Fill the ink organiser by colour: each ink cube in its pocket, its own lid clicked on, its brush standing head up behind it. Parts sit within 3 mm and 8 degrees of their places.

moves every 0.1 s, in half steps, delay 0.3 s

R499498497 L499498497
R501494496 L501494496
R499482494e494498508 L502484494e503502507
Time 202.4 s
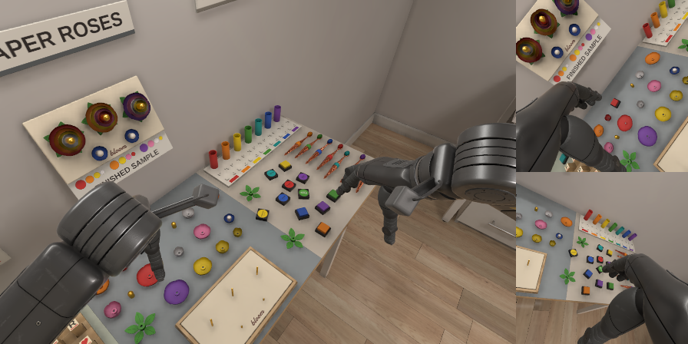C545 R548601330500600500453500588096t515488623i521606624m504606625r487607622l472604602e627594303 L457609317500600500547500412096t515512623i521394624m504394625r487393622l472396602e424593238

R500468493502500501500e491490511 L502468494502500501500e504496508
R500458493e491480511 L502456494e509486508
R502452494e491470506 L500450493e511476505
R501444496e488462504 L499444494e514470504
R499446497e489460502 L499446497e515468503
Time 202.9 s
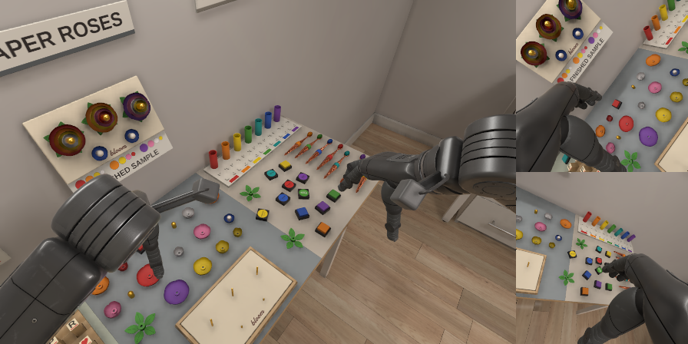C545 R549597329499600500453499588096t515488623i521606624m504606625r487607622l472604602e626593305 L457605316500600500547500412096t515512623i521394624m504394625r487393622l472396602e424592239

R499448497e493458500 L498450499e514466500
R498450499e495458497 L498452499e513464499
R498454499e496458495 L498454499e511464498
R498456496e497462498 L499456497e511466498
R498454496e497460498 L497456498e509464497
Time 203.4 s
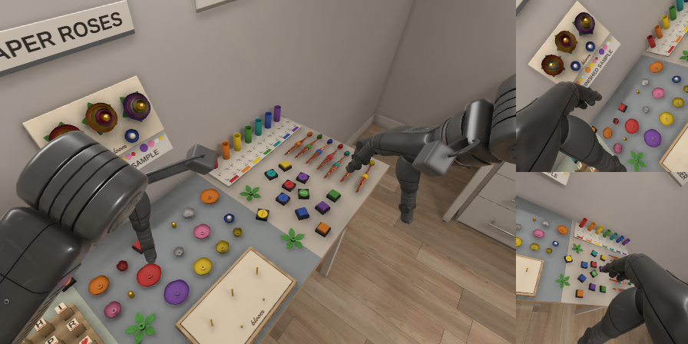C545 R549585329499600500453500588096t515488623i521606624m504606625r487607622l472604602e624584305 L457593316500600500547500412096t515512623i521394624m504394625r487393622l472396602e428585239

R498452499e498458496 L499454497e511464498
R498452499e498458496 L498454499e510464499
R498454499e497460498 L499456497e510464499
R498452499e497458498 L498452499e510462499
R498454496e497458498 L498454499e510462499
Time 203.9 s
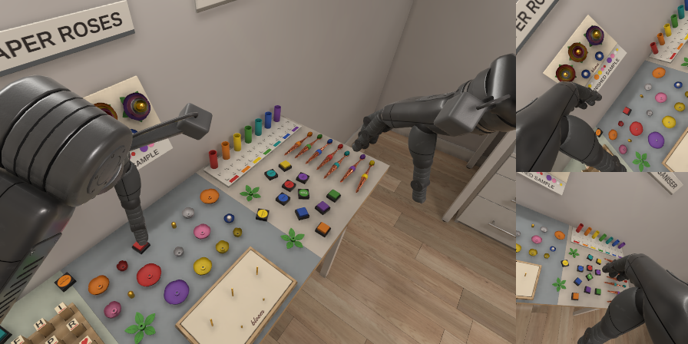C545 R549573329499600500453500588096t515488623i521606624m504606625r487607622l472604602e623573304 L457581316500600500547500412096t515512623i521394624m504394625r487393622l472396602e431575239

R498454496e497460498 L497454498e509466501
R498456499e496462499 L497456498e509468504
R498456499e494462501 L498456499e509468504
R497456498e494462501 L499456497e509468504
R497458498e493464503 L499460497e508472506
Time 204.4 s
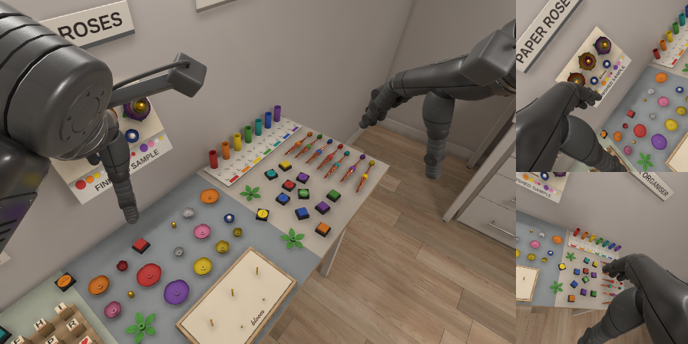C545 R549561329499600500453500588096t515488623i521606624m504606625r487607622l472604602e622562304 L457569316500600500547500412096t515512623i521394624m504394625r487393622l472396602e434565239

R499464497e496468502 L499468497e506478506
R499478497e498480503 L498478499e506488509
Re497494505 L498490499498500499500e507502507
Le506506506
R499496497
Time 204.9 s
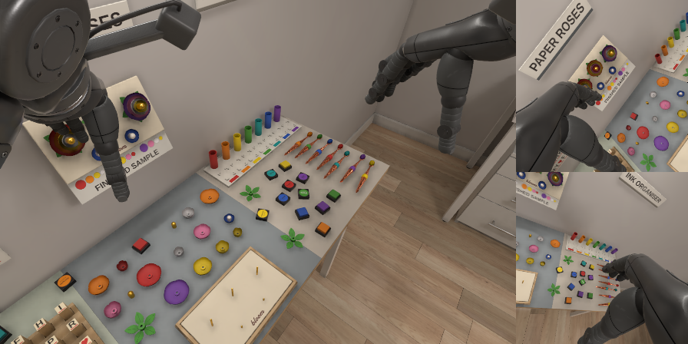C545 R549551330500600500453500588096t515488623i521606624m504606625r487607622l472604602e621553304 L457560317500600500547500412096t515512623i521394624m504394625r487393622l472396602e436558240

hold
hold
L499496494
hold
Li498500500m500512501r500507501l500501501
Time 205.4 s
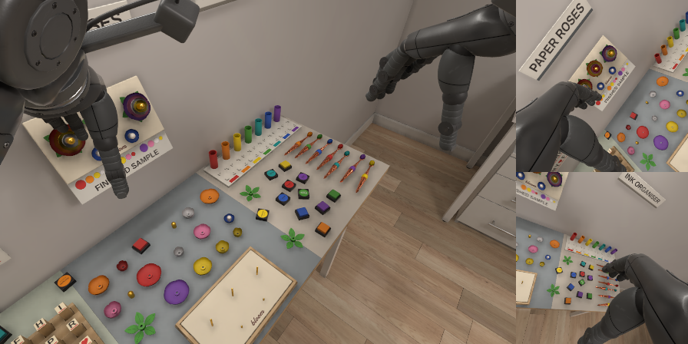C545 R549551330499600500453500588096t515488623i521606624m504606625r487607622l472604602e620553304 L457559317500600499547499412096t515512623i521394624m504394625r487393622l472396602e437558241

Li496500500m500543488r500533498l502518507
Li495500500m501558464r502561474l505549500
Lm502542455r502553453l507562474
Li498500500m502518467r504528453l505542452
Lr502506474l503514463
Lm500502493r500501492l500498483
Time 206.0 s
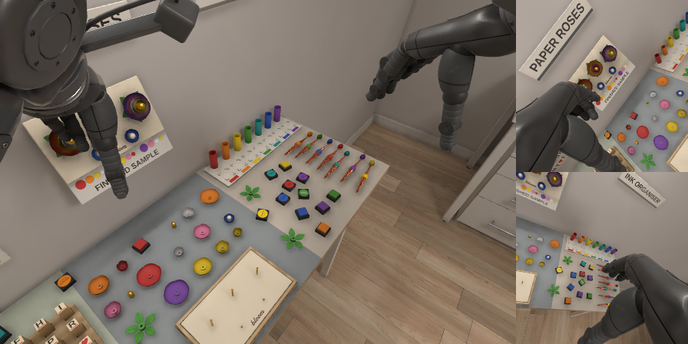C545 R549551330499600500453500588096t515488623i521606624m504606625r487607622l472604602e620553304 L457559317500600499547499412086t515512623i518395624m504426619r487418621l473408608e436558241

Lm500500495r500500495l500499494
Rm500499500 Lm500500497
Ri498500500m500488501r500494501l500499500
Ri496500500m500457488r500467498l502482507
Ri495500500m502443464r502439474l505451500
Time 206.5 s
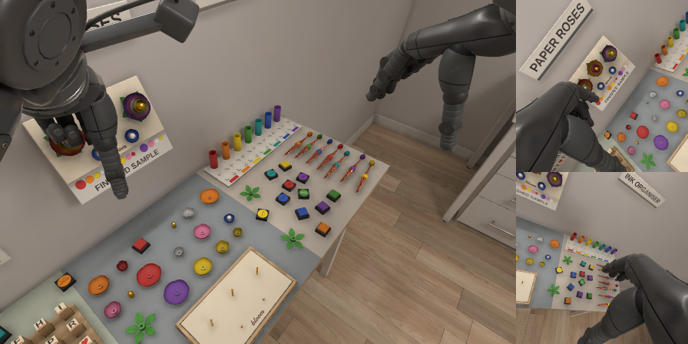C545 R549551330499600500453500588096t515488623i521606624m504606625r487607622l472604602e620553304 L457559317500600499547499412072t515512623i515395624m506457576r490460570l478461562e436558241

Rm502458455r502446453l507438474
Ri498500500m502482467r504472453l505458452
Rl503486463
Rm500498493l500502483
Rm500500496l500501496
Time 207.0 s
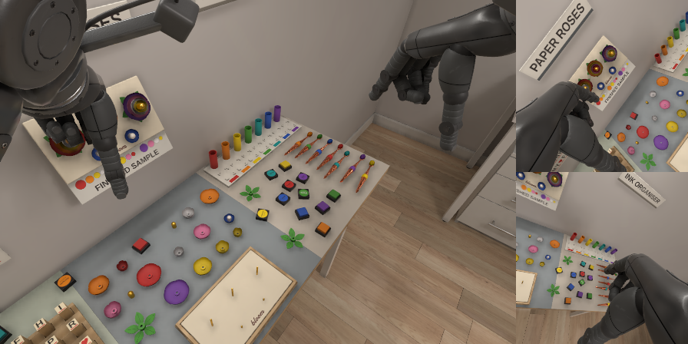C545 R549551330499600500453500588073t515488623i516604624m505548592r489546596l476552600e620553304 L457559317500600499547499412072t515512623i515394624m506457574r490460567l478461560e436558241

R498498496498500499500m500500497r500500498l500501497
R492502494497498501500r500501496l501500498
R482510491492496504500r500500498
R469518484487494508500r500500498
R458528479481492514500r500500499e497512505
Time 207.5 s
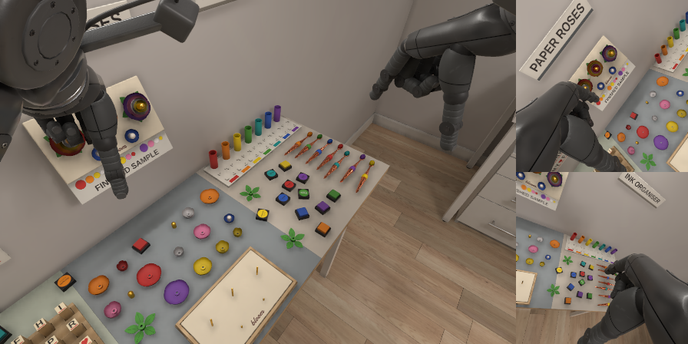C545 R549551330500600500453500588072t515488623i515606624m506544575r490539569l478539561e620553305 L457559317500600499547499412072t515512623i515394624m506457574r490460567l478461560e437558241

R447536472476490518500e499514504
R436542462466490523500e496518507
R428544452456490526500e491526511
R423546442447492529500e492536512
R420542432438496531500e492540512
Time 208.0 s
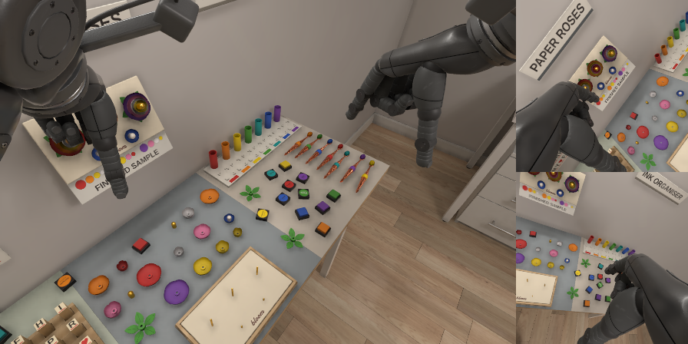C545 R540557326491599487448507585072t515488623i515606624m506543574r490540566l479539560e619555306 L457559317500600499547499412072t515512623i515394624m506457574r490460567l478461560e437558241

R419534427427500533500e493540510
R420524422417504534500e493548510
R423512427406510533500e493552507
R427500437394518530500e493556507
R432490457385524524500e498558503
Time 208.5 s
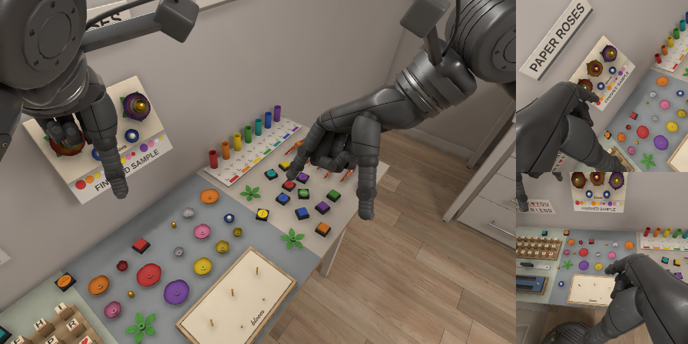C545 R520567310470576442439531573072t515488623i515606624m506543574r490540566l479539560e617563308 L457559317500600499547499412072t515512623i515394624m506457574r490460567l478461560e437558241

R436486481375530518500e493560503
R439488512367534512500e496564499
R445498543361538506500e498568496
R451504566362542502500e499558494
R461506580369542502500e500552493
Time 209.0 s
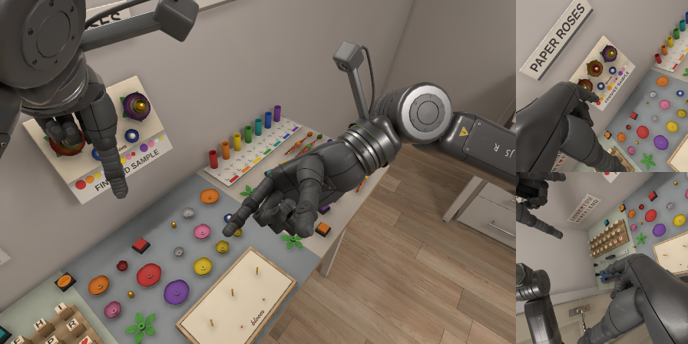C545 R501564296447493415436569534072t515488623i515606624m506543574r490540566l479539560e615577310 L457559317500600499547500412072t515512623i515394624m506457574r490460567l478461560e436558241

R472504582376540502500e497544493
R481512583382538501500e497538493
R488536579385536496500
R496564572387534490500
R501588556389532486500
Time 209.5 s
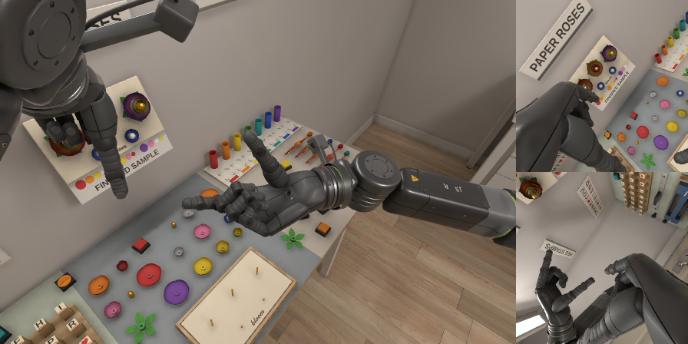C545 R489562316430429491434569470072t515488623i515606624m506543574r490540566l479539560e615591309 L457559317500600499547499412072t515512623i515394624m506457574r490460567l478461560e436558241

R506606538394530482500e496530492
R511620517397528477500e497532491
R515626496402524473500e497530491
R522626474408522472500e498526492
R527620460418520472500e498524492
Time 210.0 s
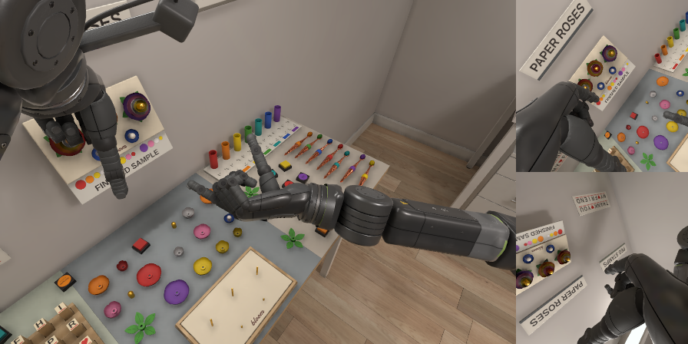C545 R488582335435468569424528441072t515488623i515606624m506543574r490540566l479539560e614599307 L457559317500600499547499412072t515512623i515394624m506457574r490460567l478461560e436558241

R530608448426516470500e498522492
R533596440433514470500e498520492
R534582434441510470500e499516494
R535568437448508473500e499514494
R533554440456506476500e499512494
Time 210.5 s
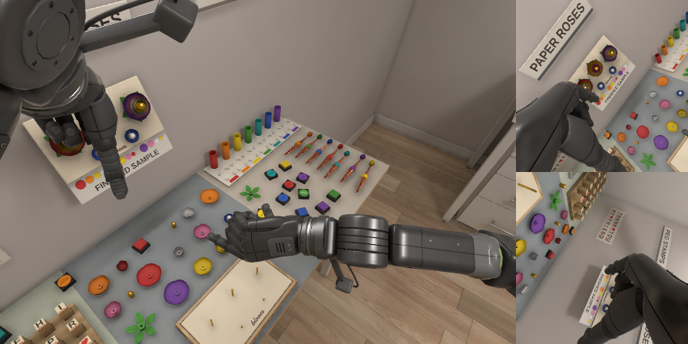C545 R494613331449536578417503445072t515488623i515606624m506543574r490540566l479539560e614606304 L457559317500600499547499412072t515512623i515394624m506457574r490460567l478461560e436558241

R528542447464506478500e498510496
R523532455473504482500e497508498
R517520468481502485500e498506499
R512510479488502492500
R507504490
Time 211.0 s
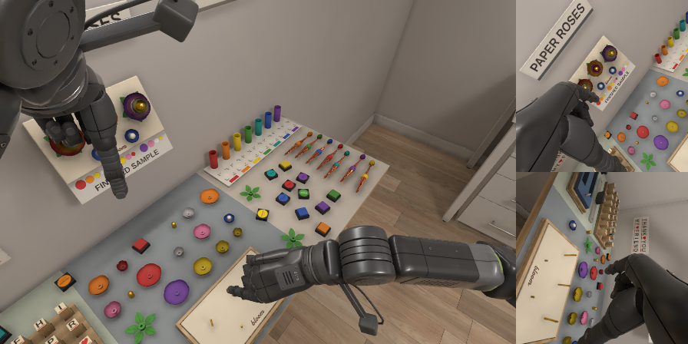C545 R504635314470580552412498452072t515488623i515606624m506543574r490540566l479539560e614609303 L457559317500600499547499412072t515512623i515394624m506457574r490460567l478461560e437558241

R502502497498500499500
hold
hold
hold
hold
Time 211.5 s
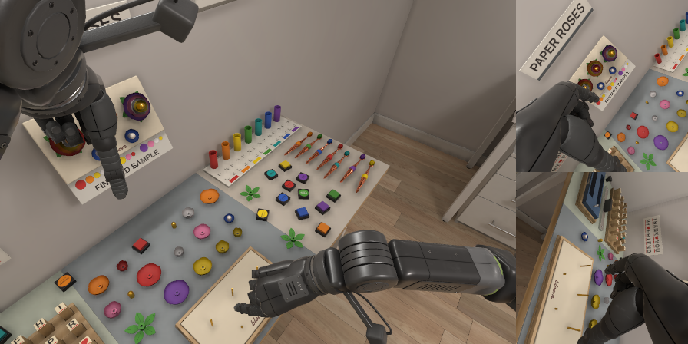C545 R507638309476586544412499453072t515488623i515606624m506543574r490540566l479539560e614610302 L457559317500600499547499412072t515512623i515394624m506457574r490460567l478461560e437558241

R499496497
R501494496
hold
hold
R499498497
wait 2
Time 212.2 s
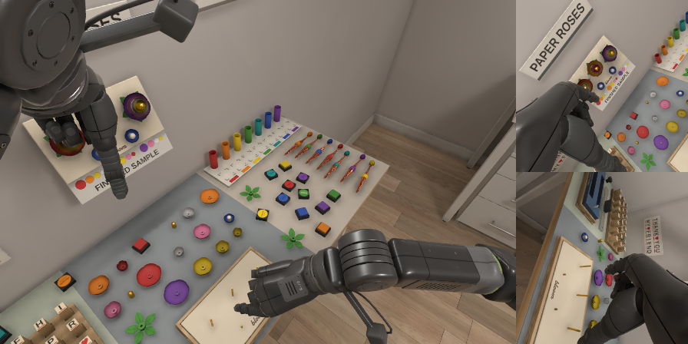C545 R507638309476587544412500453072t515488623i515606624m506543574r490540566l479539560e614610302 L457559317500600499547499412072t515512623i515394624m506457574r490460567l478461560e436558241

L507498490
L518498481e494496494
L534498470e490484486
L544496462e489472481
L540498464e491474482
L527498474e493482486
L512498486
L504498493
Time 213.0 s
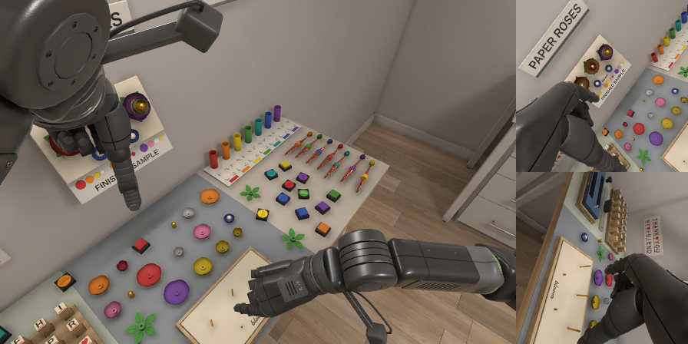C545 R507638309476587544412500453072t515488623i515606624m506543574r490540566l479539560e614610302 L463559312500600500547500412072t515512623i515394624m506457574r490460567l478461560e435555239

hold
hold
hold
hold
hold
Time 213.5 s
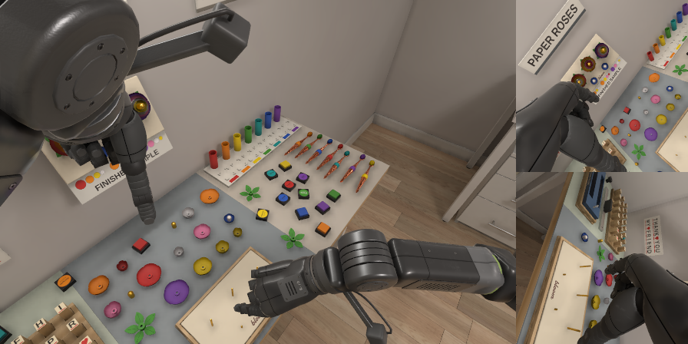C545 R507638309476587544412500453072t515488623i515606624m506543574r490540566l479539560e614610302 L466559309500600500547500412072t515512623i515394624m506457574r490460567l478461560e434553237

L501496496
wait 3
B501498501
B505493502
B511486504
B517478507
L504500508 B522471510
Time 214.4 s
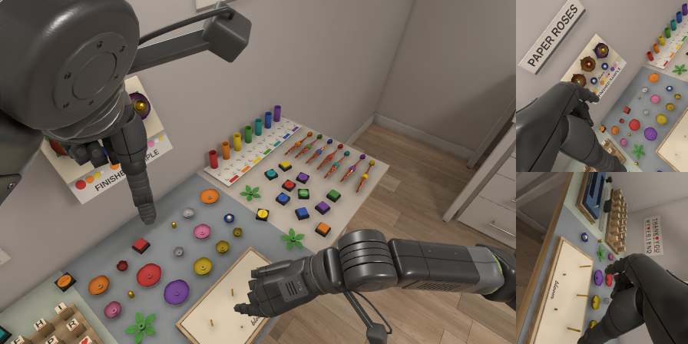C545 R507638309476587544412500453072t515488623i515606624m506543574r490540566l479539560e614610303 L467559309500600499547499412072t515512623i515394624m506457574r490460567l478461560e434553237

B527464512
B532459513
B536454515
B539450517
B542446518
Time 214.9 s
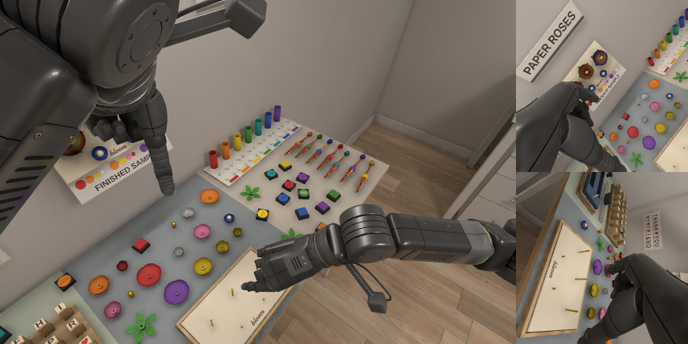C545 R510638321475587543413500451072t515488623i515606624m506543574r490540566l479539560e618610318 L470559320500600500550500413072t515512623i515394624m506457574r490460567l478461560e440553248

B543445518
B544443518
B545442519
B544443519
B543446518
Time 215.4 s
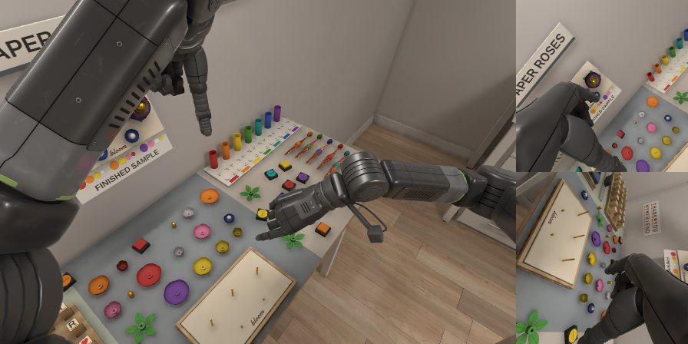C545 R516638350473587542416500445072t515488623i515606624m506543574r490540566l479539560e624610353 L476559347500600500555499416072t515512623i515394624m506457574r490460567l478461560e450553273

B540449517
B537453516
B533456515
B529462512
B524469510
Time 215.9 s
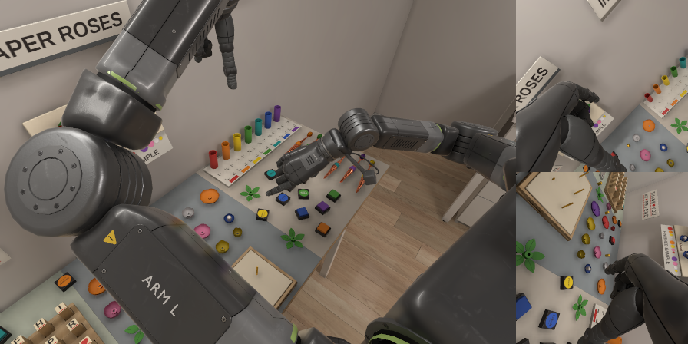C545 R521638383470587540420499440072t515488623i515606624m506543574r490540566l479539560e628610392 L482559377500600499560499420072t515512623i515394624m506457574r490460567l478461560e460553300

B519475508
B514482506
B507490503
hold
hold
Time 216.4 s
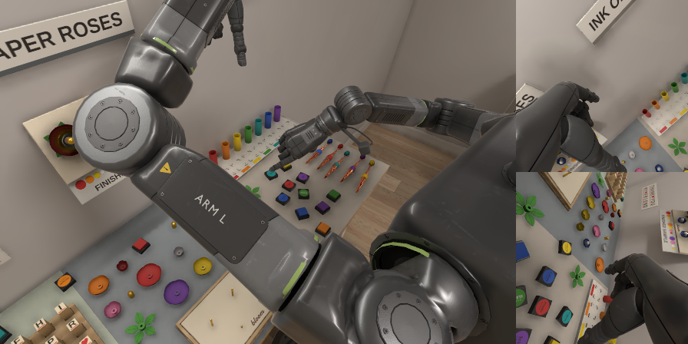C545 R523638403468587538423499437072t515488623i515606624m506543574r490540566l479539560e629610418 L484559395500600499564499423072t515512623i515394624m506457574r490460567l478461560e465553318

hold
hold
hold
hold
hold
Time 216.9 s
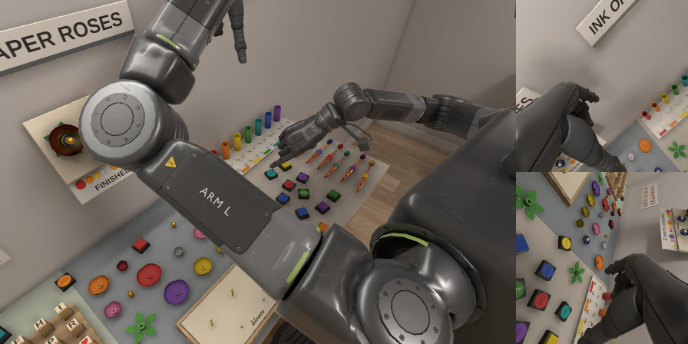C545 R523638405468587538423500436072t515488623i515606624m506543574r490540566l479539560e629610421 L484558396500600500564500423072t515512623i515394624m506457574r490460567l478461560e466553320

hold
hold
hold
R501504506t500502501i500498501
R502514518t500507502i500493502
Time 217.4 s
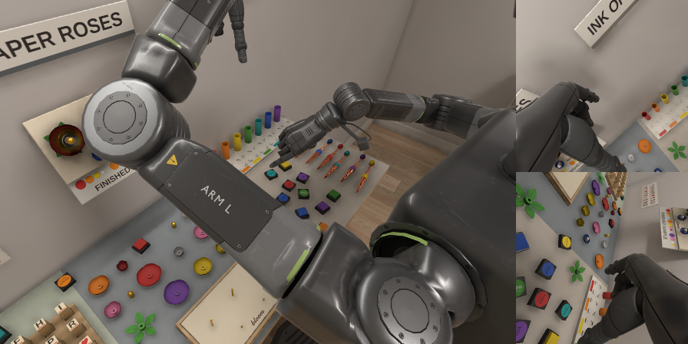C545 R523638406468587538423500436072t515488623i515606624m506543574r490540566l479539560e630610421 L484559398500600499564499423072t515512623i515394624m506457574r490460567l478461560e466553321

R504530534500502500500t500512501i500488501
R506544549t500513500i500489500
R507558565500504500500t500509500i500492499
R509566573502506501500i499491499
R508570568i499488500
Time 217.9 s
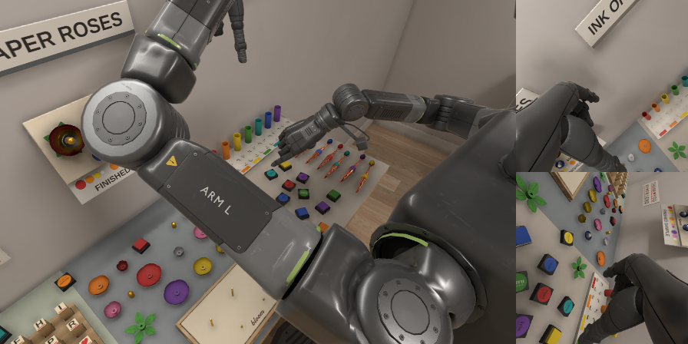C545 R524641409468587538423500436061t515494625i515597626m506543574r490540566l479539560e631610420 L484559397500600499564499423072t515512623i515394624m506457574r490460567l478461560e466553321

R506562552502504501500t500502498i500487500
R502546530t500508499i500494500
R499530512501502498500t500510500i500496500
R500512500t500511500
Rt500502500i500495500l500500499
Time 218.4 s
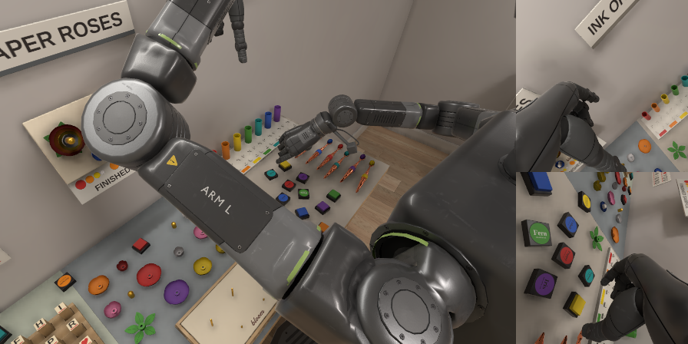C545 R526657426469587540421500439042t515504625i515579625m506543574r490540566l479539560e635613418 L484559397500600499564499423072t515512623i515394624m506457574r490460567l478461560e466553321

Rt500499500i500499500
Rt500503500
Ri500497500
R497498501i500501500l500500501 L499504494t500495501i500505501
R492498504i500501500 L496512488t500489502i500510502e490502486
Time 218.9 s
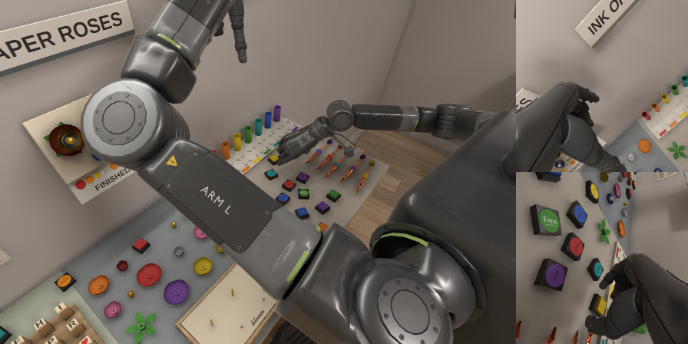C545 R526662428470587540420500440030t515514624i515574625m506543574r490540566l479539559e635614418 L484559397500600499564499423072t515512623i515394624m506457574r490460567l478461560e466553321

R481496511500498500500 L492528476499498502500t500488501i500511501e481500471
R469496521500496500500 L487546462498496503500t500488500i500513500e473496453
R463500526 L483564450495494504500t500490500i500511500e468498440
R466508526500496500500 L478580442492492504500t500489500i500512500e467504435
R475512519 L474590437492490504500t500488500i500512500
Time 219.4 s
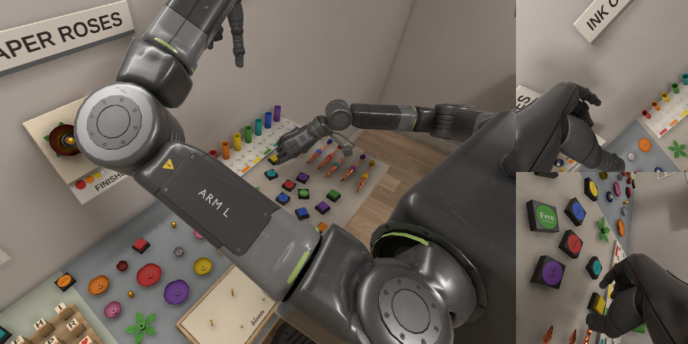C545 R524662429470587540420500440026t515518624i515575625m506543574r490540566l478539560e633615418 L483562395500600499564500423057t515502625i515404626m506457574r490460567l478461560e465553318

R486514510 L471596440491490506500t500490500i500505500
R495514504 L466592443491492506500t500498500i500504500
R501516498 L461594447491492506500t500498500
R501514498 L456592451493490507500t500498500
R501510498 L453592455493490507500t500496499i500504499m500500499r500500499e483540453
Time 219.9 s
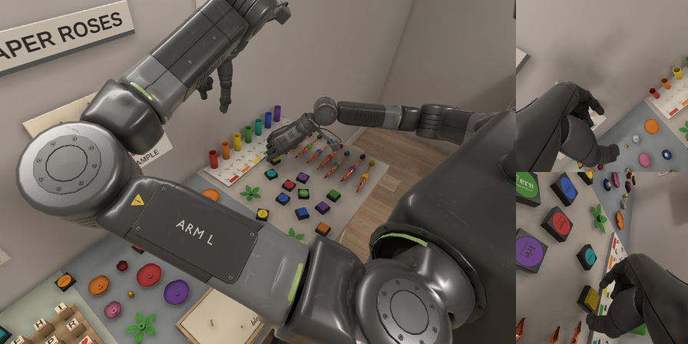C545 R517664435469587539422500437026t515518624i515575625m506543574r490540566l478539560e625616419 L477582382495600494570499428030t515485625i515422625m506457574r490460567l478461560e456557303

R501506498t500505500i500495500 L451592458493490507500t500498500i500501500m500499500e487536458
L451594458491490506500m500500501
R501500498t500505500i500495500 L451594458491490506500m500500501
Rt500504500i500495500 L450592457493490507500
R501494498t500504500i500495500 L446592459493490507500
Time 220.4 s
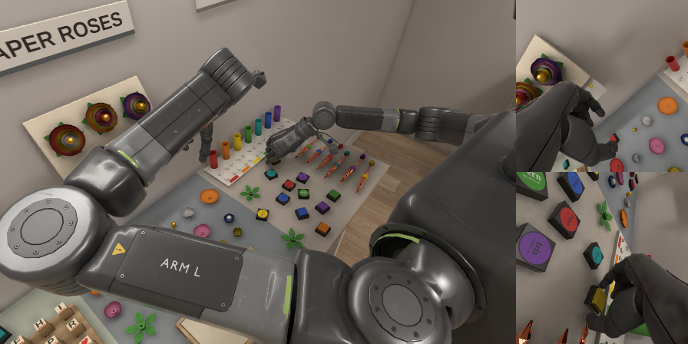C545 R517668435469587539422500437024t515519625i515574625m506543574r490540566l478539560e624617418 L466606370490599486575498434025t515481624i515426625m506456574r490460566l478461560e451569291

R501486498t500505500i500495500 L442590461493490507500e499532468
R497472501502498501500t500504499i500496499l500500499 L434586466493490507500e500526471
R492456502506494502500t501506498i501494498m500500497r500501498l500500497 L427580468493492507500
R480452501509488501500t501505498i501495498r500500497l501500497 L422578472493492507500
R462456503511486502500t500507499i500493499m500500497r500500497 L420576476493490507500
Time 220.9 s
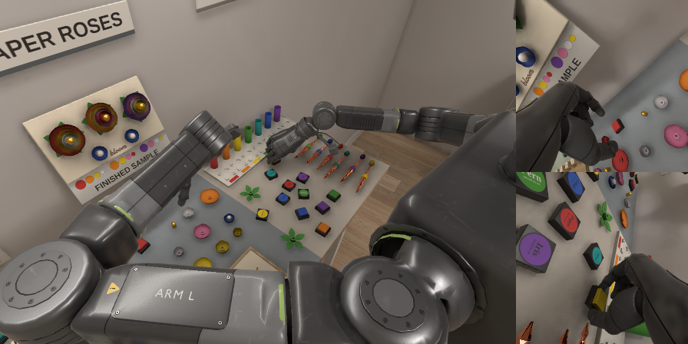C545 R517667435469587539422500437017t515524625i515569626m506543574r490540566l478539560e624617418 L452631359487597478581498441026t515482625i515425625m506457575r490460566l478461560e450579281

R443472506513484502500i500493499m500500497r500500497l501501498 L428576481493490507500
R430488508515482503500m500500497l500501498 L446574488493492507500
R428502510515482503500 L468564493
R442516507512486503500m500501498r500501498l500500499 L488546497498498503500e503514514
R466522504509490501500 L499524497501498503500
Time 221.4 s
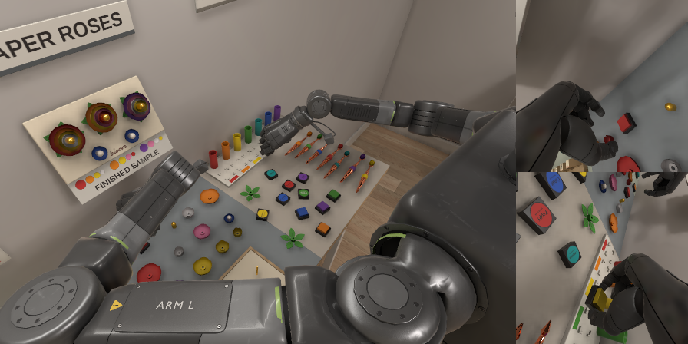C545 R509658436464583542428504431016t515525624i515568626m506543570r490540562l479540556e618614420 L432651352483594470586499449026t515482625i515425625m506457575r490460566l478461560e450586277

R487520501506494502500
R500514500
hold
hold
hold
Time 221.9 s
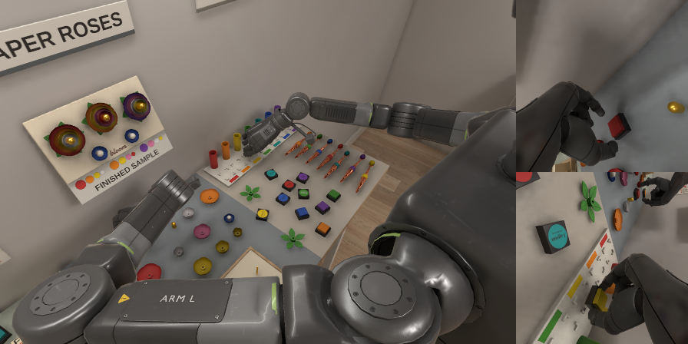C545 R496661438458579545436510423016t515525625i515568626m506544567r490541560l479540555e605615418 L428662351482593468587500451026t515482625i515425625m506457575r490460566l478461560e451590280

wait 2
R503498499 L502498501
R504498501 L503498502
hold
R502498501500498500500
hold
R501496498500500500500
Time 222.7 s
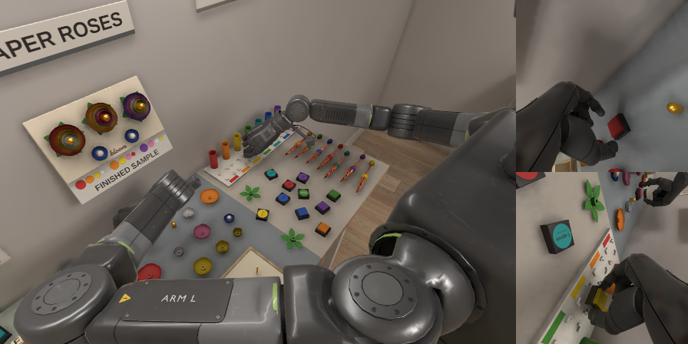C545 R496662438458578546436510423016t515525625i515568626m506544567r490541560l479540555e605616418 L428662352482593468587500451026t515482625i515425625m506457575r490460566l478461560e451590280

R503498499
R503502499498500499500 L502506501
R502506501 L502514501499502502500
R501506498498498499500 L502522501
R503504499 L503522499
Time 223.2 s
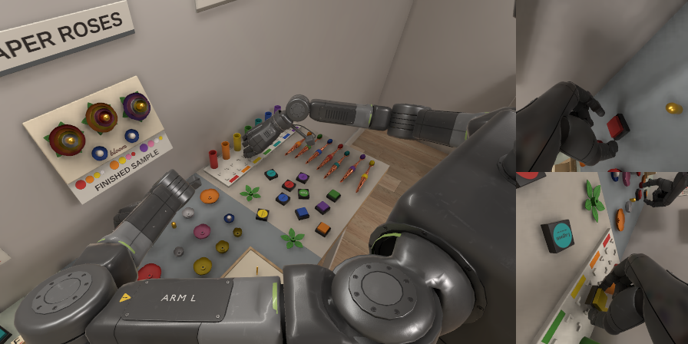C545 R496662438457578545437510423016t515525625i515568626m506544567r490541560l479540555e605615418 L428662352482593468587500451026t515482625i515425625m506457575r490460566l478461560e451590280

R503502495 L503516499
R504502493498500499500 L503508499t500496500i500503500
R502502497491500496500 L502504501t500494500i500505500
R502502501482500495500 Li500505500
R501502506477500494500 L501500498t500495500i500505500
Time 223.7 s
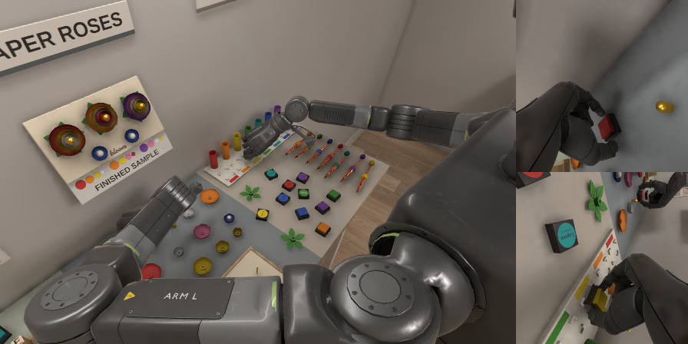C545 R496664438458579544438510422016t515525625i515568626m506544567r490541560l479540555e604616417 L428667352481593467587500450026t515482625i515425625m506457575r490460566l478461560e452592281

R501502506477500494500t501505499i501495499 L501498498t500495500i499505500
Rt500502500i500498500 L501488498t500495500i499505500
R501498503t500499500i500501500 L504476501500504500500t500496499i500504499m500500499
R502498501500500500500t500499500i500501500 L510462507499512502500t501492498i502508498m500500497r500499498l501499498
Rt500498500i500502500 L518456517499522502500t501494498i502507498r500500497
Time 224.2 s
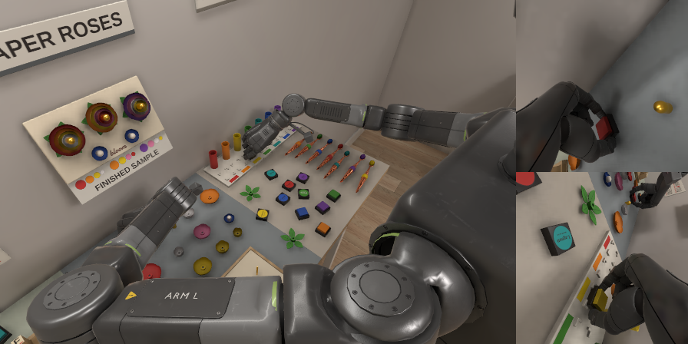C545 R496665438461586532438501422017t514525625i515568625m506544567r490541560l479540555e600616417 L428668352481593467587500450017t515476625i515430626m506457575r490460566l478461560e452593282

R502496501t500497500i500503500 L526458529498530503500i501505499m500500497r500500497l501500497
R502494501t500496500i500505500 L536466540496536502500t500495499m500500497r500500497l500500498e497480512
R503486499m500500501r500500501 L543478548496538502500m500500497l500500498
R505476496500498500500t501499500i500501500m500499504r500500502l500500502 L546486550496538502500m500500497r500499498l500499498
R514466486500488500500t501498500i500502500m500499505r500498503 L548492551498538503500
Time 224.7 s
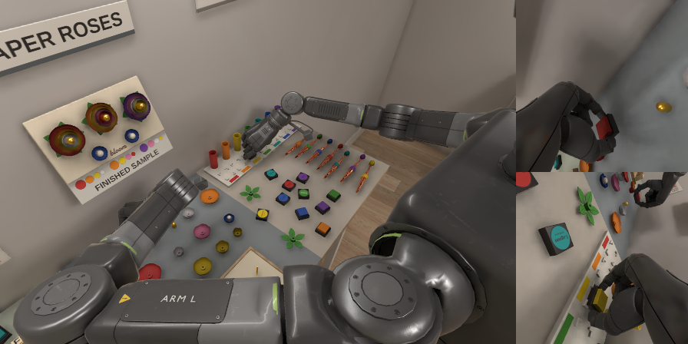C545 R496665438462587530438500422020t514522625i515571626m506544567r490541560l479540555e599615416 L430660355476592470579501439016t515475624i516432625m506456572r490460563l479461557e451589280

R523462472500478500500i500501500m500500505r500499503e518484512 L546496550498538503500
R535468458499470502500m500500502l500500502e528490512 L544498549498538503500
R543478447499466502500m500500502r500500502e533496508 L544498549496538502500
R547490440500462500500r500500502 L546498550496540502500
R548494438500460500500l500500501 L543496550498540503500
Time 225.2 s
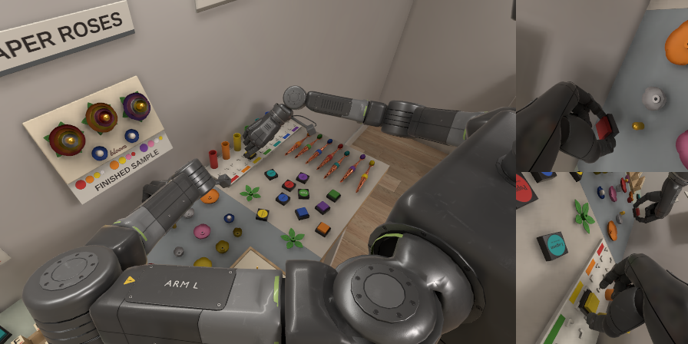C545 R498660436459587527444500417026t515518625i515575626m506543572r490540563l478540556e601613418 L441657368464590477554500416016t515475624i516431626m506456568r490459560l479460555e451588286

R550498440500460500500 L543498550498538503500
R547498440498462499500 L542498549499538502500e507494533
R547498440498462499500l501499501 L544498549499538502500e507490533
R545498439500462500500 L543498548498538503500t501494499r499499499l500500499
R547498440500462500500 L543500548496538502500t501495499
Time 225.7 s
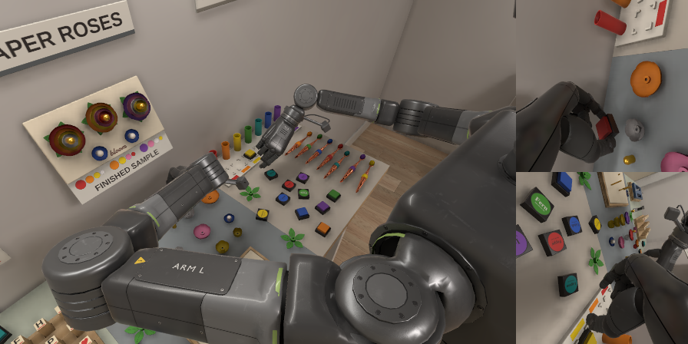C545 R509657421452587513473500404026t515518625i515575626m506543574r490540565l478540558e610614419 L451657382456589488523498403016t515475624i516431626m506456568r490459560l479460555e452588293

R545500439500462500500 L543498548496538502500
R544500441498462499500 L542496549498538503500
R544498441498462499500 L543498548498538503500
R544498441500462500500e508498503 L543500548499538502500e516486542
R545498439500460500500 L542500549499538502500
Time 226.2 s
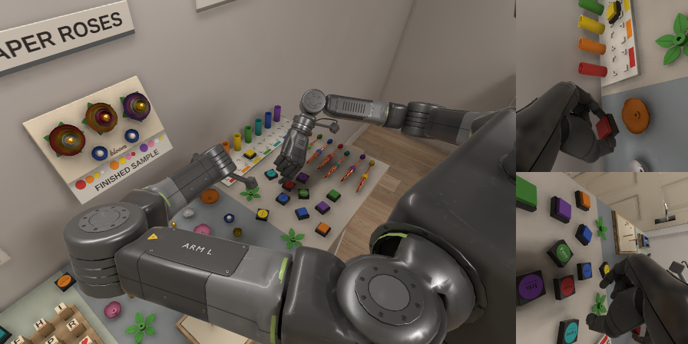C545 R521657405450587497507500400026t515518625i515575626m506543574r490540566l479539559e615615419 L462657395452588501489495401016t515475624i516431626m506456568r490458560l478460554e454586302

R545498439500460500500 L540500548498538503500
R545498439500462500500 L539504545496538502500
R544498438500462500500 L534510539496534502500t500493498i500506498m500499499r500500499
R544500438498462499500 L528516533499528502500t500494499i500505499
R543502440498462499500 L518520519499520502500t500493499i500506499m500500499
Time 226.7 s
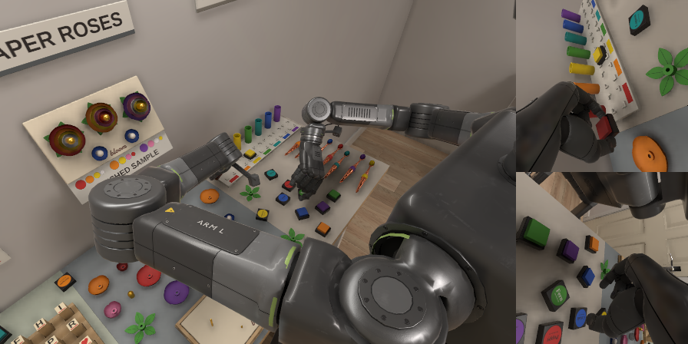C545 R532657389454587480540500408026t515518625i515575626m506543574r490540566l479539559e617616419 L472657409452586515457492410016t515475624i516431626m506456568r490458559l478460554e458583313

R543504440500462500500 L509518508500512500500t500495499i500505499
R535508447500466500500 L503510499500506500500
R530514455500472500500e488506497
R519518472500480500500 Li501505499
R510518485500488500500
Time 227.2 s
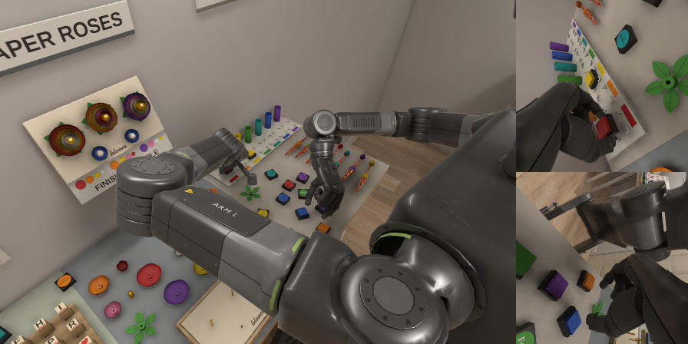C545 R544657374463587466568500427026t515518625i515575626m506543574r490540566l479539559e617618418 L479662417455586523439489422016t515475624i515431625m506456566r490459559l478460554e463582321

R504512493
hold
hold
hold
hold
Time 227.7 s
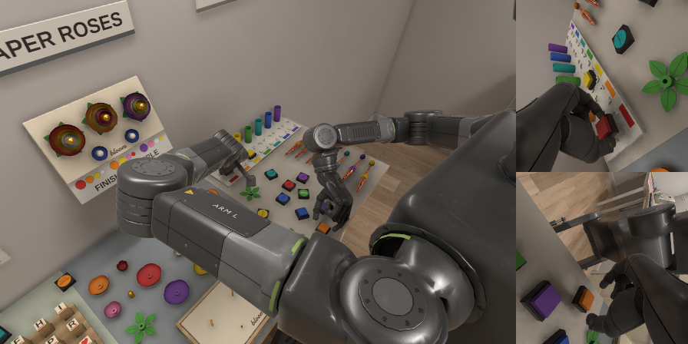C545 R549661367469586461579500438026t515518625i515575626m506543574r490540566l479539559e615619417 L479662416455586524438489422016t515475624i515431625m506456566r490459559l478460554e463582321

hold
R498500499 L499500497
hold
hold
R499498497
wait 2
R499506497 L502502497502500501500
R498516499 L503504495502502501500
R499524497501500498500 L503506495
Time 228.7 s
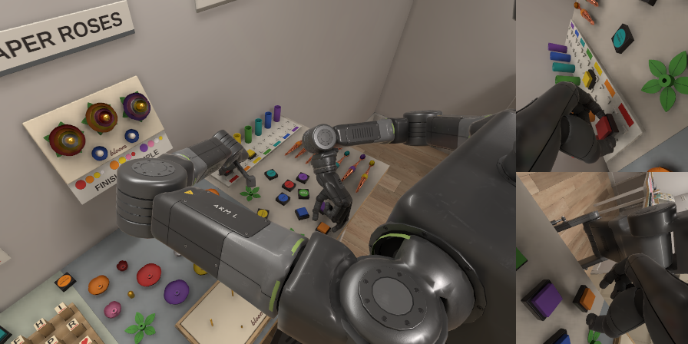C545 R548662367469586461579500438026t515518625i515575626m506543574r490540566l479539559e615620417 L478662416455586524438489422016t515475624i515431625m506456566r490459559l478460554e463583321

R501522498 L501504498
R501518498 L504504498
R500510500t500504500i500496500 L506502499
R501504498t500506500i500494500 L504502498501500491500
R501502498t500506500i500494500 L499502497501500481500
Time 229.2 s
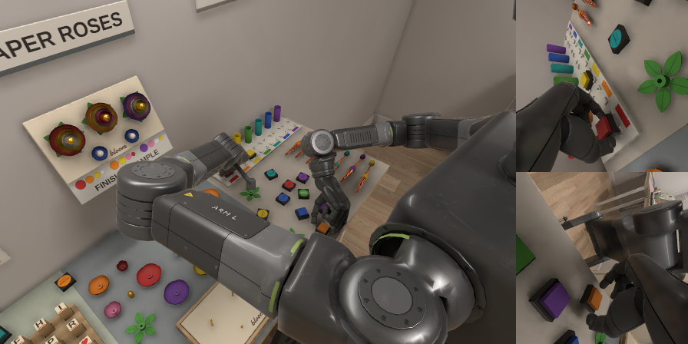C545 R548666367469587461579500438026t515518625i515575626m506543574r490540566l479539559e614621416 L479664416455586525437490423016t515475624i515431625m506456566r490459559l478460554e463584320

Rt500506500i500493500 L495502497499500476500
R501498498t500505500i500493500 L494500498498500477500t500496499i501504499r500500501
R501488498500502500500t501501499i501497499 L495500497498500484500t500499500i500501500r500500501e499502497
R500478500500504500500t501506498i501494498 L497500498t500501500i500499500r500500499
R494462506501512503500t501510497i501491497m500500497r500500498l500500497 Lt500502500i500499500r500500499
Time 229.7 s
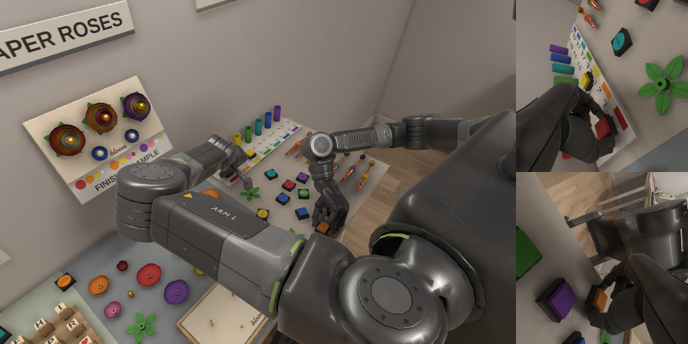C545 R548668367469587461579500438018t514524625i515570626m506543574r490540566l479539559e614622415 L479665416464590525437496423016t514475624i515431625m506456566r490459559l478460554e462584320

R486454514501522503500t500507499i500494499r500500497 L500498500t500502500i500498500
R471456529502530504500m500500497r500500497 Lt500502500i500497500
R459468540502536504500m500500497r500500497l500501498 L501496498t500502500i500497500
R452480547502538504500m500500497r500501498 L502486497
R451488549502538504500 L500474493t501503500i500498500m500500501r500500501l500500501
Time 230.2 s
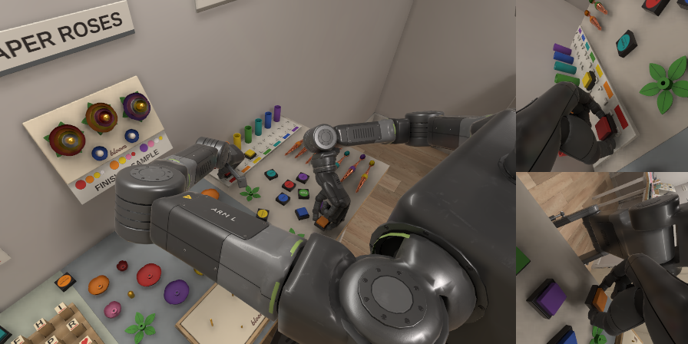C545 R546661369465587464573501432016t515525624i515568625m506543572r490540564l479539557e616619417 L478665416471592524436500423019t514477624i515430625m506456566r490459559l478460554e462584319

R451494549504538505500 L497458479t501503500i500498500m500500504r500500503l500501503
R449498548504538505500m500501499r500501499l500500499 L493446460m500500506r500500504l501501504
R450498546504538505500 L487442433m500500505l501501504
R447498547504538505500e493496503 L481446413m500500504r500500502l501500502
R447498547504538505500r499501499e492496504 L478454399500500500500r500500502l500500502e465458405
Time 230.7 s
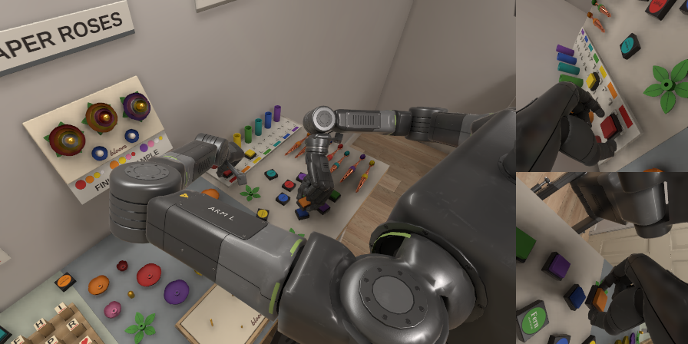C545 R534657381453586479548504412016t515525624i515568626m506543568r490540561l478540555e617617418 L478661415470592524436500423024t514480624i515426625m506456568r490459560l478460555e461581317

R447498547502538504500e489498502 L479460397r500500502e472466402
R449498548501538506500i501493498m500500499 L483466407e477476408
R448498549503538507500l501500499 L486470423r500501501e487484419
R448498549504538505500 L491478446r500501501e493488445
R449500548504538505500t500508499i501493499r500500499 L494488465
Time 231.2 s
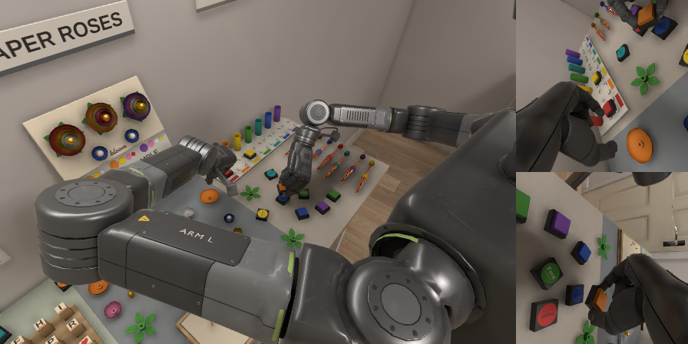C545 R520657394447585498516508402017t515525624i515568626m506544567r490542560l478540554e615617418 L473649394470592525437500423026t515481624i515425625m506456574r490459565l478461559e452571296

R450496550504540505500t501509498i502492498m500500499r500500498l500501499
R448498549504538505500t501511498i502490498m500500498r500501498 L502498494
R447498551504538505500t501511497i501489497m500501497r500501498l500501498 L503498499
R446500548504538505500t501512497i501488497r500501498
R448502549504538505500
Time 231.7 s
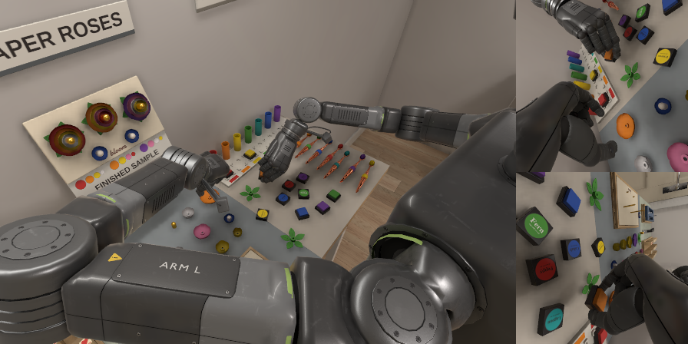C545 R508657407446582516485510402016t514525625i515568625m506544566r490542559l479540553e610617418 L471644381470592525436500423026t515481624i515425625m506456574r490460566l478461559e450568283

R447504547503538507500
R455510542502534504500
R463514533502528504500
R477518521502520504500
R490520508503512502500
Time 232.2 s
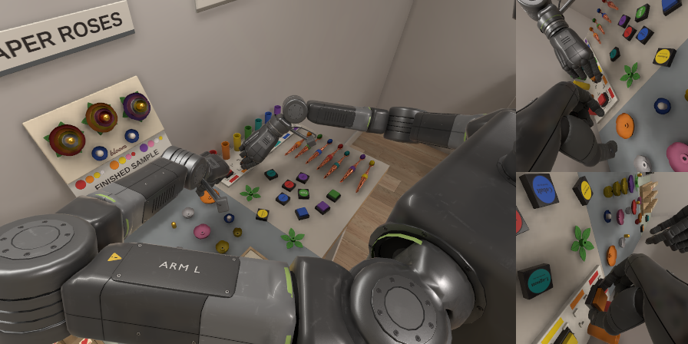C545 R493658422453580537450511414016t514525624i515568625m507545563r490543556l478542551e601617416 L471644381470592524437500423026t515481624i515425625m506456574r490460566l478461559e450568283

R499514502502506501500t501510498i502490498
R503504499t501506499i501493499
Rt501505499i501494499m500499501r500500501l501500501
Rm500499502r500499502l501499502
Rm500499503r500499502
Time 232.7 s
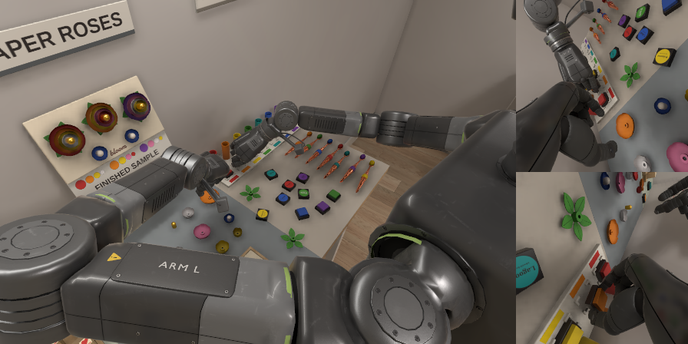C545 R487662427458578546437511423016t514525624i515568625m507545563r490543556l478542551e597619414 L471644381470592524436500423026t515481624i515425625m506456574r490460566l478461559e450568283

Rt500506499
hold
R504498501
hold
hold
hold
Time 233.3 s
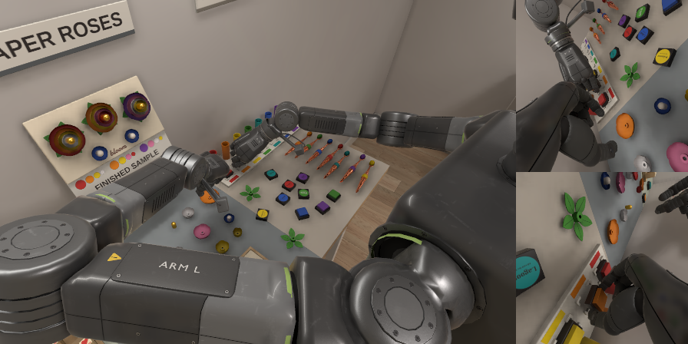C545 R487662427458578546437511423016t515524624i515568626m507544566r490542558l479541553e597619414 L471644381470592524437500423026t515481624i515425625m506456574r490460566l478461559e450568283

R500502500
R500506500497500501500
R501508498
R502506497
R503502495
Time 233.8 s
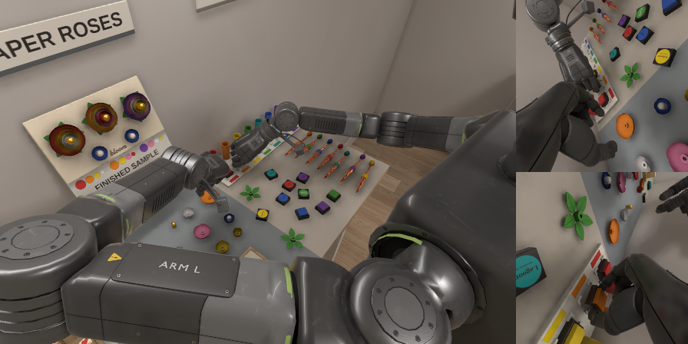C545 R487663427458578545437511423016t515524624i515568626m507544566r490542558l479541553e597619414 L471644381470592524437500423026t515481624i515425625m506456574r490460566l478461559e450568283

R503500495
R502500497491500499500
R502502501482500495500
R502502504476500493500
R501500506477500494500t501505499i500495499r500500501
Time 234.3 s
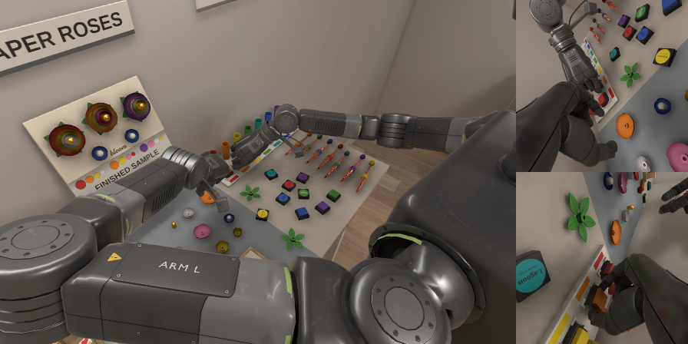C545 R487664427458579544437509423016t514524624i515568626m507544566r490542558l479541553e597620413 L471644381470592524436500423026t515481624i515425625m506456574r490460566l478461559e450568283

R502500504485500497500t500502500i500498500r500500501
R502500504t500499500i500501500r500500499
Rt500498500i500501500r500500499
R501498503t500498500i500502500
Rt500497500i500502500 L502498501
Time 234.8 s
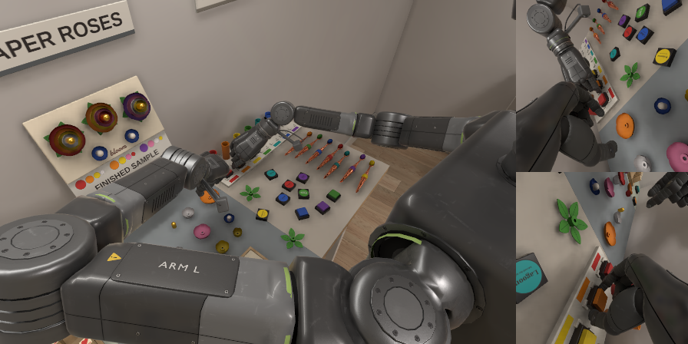C545 R487665427461587530437499422017t514524625i515568626m507544566r490542559l479541553e593619412 L471644381470592524437500423026t515481624i515425625m506456574r490460566l478461559e450568283

R502496501t501496500i501504500
R503486499t501497500i501504500
R507476497t500499500
R520464492501502498500t500498500i499503500m500500503r500500502l500500502e522484517
R540460483499502497500i499502500m500500505
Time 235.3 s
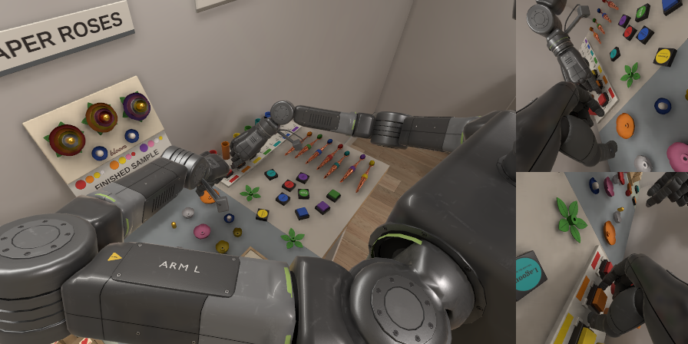C545 R487665428461587530437499422023t514520624i515572626m507544566r490542558l479540553e593619412 L471644381470592524437500423026t515481624i515425625m506456574r490460566l478461559e450568283

R565466474497502498500t501499500m500500506
R587478464495502497500r500500502l500500502
R599488460496502495500m500500503
R601494457r500500502 L504498501
R601498457496502495500r500500502l500500502 L512500503
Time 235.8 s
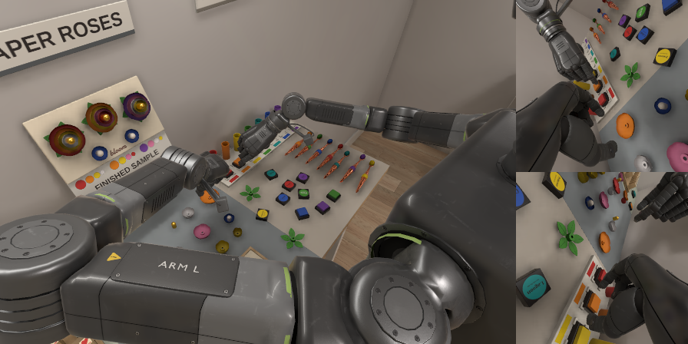C545 R494658424462587531436499423027t514518624i515575626m507544571r490542560l478540555e601617416 L471644381470592524436500423026t515481624i515425625m506456574r490460566l478461559e450568283

R601498457496502495500 L523502508
R601498457496502495500r500500502 L544506517
R604500456496502495500 L563512528
R603498458495502497500r500499501l501499501 L583516534
R601498459496502495500r500499501 L594518539500498500500
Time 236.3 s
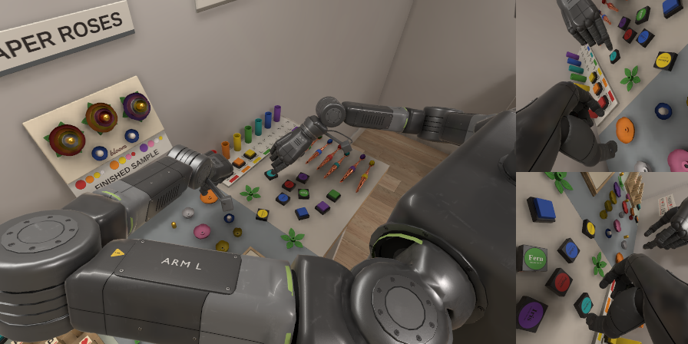C545 R522656413467590529434500424027t515518624i515576626m507544574r490542564l478540558e626617418 L474645382470592524437500423026t515481624i515425625m506456574r490460566l478461559e450568284

R600500458496502495500 L601520543
R598504457496502495500r500499501l500500501 L603520544e525540582
R586508461 L599520542e531536580
R572514468498502496500 L599520542
R545520479 L599522542501498498500
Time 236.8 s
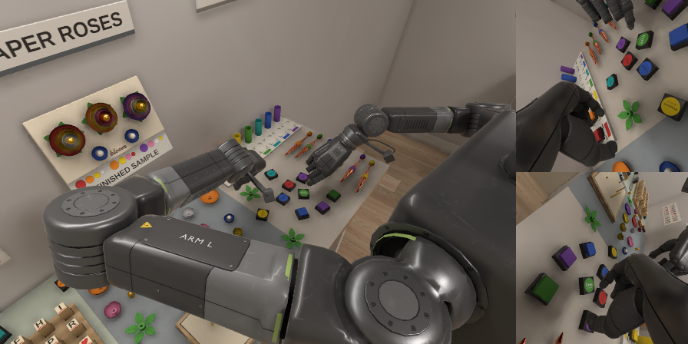C545 R548657402470592527433500426027t515518624i515576626m507544574r490541565l479539559e651610414 L496650392470593524437500422026t515481624i515425625m506456574r490460566l478461559e453576300

R521522490 L596526540
R503514495 L580532534
R499504497 L563536528500500500500
L536532514e531524533
L517524504
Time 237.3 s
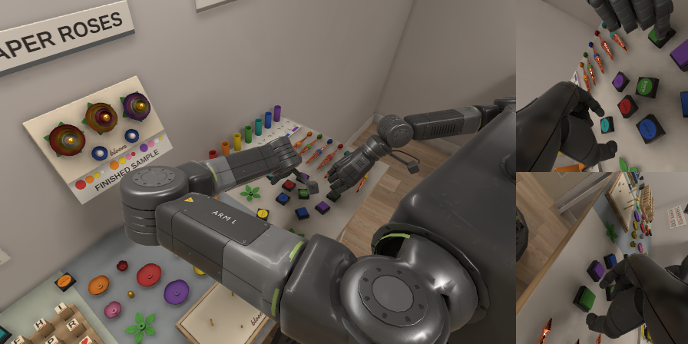C545 R561661397472593526432500427027t515518624i515576626m507544574r490540566l479539560e664602409 L521656403471593523438500422026t515481624i515425625m506456574r490460566l478461559e463587320

L501514498
hold
hold
hold
hold
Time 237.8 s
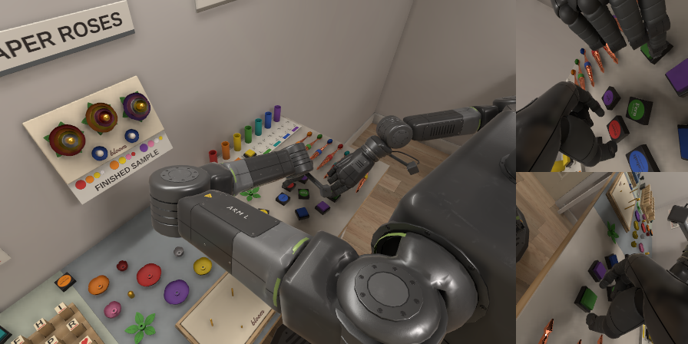C545 R561661396472593526432500427027t515518624i515576626m507544574r490540566l479539560e664603409 L528663406470593523438500422026t515481624i515425625m506456574r490460566l478461559e470593327

hold
R497498498
L497496498
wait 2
R499498497
hold
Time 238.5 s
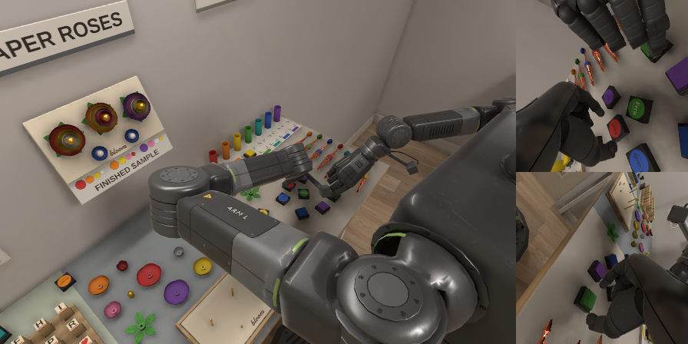C545 R561661396472593526432500427027t515518624i515576626m507544574r490540566l479539560e664603409 L527662406470593523438500422026t515481624i515425625m506456574r490460566l478461559e470593327

L499500497
L499506497
R499500497 L501512496
R499508497 L499518497
R498518499498500499500 L499520497
R498524499 L499516497
R497522498 L499510497t500498500i500502500
R498516496 L498504499t500495500i500505500
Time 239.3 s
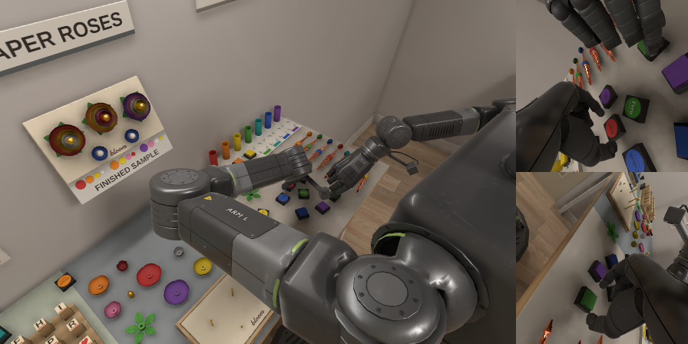C545 R561662396472593526432500427027t515518624i515576626m507544574r490540566l479539560e664603409 L528665406471593523438500422026t515481624i515425625m506456574r490460566l478461559e470595327

R499510497t500503500i500496500 L498502499
Rt500505500i500494500 Lt500496500i500505500
R499502497t500505500i500494500 L499498497t500496500i500505500
R499500497t500505500i500494500 L499488497i500505500
R499498497t500504500i500493500 L497474498t501500500i500502500
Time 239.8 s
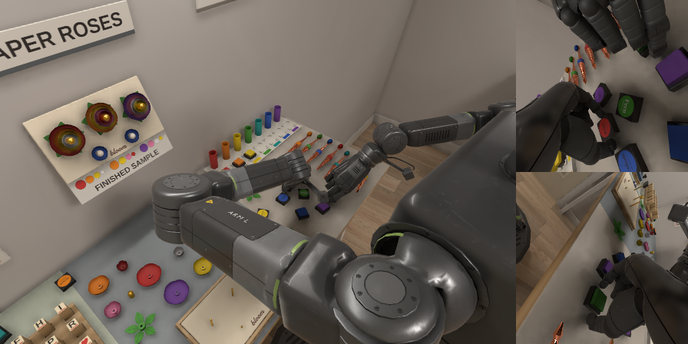C545 R560667396473593525432500427027t515518624i515576626m507544574r490540566l479539560e663606409 L527668406470593523438500422021t515478624i515428625m506456574r490460566l478461559e471597327

R500490500t500505500i500493500 L483458503t501495499i501505499m500500499r500500499l501500499
R497478501t501503499i501495498 L465450506t501490498i502509498m500500497r500500497l501500497
R489460509502500501500t501508498i502492497m500500498r500500498l500500498 L436456510t500489497i501511497
R476450518503498502500t501507498i501494498m500500497r500500497 L411468515t500488497i501512497m500500497r500500497l501500497
R456454538506498502500t500506499i500495499m500500497r500500497l501500497e466502523 L393484520m500500497r500500497e475454476
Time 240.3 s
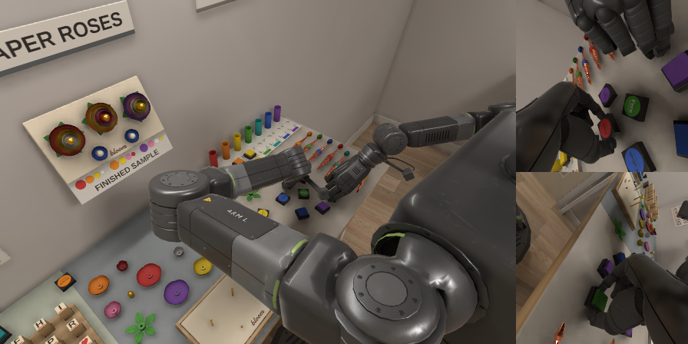C545 R561667396473593525432500427017t515523625i515568626m507544574r490540566l479539560e663606409 L526664406471593523438500422017t515476624i515431626m507456574r490460566l479461559e469594326

R437466554506498502500m500500497r500500497 L386492523m500500497l501500498
R427482567506498502500m500500497r500500497l501500498 L384498523500502500500t501489498m500500497r500500497l500500498
R423492572506498502500m500500497r500501498l500500498 L387500521
R423496572507498500500 L397498521m500500497r500499497l500499498
R422496570509498501500 L413498514
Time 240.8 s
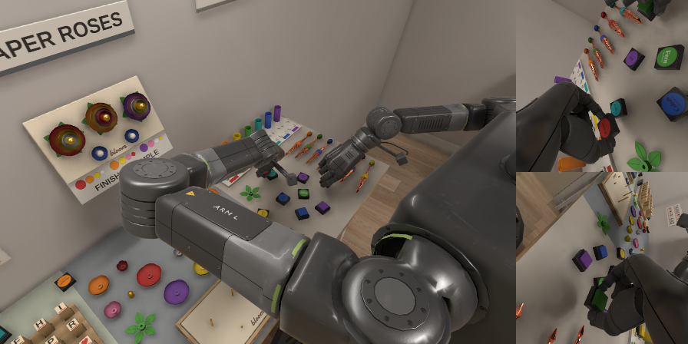C545 R553658404472592528433502426017t515524624i515567625m507544571r490540563l479540557e657606413 L504657411470593523438500422016t515475624i515432625m507456569r490460561l479461555e463582321

R421498572508498503500t500507499i501494499m500500499r499501499l500501499 L436496510m500500497l500499498
R421498572508498503500t500508498i501492498m500500498r499501498l500501498 L461498505
R422498570508498503500t500509498i501491498m500500497r500501498 L483498501m500499498r499499499l500499499
R422498570509496501500t501510498i502490498r500501497l500501498 Le500500500
R423500572509496501500t501511498i502489498m500501498l500501498
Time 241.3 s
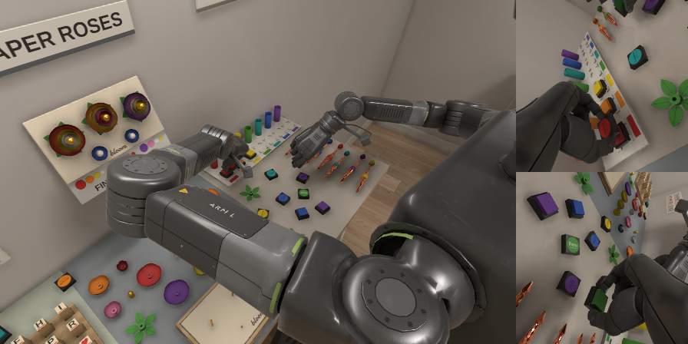C545 R533657423470590532434505425017t515524624i515567625m507544567r490541560l479540555e637613418 L480657416471593523437500422016t515475624i515432625m507456565r490459558l479460552e461580318

R425502570508498503500i502488497m500501498 Lr500499499l500499500
R433510561506500502500r500501499
R446516548506500502500
R468520529
R487520513
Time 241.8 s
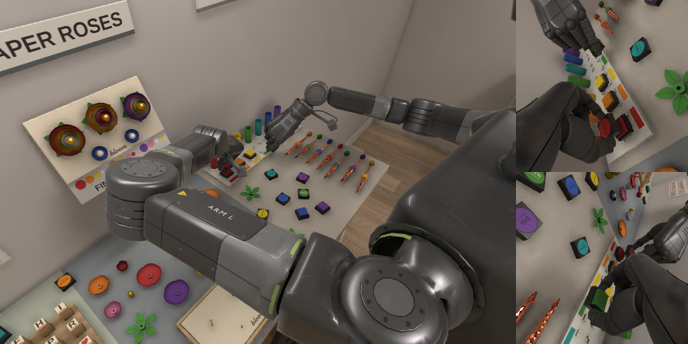C545 R513657442468588536437508423017t515524624i515567626m507545564r490542557l478542552e614614420 L478657416471593523437500422016t515475624i515432625m507455563r490458557l478459551e461580318

R499514502502500501500t501510498i501491498
Rt501507499i500495499
Rt501505499i500496499m500500502r500499501l501500501
Rr500499502l501499502
Rm500499503
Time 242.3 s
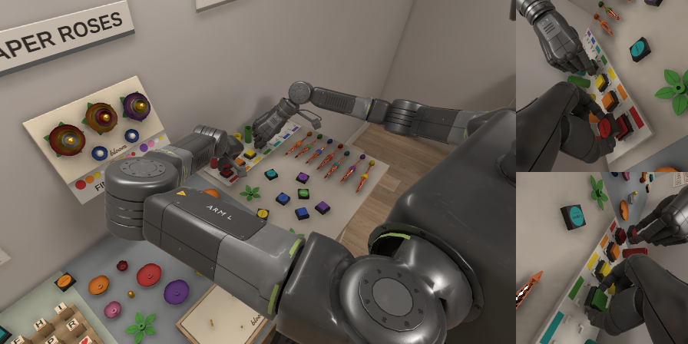C545 R505662449467587538437510423017t515524624i515567625m507545563r490543556l478542551e603614419 L478657416471593523437500422016t515475624i515432625m507455563r490458556l478458551e461580318

hold
hold
R503496499 L504498498
hold
R501496498
hold
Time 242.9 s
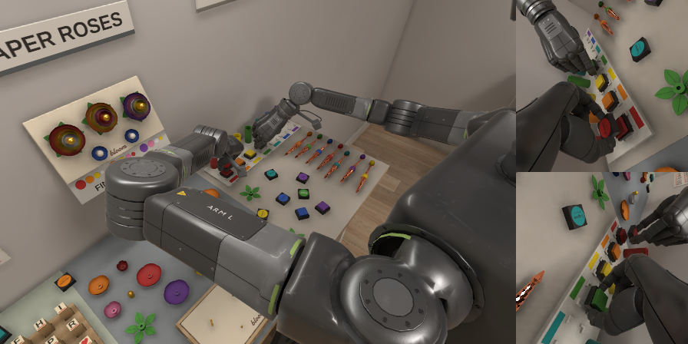C545 R505662449467586538437510423017t515524624i515568626m507544566r490542558l479541553e603614419 L478657416471593523437500422016t515475624i515432625m507455563r490458556l478458551e461580318

hold
R499502497501498498500 L499506497
R498506496502496497500 L499512497501500498500
R499506494 L499516497
R501504496 L499512497
R502502494 L501510498
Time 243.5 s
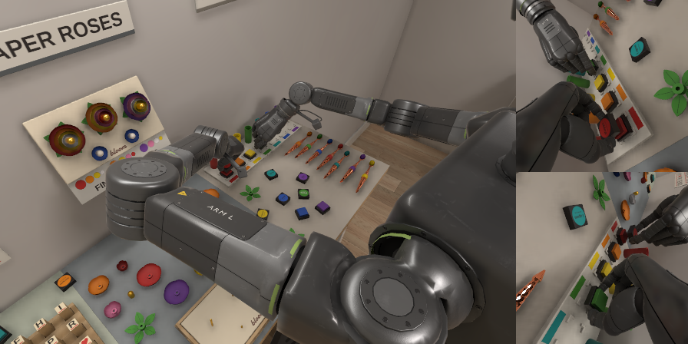C545 R505662449467586538437510423017t515524624i515568626m507544566r490542558l479541553e603614419 L478658416471593523437500422016t515475624i515432625m507455563r490458556l478458551e461580318

R503502492 L501508498
R502500497491500499500 L501506498
R502502501482500495500 L501504498t501491498i501509498
R498502503477500494500 Lt500497500i500503500
R499502504477500494500t500504499i501496499r500500501 L499502497t500501500i500499500
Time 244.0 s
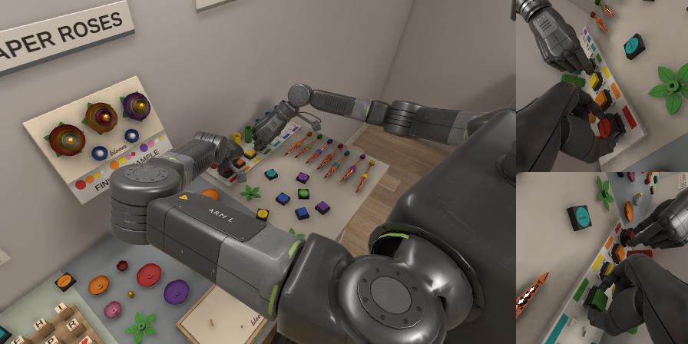C545 R505664448468587538438511422017t515524624i515567625m507544566r490542558l479541553e603614418 L478662416471593524437501422016t515475624i515432625m507455563r490458556l478458551e461583318

R501500503t500501500i500499500r500500501 Lt500501500i500499500
R499500502494500498500t500499500i500501500r500500499 Lt500502500i500498500
Rt500499500i500502500r500500499 L501496498t500502500i500498500
Rt500498500i500503500 L501494498t500503500i500497500
R501498498t500498500i500503500 L501486498m500501504r500501502l500501501
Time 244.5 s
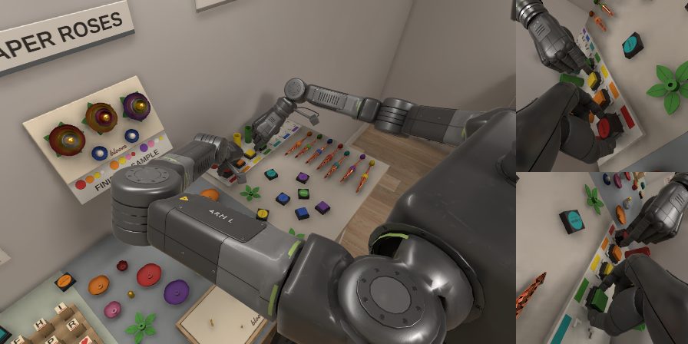C545 R505665449471593524439501421018t515523624i515567625m507544566r490542559l479541553e595613417 L478663416471593524437501422019t514477624i514430626m507455563r490458556l478458551e462584318

R501496498t500497500i500504500 L501480498m500502507r500502506l501502505e500482500
R501486498500502500500t500497500i500504500 L501476498498500496500m500502507l500501503
R504476498498504499500t500504500i500498500m499500508r500498508l500498506 L501476498494500494500t501496500i501504500m499500508r500501507l501502507
R512468496494512498500t501504500i501498500 L499484497491500492500t501494500i501506500r500500505
R522466496488520499500t501508499i501493499m500500504r500499504l500500503 L498488499492500490500i500506500m500499503
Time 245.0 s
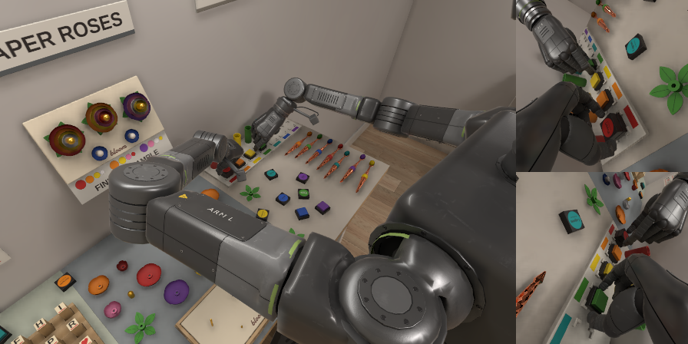C545 R505665449471593523439501421023t515520624i515572625m507544566r490542558l479541553e595612417 L478660416472593524437501422022t514479624i514427626m507457568r490460560l478460554e461582318

R532472495484526499500t500503500i500497500m500500502r500500501l500500502e549500513 L500496500492500490500t500496500i500506500
R542478494479530498500t500503500i500497500l500500501e556502513 L500498500492500490500t500496500i500506500
R546484492478532497500t499499501i499501501r500500501 L500498500491500492500t500496500i501506500
R546488492478532497500t500502500i500498500 L500498500493500493500t500496500i501506500
R546492492479532498500t500499500i499500500 L501502498496500495500t500496500i501506500
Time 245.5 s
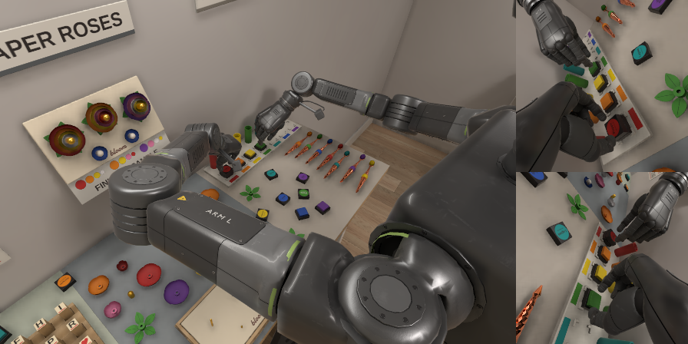C545 R510658448476595519427495432014t515526624i515567625m506543574r490540565l478539559e602611419 L478658416479596517437500422012t515473624i515435626m506457574r490460566l479461560e462583318

R548494493478534500500 L501504498t500496500i500506500
R549496492477534499500t500499500i500501500 L499508497t500496500i500506500
R549496492478532497500 L499510497t500495500i501506499
R546498492479532498500 L501516496t500495500i501505499
R548498493478532497500 L501524496t500495500
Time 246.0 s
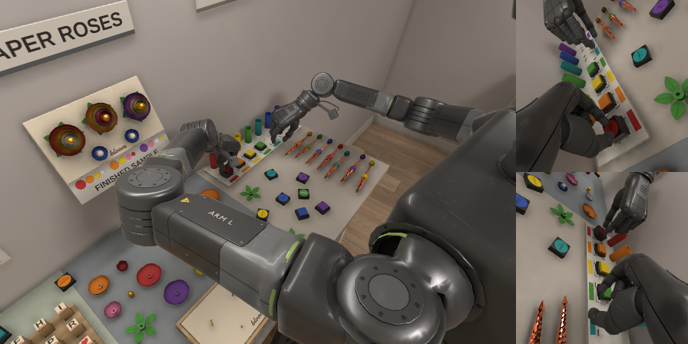C545 R522657447481598506411485458015t515525624i515568625m506543574r490540566l478539560e618613420 L478659417484598513437500422002t515467624i516444626m506457574r490460566l479461560e463586319

R548500493478532497500 L499534494t500494500
R547498495478532497500 L499544494t501494500
R544500496478532497500 L497546493t502495499i501504499
R543502497478532497500e559484491 L497548493496502499500t502491497i501509497m500500498r500500498l500499498
R543504497478532497500 Lt503487495i502513495m500500497r500500497l501500497
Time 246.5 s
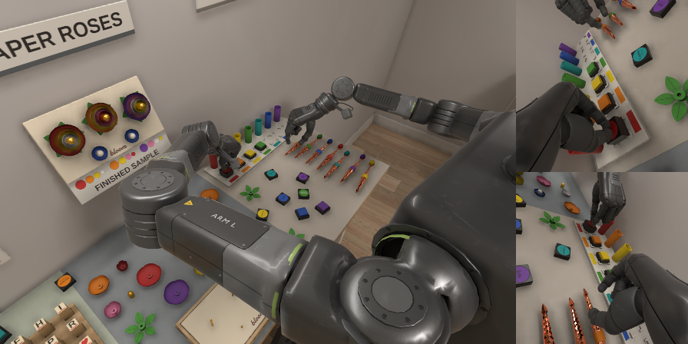C545 R534656444482598493402482488015t515525624i515568625m506543574r490540566l478539560e632613419 L478659417484598515438501422000t514462625i517448626m506456574r490460566l479461560e463588320

R544502498478534497500 L497544491m500500497r500500497l501500497
R544502498478532497500 L495526489m500500497r500500497l501500497e500502500
R545502497479532496500 L496506488t504488496i502511496m500500497
R547502495478532497500 L502488479t503496498i500502499m500500499l500499500
R546500492479532498500 L511470469t503511500i499487501m500500503r500500502l500500502
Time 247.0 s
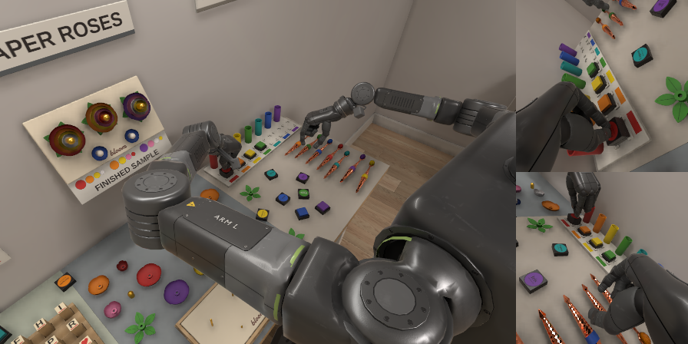C545 R545656442480596481403483516015t515525624i515568625m506543574r490540566l478539560e647610416 L478660418483597515438501422000t512460624i517450625m506456571r490460564l479461557e464589320

R548502489479532498500 L526446450t502520500i498475500m500500505l500500504
R549506487481532497500 L540438433t501520501i498476500r500500502e470434451
R544512491481530497500 L544442426t500513500r500500502l500500502e474432452
R535516494482524498500 L541452431i500495500r500500502e481440456
R519518496488516499500 L529466450
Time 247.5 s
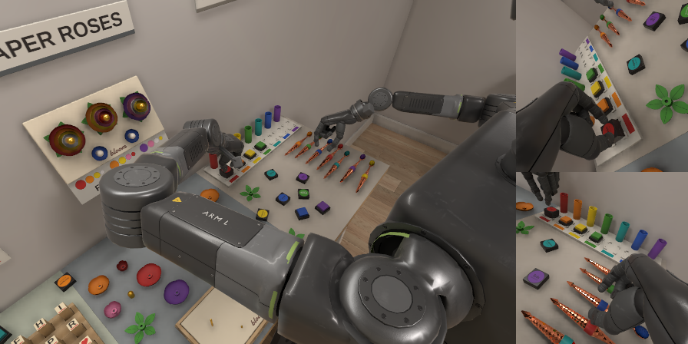C545 R557657441475592469411491546015t515525624i515568625m506543574r490540566l478539560e660604412 L481655412484598513437500422006t515469624i516439626m507457572r490460564l479461558e460582316

R508518498494510498500 L518480469
R501510498498506499500 L508490484
hold
R499498497500500500500
hold
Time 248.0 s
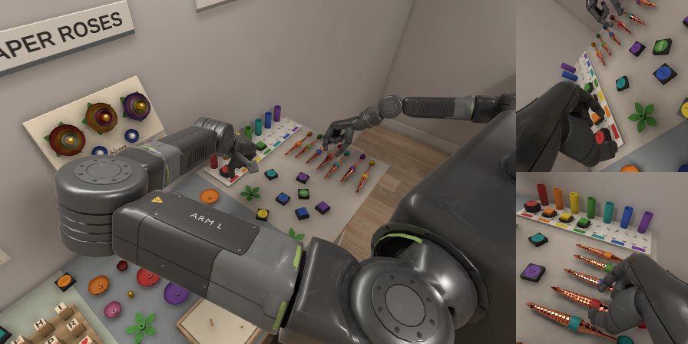C545 R565662440470588463422500563015t515525624i515568625m506543574r490540566l478539560e666600409 L490644398484598513437500422026t515482624i515425626m507456574r490460566l479461560e455569306

hold
R499506497 L491500492
R501514496 L479502484
R499522494 L461504469502500501500
R499522497 L445506456503498502500
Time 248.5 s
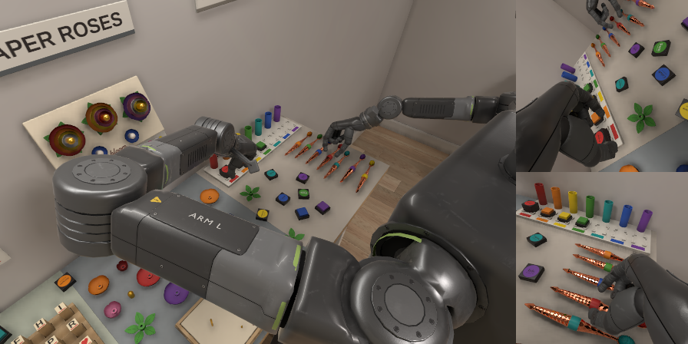C545 R564662440470588463422500563015t515525624i515568625m506543574r490540566l478539560e666600409 L490644397484598513437500422026t515482624i515425626m507456574r490460566l479461560e455569306

R499516497500500500500 L427508444504498505500e481504432
R499510497t500503500i500498500 L415510436506498506500e483506421
R499504497t500505500i500495500 L408510432504498508500
Rt500505500 L410510430504498508500
Rt500504500i500495500 L411512431506498506500
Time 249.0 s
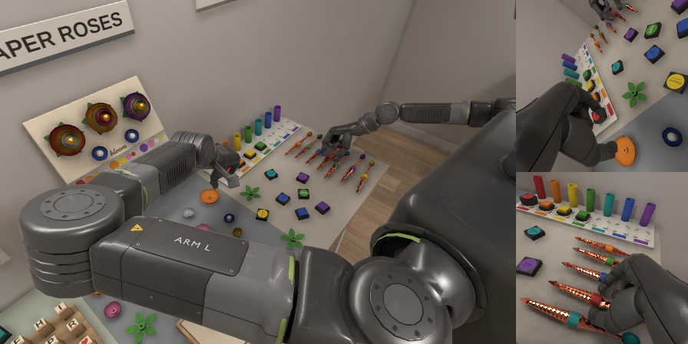C545 R564667440470588463422500563015t515526624i515568625m506543574r490540566l478539560e665603409 L476646388481597515438500422026t515482624i515425626m507456574r490460566l479461560e452571295

R501500498t500504500i500495500 L408512432506498506500e499518422
Rt499504500i500495500 L410512433504498508500e503516430
Rt500501500i500498500 L410510433504498508500e506516434
Rt500505498i501494498m500500499r500500499l501500499 L408512432504498508500e508516438
R499498497t501508497i502492497m500500497r500500497l501500497 L408514432506498506500e510518442
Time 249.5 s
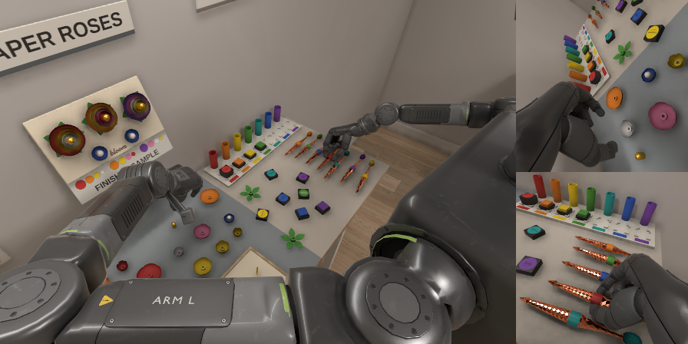C545 R564668440470588463422500563006t515531625i515562626m506543574r490540566l478539560e664603409 L453649371475595519439500421026t515482624i515425626m507456574r490460566l479461560e450575274

R499488497t500509497i501492497 L409510435506498506500
R498476499504498501500t500505499i500496499m500500497r500500497l501500497 L408512432504498508500
R497460498512494501500t500504499m500500497r500500497 L412512434504498508500
R492444494519488501500m500500497l500501498 L410510433504498508500
R479434491524484499500m500500497r500501498 L412510434504498508500
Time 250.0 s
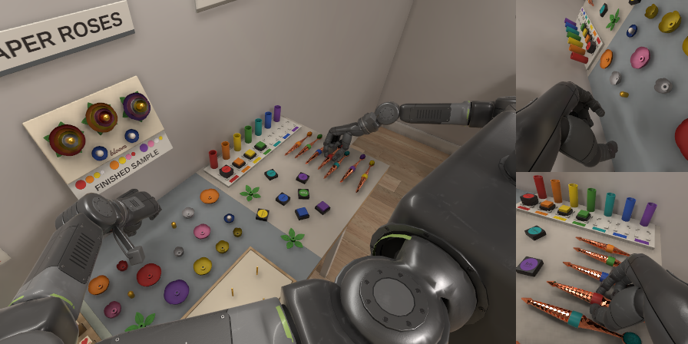C545 R564666440470588463422500563005t515532624i516560625m506544572r490540563l479539557e665603409 L430652354470592523441501419026t515482624i515425626m507456574r490460566l479461560e452580258

R467432488530482498500 L410512433504498508500e505508489
R455440484533482501500 L410514433504498508500e501510498
R445452482533482501500 L412516437504498508500e500516507
R437464480532480499500 L424524445504498508500e498524513
R432468479534480499500 L440530457e501528520
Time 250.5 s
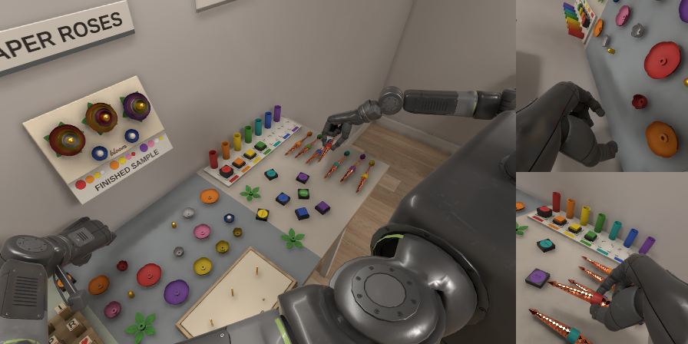C545 R561654439474593475416490554005t515532624i515561626m506544568r491540560l479540554e666598410 L409655339464590526442500419026t515482624i515425626m507456574r490460566l479461560e454584252

R432476479533482501500 L464530474502500504500
R431478478533482501500 L483526489
R432480479533482501500 L497514498
R432480476534480499500
R432480476534480499500
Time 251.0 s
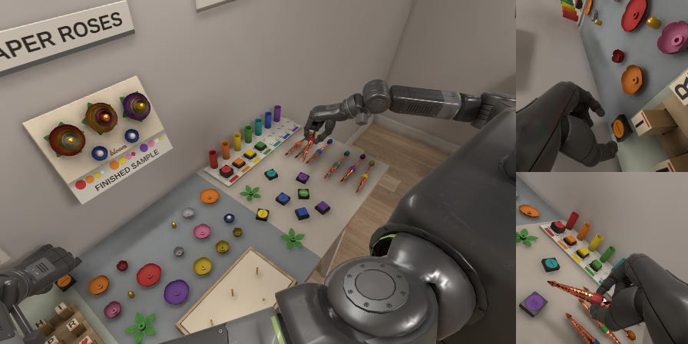C545 R543644434476597502408476532005t515532624i515561626m506544568r491541560l479540554e656604414 L391662326460587529443501418026t515482624i515425626m507456574r490460566l479461560e454589256

R432480476533482501500
R432480479533482501500
R432482479533480501500
R435482478534480499500
R435482478533482501500
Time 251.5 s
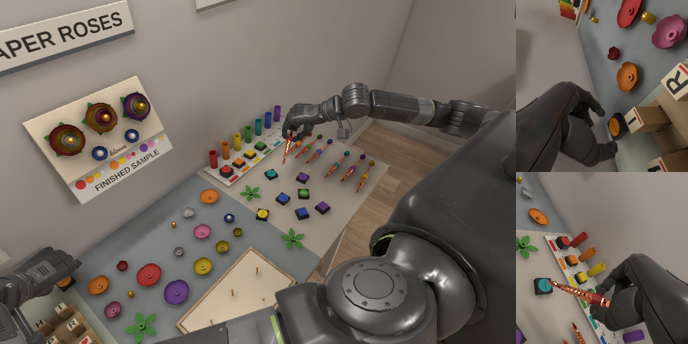C545 R525640429474593526405471508005t515532624i515561626m506544568r491541560l479540554e640612417 L391663326459587529443500418026t515482624i515425626m507456574r490460566l479461560e453591257

R435480478533482501500e432500508
R435482478533480501500
R434482480534480499500
R434482480532482499500
R436482481533482501500m500500499r499501499l500501499
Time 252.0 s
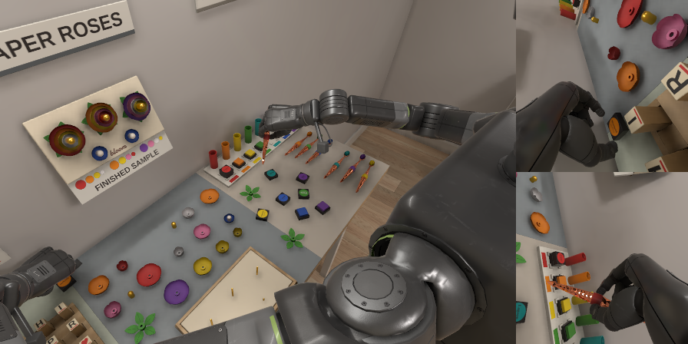C545 R507635425469582548405473484005t515532624i515561626m506544568r491541560l479540554e623615419 L391663326459587529443500418026t515482624i515425626m507456574r490460566l479461560e453591256

R436482481533480501500t501505499i501495498
R435484483533480501500t501506499i501494498
R434486487533482501500t501505499i501495499
R434490494533482501500
R433490503533480501500
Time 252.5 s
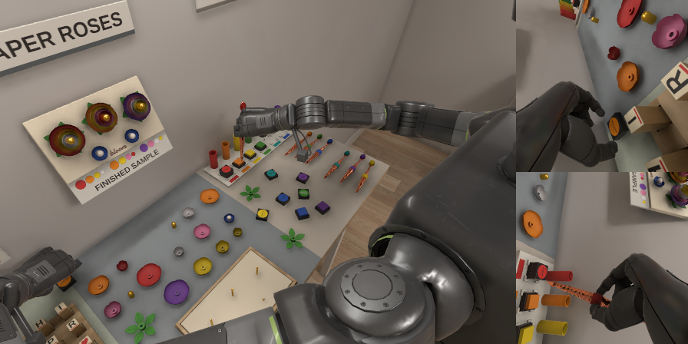C545 R489630421460566564410482461005t515532624i516560625m506544567r490541559l479541554e607614419 L391663326459587529443500418026t515482624i515425626m507456574r490460566l479461560e454591256

R442494512530482498500
R453500517524486499500t500506498i501494498
R466502518516490501500t500507498i501493497m500501498r500501499l500500499
R479500517509494501500t500504499i500496498m500501499
R492500509504496501500
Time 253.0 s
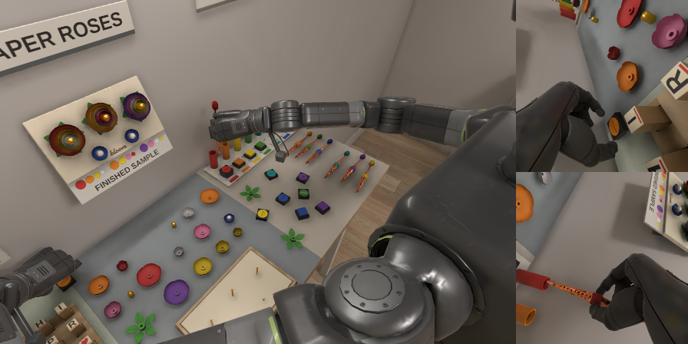C545 R473628421450549572416495445005t516532624i516561626m506544567r490541559l478541554e593610418 L391663326459587529443500418026t515482624i515425626m507456574r490460566l479461560e453591256

Rl501500501
R503498499m500499501r500500501
hold
hold
hold
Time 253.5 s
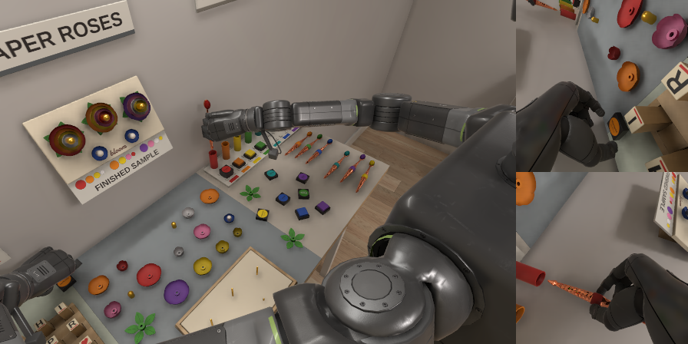C545 R467629424446542573419500441006t516532624i516561625m507545566r490542558l478541553e589608417 L391663326459587529443500418026t515482624i515425626m507456574r490460566l479461560e454591256

hold
R504498501 L504496501
hold
R504498501 L504496501
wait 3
R503508499 L503500499
R504520498503500499500 L502506501500498500500
R504534498 L502514501e503518507
R504542498 L503518499e503522507
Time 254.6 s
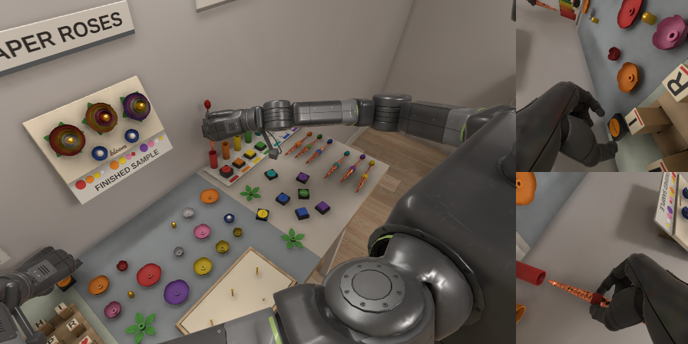C545 R467629424446542573419500441005t516532624i516561625m507544567r490542559l479541554e589608417 L391663327459587529443500418026t515482624i515425626m507456574r490460566l479461560e454591256

R503548499 L504516498e504518505
R503552499 L503508499t500497500i500503500e501512506
R503544499 L502502501t500495500i500505500e501508506
R503534499 L503500499t500495500i500505500
R503520499 L503498499t500496500i500506500
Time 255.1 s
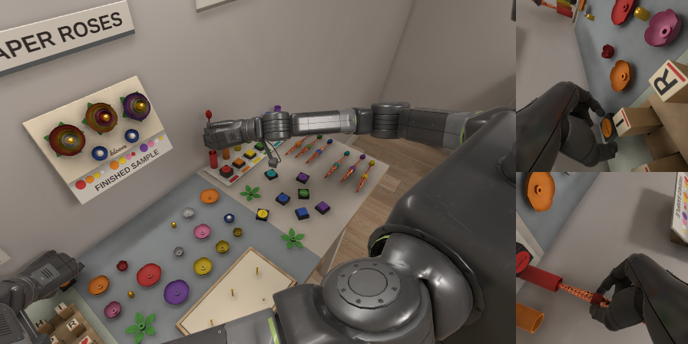C545 R467638424446542573419501441005t516532624i516561625m507544567r490542559l479541554e589613415 L391667326459587528444500417026t515482624i515425626m507456574r490460566l479461560e454594257

R503514499 L503496499t500496500i500506500
R503508499 L503488499i500506500
R503504499t500504499i500497499 L506476502t500498500i500504499
Rt500501500i500499500 L512458511t501493499i501507498m500500498r500500498l500500498
Rt500499500i500501500 L525448524t501494498i501506498m500500497r500500497
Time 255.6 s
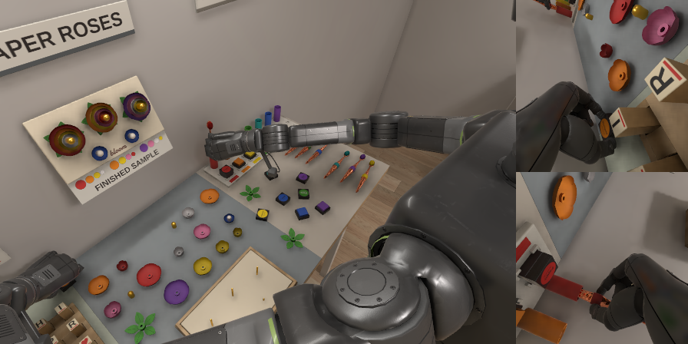C545 R467646424446542573419501441005t516532624i516561625m507544567r490542559l479541554e590618412 L391668327459587528444501417018t515477624i515431626m507456574r490460566l479461560e454595257

Rt500498500i500501500 L545452544t501495499i501504499m500500497r500500497l501500497
Rt501498500i500502500 L564466562500502500500m500500497r500500497
Rt501497500i500503500 L574480576t500495499i500504499m500500497l500500498
R503496499t500496500i499504500m500500502r500499501l500499501 L579490579500502500500m500500497r500499498l500499498e495490511
R507492493i500504500r500498503l500498503 L580496582502502501500e493492522
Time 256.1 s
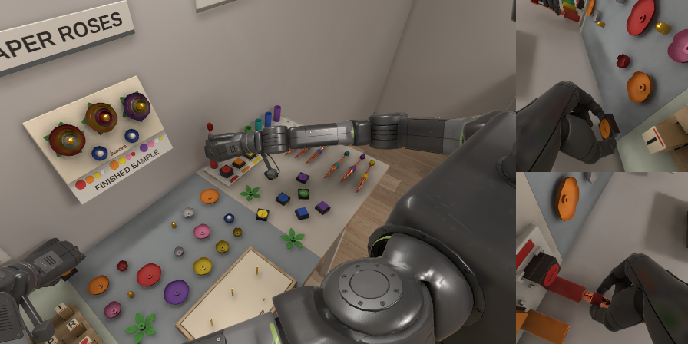C545 R467647424446542573419501441007t515530624i516562625m507544567r490542559l479541554e590618412 L395659331459587528444500417017t515477624i515433625m507456571r490460563l479461557e454590253

R516486484i500503500m500500502r500499504 L581496580502504501500e491494528
R531484468t500494500i500507500m500500502r500499504l501499503 L581498580
R547482452497502498500t500492500i500508500m500500502r500500502 L581496580500502500500
R565484442489506495500m500500502r500500502l500500502 L581496580
R577492438481512492500m500500504r500500502 L582496583500502500500e489488560
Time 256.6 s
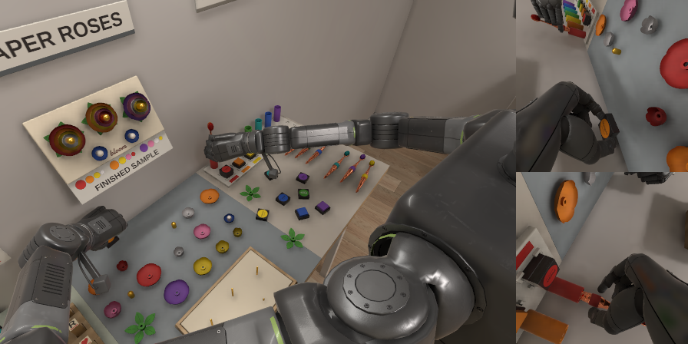C545 R469646423446542573419501441014t515526624i515567625m507544569r490541562l478539556e591618412 L414657351459586529442500419017t515476624i515432625m507456568r490459560l479460555e453587256

R586504440478514490500 L582498583
R589510442476514489500e544516498 L582496583500502500500
R592516446477514487500 L581498580
R592518446477514487500 L581496580500502500500
R590520447477514487500 L579498579
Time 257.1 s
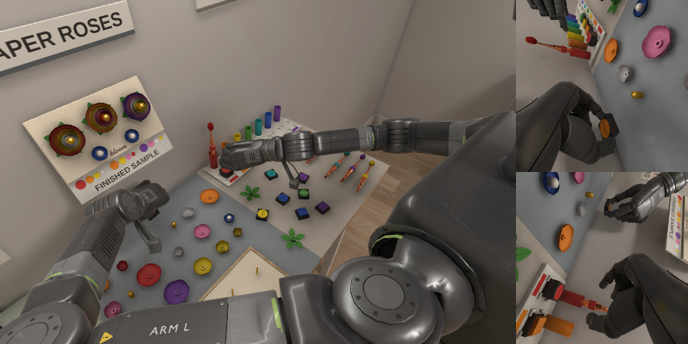C545 R485644409453552572416499446026t515518624i515575625m507544573r490540566l478539559e601623412 L434657372460587530441500420017t515476624i515432625m507456568r490459560l479460555e450585269

R592518446476514489500 L581496580
R590520447476514489500 L581498580500502500500e514506579
R590520447476514489500 L581498580e519510583
R590522447477514487500 L578498581e525514582
R587524449477514487500 L579498579500502500500e531520583
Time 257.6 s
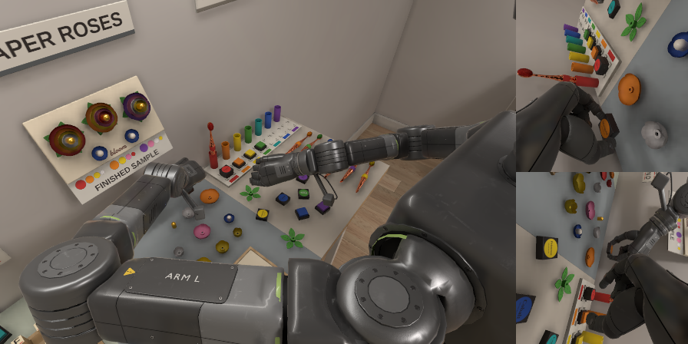C545 R508650395467570564410498457026t515518624i515575625m507544574r490540566l478539559e613628410 L454657393460587530439500420017t515476624i515432625m507456568r490459560l479460555e451585289

R575526456481512489500 L578496581e537516582
R559530465484510492500 L578498578502502501500e541514583
R539530478490506493500 L570498571
R519524489493504496500 L559498559
R505512496 L540496541
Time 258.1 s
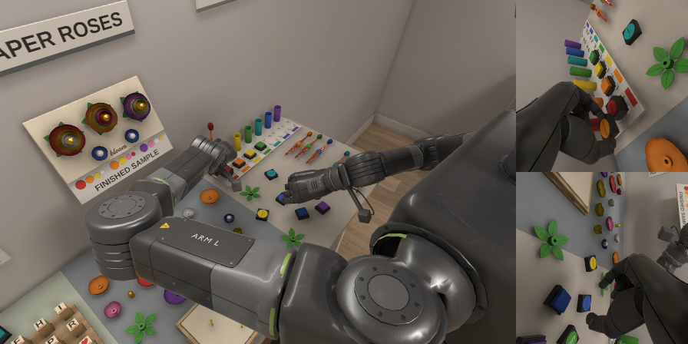C545 R530656382481583552405499468026t515518624i515575625m507544574r490540566l478539559e626633406 L474657413461587530438499422017t515476624i515432625m507456568r490459560l479460555e458588310

L525496524
L511496509
L504498501501502498500
hold
L499498497
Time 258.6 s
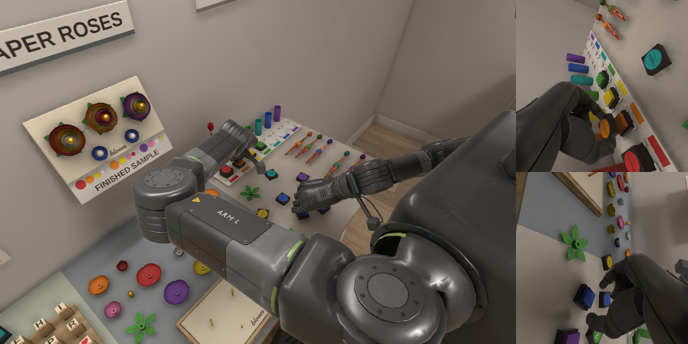C545 R535662379486587548404500471026t515518624i515575625m507544574r490540566l478539559e630634403 L487657427460587531438499422017t515476624i515432625m507456568r490459560l479460555e467591324

hold
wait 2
R498498496 L498498496
L496498495
L498498496
hold
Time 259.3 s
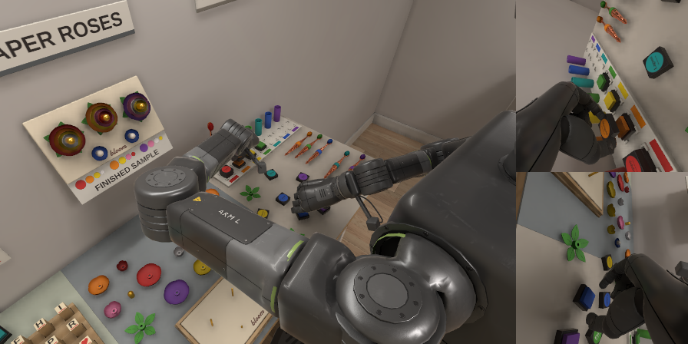C545 R535661379486587548404500471026t515518624i515575625m507544574r490540566l478539559e630634403 L487657428461587532437500422017t515476624i515432625m507456568r490459560l479460555e467591324

hold
R501508498 L503506499
R500520500 L503514499499500502500
R501526498 L504518498
R501524498 L502514497t499496499i501505499r500499499l500500499
R499516497 L501510498
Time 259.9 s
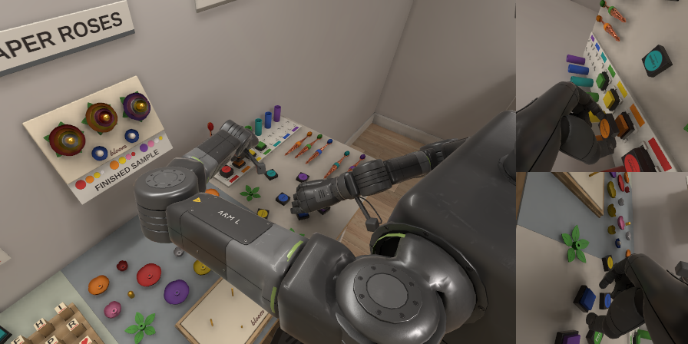C545 R535662379486587548404500471026t515518624i515575625m507544574r490540566l478539559e630635403 L487658428461587532437500422017t515476624i515432625m507456568r490459560l479460555e467591324

R499508497t500504500i500498500 L501506498
R499504497t500506500i500496500 L501506498
R501502498 Li500503499
Rt500504500i500496500 L501502498t500499500i500501500
R501498498t500504500i500496500 L501500498t500501500i500499500
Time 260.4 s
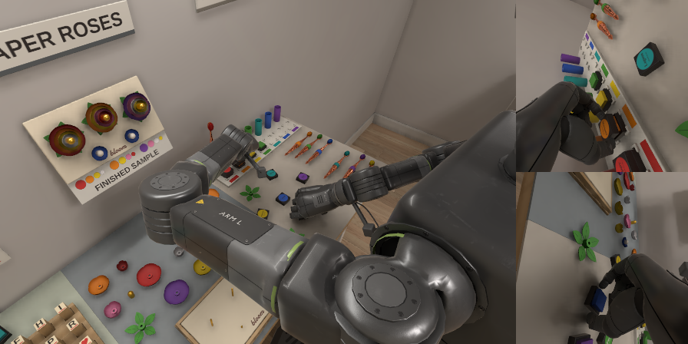C545 R535667379486587548404500471023t515520624i515574625m507544574r490540566l478539559e631636402 L487662428461587531437499422017t514477624i515433625m507456568r490458560l479460554e468593325

R501488498t500504500 Lt500502500i500499500
R501476503502498501500t500501500i500499500 Lt500502500i500498500
R497460515502494501500t500505499i500495499m500500499r500500499 Lt500503500i500497500
R495450533503490499500i500494499m500500497r500500497l501500497 L501494498t500501500i500496500m500500501r500500501l500500501
R493454560504486501500t500504499i500496499 L501488498t501500500m500500504r500500502l500501502
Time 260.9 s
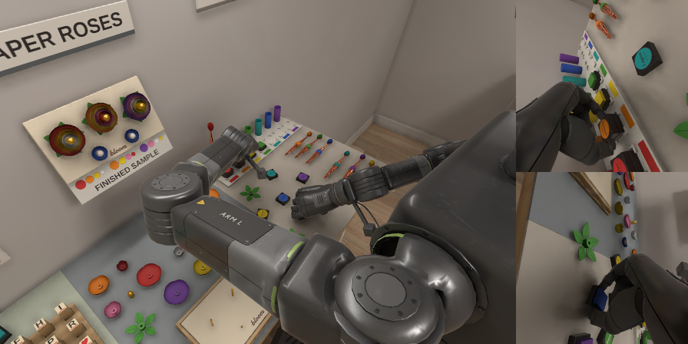C545 R535667379485587548404500471017t515525625i515570625m507544574r490540566l478539559e632636402 L487662428461587531437499422019t514478624i515431625m507456568r490458560l479460554e468594325

R490468587506484499500t501505499i501494499m500500497r500500497e524430554 L499480497m500500505l501502503
R489484603506482499500t501506499m500500497r500500497l500501498 L497476498496500492500m500500504r500500502l501502503
R487492609506480499500t501507499i501493499m500500497 L497474498490500486500t501498500i500503500m500500503r500501505l500500504
R489496610506480502500t501509498i501492498m500500497r500500497l500501498 L496480499487500484500t501496501i500505500
R489496610506480502500t500510498i501491498m500500497l501501498 L500488500487500484500i500505500
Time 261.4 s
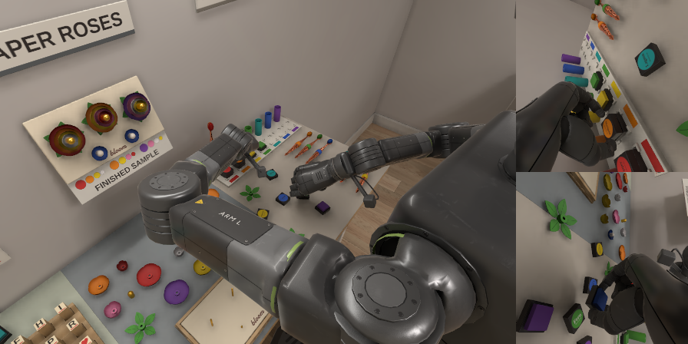C545 R533657393481585549408502460016t515525624i515569625m507544570r490540562l479539556e633625411 L487660428461587531437499422023t514479624i515427625m507456572r490458562l479461556e468593325

R489498610506480499500i501490498m500500497r500501497l501501498 L497492501486500481500t500496500i500505500
R486498611506480499500t500512497i501489497m500500497l500501498 L497496501486500481500t500495500i500505500
R486498611506480502500m500501498r500501498 L496498499487498484500t500495500i500505500
R486498611506480502500t501511497m500501498l500501499 L498500499487498484500t500495500i500505500
R487498609507480500500t501510498i501490498r499501499l500501499 L498500499492500490500t500495500i500505500
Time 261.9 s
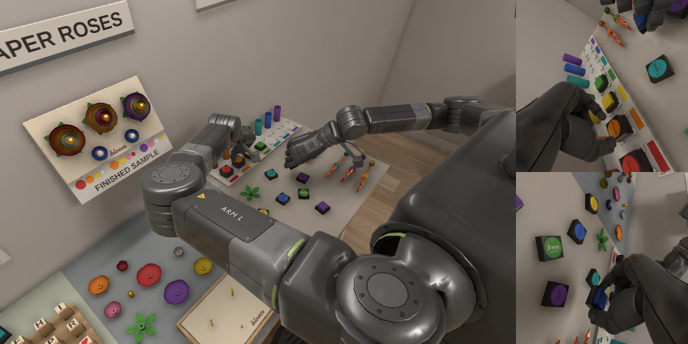C545 R529657422472583549416504445015t515526624i515569625m507544565r490541558l479541553e639609419 L487657428475595520437500422015t515475625i515433626m507457574r491459566l479461560e469591326

R487498609507480500500t501506499i501493499 L499504497t500495500i501505500
R486498608507480500500t501505499i501495499m500500501 L501508496t500495500i501506500e502500504
R486500608507480500500m500500502r500500501l501499501 L501512496t500495500i501506500
R487510595506480499500m500499503l501499502 L499516497t499495500i500506500
R491518578506484499500r500500502 L498524496t500495500i501506500
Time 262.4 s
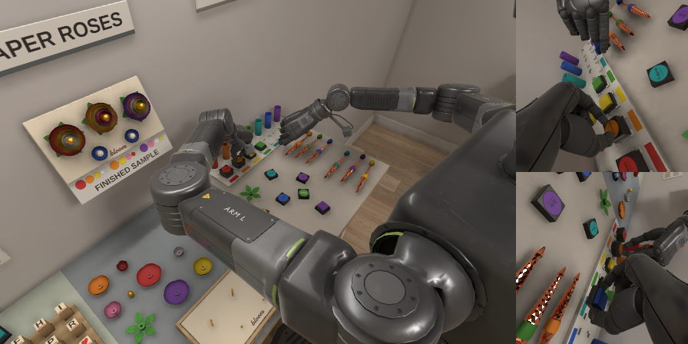C545 R526657451464580548427507432016t515526624i515569625m507545563r490542557l478542551e633603423 L487658428483598513437500422003t515467625i516441626m507456574r491459566l479461560e471593329

R494522549506490499500 L496534495t500493499
R496522524503496499500 L497542493t502495499i501504499
R499516509 L496544495t502491497i501507497m500500499r500500499l500500499
R499508504 L496546495t502487496i501511496m500500497r500500497l501500497
Lt503486496i502512496
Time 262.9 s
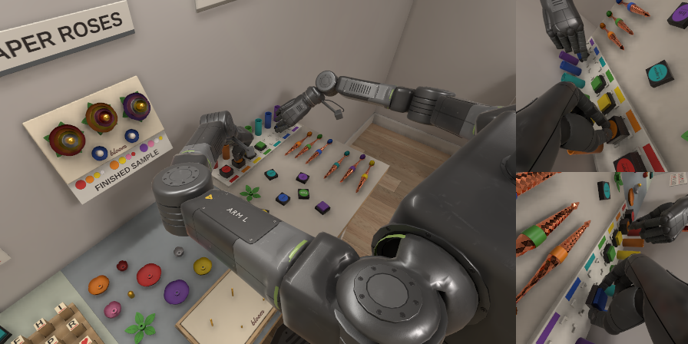C545 R523660470457578545437510423016t515526624i515569625m507544566r490542559l479541553e617606423 L487659428483598514437501422000t514462625i517449626m507456574r491459566l479461560e472594329

L493542493496500499500t503487496m500500497r499500497l501499497
L494524494t503493499i501504499m500500497r499500497
L496504492t503496500i500501500l500500498
L499492483498500499500t502502500i499495501m499500500r500500499l501500500
L506484470500496500500t502514500i498484501m500500503r500500502l500500502
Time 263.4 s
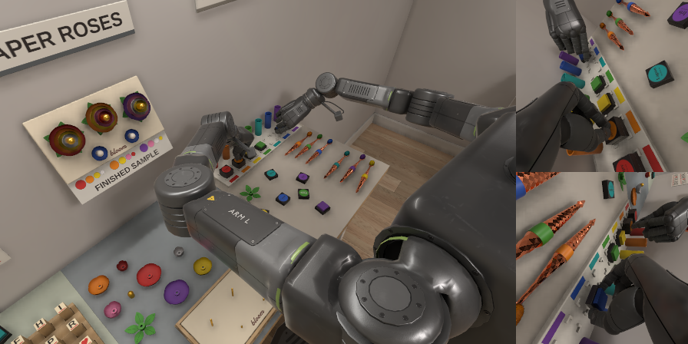C545 R524662471457578545437510423016t515526624i515569625m507544566r490542559l479541553e616607423 L487660428483598514438501422000t513459624i517451625m507456570r490460562l479460556e472595330

L519480446502490504500t502521500i498475501m500500505r500499504l500500503e461460462
L530480422504482508500t501518500i499480499
L539490406504478508500r500500502l500500502
L542498401503476507500
L543500399503474507500r500501501l500501501
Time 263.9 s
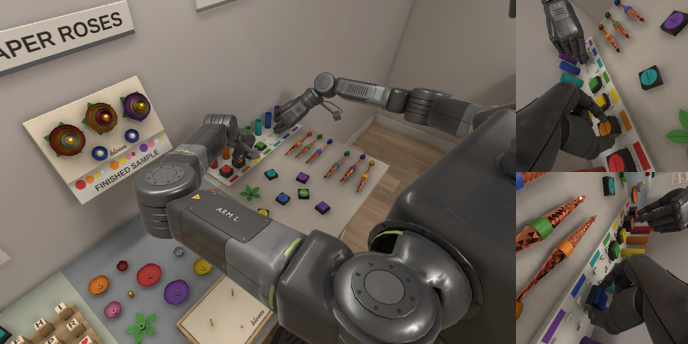C545 R523662472458579545437510423016t515526624i515569625m507544566r490542559l479541553e616607423 L489657421481597513441499419016t515475625i515431627m507456573r490459564l479460558e467590325

L543500399504474508500
L544502397504472508500
L544504397505472511500
L537512412503476509500
L532520427503480507500e503536485
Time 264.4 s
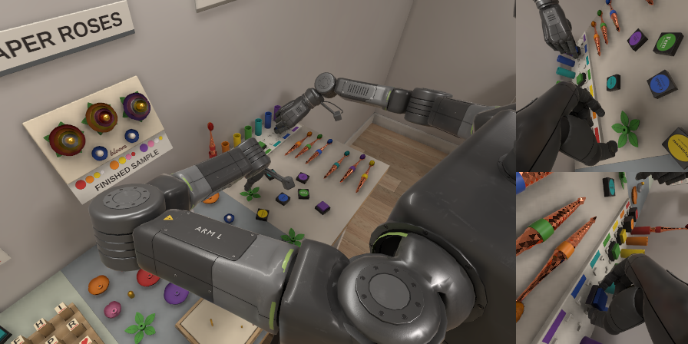C545 R523662471458579545437510423016t515526624i515569625m507544566r490542559l479541553e616607423 L499657396471595512460499408026t515481625i515425626m506456574r490460566l478461559e458586310

L519524453502486504500
L510522478501492503500
L503516492
hold
hold
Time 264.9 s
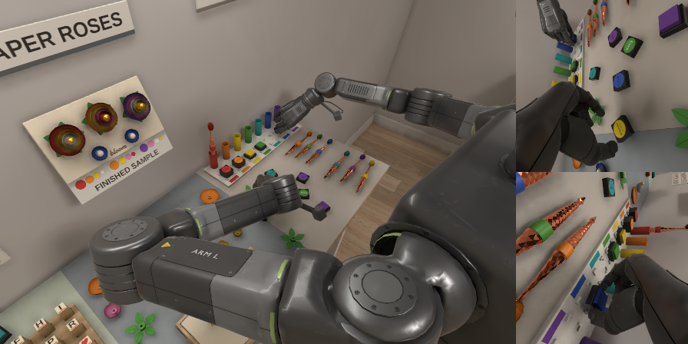C545 R523662471458578545437510423016t515526624i515569625m507544566r490542559l479541553e616607423 L507661378464593509477500403026t515481625i515425626m506456574r490460566l478461559e457596303

hold
R501502498 L500502500502500501500
R501506498 L500510500
R501508498 L499518497
R501504496 L499522497
R502502494 L499518497
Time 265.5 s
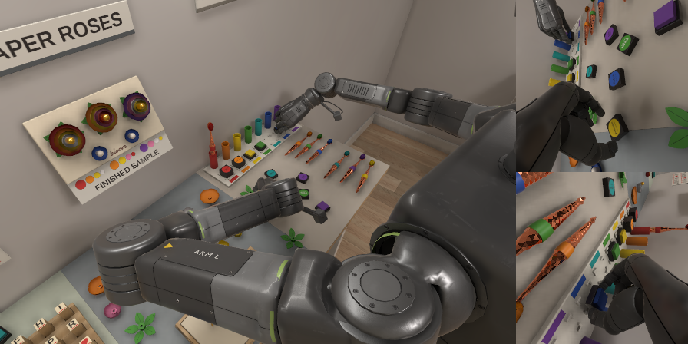C545 R523662471458578545437510423016t515526624i515569625m507544566r490542559l479541553e616607423 L507663378463593508478500403026t515481625i515425626m506456574r490460566l478461559e458598303

R501502491498498499500 L501510498t500496500i500503500
R501502496491498499500 L501504498t500494500i500505500
R500502500482500495500 L499502497t500494500i500505500
R501502503477500494500 Lt500495500i500505500
R498500503477500494500t500504499i500497499m500500501 L499498497t500495500i500505500
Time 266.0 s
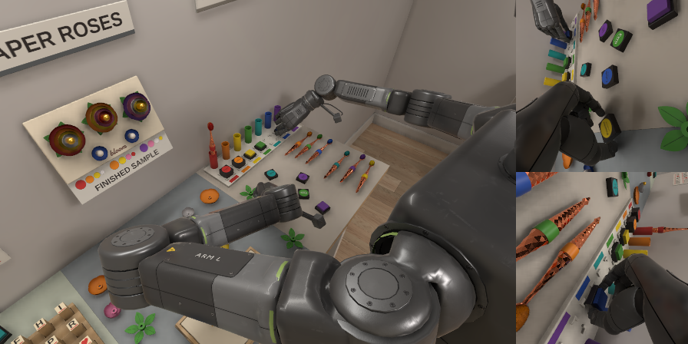C545 R523664471458579545437510423016t515526624i515569625m507544566r490542559l479541553e616608423 L507667378463593509478500403024t515481625i515426626m506456574r490460566l478461559e458601303

R498500503486500496500t500501500i500499500 L499488497t500498499i500503499
Rt500499500i500501500m500500499 L499476502t501494498i501507498m500500499r500500499l501500499
R500498500t500499500i500501500m500500499 L497458515500506500500t501492498i501508498m500500497r500500497l501500497e493468510
Rt500498500i500502500 L496450531500512500500t500495499i500504499e493456517
Rt500497500i500502500 L489454560500516500500m500500497r500500497l501500497e499452531
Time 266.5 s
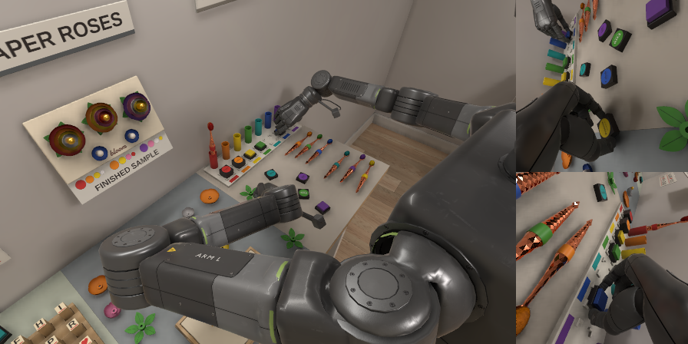C545 R523665471460586532437500422016t515525624i515569625m507544566r490542559l479541553e605606422 L507667378463593508478500403017t515475625i515430626m506456574r490460566l478461559e458601303

R501494498 L484468585500520500500m500500497r500500497l500499498
R501486498t501498500 L482482603500522500500m500500497r500499498
R501478498497502501500t501503500i500498500m499500509r500498507l500498507 L481490608501522498500t501494499i501506499m500500497r500499498l500499499
R501474496491508499500t501504500i500496500 L480496609501524498500t501493499i501507499m500500497r500499498l500499498
R503476495484516499500l500499505 L478498608500524500500t501492498i501508498r500499498e537472568
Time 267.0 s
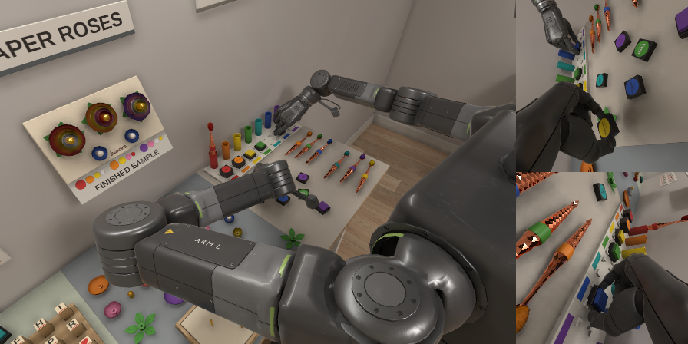C545 R523665472461587531437500422021t514522624i515572625m507544566r490542559l479541553e605606422 L505658390464592512468500405016t515475624i515431625m507456570r490460562l479461556e458592309

R504478493479522498500t500504499i500497499m500500501l501500501 L478500608500524500500t501490498i501509498m500499497r500499497l500499498e545470573
R506480492475526498500t500501500i500499500m500500501 L478498608503524499500t501489498i501510498l500499498
R507482490473528497500t500502500i500498500m501500500 L481496600503522499500m500499498
R508484491473528497500t501505499i501494499m500500498r500501498l500500498 L484496585502518501500i502511498r499499499
R509486489473528497500t500499500i500499500m500501500r500501500l500499500e519494503 L488496562502512501500l500500499
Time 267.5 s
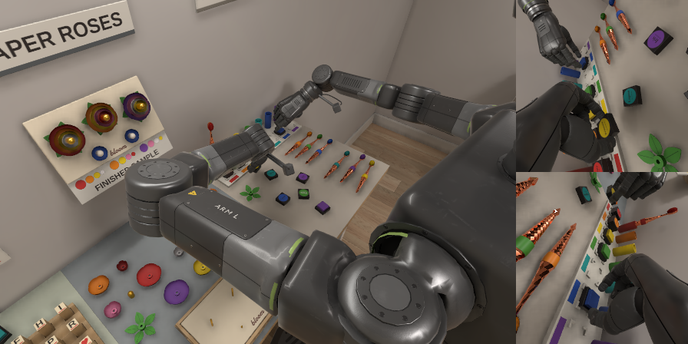C545 R524661471465590526430493429015t515526624i515569625m506543574r490540566l479539560e607605423 L500657418467593518449499414016t515474624i515432625m507456565r490459558l478459553e466585325

R511488488473528497500m500500501r500500501l500500501 L492500533503508499500
R512490486473528497500l500500501 L497500512
R512490486473528497500 Lt500493498i500507498r500499499
R513492487473528497500 Lt500496499i500504499m500500501r501500500l501500501
R513494487473528497500 Lm500501502r500500501
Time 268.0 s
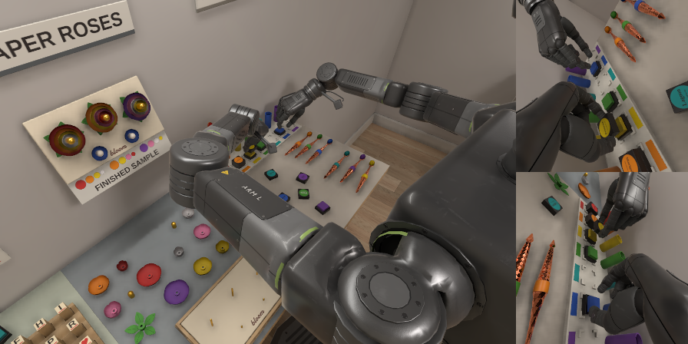C545 R526658469472595513416482449012t516528624i516566625m506544573r490541565l479539559e613604424 L496657438470593523438500421016t515474624i516431626m507455563r490458557l478458551e477587337

R513498487473528497500 Lr500501502l501501502
R511496488475526498500 Lm500501502r500501502
R513498487473526497500
R513498487472528498500
R515498488472528498500
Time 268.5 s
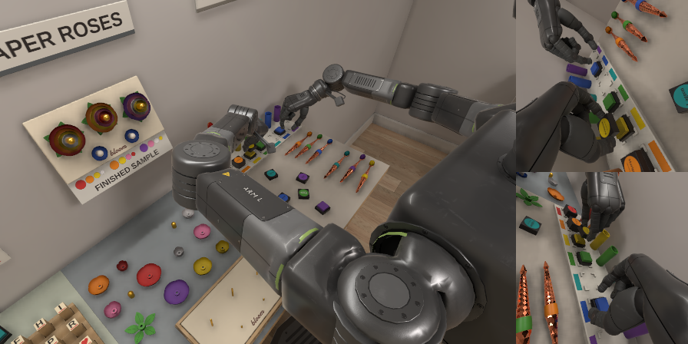C545 R529657466476597495405476479014t515526624i515568625m507543574r490540566l478539560e619605424 L496657439471593524437500422016t515475624i515431625m507456565r490458558l478459552e478588337

R513498487473528497500e524494499
R513500487473528497500
R513500487475528498500
R515502488473528497500
R513502487473526497500
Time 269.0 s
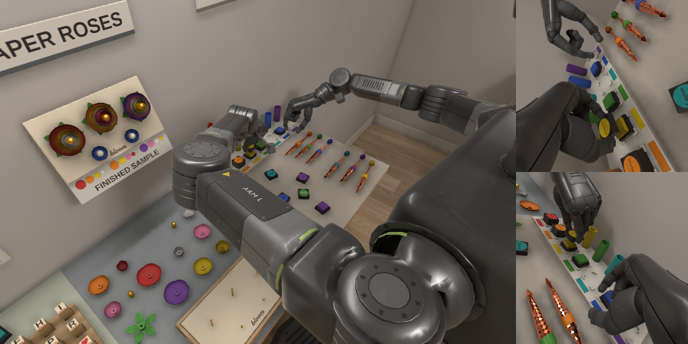C545 R533657463475594478403476509014t515526624i515568625m507543574r490540566l478539560e626605424 L496657439471593524437500422016t515475624i515431625m507456566r490458559l479459553e478588337

R513504487473528497500 L499496497
R513506487473528497500
R515508488473528497500
R512510489475526498500
R509512494478524497500
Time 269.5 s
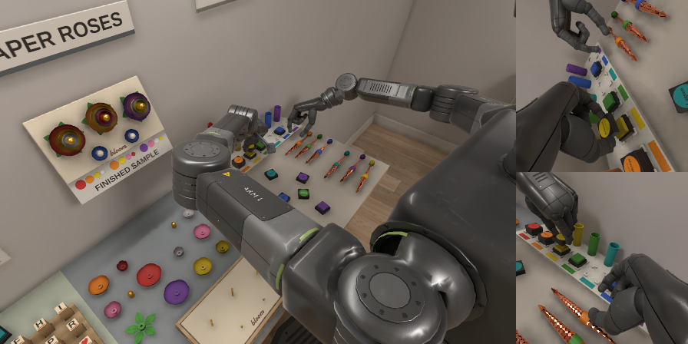C545 R536658460470588463408484537014t515526624i515568625m507543574r490540566l478539560e632604423 L496657439471593524437500422016t515475624i515431625m507456566r490458559l479459553e478588337

R506512494481520497500
R502510497487514498500
R501508496491510499500
R499504497
hold
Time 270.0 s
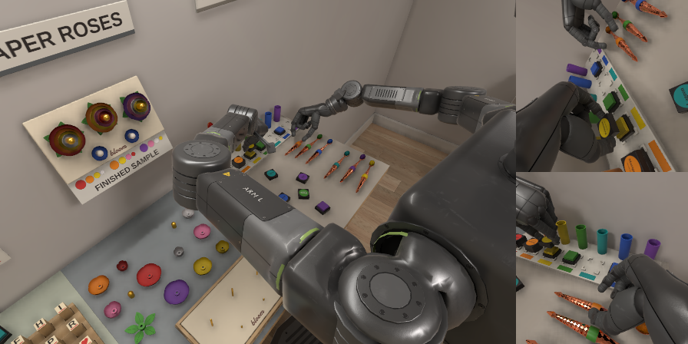C545 R539661458463580453419497558014t515526624i515568625m507543574r490540566l478539560e637604422 L496657439471593524437500422016t515475624i515431625m507456566r490458559l479459553e478588337

hold
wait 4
R498496496
hold
R501496496
hold
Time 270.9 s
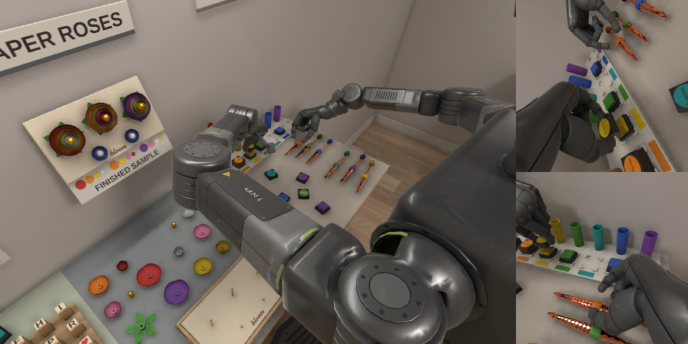C545 R539662457461578451421500562014t515526624i515568625m507543574r490540566l478539560e637605422 L496657439471593524437500422016t515475624i515431625m507456566r490458559l479459553e478588337

hold
L501508496
L502516494
L502520494502498501500
L499514497
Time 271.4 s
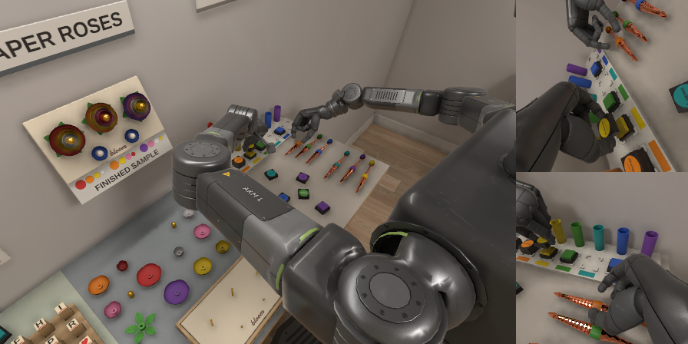C545 R539662457461578451421500562014t515526624i515568625m507543574r490540566l478539560e637605422 L496657439471593524437500422016t515475624i515431625m507456566r490458559l479459553e478588337

L499510497
L499506497
L501506496
Lt500497499i500504499m500500501l500500501
L499502497t500499500i500501500m500500501
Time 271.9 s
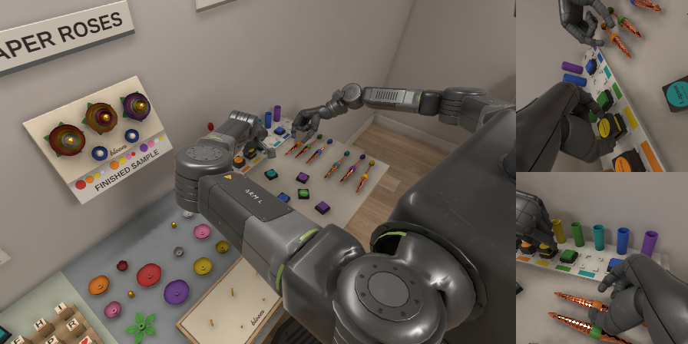C545 R539662457461578451421500562014t515526624i515568625m507543574r490540566l478539560e637605422 L496661439470592524438501422016t515475624i515431625m507456566r490458559l479459553e478590337

Lt500501500i500499500m500500499l500500499
L499500497t500501500i500498500m500500499l500500499
Lt500502500i500498500
L499498497t500502500i500497500
L499492497t500503500i500498500m500500502r500500501l501500502
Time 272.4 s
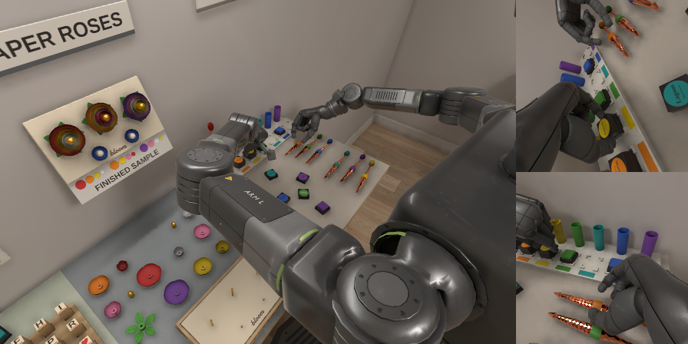C545 R539662457461578451421500562014t515526624i515568625m507543574r490540566l478539560e637605422 L496662439470592524438501422018t515476624i515430625m507456567r490458559l478460553e479591337

L501486496m500500505r500500503l500500503
R499498497 L499478497501500498500m500500506r500500504l500500503
R499506497 L499476497498500496500m500500505l500500503
R499514497500498500500 L498476499493502493500t501497500i500503500m500500504r500501504l501501504e506490506
R499520497 L498482499489502491500t501495500i500505500
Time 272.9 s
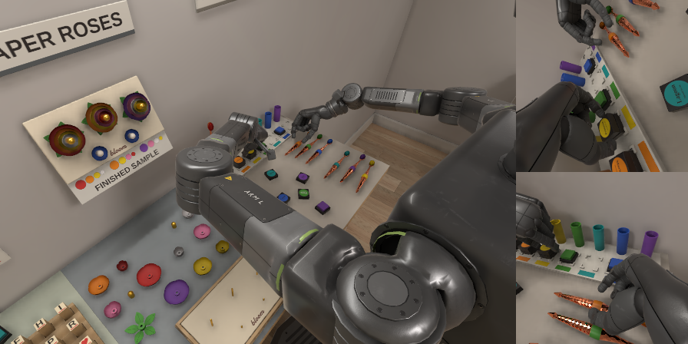C545 R539662457461578451421500562014t515526624i515568625m507543574r490540566l478539560e637605422 L496662438470592524438501422022t514479624i515427625m507456568r490458560l478460554e479591337

R499522497 L500488500492500490500i500505500
R499518497e494504498 L499494497492500490500t500496500i500505500
R499508497t500502500i500499500 L499496497492500490500t500496500i500505500
R499502497t500504500i500497500 L498498499492500490500t500496500i500505500
L498500499492502490500t500496500i500505500
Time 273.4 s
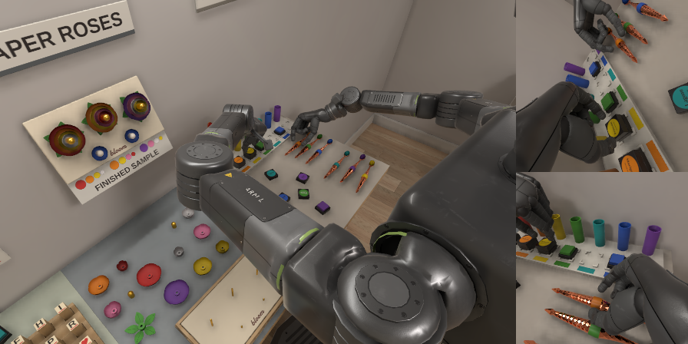C545 R539666457462578450421500561014t515526624i515568625m507543574r490540566l478539560e635607421 L496657439476595520438500422016t515475624i515431625m507457574r490459565l479461559e479589338

Rt500504500i500497500 L498502499t500496500i501505500
Rt500503500i500496500 L499504497t500496500i501506500
R499498497t500503500 L501508496t500496500i501505500
Rt499503500i500496500 L499510497t499496500i500505500
Rt499504500i500496500 L499516497t499496500i500505500
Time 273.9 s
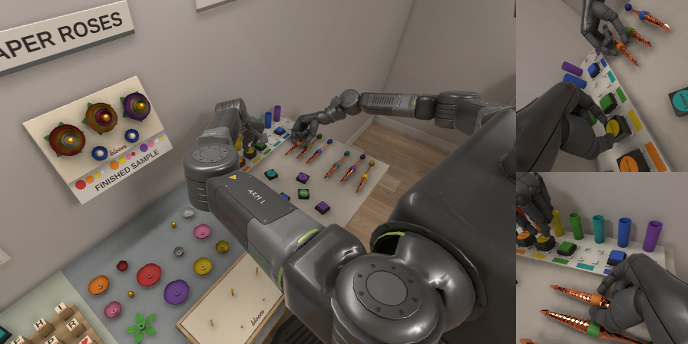C545 R539668457462578451421500561009t515530624i516565625m507543574r490540566l478539560e635607421 L496658439484598513437500422007t515469624i516439626m507457574r490459566l479461559e482592340

R499496497t500502499i500498499 L499524497t499500500i501505500
R498488499t501506498i501494498m500500497r500500498l501500498 L498534496t500495499i500503499
R497476501504498501500t501509497i501491497r500500497 L496544495497500501500t501491497i501506497m500500498r500500499l500500499
R496462499513492502500t501505499i501495499m500500497r500500497l501500497 L494544494t501489497m500500497r500500497l500500497
R492454497521486502500t500503499i500497499m500500497r500500497 L496544492m500500497
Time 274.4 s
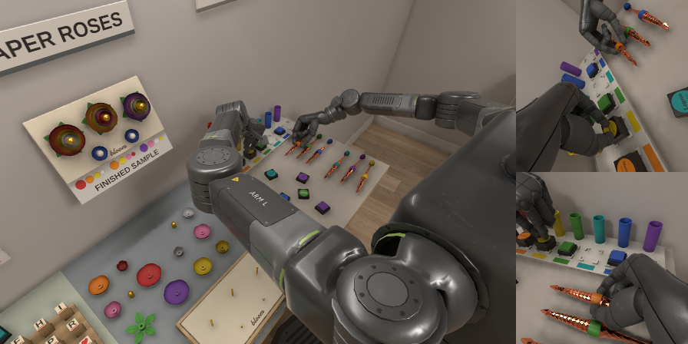C545 R539668457462578451421500561005t515532625i515562626m507543574r490540566l478539560e635607421 L496659439484598514437501422001t515467625i516445626m507457574r490459566l479461559e483594340

R486450496527482503500m500500497r500500497l500500497 Lm500500497r500500497l501500497
R479448491531478504500m500500497 L495540489
R474450488532478502500t501504499i501496499m500500497r500501498l500501498 L495524489m500500497r500499498l500499498
R468452483534478503500 L495504489
R463458480534478503500 L493484488496498499500t501495498i499495501m499500500r499500500l500500501
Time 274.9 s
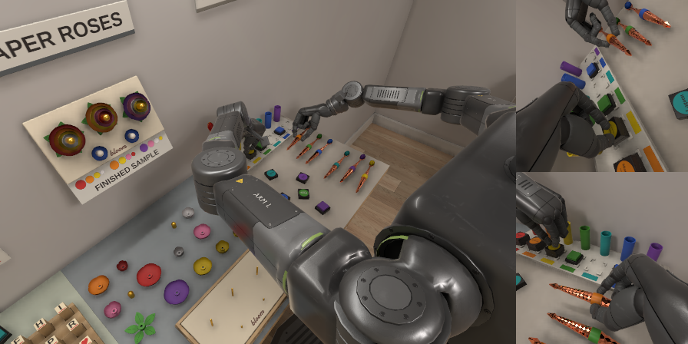C545 R538660456464582457417492555005t515532624i515561625m507544570r490540562l479539556e637603422 L497660440484597515437502422002t514470625i517450624m507456571r490459563l479461557e485595341

R462462474533478505500 L491468482499494502500t501506500i498484502m500500504r500501503e472468488
R459464471533478505500 L481458463501488503500t500517501i498476502m500500502r500501505e451452470
R460468466533478505500e482486509 L469460438501484503500t500516501i499481501m500500502l500500502e435446450
R457472467534478503500 L456474418499476502500m500500502e427448432
R453474469534478503500 L449486404499472502500r500500501l500500502e430446425
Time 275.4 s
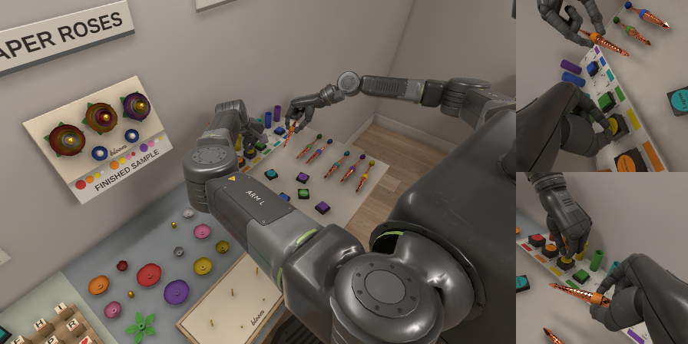C545 R530648453468592478408475531005t516532624i516561625m507544567r490541560l479540554e637599423 L495657438483598512439499421000t515466624i516444625m506456570r490459562l479460556e481591339

R454478472534478503500 L445496399499470502500m500500502l500500502e438450420
R455476470533478505500 L445496399499470502500m500500502
R458478470533478505500 L445498399499468502500
R456478468533478505500 L441498401499468502500
R457478471534478503500 L439500404498468503500
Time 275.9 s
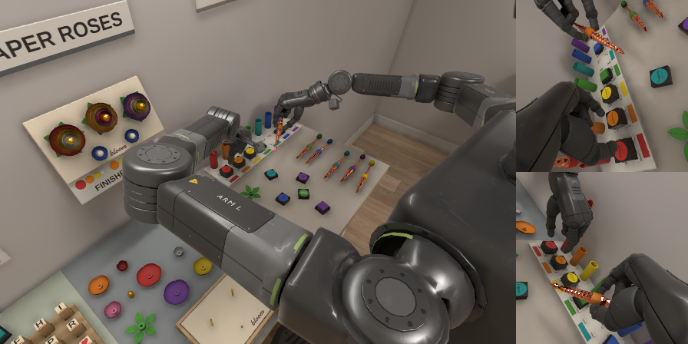C545 R519642447467594499406467504005t516532624i516561625m507544567r490541560l479540554e632597425 L484652418478597509456498410026t515481625i515425626m506456573r490460566l478460558e464577322

R455480470534478503500 L433500405498470503500e470496415
R457480471534478503500 L430498410498470503500e476494417
R457480471533478505500 L426498412498470503500e482498418
R458476472534478506500 L427496415499470504500e487498419
R458482472534478503500 L428500413499470504500e491500424
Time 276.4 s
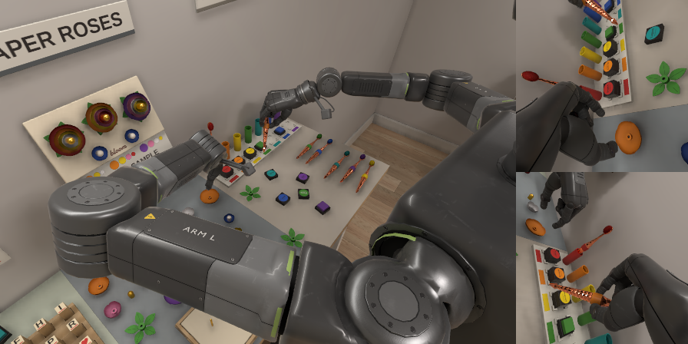C545 R508637441462590519409467476005t516532624i516561625m507544567r490541560l479540554e624596427 L468652393475597502482497402026t515482625i515425626m507456574r490460566l478460559e453574300

R458486472534478503500 L426502412498468503500
R458480477533478505500 L425498414498468503500
R456478483533478505500e458488498 L426494417499470504500
R454484486534478503500e456486497 L427498415498470503500
R452488492536478504500e455488496 L425498414499470502500
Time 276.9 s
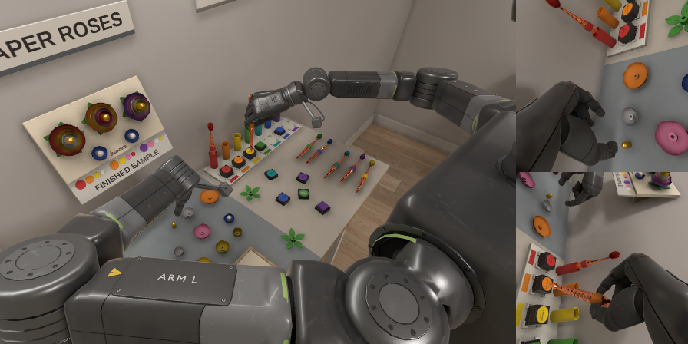C545 R496632434453581537417475449005t516532624i516561625m507544567r490541560l479540554e615596427 L449652371472596494509496400026t515482625i515425626m507456574r490460566l478460559e450574278

R453494498533480505500 L424500416499470504500
R457496507530480506500 L424498416499470504500
R465498513524484504500 L426498417498470503500
R476500515518488502500 L425496418498468503500
R484500513513492502500 L425498418499470504500
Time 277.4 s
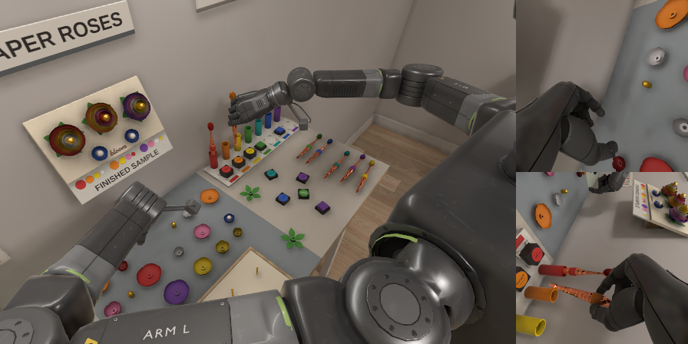C545 R483628432442566549430490429005t516532624i516561625m507544567r490541560l479540554e604593426 L429652349473595486535496406026t515482625i515425626m507456574r490460566l478460559e451574260

R493502510 L421498421499470504500e511496466
L417498423499470504500
L413494428499468504500
L412496430498468503500
L411496431498470503500
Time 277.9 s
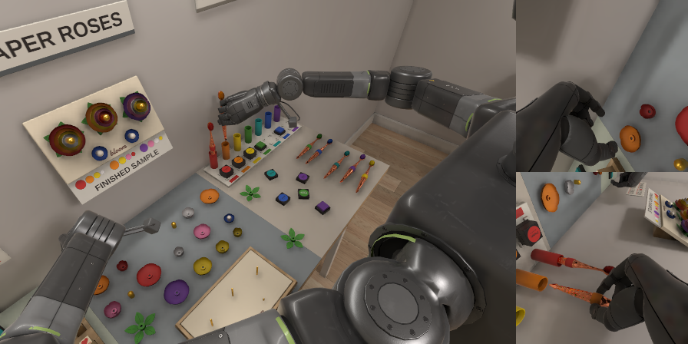C545 R476628436436557552437500422005t516532624i516561625m507544567r490541560l479540554e598594425 L410652328475594478559497419026t515482625i515425626m507456574r490460566l478460559e455576248

L410498433499470504500
L412502434499470504500
L412510434499470504500e490500529
L427524447499474504500
L446534462499478504500
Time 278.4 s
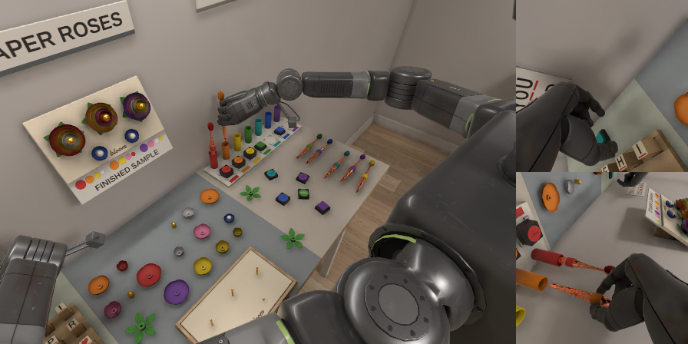C545 R476628436436557552437500422005t516532624i516561625m507544567r490541560l479540554e598594425 L389652311479594472577498436026t515482625i515425626m507456574r490460566l478460559e455576247

L473538479498486503500
L491528492
L501514498499498502500
hold
hold
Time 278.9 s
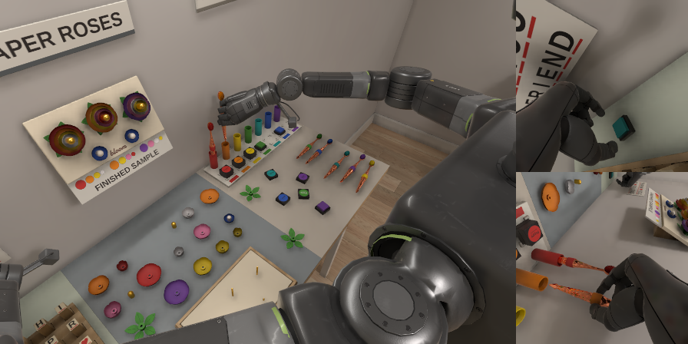C545 R476629436436557552437500422005t516532624i516561625m507544567r490541560l479540554e598594425 L370659297484593467590500456026t515482625i515425626m507456575r490460566l478460559e452579255

hold
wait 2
R504498501 L506496502
R506498502
L506496502
hold
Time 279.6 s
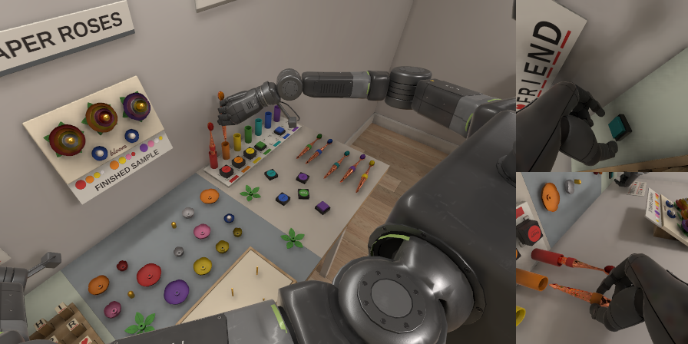C545 R476628436436557552437500422005t516532624i516561625m507544567r490541560l479540554e598594425 L369661297484593466590500457026t515482625i515425626m507456575r490460566l478460559e452580256

hold
Rt502505499i500496499
R503502499 L503500499
R504512498502500504500 L502510501
R505526496503500507500 L502518501
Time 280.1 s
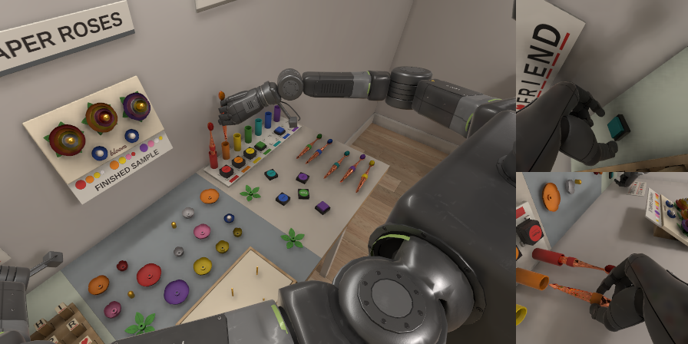C545 R477628436436557552437500422005t516532624i516561625m507544567r490541560l479540554e598594425 L370661298484593466590500457026t515482625i515425626m507456574r490460566l478460559e452580256

R504538498t499504499 L502524501
R503546499 L504520501
R503550499 L503512499
R503550499 L503506499t500494500i500507500
R503542499e493518493
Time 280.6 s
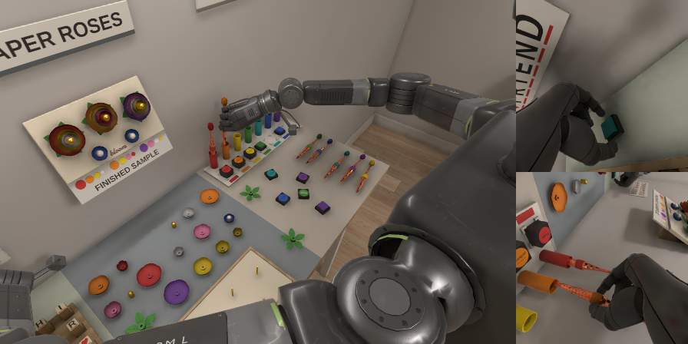C545 R477635436435555552437500422005t517533624i515561625m507544567r490541560l479540554e599598424 L370666298484593466590500457026t515482625i515425626m507456574r490460566l478460559e452581258

R503528499 Lt500494500i500507500
R503518499 L503498499t500495500i500508500
R504512498 L503492499t500498499i500504499
R503504499 L503482499t501494498i501508497m500500499r500500499
R503500499t500502500i500498500 L506464502502506501500t501488497i502511496m500500497r500500497l501500498
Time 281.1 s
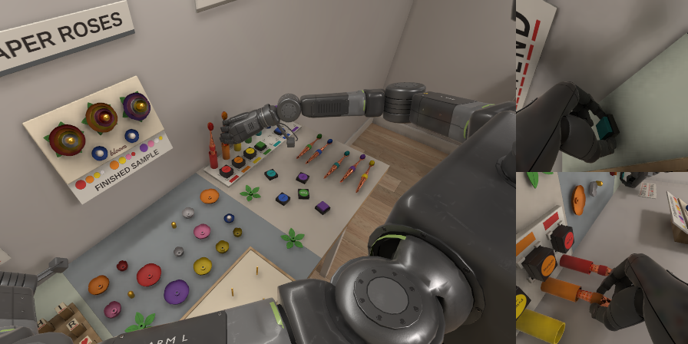C545 R477645436435555553437500422005t516533624i515561625m507544567r490541560l479540554e598603422 L370668298484593466590500457018t515476625i515431626m507456574r490460566l478460559e452582259

R503500499t501500500i500499500 L514442507502514501500t501486497i502512497
Rt500499500i500501500 L532432517500522500500m500500497r500500497l501499497
Rt500498500i500502500 L555438532500528500500m500500497r500500497e512472453
Rt500498500i500502500 L576454548500534500500t501488497m500500497r500500497l500500498
R502496501t501497500i500503500 L589474557500538500500m500500497r500500497l500500498
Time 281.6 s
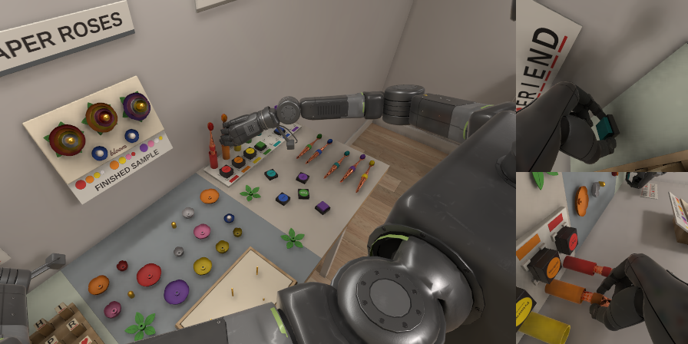C545 R477647435435555552437499422006t516532624i515562626m507544567r490541560l479540554e598605422 L371660299481593468587501451016t515476624i516433625m507456572r490460563l479460557e453580255

R506492499t500496500i500504500m500500502r500500502l500500502 L596488562498538499500
R512488493l500499504 L599496564498538499500m500500497r500499497l500499498
R526480483t499496500i500504500m500500502 L601496565500540500500
R543468476498502499500t499492500i499508500m500500502r500500502 L599498564500540500500m500500497l500499498
R558464481495508497500t499492500r500500502l500500502 L598496563501538498500m500500497r499499499l500499498e497494501
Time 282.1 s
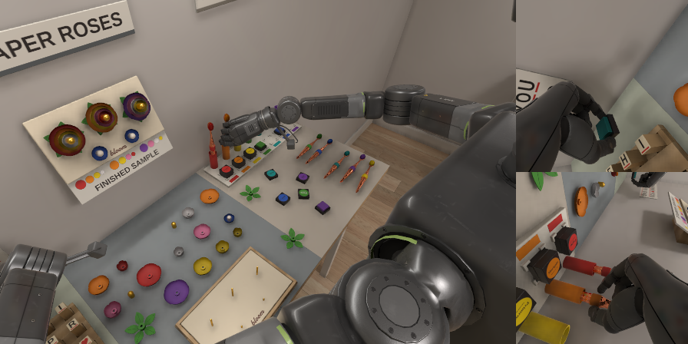C545 R477646435435555552437499422012t516528624i515566626m507544568r490541561l478540555e598605422 L391652312472593474568500427016t515475624i516433626m507456567r490460559l479460554e456576244

R566472498487514494500i500505500m499500505r500500502 L599496564501540498500
R573482513482520491500r500500502 L599494564500540500500m500499499r500499499
R584492515477524487500r500500502 L599494564500540500500
R590494509477528487500l501500500 L597490564500538500500
R594496503476528489500 L598488563501538498500r499499499
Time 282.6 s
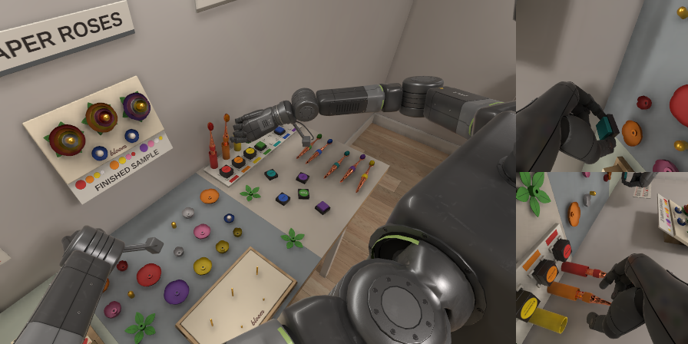C545 R490640432440560554432497427025t515519624i515575626m506543572r490541564l478539559e609600425 L415651329465593486539500408016t515475624i515433626m507456563r490459557l478458551e457576242

R596496497474528488500 L599488564501540498500e486490536
R597496492476528486500 L598486563500540500500
R595496491476528486500 L596484562500538500500
R594498488476528486500 L596486562500538500500
R594498486476528486500 L595486563500540500500
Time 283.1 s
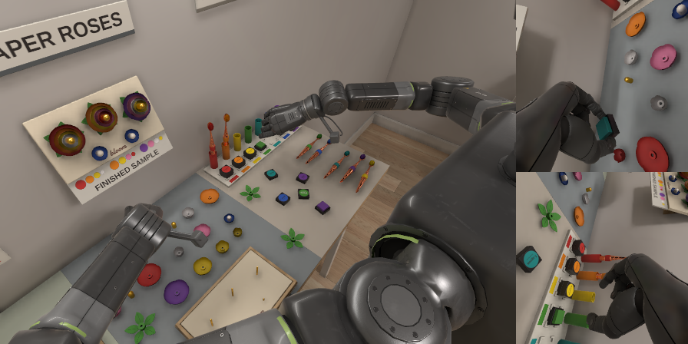C545 R513640434460576551416492446026t515518624i515576626m506543574r490541566l479539559e627600425 L440649346462593499505500400016t515475624i515433626m507455563r490458556l478458551e454575249

R593496483476528486500 L595486563500540500500e485482569
R594496478476528486500 L590486560501538498500
R593498476474528488500 L583486553501532498500
R586498476477526487500 L566490542500524500500
R575498478481522489500 L544492527500516500500
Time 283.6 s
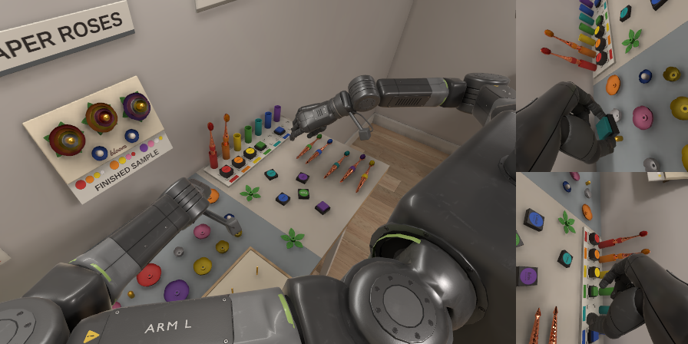C545 R538640430481589541405494470026t515518624i515576626m506543574r490541566l479539559e645596422 L464646362463592511471500404016t515475624i515433626m507455563r489457556l478458551e451573263

R559498479485518490500 L523494516
R542498484490512493500 L508496506
R524498489495506497500
R511498495 L499500497
hold
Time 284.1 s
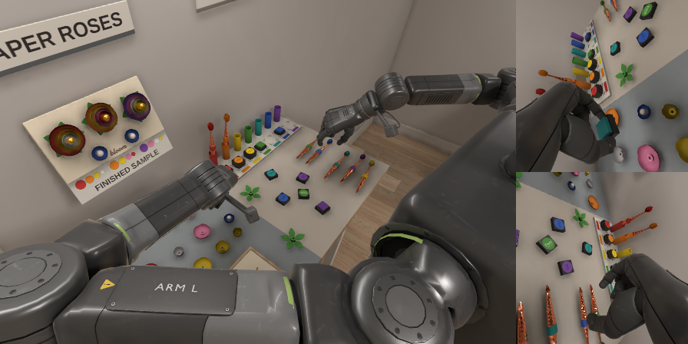C545 R558640424497596527400499490026t515518624i515576626m506543574r490541566l479539559e660589416 L477644371466592517456500410016t515475624i515433626m507455563r489457556l478458551e450571276

hold
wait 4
R498498499 L497500498
hold
hold
hold
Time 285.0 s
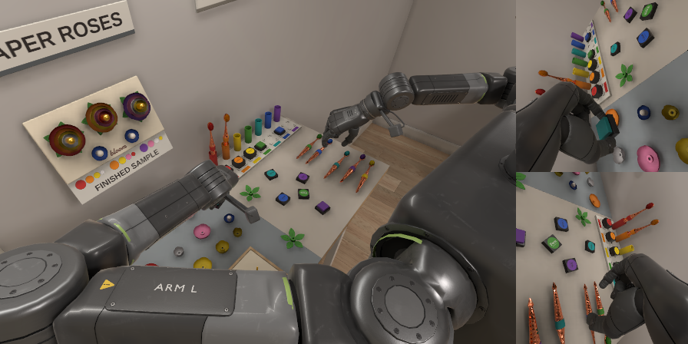C545 R560640423498597526400500492026t515518624i515576626m506543574r490541566l479539559e662588415 L477644371466593517456500410016t515475624i515433626m507455563r489457556l478458551e450571276

B501498498
B503489489
B507475475
B510460462
B512450453
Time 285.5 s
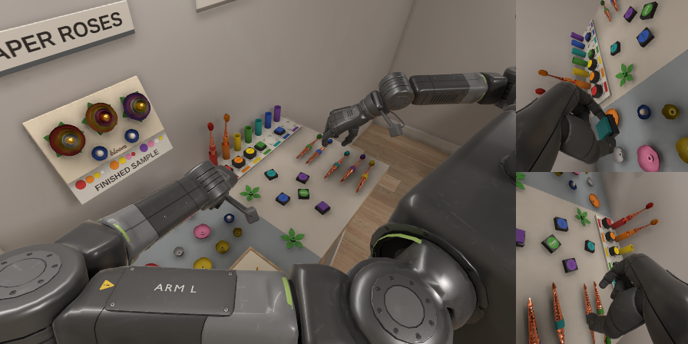C545 R560640423498596526400500492026t515518624i515576626m506543574r490541566l479539559e662588415 L476645371466593517456500410016t515475624i515433626m507455563r489457556l478458551e450571276

B513446450
B513450452
L494498491500500500500 B511457458
B508469469
B504485485
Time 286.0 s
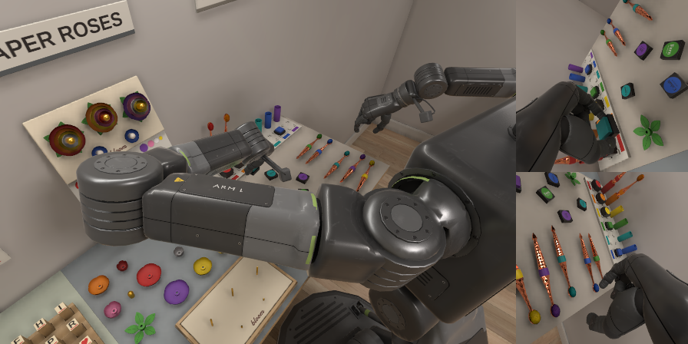C545 R593641444502597526400500507026t515518624i515576626m506543574r490541566l479539559e689588419 L502645405469593521443500418016t515475624i515433626m507455563r489457556l478458551e459571310

hold
hold
L497500498
hold
hold
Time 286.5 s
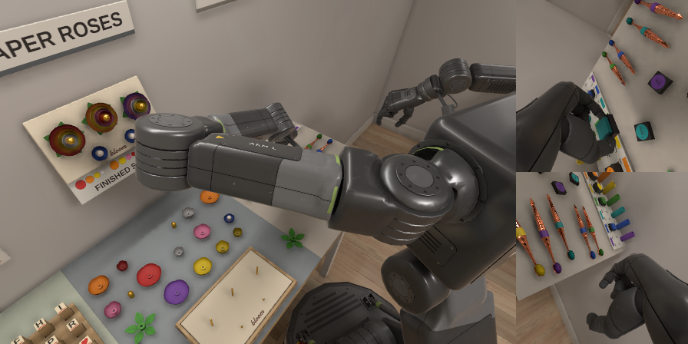C545 R608640450504597526401500514026t515518624i515576626m506543574r490541566l479539559e706588420 L515645418470593524437500422016t515475624i515433626m507455563r489457556l478458551e468571331

hold
Lt502488498i501512497r500499500
hold
hold
hold
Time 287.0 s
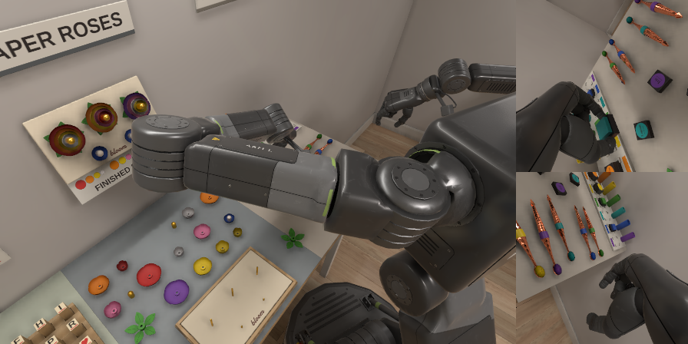C545 R608640451504597526401500514026t515518624i515576626m506543574r490541566l479539559e706588420 L515645418470593524437500422016t515475624i515433626m507455563r489457556l478458551e468571332

L501502510
L501506524
L500512550499500504500
L500518572501500510500
L500526594501500513500
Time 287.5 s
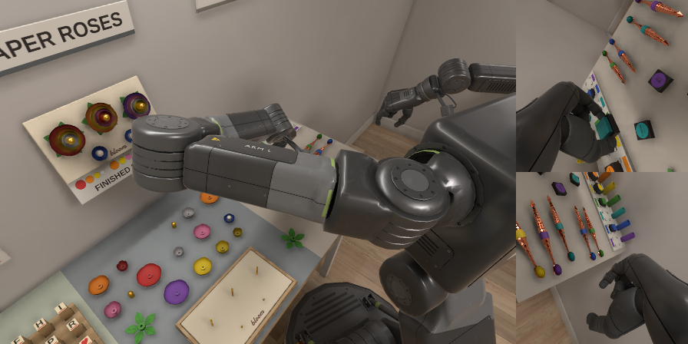C545 R608640450504597526401500514026t515518624i515576626m506543574r490541566l479539559e706588420 L515645419471593524437500422016t516476624i515433625m507455563r490457556l478458551e468571332

L499530605501500513500
L499530610501500513500e552514599
L500532608503500514500e560512598
L500536594503500514500t500488497
L501538575502500511500
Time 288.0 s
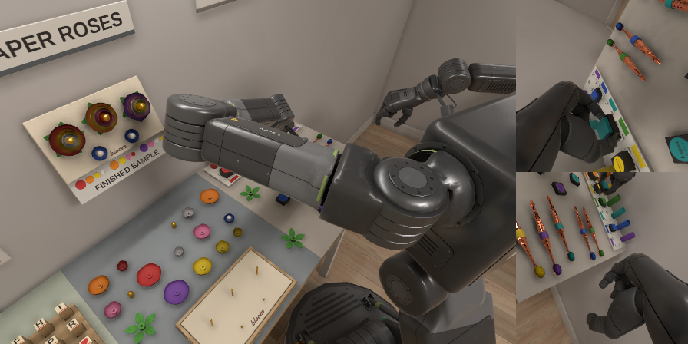C545 R608640451504597526401500514026t515518624i515576626m506543574r490541566l479539559e706588420 L515651441463590523437494422016t516476624i515433625m507455563r490457556l478458551e475573351

L499536545502500508500
L498526521
L498514503
L498504499502500501500
hold
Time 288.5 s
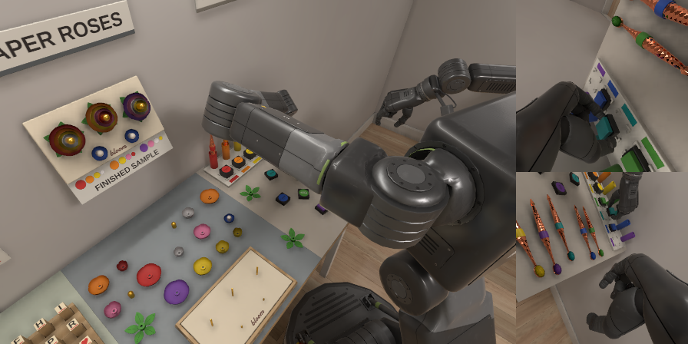C545 R608640451504597526401500514026t515518624i515576626m506543574r490541566l479539559e706588420 L514661460454586524439489422016t515475624i515433625m507455563r490457556l478458551e488578370

hold
hold
L499502497
L499506497497500501500
L501508496
L502504497
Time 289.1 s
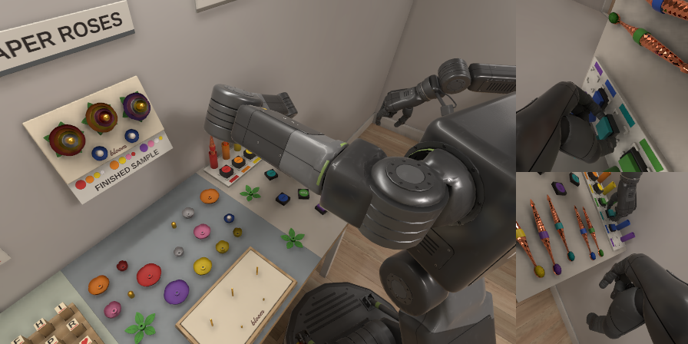C545 R608640451504597526401500514026t515518624i515576626m506543574r490541566l479539559e706588420 L514662461454585524439489422016t515475624i515433625m507455563r490457556l478458551e489580370

L504502498
L504500498501502498500t499489497
L502502497499502490500
L498502496499500480500
L492502497499500476500
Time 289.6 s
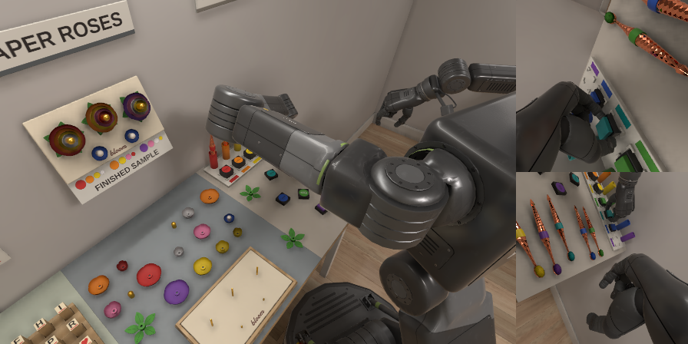C545 R608640451504597526401500514026t515518624i515576626m506543574r490541566l479539559e706588420 L515664461453585523439487422016t515475624i515433625m507455563r490457556l478458551e489581371

L492502497499500476500t501491499i501509498
L492500497500500486500t500497500i500503500
Lt500501500i500499500
Li500499500
Lt500502500i500498500
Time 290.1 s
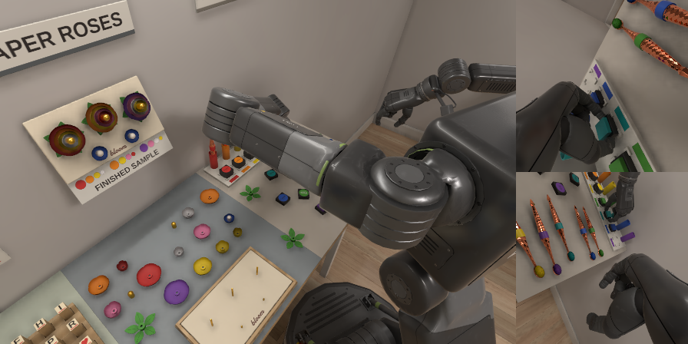C545 R608640451504597526401500514026t515518624i515576626m506543574r490541566l479539559e706588420 L515665461467592523437496423017t514476624i515433625m507455563r490457556l478458551e488581369

L498498499t500502500i500498500
L498496499t500504500i500496500
L499486497500502500500t500503500i500495500
L500476493500504500500t500500499i500497500m500500501
L506466480503512499500t501501500i501496500m500501505r500500503l500500503e486470486
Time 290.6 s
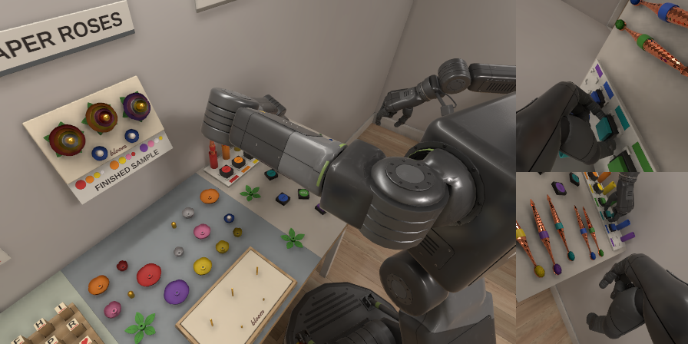C545 R608640451504597526401500514026t515518624i515576626m506543574r490541566l479539559e706588420 L514665461469592523437498422020t514478624i514431626m507455563r490457556l478458551e487581369

L513464466503522499500i500498500m500500506r500502506l501502505e478470476
L518470452503532499500m500500506r500501504l501503506e472476467
L522480442503536499500m499500506r500502505l500501503e469490460
L524488435503538499500t501500500r500501504l500500502e466506453
L526490436504540498500r500502503l500500502e467516449
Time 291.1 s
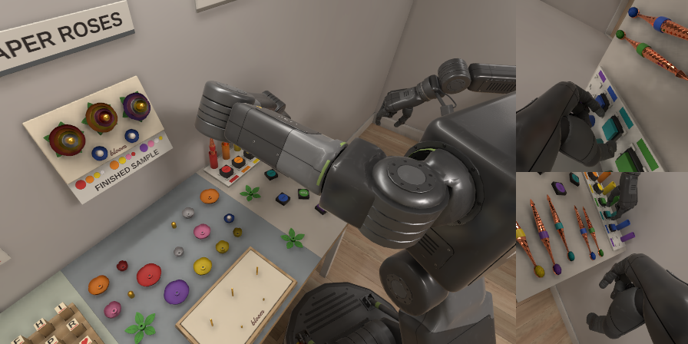C545 R608640451504597526401500514026t515518624i515576626m506543574r490541566l479539559e706588420 L516660458471592526431499428026t514481624i515425626m507456567r490458559l478459554e485576366

L526498436503540499500m500500502r500500502
L526498436503540499500
L526500436503540499500r500500501
L526500436503540499500l501501501
L526500436503540499500
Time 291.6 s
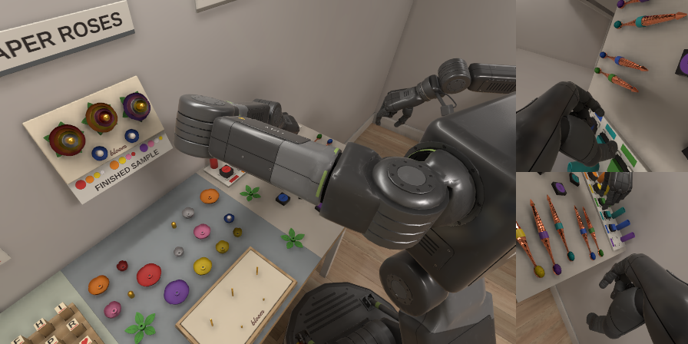C545 R608640451504597526401500514026t515518624i515576626m506543574r490541566l479539559e706588420 L522657445481591536412501452026t515482624i515424626m506456573r490460565l478460558e477577355

L525498437503540499500
L525500437503540499500e489518469
L524500439503538499500e492512473
L525500437503538499500e494512477
L525498437504540498500e494510477
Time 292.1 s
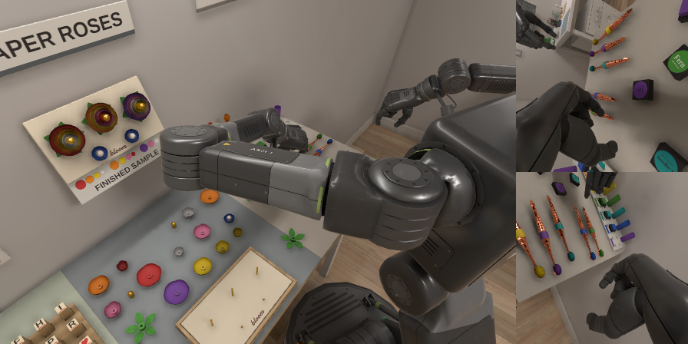C545 R608640451504597526401500514026t515518624i515576626m506543574r490541566l479539559e706588420 L530657427496590543401502488026t515482624i515424626m506456574r490460566l479461560e472585343

L525500440503540499500e495508482
L525500440503540499500
L525500440503538499500
L524498439503538499500
L525498440503538499500
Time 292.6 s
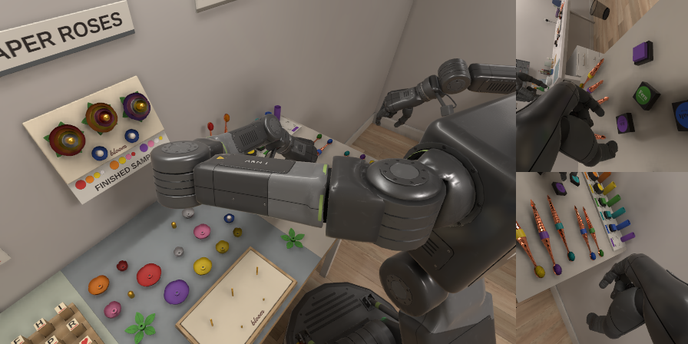C545 R608640450504597526401500514026t515518624i515576626m506543574r490541566l479539559e706588420 L536657412512589544402502522026t515482624i515424626m506456574r490460566l479461560e470588337

L525500440503540499500
L524504442503540499500e501498503
L524506442503538499500e503500507
L523510448503534499500
L519516457501530498500
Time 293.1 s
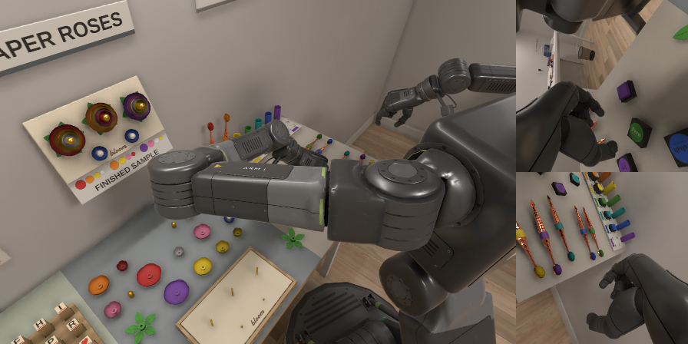C545 R608640450504597526401500514026t515518624i515576626m506543574r490541566l479539559e706588420 L544657397527587541416501553026t515482624i515424626m506456574r490460566l479461560e470590334

L512518474500520500500
L507520486500512500500
L502512494500506500500
hold
hold
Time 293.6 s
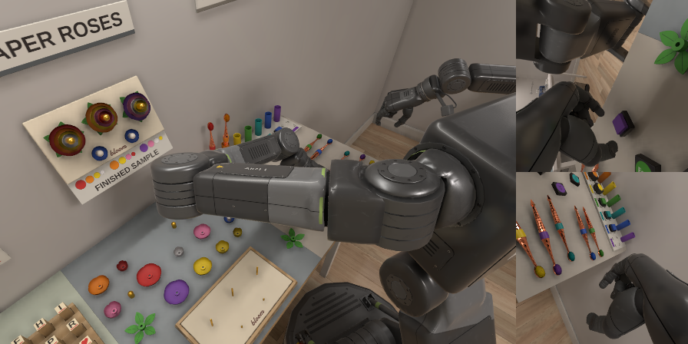C545 R608640450504597526401500514026t515518624i515576626m506543574r490541566l479539559e706588420 L549660385538587533433500575026t515482624i515424626m506456574r490460566l479461560e470592335

hold
R494502491t501505500i500495500 L499508502
R491506482497502501500 L496518502502498501500
R484512473491504503500t500505500i500494500 L497524501
R481514471481508507500t500504500i500496500 L498524499
R477516466474510509500t500502500i500496499 L501518498
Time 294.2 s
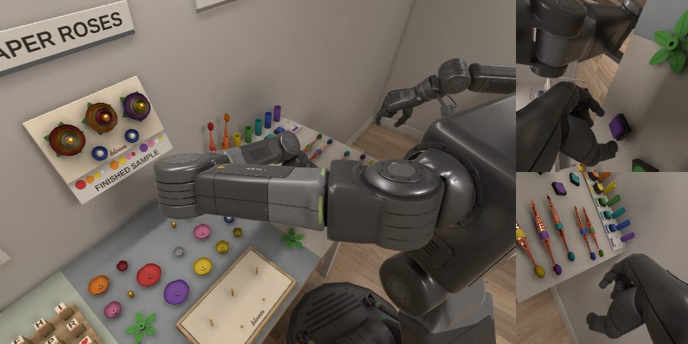C545 R608640450504597526401500514025t515519624i515575626m506543574r490541566l479539559e706588420 L550662385538587532435500576026t515482624i515424626m506456574r490460566l479461560e471593336

R478516464471514512500t500507499i500492498m500500498r500500498l500500498 L500510500t500498500i500504500
R478518461468514512500t499500500i500499500m500500501r500499500l500500501 L500504500t500495500i500507500
R478520461466514511500t500503499i500497499m501500500l500500499 L498502499
R477520463466514511500t500498501i499503501m500500501l500500501 Lt500496500i500507500
R477520463467514514500r500500501 L498498499t500496500i501507499
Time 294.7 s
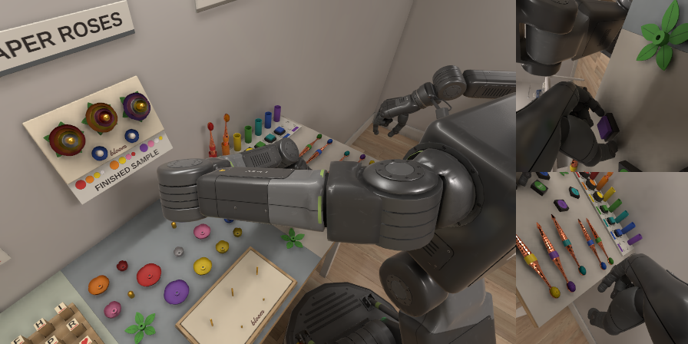C545 R603644442499600509402497522014t515526624i516566625m506543573r490541565l479539559e704591421 L549667385538586533435500576025t515481624i515425626m506456574r490460566l479461560e471595336

R475520462467514514500 L500490500500498500500i501508499
R478522461468514512500 L501478503500496500500i501505499
R478522461468514512500 L499462512502488501500t501493498i501508498m500500498r500499498l500499498e493476496
R479524462468514512500 L496452524502478501500i501507498m500500497r500500497l501500497e492468494
R479526462468514512500 L493456543503470502500t500494499i500505499m500500497r500500497l501500497
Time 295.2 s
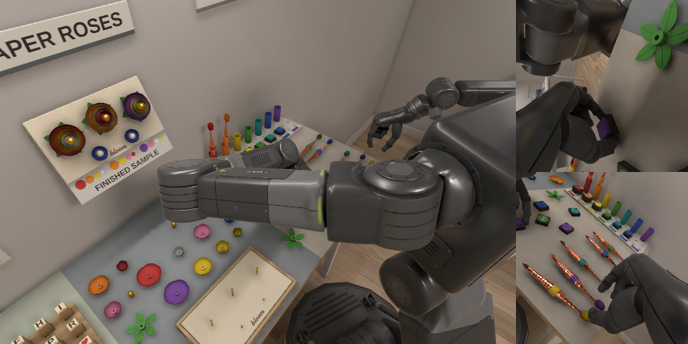C545 R597650431487597481406495535015t515526625i515568626m506543574r490540566l479539559e702596421 L549667385538587533435500576018t515477625i515433626m506456574r490460566l479461560e471595336

R480530465468514512500 L491466561503464502500m500500497r500500497l500500498
R484530473472512510500 L490482573503462502500m500500497l500499498
R488530478476510508500 L488490576503460502500m500500497r500499498
R493526488484508506500 L488496576503460502500t501494499i501506499m500500497r500499498l500499498
R497520493489506505500 L489496574505462503500e509490530
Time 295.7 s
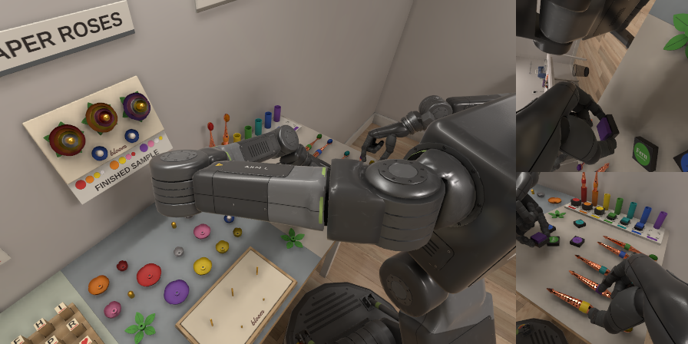C545 R591656421474586457412497548015t515526625i515568626m506543574r490540566l479539560e701601420 L548658393529586541421497561017t515477624i515433626m506456571r490460562l479461556e470590335

R499510497 L491498575505462503500t501493498i501507498m500500498r500499498e509488533
R499504497 L489498577505462503500t501492498i501508498m500500498r500499498l500500499e512486537
L488500576504460501500t501491498i501509497m500499498r500499498l500499498e513486538
L488498576506460502500t500489498i501510497m500499498r500499498
L489498577505460503500t501488498i502511497m500499498r500499498l500499498
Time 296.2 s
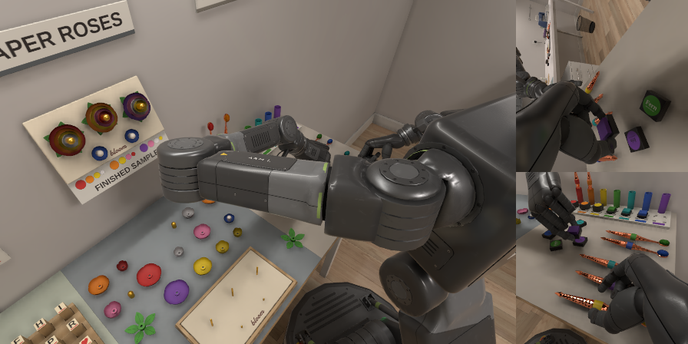C545 R589662418467578447415500553015t515526625i515568626m506543574r490540566l479539560e700605419 L544657412513586550406494534017t515477624i515433626m506456567r490459560l478459554e472588342

L489498577505462503500
L489498577503462502500m500500499
L489498577503460502500
L489496577505460503500
L488498579505460503500
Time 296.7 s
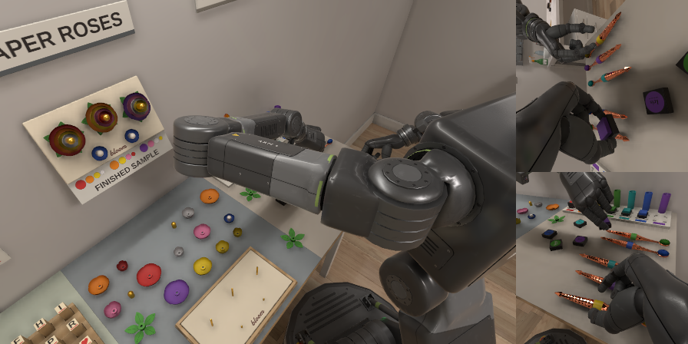C545 R589662418466578447415500553015t515526625i515568626m506543574r490540566l479539560e700605419 L541657434491584554400491496017t516476624i516434625m506455564r490457557l478458551e476584353

L488498579505460503500
L487500578503460502500e541526544
L487498578505460503500e545526544
L487498578505460503500e551524546
L489500577505462503500
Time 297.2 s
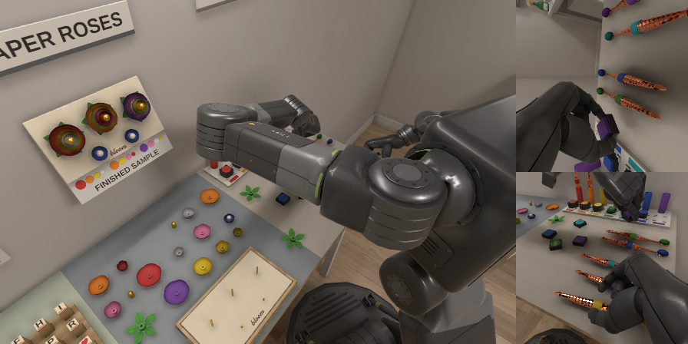C545 R589662418466578447415500553015t515526625i515568626m506543574r490540566l479539560e700605419 L537657454471582550408490463017t516476624i516434625m506455563r490457556l478458551e485586365

R499498497 L488504576503462502500
L488512569503464502500
L489518555503470502500
L494522534503480502500
L496522514501488503500
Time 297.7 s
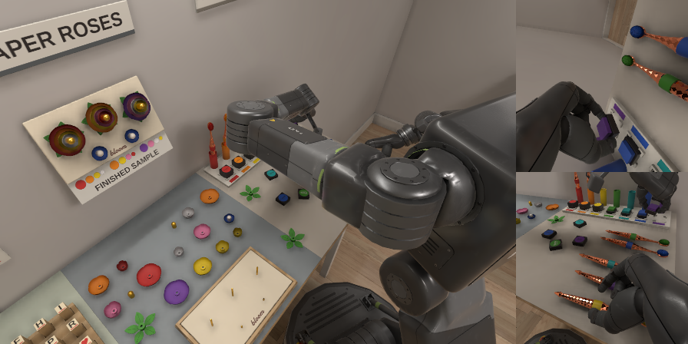C545 R589662418466578447415500553015t515526625i515568626m506543574r490540566l479539560e700605419 L534657475454580539426489434017t516476624i516434625m506455563r490457556l478458551e498592377

L497514501502494501500t501490498i500509498
Lt501494499i500506499
Lt501495499i500505499m500500501r500500501l501501501
Lm500501502r500501502l501501502
Lm500501503
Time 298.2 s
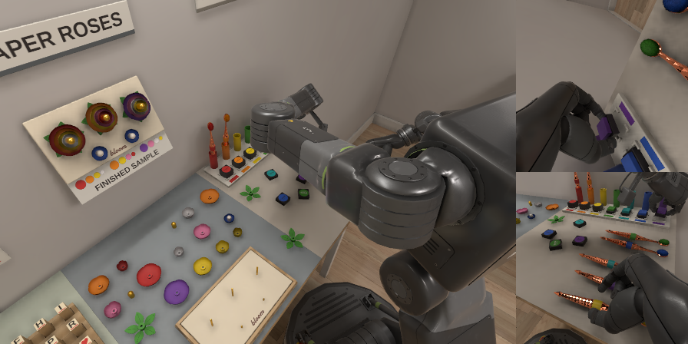C545 R589662418466578447415500553015t515526625i515568626m506543574r490540566l479539560e700605419 L532662483447578532438489422017t516476624i515433625m506455563r490457556l478458551e509597383

L498500499499500502500t500495499
L501504498497500505500
L503506499
L504506498
L504504498
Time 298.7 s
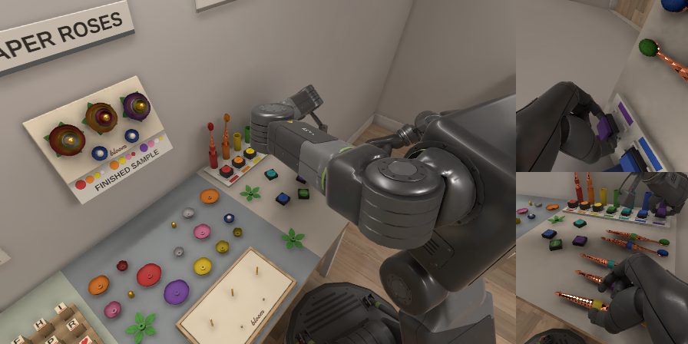C545 R589662418466578447415500553015t515526625i515568626m506543574r490540566l479539560e700605419 L532662483447578532438490422017t516476624i515433625m506456566r490458558l479459553e509597383

L504502498
R499502497 L504500498499500494500
R499510497 L499500497500500486500
R499518497 L494500498500500478500
R499522497 L492502497499500476500
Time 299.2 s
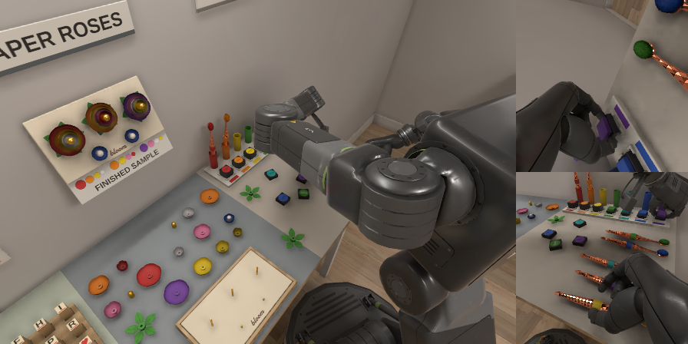C545 R589662418466578447415500553015t515526625i515568626m506543574r490540566l479539560e700605419 L533664483445578531438487422017t516477624i515433625m506456566r490458558l479459553e511598383

R499520497 L492502497499500480500t500497500i500502500
R499514497 Lt499500500i500501500
R499508497t500507500i500494500 L497498498t500501500i500499500
L497498498t500502500i500499500
Rt500507500i501494500 Lt500502500i500498500
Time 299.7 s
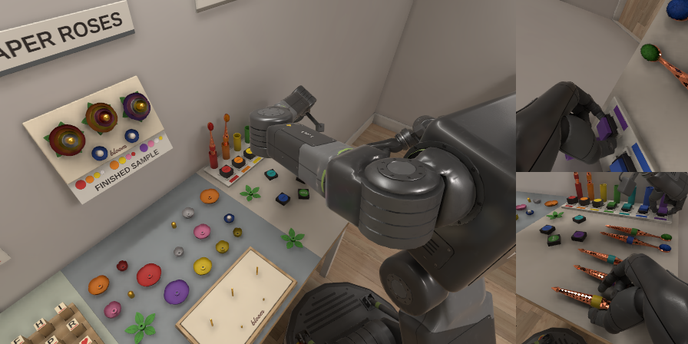C545 R589667418467578447415500553015t515526625i515568626m506543574r490540566l479539560e699607419 L533665483458586530437497422017t516477624i515433625m506456566r490458558l479459553e508599382

R498500499t499506500i501494500 Lt500503500i500497500
L498490499t500502500i500496500
Rt499506498i500495498r500500499 L499480497t501500500i500496500
Rt499510496i501492497m500500498r500500498l500500498 L498462489t500501500i500495500m500500502r500500502l500500502e479474496
Rt500513495i502489496m500500497r500500497l501500497 L497446476499500497500m500501505l500502503
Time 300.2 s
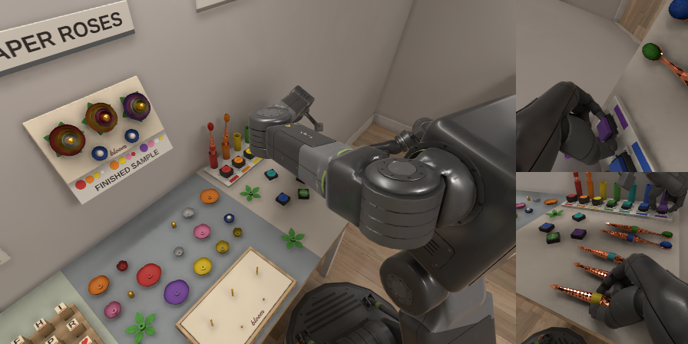C545 R589668418466578447415500553006t516532625i516562626m506543574r490540566l479539560e699608419 L532665483459586530437497423021t515480624i515431626m506456566r490458558l479459553e508599381

R499494497501498498500m500500497r500500497 L492440451498500496500i500498500m500500506
R498482496503498499500t500513496i502488496m500500497r500500497l501501497 L490452421498500496500m500500505r500500502l501501503
R495464497509496501500t500509498i501491498m500500497r500500497 L487470397498500496500l501501502
R492446497515490503500t499506499i500494499m500500497r500500497l500500498 L487484386496500495500m500500502r500500502l500500502
R484434499522486503500m500500497r500501498l500500498 L485494382496500495500r500500502l500500502
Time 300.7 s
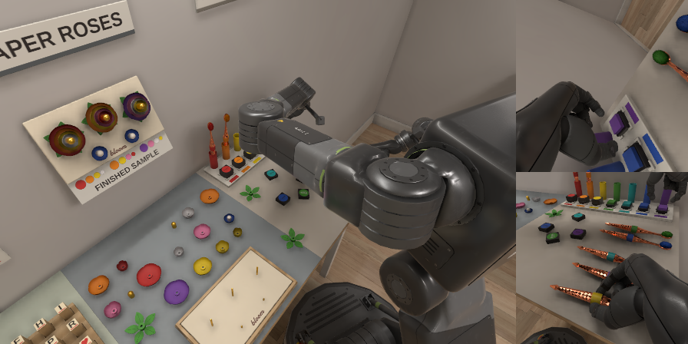C545 R589668418467578447415500553004t516533624i516561626m506543571r490540563l479539557e699608419 L532656479460587530437498423026t515481624i515424626m506457571r490458560l478461556e501594378

R470430502528482504500t500506498i501494498l500501499 L486498380496500495500e436498419
R453436505532480507500r499502499e468496529 L485500382496500495500r499500502e443496419
R440446508532478507500 L486500380496500495500l500500501e448494415
R432458508533478505500 L485502382496498495500r500501501
R427466512534480506500 L486500380496498495500r500501501
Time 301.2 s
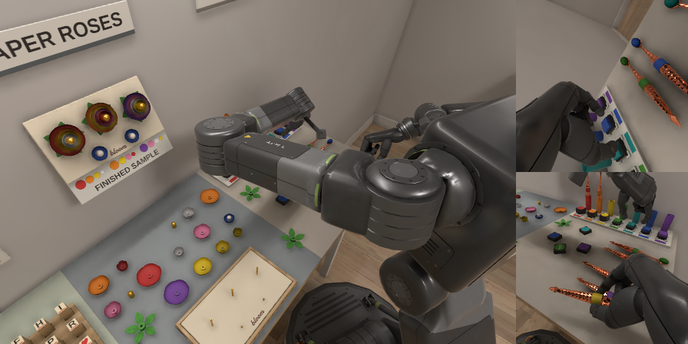C545 R586655418470585456411491544004t515533625i515561626m506544567r491540559l479540554e699604421 L529652451463589529437499423026t515482624i515424626m506457574r490458564l479461559e482592360

R425472512534480506500 L484500379496500495500
R425476512534480506500 L486500380496500495500r500501501
R425478512534478506500t502508498i501493498 L486504380496500495500
R426480513534478506500t502509498i501491497m500501499l500500499 L488510384
R427480512533480505500t502508498i501493498 L490522400497500498500
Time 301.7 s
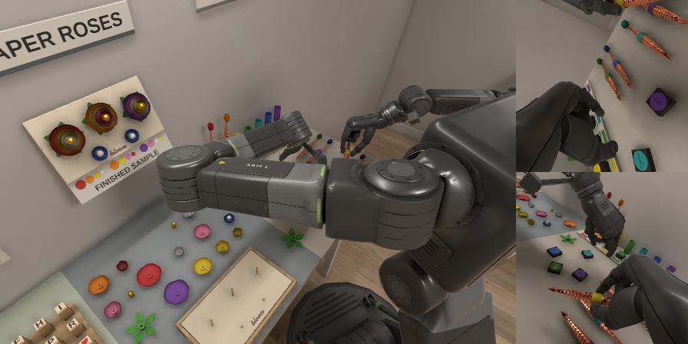C545 R569645422471593477405476522004t515533624i516561626m506544567r490542559l479541554e684607430 L525652422467591526437500422026t515482624i515424626m506457574r490459565l478461560e471592336

R427480512533480505500t501509498i501492498r500501499 L492538422495500497500
R429480513532480507500t501510497i501491497m500500498r500501498l500500499 L495544453
R428480514533480508500t501511497i501489497 L499540480
R428480514533480508500t501512497i502488496m500500498r500501498l500501499 L501526496
R428480514534478506500t501512496i502488496
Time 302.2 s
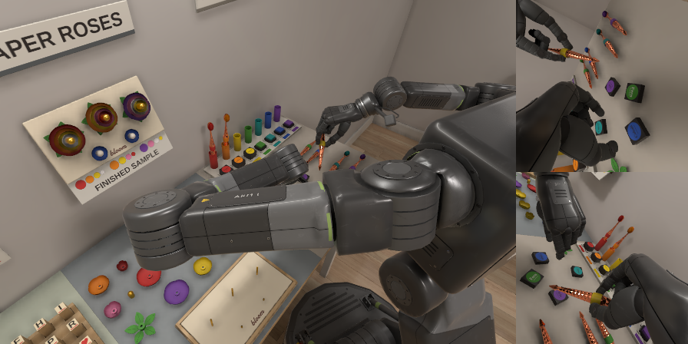C545 R550641426470595499405470496005t516533625i516561626m506545566r490542559l478541553e665608437 L522656395470592524437500422026t515482624i515424626m506457574r490460566l478461560e467591312

R428480514534478506500e432474512
R428480514534480506500m500500499l500500499e431472509
R431480514532480507500
R430480516533480508500
R431482514533480508500
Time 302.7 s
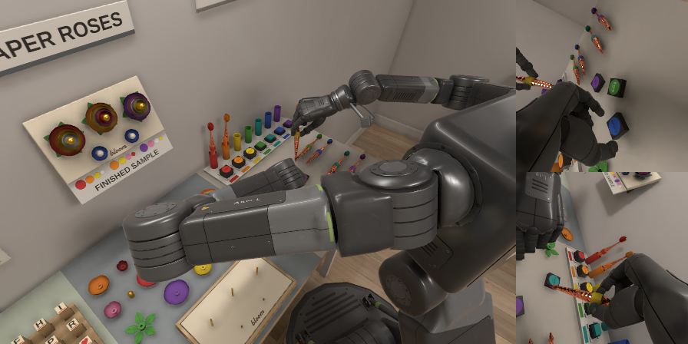C545 R530636431463591520410470469004t516533624i516560626m506545564r490543556l478542552e646605440 L521662392470593523437499422026t515482624i515424626m506457574r490460566l478461560e468593310

R431482514533480508500
R431482517533480505500
R430482518534478506500t501510497i502490497
R431486521534478506500t501512497i502488496
R433490525533480508500
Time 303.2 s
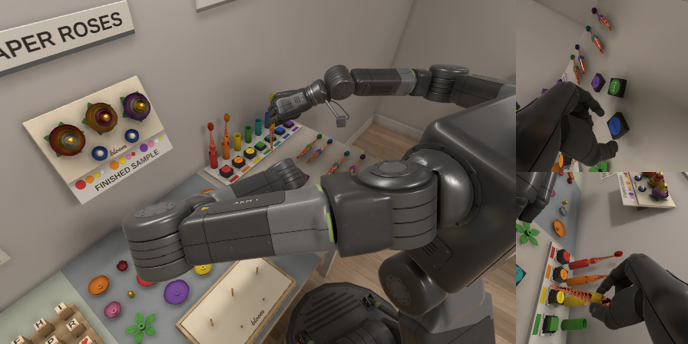C545 R511632435453580537419478446004t516533624i516560626m506545563r490543556l478542551e630598441 L521662392470593523437499422026t515482624i515424626m506457574r490460566l478461560e468593310

R438492528532480507500
R445496528528482504500
R458498527523486506500t501509497i501491497
R471502522515490503500t500506498i500494498m500500501r500500501l501500501
R486502514508496503500i501494498m500500502r500499502l501499502
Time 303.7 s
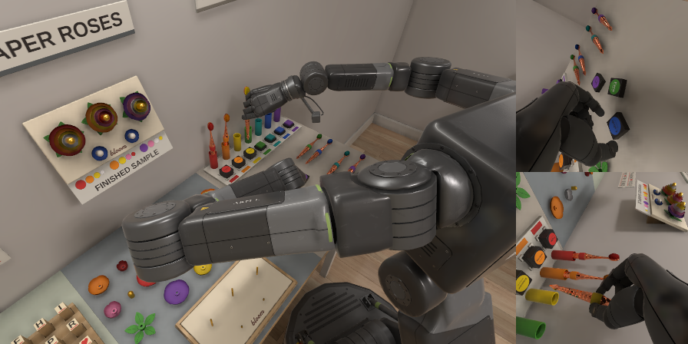C545 R493629442442565549431493428004t516533625i516560626m506545563r490543556l478542551e614593436 L521662392470593523437499422026t515482624i515424626m506457574r490460566l478461560e468593310

R494498506m500500503
R502498501502500501500r500499502l501499502
hold
hold
hold
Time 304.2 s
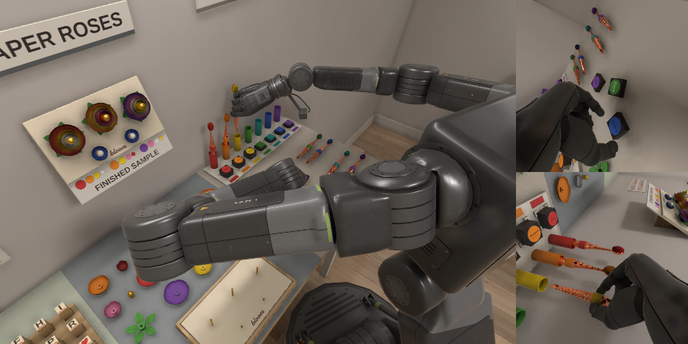C545 R485629447437558551437500422005t516533625i516561625m506545565r490542558l478541552e606595432 L521662392470593523437499422026t515482624i515424626m506457574r490460566l478461560e468593310

hold
L504498501
R506496499 Le499496504
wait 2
L503498499
hold
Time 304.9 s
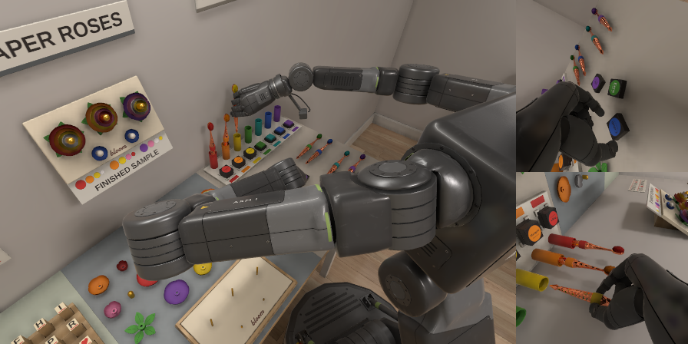C545 R485629447436558551437500422005t516533624i516561626m506545566r490542559l479540554e606595432 L522662393470593523437499422026t515482624i515424626m506457574r490460566l478461560e468593310

R504498498
R504508498
R507518497499500502500
R506532499
R504542501
R503550499
R502550497e494526487
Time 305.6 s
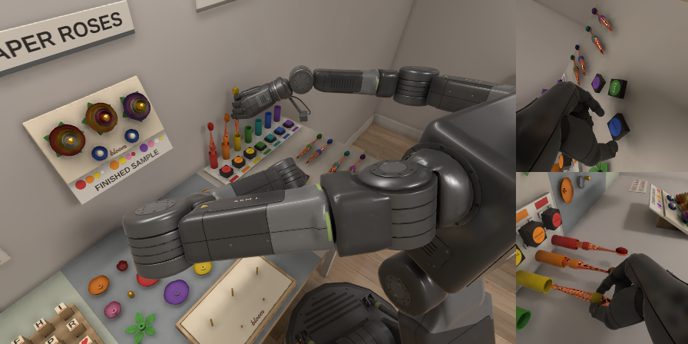C545 R486631447436557551437499422005t516533624i516561626m506545566r490542559l479540554e607596432 L522662393470593523437499422026t515482624i515424626m506457574r490460566l478461560e468593311

R502544497e493520488
R503534499e494512491
R503522499e494506494
R503514499e495502497
R504506498e497500498
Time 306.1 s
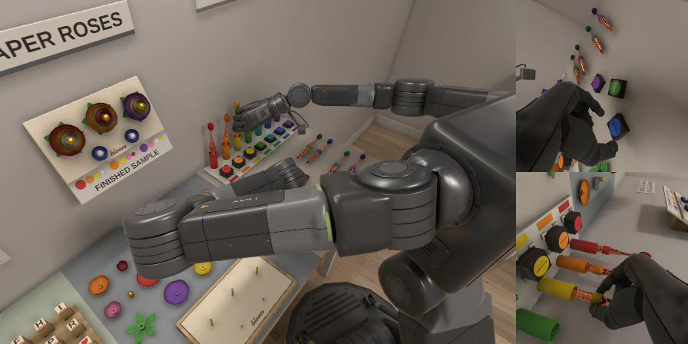C545 R486644447436557551437499422005t516533624i516561626m506545566r490542559l479540554e606603429 L522662393470593523437499422026t515482624i515424626m506457574r490460566l478461560e468593311

R503502499t500504499i500495499m500500501
R503500499t500501500i500498500
Rt500499500i500501500m500500499
Rt501499500m500500499
Rt501498500i500502500
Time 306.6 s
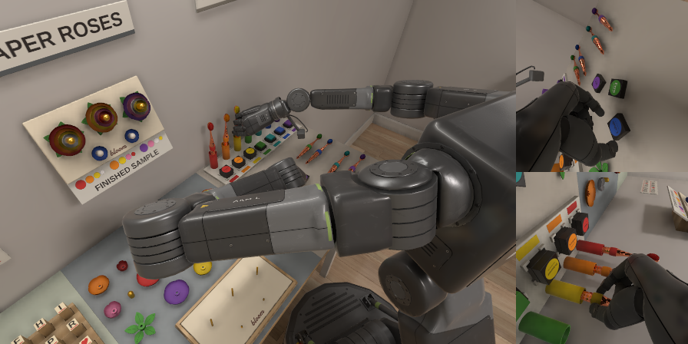C545 R486647447436557551437499422005t516533624i516561626m506545566r490542559l479540554e605604428 L522662393470593523437499422026t515482624i515424626m506457574r490460566l478461560e468593311

Rt501498500i500503500
Rt500495500i500505500m500500502r500500501l500500501
Rt499495500r500500502l500499502
Rm500500502r500500503l501498503
Rm500500502l501498503
Ri499500500m500500502r500500502
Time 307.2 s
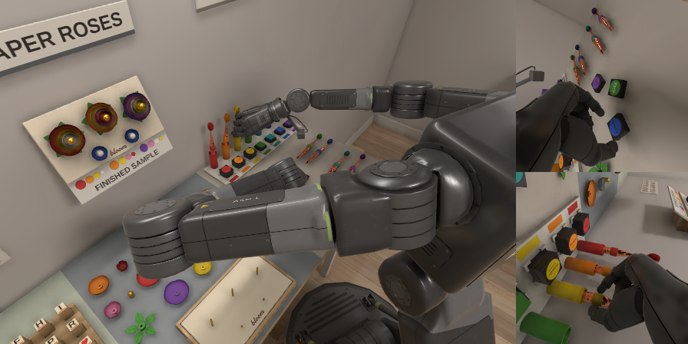C545 R486647447436557551437499422012t516528625i516566626m507544566r490542560l479540554e605604428 L522662393470593523437499422026t515482624i515424626m506457574r490460566l478461560e468593311

Rm500500502r500500502l500500502
Rm500500502
Rt499500500m500500502r500500502
Rm500500502r500499501l500501501
Rm500500502r500499501
R504494498m500500502r500499501
R509490494
R517484489t500499500i500501500m499500502
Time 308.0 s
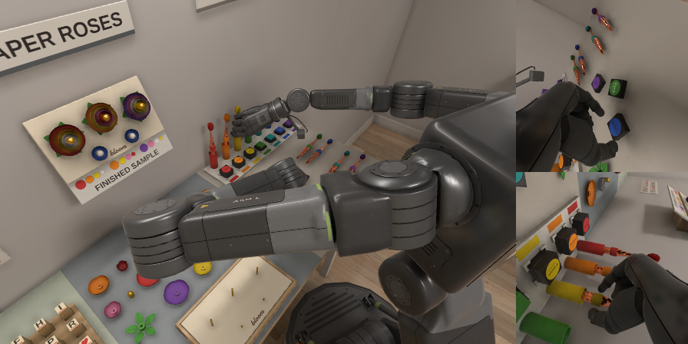C545 R486647447436557551437499422016t515525625i515568626m507544571r490541565l479539559e605604428 L522662393470593523437499422026t515482624i515424626m506457574r490460566l478461560e468593311

R532478481t500493500i500507500
R549474470
R567480465
R578492463
R579502468
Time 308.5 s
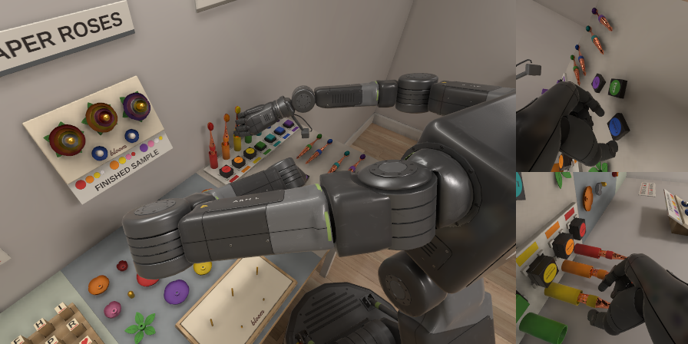C545 R488645445436557551437499422018t515523625i515570626m506544574r490540566l479539559e609601431 L522662393470593523437499422026t515482624i515424626m506457574r490460566l478461560e468593311

R570508474
R552508484500500500500
R533506491
hold
R506500499
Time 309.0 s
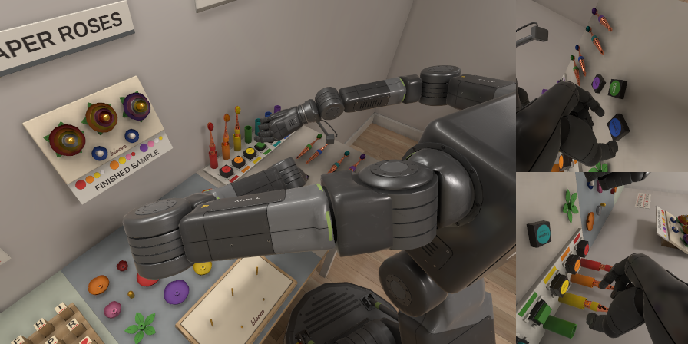C545 R507644437436557551437499422026t515519625i515575626m506544574r490540566l479539559e627600439 L522662393470593523437499422026t515482624i515424626m506457574r490460566l478461560e468593311

hold
hold
R513500502t500507500i500493500
R522502503497502501500t500507499i500494499
R528504504488508499500t500504500i500496500
R528504504482514498500t500502499i500497499
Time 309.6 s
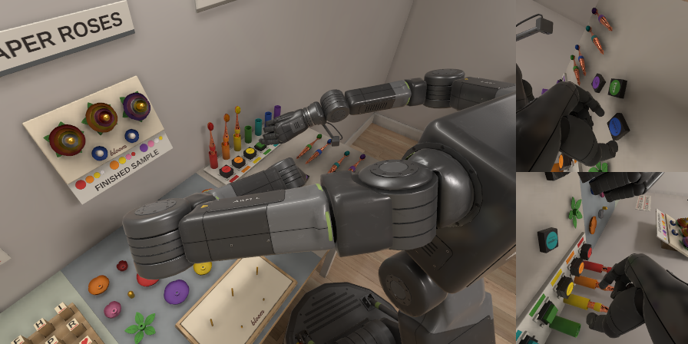C545 R510645436436557551437499422025t515519625i515574626m506544574r490540566l479539559e631602440 L522662393470593523437499422026t515482624i515424626m506457574r490460566l478461560e468593311

R529504507475520498500t501505499i501493499m500500499r500500499l500500499
R529502507472522498500t501500500i500498500m500499500r500500501l501500500
R531502508471524497500t500503499i500496499r500500499
R530502506469524496500t499499501i499502501m500500501r500500501l500500501
R530504506469524496500 L503504499501500498500
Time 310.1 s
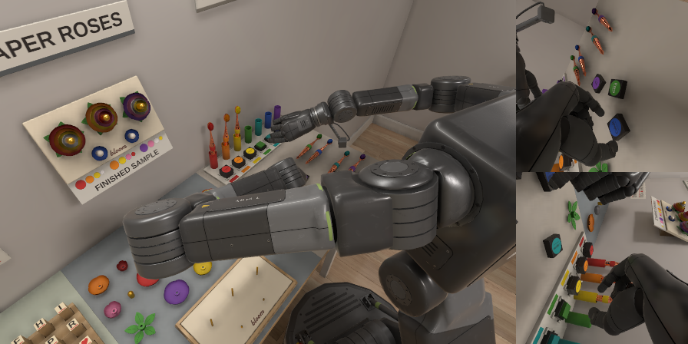C545 R516646437441564550431491429014t515526624i516567625m506544574r490540566l479539559e637606439 L522662393470593523437499422026t515482624i515424626m506457574r490460566l478461560e468593311

R531504508471524497500t500498501 L503512499501502498500
R531504508471524497500 L503518499
R531504508469524496500 L504520498
R531504508469524496500 L503516499
R529504510471524497500 L503510499t499497500i500504500
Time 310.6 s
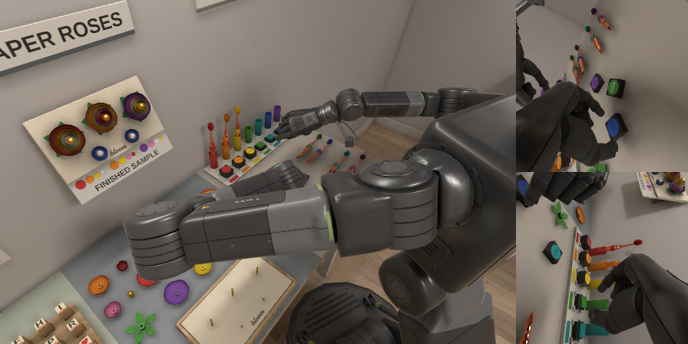C545 R524648439454579541416476451015t515526625i515568626m506543574r490540566l479539560e643613437 L522664393471593524437500423026t515482624i515424626m506457574r490460566l478461560e468593310

R532504509471524497500 L503504499t499495500i500506500
R532504509471524497500 L503502499t500495500i500506500
R531506508469524496500 Lt500496500i500506500
R529506510469524496500 L502496501t500496500i500506500
R531506511469524496500 L500488500t500496500i500507500
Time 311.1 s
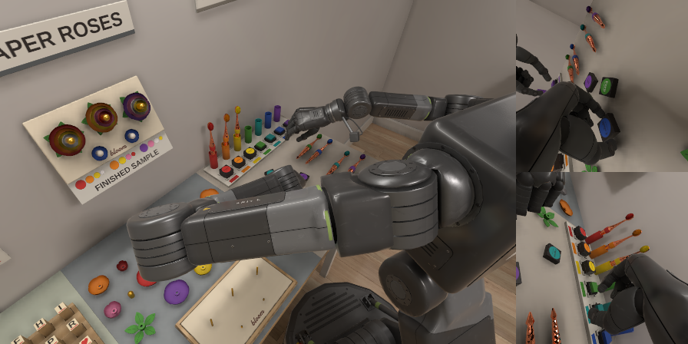C545 R532650441464589527408469478015t515526625i515568626m506543574r490540566l479539560e649617434 L522668393471593524436500423020t515478624i515429626m506457574r490460566l478461560e468595311

R531504511471524497500 L502476501t501497499i501505499
R532506509471524497500 L503460514t501492498i502508497m500500497r500500497l501499498
R532506509471524497500 L503450531t501494498i501505498
R532508509469524496500 L502454559t500494499i500504499m500500497r500500497l501500497
R531508511469524496500 L503468582m500500497r500500497l500500498e501488575
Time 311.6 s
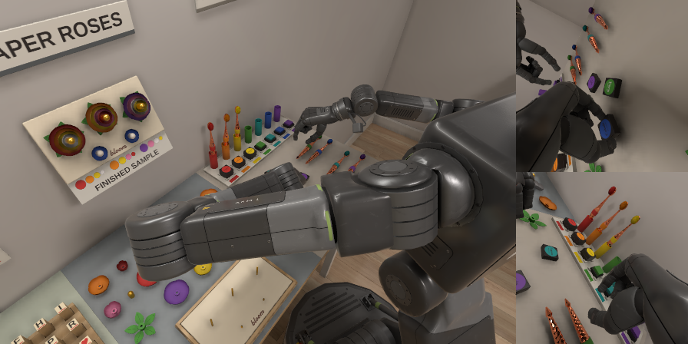C545 R539652443470595509405470506015t515526625i515568626m506543574r490540566l479539560e654620432 L522665393471593524436500423017t515477625i515433626m506457574r490460566l478461560e468594310

R531510511471524497500 L503482600t500495499m500500497l500500498
R531510511471524497500 L503490608
R531510508471524497500 L503496608i501506499m500500498r500499498l500499498
R531510511469524496500 L503498608t501494499i501507498m500499498
R531514508469522496500 L504498606t501492499i501508498m500500497r500499498l500499498
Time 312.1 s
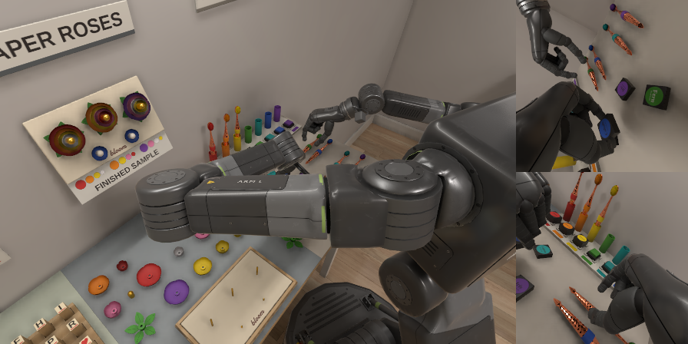C545 R547654444473596491408477531015t515526625i515568626m506543574r490540566l479539560e659622430 L522657409471593524436500423017t515476624i515432626m507456569r490460561l479461556e468591325

R528516509471522497500 L503496608t501491498i501509498m500500497r500499498l500499498
R523518506473522497500 L503496608502498501500t500489498i501510498m500500497r500499498e539492586
R518518505478518497500 L503498608t501488497i502511497m500499498r500499498l500499498
R511516502485512497500 L502498605
R506514499489508498500 L502498602t501489498r500499498
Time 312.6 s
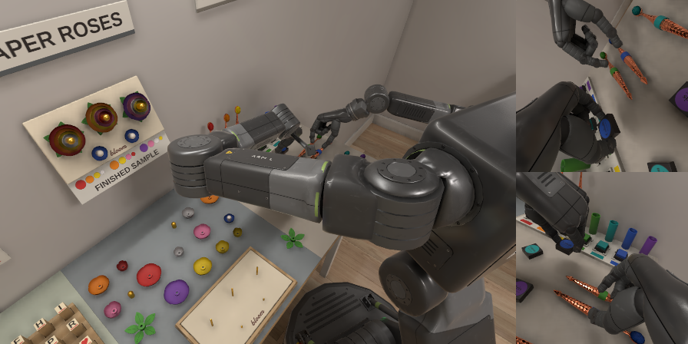C545 R554659446471591469417493556015t515526625i515568626m506543574r490540566l479539560e664623428 L522657440471593523437500423016t515476624i515433625m507456565r490459558l478459553e475592347

R501506498 L501496592
L501498578
L501498553
L501498532
L498498513
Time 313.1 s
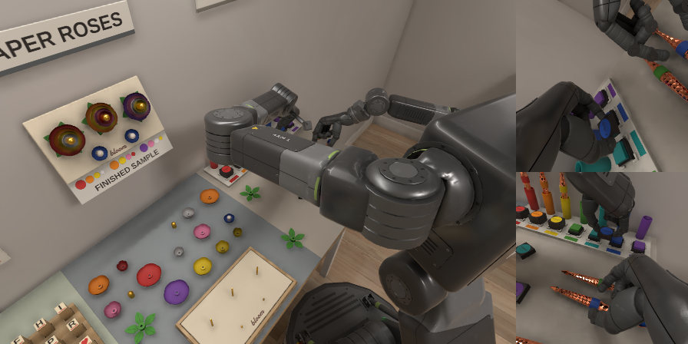C545 R556662447470587462422500563015t515526625i515568626m506543574r490540566l479539560e665625427 L523657465471593523437500422017t515476624i516433625m507455563r490457556l478458551e487591367

Lt501492499i500507499m500500499
R499498497 Lt501495499i500504499m500500501r500500501
Lm500500502r500500502l501501501
Lm500501503l501501502
Lr500501502
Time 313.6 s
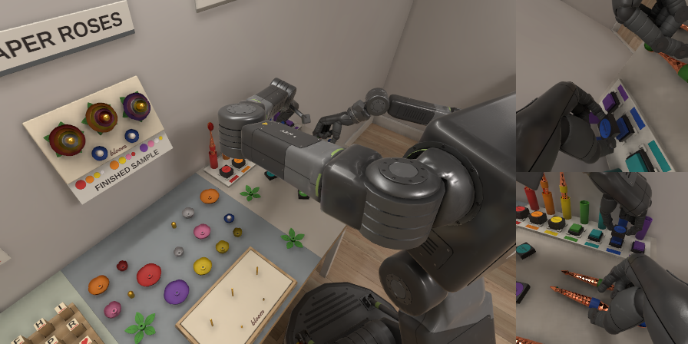C545 R556662447470588462422500563015t515526625i515568626m506543574r490540566l479539560e665625427 L523657472471593524437500422017t515476624i516433625m507455563r490457556l478458551e493592373

R499498497
R498498496 L498498496
hold
hold
hold
L502506497
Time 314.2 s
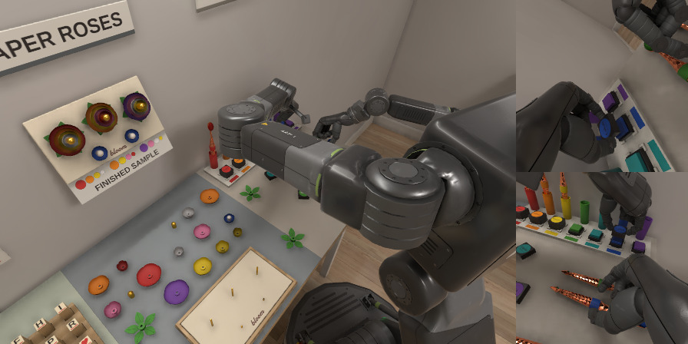C545 R556662447470588462422500563015t515526625i515568626m506543574r490540566l479539560e665625427 L523657472471593524437500422017t515476624i515432625m507456566r490459559l479459553e493592373

L502514497
L501516498
R498498499 L498512499
L499510497
L499510497
L501506498
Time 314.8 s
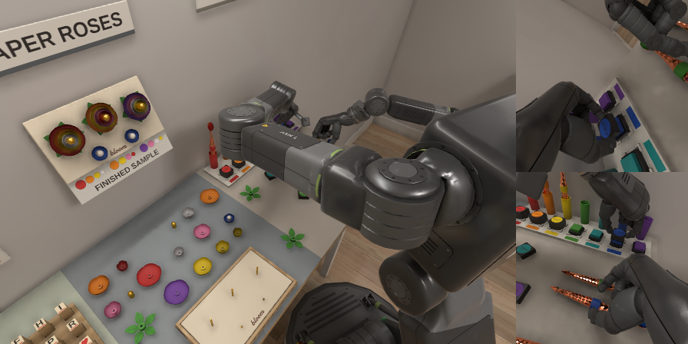C545 R556662447470588462422500563015t515526625i515568626m506543574r490540566l479539560e665625427 L523659472471593524437500422017t515476624i515432625m507456566r490459559l479459553e493593373

L501504498t500496499i501504499m500500501l500500501
Lt500499500i500501500l500500501
L499502497t500501500i500499500m500500499l500500499e502496504
Lt500501500i500499500m500500499l500500499
L499498497t500502500i500498500
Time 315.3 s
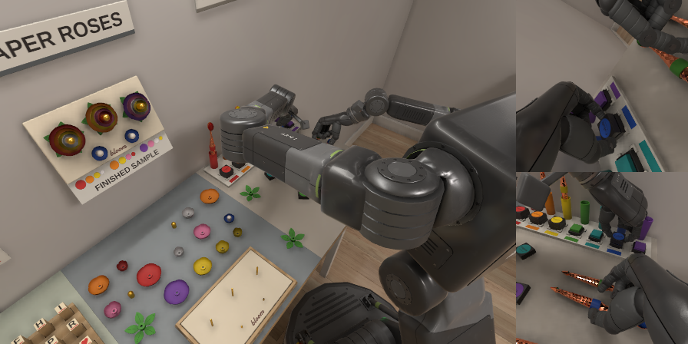C545 R556662447470588462422500563015t515526625i515568626m506543574r490540566l479539560e665625427 L523662472471593524437500422017t515476624i515432625m507456566r490459559l479459553e494594373

Lt500503500i500498500
L499494497i500498500
L499486497t500501500i500498500m500500504r500500502l501501502
L501478498i500498500m500500506l501501504
L499476497498500496500m500500506l500501503
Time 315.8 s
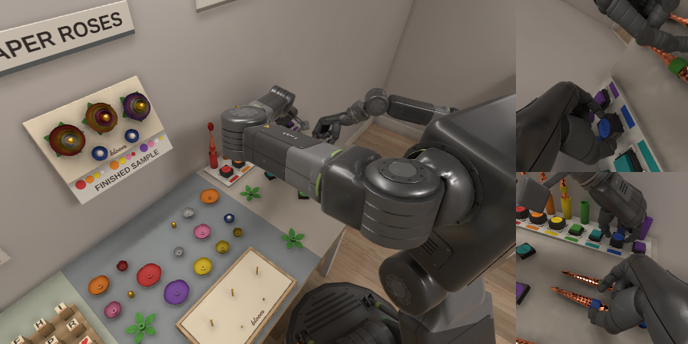C545 R556662447470588462422500563015t515526625i515568626m506543574r490540566l479539560e665625427 L523662472471593524437500422021t515479624i515429625m507456566r490459559l478459553e494594373

L498478496494500491500t500497500i500503500m499500505r500501506l500501505
L497482498492500490500t500495500i500505500
L498488499492500490500t500495500m500500502
L498494499492500490500t500496500i500505500
L498498499492500490500t500496500i500505500
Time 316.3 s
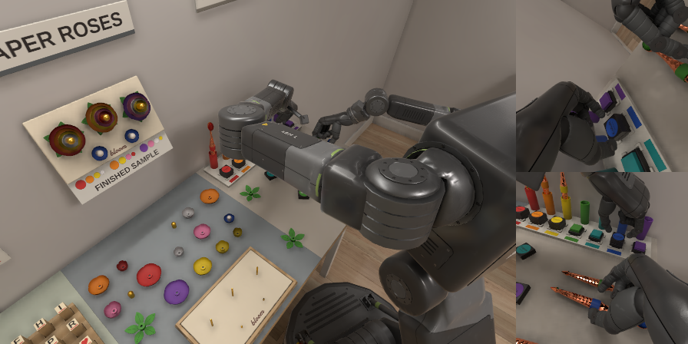C545 R556662447470588462422500563015t515526625i515568626m506543574r490540566l479539560e665625427 L523658471474594521437500422020t515478624i515429625m506457573r491460564l479461558e493592373

L498498499492500490500t500496500i500505500
L500500500491500492500t500496500i500505500
L501502498t500496500i500505500
L501504498t500496500i501505500
L499508497t500496500i501506500
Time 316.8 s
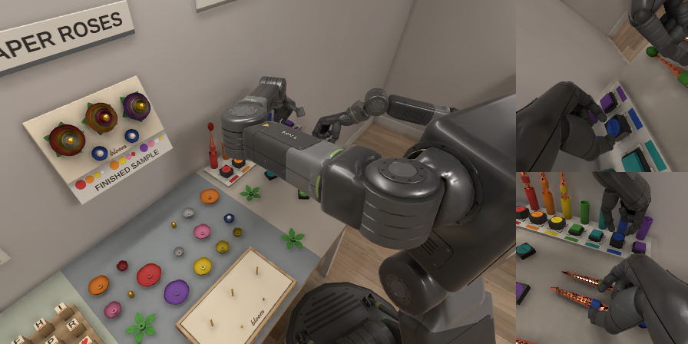C545 R556662447470588462422500563015t515526625i515568626m506543574r490540566l479539560e665625427 L522657472482597515437500422011t515472624i515435626m506457574r490460566l479461560e495593374

L499512497501500498500t500496500i501505500
L499516497t499496500i500506500
L498524496500500500500t499496500i500505500
L498534496t500495500i500505500
L496542495t501495500
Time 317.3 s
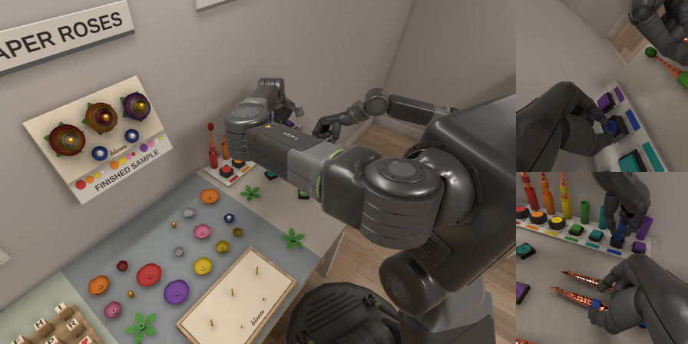C545 R556662447470588462422500563015t515526625i515568626m506543574r490540566l479539560e665625427 L523659472485598513437501422000t515466624i516444626m506457574r490460566l479461560e496594374

L496544495t501494500
L494546494t502496499
Lt502491497i501509497m500500499r500500499l500500499
L494544494t503488496i502513496m500500497r500500497l501500497
L493526493t503486495i502514495e498502499
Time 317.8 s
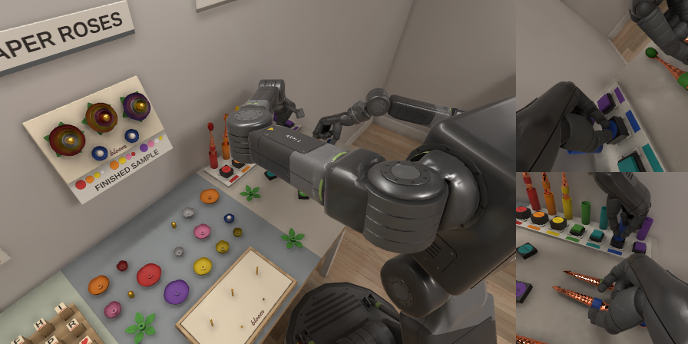C545 R556662446470588463422500563015t515526625i515568626m506543574r490540566l479539560e665625427 L523659472484598515437502422000t513463625i516447626m506457574r490460566l479461560e497596375

Re504494505 L493506488i502511496m500500497
L493492478t503497499i501503499m500500499
L490484465499502502500t502512501i499488501m500500502r499500502l500500501
L488480439503508502500t502521501i498476500m500500503l500500502
L489482416507514504500t501520501i498477500m500500503r500500502
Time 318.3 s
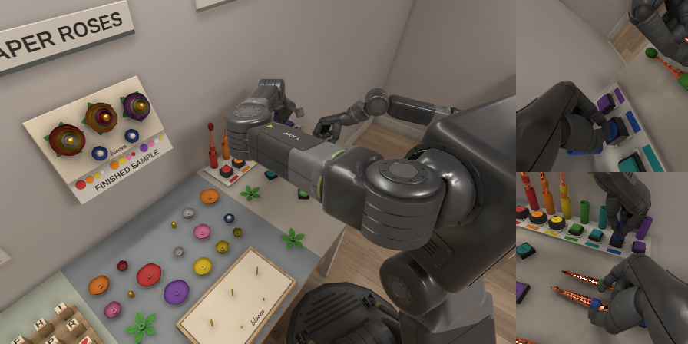C545 R556662447470588462422500563015t515526625i515568626m506543574r490540566l479539560e665625427 L523659472484598513437501422000t513459624i517449625m506456571r491460563l479461557e496595375

L486490399507518507500
L484494391507520507500r500500501l500500501
L482498387506520506500e441486408
L481500384506520506500e447486402
L483502385507520507500e454486400
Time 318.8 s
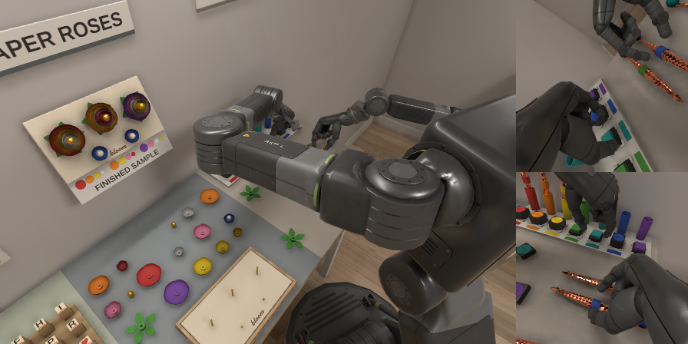C545 R556662447470588462422500563015t515526625i515568626m506543574r490540566l479539560e665624427 L519656454482596519430501429025t515481625i515425626m507457574r490460566l479461559e483591361

L483506388506518506500
L486514402506516506500
L490522421505514503500
L494526451503510502500
L497524476502506501500
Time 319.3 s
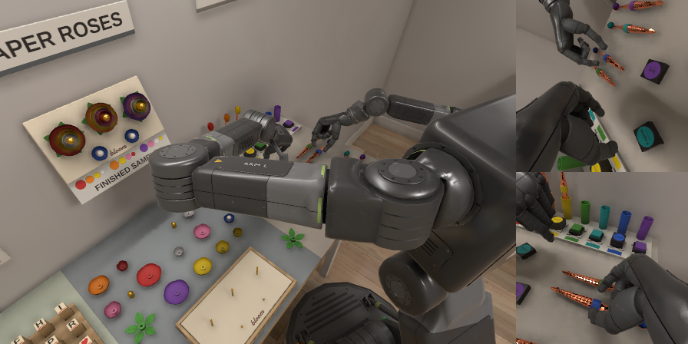C545 R556662447470588462422500563015t515526625i515568626m506543574r490540566l479539560e665624427 L515657426480594528419501441026t515482625i515425626m507457574r490460566l479461560e470588337

L501514496
hold
hold
hold
hold
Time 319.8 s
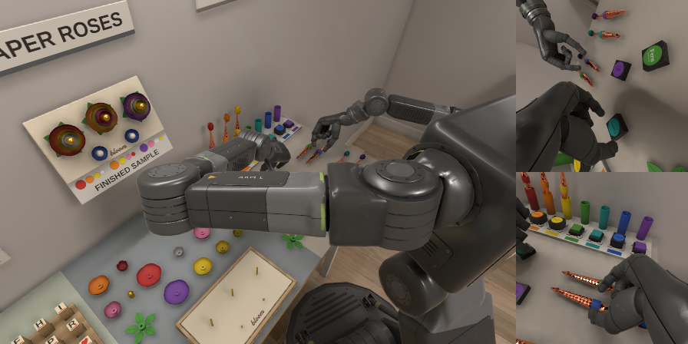C545 R556662447470588462422500563015t515526625i515568626m506543574r490540566l479539560e665624427 L513662417481593532415501447026t515482625i515425626m507457574r490460566l479461560e468590326

L501498498
R501502498
R502510497
R502518497
R501522498
R501520498
R501512498
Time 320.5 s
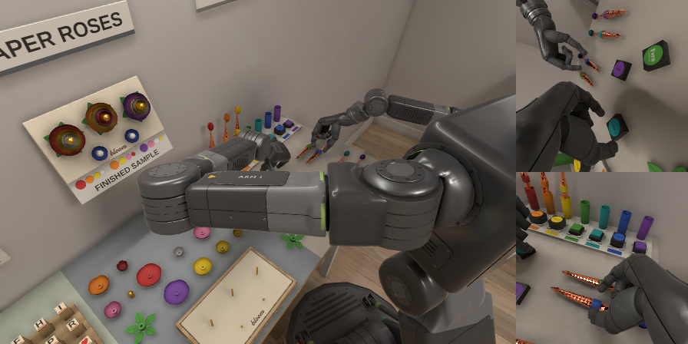C545 R556663447470588462422500563015t515526625i515568626m506543574r490540566l479539560e665625427 L513663418481593532415501447026t515482625i515425626m507457574r490460566l479461560e468590327

R503506499t500506500i500492500
R501502498
R501502498t500506500i501492499
Rt500505500i501492500
Rt500502499i501495499
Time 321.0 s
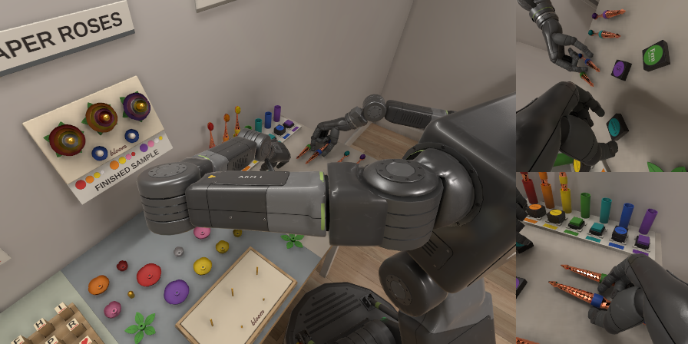C545 R556667447470588462422500563013t515527625i515566626m506543574r490540566l479539560e664626426 L513663417481593532415501447026t515482625i515425626m507457574r490460566l479461560e468590327

Rt500507498i501492497m500500498r500500498l500500499
Rt501512496i502489495m500500497r500500497l501500497
Rm500500497
R501494498502500501500i502489496m500500497r500500497l501501497
R501482498t500508498i501492498m500500497r500500497
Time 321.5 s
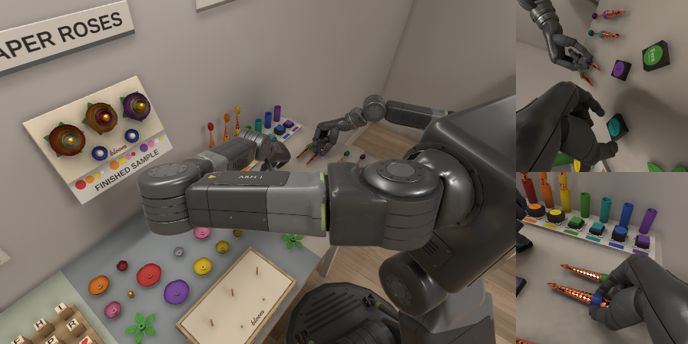C545 R556668447470588462422500563006t515530625i516559627m506544574r490540566l479539560e664626426 L513662417481593532415501447026t515482625i515425626m507457574r490460566l479461560e468590327

R501468498509496501500t500507498i501493498m500500497r500500497l500500498
R501458498518488502500t500505499i500495499m500500497r500500497l500500498
R497454498525482502500m500500497r500501498
R493452500531480504500i501494498l500501499
R489452502533478505500
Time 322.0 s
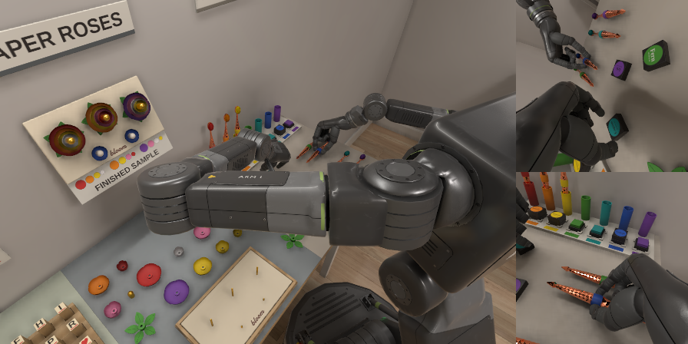C545 R555665447470588464422499562005t515531624i516559626m506544569r490540561l479540555e665625426 L513663418481593532415501447026t515482625i515425626m507457574r490460566l479461560e468590327

R487452506534478503500
R484456509532478502500
R479458510534478503500
R477462513533478505500
R476466515533476505500
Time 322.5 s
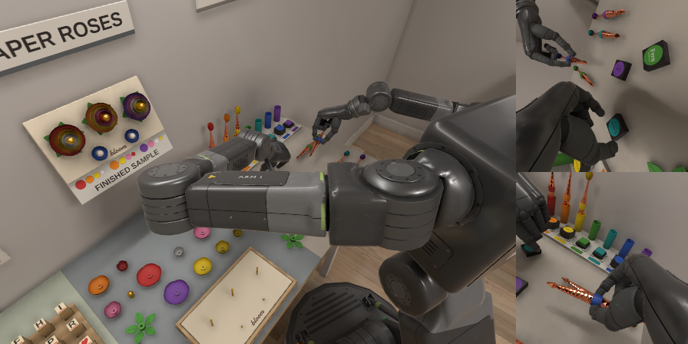C545 R553654448472594483413482545006t515530625i516559626m506544566r490541559l479541554e665621430 L513663417481593532415501447026t515482625i515425626m507457574r490460566l479461560e468590327

R474468517534478503500
R473472518534478503500
R471472519536478504500
R471476519533478505500
R471476519533478505500t501507498i500495498m500500501
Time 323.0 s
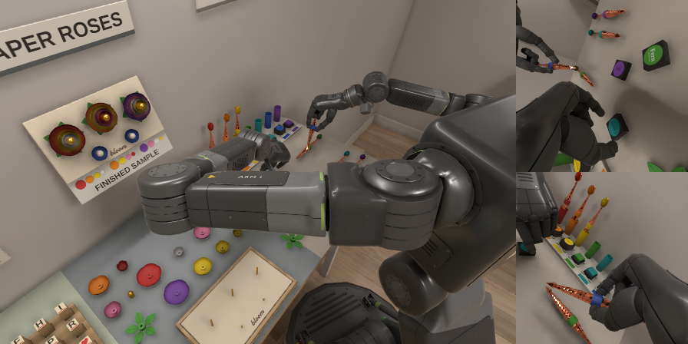C545 R547645453471595505407470520006t515530625i516559626m506544566r490541559l479541554e660616434 L513663418481593532415501447026t515482625i515425626m507457574r490460566l479461560e468590327

R471476522534478503500
R471478522536478504500
R472478520536478504500
R472478520534478503500
R472478520533478505500t501505499i501494499
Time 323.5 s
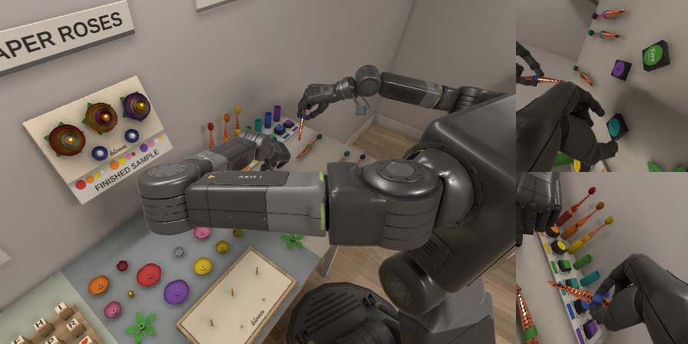C545 R540640458465590524406465494006t515531624i516559626m506544567r490541559l479541554e655612437 L513663417481593532415501447026t515482625i515425626m507457574r490460566l479461560e468590327

R471478522533478505500
R472480524534478503500t501506498
R471482522534478503500
R470482523534476503500
R470486523536476504500
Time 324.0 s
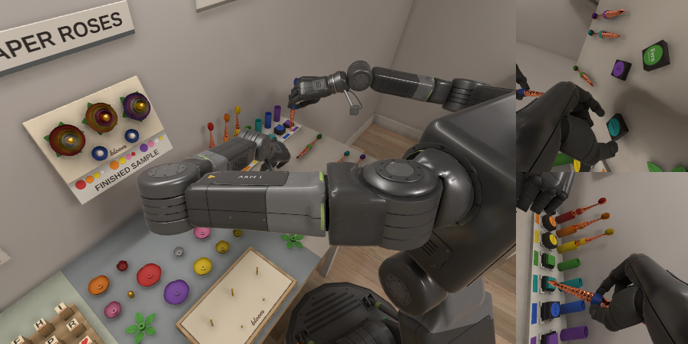C545 R531634465454577544412469464006t516531624i516559626m506544567r490541559l479541554e649607439 L513663417481593532415501447026t515482625i515425626m507457574r490460566l479461560e468590327

R469486525536478504500
R471490526534478503500t501505499
R471492526534478503500
R471496526534478503500
R474498524531482504500
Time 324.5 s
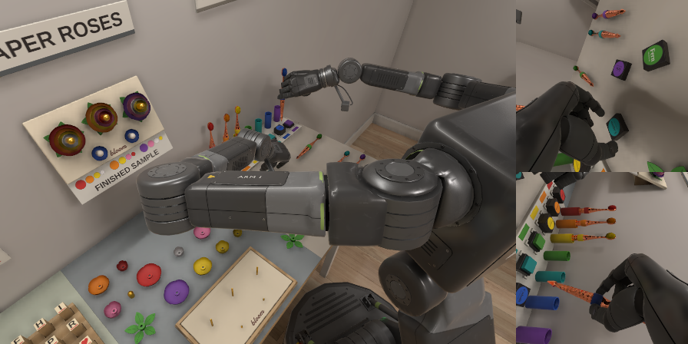C545 R522630472442561554423481440005t516532624i516560626m506544567r490541559l479541554e642605440 L513663417481593532415501447026t515482625i515425626m507457574r490460566l479461560e468590327

R478498522524484504500
R483502515516490501500
R489500509509494501500
R497498505504498501500
hold
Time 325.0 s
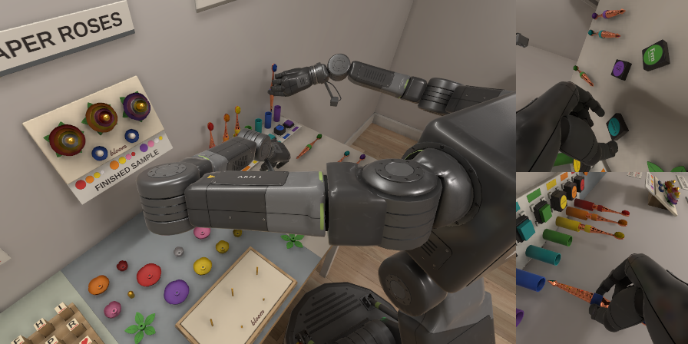C545 R514628479431545557435497424006t516531624i516559626m506544567r490541559l479541554e631608437 L513663417481593532415501447026t515482625i515425626m507457574r490460566l479461560e468590327

hold
hold
Rt499505499
hold
R506496499
hold
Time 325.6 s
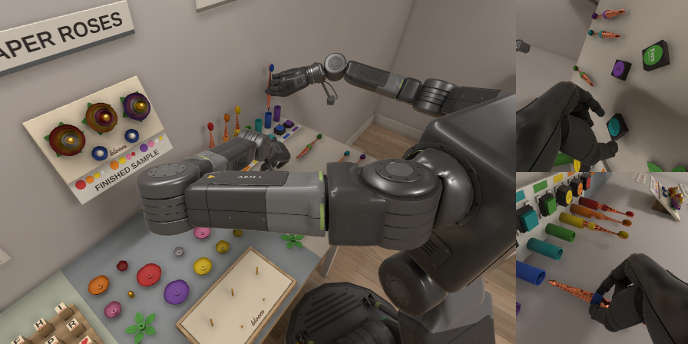C545 R512629480430542557437500422006t516531624i516559626m506544567r490541559l479541554e628609436 L513663417481593532415501447026t515482625i515425626m507457574r490460566l479461560e468590327

hold
hold
R505508496499500502500
R504522493495500504500
R503536495
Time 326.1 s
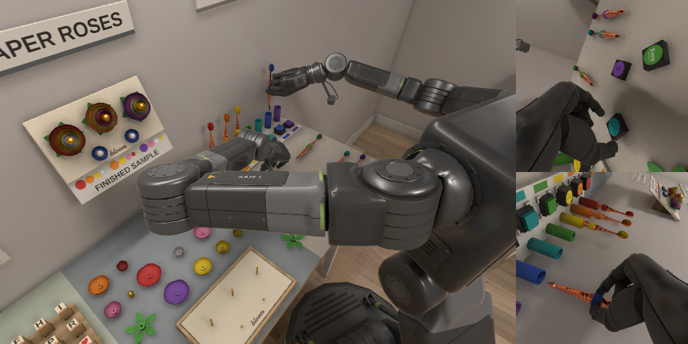C545 R512629480430542557437500422006t515531624i516559626m506544567r490541559l479541554e628608436 L513663417481593532415501447026t515482625i515425626m507457574r490460566l479461560e468590327

R502542497
R503548499
R504552498e490520486
R503544499
R504534501
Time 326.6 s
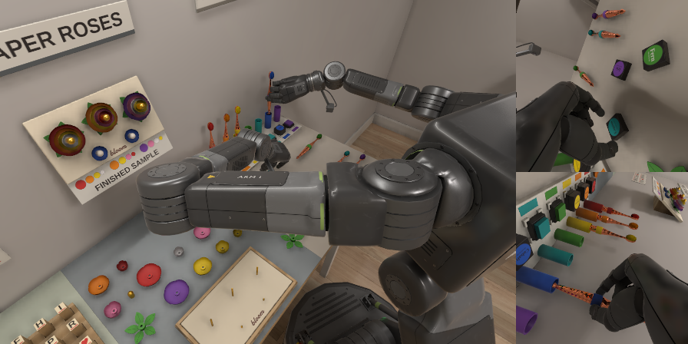C545 R513636480429542556437497423006t515531624i516559626m506544567r490541559l479541554e628613434 L513663417481593532415501447026t515482625i515425626m507457574r490460566l479461560e468590327

R503522499 L503504499499502502500
R502514497 L504510501
R502508497 L504518501
R503502499t501504499i500495498 L503520499
Rt500501500i500498500 L501516498
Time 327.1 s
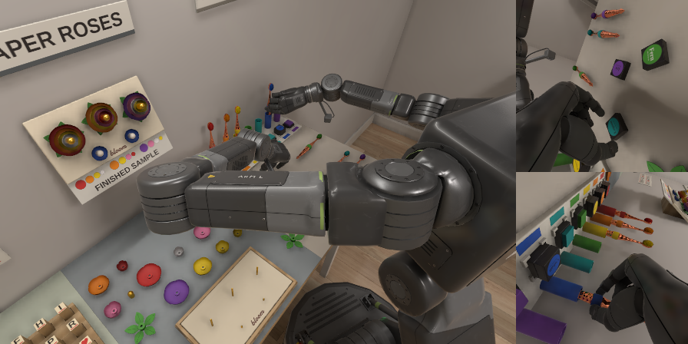C545 R513646480429542556437497422006t515531624i516559626m506544567r490541559l479541554e626617431 L513663417481593532415500447026t515482625i515425626m507457574r490460566l479461560e468590327

Rt500499500i500501500 L501510498t500494500i500504500
Rt500499500i500501500 L503504499t500492500i500506500
R503498499t500498500i500502500 L503502499t500492500i500506500
Rt501498500i500503500 Lt500493500i500506500
R504496498t500495500i499507500m500500501r500500501l500500501 L504498498t500498499i500502499
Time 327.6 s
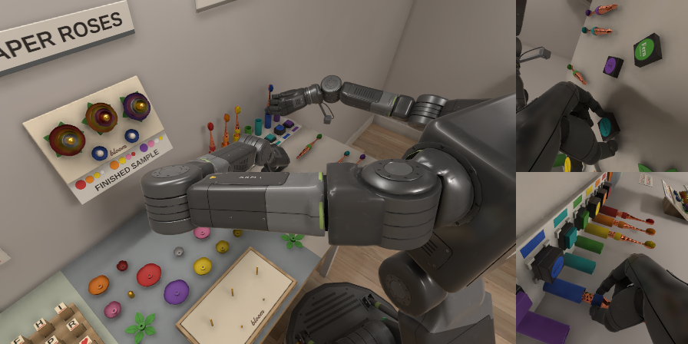C545 R513647480429542556437497423007t515530624i516560626m506544567r490541559l479541554e625618430 L513668418480593531415500447022t515479625i515427626m507457574r490460566l479461560e469592328

R509492494t500496500i499507499m500499503r500500502 L503490499t501494498i501506498m500500499r500500499l500500499
R518488491t500501500i500502499m500499505l500500503 L502478501t501490497i501510497m500500497r500500497l501500497
R535482483t500497500i500505500m500500505r500500502 L502462511502496501500t501493498i501507499
R553480475t500492500i500508500m500500502r499500502 L503452524502492501500t501494499i501505499m500500497r500500497l501500497
R577480479t500492500m500500502l500500502 L506454549500486500500m500500497r500500497
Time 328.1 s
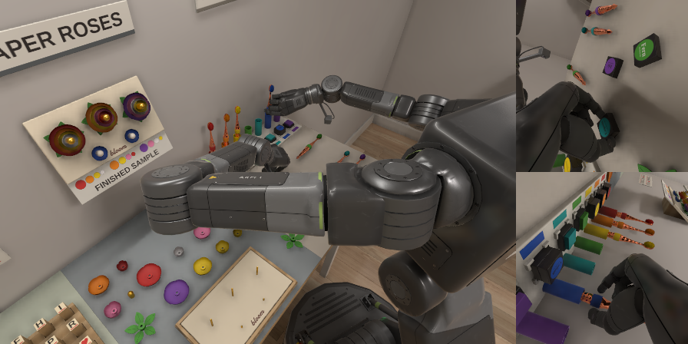C545 R513647479429542556437497423015t515525624i515567626m506543569r491541561l478541555e626618431 L513667418480593531415500447016t515474624i515431625m507456574r490460566l479461559e469592328

R593486487r500500502e600500509 L506464574500482500500i500506499m500500497l500499498
R600492502t500499500r500500502e596500504 L506478593500478500500m500500497r500499498
R602500510r500500502l500499501e590504495 L504488602500478500500e529504587
R601504514e583506488 L504496606500478500500t500493499i501507499r500499499l500499499e537506589
R597504517r500499501e573504484 L503496603502478501500t500492498i501508498m500499498r500499498e543508587
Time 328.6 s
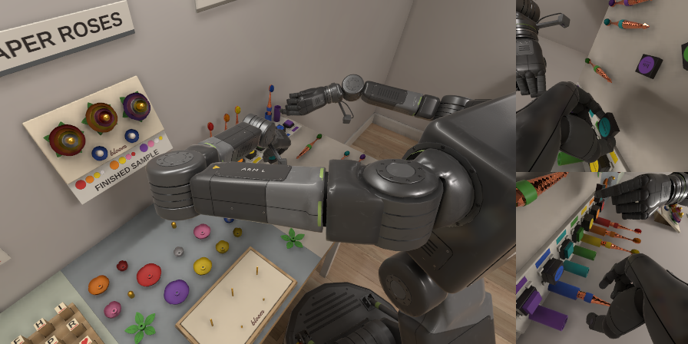C545 R530643475429542557437497423026t515518624i515575625m506543574r490541564l478541558e645619433 L514657429477593530421500439016t515474624i515431625m507456569r490460561l479461555e470590334

R585504516r500499501l501499501e562502483 L502498590502480501500t501491498i502509498l500499498
R570504513 L502500573502484501500t501490498i501510498m500500497r500499498l500499498
R548500508 L502498552502488501500t501489498i501511498m500500497r500499498l500499498
R529500503 L501498532t501488497i501512497
R512498501 L498498513t501492498i502508498m500499499r499499498
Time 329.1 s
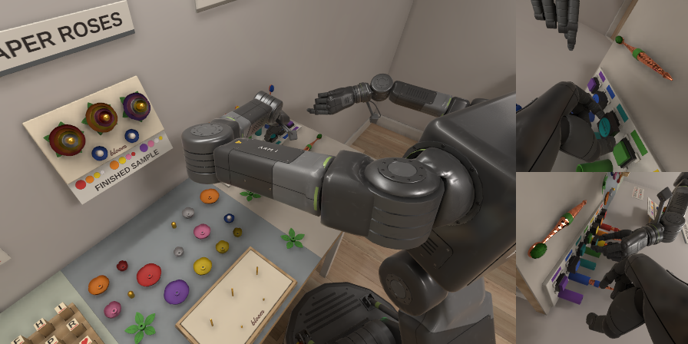C545 R554644479429542556437497423026t515518624i515575625m506543574r490540566l478539559e666620430 L514657454472593524434500425016t515474624i515431625m507455566r490458559l478459553e479592355

R504500498 Lt500495499i501505499m500500501r499500500
Lm500500502r500500501l501501501
Lm500501503r500501502l501501502
hold
hold
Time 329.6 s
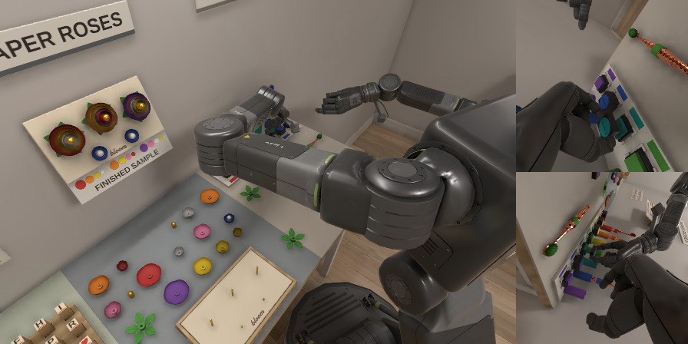C545 R560645480429542556437497423026t515518624i515575625m506543574r490540566l479539560e671620429 L514657461471593524437500423016t515474624i515431625m507455564r490458557l478458552e483593362

hold
R497496498
hold
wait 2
R502502487t500503500i500497500 L499506497500498500500
R504504476496502499500t500505500i500495500 L498512496501498498500
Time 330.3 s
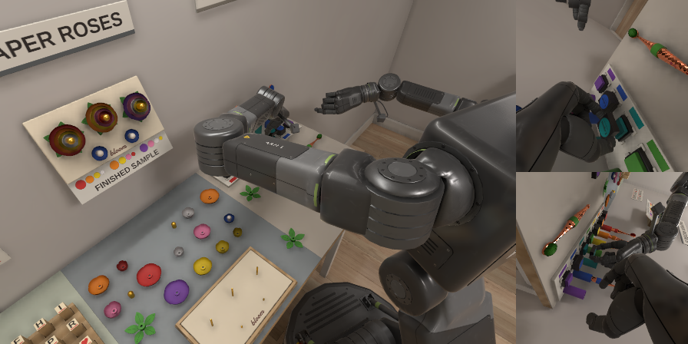C545 R559645480429542556437497423026t515518624i515575625m506543574r490540566l479539560e670620429 L514657461471593524437500423016t515474624i515431625m507456566r490458559l479459553e483593361

R506504470488506499500t500505500i500495500 L498516496
R506500470479512498500t500505500i500495500 L499512497
R504502469473516497500 L501512498
R504500469467518495500t501507498i501492498m500500498r500501498l500501498e518474509 L501510498
R504500469466518497500t500501500i500498500m500501500r500501500l500500499e517472511 L499506497
R504500469464518496500i499501500r500500501l500500501 L501504498t501496499i501504499r500500501
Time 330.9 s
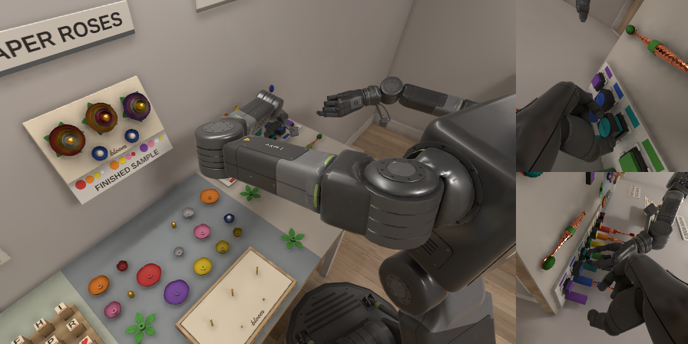C545 R560646476431546556435493425018t515523624i515570625m506543574r490540566l479539560e674619428 L514660460471593524437501422016t515474624i515431625m507456566r490458559l479459553e484594361

R502502468464518496500l500500501 Lt500499500i500501500r500500501
R504502469466518497500m500500501 L501500498t500501500i500499500r500500499
R504502469466520497500 Lt500501500i500499500r500500499
R504502469464520496500 Lt500502500i500498500
R504502469464518496500 Lt500502500i500497500
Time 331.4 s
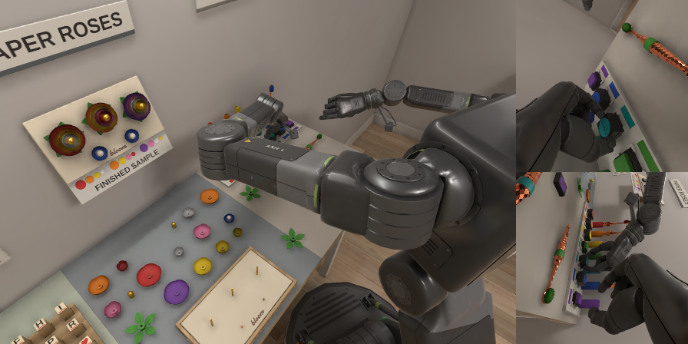C545 R561647468442565549422475442014t515526624i515567625m506544574r490540566l478539560e678613430 L514662460471593524437501422016t515475624i515431625m507456566r490458559l479459554e484596361

R504504469464518496500 L499494497t500503500
R504502472464518496500 L499486497t500503500i500499500m500500504r500501503l500501502
R503502471464520496500 L499478497m500500506r500502503l500501504
R504504469464520496500 L500476500497500498500m500500506r500502503
R504504469464520496500 L500478500493500493500t501496500i500503500m499500505r500500505l501501504
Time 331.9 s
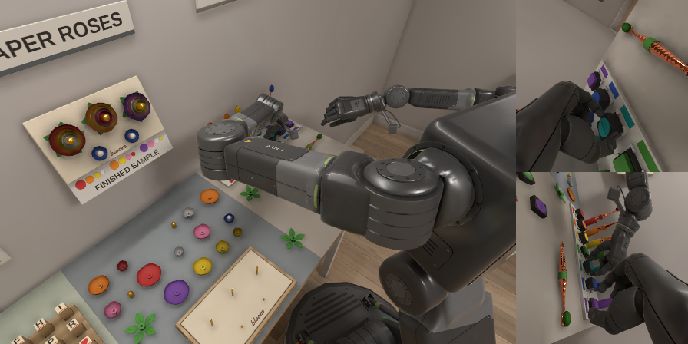C545 R563650460452580536413464465015t515526624i515567625m506544574r490540566l478539560e680608432 L514662460471593524437501422021t514478625i515427625m507456566r490458559l479459553e484596361

R506504470464518496500 L499484502492500490500t501494500i500505500
R506504470464518496500 L498490499492500490500i500505500m500500501
R504504472466518497500 L498494499494500491500t500495500i500505500
R504504472466520497500 L498496499492500490500t500496500i500505500
R504506472464520496500 L498498499491500492500t500495500i500505500
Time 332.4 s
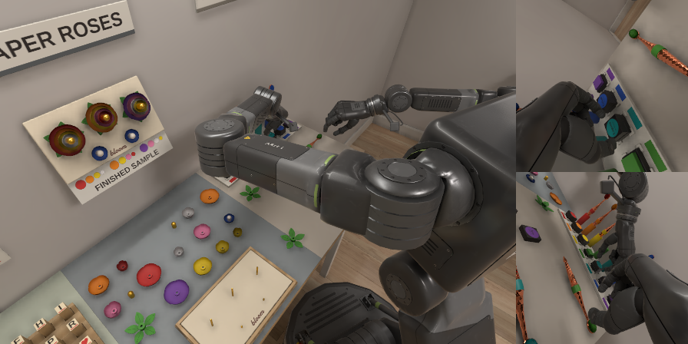C545 R564651452460590516408461492015t515526624i515567625m506544574r490540566l478539560e681608431 L514658461475595520437500422018t515476625i515429625m506457574r490460565l479461559e484593362

R504506472464518496500 L498500499493500493500t500496500i500505500e506496509
R506506470464518496500 L500502500496500495500t499496500i500505500
R506506470467518495500 L498504499t500495500i501506500
R506508473467518495500 L501508498t500495500i501506500
R506510473466518497500 L499510497t500495500i501506500
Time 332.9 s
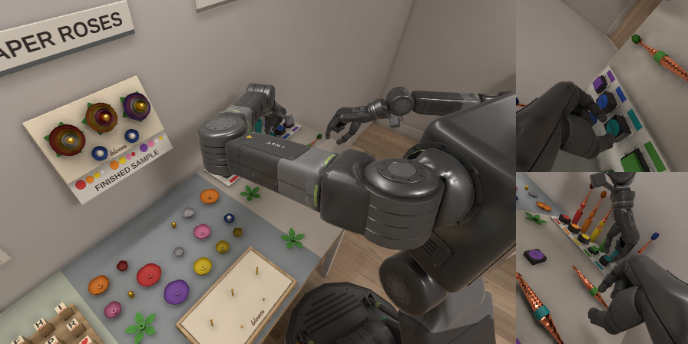C545 R566653445464593494408466519015t515526624i515567625m506544574r490540566l478539560e682611429 L514658461483598514437500422007t515469625i515437626m506457574r490460566l479461559e485593363

R506512473464518496500 L499516497t500495500i500506500
R506512473464520496500e503506495 L499524497t500495500i500506500
R505514474464520496500 L499534494t500494499
R504518479467518495500 L499542494t501493498i501507498
R502520482470516494500 L496544495t503490497i502510497m500500497r500500498l500499498
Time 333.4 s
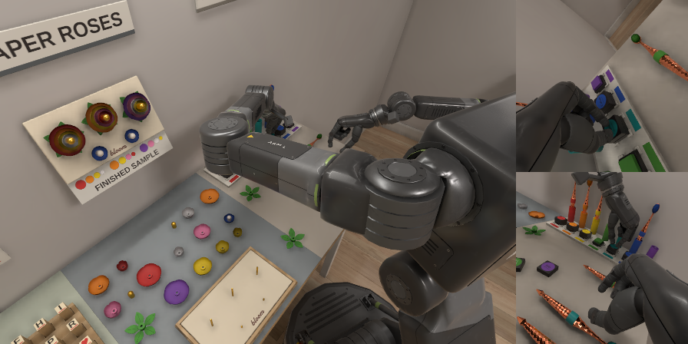C545 R567656437465589472412479542015t515526624i515567625m506544574r490540566l478539560e683614427 L514659461484598514437501422000t515463625i516445626m506457574r490460566l479461559e486594364

R501520488473514497500 L496546495t503487496i502512496r500500497l501500497
R499520497482510498500 Lm500500497r500500497l501500497
R498518503488506499500 L496542492t503490497i501508497m500500497r500500497l501500497
L494524494t503497500i500499500m500500497r500499498l500499498
R498504503 L496504492m500500499r500499500l500499500
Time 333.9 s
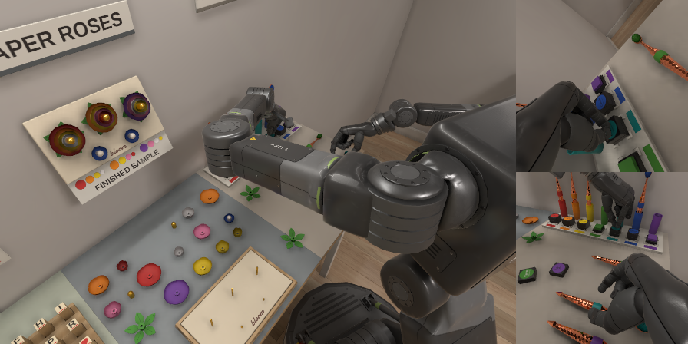C545 R569659430463581455419495558015t515526624i515567625m506544574r490540566l478539560e683616425 L514660461483597515438502422000t513460624i517450625m506456572r490460565l479461558e486595364

L499492483498504499500t503504501i499494502m500500502r500500501l500500501
L507484468500506500500t503514501i498483502m500500504r500500502l500500502
R499496497500500500500 L517480446506516502500t502520499i498477500m500500505r500500502l500500503
R501496496 L527482427509526504500t501518499i499480499r500500502l500500502e462490448
L532490413511532505500r500500502l500500502e460492437
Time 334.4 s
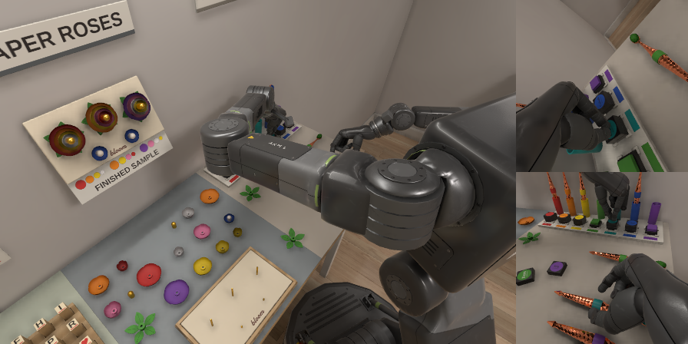C545 R569662431461578451421499562015t515526624i515567625m506544574r490540566l478539560e684617425 L514660461483598513437500422000t512460625i517450625m506456569r490459562l479460556e485595363

L532496408511534505500r500500502e464496435
L533500407511536505500l500501501e466500432
L533500407511538505500e471500435
L534500405511538505500
L534500405511538505500
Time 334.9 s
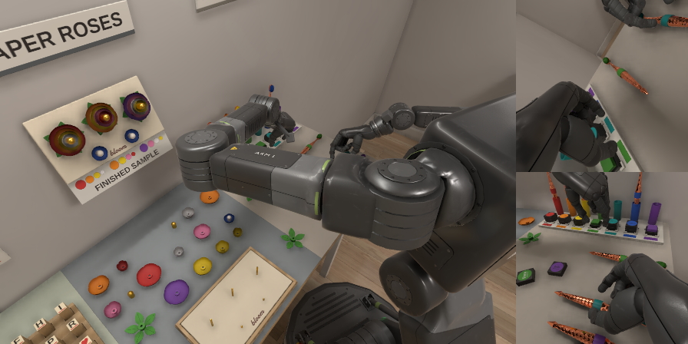C545 R569662430461578451421500562015t515526624i515567625m506544574r490540566l478539560e683617425 L519656446484596523424502436025t515481624i515426626m506457574r490459565l479460559e476592350

L534500405511538505500
L533500407511536505500
L533504407511536505500
L532508408511536505500
L529514421508534506500e494498458
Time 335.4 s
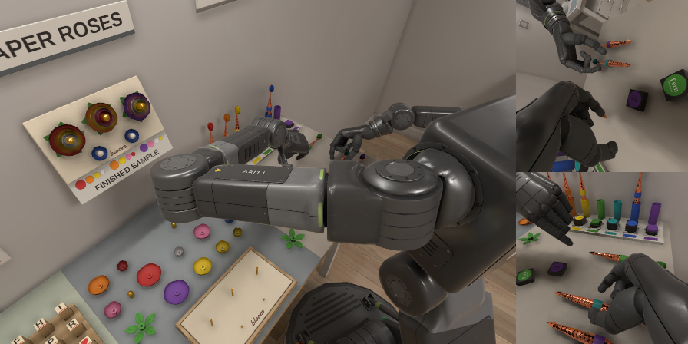C545 R569662431461578451421500562015t515526624i515567625m506544574r490540566l478539560e683617425 L529656420490592539406503467026t515482624i515425626m506457574r490459566l479461560e470593333

L524520435507528504500e497498469
L515524460505520503500
L508524481502510501500
L501516496500504500500
L500506500
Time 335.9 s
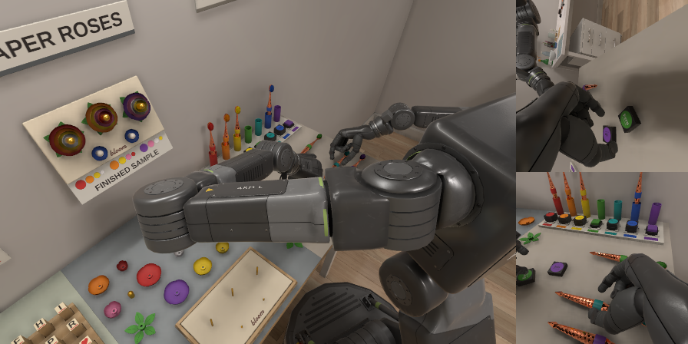C545 R568662430461578451421500562015t515526624i515567625m506544574r490540566l478539560e683617425 L536659401498588548400501494026t515482624i515425626m506457574r490459566l479461560e468592320

hold
hold
hold
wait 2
L502498501
R502500501
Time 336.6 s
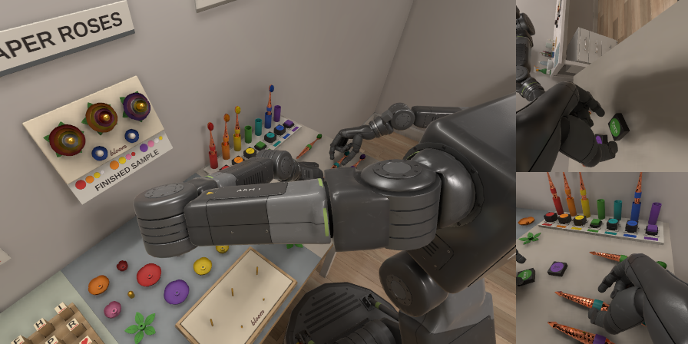C545 R569662430461578451421500562015t515526624i515567625m506544574r490540566l478539560e683617425 L537663397500587550400500501026t515482624i515425626m506457574r490459566l479461560e468594319

hold
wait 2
L500504500
L499512502
L500518500
L500522500
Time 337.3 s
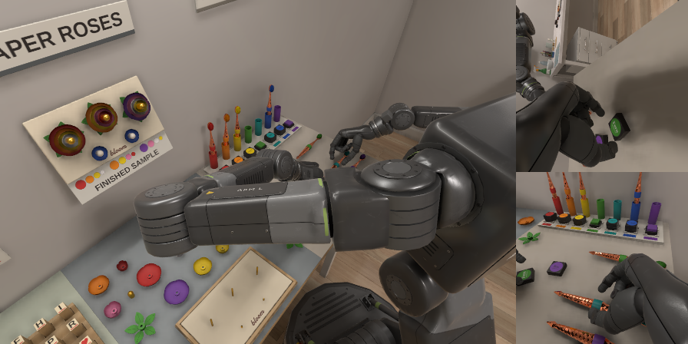C545 R569662431461578451421500562015t515526624i515567625m506544574r490540566l478539560e683617425 L538663398500587550400500501026t515482624i515425626m506457574r490459566l479461560e468594320

L501518498
L501510498t500497500i500503500
L501504498t500495500i500505500
L500502500t500495500i500506500
Lt500496500i500506500
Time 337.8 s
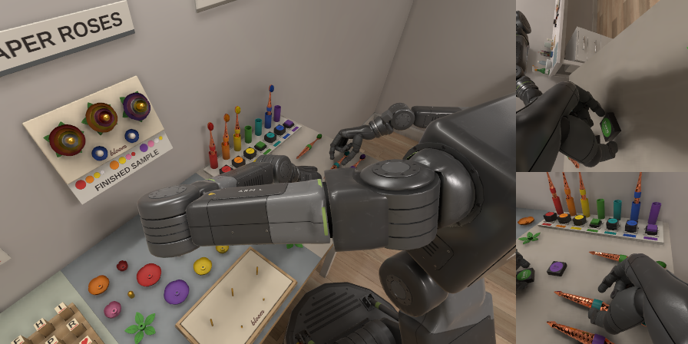C545 R569662431461578451421500562015t515526624i515567625m506544574r490540566l478539560e683617425 L537667398501587550400500501026t515482624i515425626m506457574r490459566l479461560e469596320

L500498500t500496500i500506500
L500490500t500496500i500506500
L499476502502498501500t500498500i500504499
L492460512502490501500t501493499i501508498m500500498r500500498l500499498
L486452524500480500500t501494498i501506498m500500497r500500497l501500497
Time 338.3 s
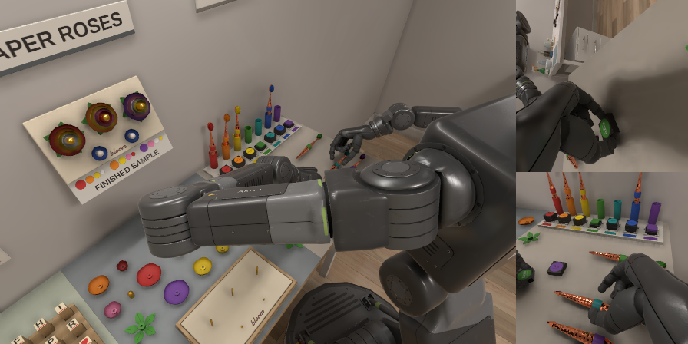C545 R569662431461578451421500562015t515526624i515567625m506544574r490540566l478539560e683617425 L538668398501587550400500501017t515477624i515432626m507457574r490459566l479461560e469596320

L475456545500470500500i501504499m500500497l501500497
L465468563500466500500t500495499m500500497r500500497l501500498
L456480577500462500500m500500497r499500497l500499498e503500531
L453490582500462500500i500505499m500500497e504504537
L452496583501460498500m500500497r500499498l500499498e508510539
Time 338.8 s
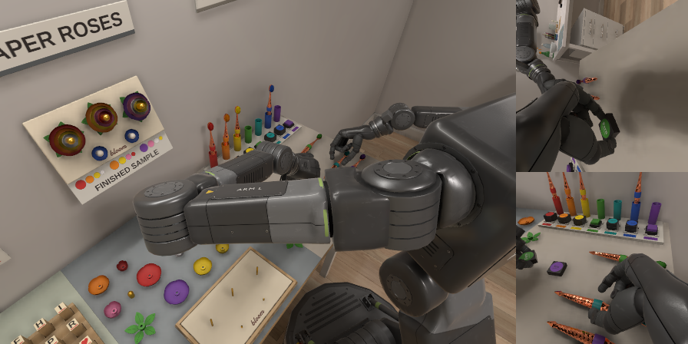C545 R569662431461578451421500562015t515526624i515567625m506544574r490540566l478539560e683617425 L533659404492587549401500486017t515476624i515433626m507456571r491460563l479461557e468593320

L453498582503460499500t500494499i500507499
L453498582502460501500t500492498i501508498m500500497r500499498l500499498
L454498580500460500500t501491498i502509498r500499498l500499498
L453498582500460500500t501490498i502510497m500499498r500499498
L454498580502462501500t501489498i502511497m500499498r500499498l500499498
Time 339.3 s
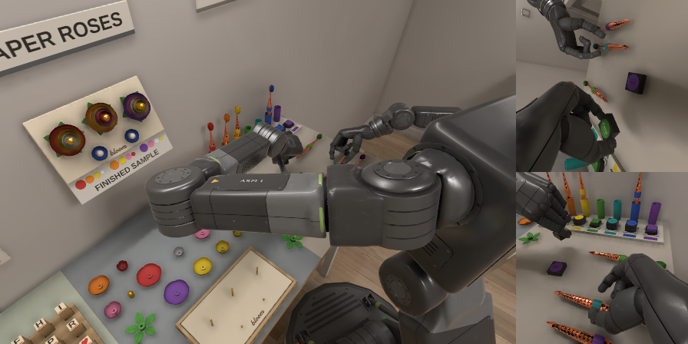C545 R569662431461578451421500562015t515526624i515567625m506544574r490540566l478539560e683617425 L521657425477587545412500453017t515476624i515433626m507456567r490459560l479460554e470595329

L457498572502466501500i501510497
L465500560502470501500
L474500543500480500500m500500499r499499499
L484498528499488502500
L492496512t501491498i501509498
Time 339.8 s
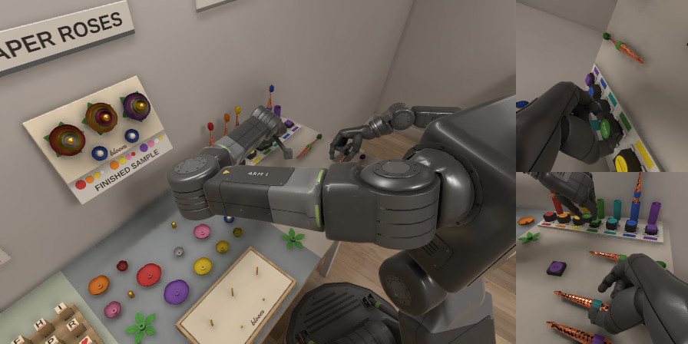C545 R569662431461578451421500562015t515526624i515567625m506544574r490540566l478539560e683617425 L508657445464587534431501427017t515476624i515433625m507455564r490457557l478458551e475600341

L499498502502498501500t501494499i501505499
L499498497t500496499i500504499m500500502r500501501l501501501
Lm500500503r500501502l501501502
Lr500501502
Lr500501502l500501502
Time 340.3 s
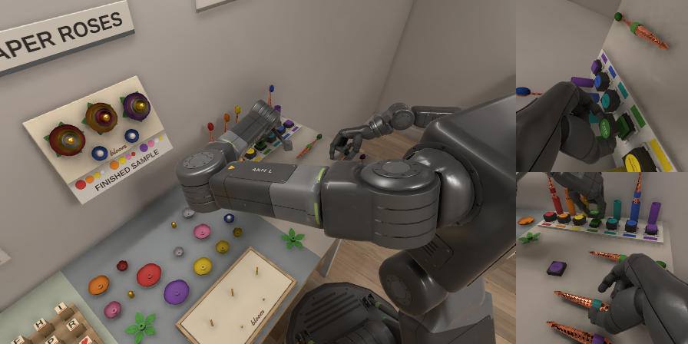C545 R569662431461578451421500562015t515526624i515567625m506544574r490540566l478539560e683617425 L505657450461587531437500422017t515476624i515433625m507455563r490457556l478458551e477602347

L501500498
L500506500
L502514501499500502500
L502518501m500501501
L501516498
L499510497
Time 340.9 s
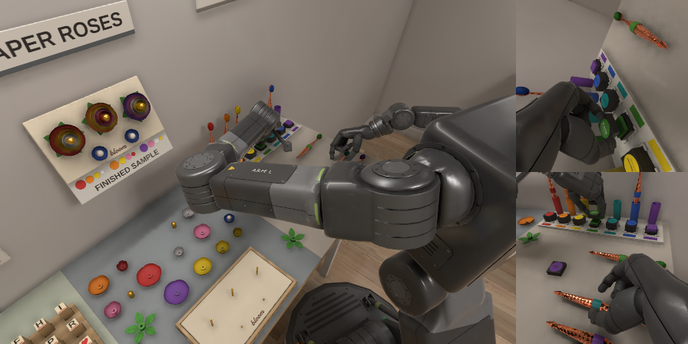C545 R569662431461578451421500562015t515526624i515567625m506544574r490540566l478539560e683617425 L505658450461587531437500422017t515477624i515433625m507455566r490459559l478460554e477602346

L499508497
L501506498
R499500497 L501504498t500496500i501503500
R499506497 L501502498t500499500i500501500
R501514498501502498500 L499502497500498500500t500501500i500499500
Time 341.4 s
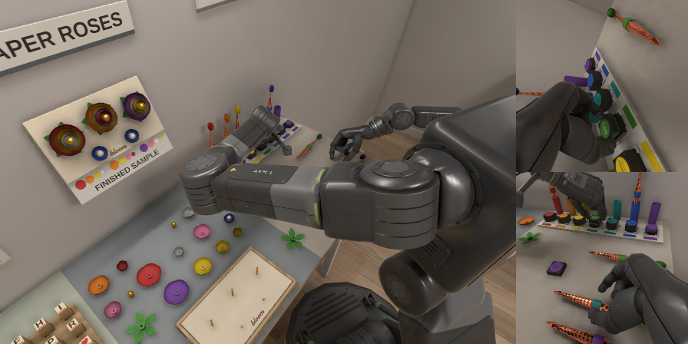C545 R569662431461578451421500562015t515526624i515567625m506544574r490540566l478539560e683617425 L505662450461586531437499422017t515477624i515433625m507456566r490459559l478460554e478604347

R501520498 Lt500502500
R499522497 Lt500502500i500498500
R501518496 L500496500t500503500i500498500
R502510497t500503500i500498500 L500492500t500502500i500497500m500500501r500500501l500500501
R501504498t500506500i500496500 L501484498t500501500i500497500m500500504r500500502l500500502
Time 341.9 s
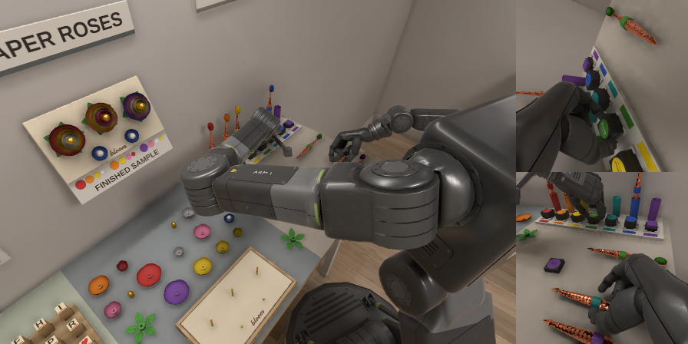C545 R569666431461578451422500562015t515526624i515567625m506544574r490540566l478539560e683618424 L505663450460587531438499422019t515478624i515431625m507456566r490459559l478460554e479605347

L499478497m500500506
Rt499505500i500496500 L499476497494500494500r500500502
Rt499505500i500496501 L497478498490502486500t500497500i500504500m499500504r500501505l501501504e493470507
Rt499505500i501496501 L497482498486502481500t500495500i500505500
Rt499502499i500499499 L496488499486500481500i500506500
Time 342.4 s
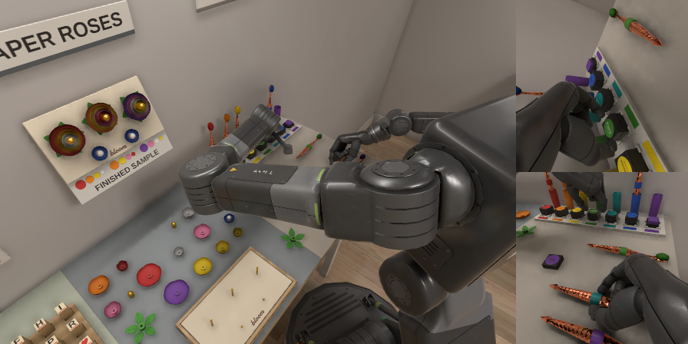C545 R569668431461578451422500562008t516531625i515564625m506544574r490540566l478539560e683619424 L505660450460587531438499422023t515480624i515427625m507457571r490459561l478460555e478604347

Rt500506498i501495498m500500499r500500499l501500499 L499494502486500481500t500496500i500506500
Rt500510497i501491497m500500497r500500497l501500497 L497494501487500484500t500496500i500506500
R499488497t500512496i502489496 L497496501488502482500t500496500i500506500
R499476497504496501500t500511497i502490497m500500497r500500497l501500497 L499498502488502482500t500496500i500506500
R498458499513492502500t500509497i501492497m500500497r500500497 L500502500t500496500i501506500
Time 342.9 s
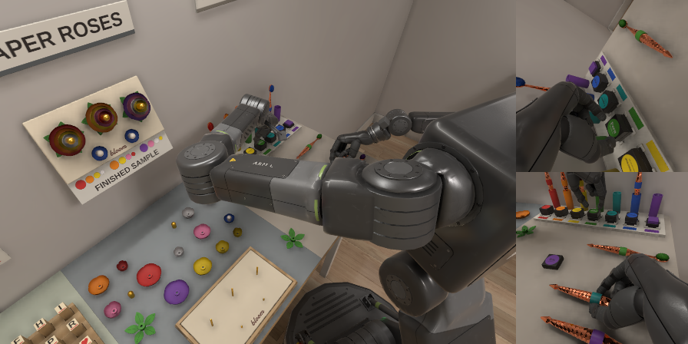C545 R569668431461578451422500562005t516532625i515562625m506544574r490540566l479539559e683619424 L505658450473594521437500422015t515475624i515433626m506457574r490460566l478461559e478598349

R496448499521486502500t500505499i500495499m500500497r500500497l500500498 L501504498t500496500i501506500
R487442501527482503500i500496499m500500497r500500497l500500498 L501508496t500496500i501506500
R481442504531478504500t500505499m500500497r500501498l500501498 L499512497t500496500i501506500
R473446508533478505500 L499518497t500496500i500505499
R467450514534478503500 L499526497t500495500i500504499
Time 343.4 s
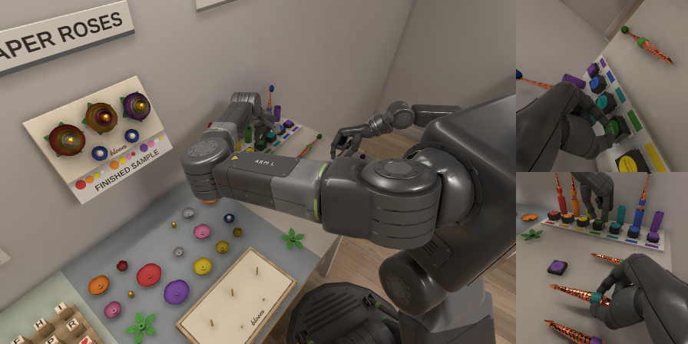C545 R568660431464583457418493556005t516533624i515562625m507544569r490540561l479540555e683617425 L505658450484598514437500423004t515468624i516443626m506457574r490460566l478461559e479599352

R460458517534478503500 L498534496497500501500t500495500
R455464521534476503500 L498544496t500493500
R454470522534478503500 L496546495t501493500
R451474527533478505500 L494546494
R448478528533478505500 Lt503494498i501505498m500500499
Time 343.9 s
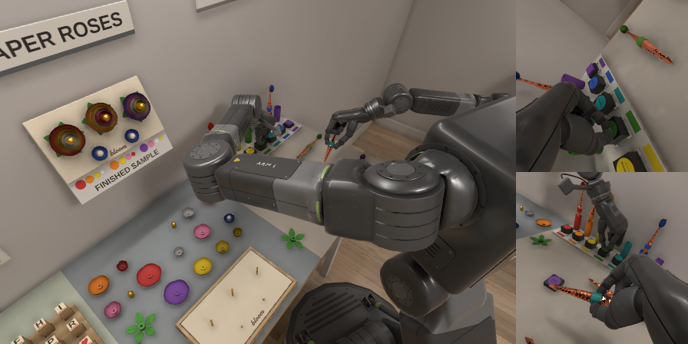C545 R560648434467591476409477535005t516533625i515562625m507544567r490541559l479540553e677613431 L505659450484598515437501423000t513464625i517448626m506457574r490460566l478461559e479600352

R447480529534478503500 L494544494t504490496i502510496m500500497r500500497l501500498
R448480528534478503500t501506498i501494498r499501500 L494526494t504487495i502512495
R451480527534478503500e456478519 L494506491i502511496m500500497
R450480524534478503500 L491490482t503496498i500502499m501500500
R452478521534478503500t501505499i501496499 L487474469t503511500i499486501m500500502r500500502l500500501
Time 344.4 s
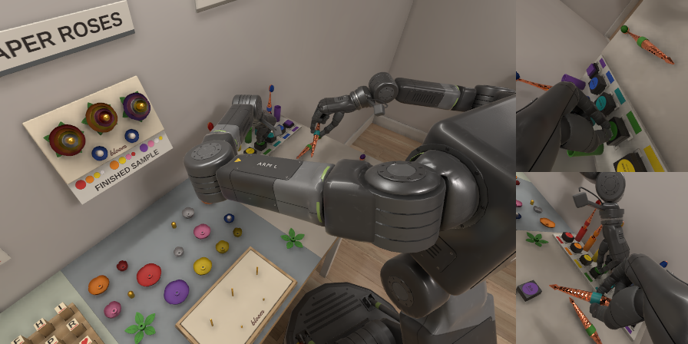C545 R548642441467594497406467508005t516533625i515562625m507544566r490541559l479540553e665610436 L506660451484597515437502423000t512461624i517450625m506457572r490460564l479461558e480600352

R453476519533478505500t501506499i501495499 L481458449t502521501i498476501m500500503l500500502
R456476519533478505500 L474452430t501520501i498477501m500500503r500500502e463468437
R458478520534478503500t500507498i500493498r500501499 L469454417
R457480522534478503500t500505498i500494498 L467456413i500495499r500500501
R455480525534478506500i500495499 L469460417
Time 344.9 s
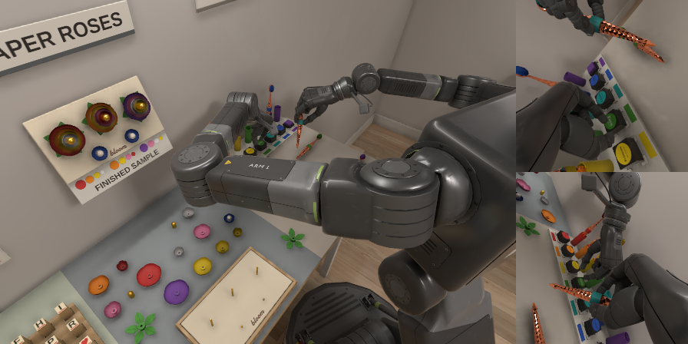C545 R537637448463592516408466482005t517533625i516562625m507544566r490541559l479541553e654606440 L503656445484598513437500423007t515469624i516438626m506457573r490460565l479461558e476598347

R455482525534478506500 L473468429
R457482524534478503500 L483478450
R456482526534478503500t500504499 L489484469
R456484526536478504500 L497492486
R458488527536478504500r500500501l500500501 L501496496
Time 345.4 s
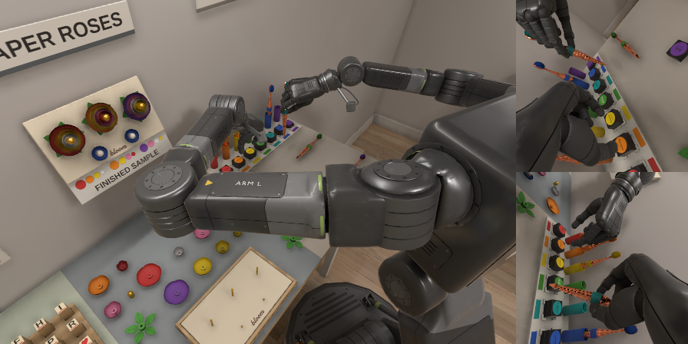C545 R523632455454582535416473453005t516533624i515562626m507544566r490542559l479540553e643602441 L494645424484598514437500423026t515482625i515425625m506457575r490460566l479461559e468591326

R458490530534478503500
R458492530533478505500
R461496527531480504500
R466500526527482503500
R474500521521488502500
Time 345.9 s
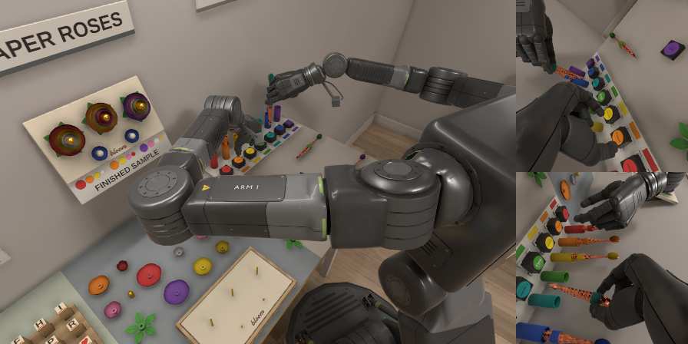C545 R511629463444568547428488432005t516533624i515562626m507544566r490542560l478541554e631600440 L493644421484598513437500423026t515482625i515425625m506457575r490460566l479461559e467590322

R483500518513492502500
R492500509
hold
hold
hold
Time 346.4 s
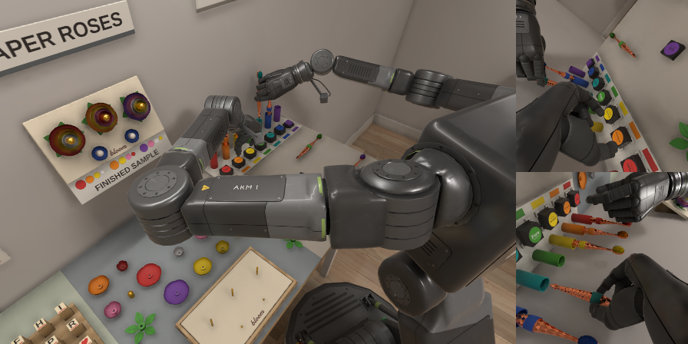C545 R503629469437558552436500423005t516533624i515562626m507544566r490542560l478541554e620601437 L493644421484598513437500423026t515482625i515425625m506457575r490460566l479461559e467589322

hold
hold
R506496499 L504498498
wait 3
R505506496501500503500 L511500498
R508518496 L524502497
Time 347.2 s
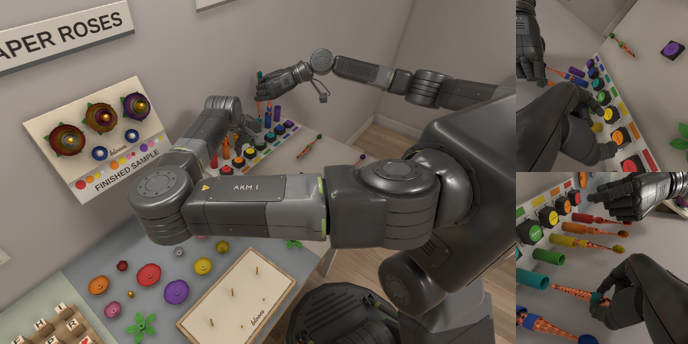C545 R503629469437558552437500423005t516533624i515562626m507544566r490542560l478541554e619601436 L493644421484598513437500423026t515482625i515425625m506457575r490460566l479461559e467589322

R507532497501500503500 L545508494502498501500
R504540498 L564514490504496505500
R502550497e493522488 L585522487504494508500
R503550499 L597524485506492509500
R504544501 L604526485506492509500
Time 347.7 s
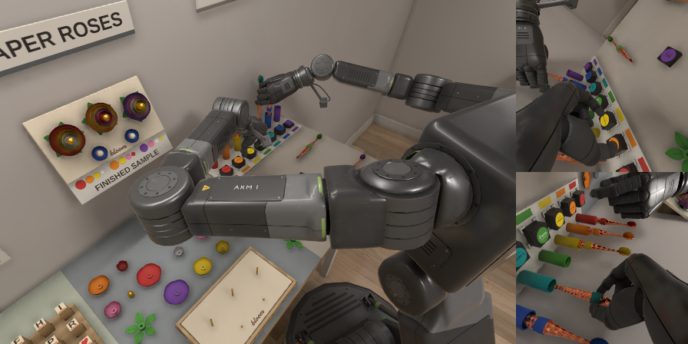C545 R504633469436557552437500423005t516533624i515562626m507544566r490542560l478541554e620604436 L499645420483598514437500422026t515482625i515425625m506457575r490460566l479461559e468590323

R503534499 L605526486506492509500
R501522498 L605528486508494510500
R501514498 L598532486508494510500
R503506499 L583536488507494507500e532552543
R504504498t500503500i501496499 L566538491506494506500
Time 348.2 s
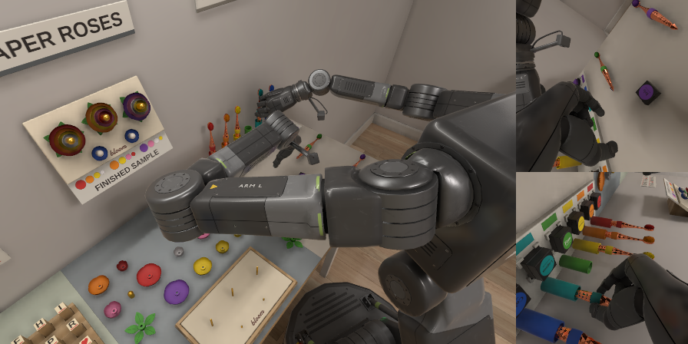C545 R504644469436557552437499423005t516533624i515562626m507544566r490542560l478541554e619610433 L520652417476596517442499419026t515482625i515425625m506457575r490460566l479461559e470597329

Rt500501500i500499500 L539532495
Rt500499500i500501500 L517526497501498503500
Ri500501500 L503514499
Rt501498500i500502500
R501496498t501497500i500503500
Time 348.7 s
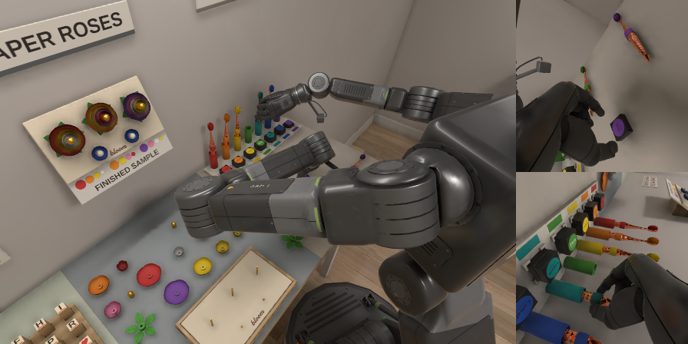C545 R504647469436556552437499422006t516533625i515562626m507544566r490542560l478541554e618611432 L539661415469593520446500416026t515482625i515425625m506457575r490460566l479461559e477610338

R503494499t500495500i499505500m500500501r500500501l500500501
R508490496t499496500m500500502r500500502l500499502
R517484489t499498500i500501500m500501504l501499504
R533478479t499494500i500505500r500500502l501499503
R549474470t499491500i500507500m500501503r500500502l501499502
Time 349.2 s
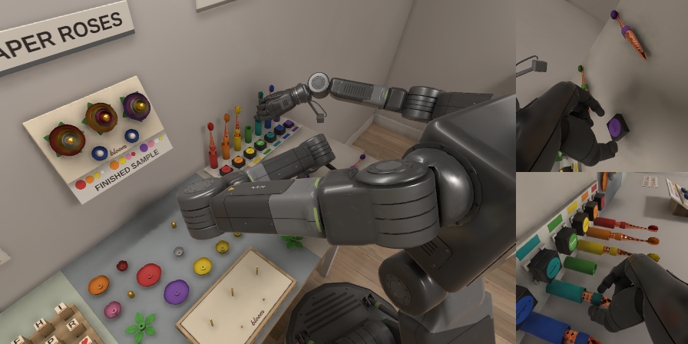C545 R504647469436557552437499423012t516528624i515567626m507544567r490542560l478540555e618611432 L539663415469593520446500416026t515482625i515425625m506457575r490460566l479461559e478611338

R567482465r500500502l500500502
R577492464m500500502e590496519
R579502468m500498503r500499501
R569508476r500499501
R549512484
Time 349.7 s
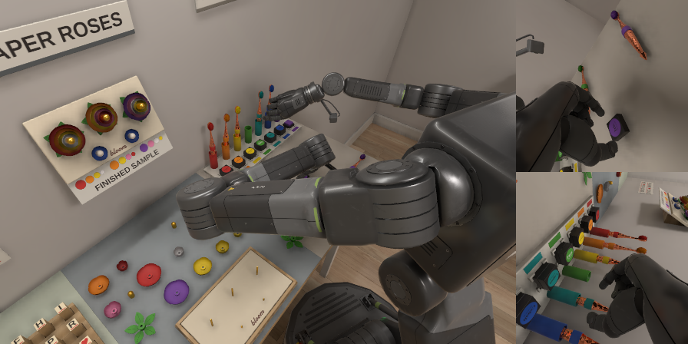C545 R515642463436556552437500423026t515519624i515575626m507545571r490542564l479539559e631611436 L539662415469593520446500416026t515482625i515425625m506457575r490460566l479461559e478611338

R530506491r500499501 L501498498
R515502496
R505498496r500499501
hold
hold
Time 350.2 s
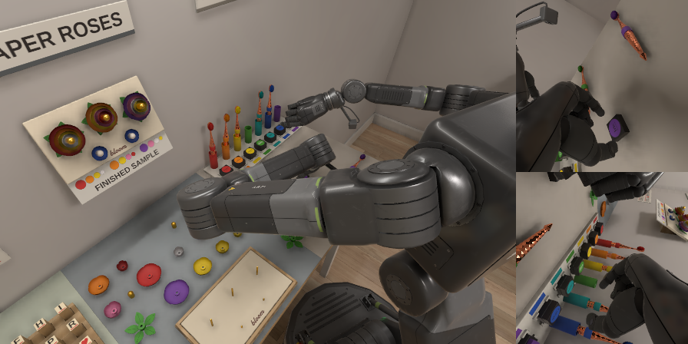C545 R528645458436556552437499423026t515518624i515575626m507543574r490541565l478539559e648611438 L539662415469593520446500416026t515482625i515425625m506457575r490460566l479461559e478611338

hold
hold
hold
R500498500
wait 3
R510498492t500505500i500493500
R519500486497502501500
R526504483489508498500t500505500
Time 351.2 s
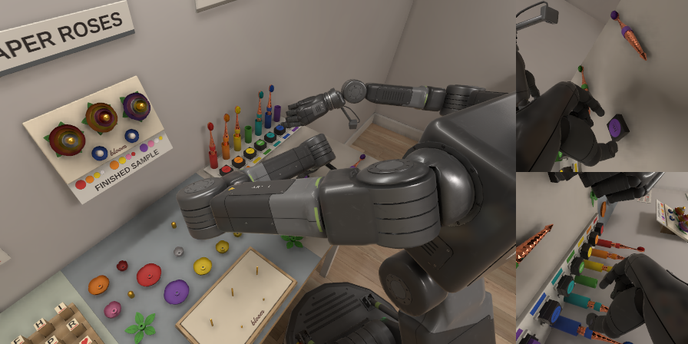C545 R528645458436557552437499423026t515518624i515575626m507543574r490540566l478539559e648611437 L539662415469593520446500416026t515482625i515425625m506457575r490460566l479461559e478611338

R528504480482514498500t500501500i500497499
R531502479475520498500t501505499i501494498m500500499r500500499l501500499
R534504477471522497500t500503500i500500499m499500500r500501500l501500500
R533502479471524497500i500502500
R533502479471524497500r500500501
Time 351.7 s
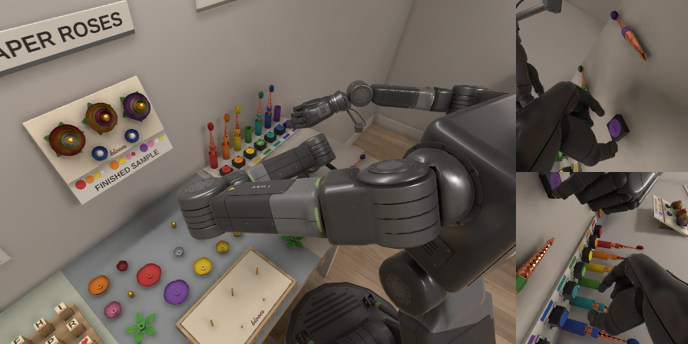C545 R532645456439560551433495426017t515523624i515568626m507543574r490540566l478539559e653611437 L539662415469593520446500416026t515482625i515425625m506457575r490460566l479461559e478611338

R533504479469524496500
R534504477468524498500 L501500498
R533504479469524496500 L501504498
R533504479469524496500 L501510498502500501500
R533504479469524496500 L501518498
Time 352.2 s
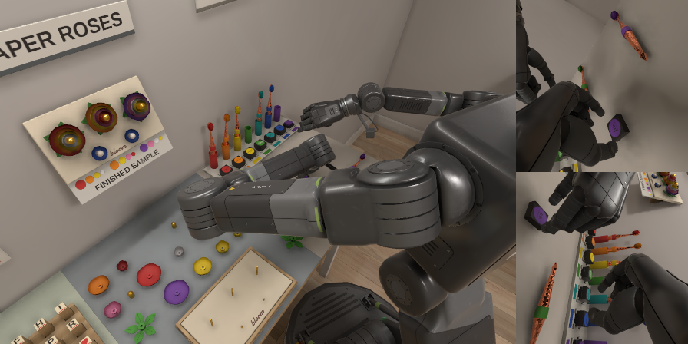C545 R542648450452576544418479447015t515526625i516568625m506543574r490540566l479539560e660614435 L539662415469593520446500416026t515482625i515425625m506457575r490460566l479461559e478611338

R534504482471524497500 L501520498
R534504482471524497500 L501516498
R535504480469524496500 L501510498t500495500i500502500
R533506479469524496500 L501506498t500493500i500504500
R535506480469524496500 Li500504500
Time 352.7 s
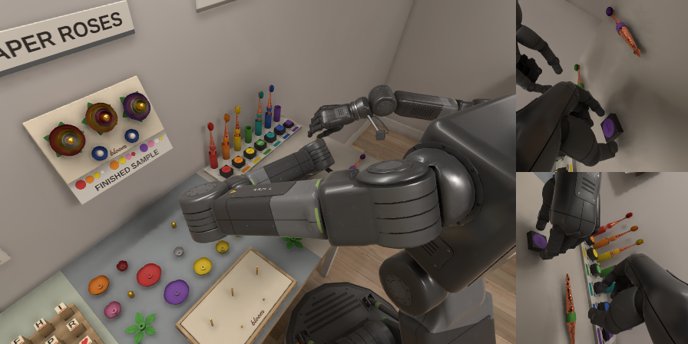C545 R551649444462587531409470472015t515526625i516568625m506543574r490540566l479539560e667618431 L539666415468593520446500416026t515482625i515425625m506457575r490460566l479461559e479613337

R534506482471524497500 Lt500495500i500504500
R534504482471524497500 L500498500t501495500i500504500
R534506482469524496500 L500488500t501495500i500504500
R535506480469524496500 L501478503t501497499i500502500m500500499
R535506480471522497500 L498460513t501494498i501507499m500500498r500500498l500500499
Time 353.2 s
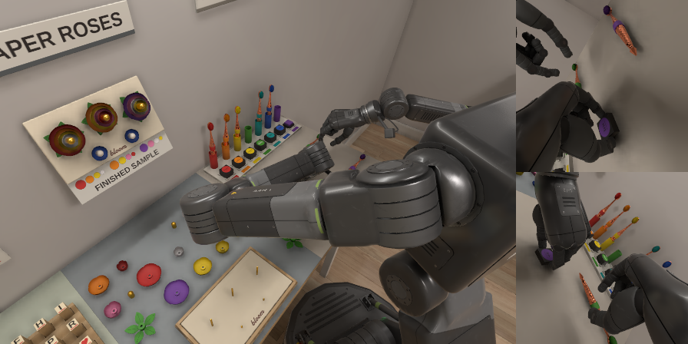C545 R560652439469594514405469501015t515526625i516568625m506543574r490540566l479539560e674622426 L539668415468593520446500416017t514475625i515429625m506457575r490460566l479461559e479614337

R534506482471522497500 L498452528500502500500t500493498i501508498m500500497r500500497l501500497
R534508482469524496500 L495454554500504500500t500496499i501505499m500500497r500500497
R534510482469524496500 L493468579500504500500i500504499m500500497r500500497l501500497e509472554
R535512483469524496500 L489480599500504500500m500500497r500500497
R534512484471524497500 L490490606500506500500m500500497l500499498
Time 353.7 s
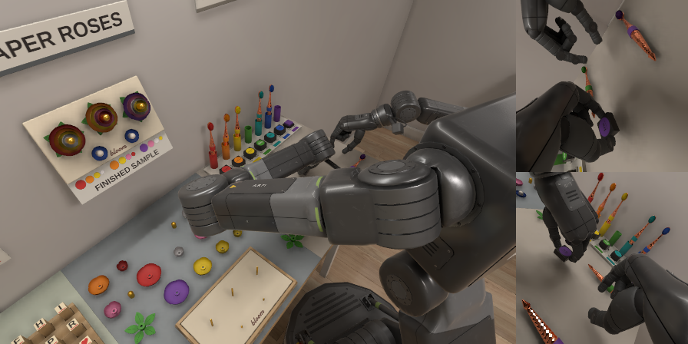C545 R568653434473596496407475525015t515526625i516568625m506543574r490540566l479539560e681623422 L539661418468593521446500416015t515473624i515430625m506457573r490460564l479461558e479611340

R533514483469524496500e532494485 L488496608t500494499i501505499m500500497r500499498
R531516482471522497500 L487498607501504498500t500493499i501506499m500500497r500499498l500499499
R527518484473520497500 L487498607501506498500t500492498i501507498r500499498l500499498
R523520487478518497500 L487496609503506499500t501491498i501509498m500499498r500499498
R514518493482512498500 L488496608502506501500t501490498i501510498m500499498r500499498l500499498
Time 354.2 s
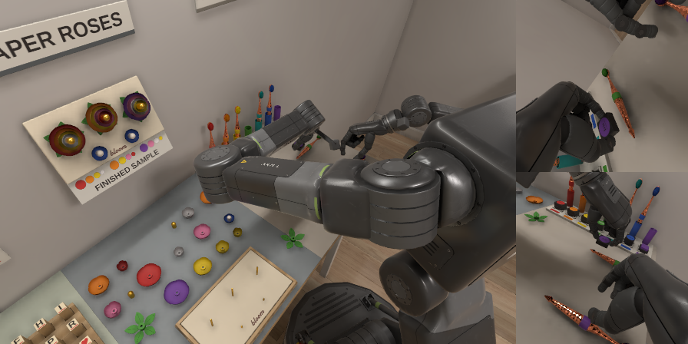C545 R577657429472592473415489552015t515526625i516568625m506543574r490540566l479539560e688623417 L536657445469593521442499418015t515474624i515430625m507456567r490459560l479460554e484605355

R507516497489508498500 L488498605502504501500m500499498r500499498
R501508498496504499500 L488498593502504501500m500499498
L491500578503504499500r499499499
L493498553e545488537
R498498496 L493498532
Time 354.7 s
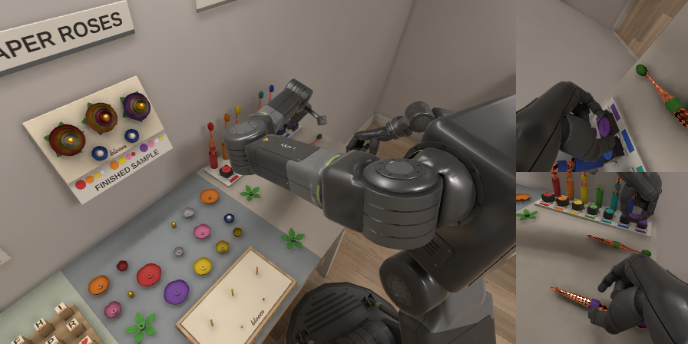C545 R581662427470588463422500563015t515526625i516568625m506543574r490540566l479539560e692623414 L533657472470593522439499421015t515473624i516430625m507455564r490458557l478458552e496602372

L496498514t501492498i501508498r500499499l500500499
L499500502t500495499i500505499
Lt500497499i500504499m500501502r500500501l501500501
Lm500501503r500501502l501501502
Lr500501502l501501502
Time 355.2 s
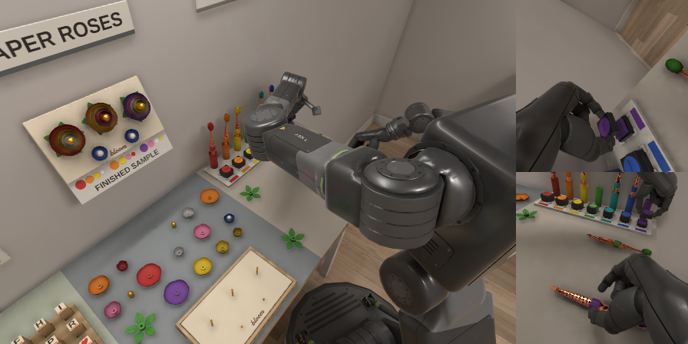C545 R581662427470588463422500563015t515526625i516568625m506543574r490540566l479539560e692623413 L532657483471593524437500422016t515473624i516430625m507455563r490457556l478458551e507600381

Lt501495499m500500502r500501502l500501502
hold
R498498496 L497498498
L495498497
hold
hold
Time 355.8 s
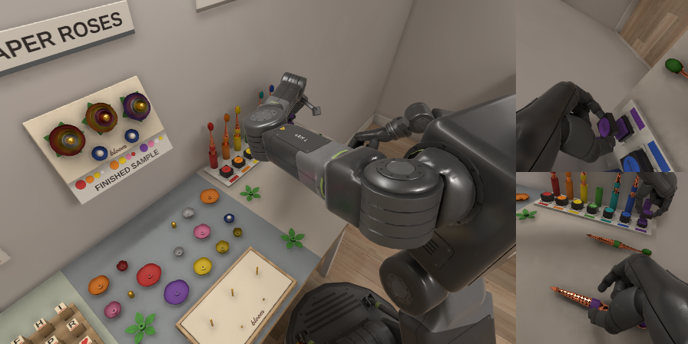C545 R581662427470588463422500563015t515526625i516568625m506543574r490540566l479539560e692623413 L532657483471593524437500422016t515474624i515430625m507456566r490458559l478460554e507600380

hold
L501506496500502500500
L499514494502504501500
L499518494
L498514496
L499510497
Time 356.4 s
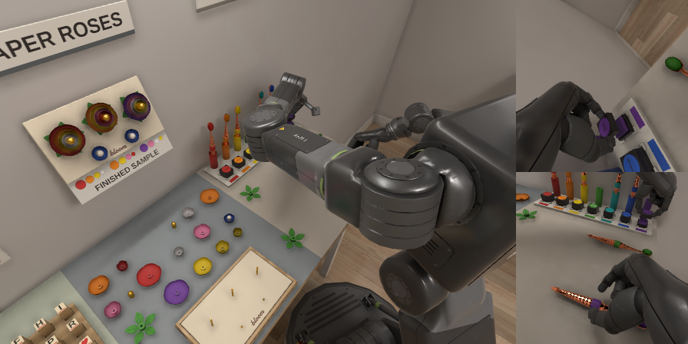C545 R581662426470588463422500563015t515526625i516568625m506543574r490540566l479539560e692623413 L532657483471593524437500422016t515474624i515430625m507456566r490458559l478460554e507600380

L499508497
L499506497
L499504497t500497500i501503500
L499502497t500499500i500501500
Lt500501500i500499500
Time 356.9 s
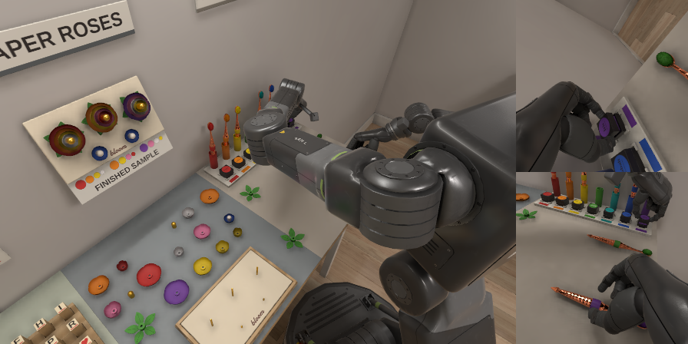C545 R581662426470588463422500563015t515526625i516568625m506543574r490540566l479539560e692623413 L532661482471592525436501423016t515474624i515430625m507456566r490458559l478460554e507602380

L499500497t500501500i500499500
Lt500502500i500498500
L499498497t500502500i500498500
R499500497 L499492497t500502500
R499506497 L499486497t501503500m500501504r500501503l500501502
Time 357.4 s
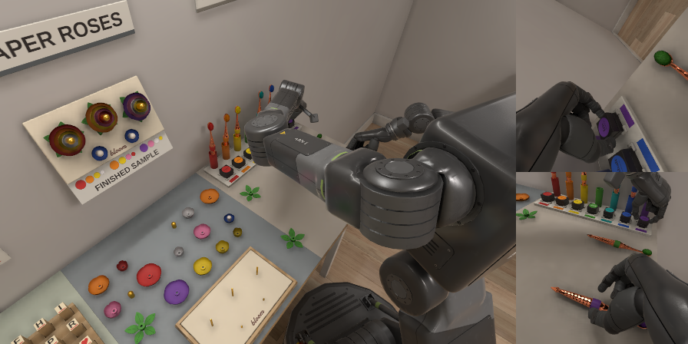C545 R581662426470588463422500563015t515526625i516568625m506543574r490540566l479539560e692623413 L532663482471592525436500423018t514475624i515429625m507456567r490458559l478460554e508603380

R499514497 L498478499m500501505r500502503l501501504
R499520497 L498476499498500496500m500500505r500502503
R499522497 L497476501494500491500t500496500i500502500m500500504r500500504l501500504
R499518497 L497482501492500490500t500495500i500504500
R498510499t500504500i500499501 L497486501492498490500t500495500i500504500
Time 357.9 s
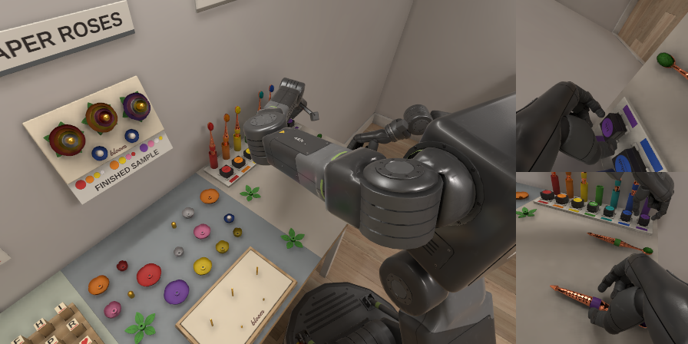C545 R581664426470588463422500563015t515526625i516568625m506543574r490540566l479539560e692624413 L532660483471592525436500423022t515479624i515427625m507457571r490460562l479461557e507602380

R499504497t500506500i500497501 L498494499491498492500t500495500i500504500r500500501
R499502497i500496500 L498496499489500491500t500496500i500504500
Rt500505500i500494500 L498498499491500489500t500496500i500504500
Rt499505500i500494500 L498500499492498490500t500496500i500504500
Rt499505500i500494500 L498504499t500496500i500504500
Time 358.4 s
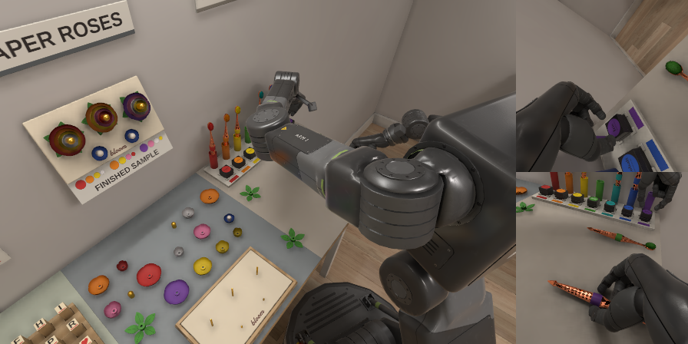C545 R581668426470588463422500563010t516530625i516566626m506543574r490540566l479539560e691625412 L531657483478596518437500423013t515472624i515431625m507457574r490460566l479461560e509600382

Rt499502499i500497499 L498504499t499496500i500504500
Rt500507498i501494498m500500499r500500499l500500499 L499506497t499496500i500504500
R499498497t500511496i502490496m501500497r500500497l500500497 L499510497t499496500i500505500
R499490497503500499500t500513495i502489496 L499516497t500495500i500505500
R499476497504498501500t500511496i501491497m500500497r500500497l501500497 L498524496t501495500i501505500
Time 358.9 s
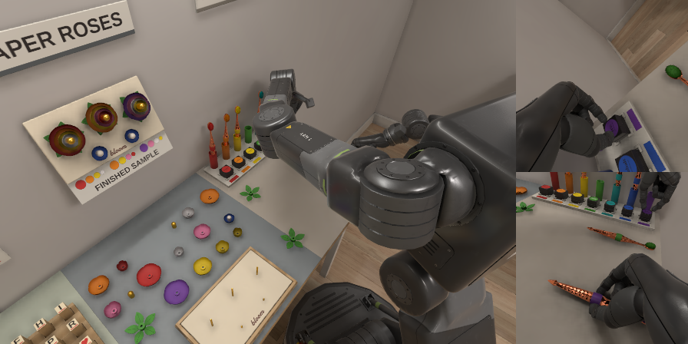C545 R581668426470588462422500563005t516532625i516561626m506543574r490540566l479539559e691625412 L531658483483598513437500422004t515466624i515438625m507457574r490460566l479461560e512600383

R496458499512492501500t500506498i500494498m500500497r500500497 L496534495t501494500i501505500
R492446504521488502500t500505499i500495499m500500497r500500497l500500498 L494542494t502494500i501505500
R485440512528484502500m500500497 L494544494i501506500
R478440519531480501500r500501498l500501499 L493546493t502493498i501504499
R468444529532478499500m500501499l500501499 L493548496t503487496i502510496m500500499r500500499l500500498
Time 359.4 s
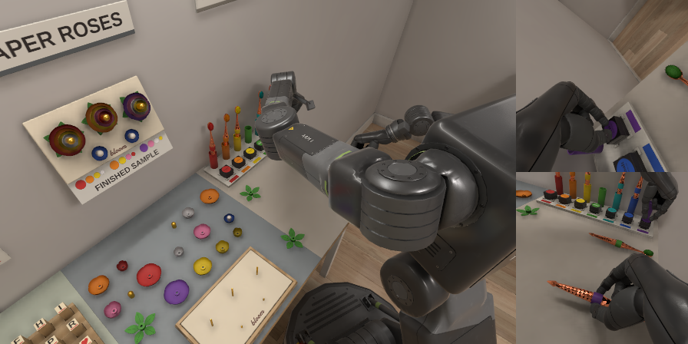C545 R581662426471590467420496560004t515533624i515561625m507543569r490540562l479539555e692624413 L532659483483598515437501422000t513463625i516443626m507457574r490460566l479461560e514601384

R462452535533478501500 L493544496t503483495i502514495m500500497r500500497
R461462541533480501500 L491526492t503484495i502514495l501500497
R459468540532480502500 L488506485t503487496i502511496m500500497r500500498l501500498
R455474542532480502500 L483490479496500502500t502495498i501506498m500500499l500500499
R455476539534480503500 L476478472501500506500t502509500i500495499m500500502r500500502l500500502e447486475
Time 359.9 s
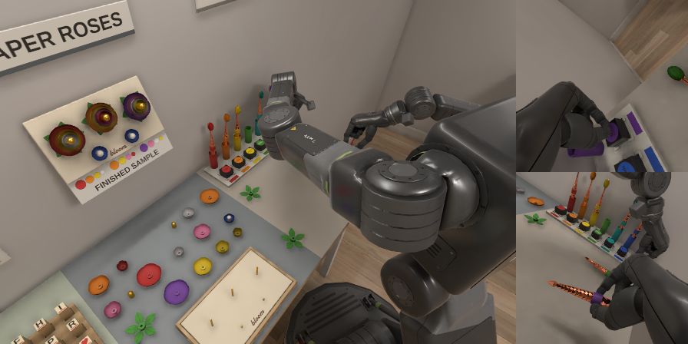C545 R575648433473596488411481542005t515533624i515561626m507544567r490541559l479540554e687621420 L533660484484597516437502422000t513457624i516447625m507457572r490460564l479461558e515601384

R456476541535480502500t501507498i501493498r499501500 L466468458509498516500t502517500i499486500m500500504
R460476538535480502500t501508498i501492498m500500499r499501499l500500499 L458468441515498524500t501516500r500500502l500500502
R460478538535480502500t501507498i501493498m500500498 L451476426520496528500t500511500i499490500r500500502l500500501
R459480540535480502500t501508498i501492498r500501498l500501499 L446478423523496530500
R457480543533478501500t501509498i501491497m500500498l500501499 L444480422522496532500
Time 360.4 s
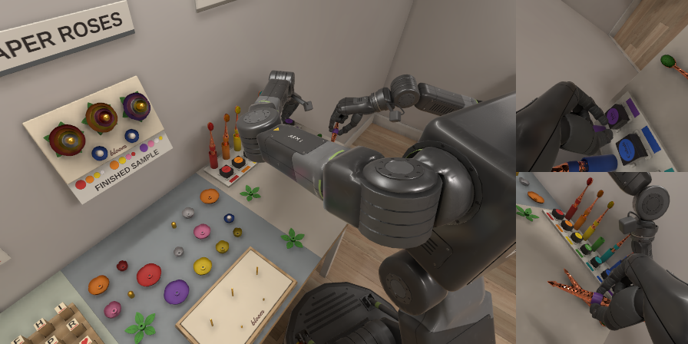C545 R564643445472595511406471518005t515533624i515561626m507544567r490541559l479541554e677619426 L526656478476596517438499422005t515467624i516438625m507457573r490460565l479461559e504599379

R460480543533478501500t501508498i501492498 L443482423521496533500
R460480543534480503500t501509497i501491497r500501499 L442482425521496533500
R460480543534480503500t501510497m500500499l501500499 L442484425522496532500
R460482543534480503500t501511497i502489497r500501499 L442482425522496532500
R461480544535480502500i502489496m500501499l500500499 L442484425521496533500
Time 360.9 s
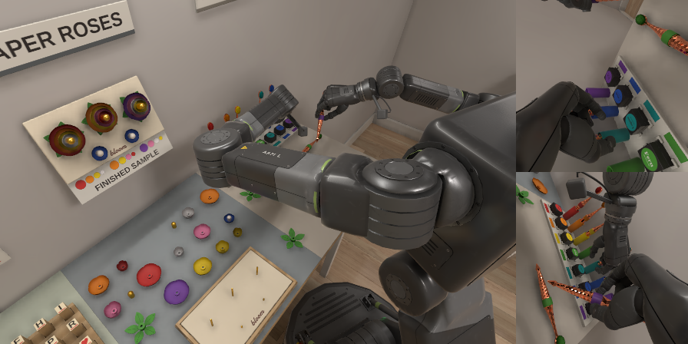C545 R554638457467589533406468491005t516533624i515561626m507544564r490542557l478542552e668616432 L511650460451581533441498419015t515474624i515432625m507456574r490460566l479461559e483598359

R462482542535478502500r500500499 L442482428523496534500
R461480544533478501500t501510497i501490497 L444484429522496532500
R461482544532480502500t501509498i501492498 L448486434519496529500e482504426
R460482546534480503500t501505499i501496499m500499500l501500501 L454488443517496526500e486498435
R461486544535480502500i501494498m500499502r500499502 L468490462512498518500
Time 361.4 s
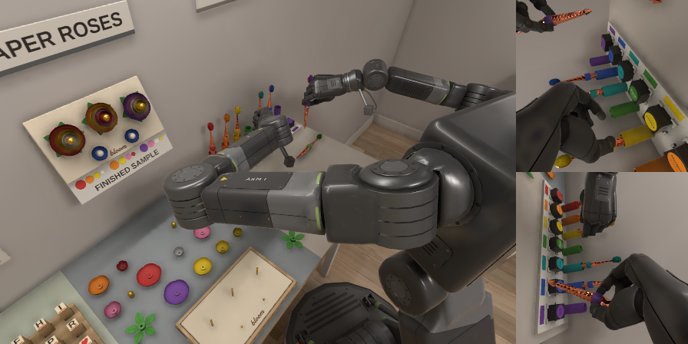C545 R543633469458575551410473465005t516533624i516560625m507545563r490543556l478542551e660611437 L496645442430556545444498417015t515475624i515432625m507456574r490460566l479461559e474602338

R460488546535478502500i501495498l501499502 L479494474507498512500
R458490544535478502500m500500502r500499502 L492494487
R458492544535480502500m500500502
R462496539532482502500 L503498499
R466500533528484502500
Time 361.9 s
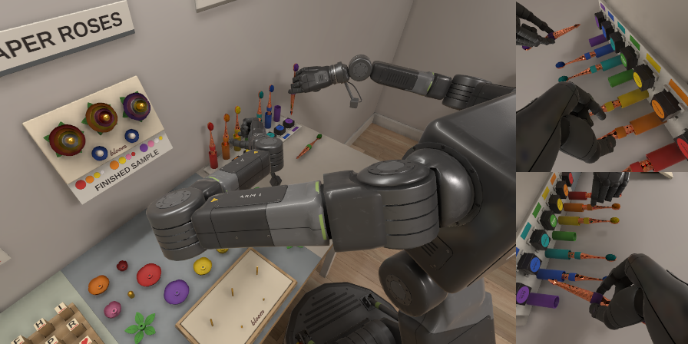C545 R532629481447558561419486443005t516533625i516561625m507544565r490542558l479541552e650606440 L486642431421538549447498415015t515475624i515432625m507456574r490460566l479461559e471602323

R473502526519488501500
R479500517512492501500
hold
R499498502
hold
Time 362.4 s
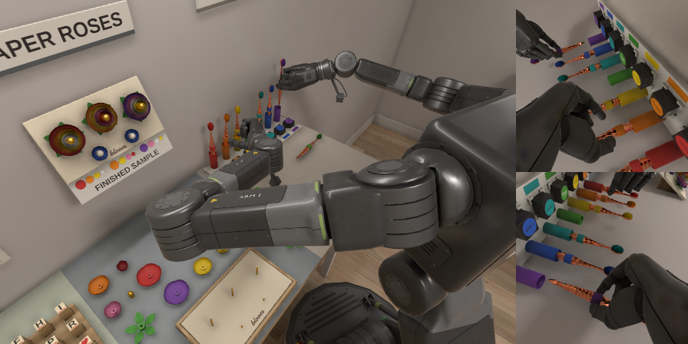C545 R522629490438544565428499431005t516533625i516561625m507544566r490542559l479540553e636608438 L485642430421538548447498415015t515475624i515432625m507456574r490460566l479461559e471602322

hold
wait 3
R506498499 L504496501
hold
hold
hold
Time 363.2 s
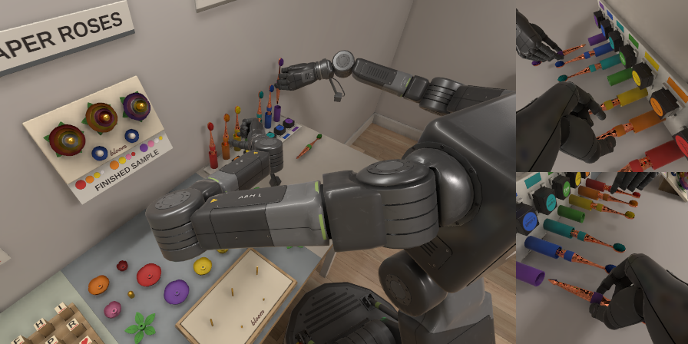C545 R521629491437543565428500430005t516533625i516561625m507544566r490542559l479540553e633608438 L486642430421538548447498415015t515475624i515432625m507456574r490460566l479461559e471602322

R504506498503500499500 L495502504
R505518496506500499500 L487508508
R507534497 L478512514
R504542498502500501500 L474512517
R503550499 L474510517
R503552499e488522485 L479508513
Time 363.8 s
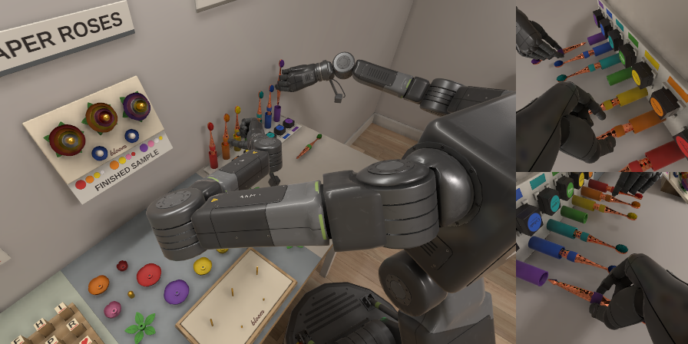C545 R521630491437542566428501430005t516533625i516561625m507544566r490542559l479540553e634609437 L485643432421538548447498415015t515475624i515432625m507456574r490460566l479461559e471602323

R503546499e489518488 L487504508
R501534498 L495502504t500497500i500502500
R503522499 L499500502t500495500i500504500
R504512498 L499498502
R504508498 Lt500496500i500504500
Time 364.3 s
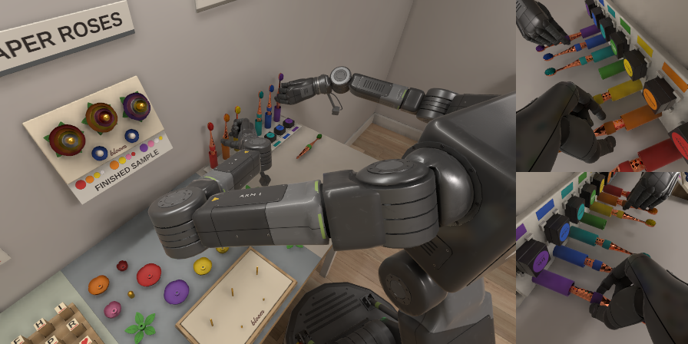C545 R522643491437541566428501430005t516533625i516561625m507544566r490542559l479540553e632615434 L479646435421538548447498415015t515475624i515432625m507456574r490460566l479461559e471603324

R503504499t500504499i500496500r500500501l500500501 Lt500496500i500504500
Rt500501500i500499500r500500501 Li500504500
Rt500499500i500500499r500500499l500500499 Lt500496500i500504500
Rt500499500i500501499r500500499l500500499 Lt500497499i500503499r500500499
Rt500498500i500502500 Lt500493498i501507498m500500498r500500498l500500498
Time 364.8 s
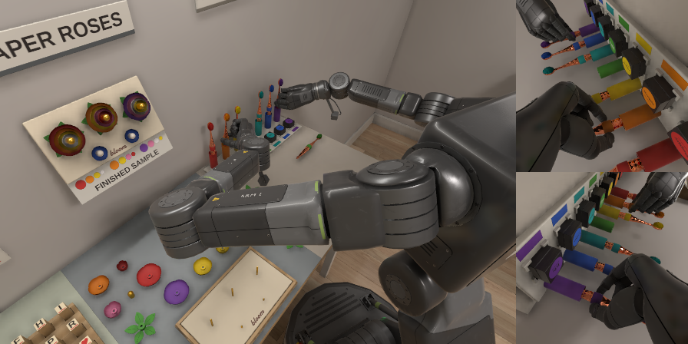C545 R522647491437541566428502430005t516533625i516562625m507544566r490542559l479540553e631617432 L478647436421538548447498415007t515469624i515437625m507456574r490460566l479461559e471603324

Rt500497500i500503500 Lt501490496i502511496m500500497r500500497
Rt500494500i500505500m500500501r500500501l501500501 Lm500500497r500500497l501500497
Ri500503500m500500502r500500502l501499503 Lt501489497i502511497m500500497r500500497
Rm499501503l501498503 Lm500500497r500500497l501499498
Rm499499505r500500502l501498503 Lm500500497r500500497l500500498
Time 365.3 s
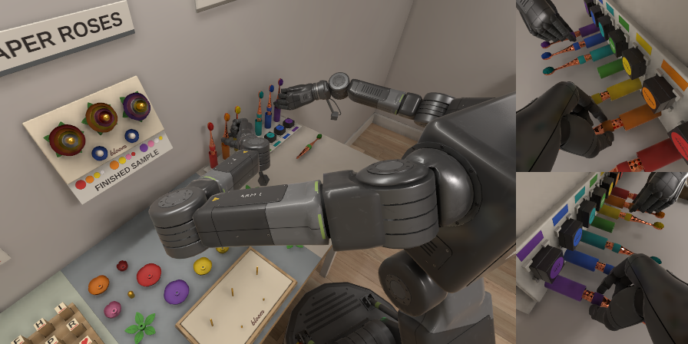C545 R522647491437541566428502430009t516530625i516564625m507544567r490542558l478540553e631617432 L478647436421538548447498415004t515467624i515439625m507456572r490460564l479461558e471603324

Ri499501500m500500502r500500502l500500502 Lm500500497r500500497l500500498
Rm500500502l500500502
Rm500500502r500500502 L501496498m500500497r500499497l500499498
Rm500500502l500500502 L501488498
R504494498m500500502r500500502 L503476499m500500497l500499498
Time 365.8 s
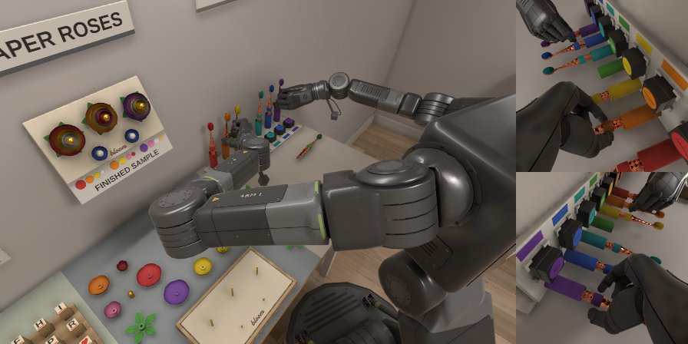C545 R522647491437541566428502430016t515525625i515568625m506544571r490541562l479539557e631617432 L478647436421538548447498415004t515466624i516439625m507456567r490460559l479460554e471603324

R508490491 L503456499501500498500
R517488482r500499502 L501440498501500496500m500499498r499499499l500499499
R531486468496502499500m500500501 L501430498499500494500
R538486458488506499500 L500432500499500494500
R534488460478510500500 L497448501r500498499e491468499
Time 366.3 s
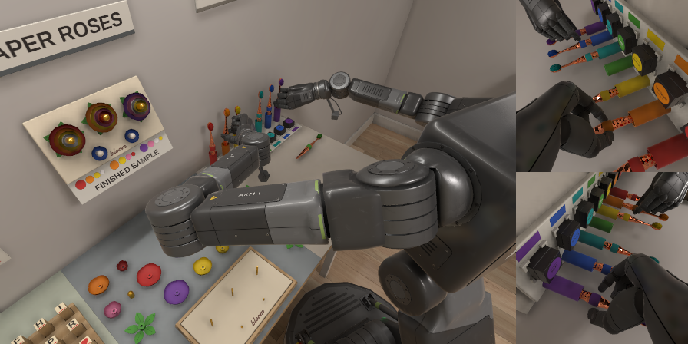C545 R522646490437541566428501430016t515525625i515568625m506544574r490541564l479539559e632617433 L478641436422539549447499415004t515466624i516439626m507456564r490459557l478459551e471601324

R523492469469514499500e535476516 L496468499499500497500
R517494478465518498500 L497486501
R514496478463518497500
R516500477463518497500
R516498479463518497500
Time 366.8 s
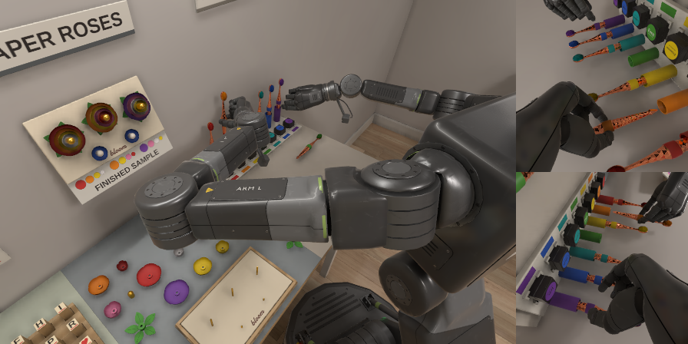C545 R529644482443552563423491437016t515525625i515568625m506544574r490540566l479539559e645615436 L477629436423542548447500415004t515466624i516439626m507455563r490457556l478458551e468593323

R516498479465518498500
R516500479464518500500
R514504478462520499500
R513504480463518497500
R513504480463518497500
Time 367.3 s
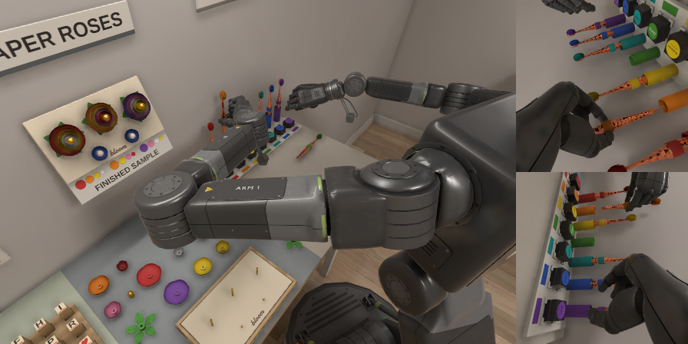C545 R533645477452570553414477453016t515525625i515568625m506544574r490540566l479539559e649611438 L477629436423542548447500415004t515466624i516439626m507455563r490457556l478458551e468593323

R515504481465518498500
R515506481465518498500
R515506481463518497500
R515508481463518497500
R515508481465518498500
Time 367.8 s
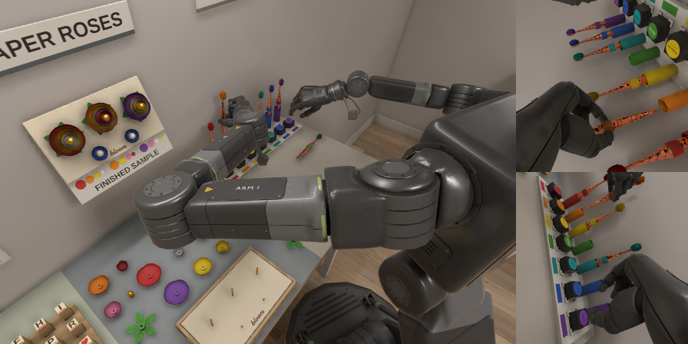C545 R537647471462586534408467479016t515525625i515568625m506544574r490540566l479539559e651611438 L477629436423542548447500415004t515466624i516439626m507455563r490457556l478458551e468593323

R515508481465518498500
R514508483465518498500
R514508483463518497500
R514510483465518498500
R516510484465518498500e508502498
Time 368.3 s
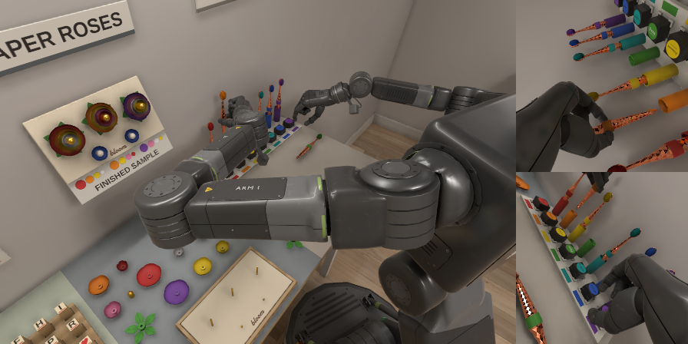C545 R540650465467594510406466505016t515525625i515568625m506544574r490540566l479539559e653613437 L477629436423542548447500415004t515466624i516439626m507455563r490457556l478458551e468593323

R516512484465518498500
R516512484463518497500
R516514484463518497500
R516514484465518498500
R516516484465518498500
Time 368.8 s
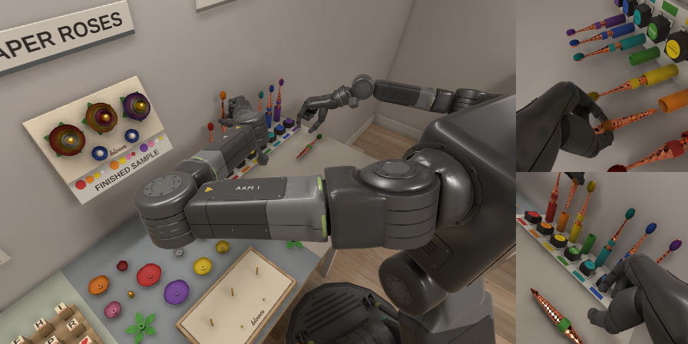C545 R544653460469594486408474530016t515525625i515568625m506544574r490540566l479539559e655614436 L477629436423542548447500415004t515466624i516439626m507455563r490457556l478458551e468593323

R514516483465518498500
R513518484465518498500
R511518488468516498500
R510518492472514498500
R506518494479510498500
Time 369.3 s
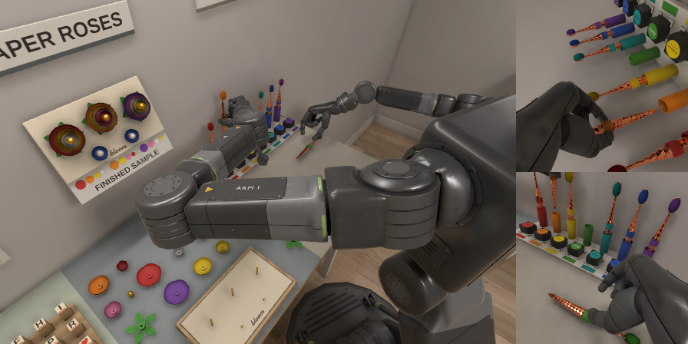C545 R547658455466586462414488550016t515525625i515568625m506544574r490540566l479539559e657617434 L477629436423542548447500415004t515466624i516439626m507455563r490457556l478458551e468593323

R504514498488506499500
hold
R503502499
R501498498500500500500
hold
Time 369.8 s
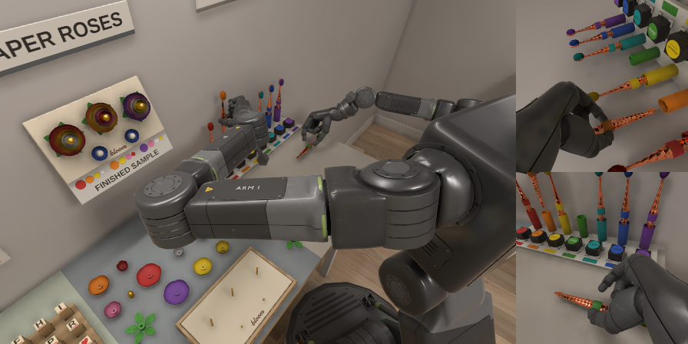C545 R548662454463579450419499559016t515525625i515568625m506544574r490540566l479539559e657620432 L477629436423542548447500415004t515466624i516439626m507455563r490457556l478458551e468593323

hold
R503506499 L502498497504500498500
R504516498 L502498494507500497500
R504522498 L503506495507500497500
R502520497 L505518496
R501516498499502502500 L504534498
R501510498t499504499i500498500 L501542498
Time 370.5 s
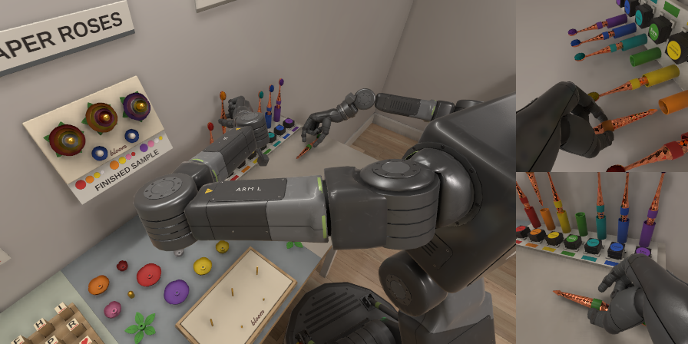C545 R548664454463578450420500559016t515525625i515568625m506544574r490540566l479539559e657621431 L477629436424542549447503415004t515466624i516439626m507455563r490457556l478458551e468594322

R503504499500500500500t499506499i500496500 L501548498
R503502499t500505500i500496500 L503550499
Rt500503500i500496500 L503544499
Rt500503500i501496500 L503534499t502490497i501512496
Rt499504500i500495500 L501522498
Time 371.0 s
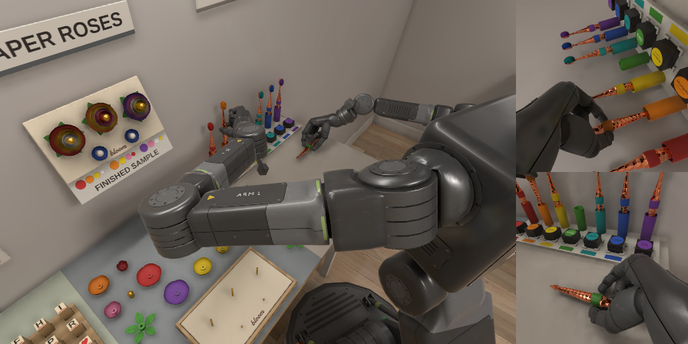C545 R548668453462578450420500560012t515528624i515567625m506544574r490540566l479539559e657623430 L477637435424542550447504415004t515466624i516439626m507455563r490457556l478458551e469599322

Ri500495500 L501514498
Rt499501500i500499500 L503508499
R501498498t500505498i501495498m500500499r500500499 L503504499t500492498i501509497
R501488498502500501500t500510497i501491497m500500497r500500497l501501498 Lt500497499i500503499
R499476497504498501500 Lt501500500i500499500
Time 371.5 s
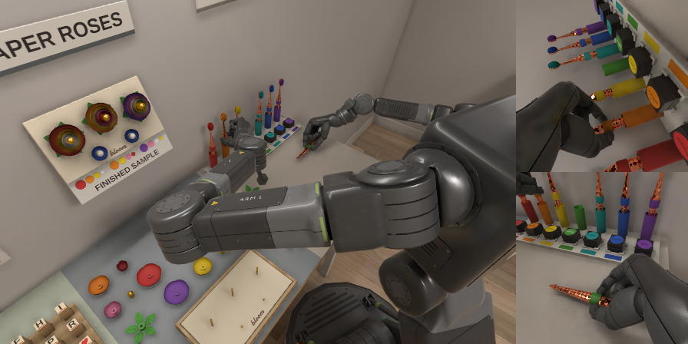C545 R548668453463578450420500560006t516532625i515562626m506544574r490540566l479539559e656623430 L477646435424542550447504415004t516466624i515439625m507455563r490457556l478458551e471603322

R499462497513492502500t500505499i501496499m500500497r500500497l501500497 Lt501501500i500499500
R498456496521486502500t500504499m500500497r500500497l500500498e507478514 Lt501502500i500499500
R493452496527482503500m500500497l500500498e504476515 Lt501503500i500498500
R489450495530480506500i500496499m500500497r499501498l500501498e498476513 L504494498t500505500i500495500m500500502r500501501l500501501
R484452494533478505500 L508490496i500496500r500501502l500500503
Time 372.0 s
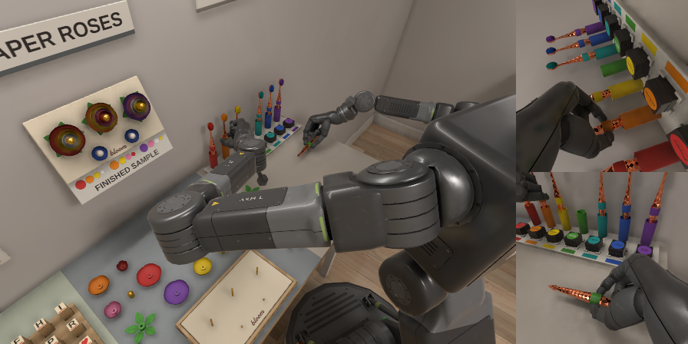C545 R548665453463579451419499559005t515533624i515561625m507544572r490541563l479539557e657621431 L477647436424542550447504415006t515467624i515437626m507455563r490457556l478458551e471604322

R480454494536478504500 L514490490i500499500m500502507r500502506l500501503
R474456492536478504500 L526486479t499506500i500495500m499502508r500501504l501502506
R471460493533478505500 L535482468t500509500i500492500m499502505r500503504
R470462494533478505500 L540482457t500508500m500501503r500502503l500500503e494490479
R468466493533478505500 L537490448t500504500m500500502r500501503l500500502
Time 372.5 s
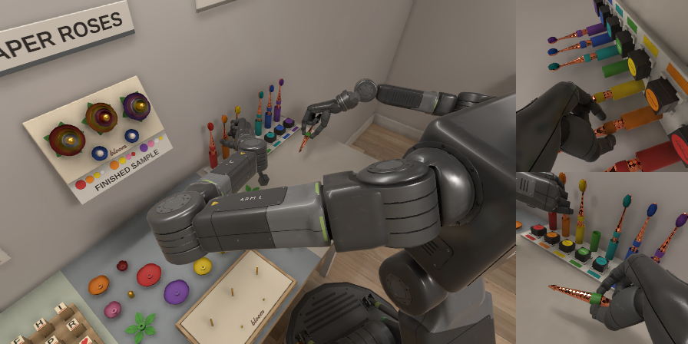C545 R545654453467588467411483542005t515532624i515561625m507544568r490541560l479540554e656616435 L478646435424542550447504415014t516473624i515433625m507455565r490458557l478459553e471603322

R466468494533478505500 L529496445m500499503
R464472493534478503500 L519504446
R461474493534478503500 L511506459m500499501r500499501
R461476493533478505500 L505506474r500499501
R461476493533478505500 L503502488r500499501
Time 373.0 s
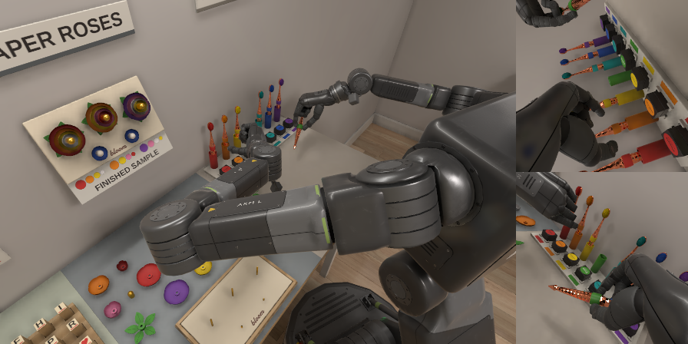C545 R537645453468594488406470517005t515532624i515561625m507544567r490541560l479540554e650612437 L486643425424542550447504416025t515481624i515425626m506458573r490461564l478461559e470602315

R463476494534478506500
R463476494534480506500 Lr500500501
R463476494533480505500
R463478494534478503500
R463478494534478503500
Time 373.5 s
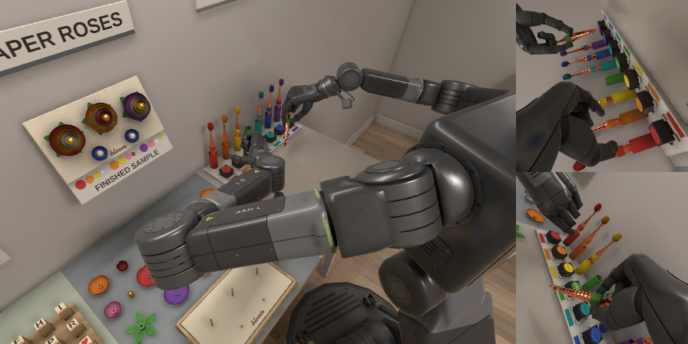C545 R526639452465593511407466486005t515532624i515561625m507544567r490541560l479540554e641609438 L488645418424542550447504415026t515482624i515425626m506457574r490460565l478461559e470601311

R464480496533478505500
R463478497533478505500
R462480499533478505500
R461482501533478505500
R462484503533478505500t501504499
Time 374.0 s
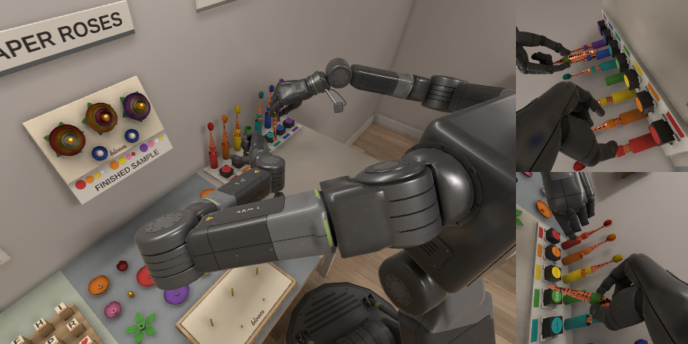C545 R515633452457585530413471460005t515532624i515561625m507544567r490541560l479540554e633606439 L488645418424542550447504415026t515482624i515425626m506457574r490460566l478461559e470601311

R461486505536478504500
R462488511536480504500
R464492514533480505500
R468496515530480506500
R473498516526482505500
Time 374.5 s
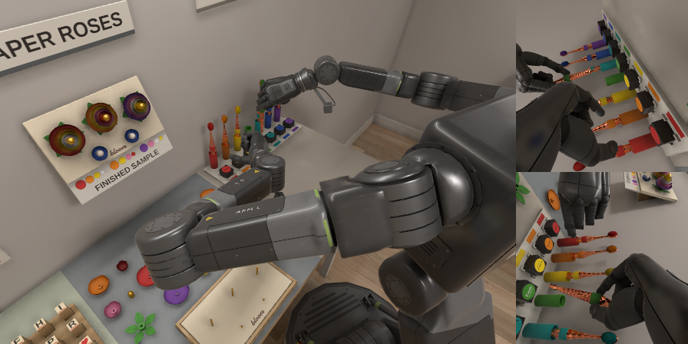C545 R504629453447572544425484436006t516532624i515561625m507544567r490541560l479540554e623603437 L488645418424542550447504415026t515482624i515425626m506457574r490460566l478461559e470602311

R481500514519488503500
R487502513513492502500
R494500506
hold
hold
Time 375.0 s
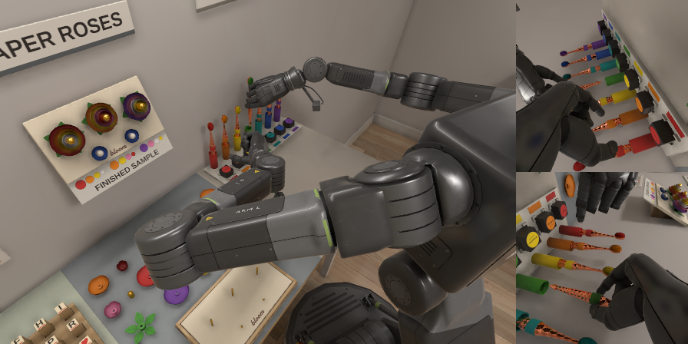C545 R496628457437559551436498423006t516532624i515561625m507544567r490541560l479540554e615602434 L488645418424542550447504415026t515482624i515425626m506457574r490460566l478461559e470602311

hold
R504506498
R504516498
R504532498e501512496
R502540497
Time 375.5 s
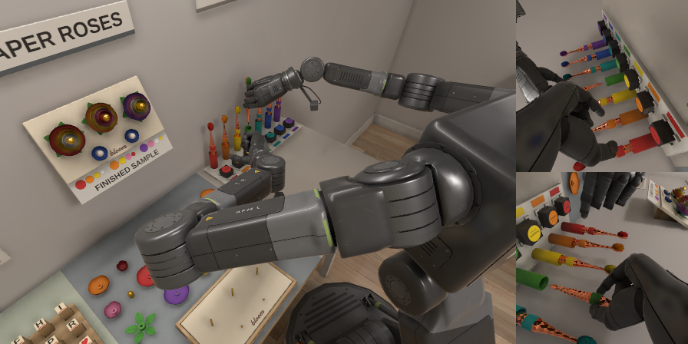C545 R494628458436557552437500422006t516532624i515561625m507544567r490541560l479540554e613602433 L488645418424542550447504415026t515482624i515425626m506457574r490460566l478461559e470602311

R504550498
R504550498
R503544499
R503534499
R503522499
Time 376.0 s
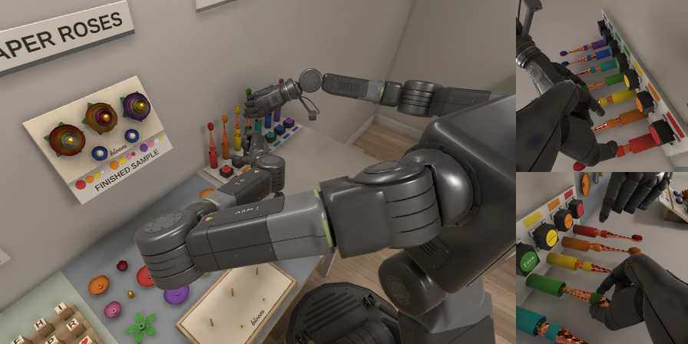C545 R495639458436557552437500422006t516532624i515561625m507544567r490541560l479540554e613606432 L488645418424542550447504415026t515482624i515425626m506457574r490460566l478461559e470602311

R503514499
R501506498
Rt500503499i500497499
R503500499t500501500i500499500
Rt500499500i500501500
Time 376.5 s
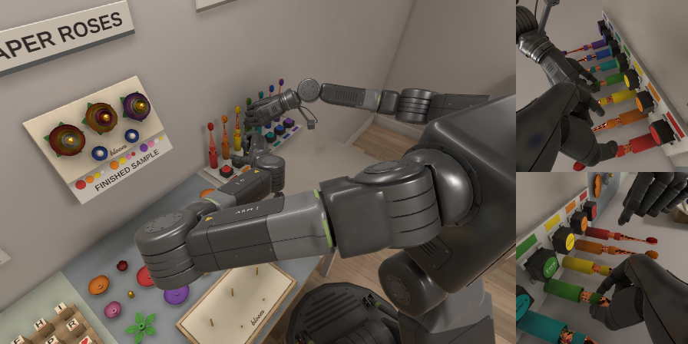C545 R495646458436557552437500422006t516532624i515561625m507544567r490541560l479540554e612611429 L488645418424542550447504415026t515482624i515425626m506457574r490460566l478461559e470602311

Rt500499500i500501500
Rt501498500i500502500
Rt500497500i499503500
Rt500495500i500505500m500500501r500500501l500500501
Rm500500502r500499503l500500502
Ri500503500m500501503r500499505
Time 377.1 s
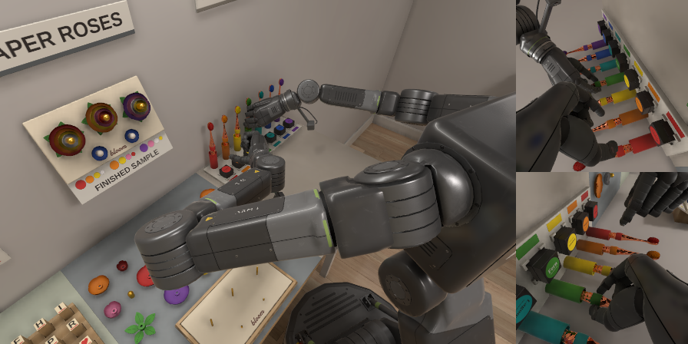C545 R494647458436557552437500422009t516530624i515563626m507544567r490541560l479540554e612611429 L488645418424542550447504415026t515482624i515425626m506457574r490460566l478461559e470602311

Rm500500502l500500502
Rm500500502
Rm499500502r500500502l500500502
R504496498m499500502
Rm500500502
R504494498
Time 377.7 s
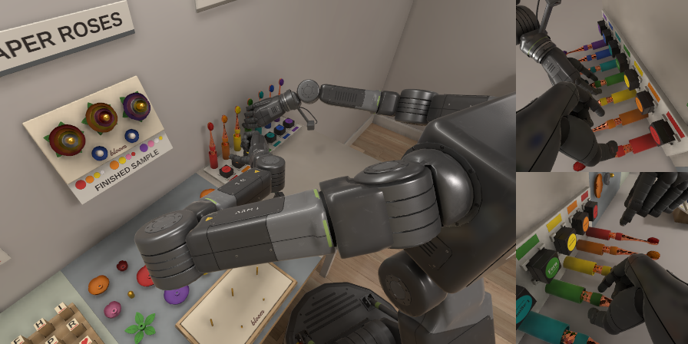C545 R494647458436557552437500422016t515526624i515568626m507544571r490540565l478540557e612611429 L488645418424542550447504415026t515482624i515425626m506457574r490460566l478461559e470602311

R508490496m500500502l501499501
R517486489t500498500i500502500
R533478479t500493500i500507500
R550474471e561490531
R567480465
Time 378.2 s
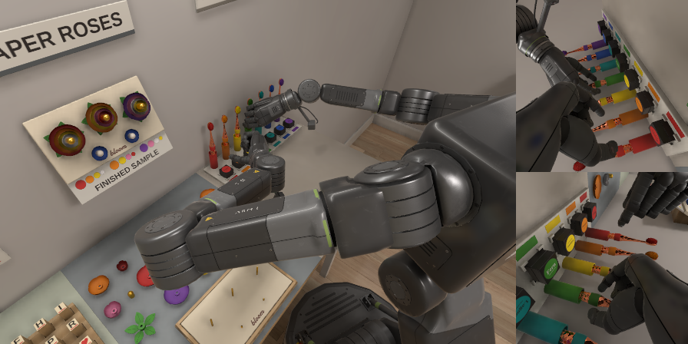C545 R495646457436557552437500422016t515525624i515568626m506544573r490540566l478540559e613611429 L488645418424542550447504415026t515482624i515425626m506457574r490460566l478461559e470602311

R575492466
R578506470
R569510476
R550510483
R531506489
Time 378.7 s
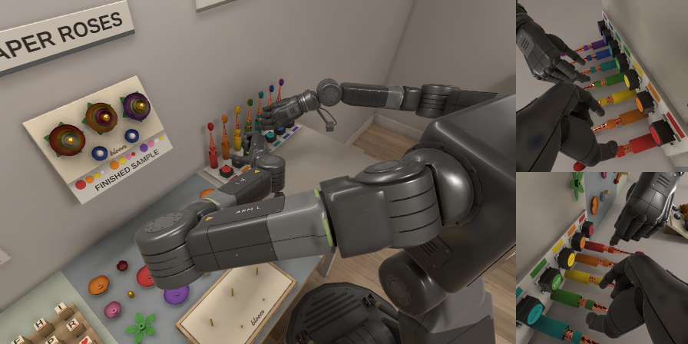C545 R510642450436557552437500422026t515519624i515575626m506544574r490540566l479539559e629610436 L488645418424542550447504415026t515482624i515425626m506457574r490460566l478461559e470602311

R515502496
hold
hold
hold
hold
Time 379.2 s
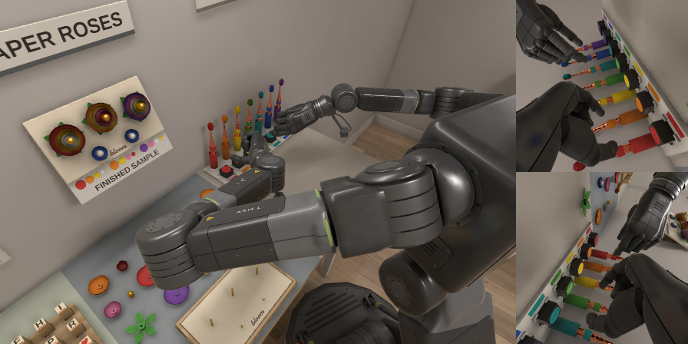C545 R519644447436557552437500422026t515519624i515575626m506544574r490540566l479539559e640613437 L488645418424542550447504415026t515482624i515425626m506457574r490460566l478461559e470602311

L501494510t500495500i500505500
L497492522
L494490542500500507500i500505500
L492490552499500512500t499500500i500502500
L494490549501500510500t500495499i500506499m500500499r500500499
L497492534501500506500t500499500i500502500m500500501r500499500
Lt500499500i500502500m500500501
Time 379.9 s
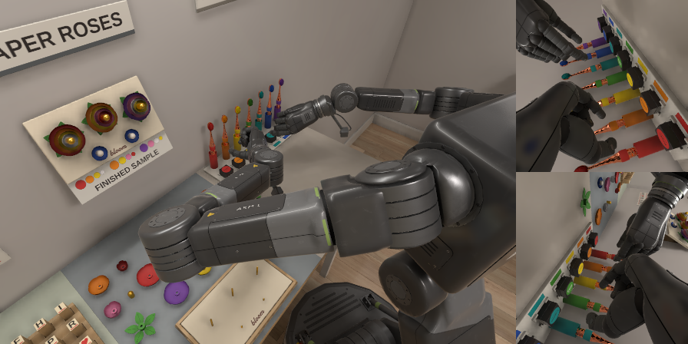C545 R519644447436557552437500422026t515519624i515575626m506544574r490540566l479539559e640612437 L486644424423540550447503415019t515477624i515430626m506457574r490460566l478461559e470602314

Lt500495499i500506499m500500499r500500499l501500499
Lt500499500i499500500m500499500r500501500l501500500
L503496499
Lm500500501r500500501l500500501
L498500503e498494506
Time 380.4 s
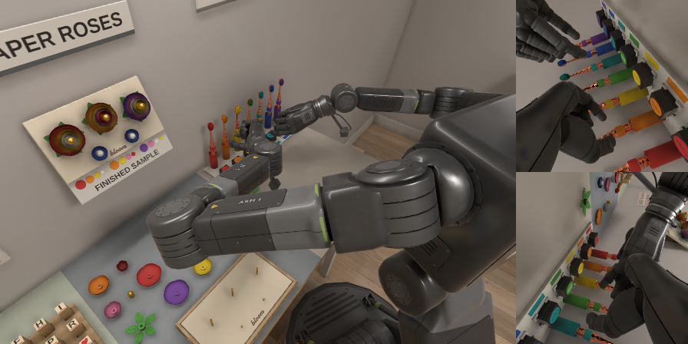C545 R519644447436557552437500422026t515519624i515575626m506544574r490540566l479539559e640612437 L485643430422537550447501415012t515473624i515435625m506457574r490460565l479461559e471604320

L491504506i500499500
L482508512499498502500
L476510518
L475510519
L477510516
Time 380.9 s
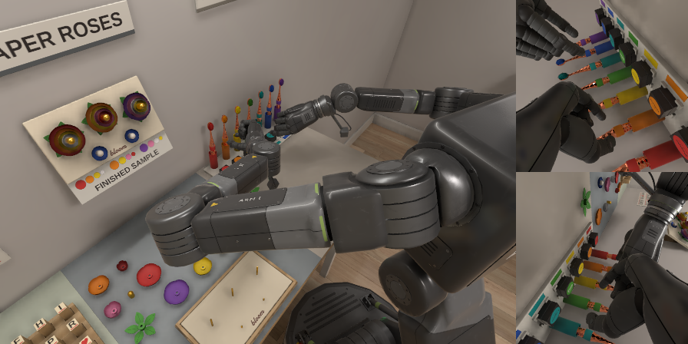C545 R519644447436557552437500422026t515519624i515575626m506544574r490540566l479539559e640613437 L484643431422537550447501415015t515474624i515432625m506456575r490460566l479461560e471603321

L484506509
L491504503
L496500502t500496500i500505500
L499500502
L502498501t500496500i500505500
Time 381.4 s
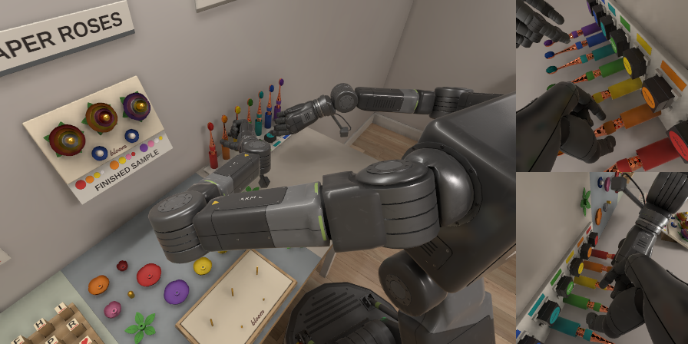C545 R519644447436557552437500422026t515519624i515575626m506544574r490540566l479539559e640613437 L478646435421537549447500415015t515474624i515432625m506456575r490460566l479461560e471604323

Lt500497500i501506500
Lt500497500i501505500
Lt500497500i501506500
Lt500498500i500504499
Lt500494498i501507497m500500498r500500498l500500498
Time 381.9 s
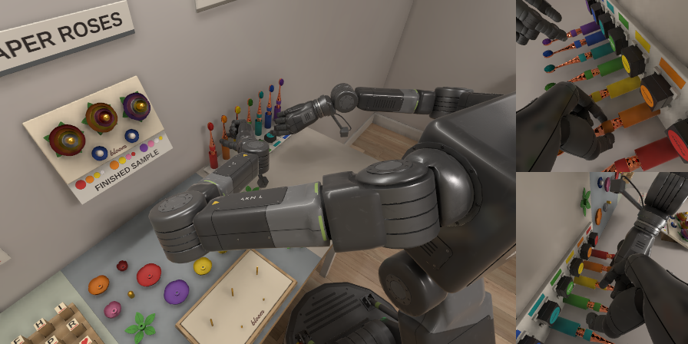C545 R519644447436557552437500422026t515519624i515575626m506544574r490540566l479539559e640613437 L477647435421537549447500415007t515470624i516439626m506457574r490460566l479461560e471604323

L501492498t501489497i502511496m500500497r500500497
L501484498i502511496m500500497r500500497l501500497
L503466499t501489497i502512496m500500497r500500497
L503448499498500496500m500500497r500500497l501499497
L502434501496500495500m500500497r500500497
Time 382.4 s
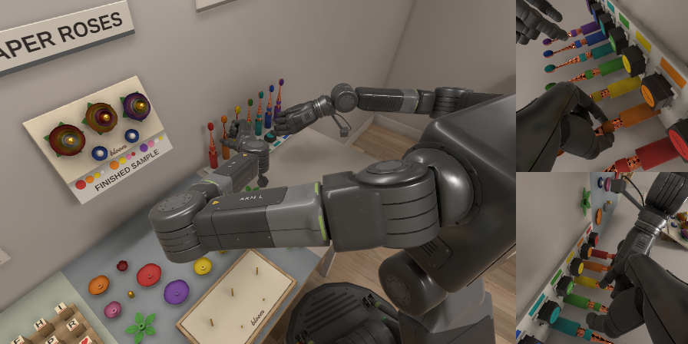C545 R519644447436557552437500422026t515519624i515575626m506544574r490540566l479539559e640613437 L477646435421537549447500415005t515468624i516440625m506456572r490460564l479461558e471604323

L501426503494500494500m500500497r500500497l500500498
L501438503m500500497r500500497l500500498
L499458504497500498500e493468507
L502476504m500500497r499499498l500499498e497484508
Le498492503
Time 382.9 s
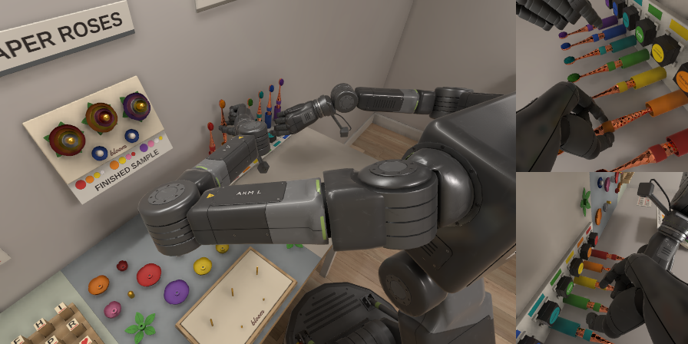C545 R519644447436557552437500422026t515519624i515575626m506544574r490540566l479539559e640613437 L477632435422541548447500415005t515468624i516441625m507456568r491460560l479460554e469597322

hold
Lm500499498r500499499l500499499
hold
hold
L503498502499500504500i501511497r500498499
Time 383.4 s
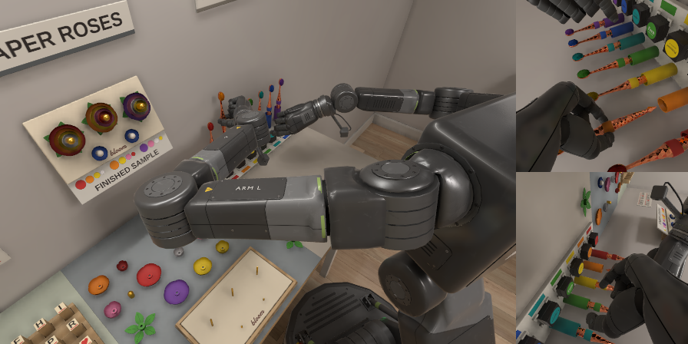C545 R519644447436557552437500422026t515519624i515575626m506544574r490540566l479539559e640613437 L477629436423542548447499415005t515468624i516441625m507456564r490459557l478459552e468593323

L506500502498500506500
L507508500498500506500
L506518499
L504532498
L504540498
R503498499 L504548498
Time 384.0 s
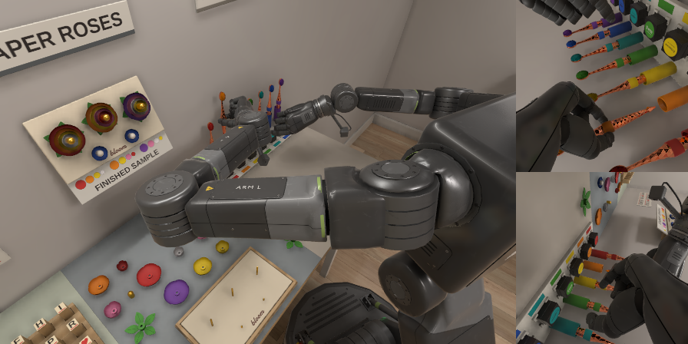C545 R519644447436557552437500422026t515519624i515575626m506544574r490540566l479539559e640613437 L477629436422540547447497415005t515468624i516441626m507455563r490457556l478458551e468594324

L503550499
L503544499
L503534499
L503522499
L503514499
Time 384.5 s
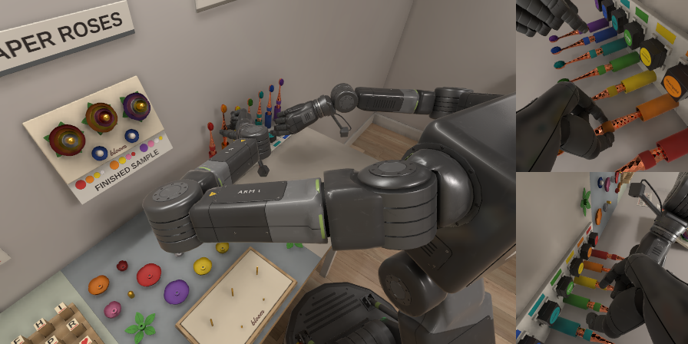C545 R519644447436557552437500422026t515519624i515575626m506544574r490540566l479539559e640613437 L477640436421540547447497415005t515468624i516441626m507455563r490457556l478458551e470600325

L503506499
L503502499t501492498i502509497
Lt500497499i500503499
Lt500501500i500499500
Lt500501500
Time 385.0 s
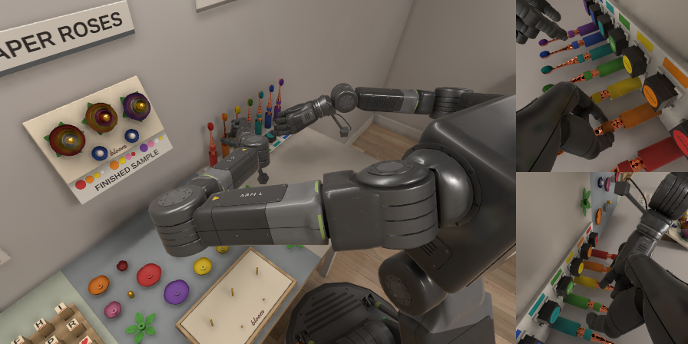C545 R519644447436557552437500422026t515519624i515575626m506544574r490540566l479539559e640613437 L477647436421540547447497415005t515468624i516441626m507455563r490457556l478458551e471603325

Lt500502500i500498500
Lt500502500i499498500
L503498499t500505500i499493500m500500502r500501501l500501501
Lr500501502
Lt500502500m500501507r500502506l500502505
Lm500501504r500501504l500501504
Lm500501506l501502504
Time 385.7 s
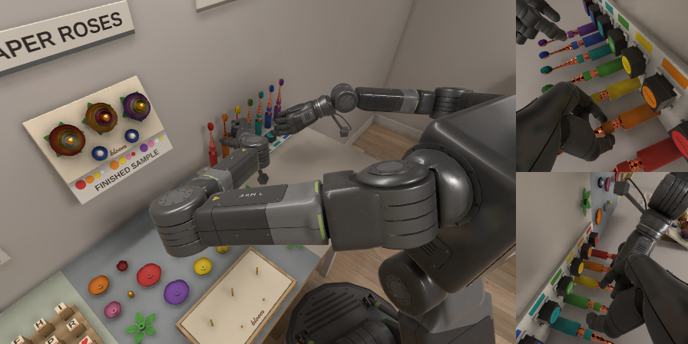C545 R519644447436557552437500422026t515519624i515575626m506544574r490540566l479539559e640613437 L477647436421540547447497415012t515472624i515436626m507455563r490457556l478459551e471603325

Lm499500505r500500502l501501503
Li500501499m499500505
Lm500500502r500500502
L504494498m500500501r500500502l500500502
L509492494m500500501r500500502
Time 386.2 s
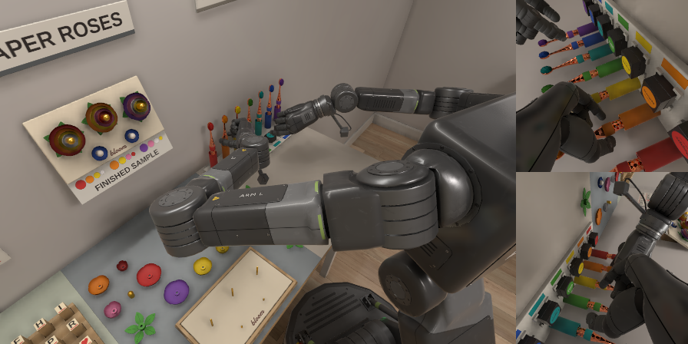C545 R519644447436557552437500422026t515519624i515575626m506544574r490540566l479539559e640613437 L477647436421540547447497415015t515474624i515431626m507457571r490459562l479461557e471603325

L516488491t500503500i500497500r500500502
L528486480t500507500i500493500
L537482469r500501501e495490489
L540484457
L536488450
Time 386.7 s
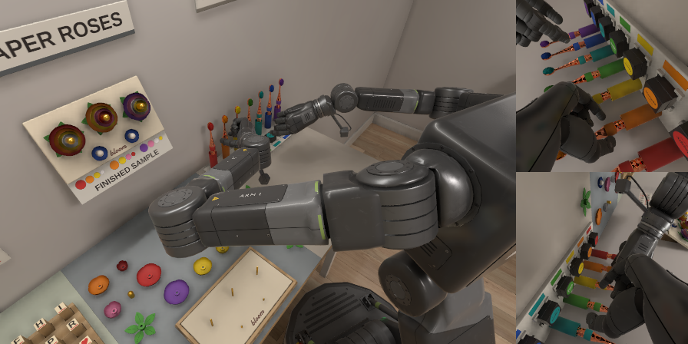C545 R519644447436557552437500422026t515519624i515575626m506544574r490540566l479539559e640613437 L479646435421540547447497415016t515475624i515431625m506457574r490459565l478462559e471603325

L528498444
L519504446
L511506459
L506504473
hold
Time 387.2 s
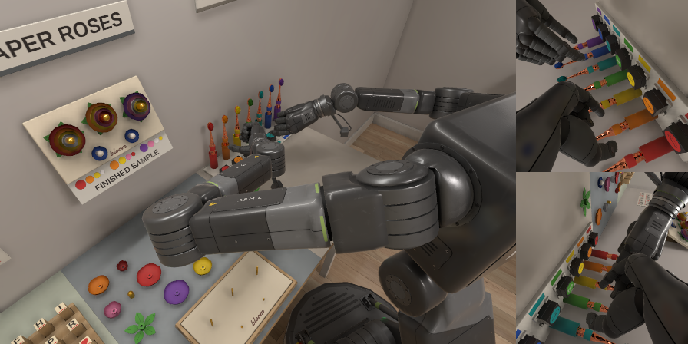C545 R519644447436557552437500422026t515519624i515575626m506544574r490540566l479539559e640613437 L487643426421540547447497415025t515481624i515425625m506457574r490460566l479461560e470602319

hold
L503498499
hold
hold
L508496491
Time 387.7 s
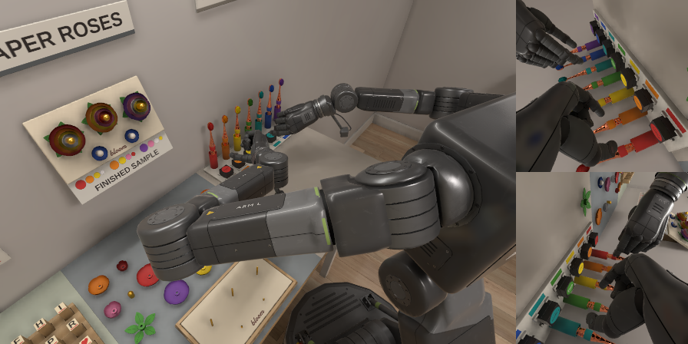C545 R519644447436557552437500422026t515519624i515575626m506544574r490540566l479539559e640613437 L488645419421540547447497415025t515481624i515425625m506457574r490460566l479461560e470601314

L516496479
L527498460
L537498445
L540498436
L539498437
L530498451e501494481
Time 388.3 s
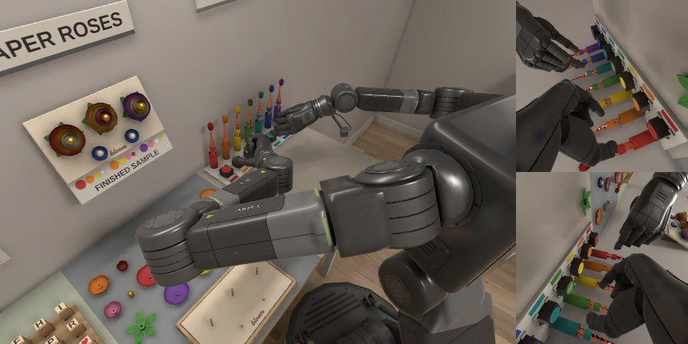C545 R519644447436557552437500422026t515519624i515575626m506544574r490540566l479539559e640613437 L491645413421540547447497415025t515481624i515425625m506457574r490460566l479461560e470602312

L523498469
L512498486
hold
hold
hold
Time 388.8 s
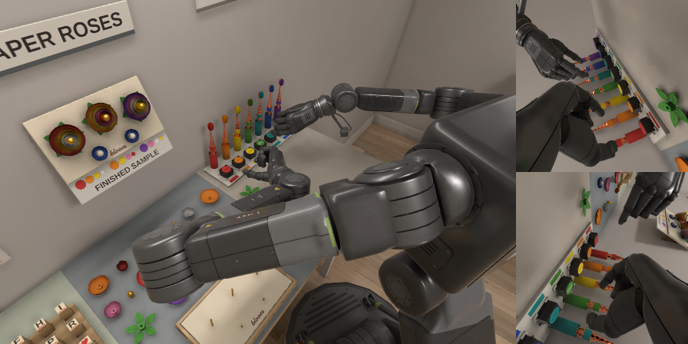C545 R519644447436557552437500422026t515519624i515575626m506544574r490540566l479539559e640612437 L499645401421540548447497415025t515481624i515425625m506457574r490460566l479461560e470601306

R511498495
R520498492
R539498485
R553496478
R570498470
R579498464
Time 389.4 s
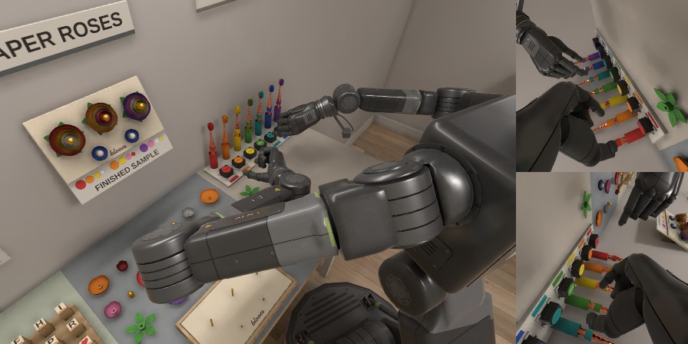C545 R520645446436557552437500422026t515519624i515575626m506544574r490540566l479539559e642613437 L499645401421540547447497415025t515481624i515425625m506457574r490460566l479461560e470601306

R575498466
R562498472
R544500481
R527498489
R513498494
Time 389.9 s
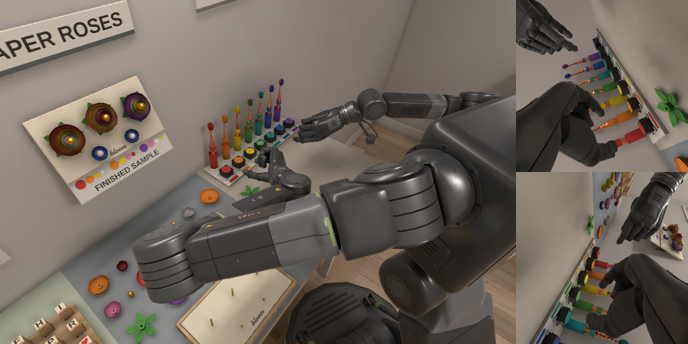C545 R538644438436557552437500422026t515519624i515575626m506544574r490540566l479539559e659615435 L499645401421540547447497415025t515481624i515425625m506457574r490460566l479461560e470601306

R504498498
hold
hold
hold
hold
hold
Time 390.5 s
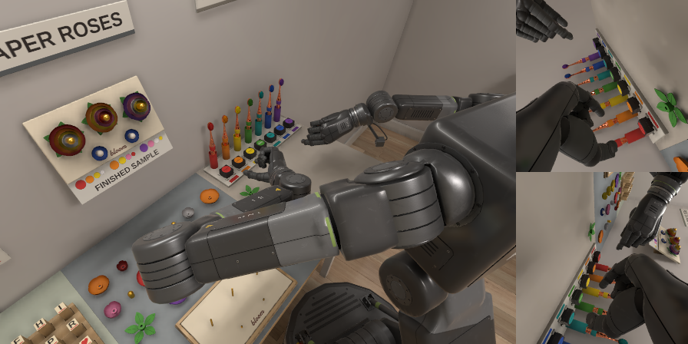C545 R543644436436557552437500422026t515519624i515575626m506544574r490540566l479539559e665615434 L499645401421540547447497415025t515481624i515425625m506457574r490460566l479461560e470601306

R502500501
hold
hold
R502498501
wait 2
L497496508t500494500i500504500
L491496521
L482496541503500499500t500495500i500504500
L473494559507500497500t500501500i500501500
L464492579511500495500t500496499i500504499m500500499r500500499l500499499
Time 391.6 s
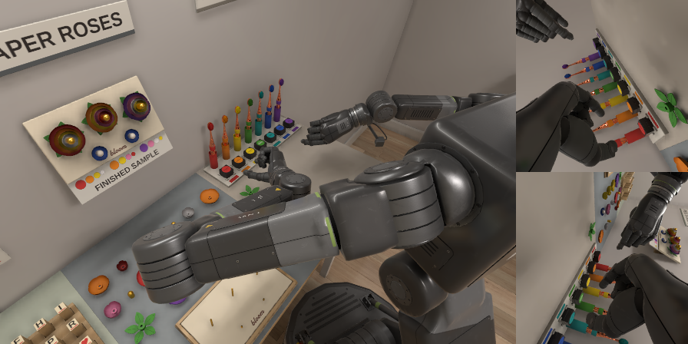C545 R543644436436557552437500422026t515519624i515575626m506544574r490540566l479539559e665615434 L499645402421540547447497415024t515480624i515426625m506457574r490460566l479461560e470601306

L458492588511500495500t500499500i500501500m500499500r499500500l500499500
L461492584511502495500i500501500
L467492572509502497500t500496499i500505499m500500499r500500499l501500499e502504537
R501498498 L477492549t500500501i500501500m500500501r501500500l501500500e501500527
L488496528504500501500t500499500i500501500m500500501e501500517
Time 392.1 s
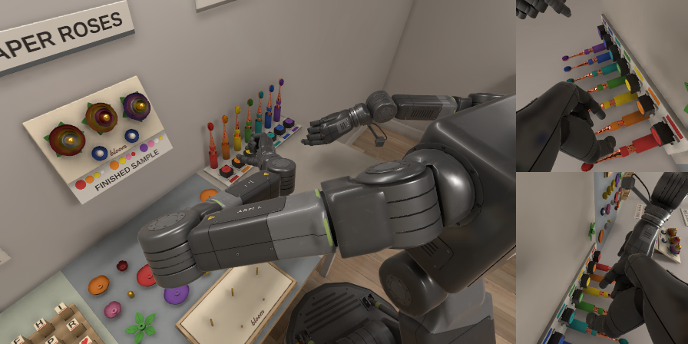C545 R543644436436557552437500422026t515519624i515575626m506544574r490540566l479539559e665615434 L491644418422539549448503415015t515474624i515431625m506457574r490460565l478461559e470603313

L497496512503500499500t500495499i500504500m500500499r500500499l500500499
L501498503t500501500i500500501m500500501r500500501l500500501
Lm500500501
Lm500500501
hold
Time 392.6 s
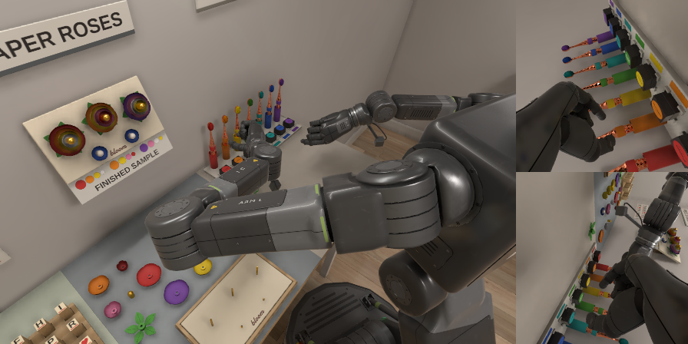C545 R543645436436557552437500422026t515519624i515575626m506544574r490540566l479539559e665615434 L485643429423538552447508415012t515472624i515433625m506456574r490460565l479461559e471603319

L499502502501500503500
L491506506497500508500
L482510512497500508500
L474510517
L473512518
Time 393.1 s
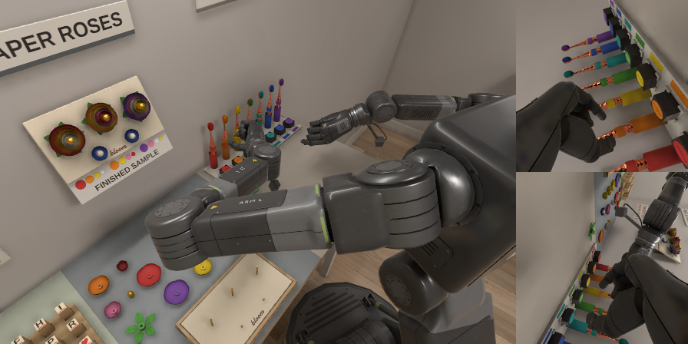C545 R543645436436557552437500422026t515519624i515575626m506544574r490540566l479539559e665615434 L485643430423537552447508416015t515474624i515432626m506457574r491460566l479461560e471603319

L477510516
L485506512
L491502506
L496500502t500494500i500506500
L497498501
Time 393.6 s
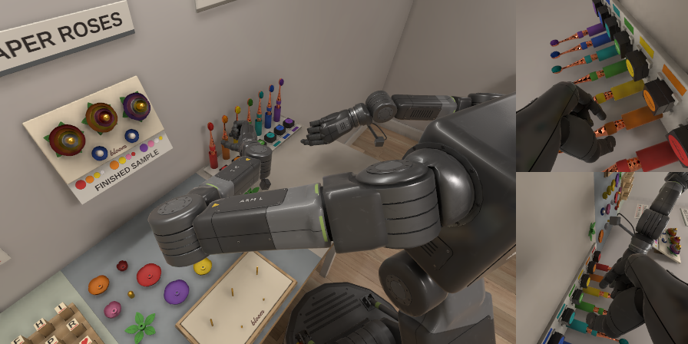C545 R543645436436557552437500422026t515519624i515575626m506544574r490540566l479539559e665615434 L479646434422535551447505415015t515474624i515432626m506457574r491460566l479461560e471604321

Lt500495500i500507500
Lt500496500i500507500
Lt500496500i501507500
Lt501497499i501505498r500500499l500500499
Lt501492497i502508496m500500498r500500498l500500498
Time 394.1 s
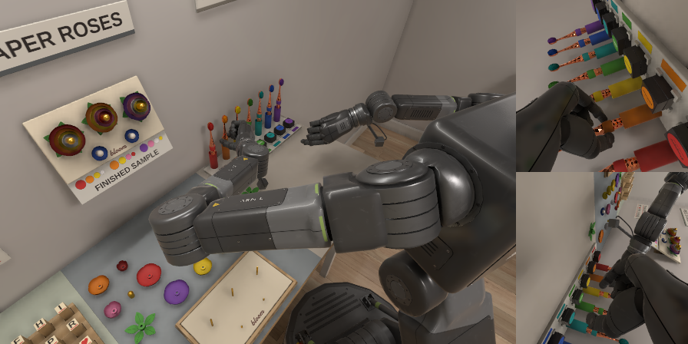C545 R543645436436557552437500422026t515519624i515575626m506544574r490540566l479539559e665615434 L477647435422535551447505415007t515469624i516437626m506457574r491460566l479461560e472605322

Lt501488496i502512495m500500497r500500497l500500497
Lm500500497r500500497l501500497
L503494499497500501500m500500497r500500497
L502492501494500498500m500500497r500500497l501499498
L501490503491500496500m500500497r500500497l500500498
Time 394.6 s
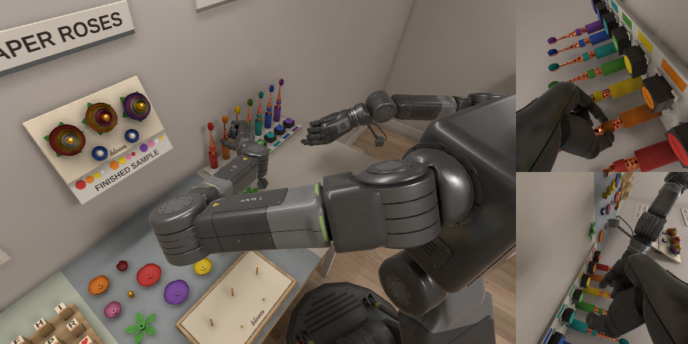C545 R543645436436557552437500422026t515519624i515575626m506544574r490540566l479539559e665615434 L477647435422535551447505415004t515468624i516440625m506457572r491460564l479461557e472605322

L501490503491500496500
L502492504491500496500m500500497r499500497l500500498
hold
Lm500500497r500499498l500499498
hold
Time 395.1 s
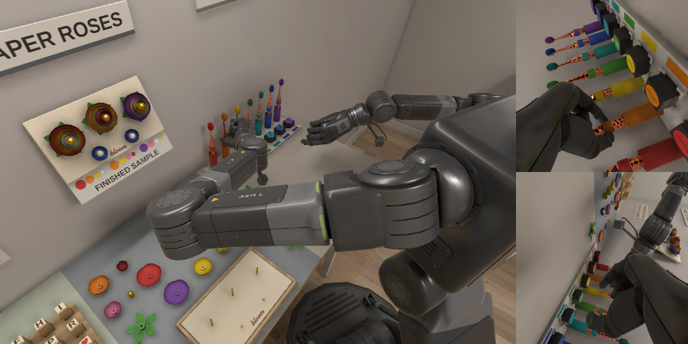C545 R543645436436557552437500422026t515519624i515575626m506544574r490540566l479539559e665615434 L477646436423540549447502415005t515468624i516440625m507456568r491460560l479460554e471602323

Lm500500497r500499499l500499498
hold
L503498499498500499500m500499498r499499499l500499499
hold
L503498499499500497500
L501500498i501511497r500498499
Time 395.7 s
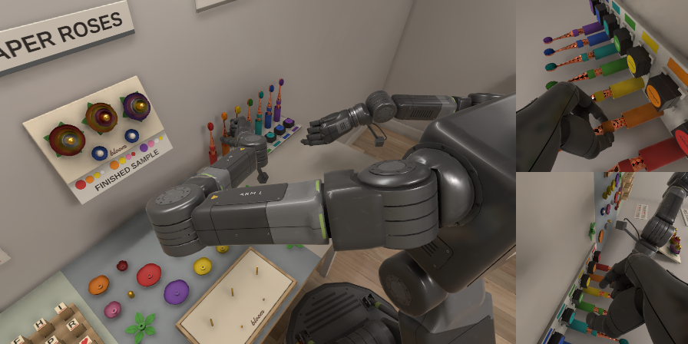C545 R543645436436557552437500422026t515519624i515575626m506544574r490540566l479539559e665615434 L477646436423542548447500415005t515468624i516440625m507456563r490459557l478459551e471601324

L501502498
L501502498
hold
hold
L503500499t501492498i502509497
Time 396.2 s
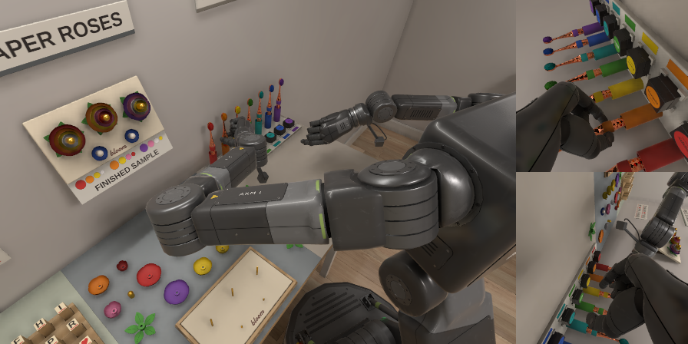C545 R543645436436557552437500422026t515519624i515575626m506544574r490540566l479539559e665615434 L477646436424543548447500415005t515468624i516440626m507455562r490457556l478458551e471601324

Lt500497499i500503499
Lt500501500i500499500
Lt500501500
Lt501502500i500498500
Lt501502500i500498500
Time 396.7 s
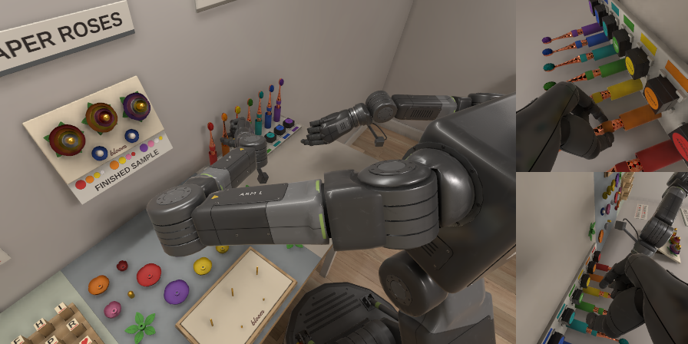C545 R543645436436557552437500422026t515519624i515575626m506544574r490540566l479539559e665615434 L477647436424543548447500415006t515468624i516440626m507455562r490457556l478458551e471601324

Lt500505500i499493500m500500502r500501501l500501501
Lr500501502
Lt500502500i500496499m500500505r500502506l501502505
Lm500503506r500501504l501501504
Lm500501507r500501507l501502504
L506494494l501501503
L514490490m499499504r500501503
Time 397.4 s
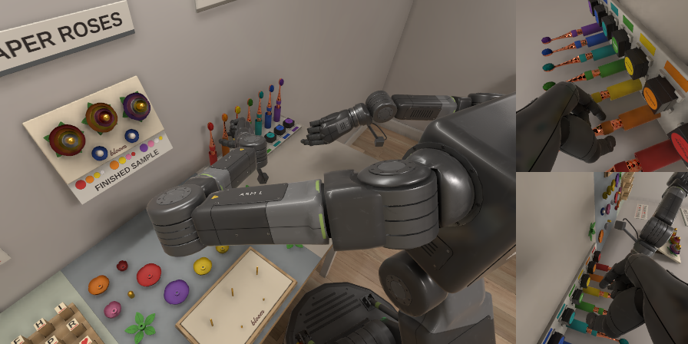C545 R543645436436557552437500422026t515519624i515575626m506544574r490540566l479539559e665615434 L477647436424543548447500415015t515474624i515432626m507455565r490458559l478460553e471601324

L526484479498500499500t500507500i500494500r500500502l500500502
L542476466496500495500t500508500i500493500r500500501
L546474456492500487500m500500501
L542476451487498477500l500499501
R497498501t500506500i500494500 L535480451482496469500
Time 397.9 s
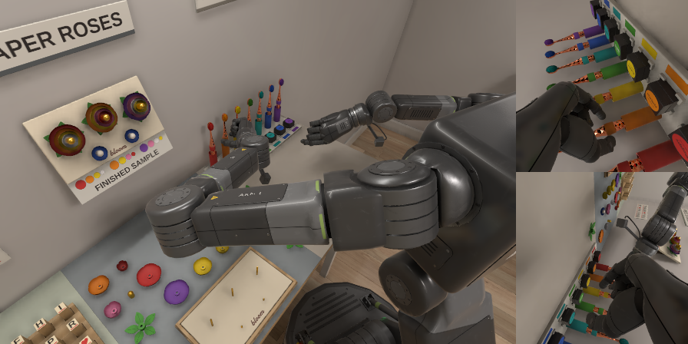C545 R543645436436557552437500422026t515519624i515575626m506544574r490540566l479539559e665615434 L480646434424544548447500415017t515475624i515430625m506457573r490460565l479461558e470601323

R487496506 L530482451479496467500e488458478
R468494512t500505500i500494500 L529486450479498467500
R448492521t500505499i500495499m500499499r500500499 L525488447479498467500
R427492526502500501500t500501500i500499500m500499500r500501500 L524492449480498465500
R411490532r500501500 L523492448480496465500
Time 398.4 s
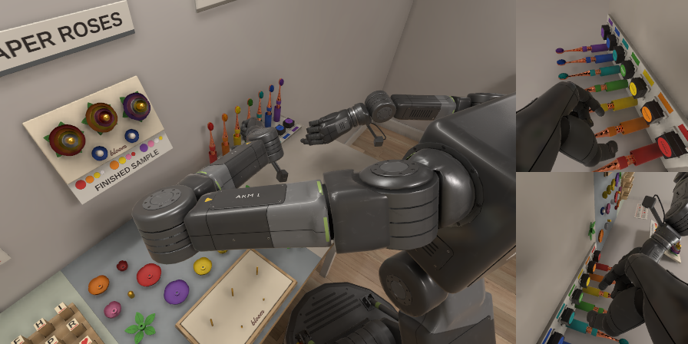C545 R542644437436557552437500422020t515523624i515571626m506544574r490540566l479539559e663615434 L490641422434564540449501414026t515482624i515424625m506457574r490460566l479461560e468594317

R401490537503500502500r500500501 L521492447480496465500
R400488539r500499500 L521492447479496467500
R406488536502500504500 L522494450481498468500
R418488532 L522494457483498472500
R437490526 L519494464487498477500
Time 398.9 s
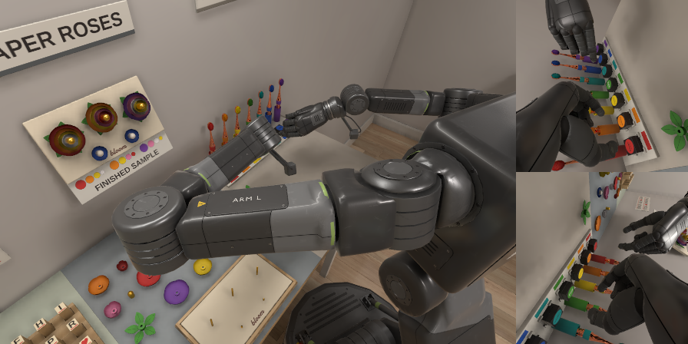C545 R522643444436556552437500422016t515525624i516569626m506543574r490541566l479539559e644613437 L496640408456586525451500413026t515482624i515424625m506457574r490460566l479461560e467586309

R460492517 L514496471491498484500
R480494508502500501500 L511498481496500492500
R495496504
L504498498498500499500
R503498499
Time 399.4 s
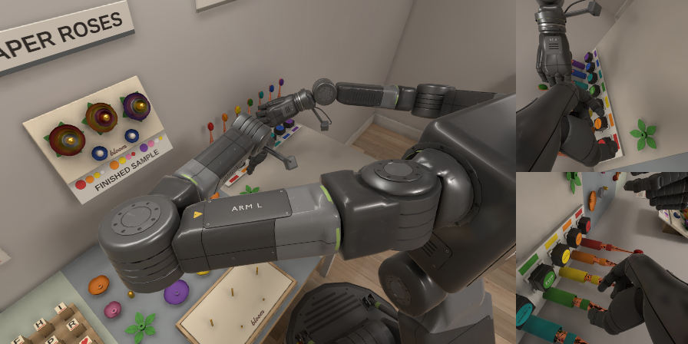C545 R503641452435555553437500422016t515525624i516569626m506543574r490540566l479539559e625609435 L501640398476596513452500412026t515482624i515424625m506457574r490460566l479461560e467583301

hold
hold
hold
hold
R504498498
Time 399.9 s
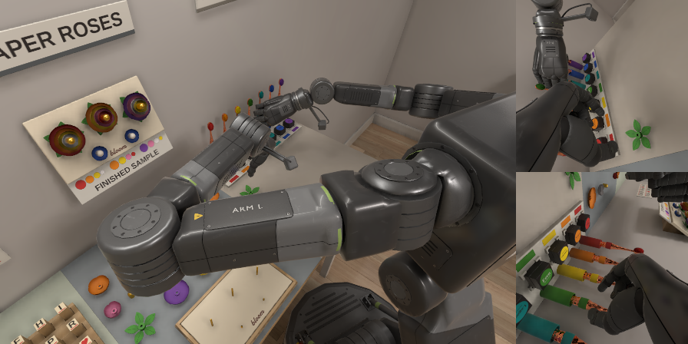C545 R502641452435554553437501422016t515525624i516569626m506543574r490540566l479539559e623609434 L501640397477597512452500412026t515482624i515424625m506457574r490460566l479461560e467583301

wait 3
R497502505
R491508511
R482516517
R478518519
R479516517
R484512513
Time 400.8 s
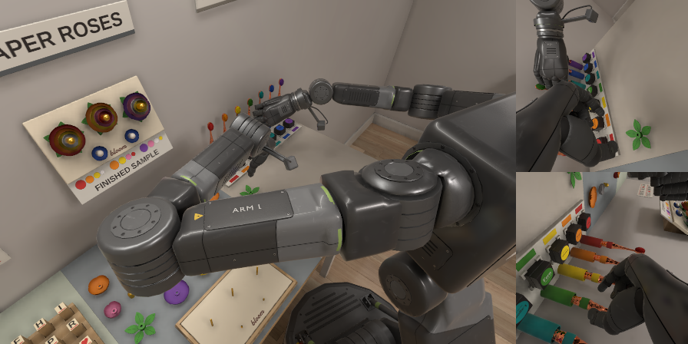C545 R501642453435554553437501422016t515525624i516569626m506543574r490540566l479539559e622610434 L501640397477597512452500412026t515482624i515424625m506457574r490460566l479461560e467583301

R491508511
R496504507t500503500i500496500
Rt500505500i500494500
R500498500i500494500
Rt499505500i500493500
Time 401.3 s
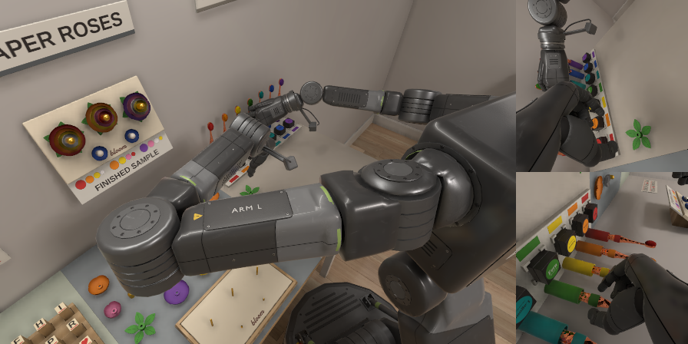C545 R496646457435554553437500422016t515525624i516569626m506543574r490540566l479539559e615611430 L501640397477597512452500412026t515482624i515424625m506457574r490460566l479461560e467583301

Rt499504500i500494500
Rt500504500i501493500
Rt501504499i501495498r500501499
Rt501508497i501491496m500500498r500501498l500500498
Rt501512496i502488495m500500497r500500497
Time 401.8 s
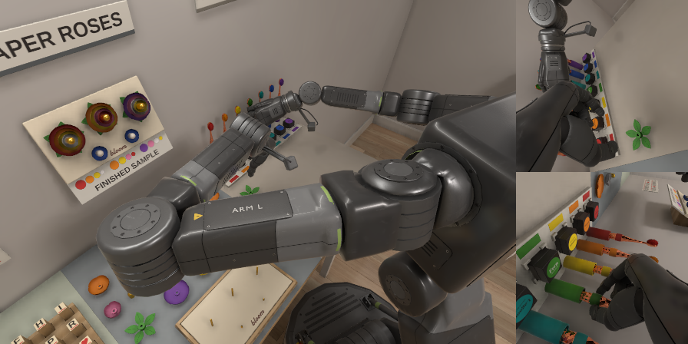C545 R495646458435554553437501422006t515531625i515561626m506543574r490540566l479539559e614612429 L501640397477597512452500412026t515482624i515424625m506457574r490460566l479461560e467583301

R503496499i502489496m500500497r500500497l501500497
R502492501498502499500t501512497m500500497r500500497
R502490501497500498500m500500497r500500497l501501498
R502492501495500497500m500500497r500500497l500500498
R502494501
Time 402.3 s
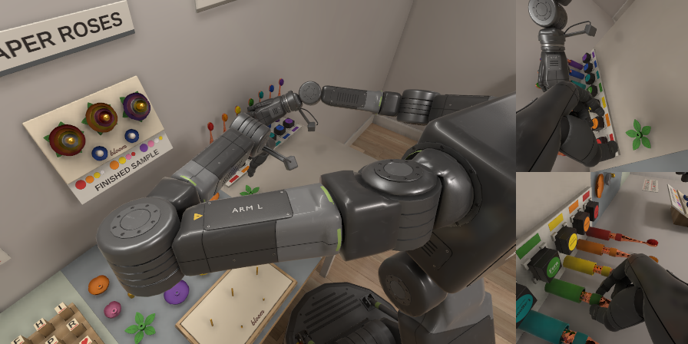C545 R495646458435554553437500422005t515531624i516559625m506543572r490540563l479539557e614611429 L501640397477597512452500412026t515482624i515424625m506457574r490460566l479461560e467583301

Rm500500497r500501497l500500498
R501496498
Rm500500497r500501498l500501498
hold
R503498499499500497500m500501498r500501498
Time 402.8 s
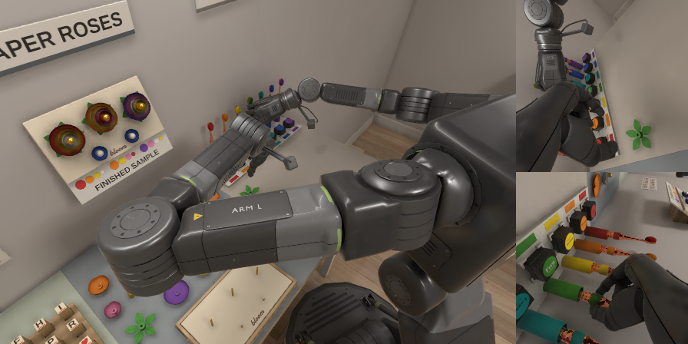C545 R495645458436557552437500422005t515532624i516559625m506543568r490540560l479539554e613610429 L501640397477597512452500412026t515482624i515424625m506457574r490460566l479461560e467583301

R501498498
R499500497m500501498r499501499l500501499
hold
R501502498
R503502499
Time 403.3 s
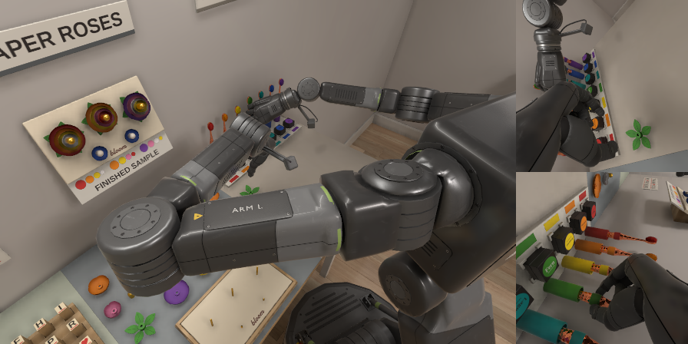C545 R495645458437558552437500422005t515532624i516559625m506544564r490542556l478540552e612609429 L501640397477597512452500412026t515482624i515424625m506457574r490460566l479461560e467583301

hold
hold
R506498499499500502500
hold
R506500499501500503500
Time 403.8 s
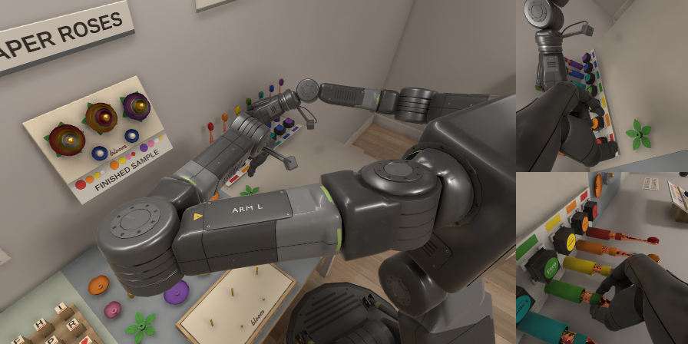C545 R494646458437558551437500422005t515532624i516559625m506545563r490542556l478541551e612610429 L501640397477597512452500412026t515482624i515424625m506457574r490460566l479461560e467583301

Rt501509498i501492498r500501500
Rt500503499i500497499
Rt500499500i500501500r500499500
Rt500498500r500499500
R503498499t500498500i500502500
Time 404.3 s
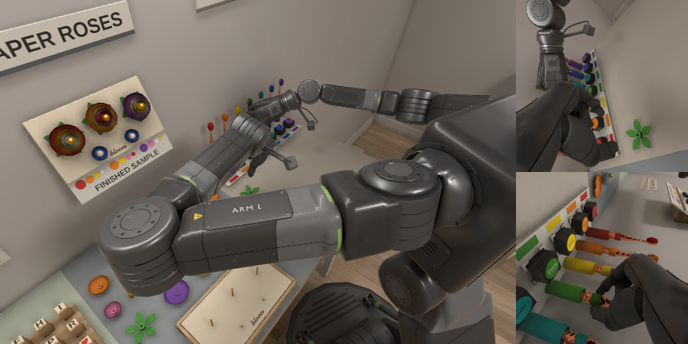C545 R495646458436557551437499422006t515532624i516560626m506545563r490543556l478541551e612611429 L501640397477597512452500412026t515482624i515424625m506457574r490460566l479461560e467583301

Rt501498500i500502500
Rt501495500i500506500m500500502r500500501l500499501
Rt500497500i499506500r500498503l501498503
Rm500499507r500499506l501498505
Rm500500506l501499503
Rr500500503l500500502
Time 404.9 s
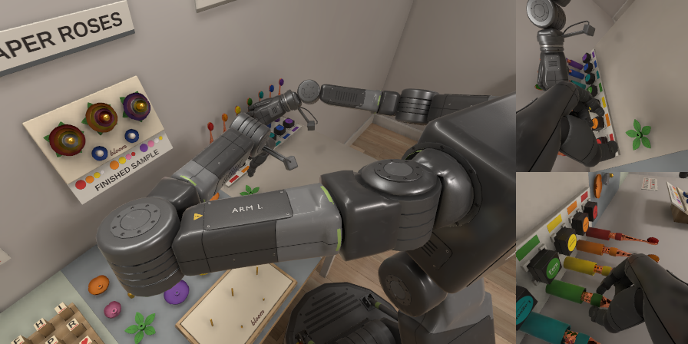C545 R495647458436557551437499422010t515528624i516562626m506545563r490542556l478541551e612611429 L501640397477597512452500412026t515482624i515424625m506457574r490460566l479461560e467583301

Rm500501503r500500502l500500502
Rr500500502
Rm500500502r500500502
Rm500500502r500500502l501500502
Rr500500502
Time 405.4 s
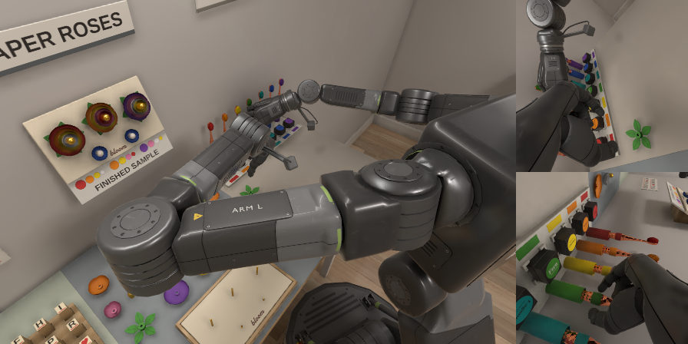C545 R495647458436557551437499422016t515526624i515568626m507545571r490540563l478539557e613611429 L501640397477597512452500412026t515482624i515424625m506457574r490460566l479461560e467583301

Rm500500501
Rm500499501l500500501
hold
Rm500499501
R505494496
R510490492
R525482488t500495500i500505500e532490521
R542474480t500493500i500507500
R564472480
R585478484
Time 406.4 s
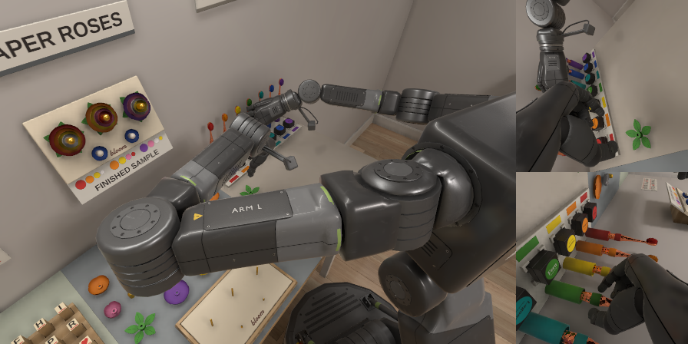C545 R495646457436557551437499422015t515526624i515568626m507543574r490540566l479539560e614611429 L501640397477597512452500412026t515482624i515424625m506457574r490460566l479461560e467583301

R600488494
R603498504
R602506513
R600510516e593500504
R595512515
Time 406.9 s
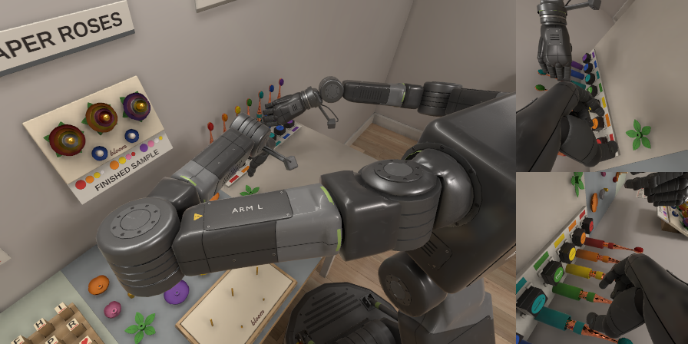C545 R512641454436557552437499423025t515519624i515575626m507543574r490540566l479539560e633609437 L501640397477597512452500412026t515482624i515424625m506457574r490460566l479461560e467583301

R580508513
R563506511
R540504508
R524500504
hold
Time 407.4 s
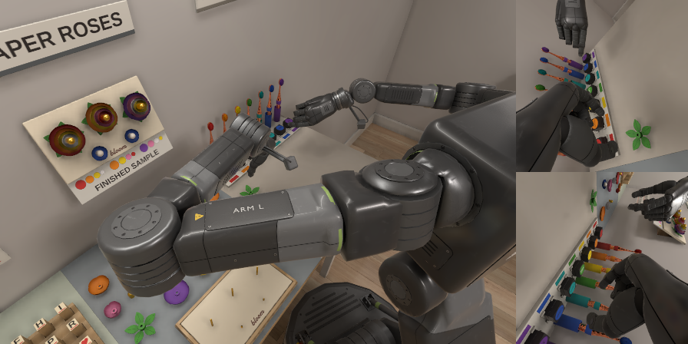C545 R536644457436557552437499422025t515519624i515575626m507543574r490540566l479539560e656610438 L501640397477597512452500412026t515482624i515424625m506457574r490460566l479461560e467583300

R503498499
hold
hold
hold
hold
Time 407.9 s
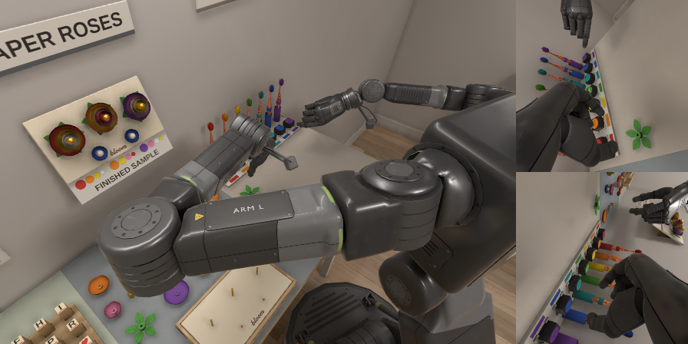C545 R541644458436557551437499422025t515519624i515575626m507543574r490540566l479539560e661610437 L501640397477597512452500412026t515482624i515424625m506457574r490460566l479461560e467583300

hold
hold
hold
hold
hold
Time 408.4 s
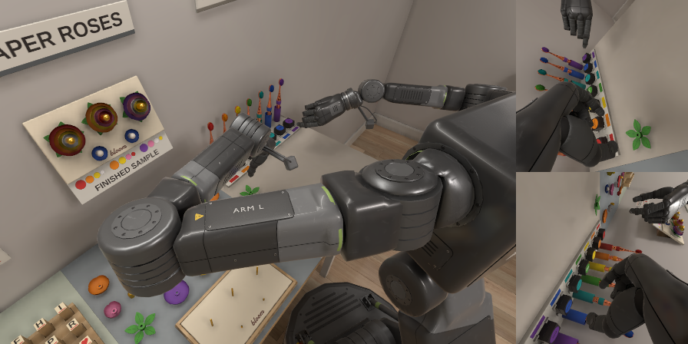C545 R541644458436557551437499422025t515519624i515575626m507543574r490540566l479539560e661610437 L501640397477597512452500412026t515482624i515424625m506457574r490460566l479461560e467583300

done
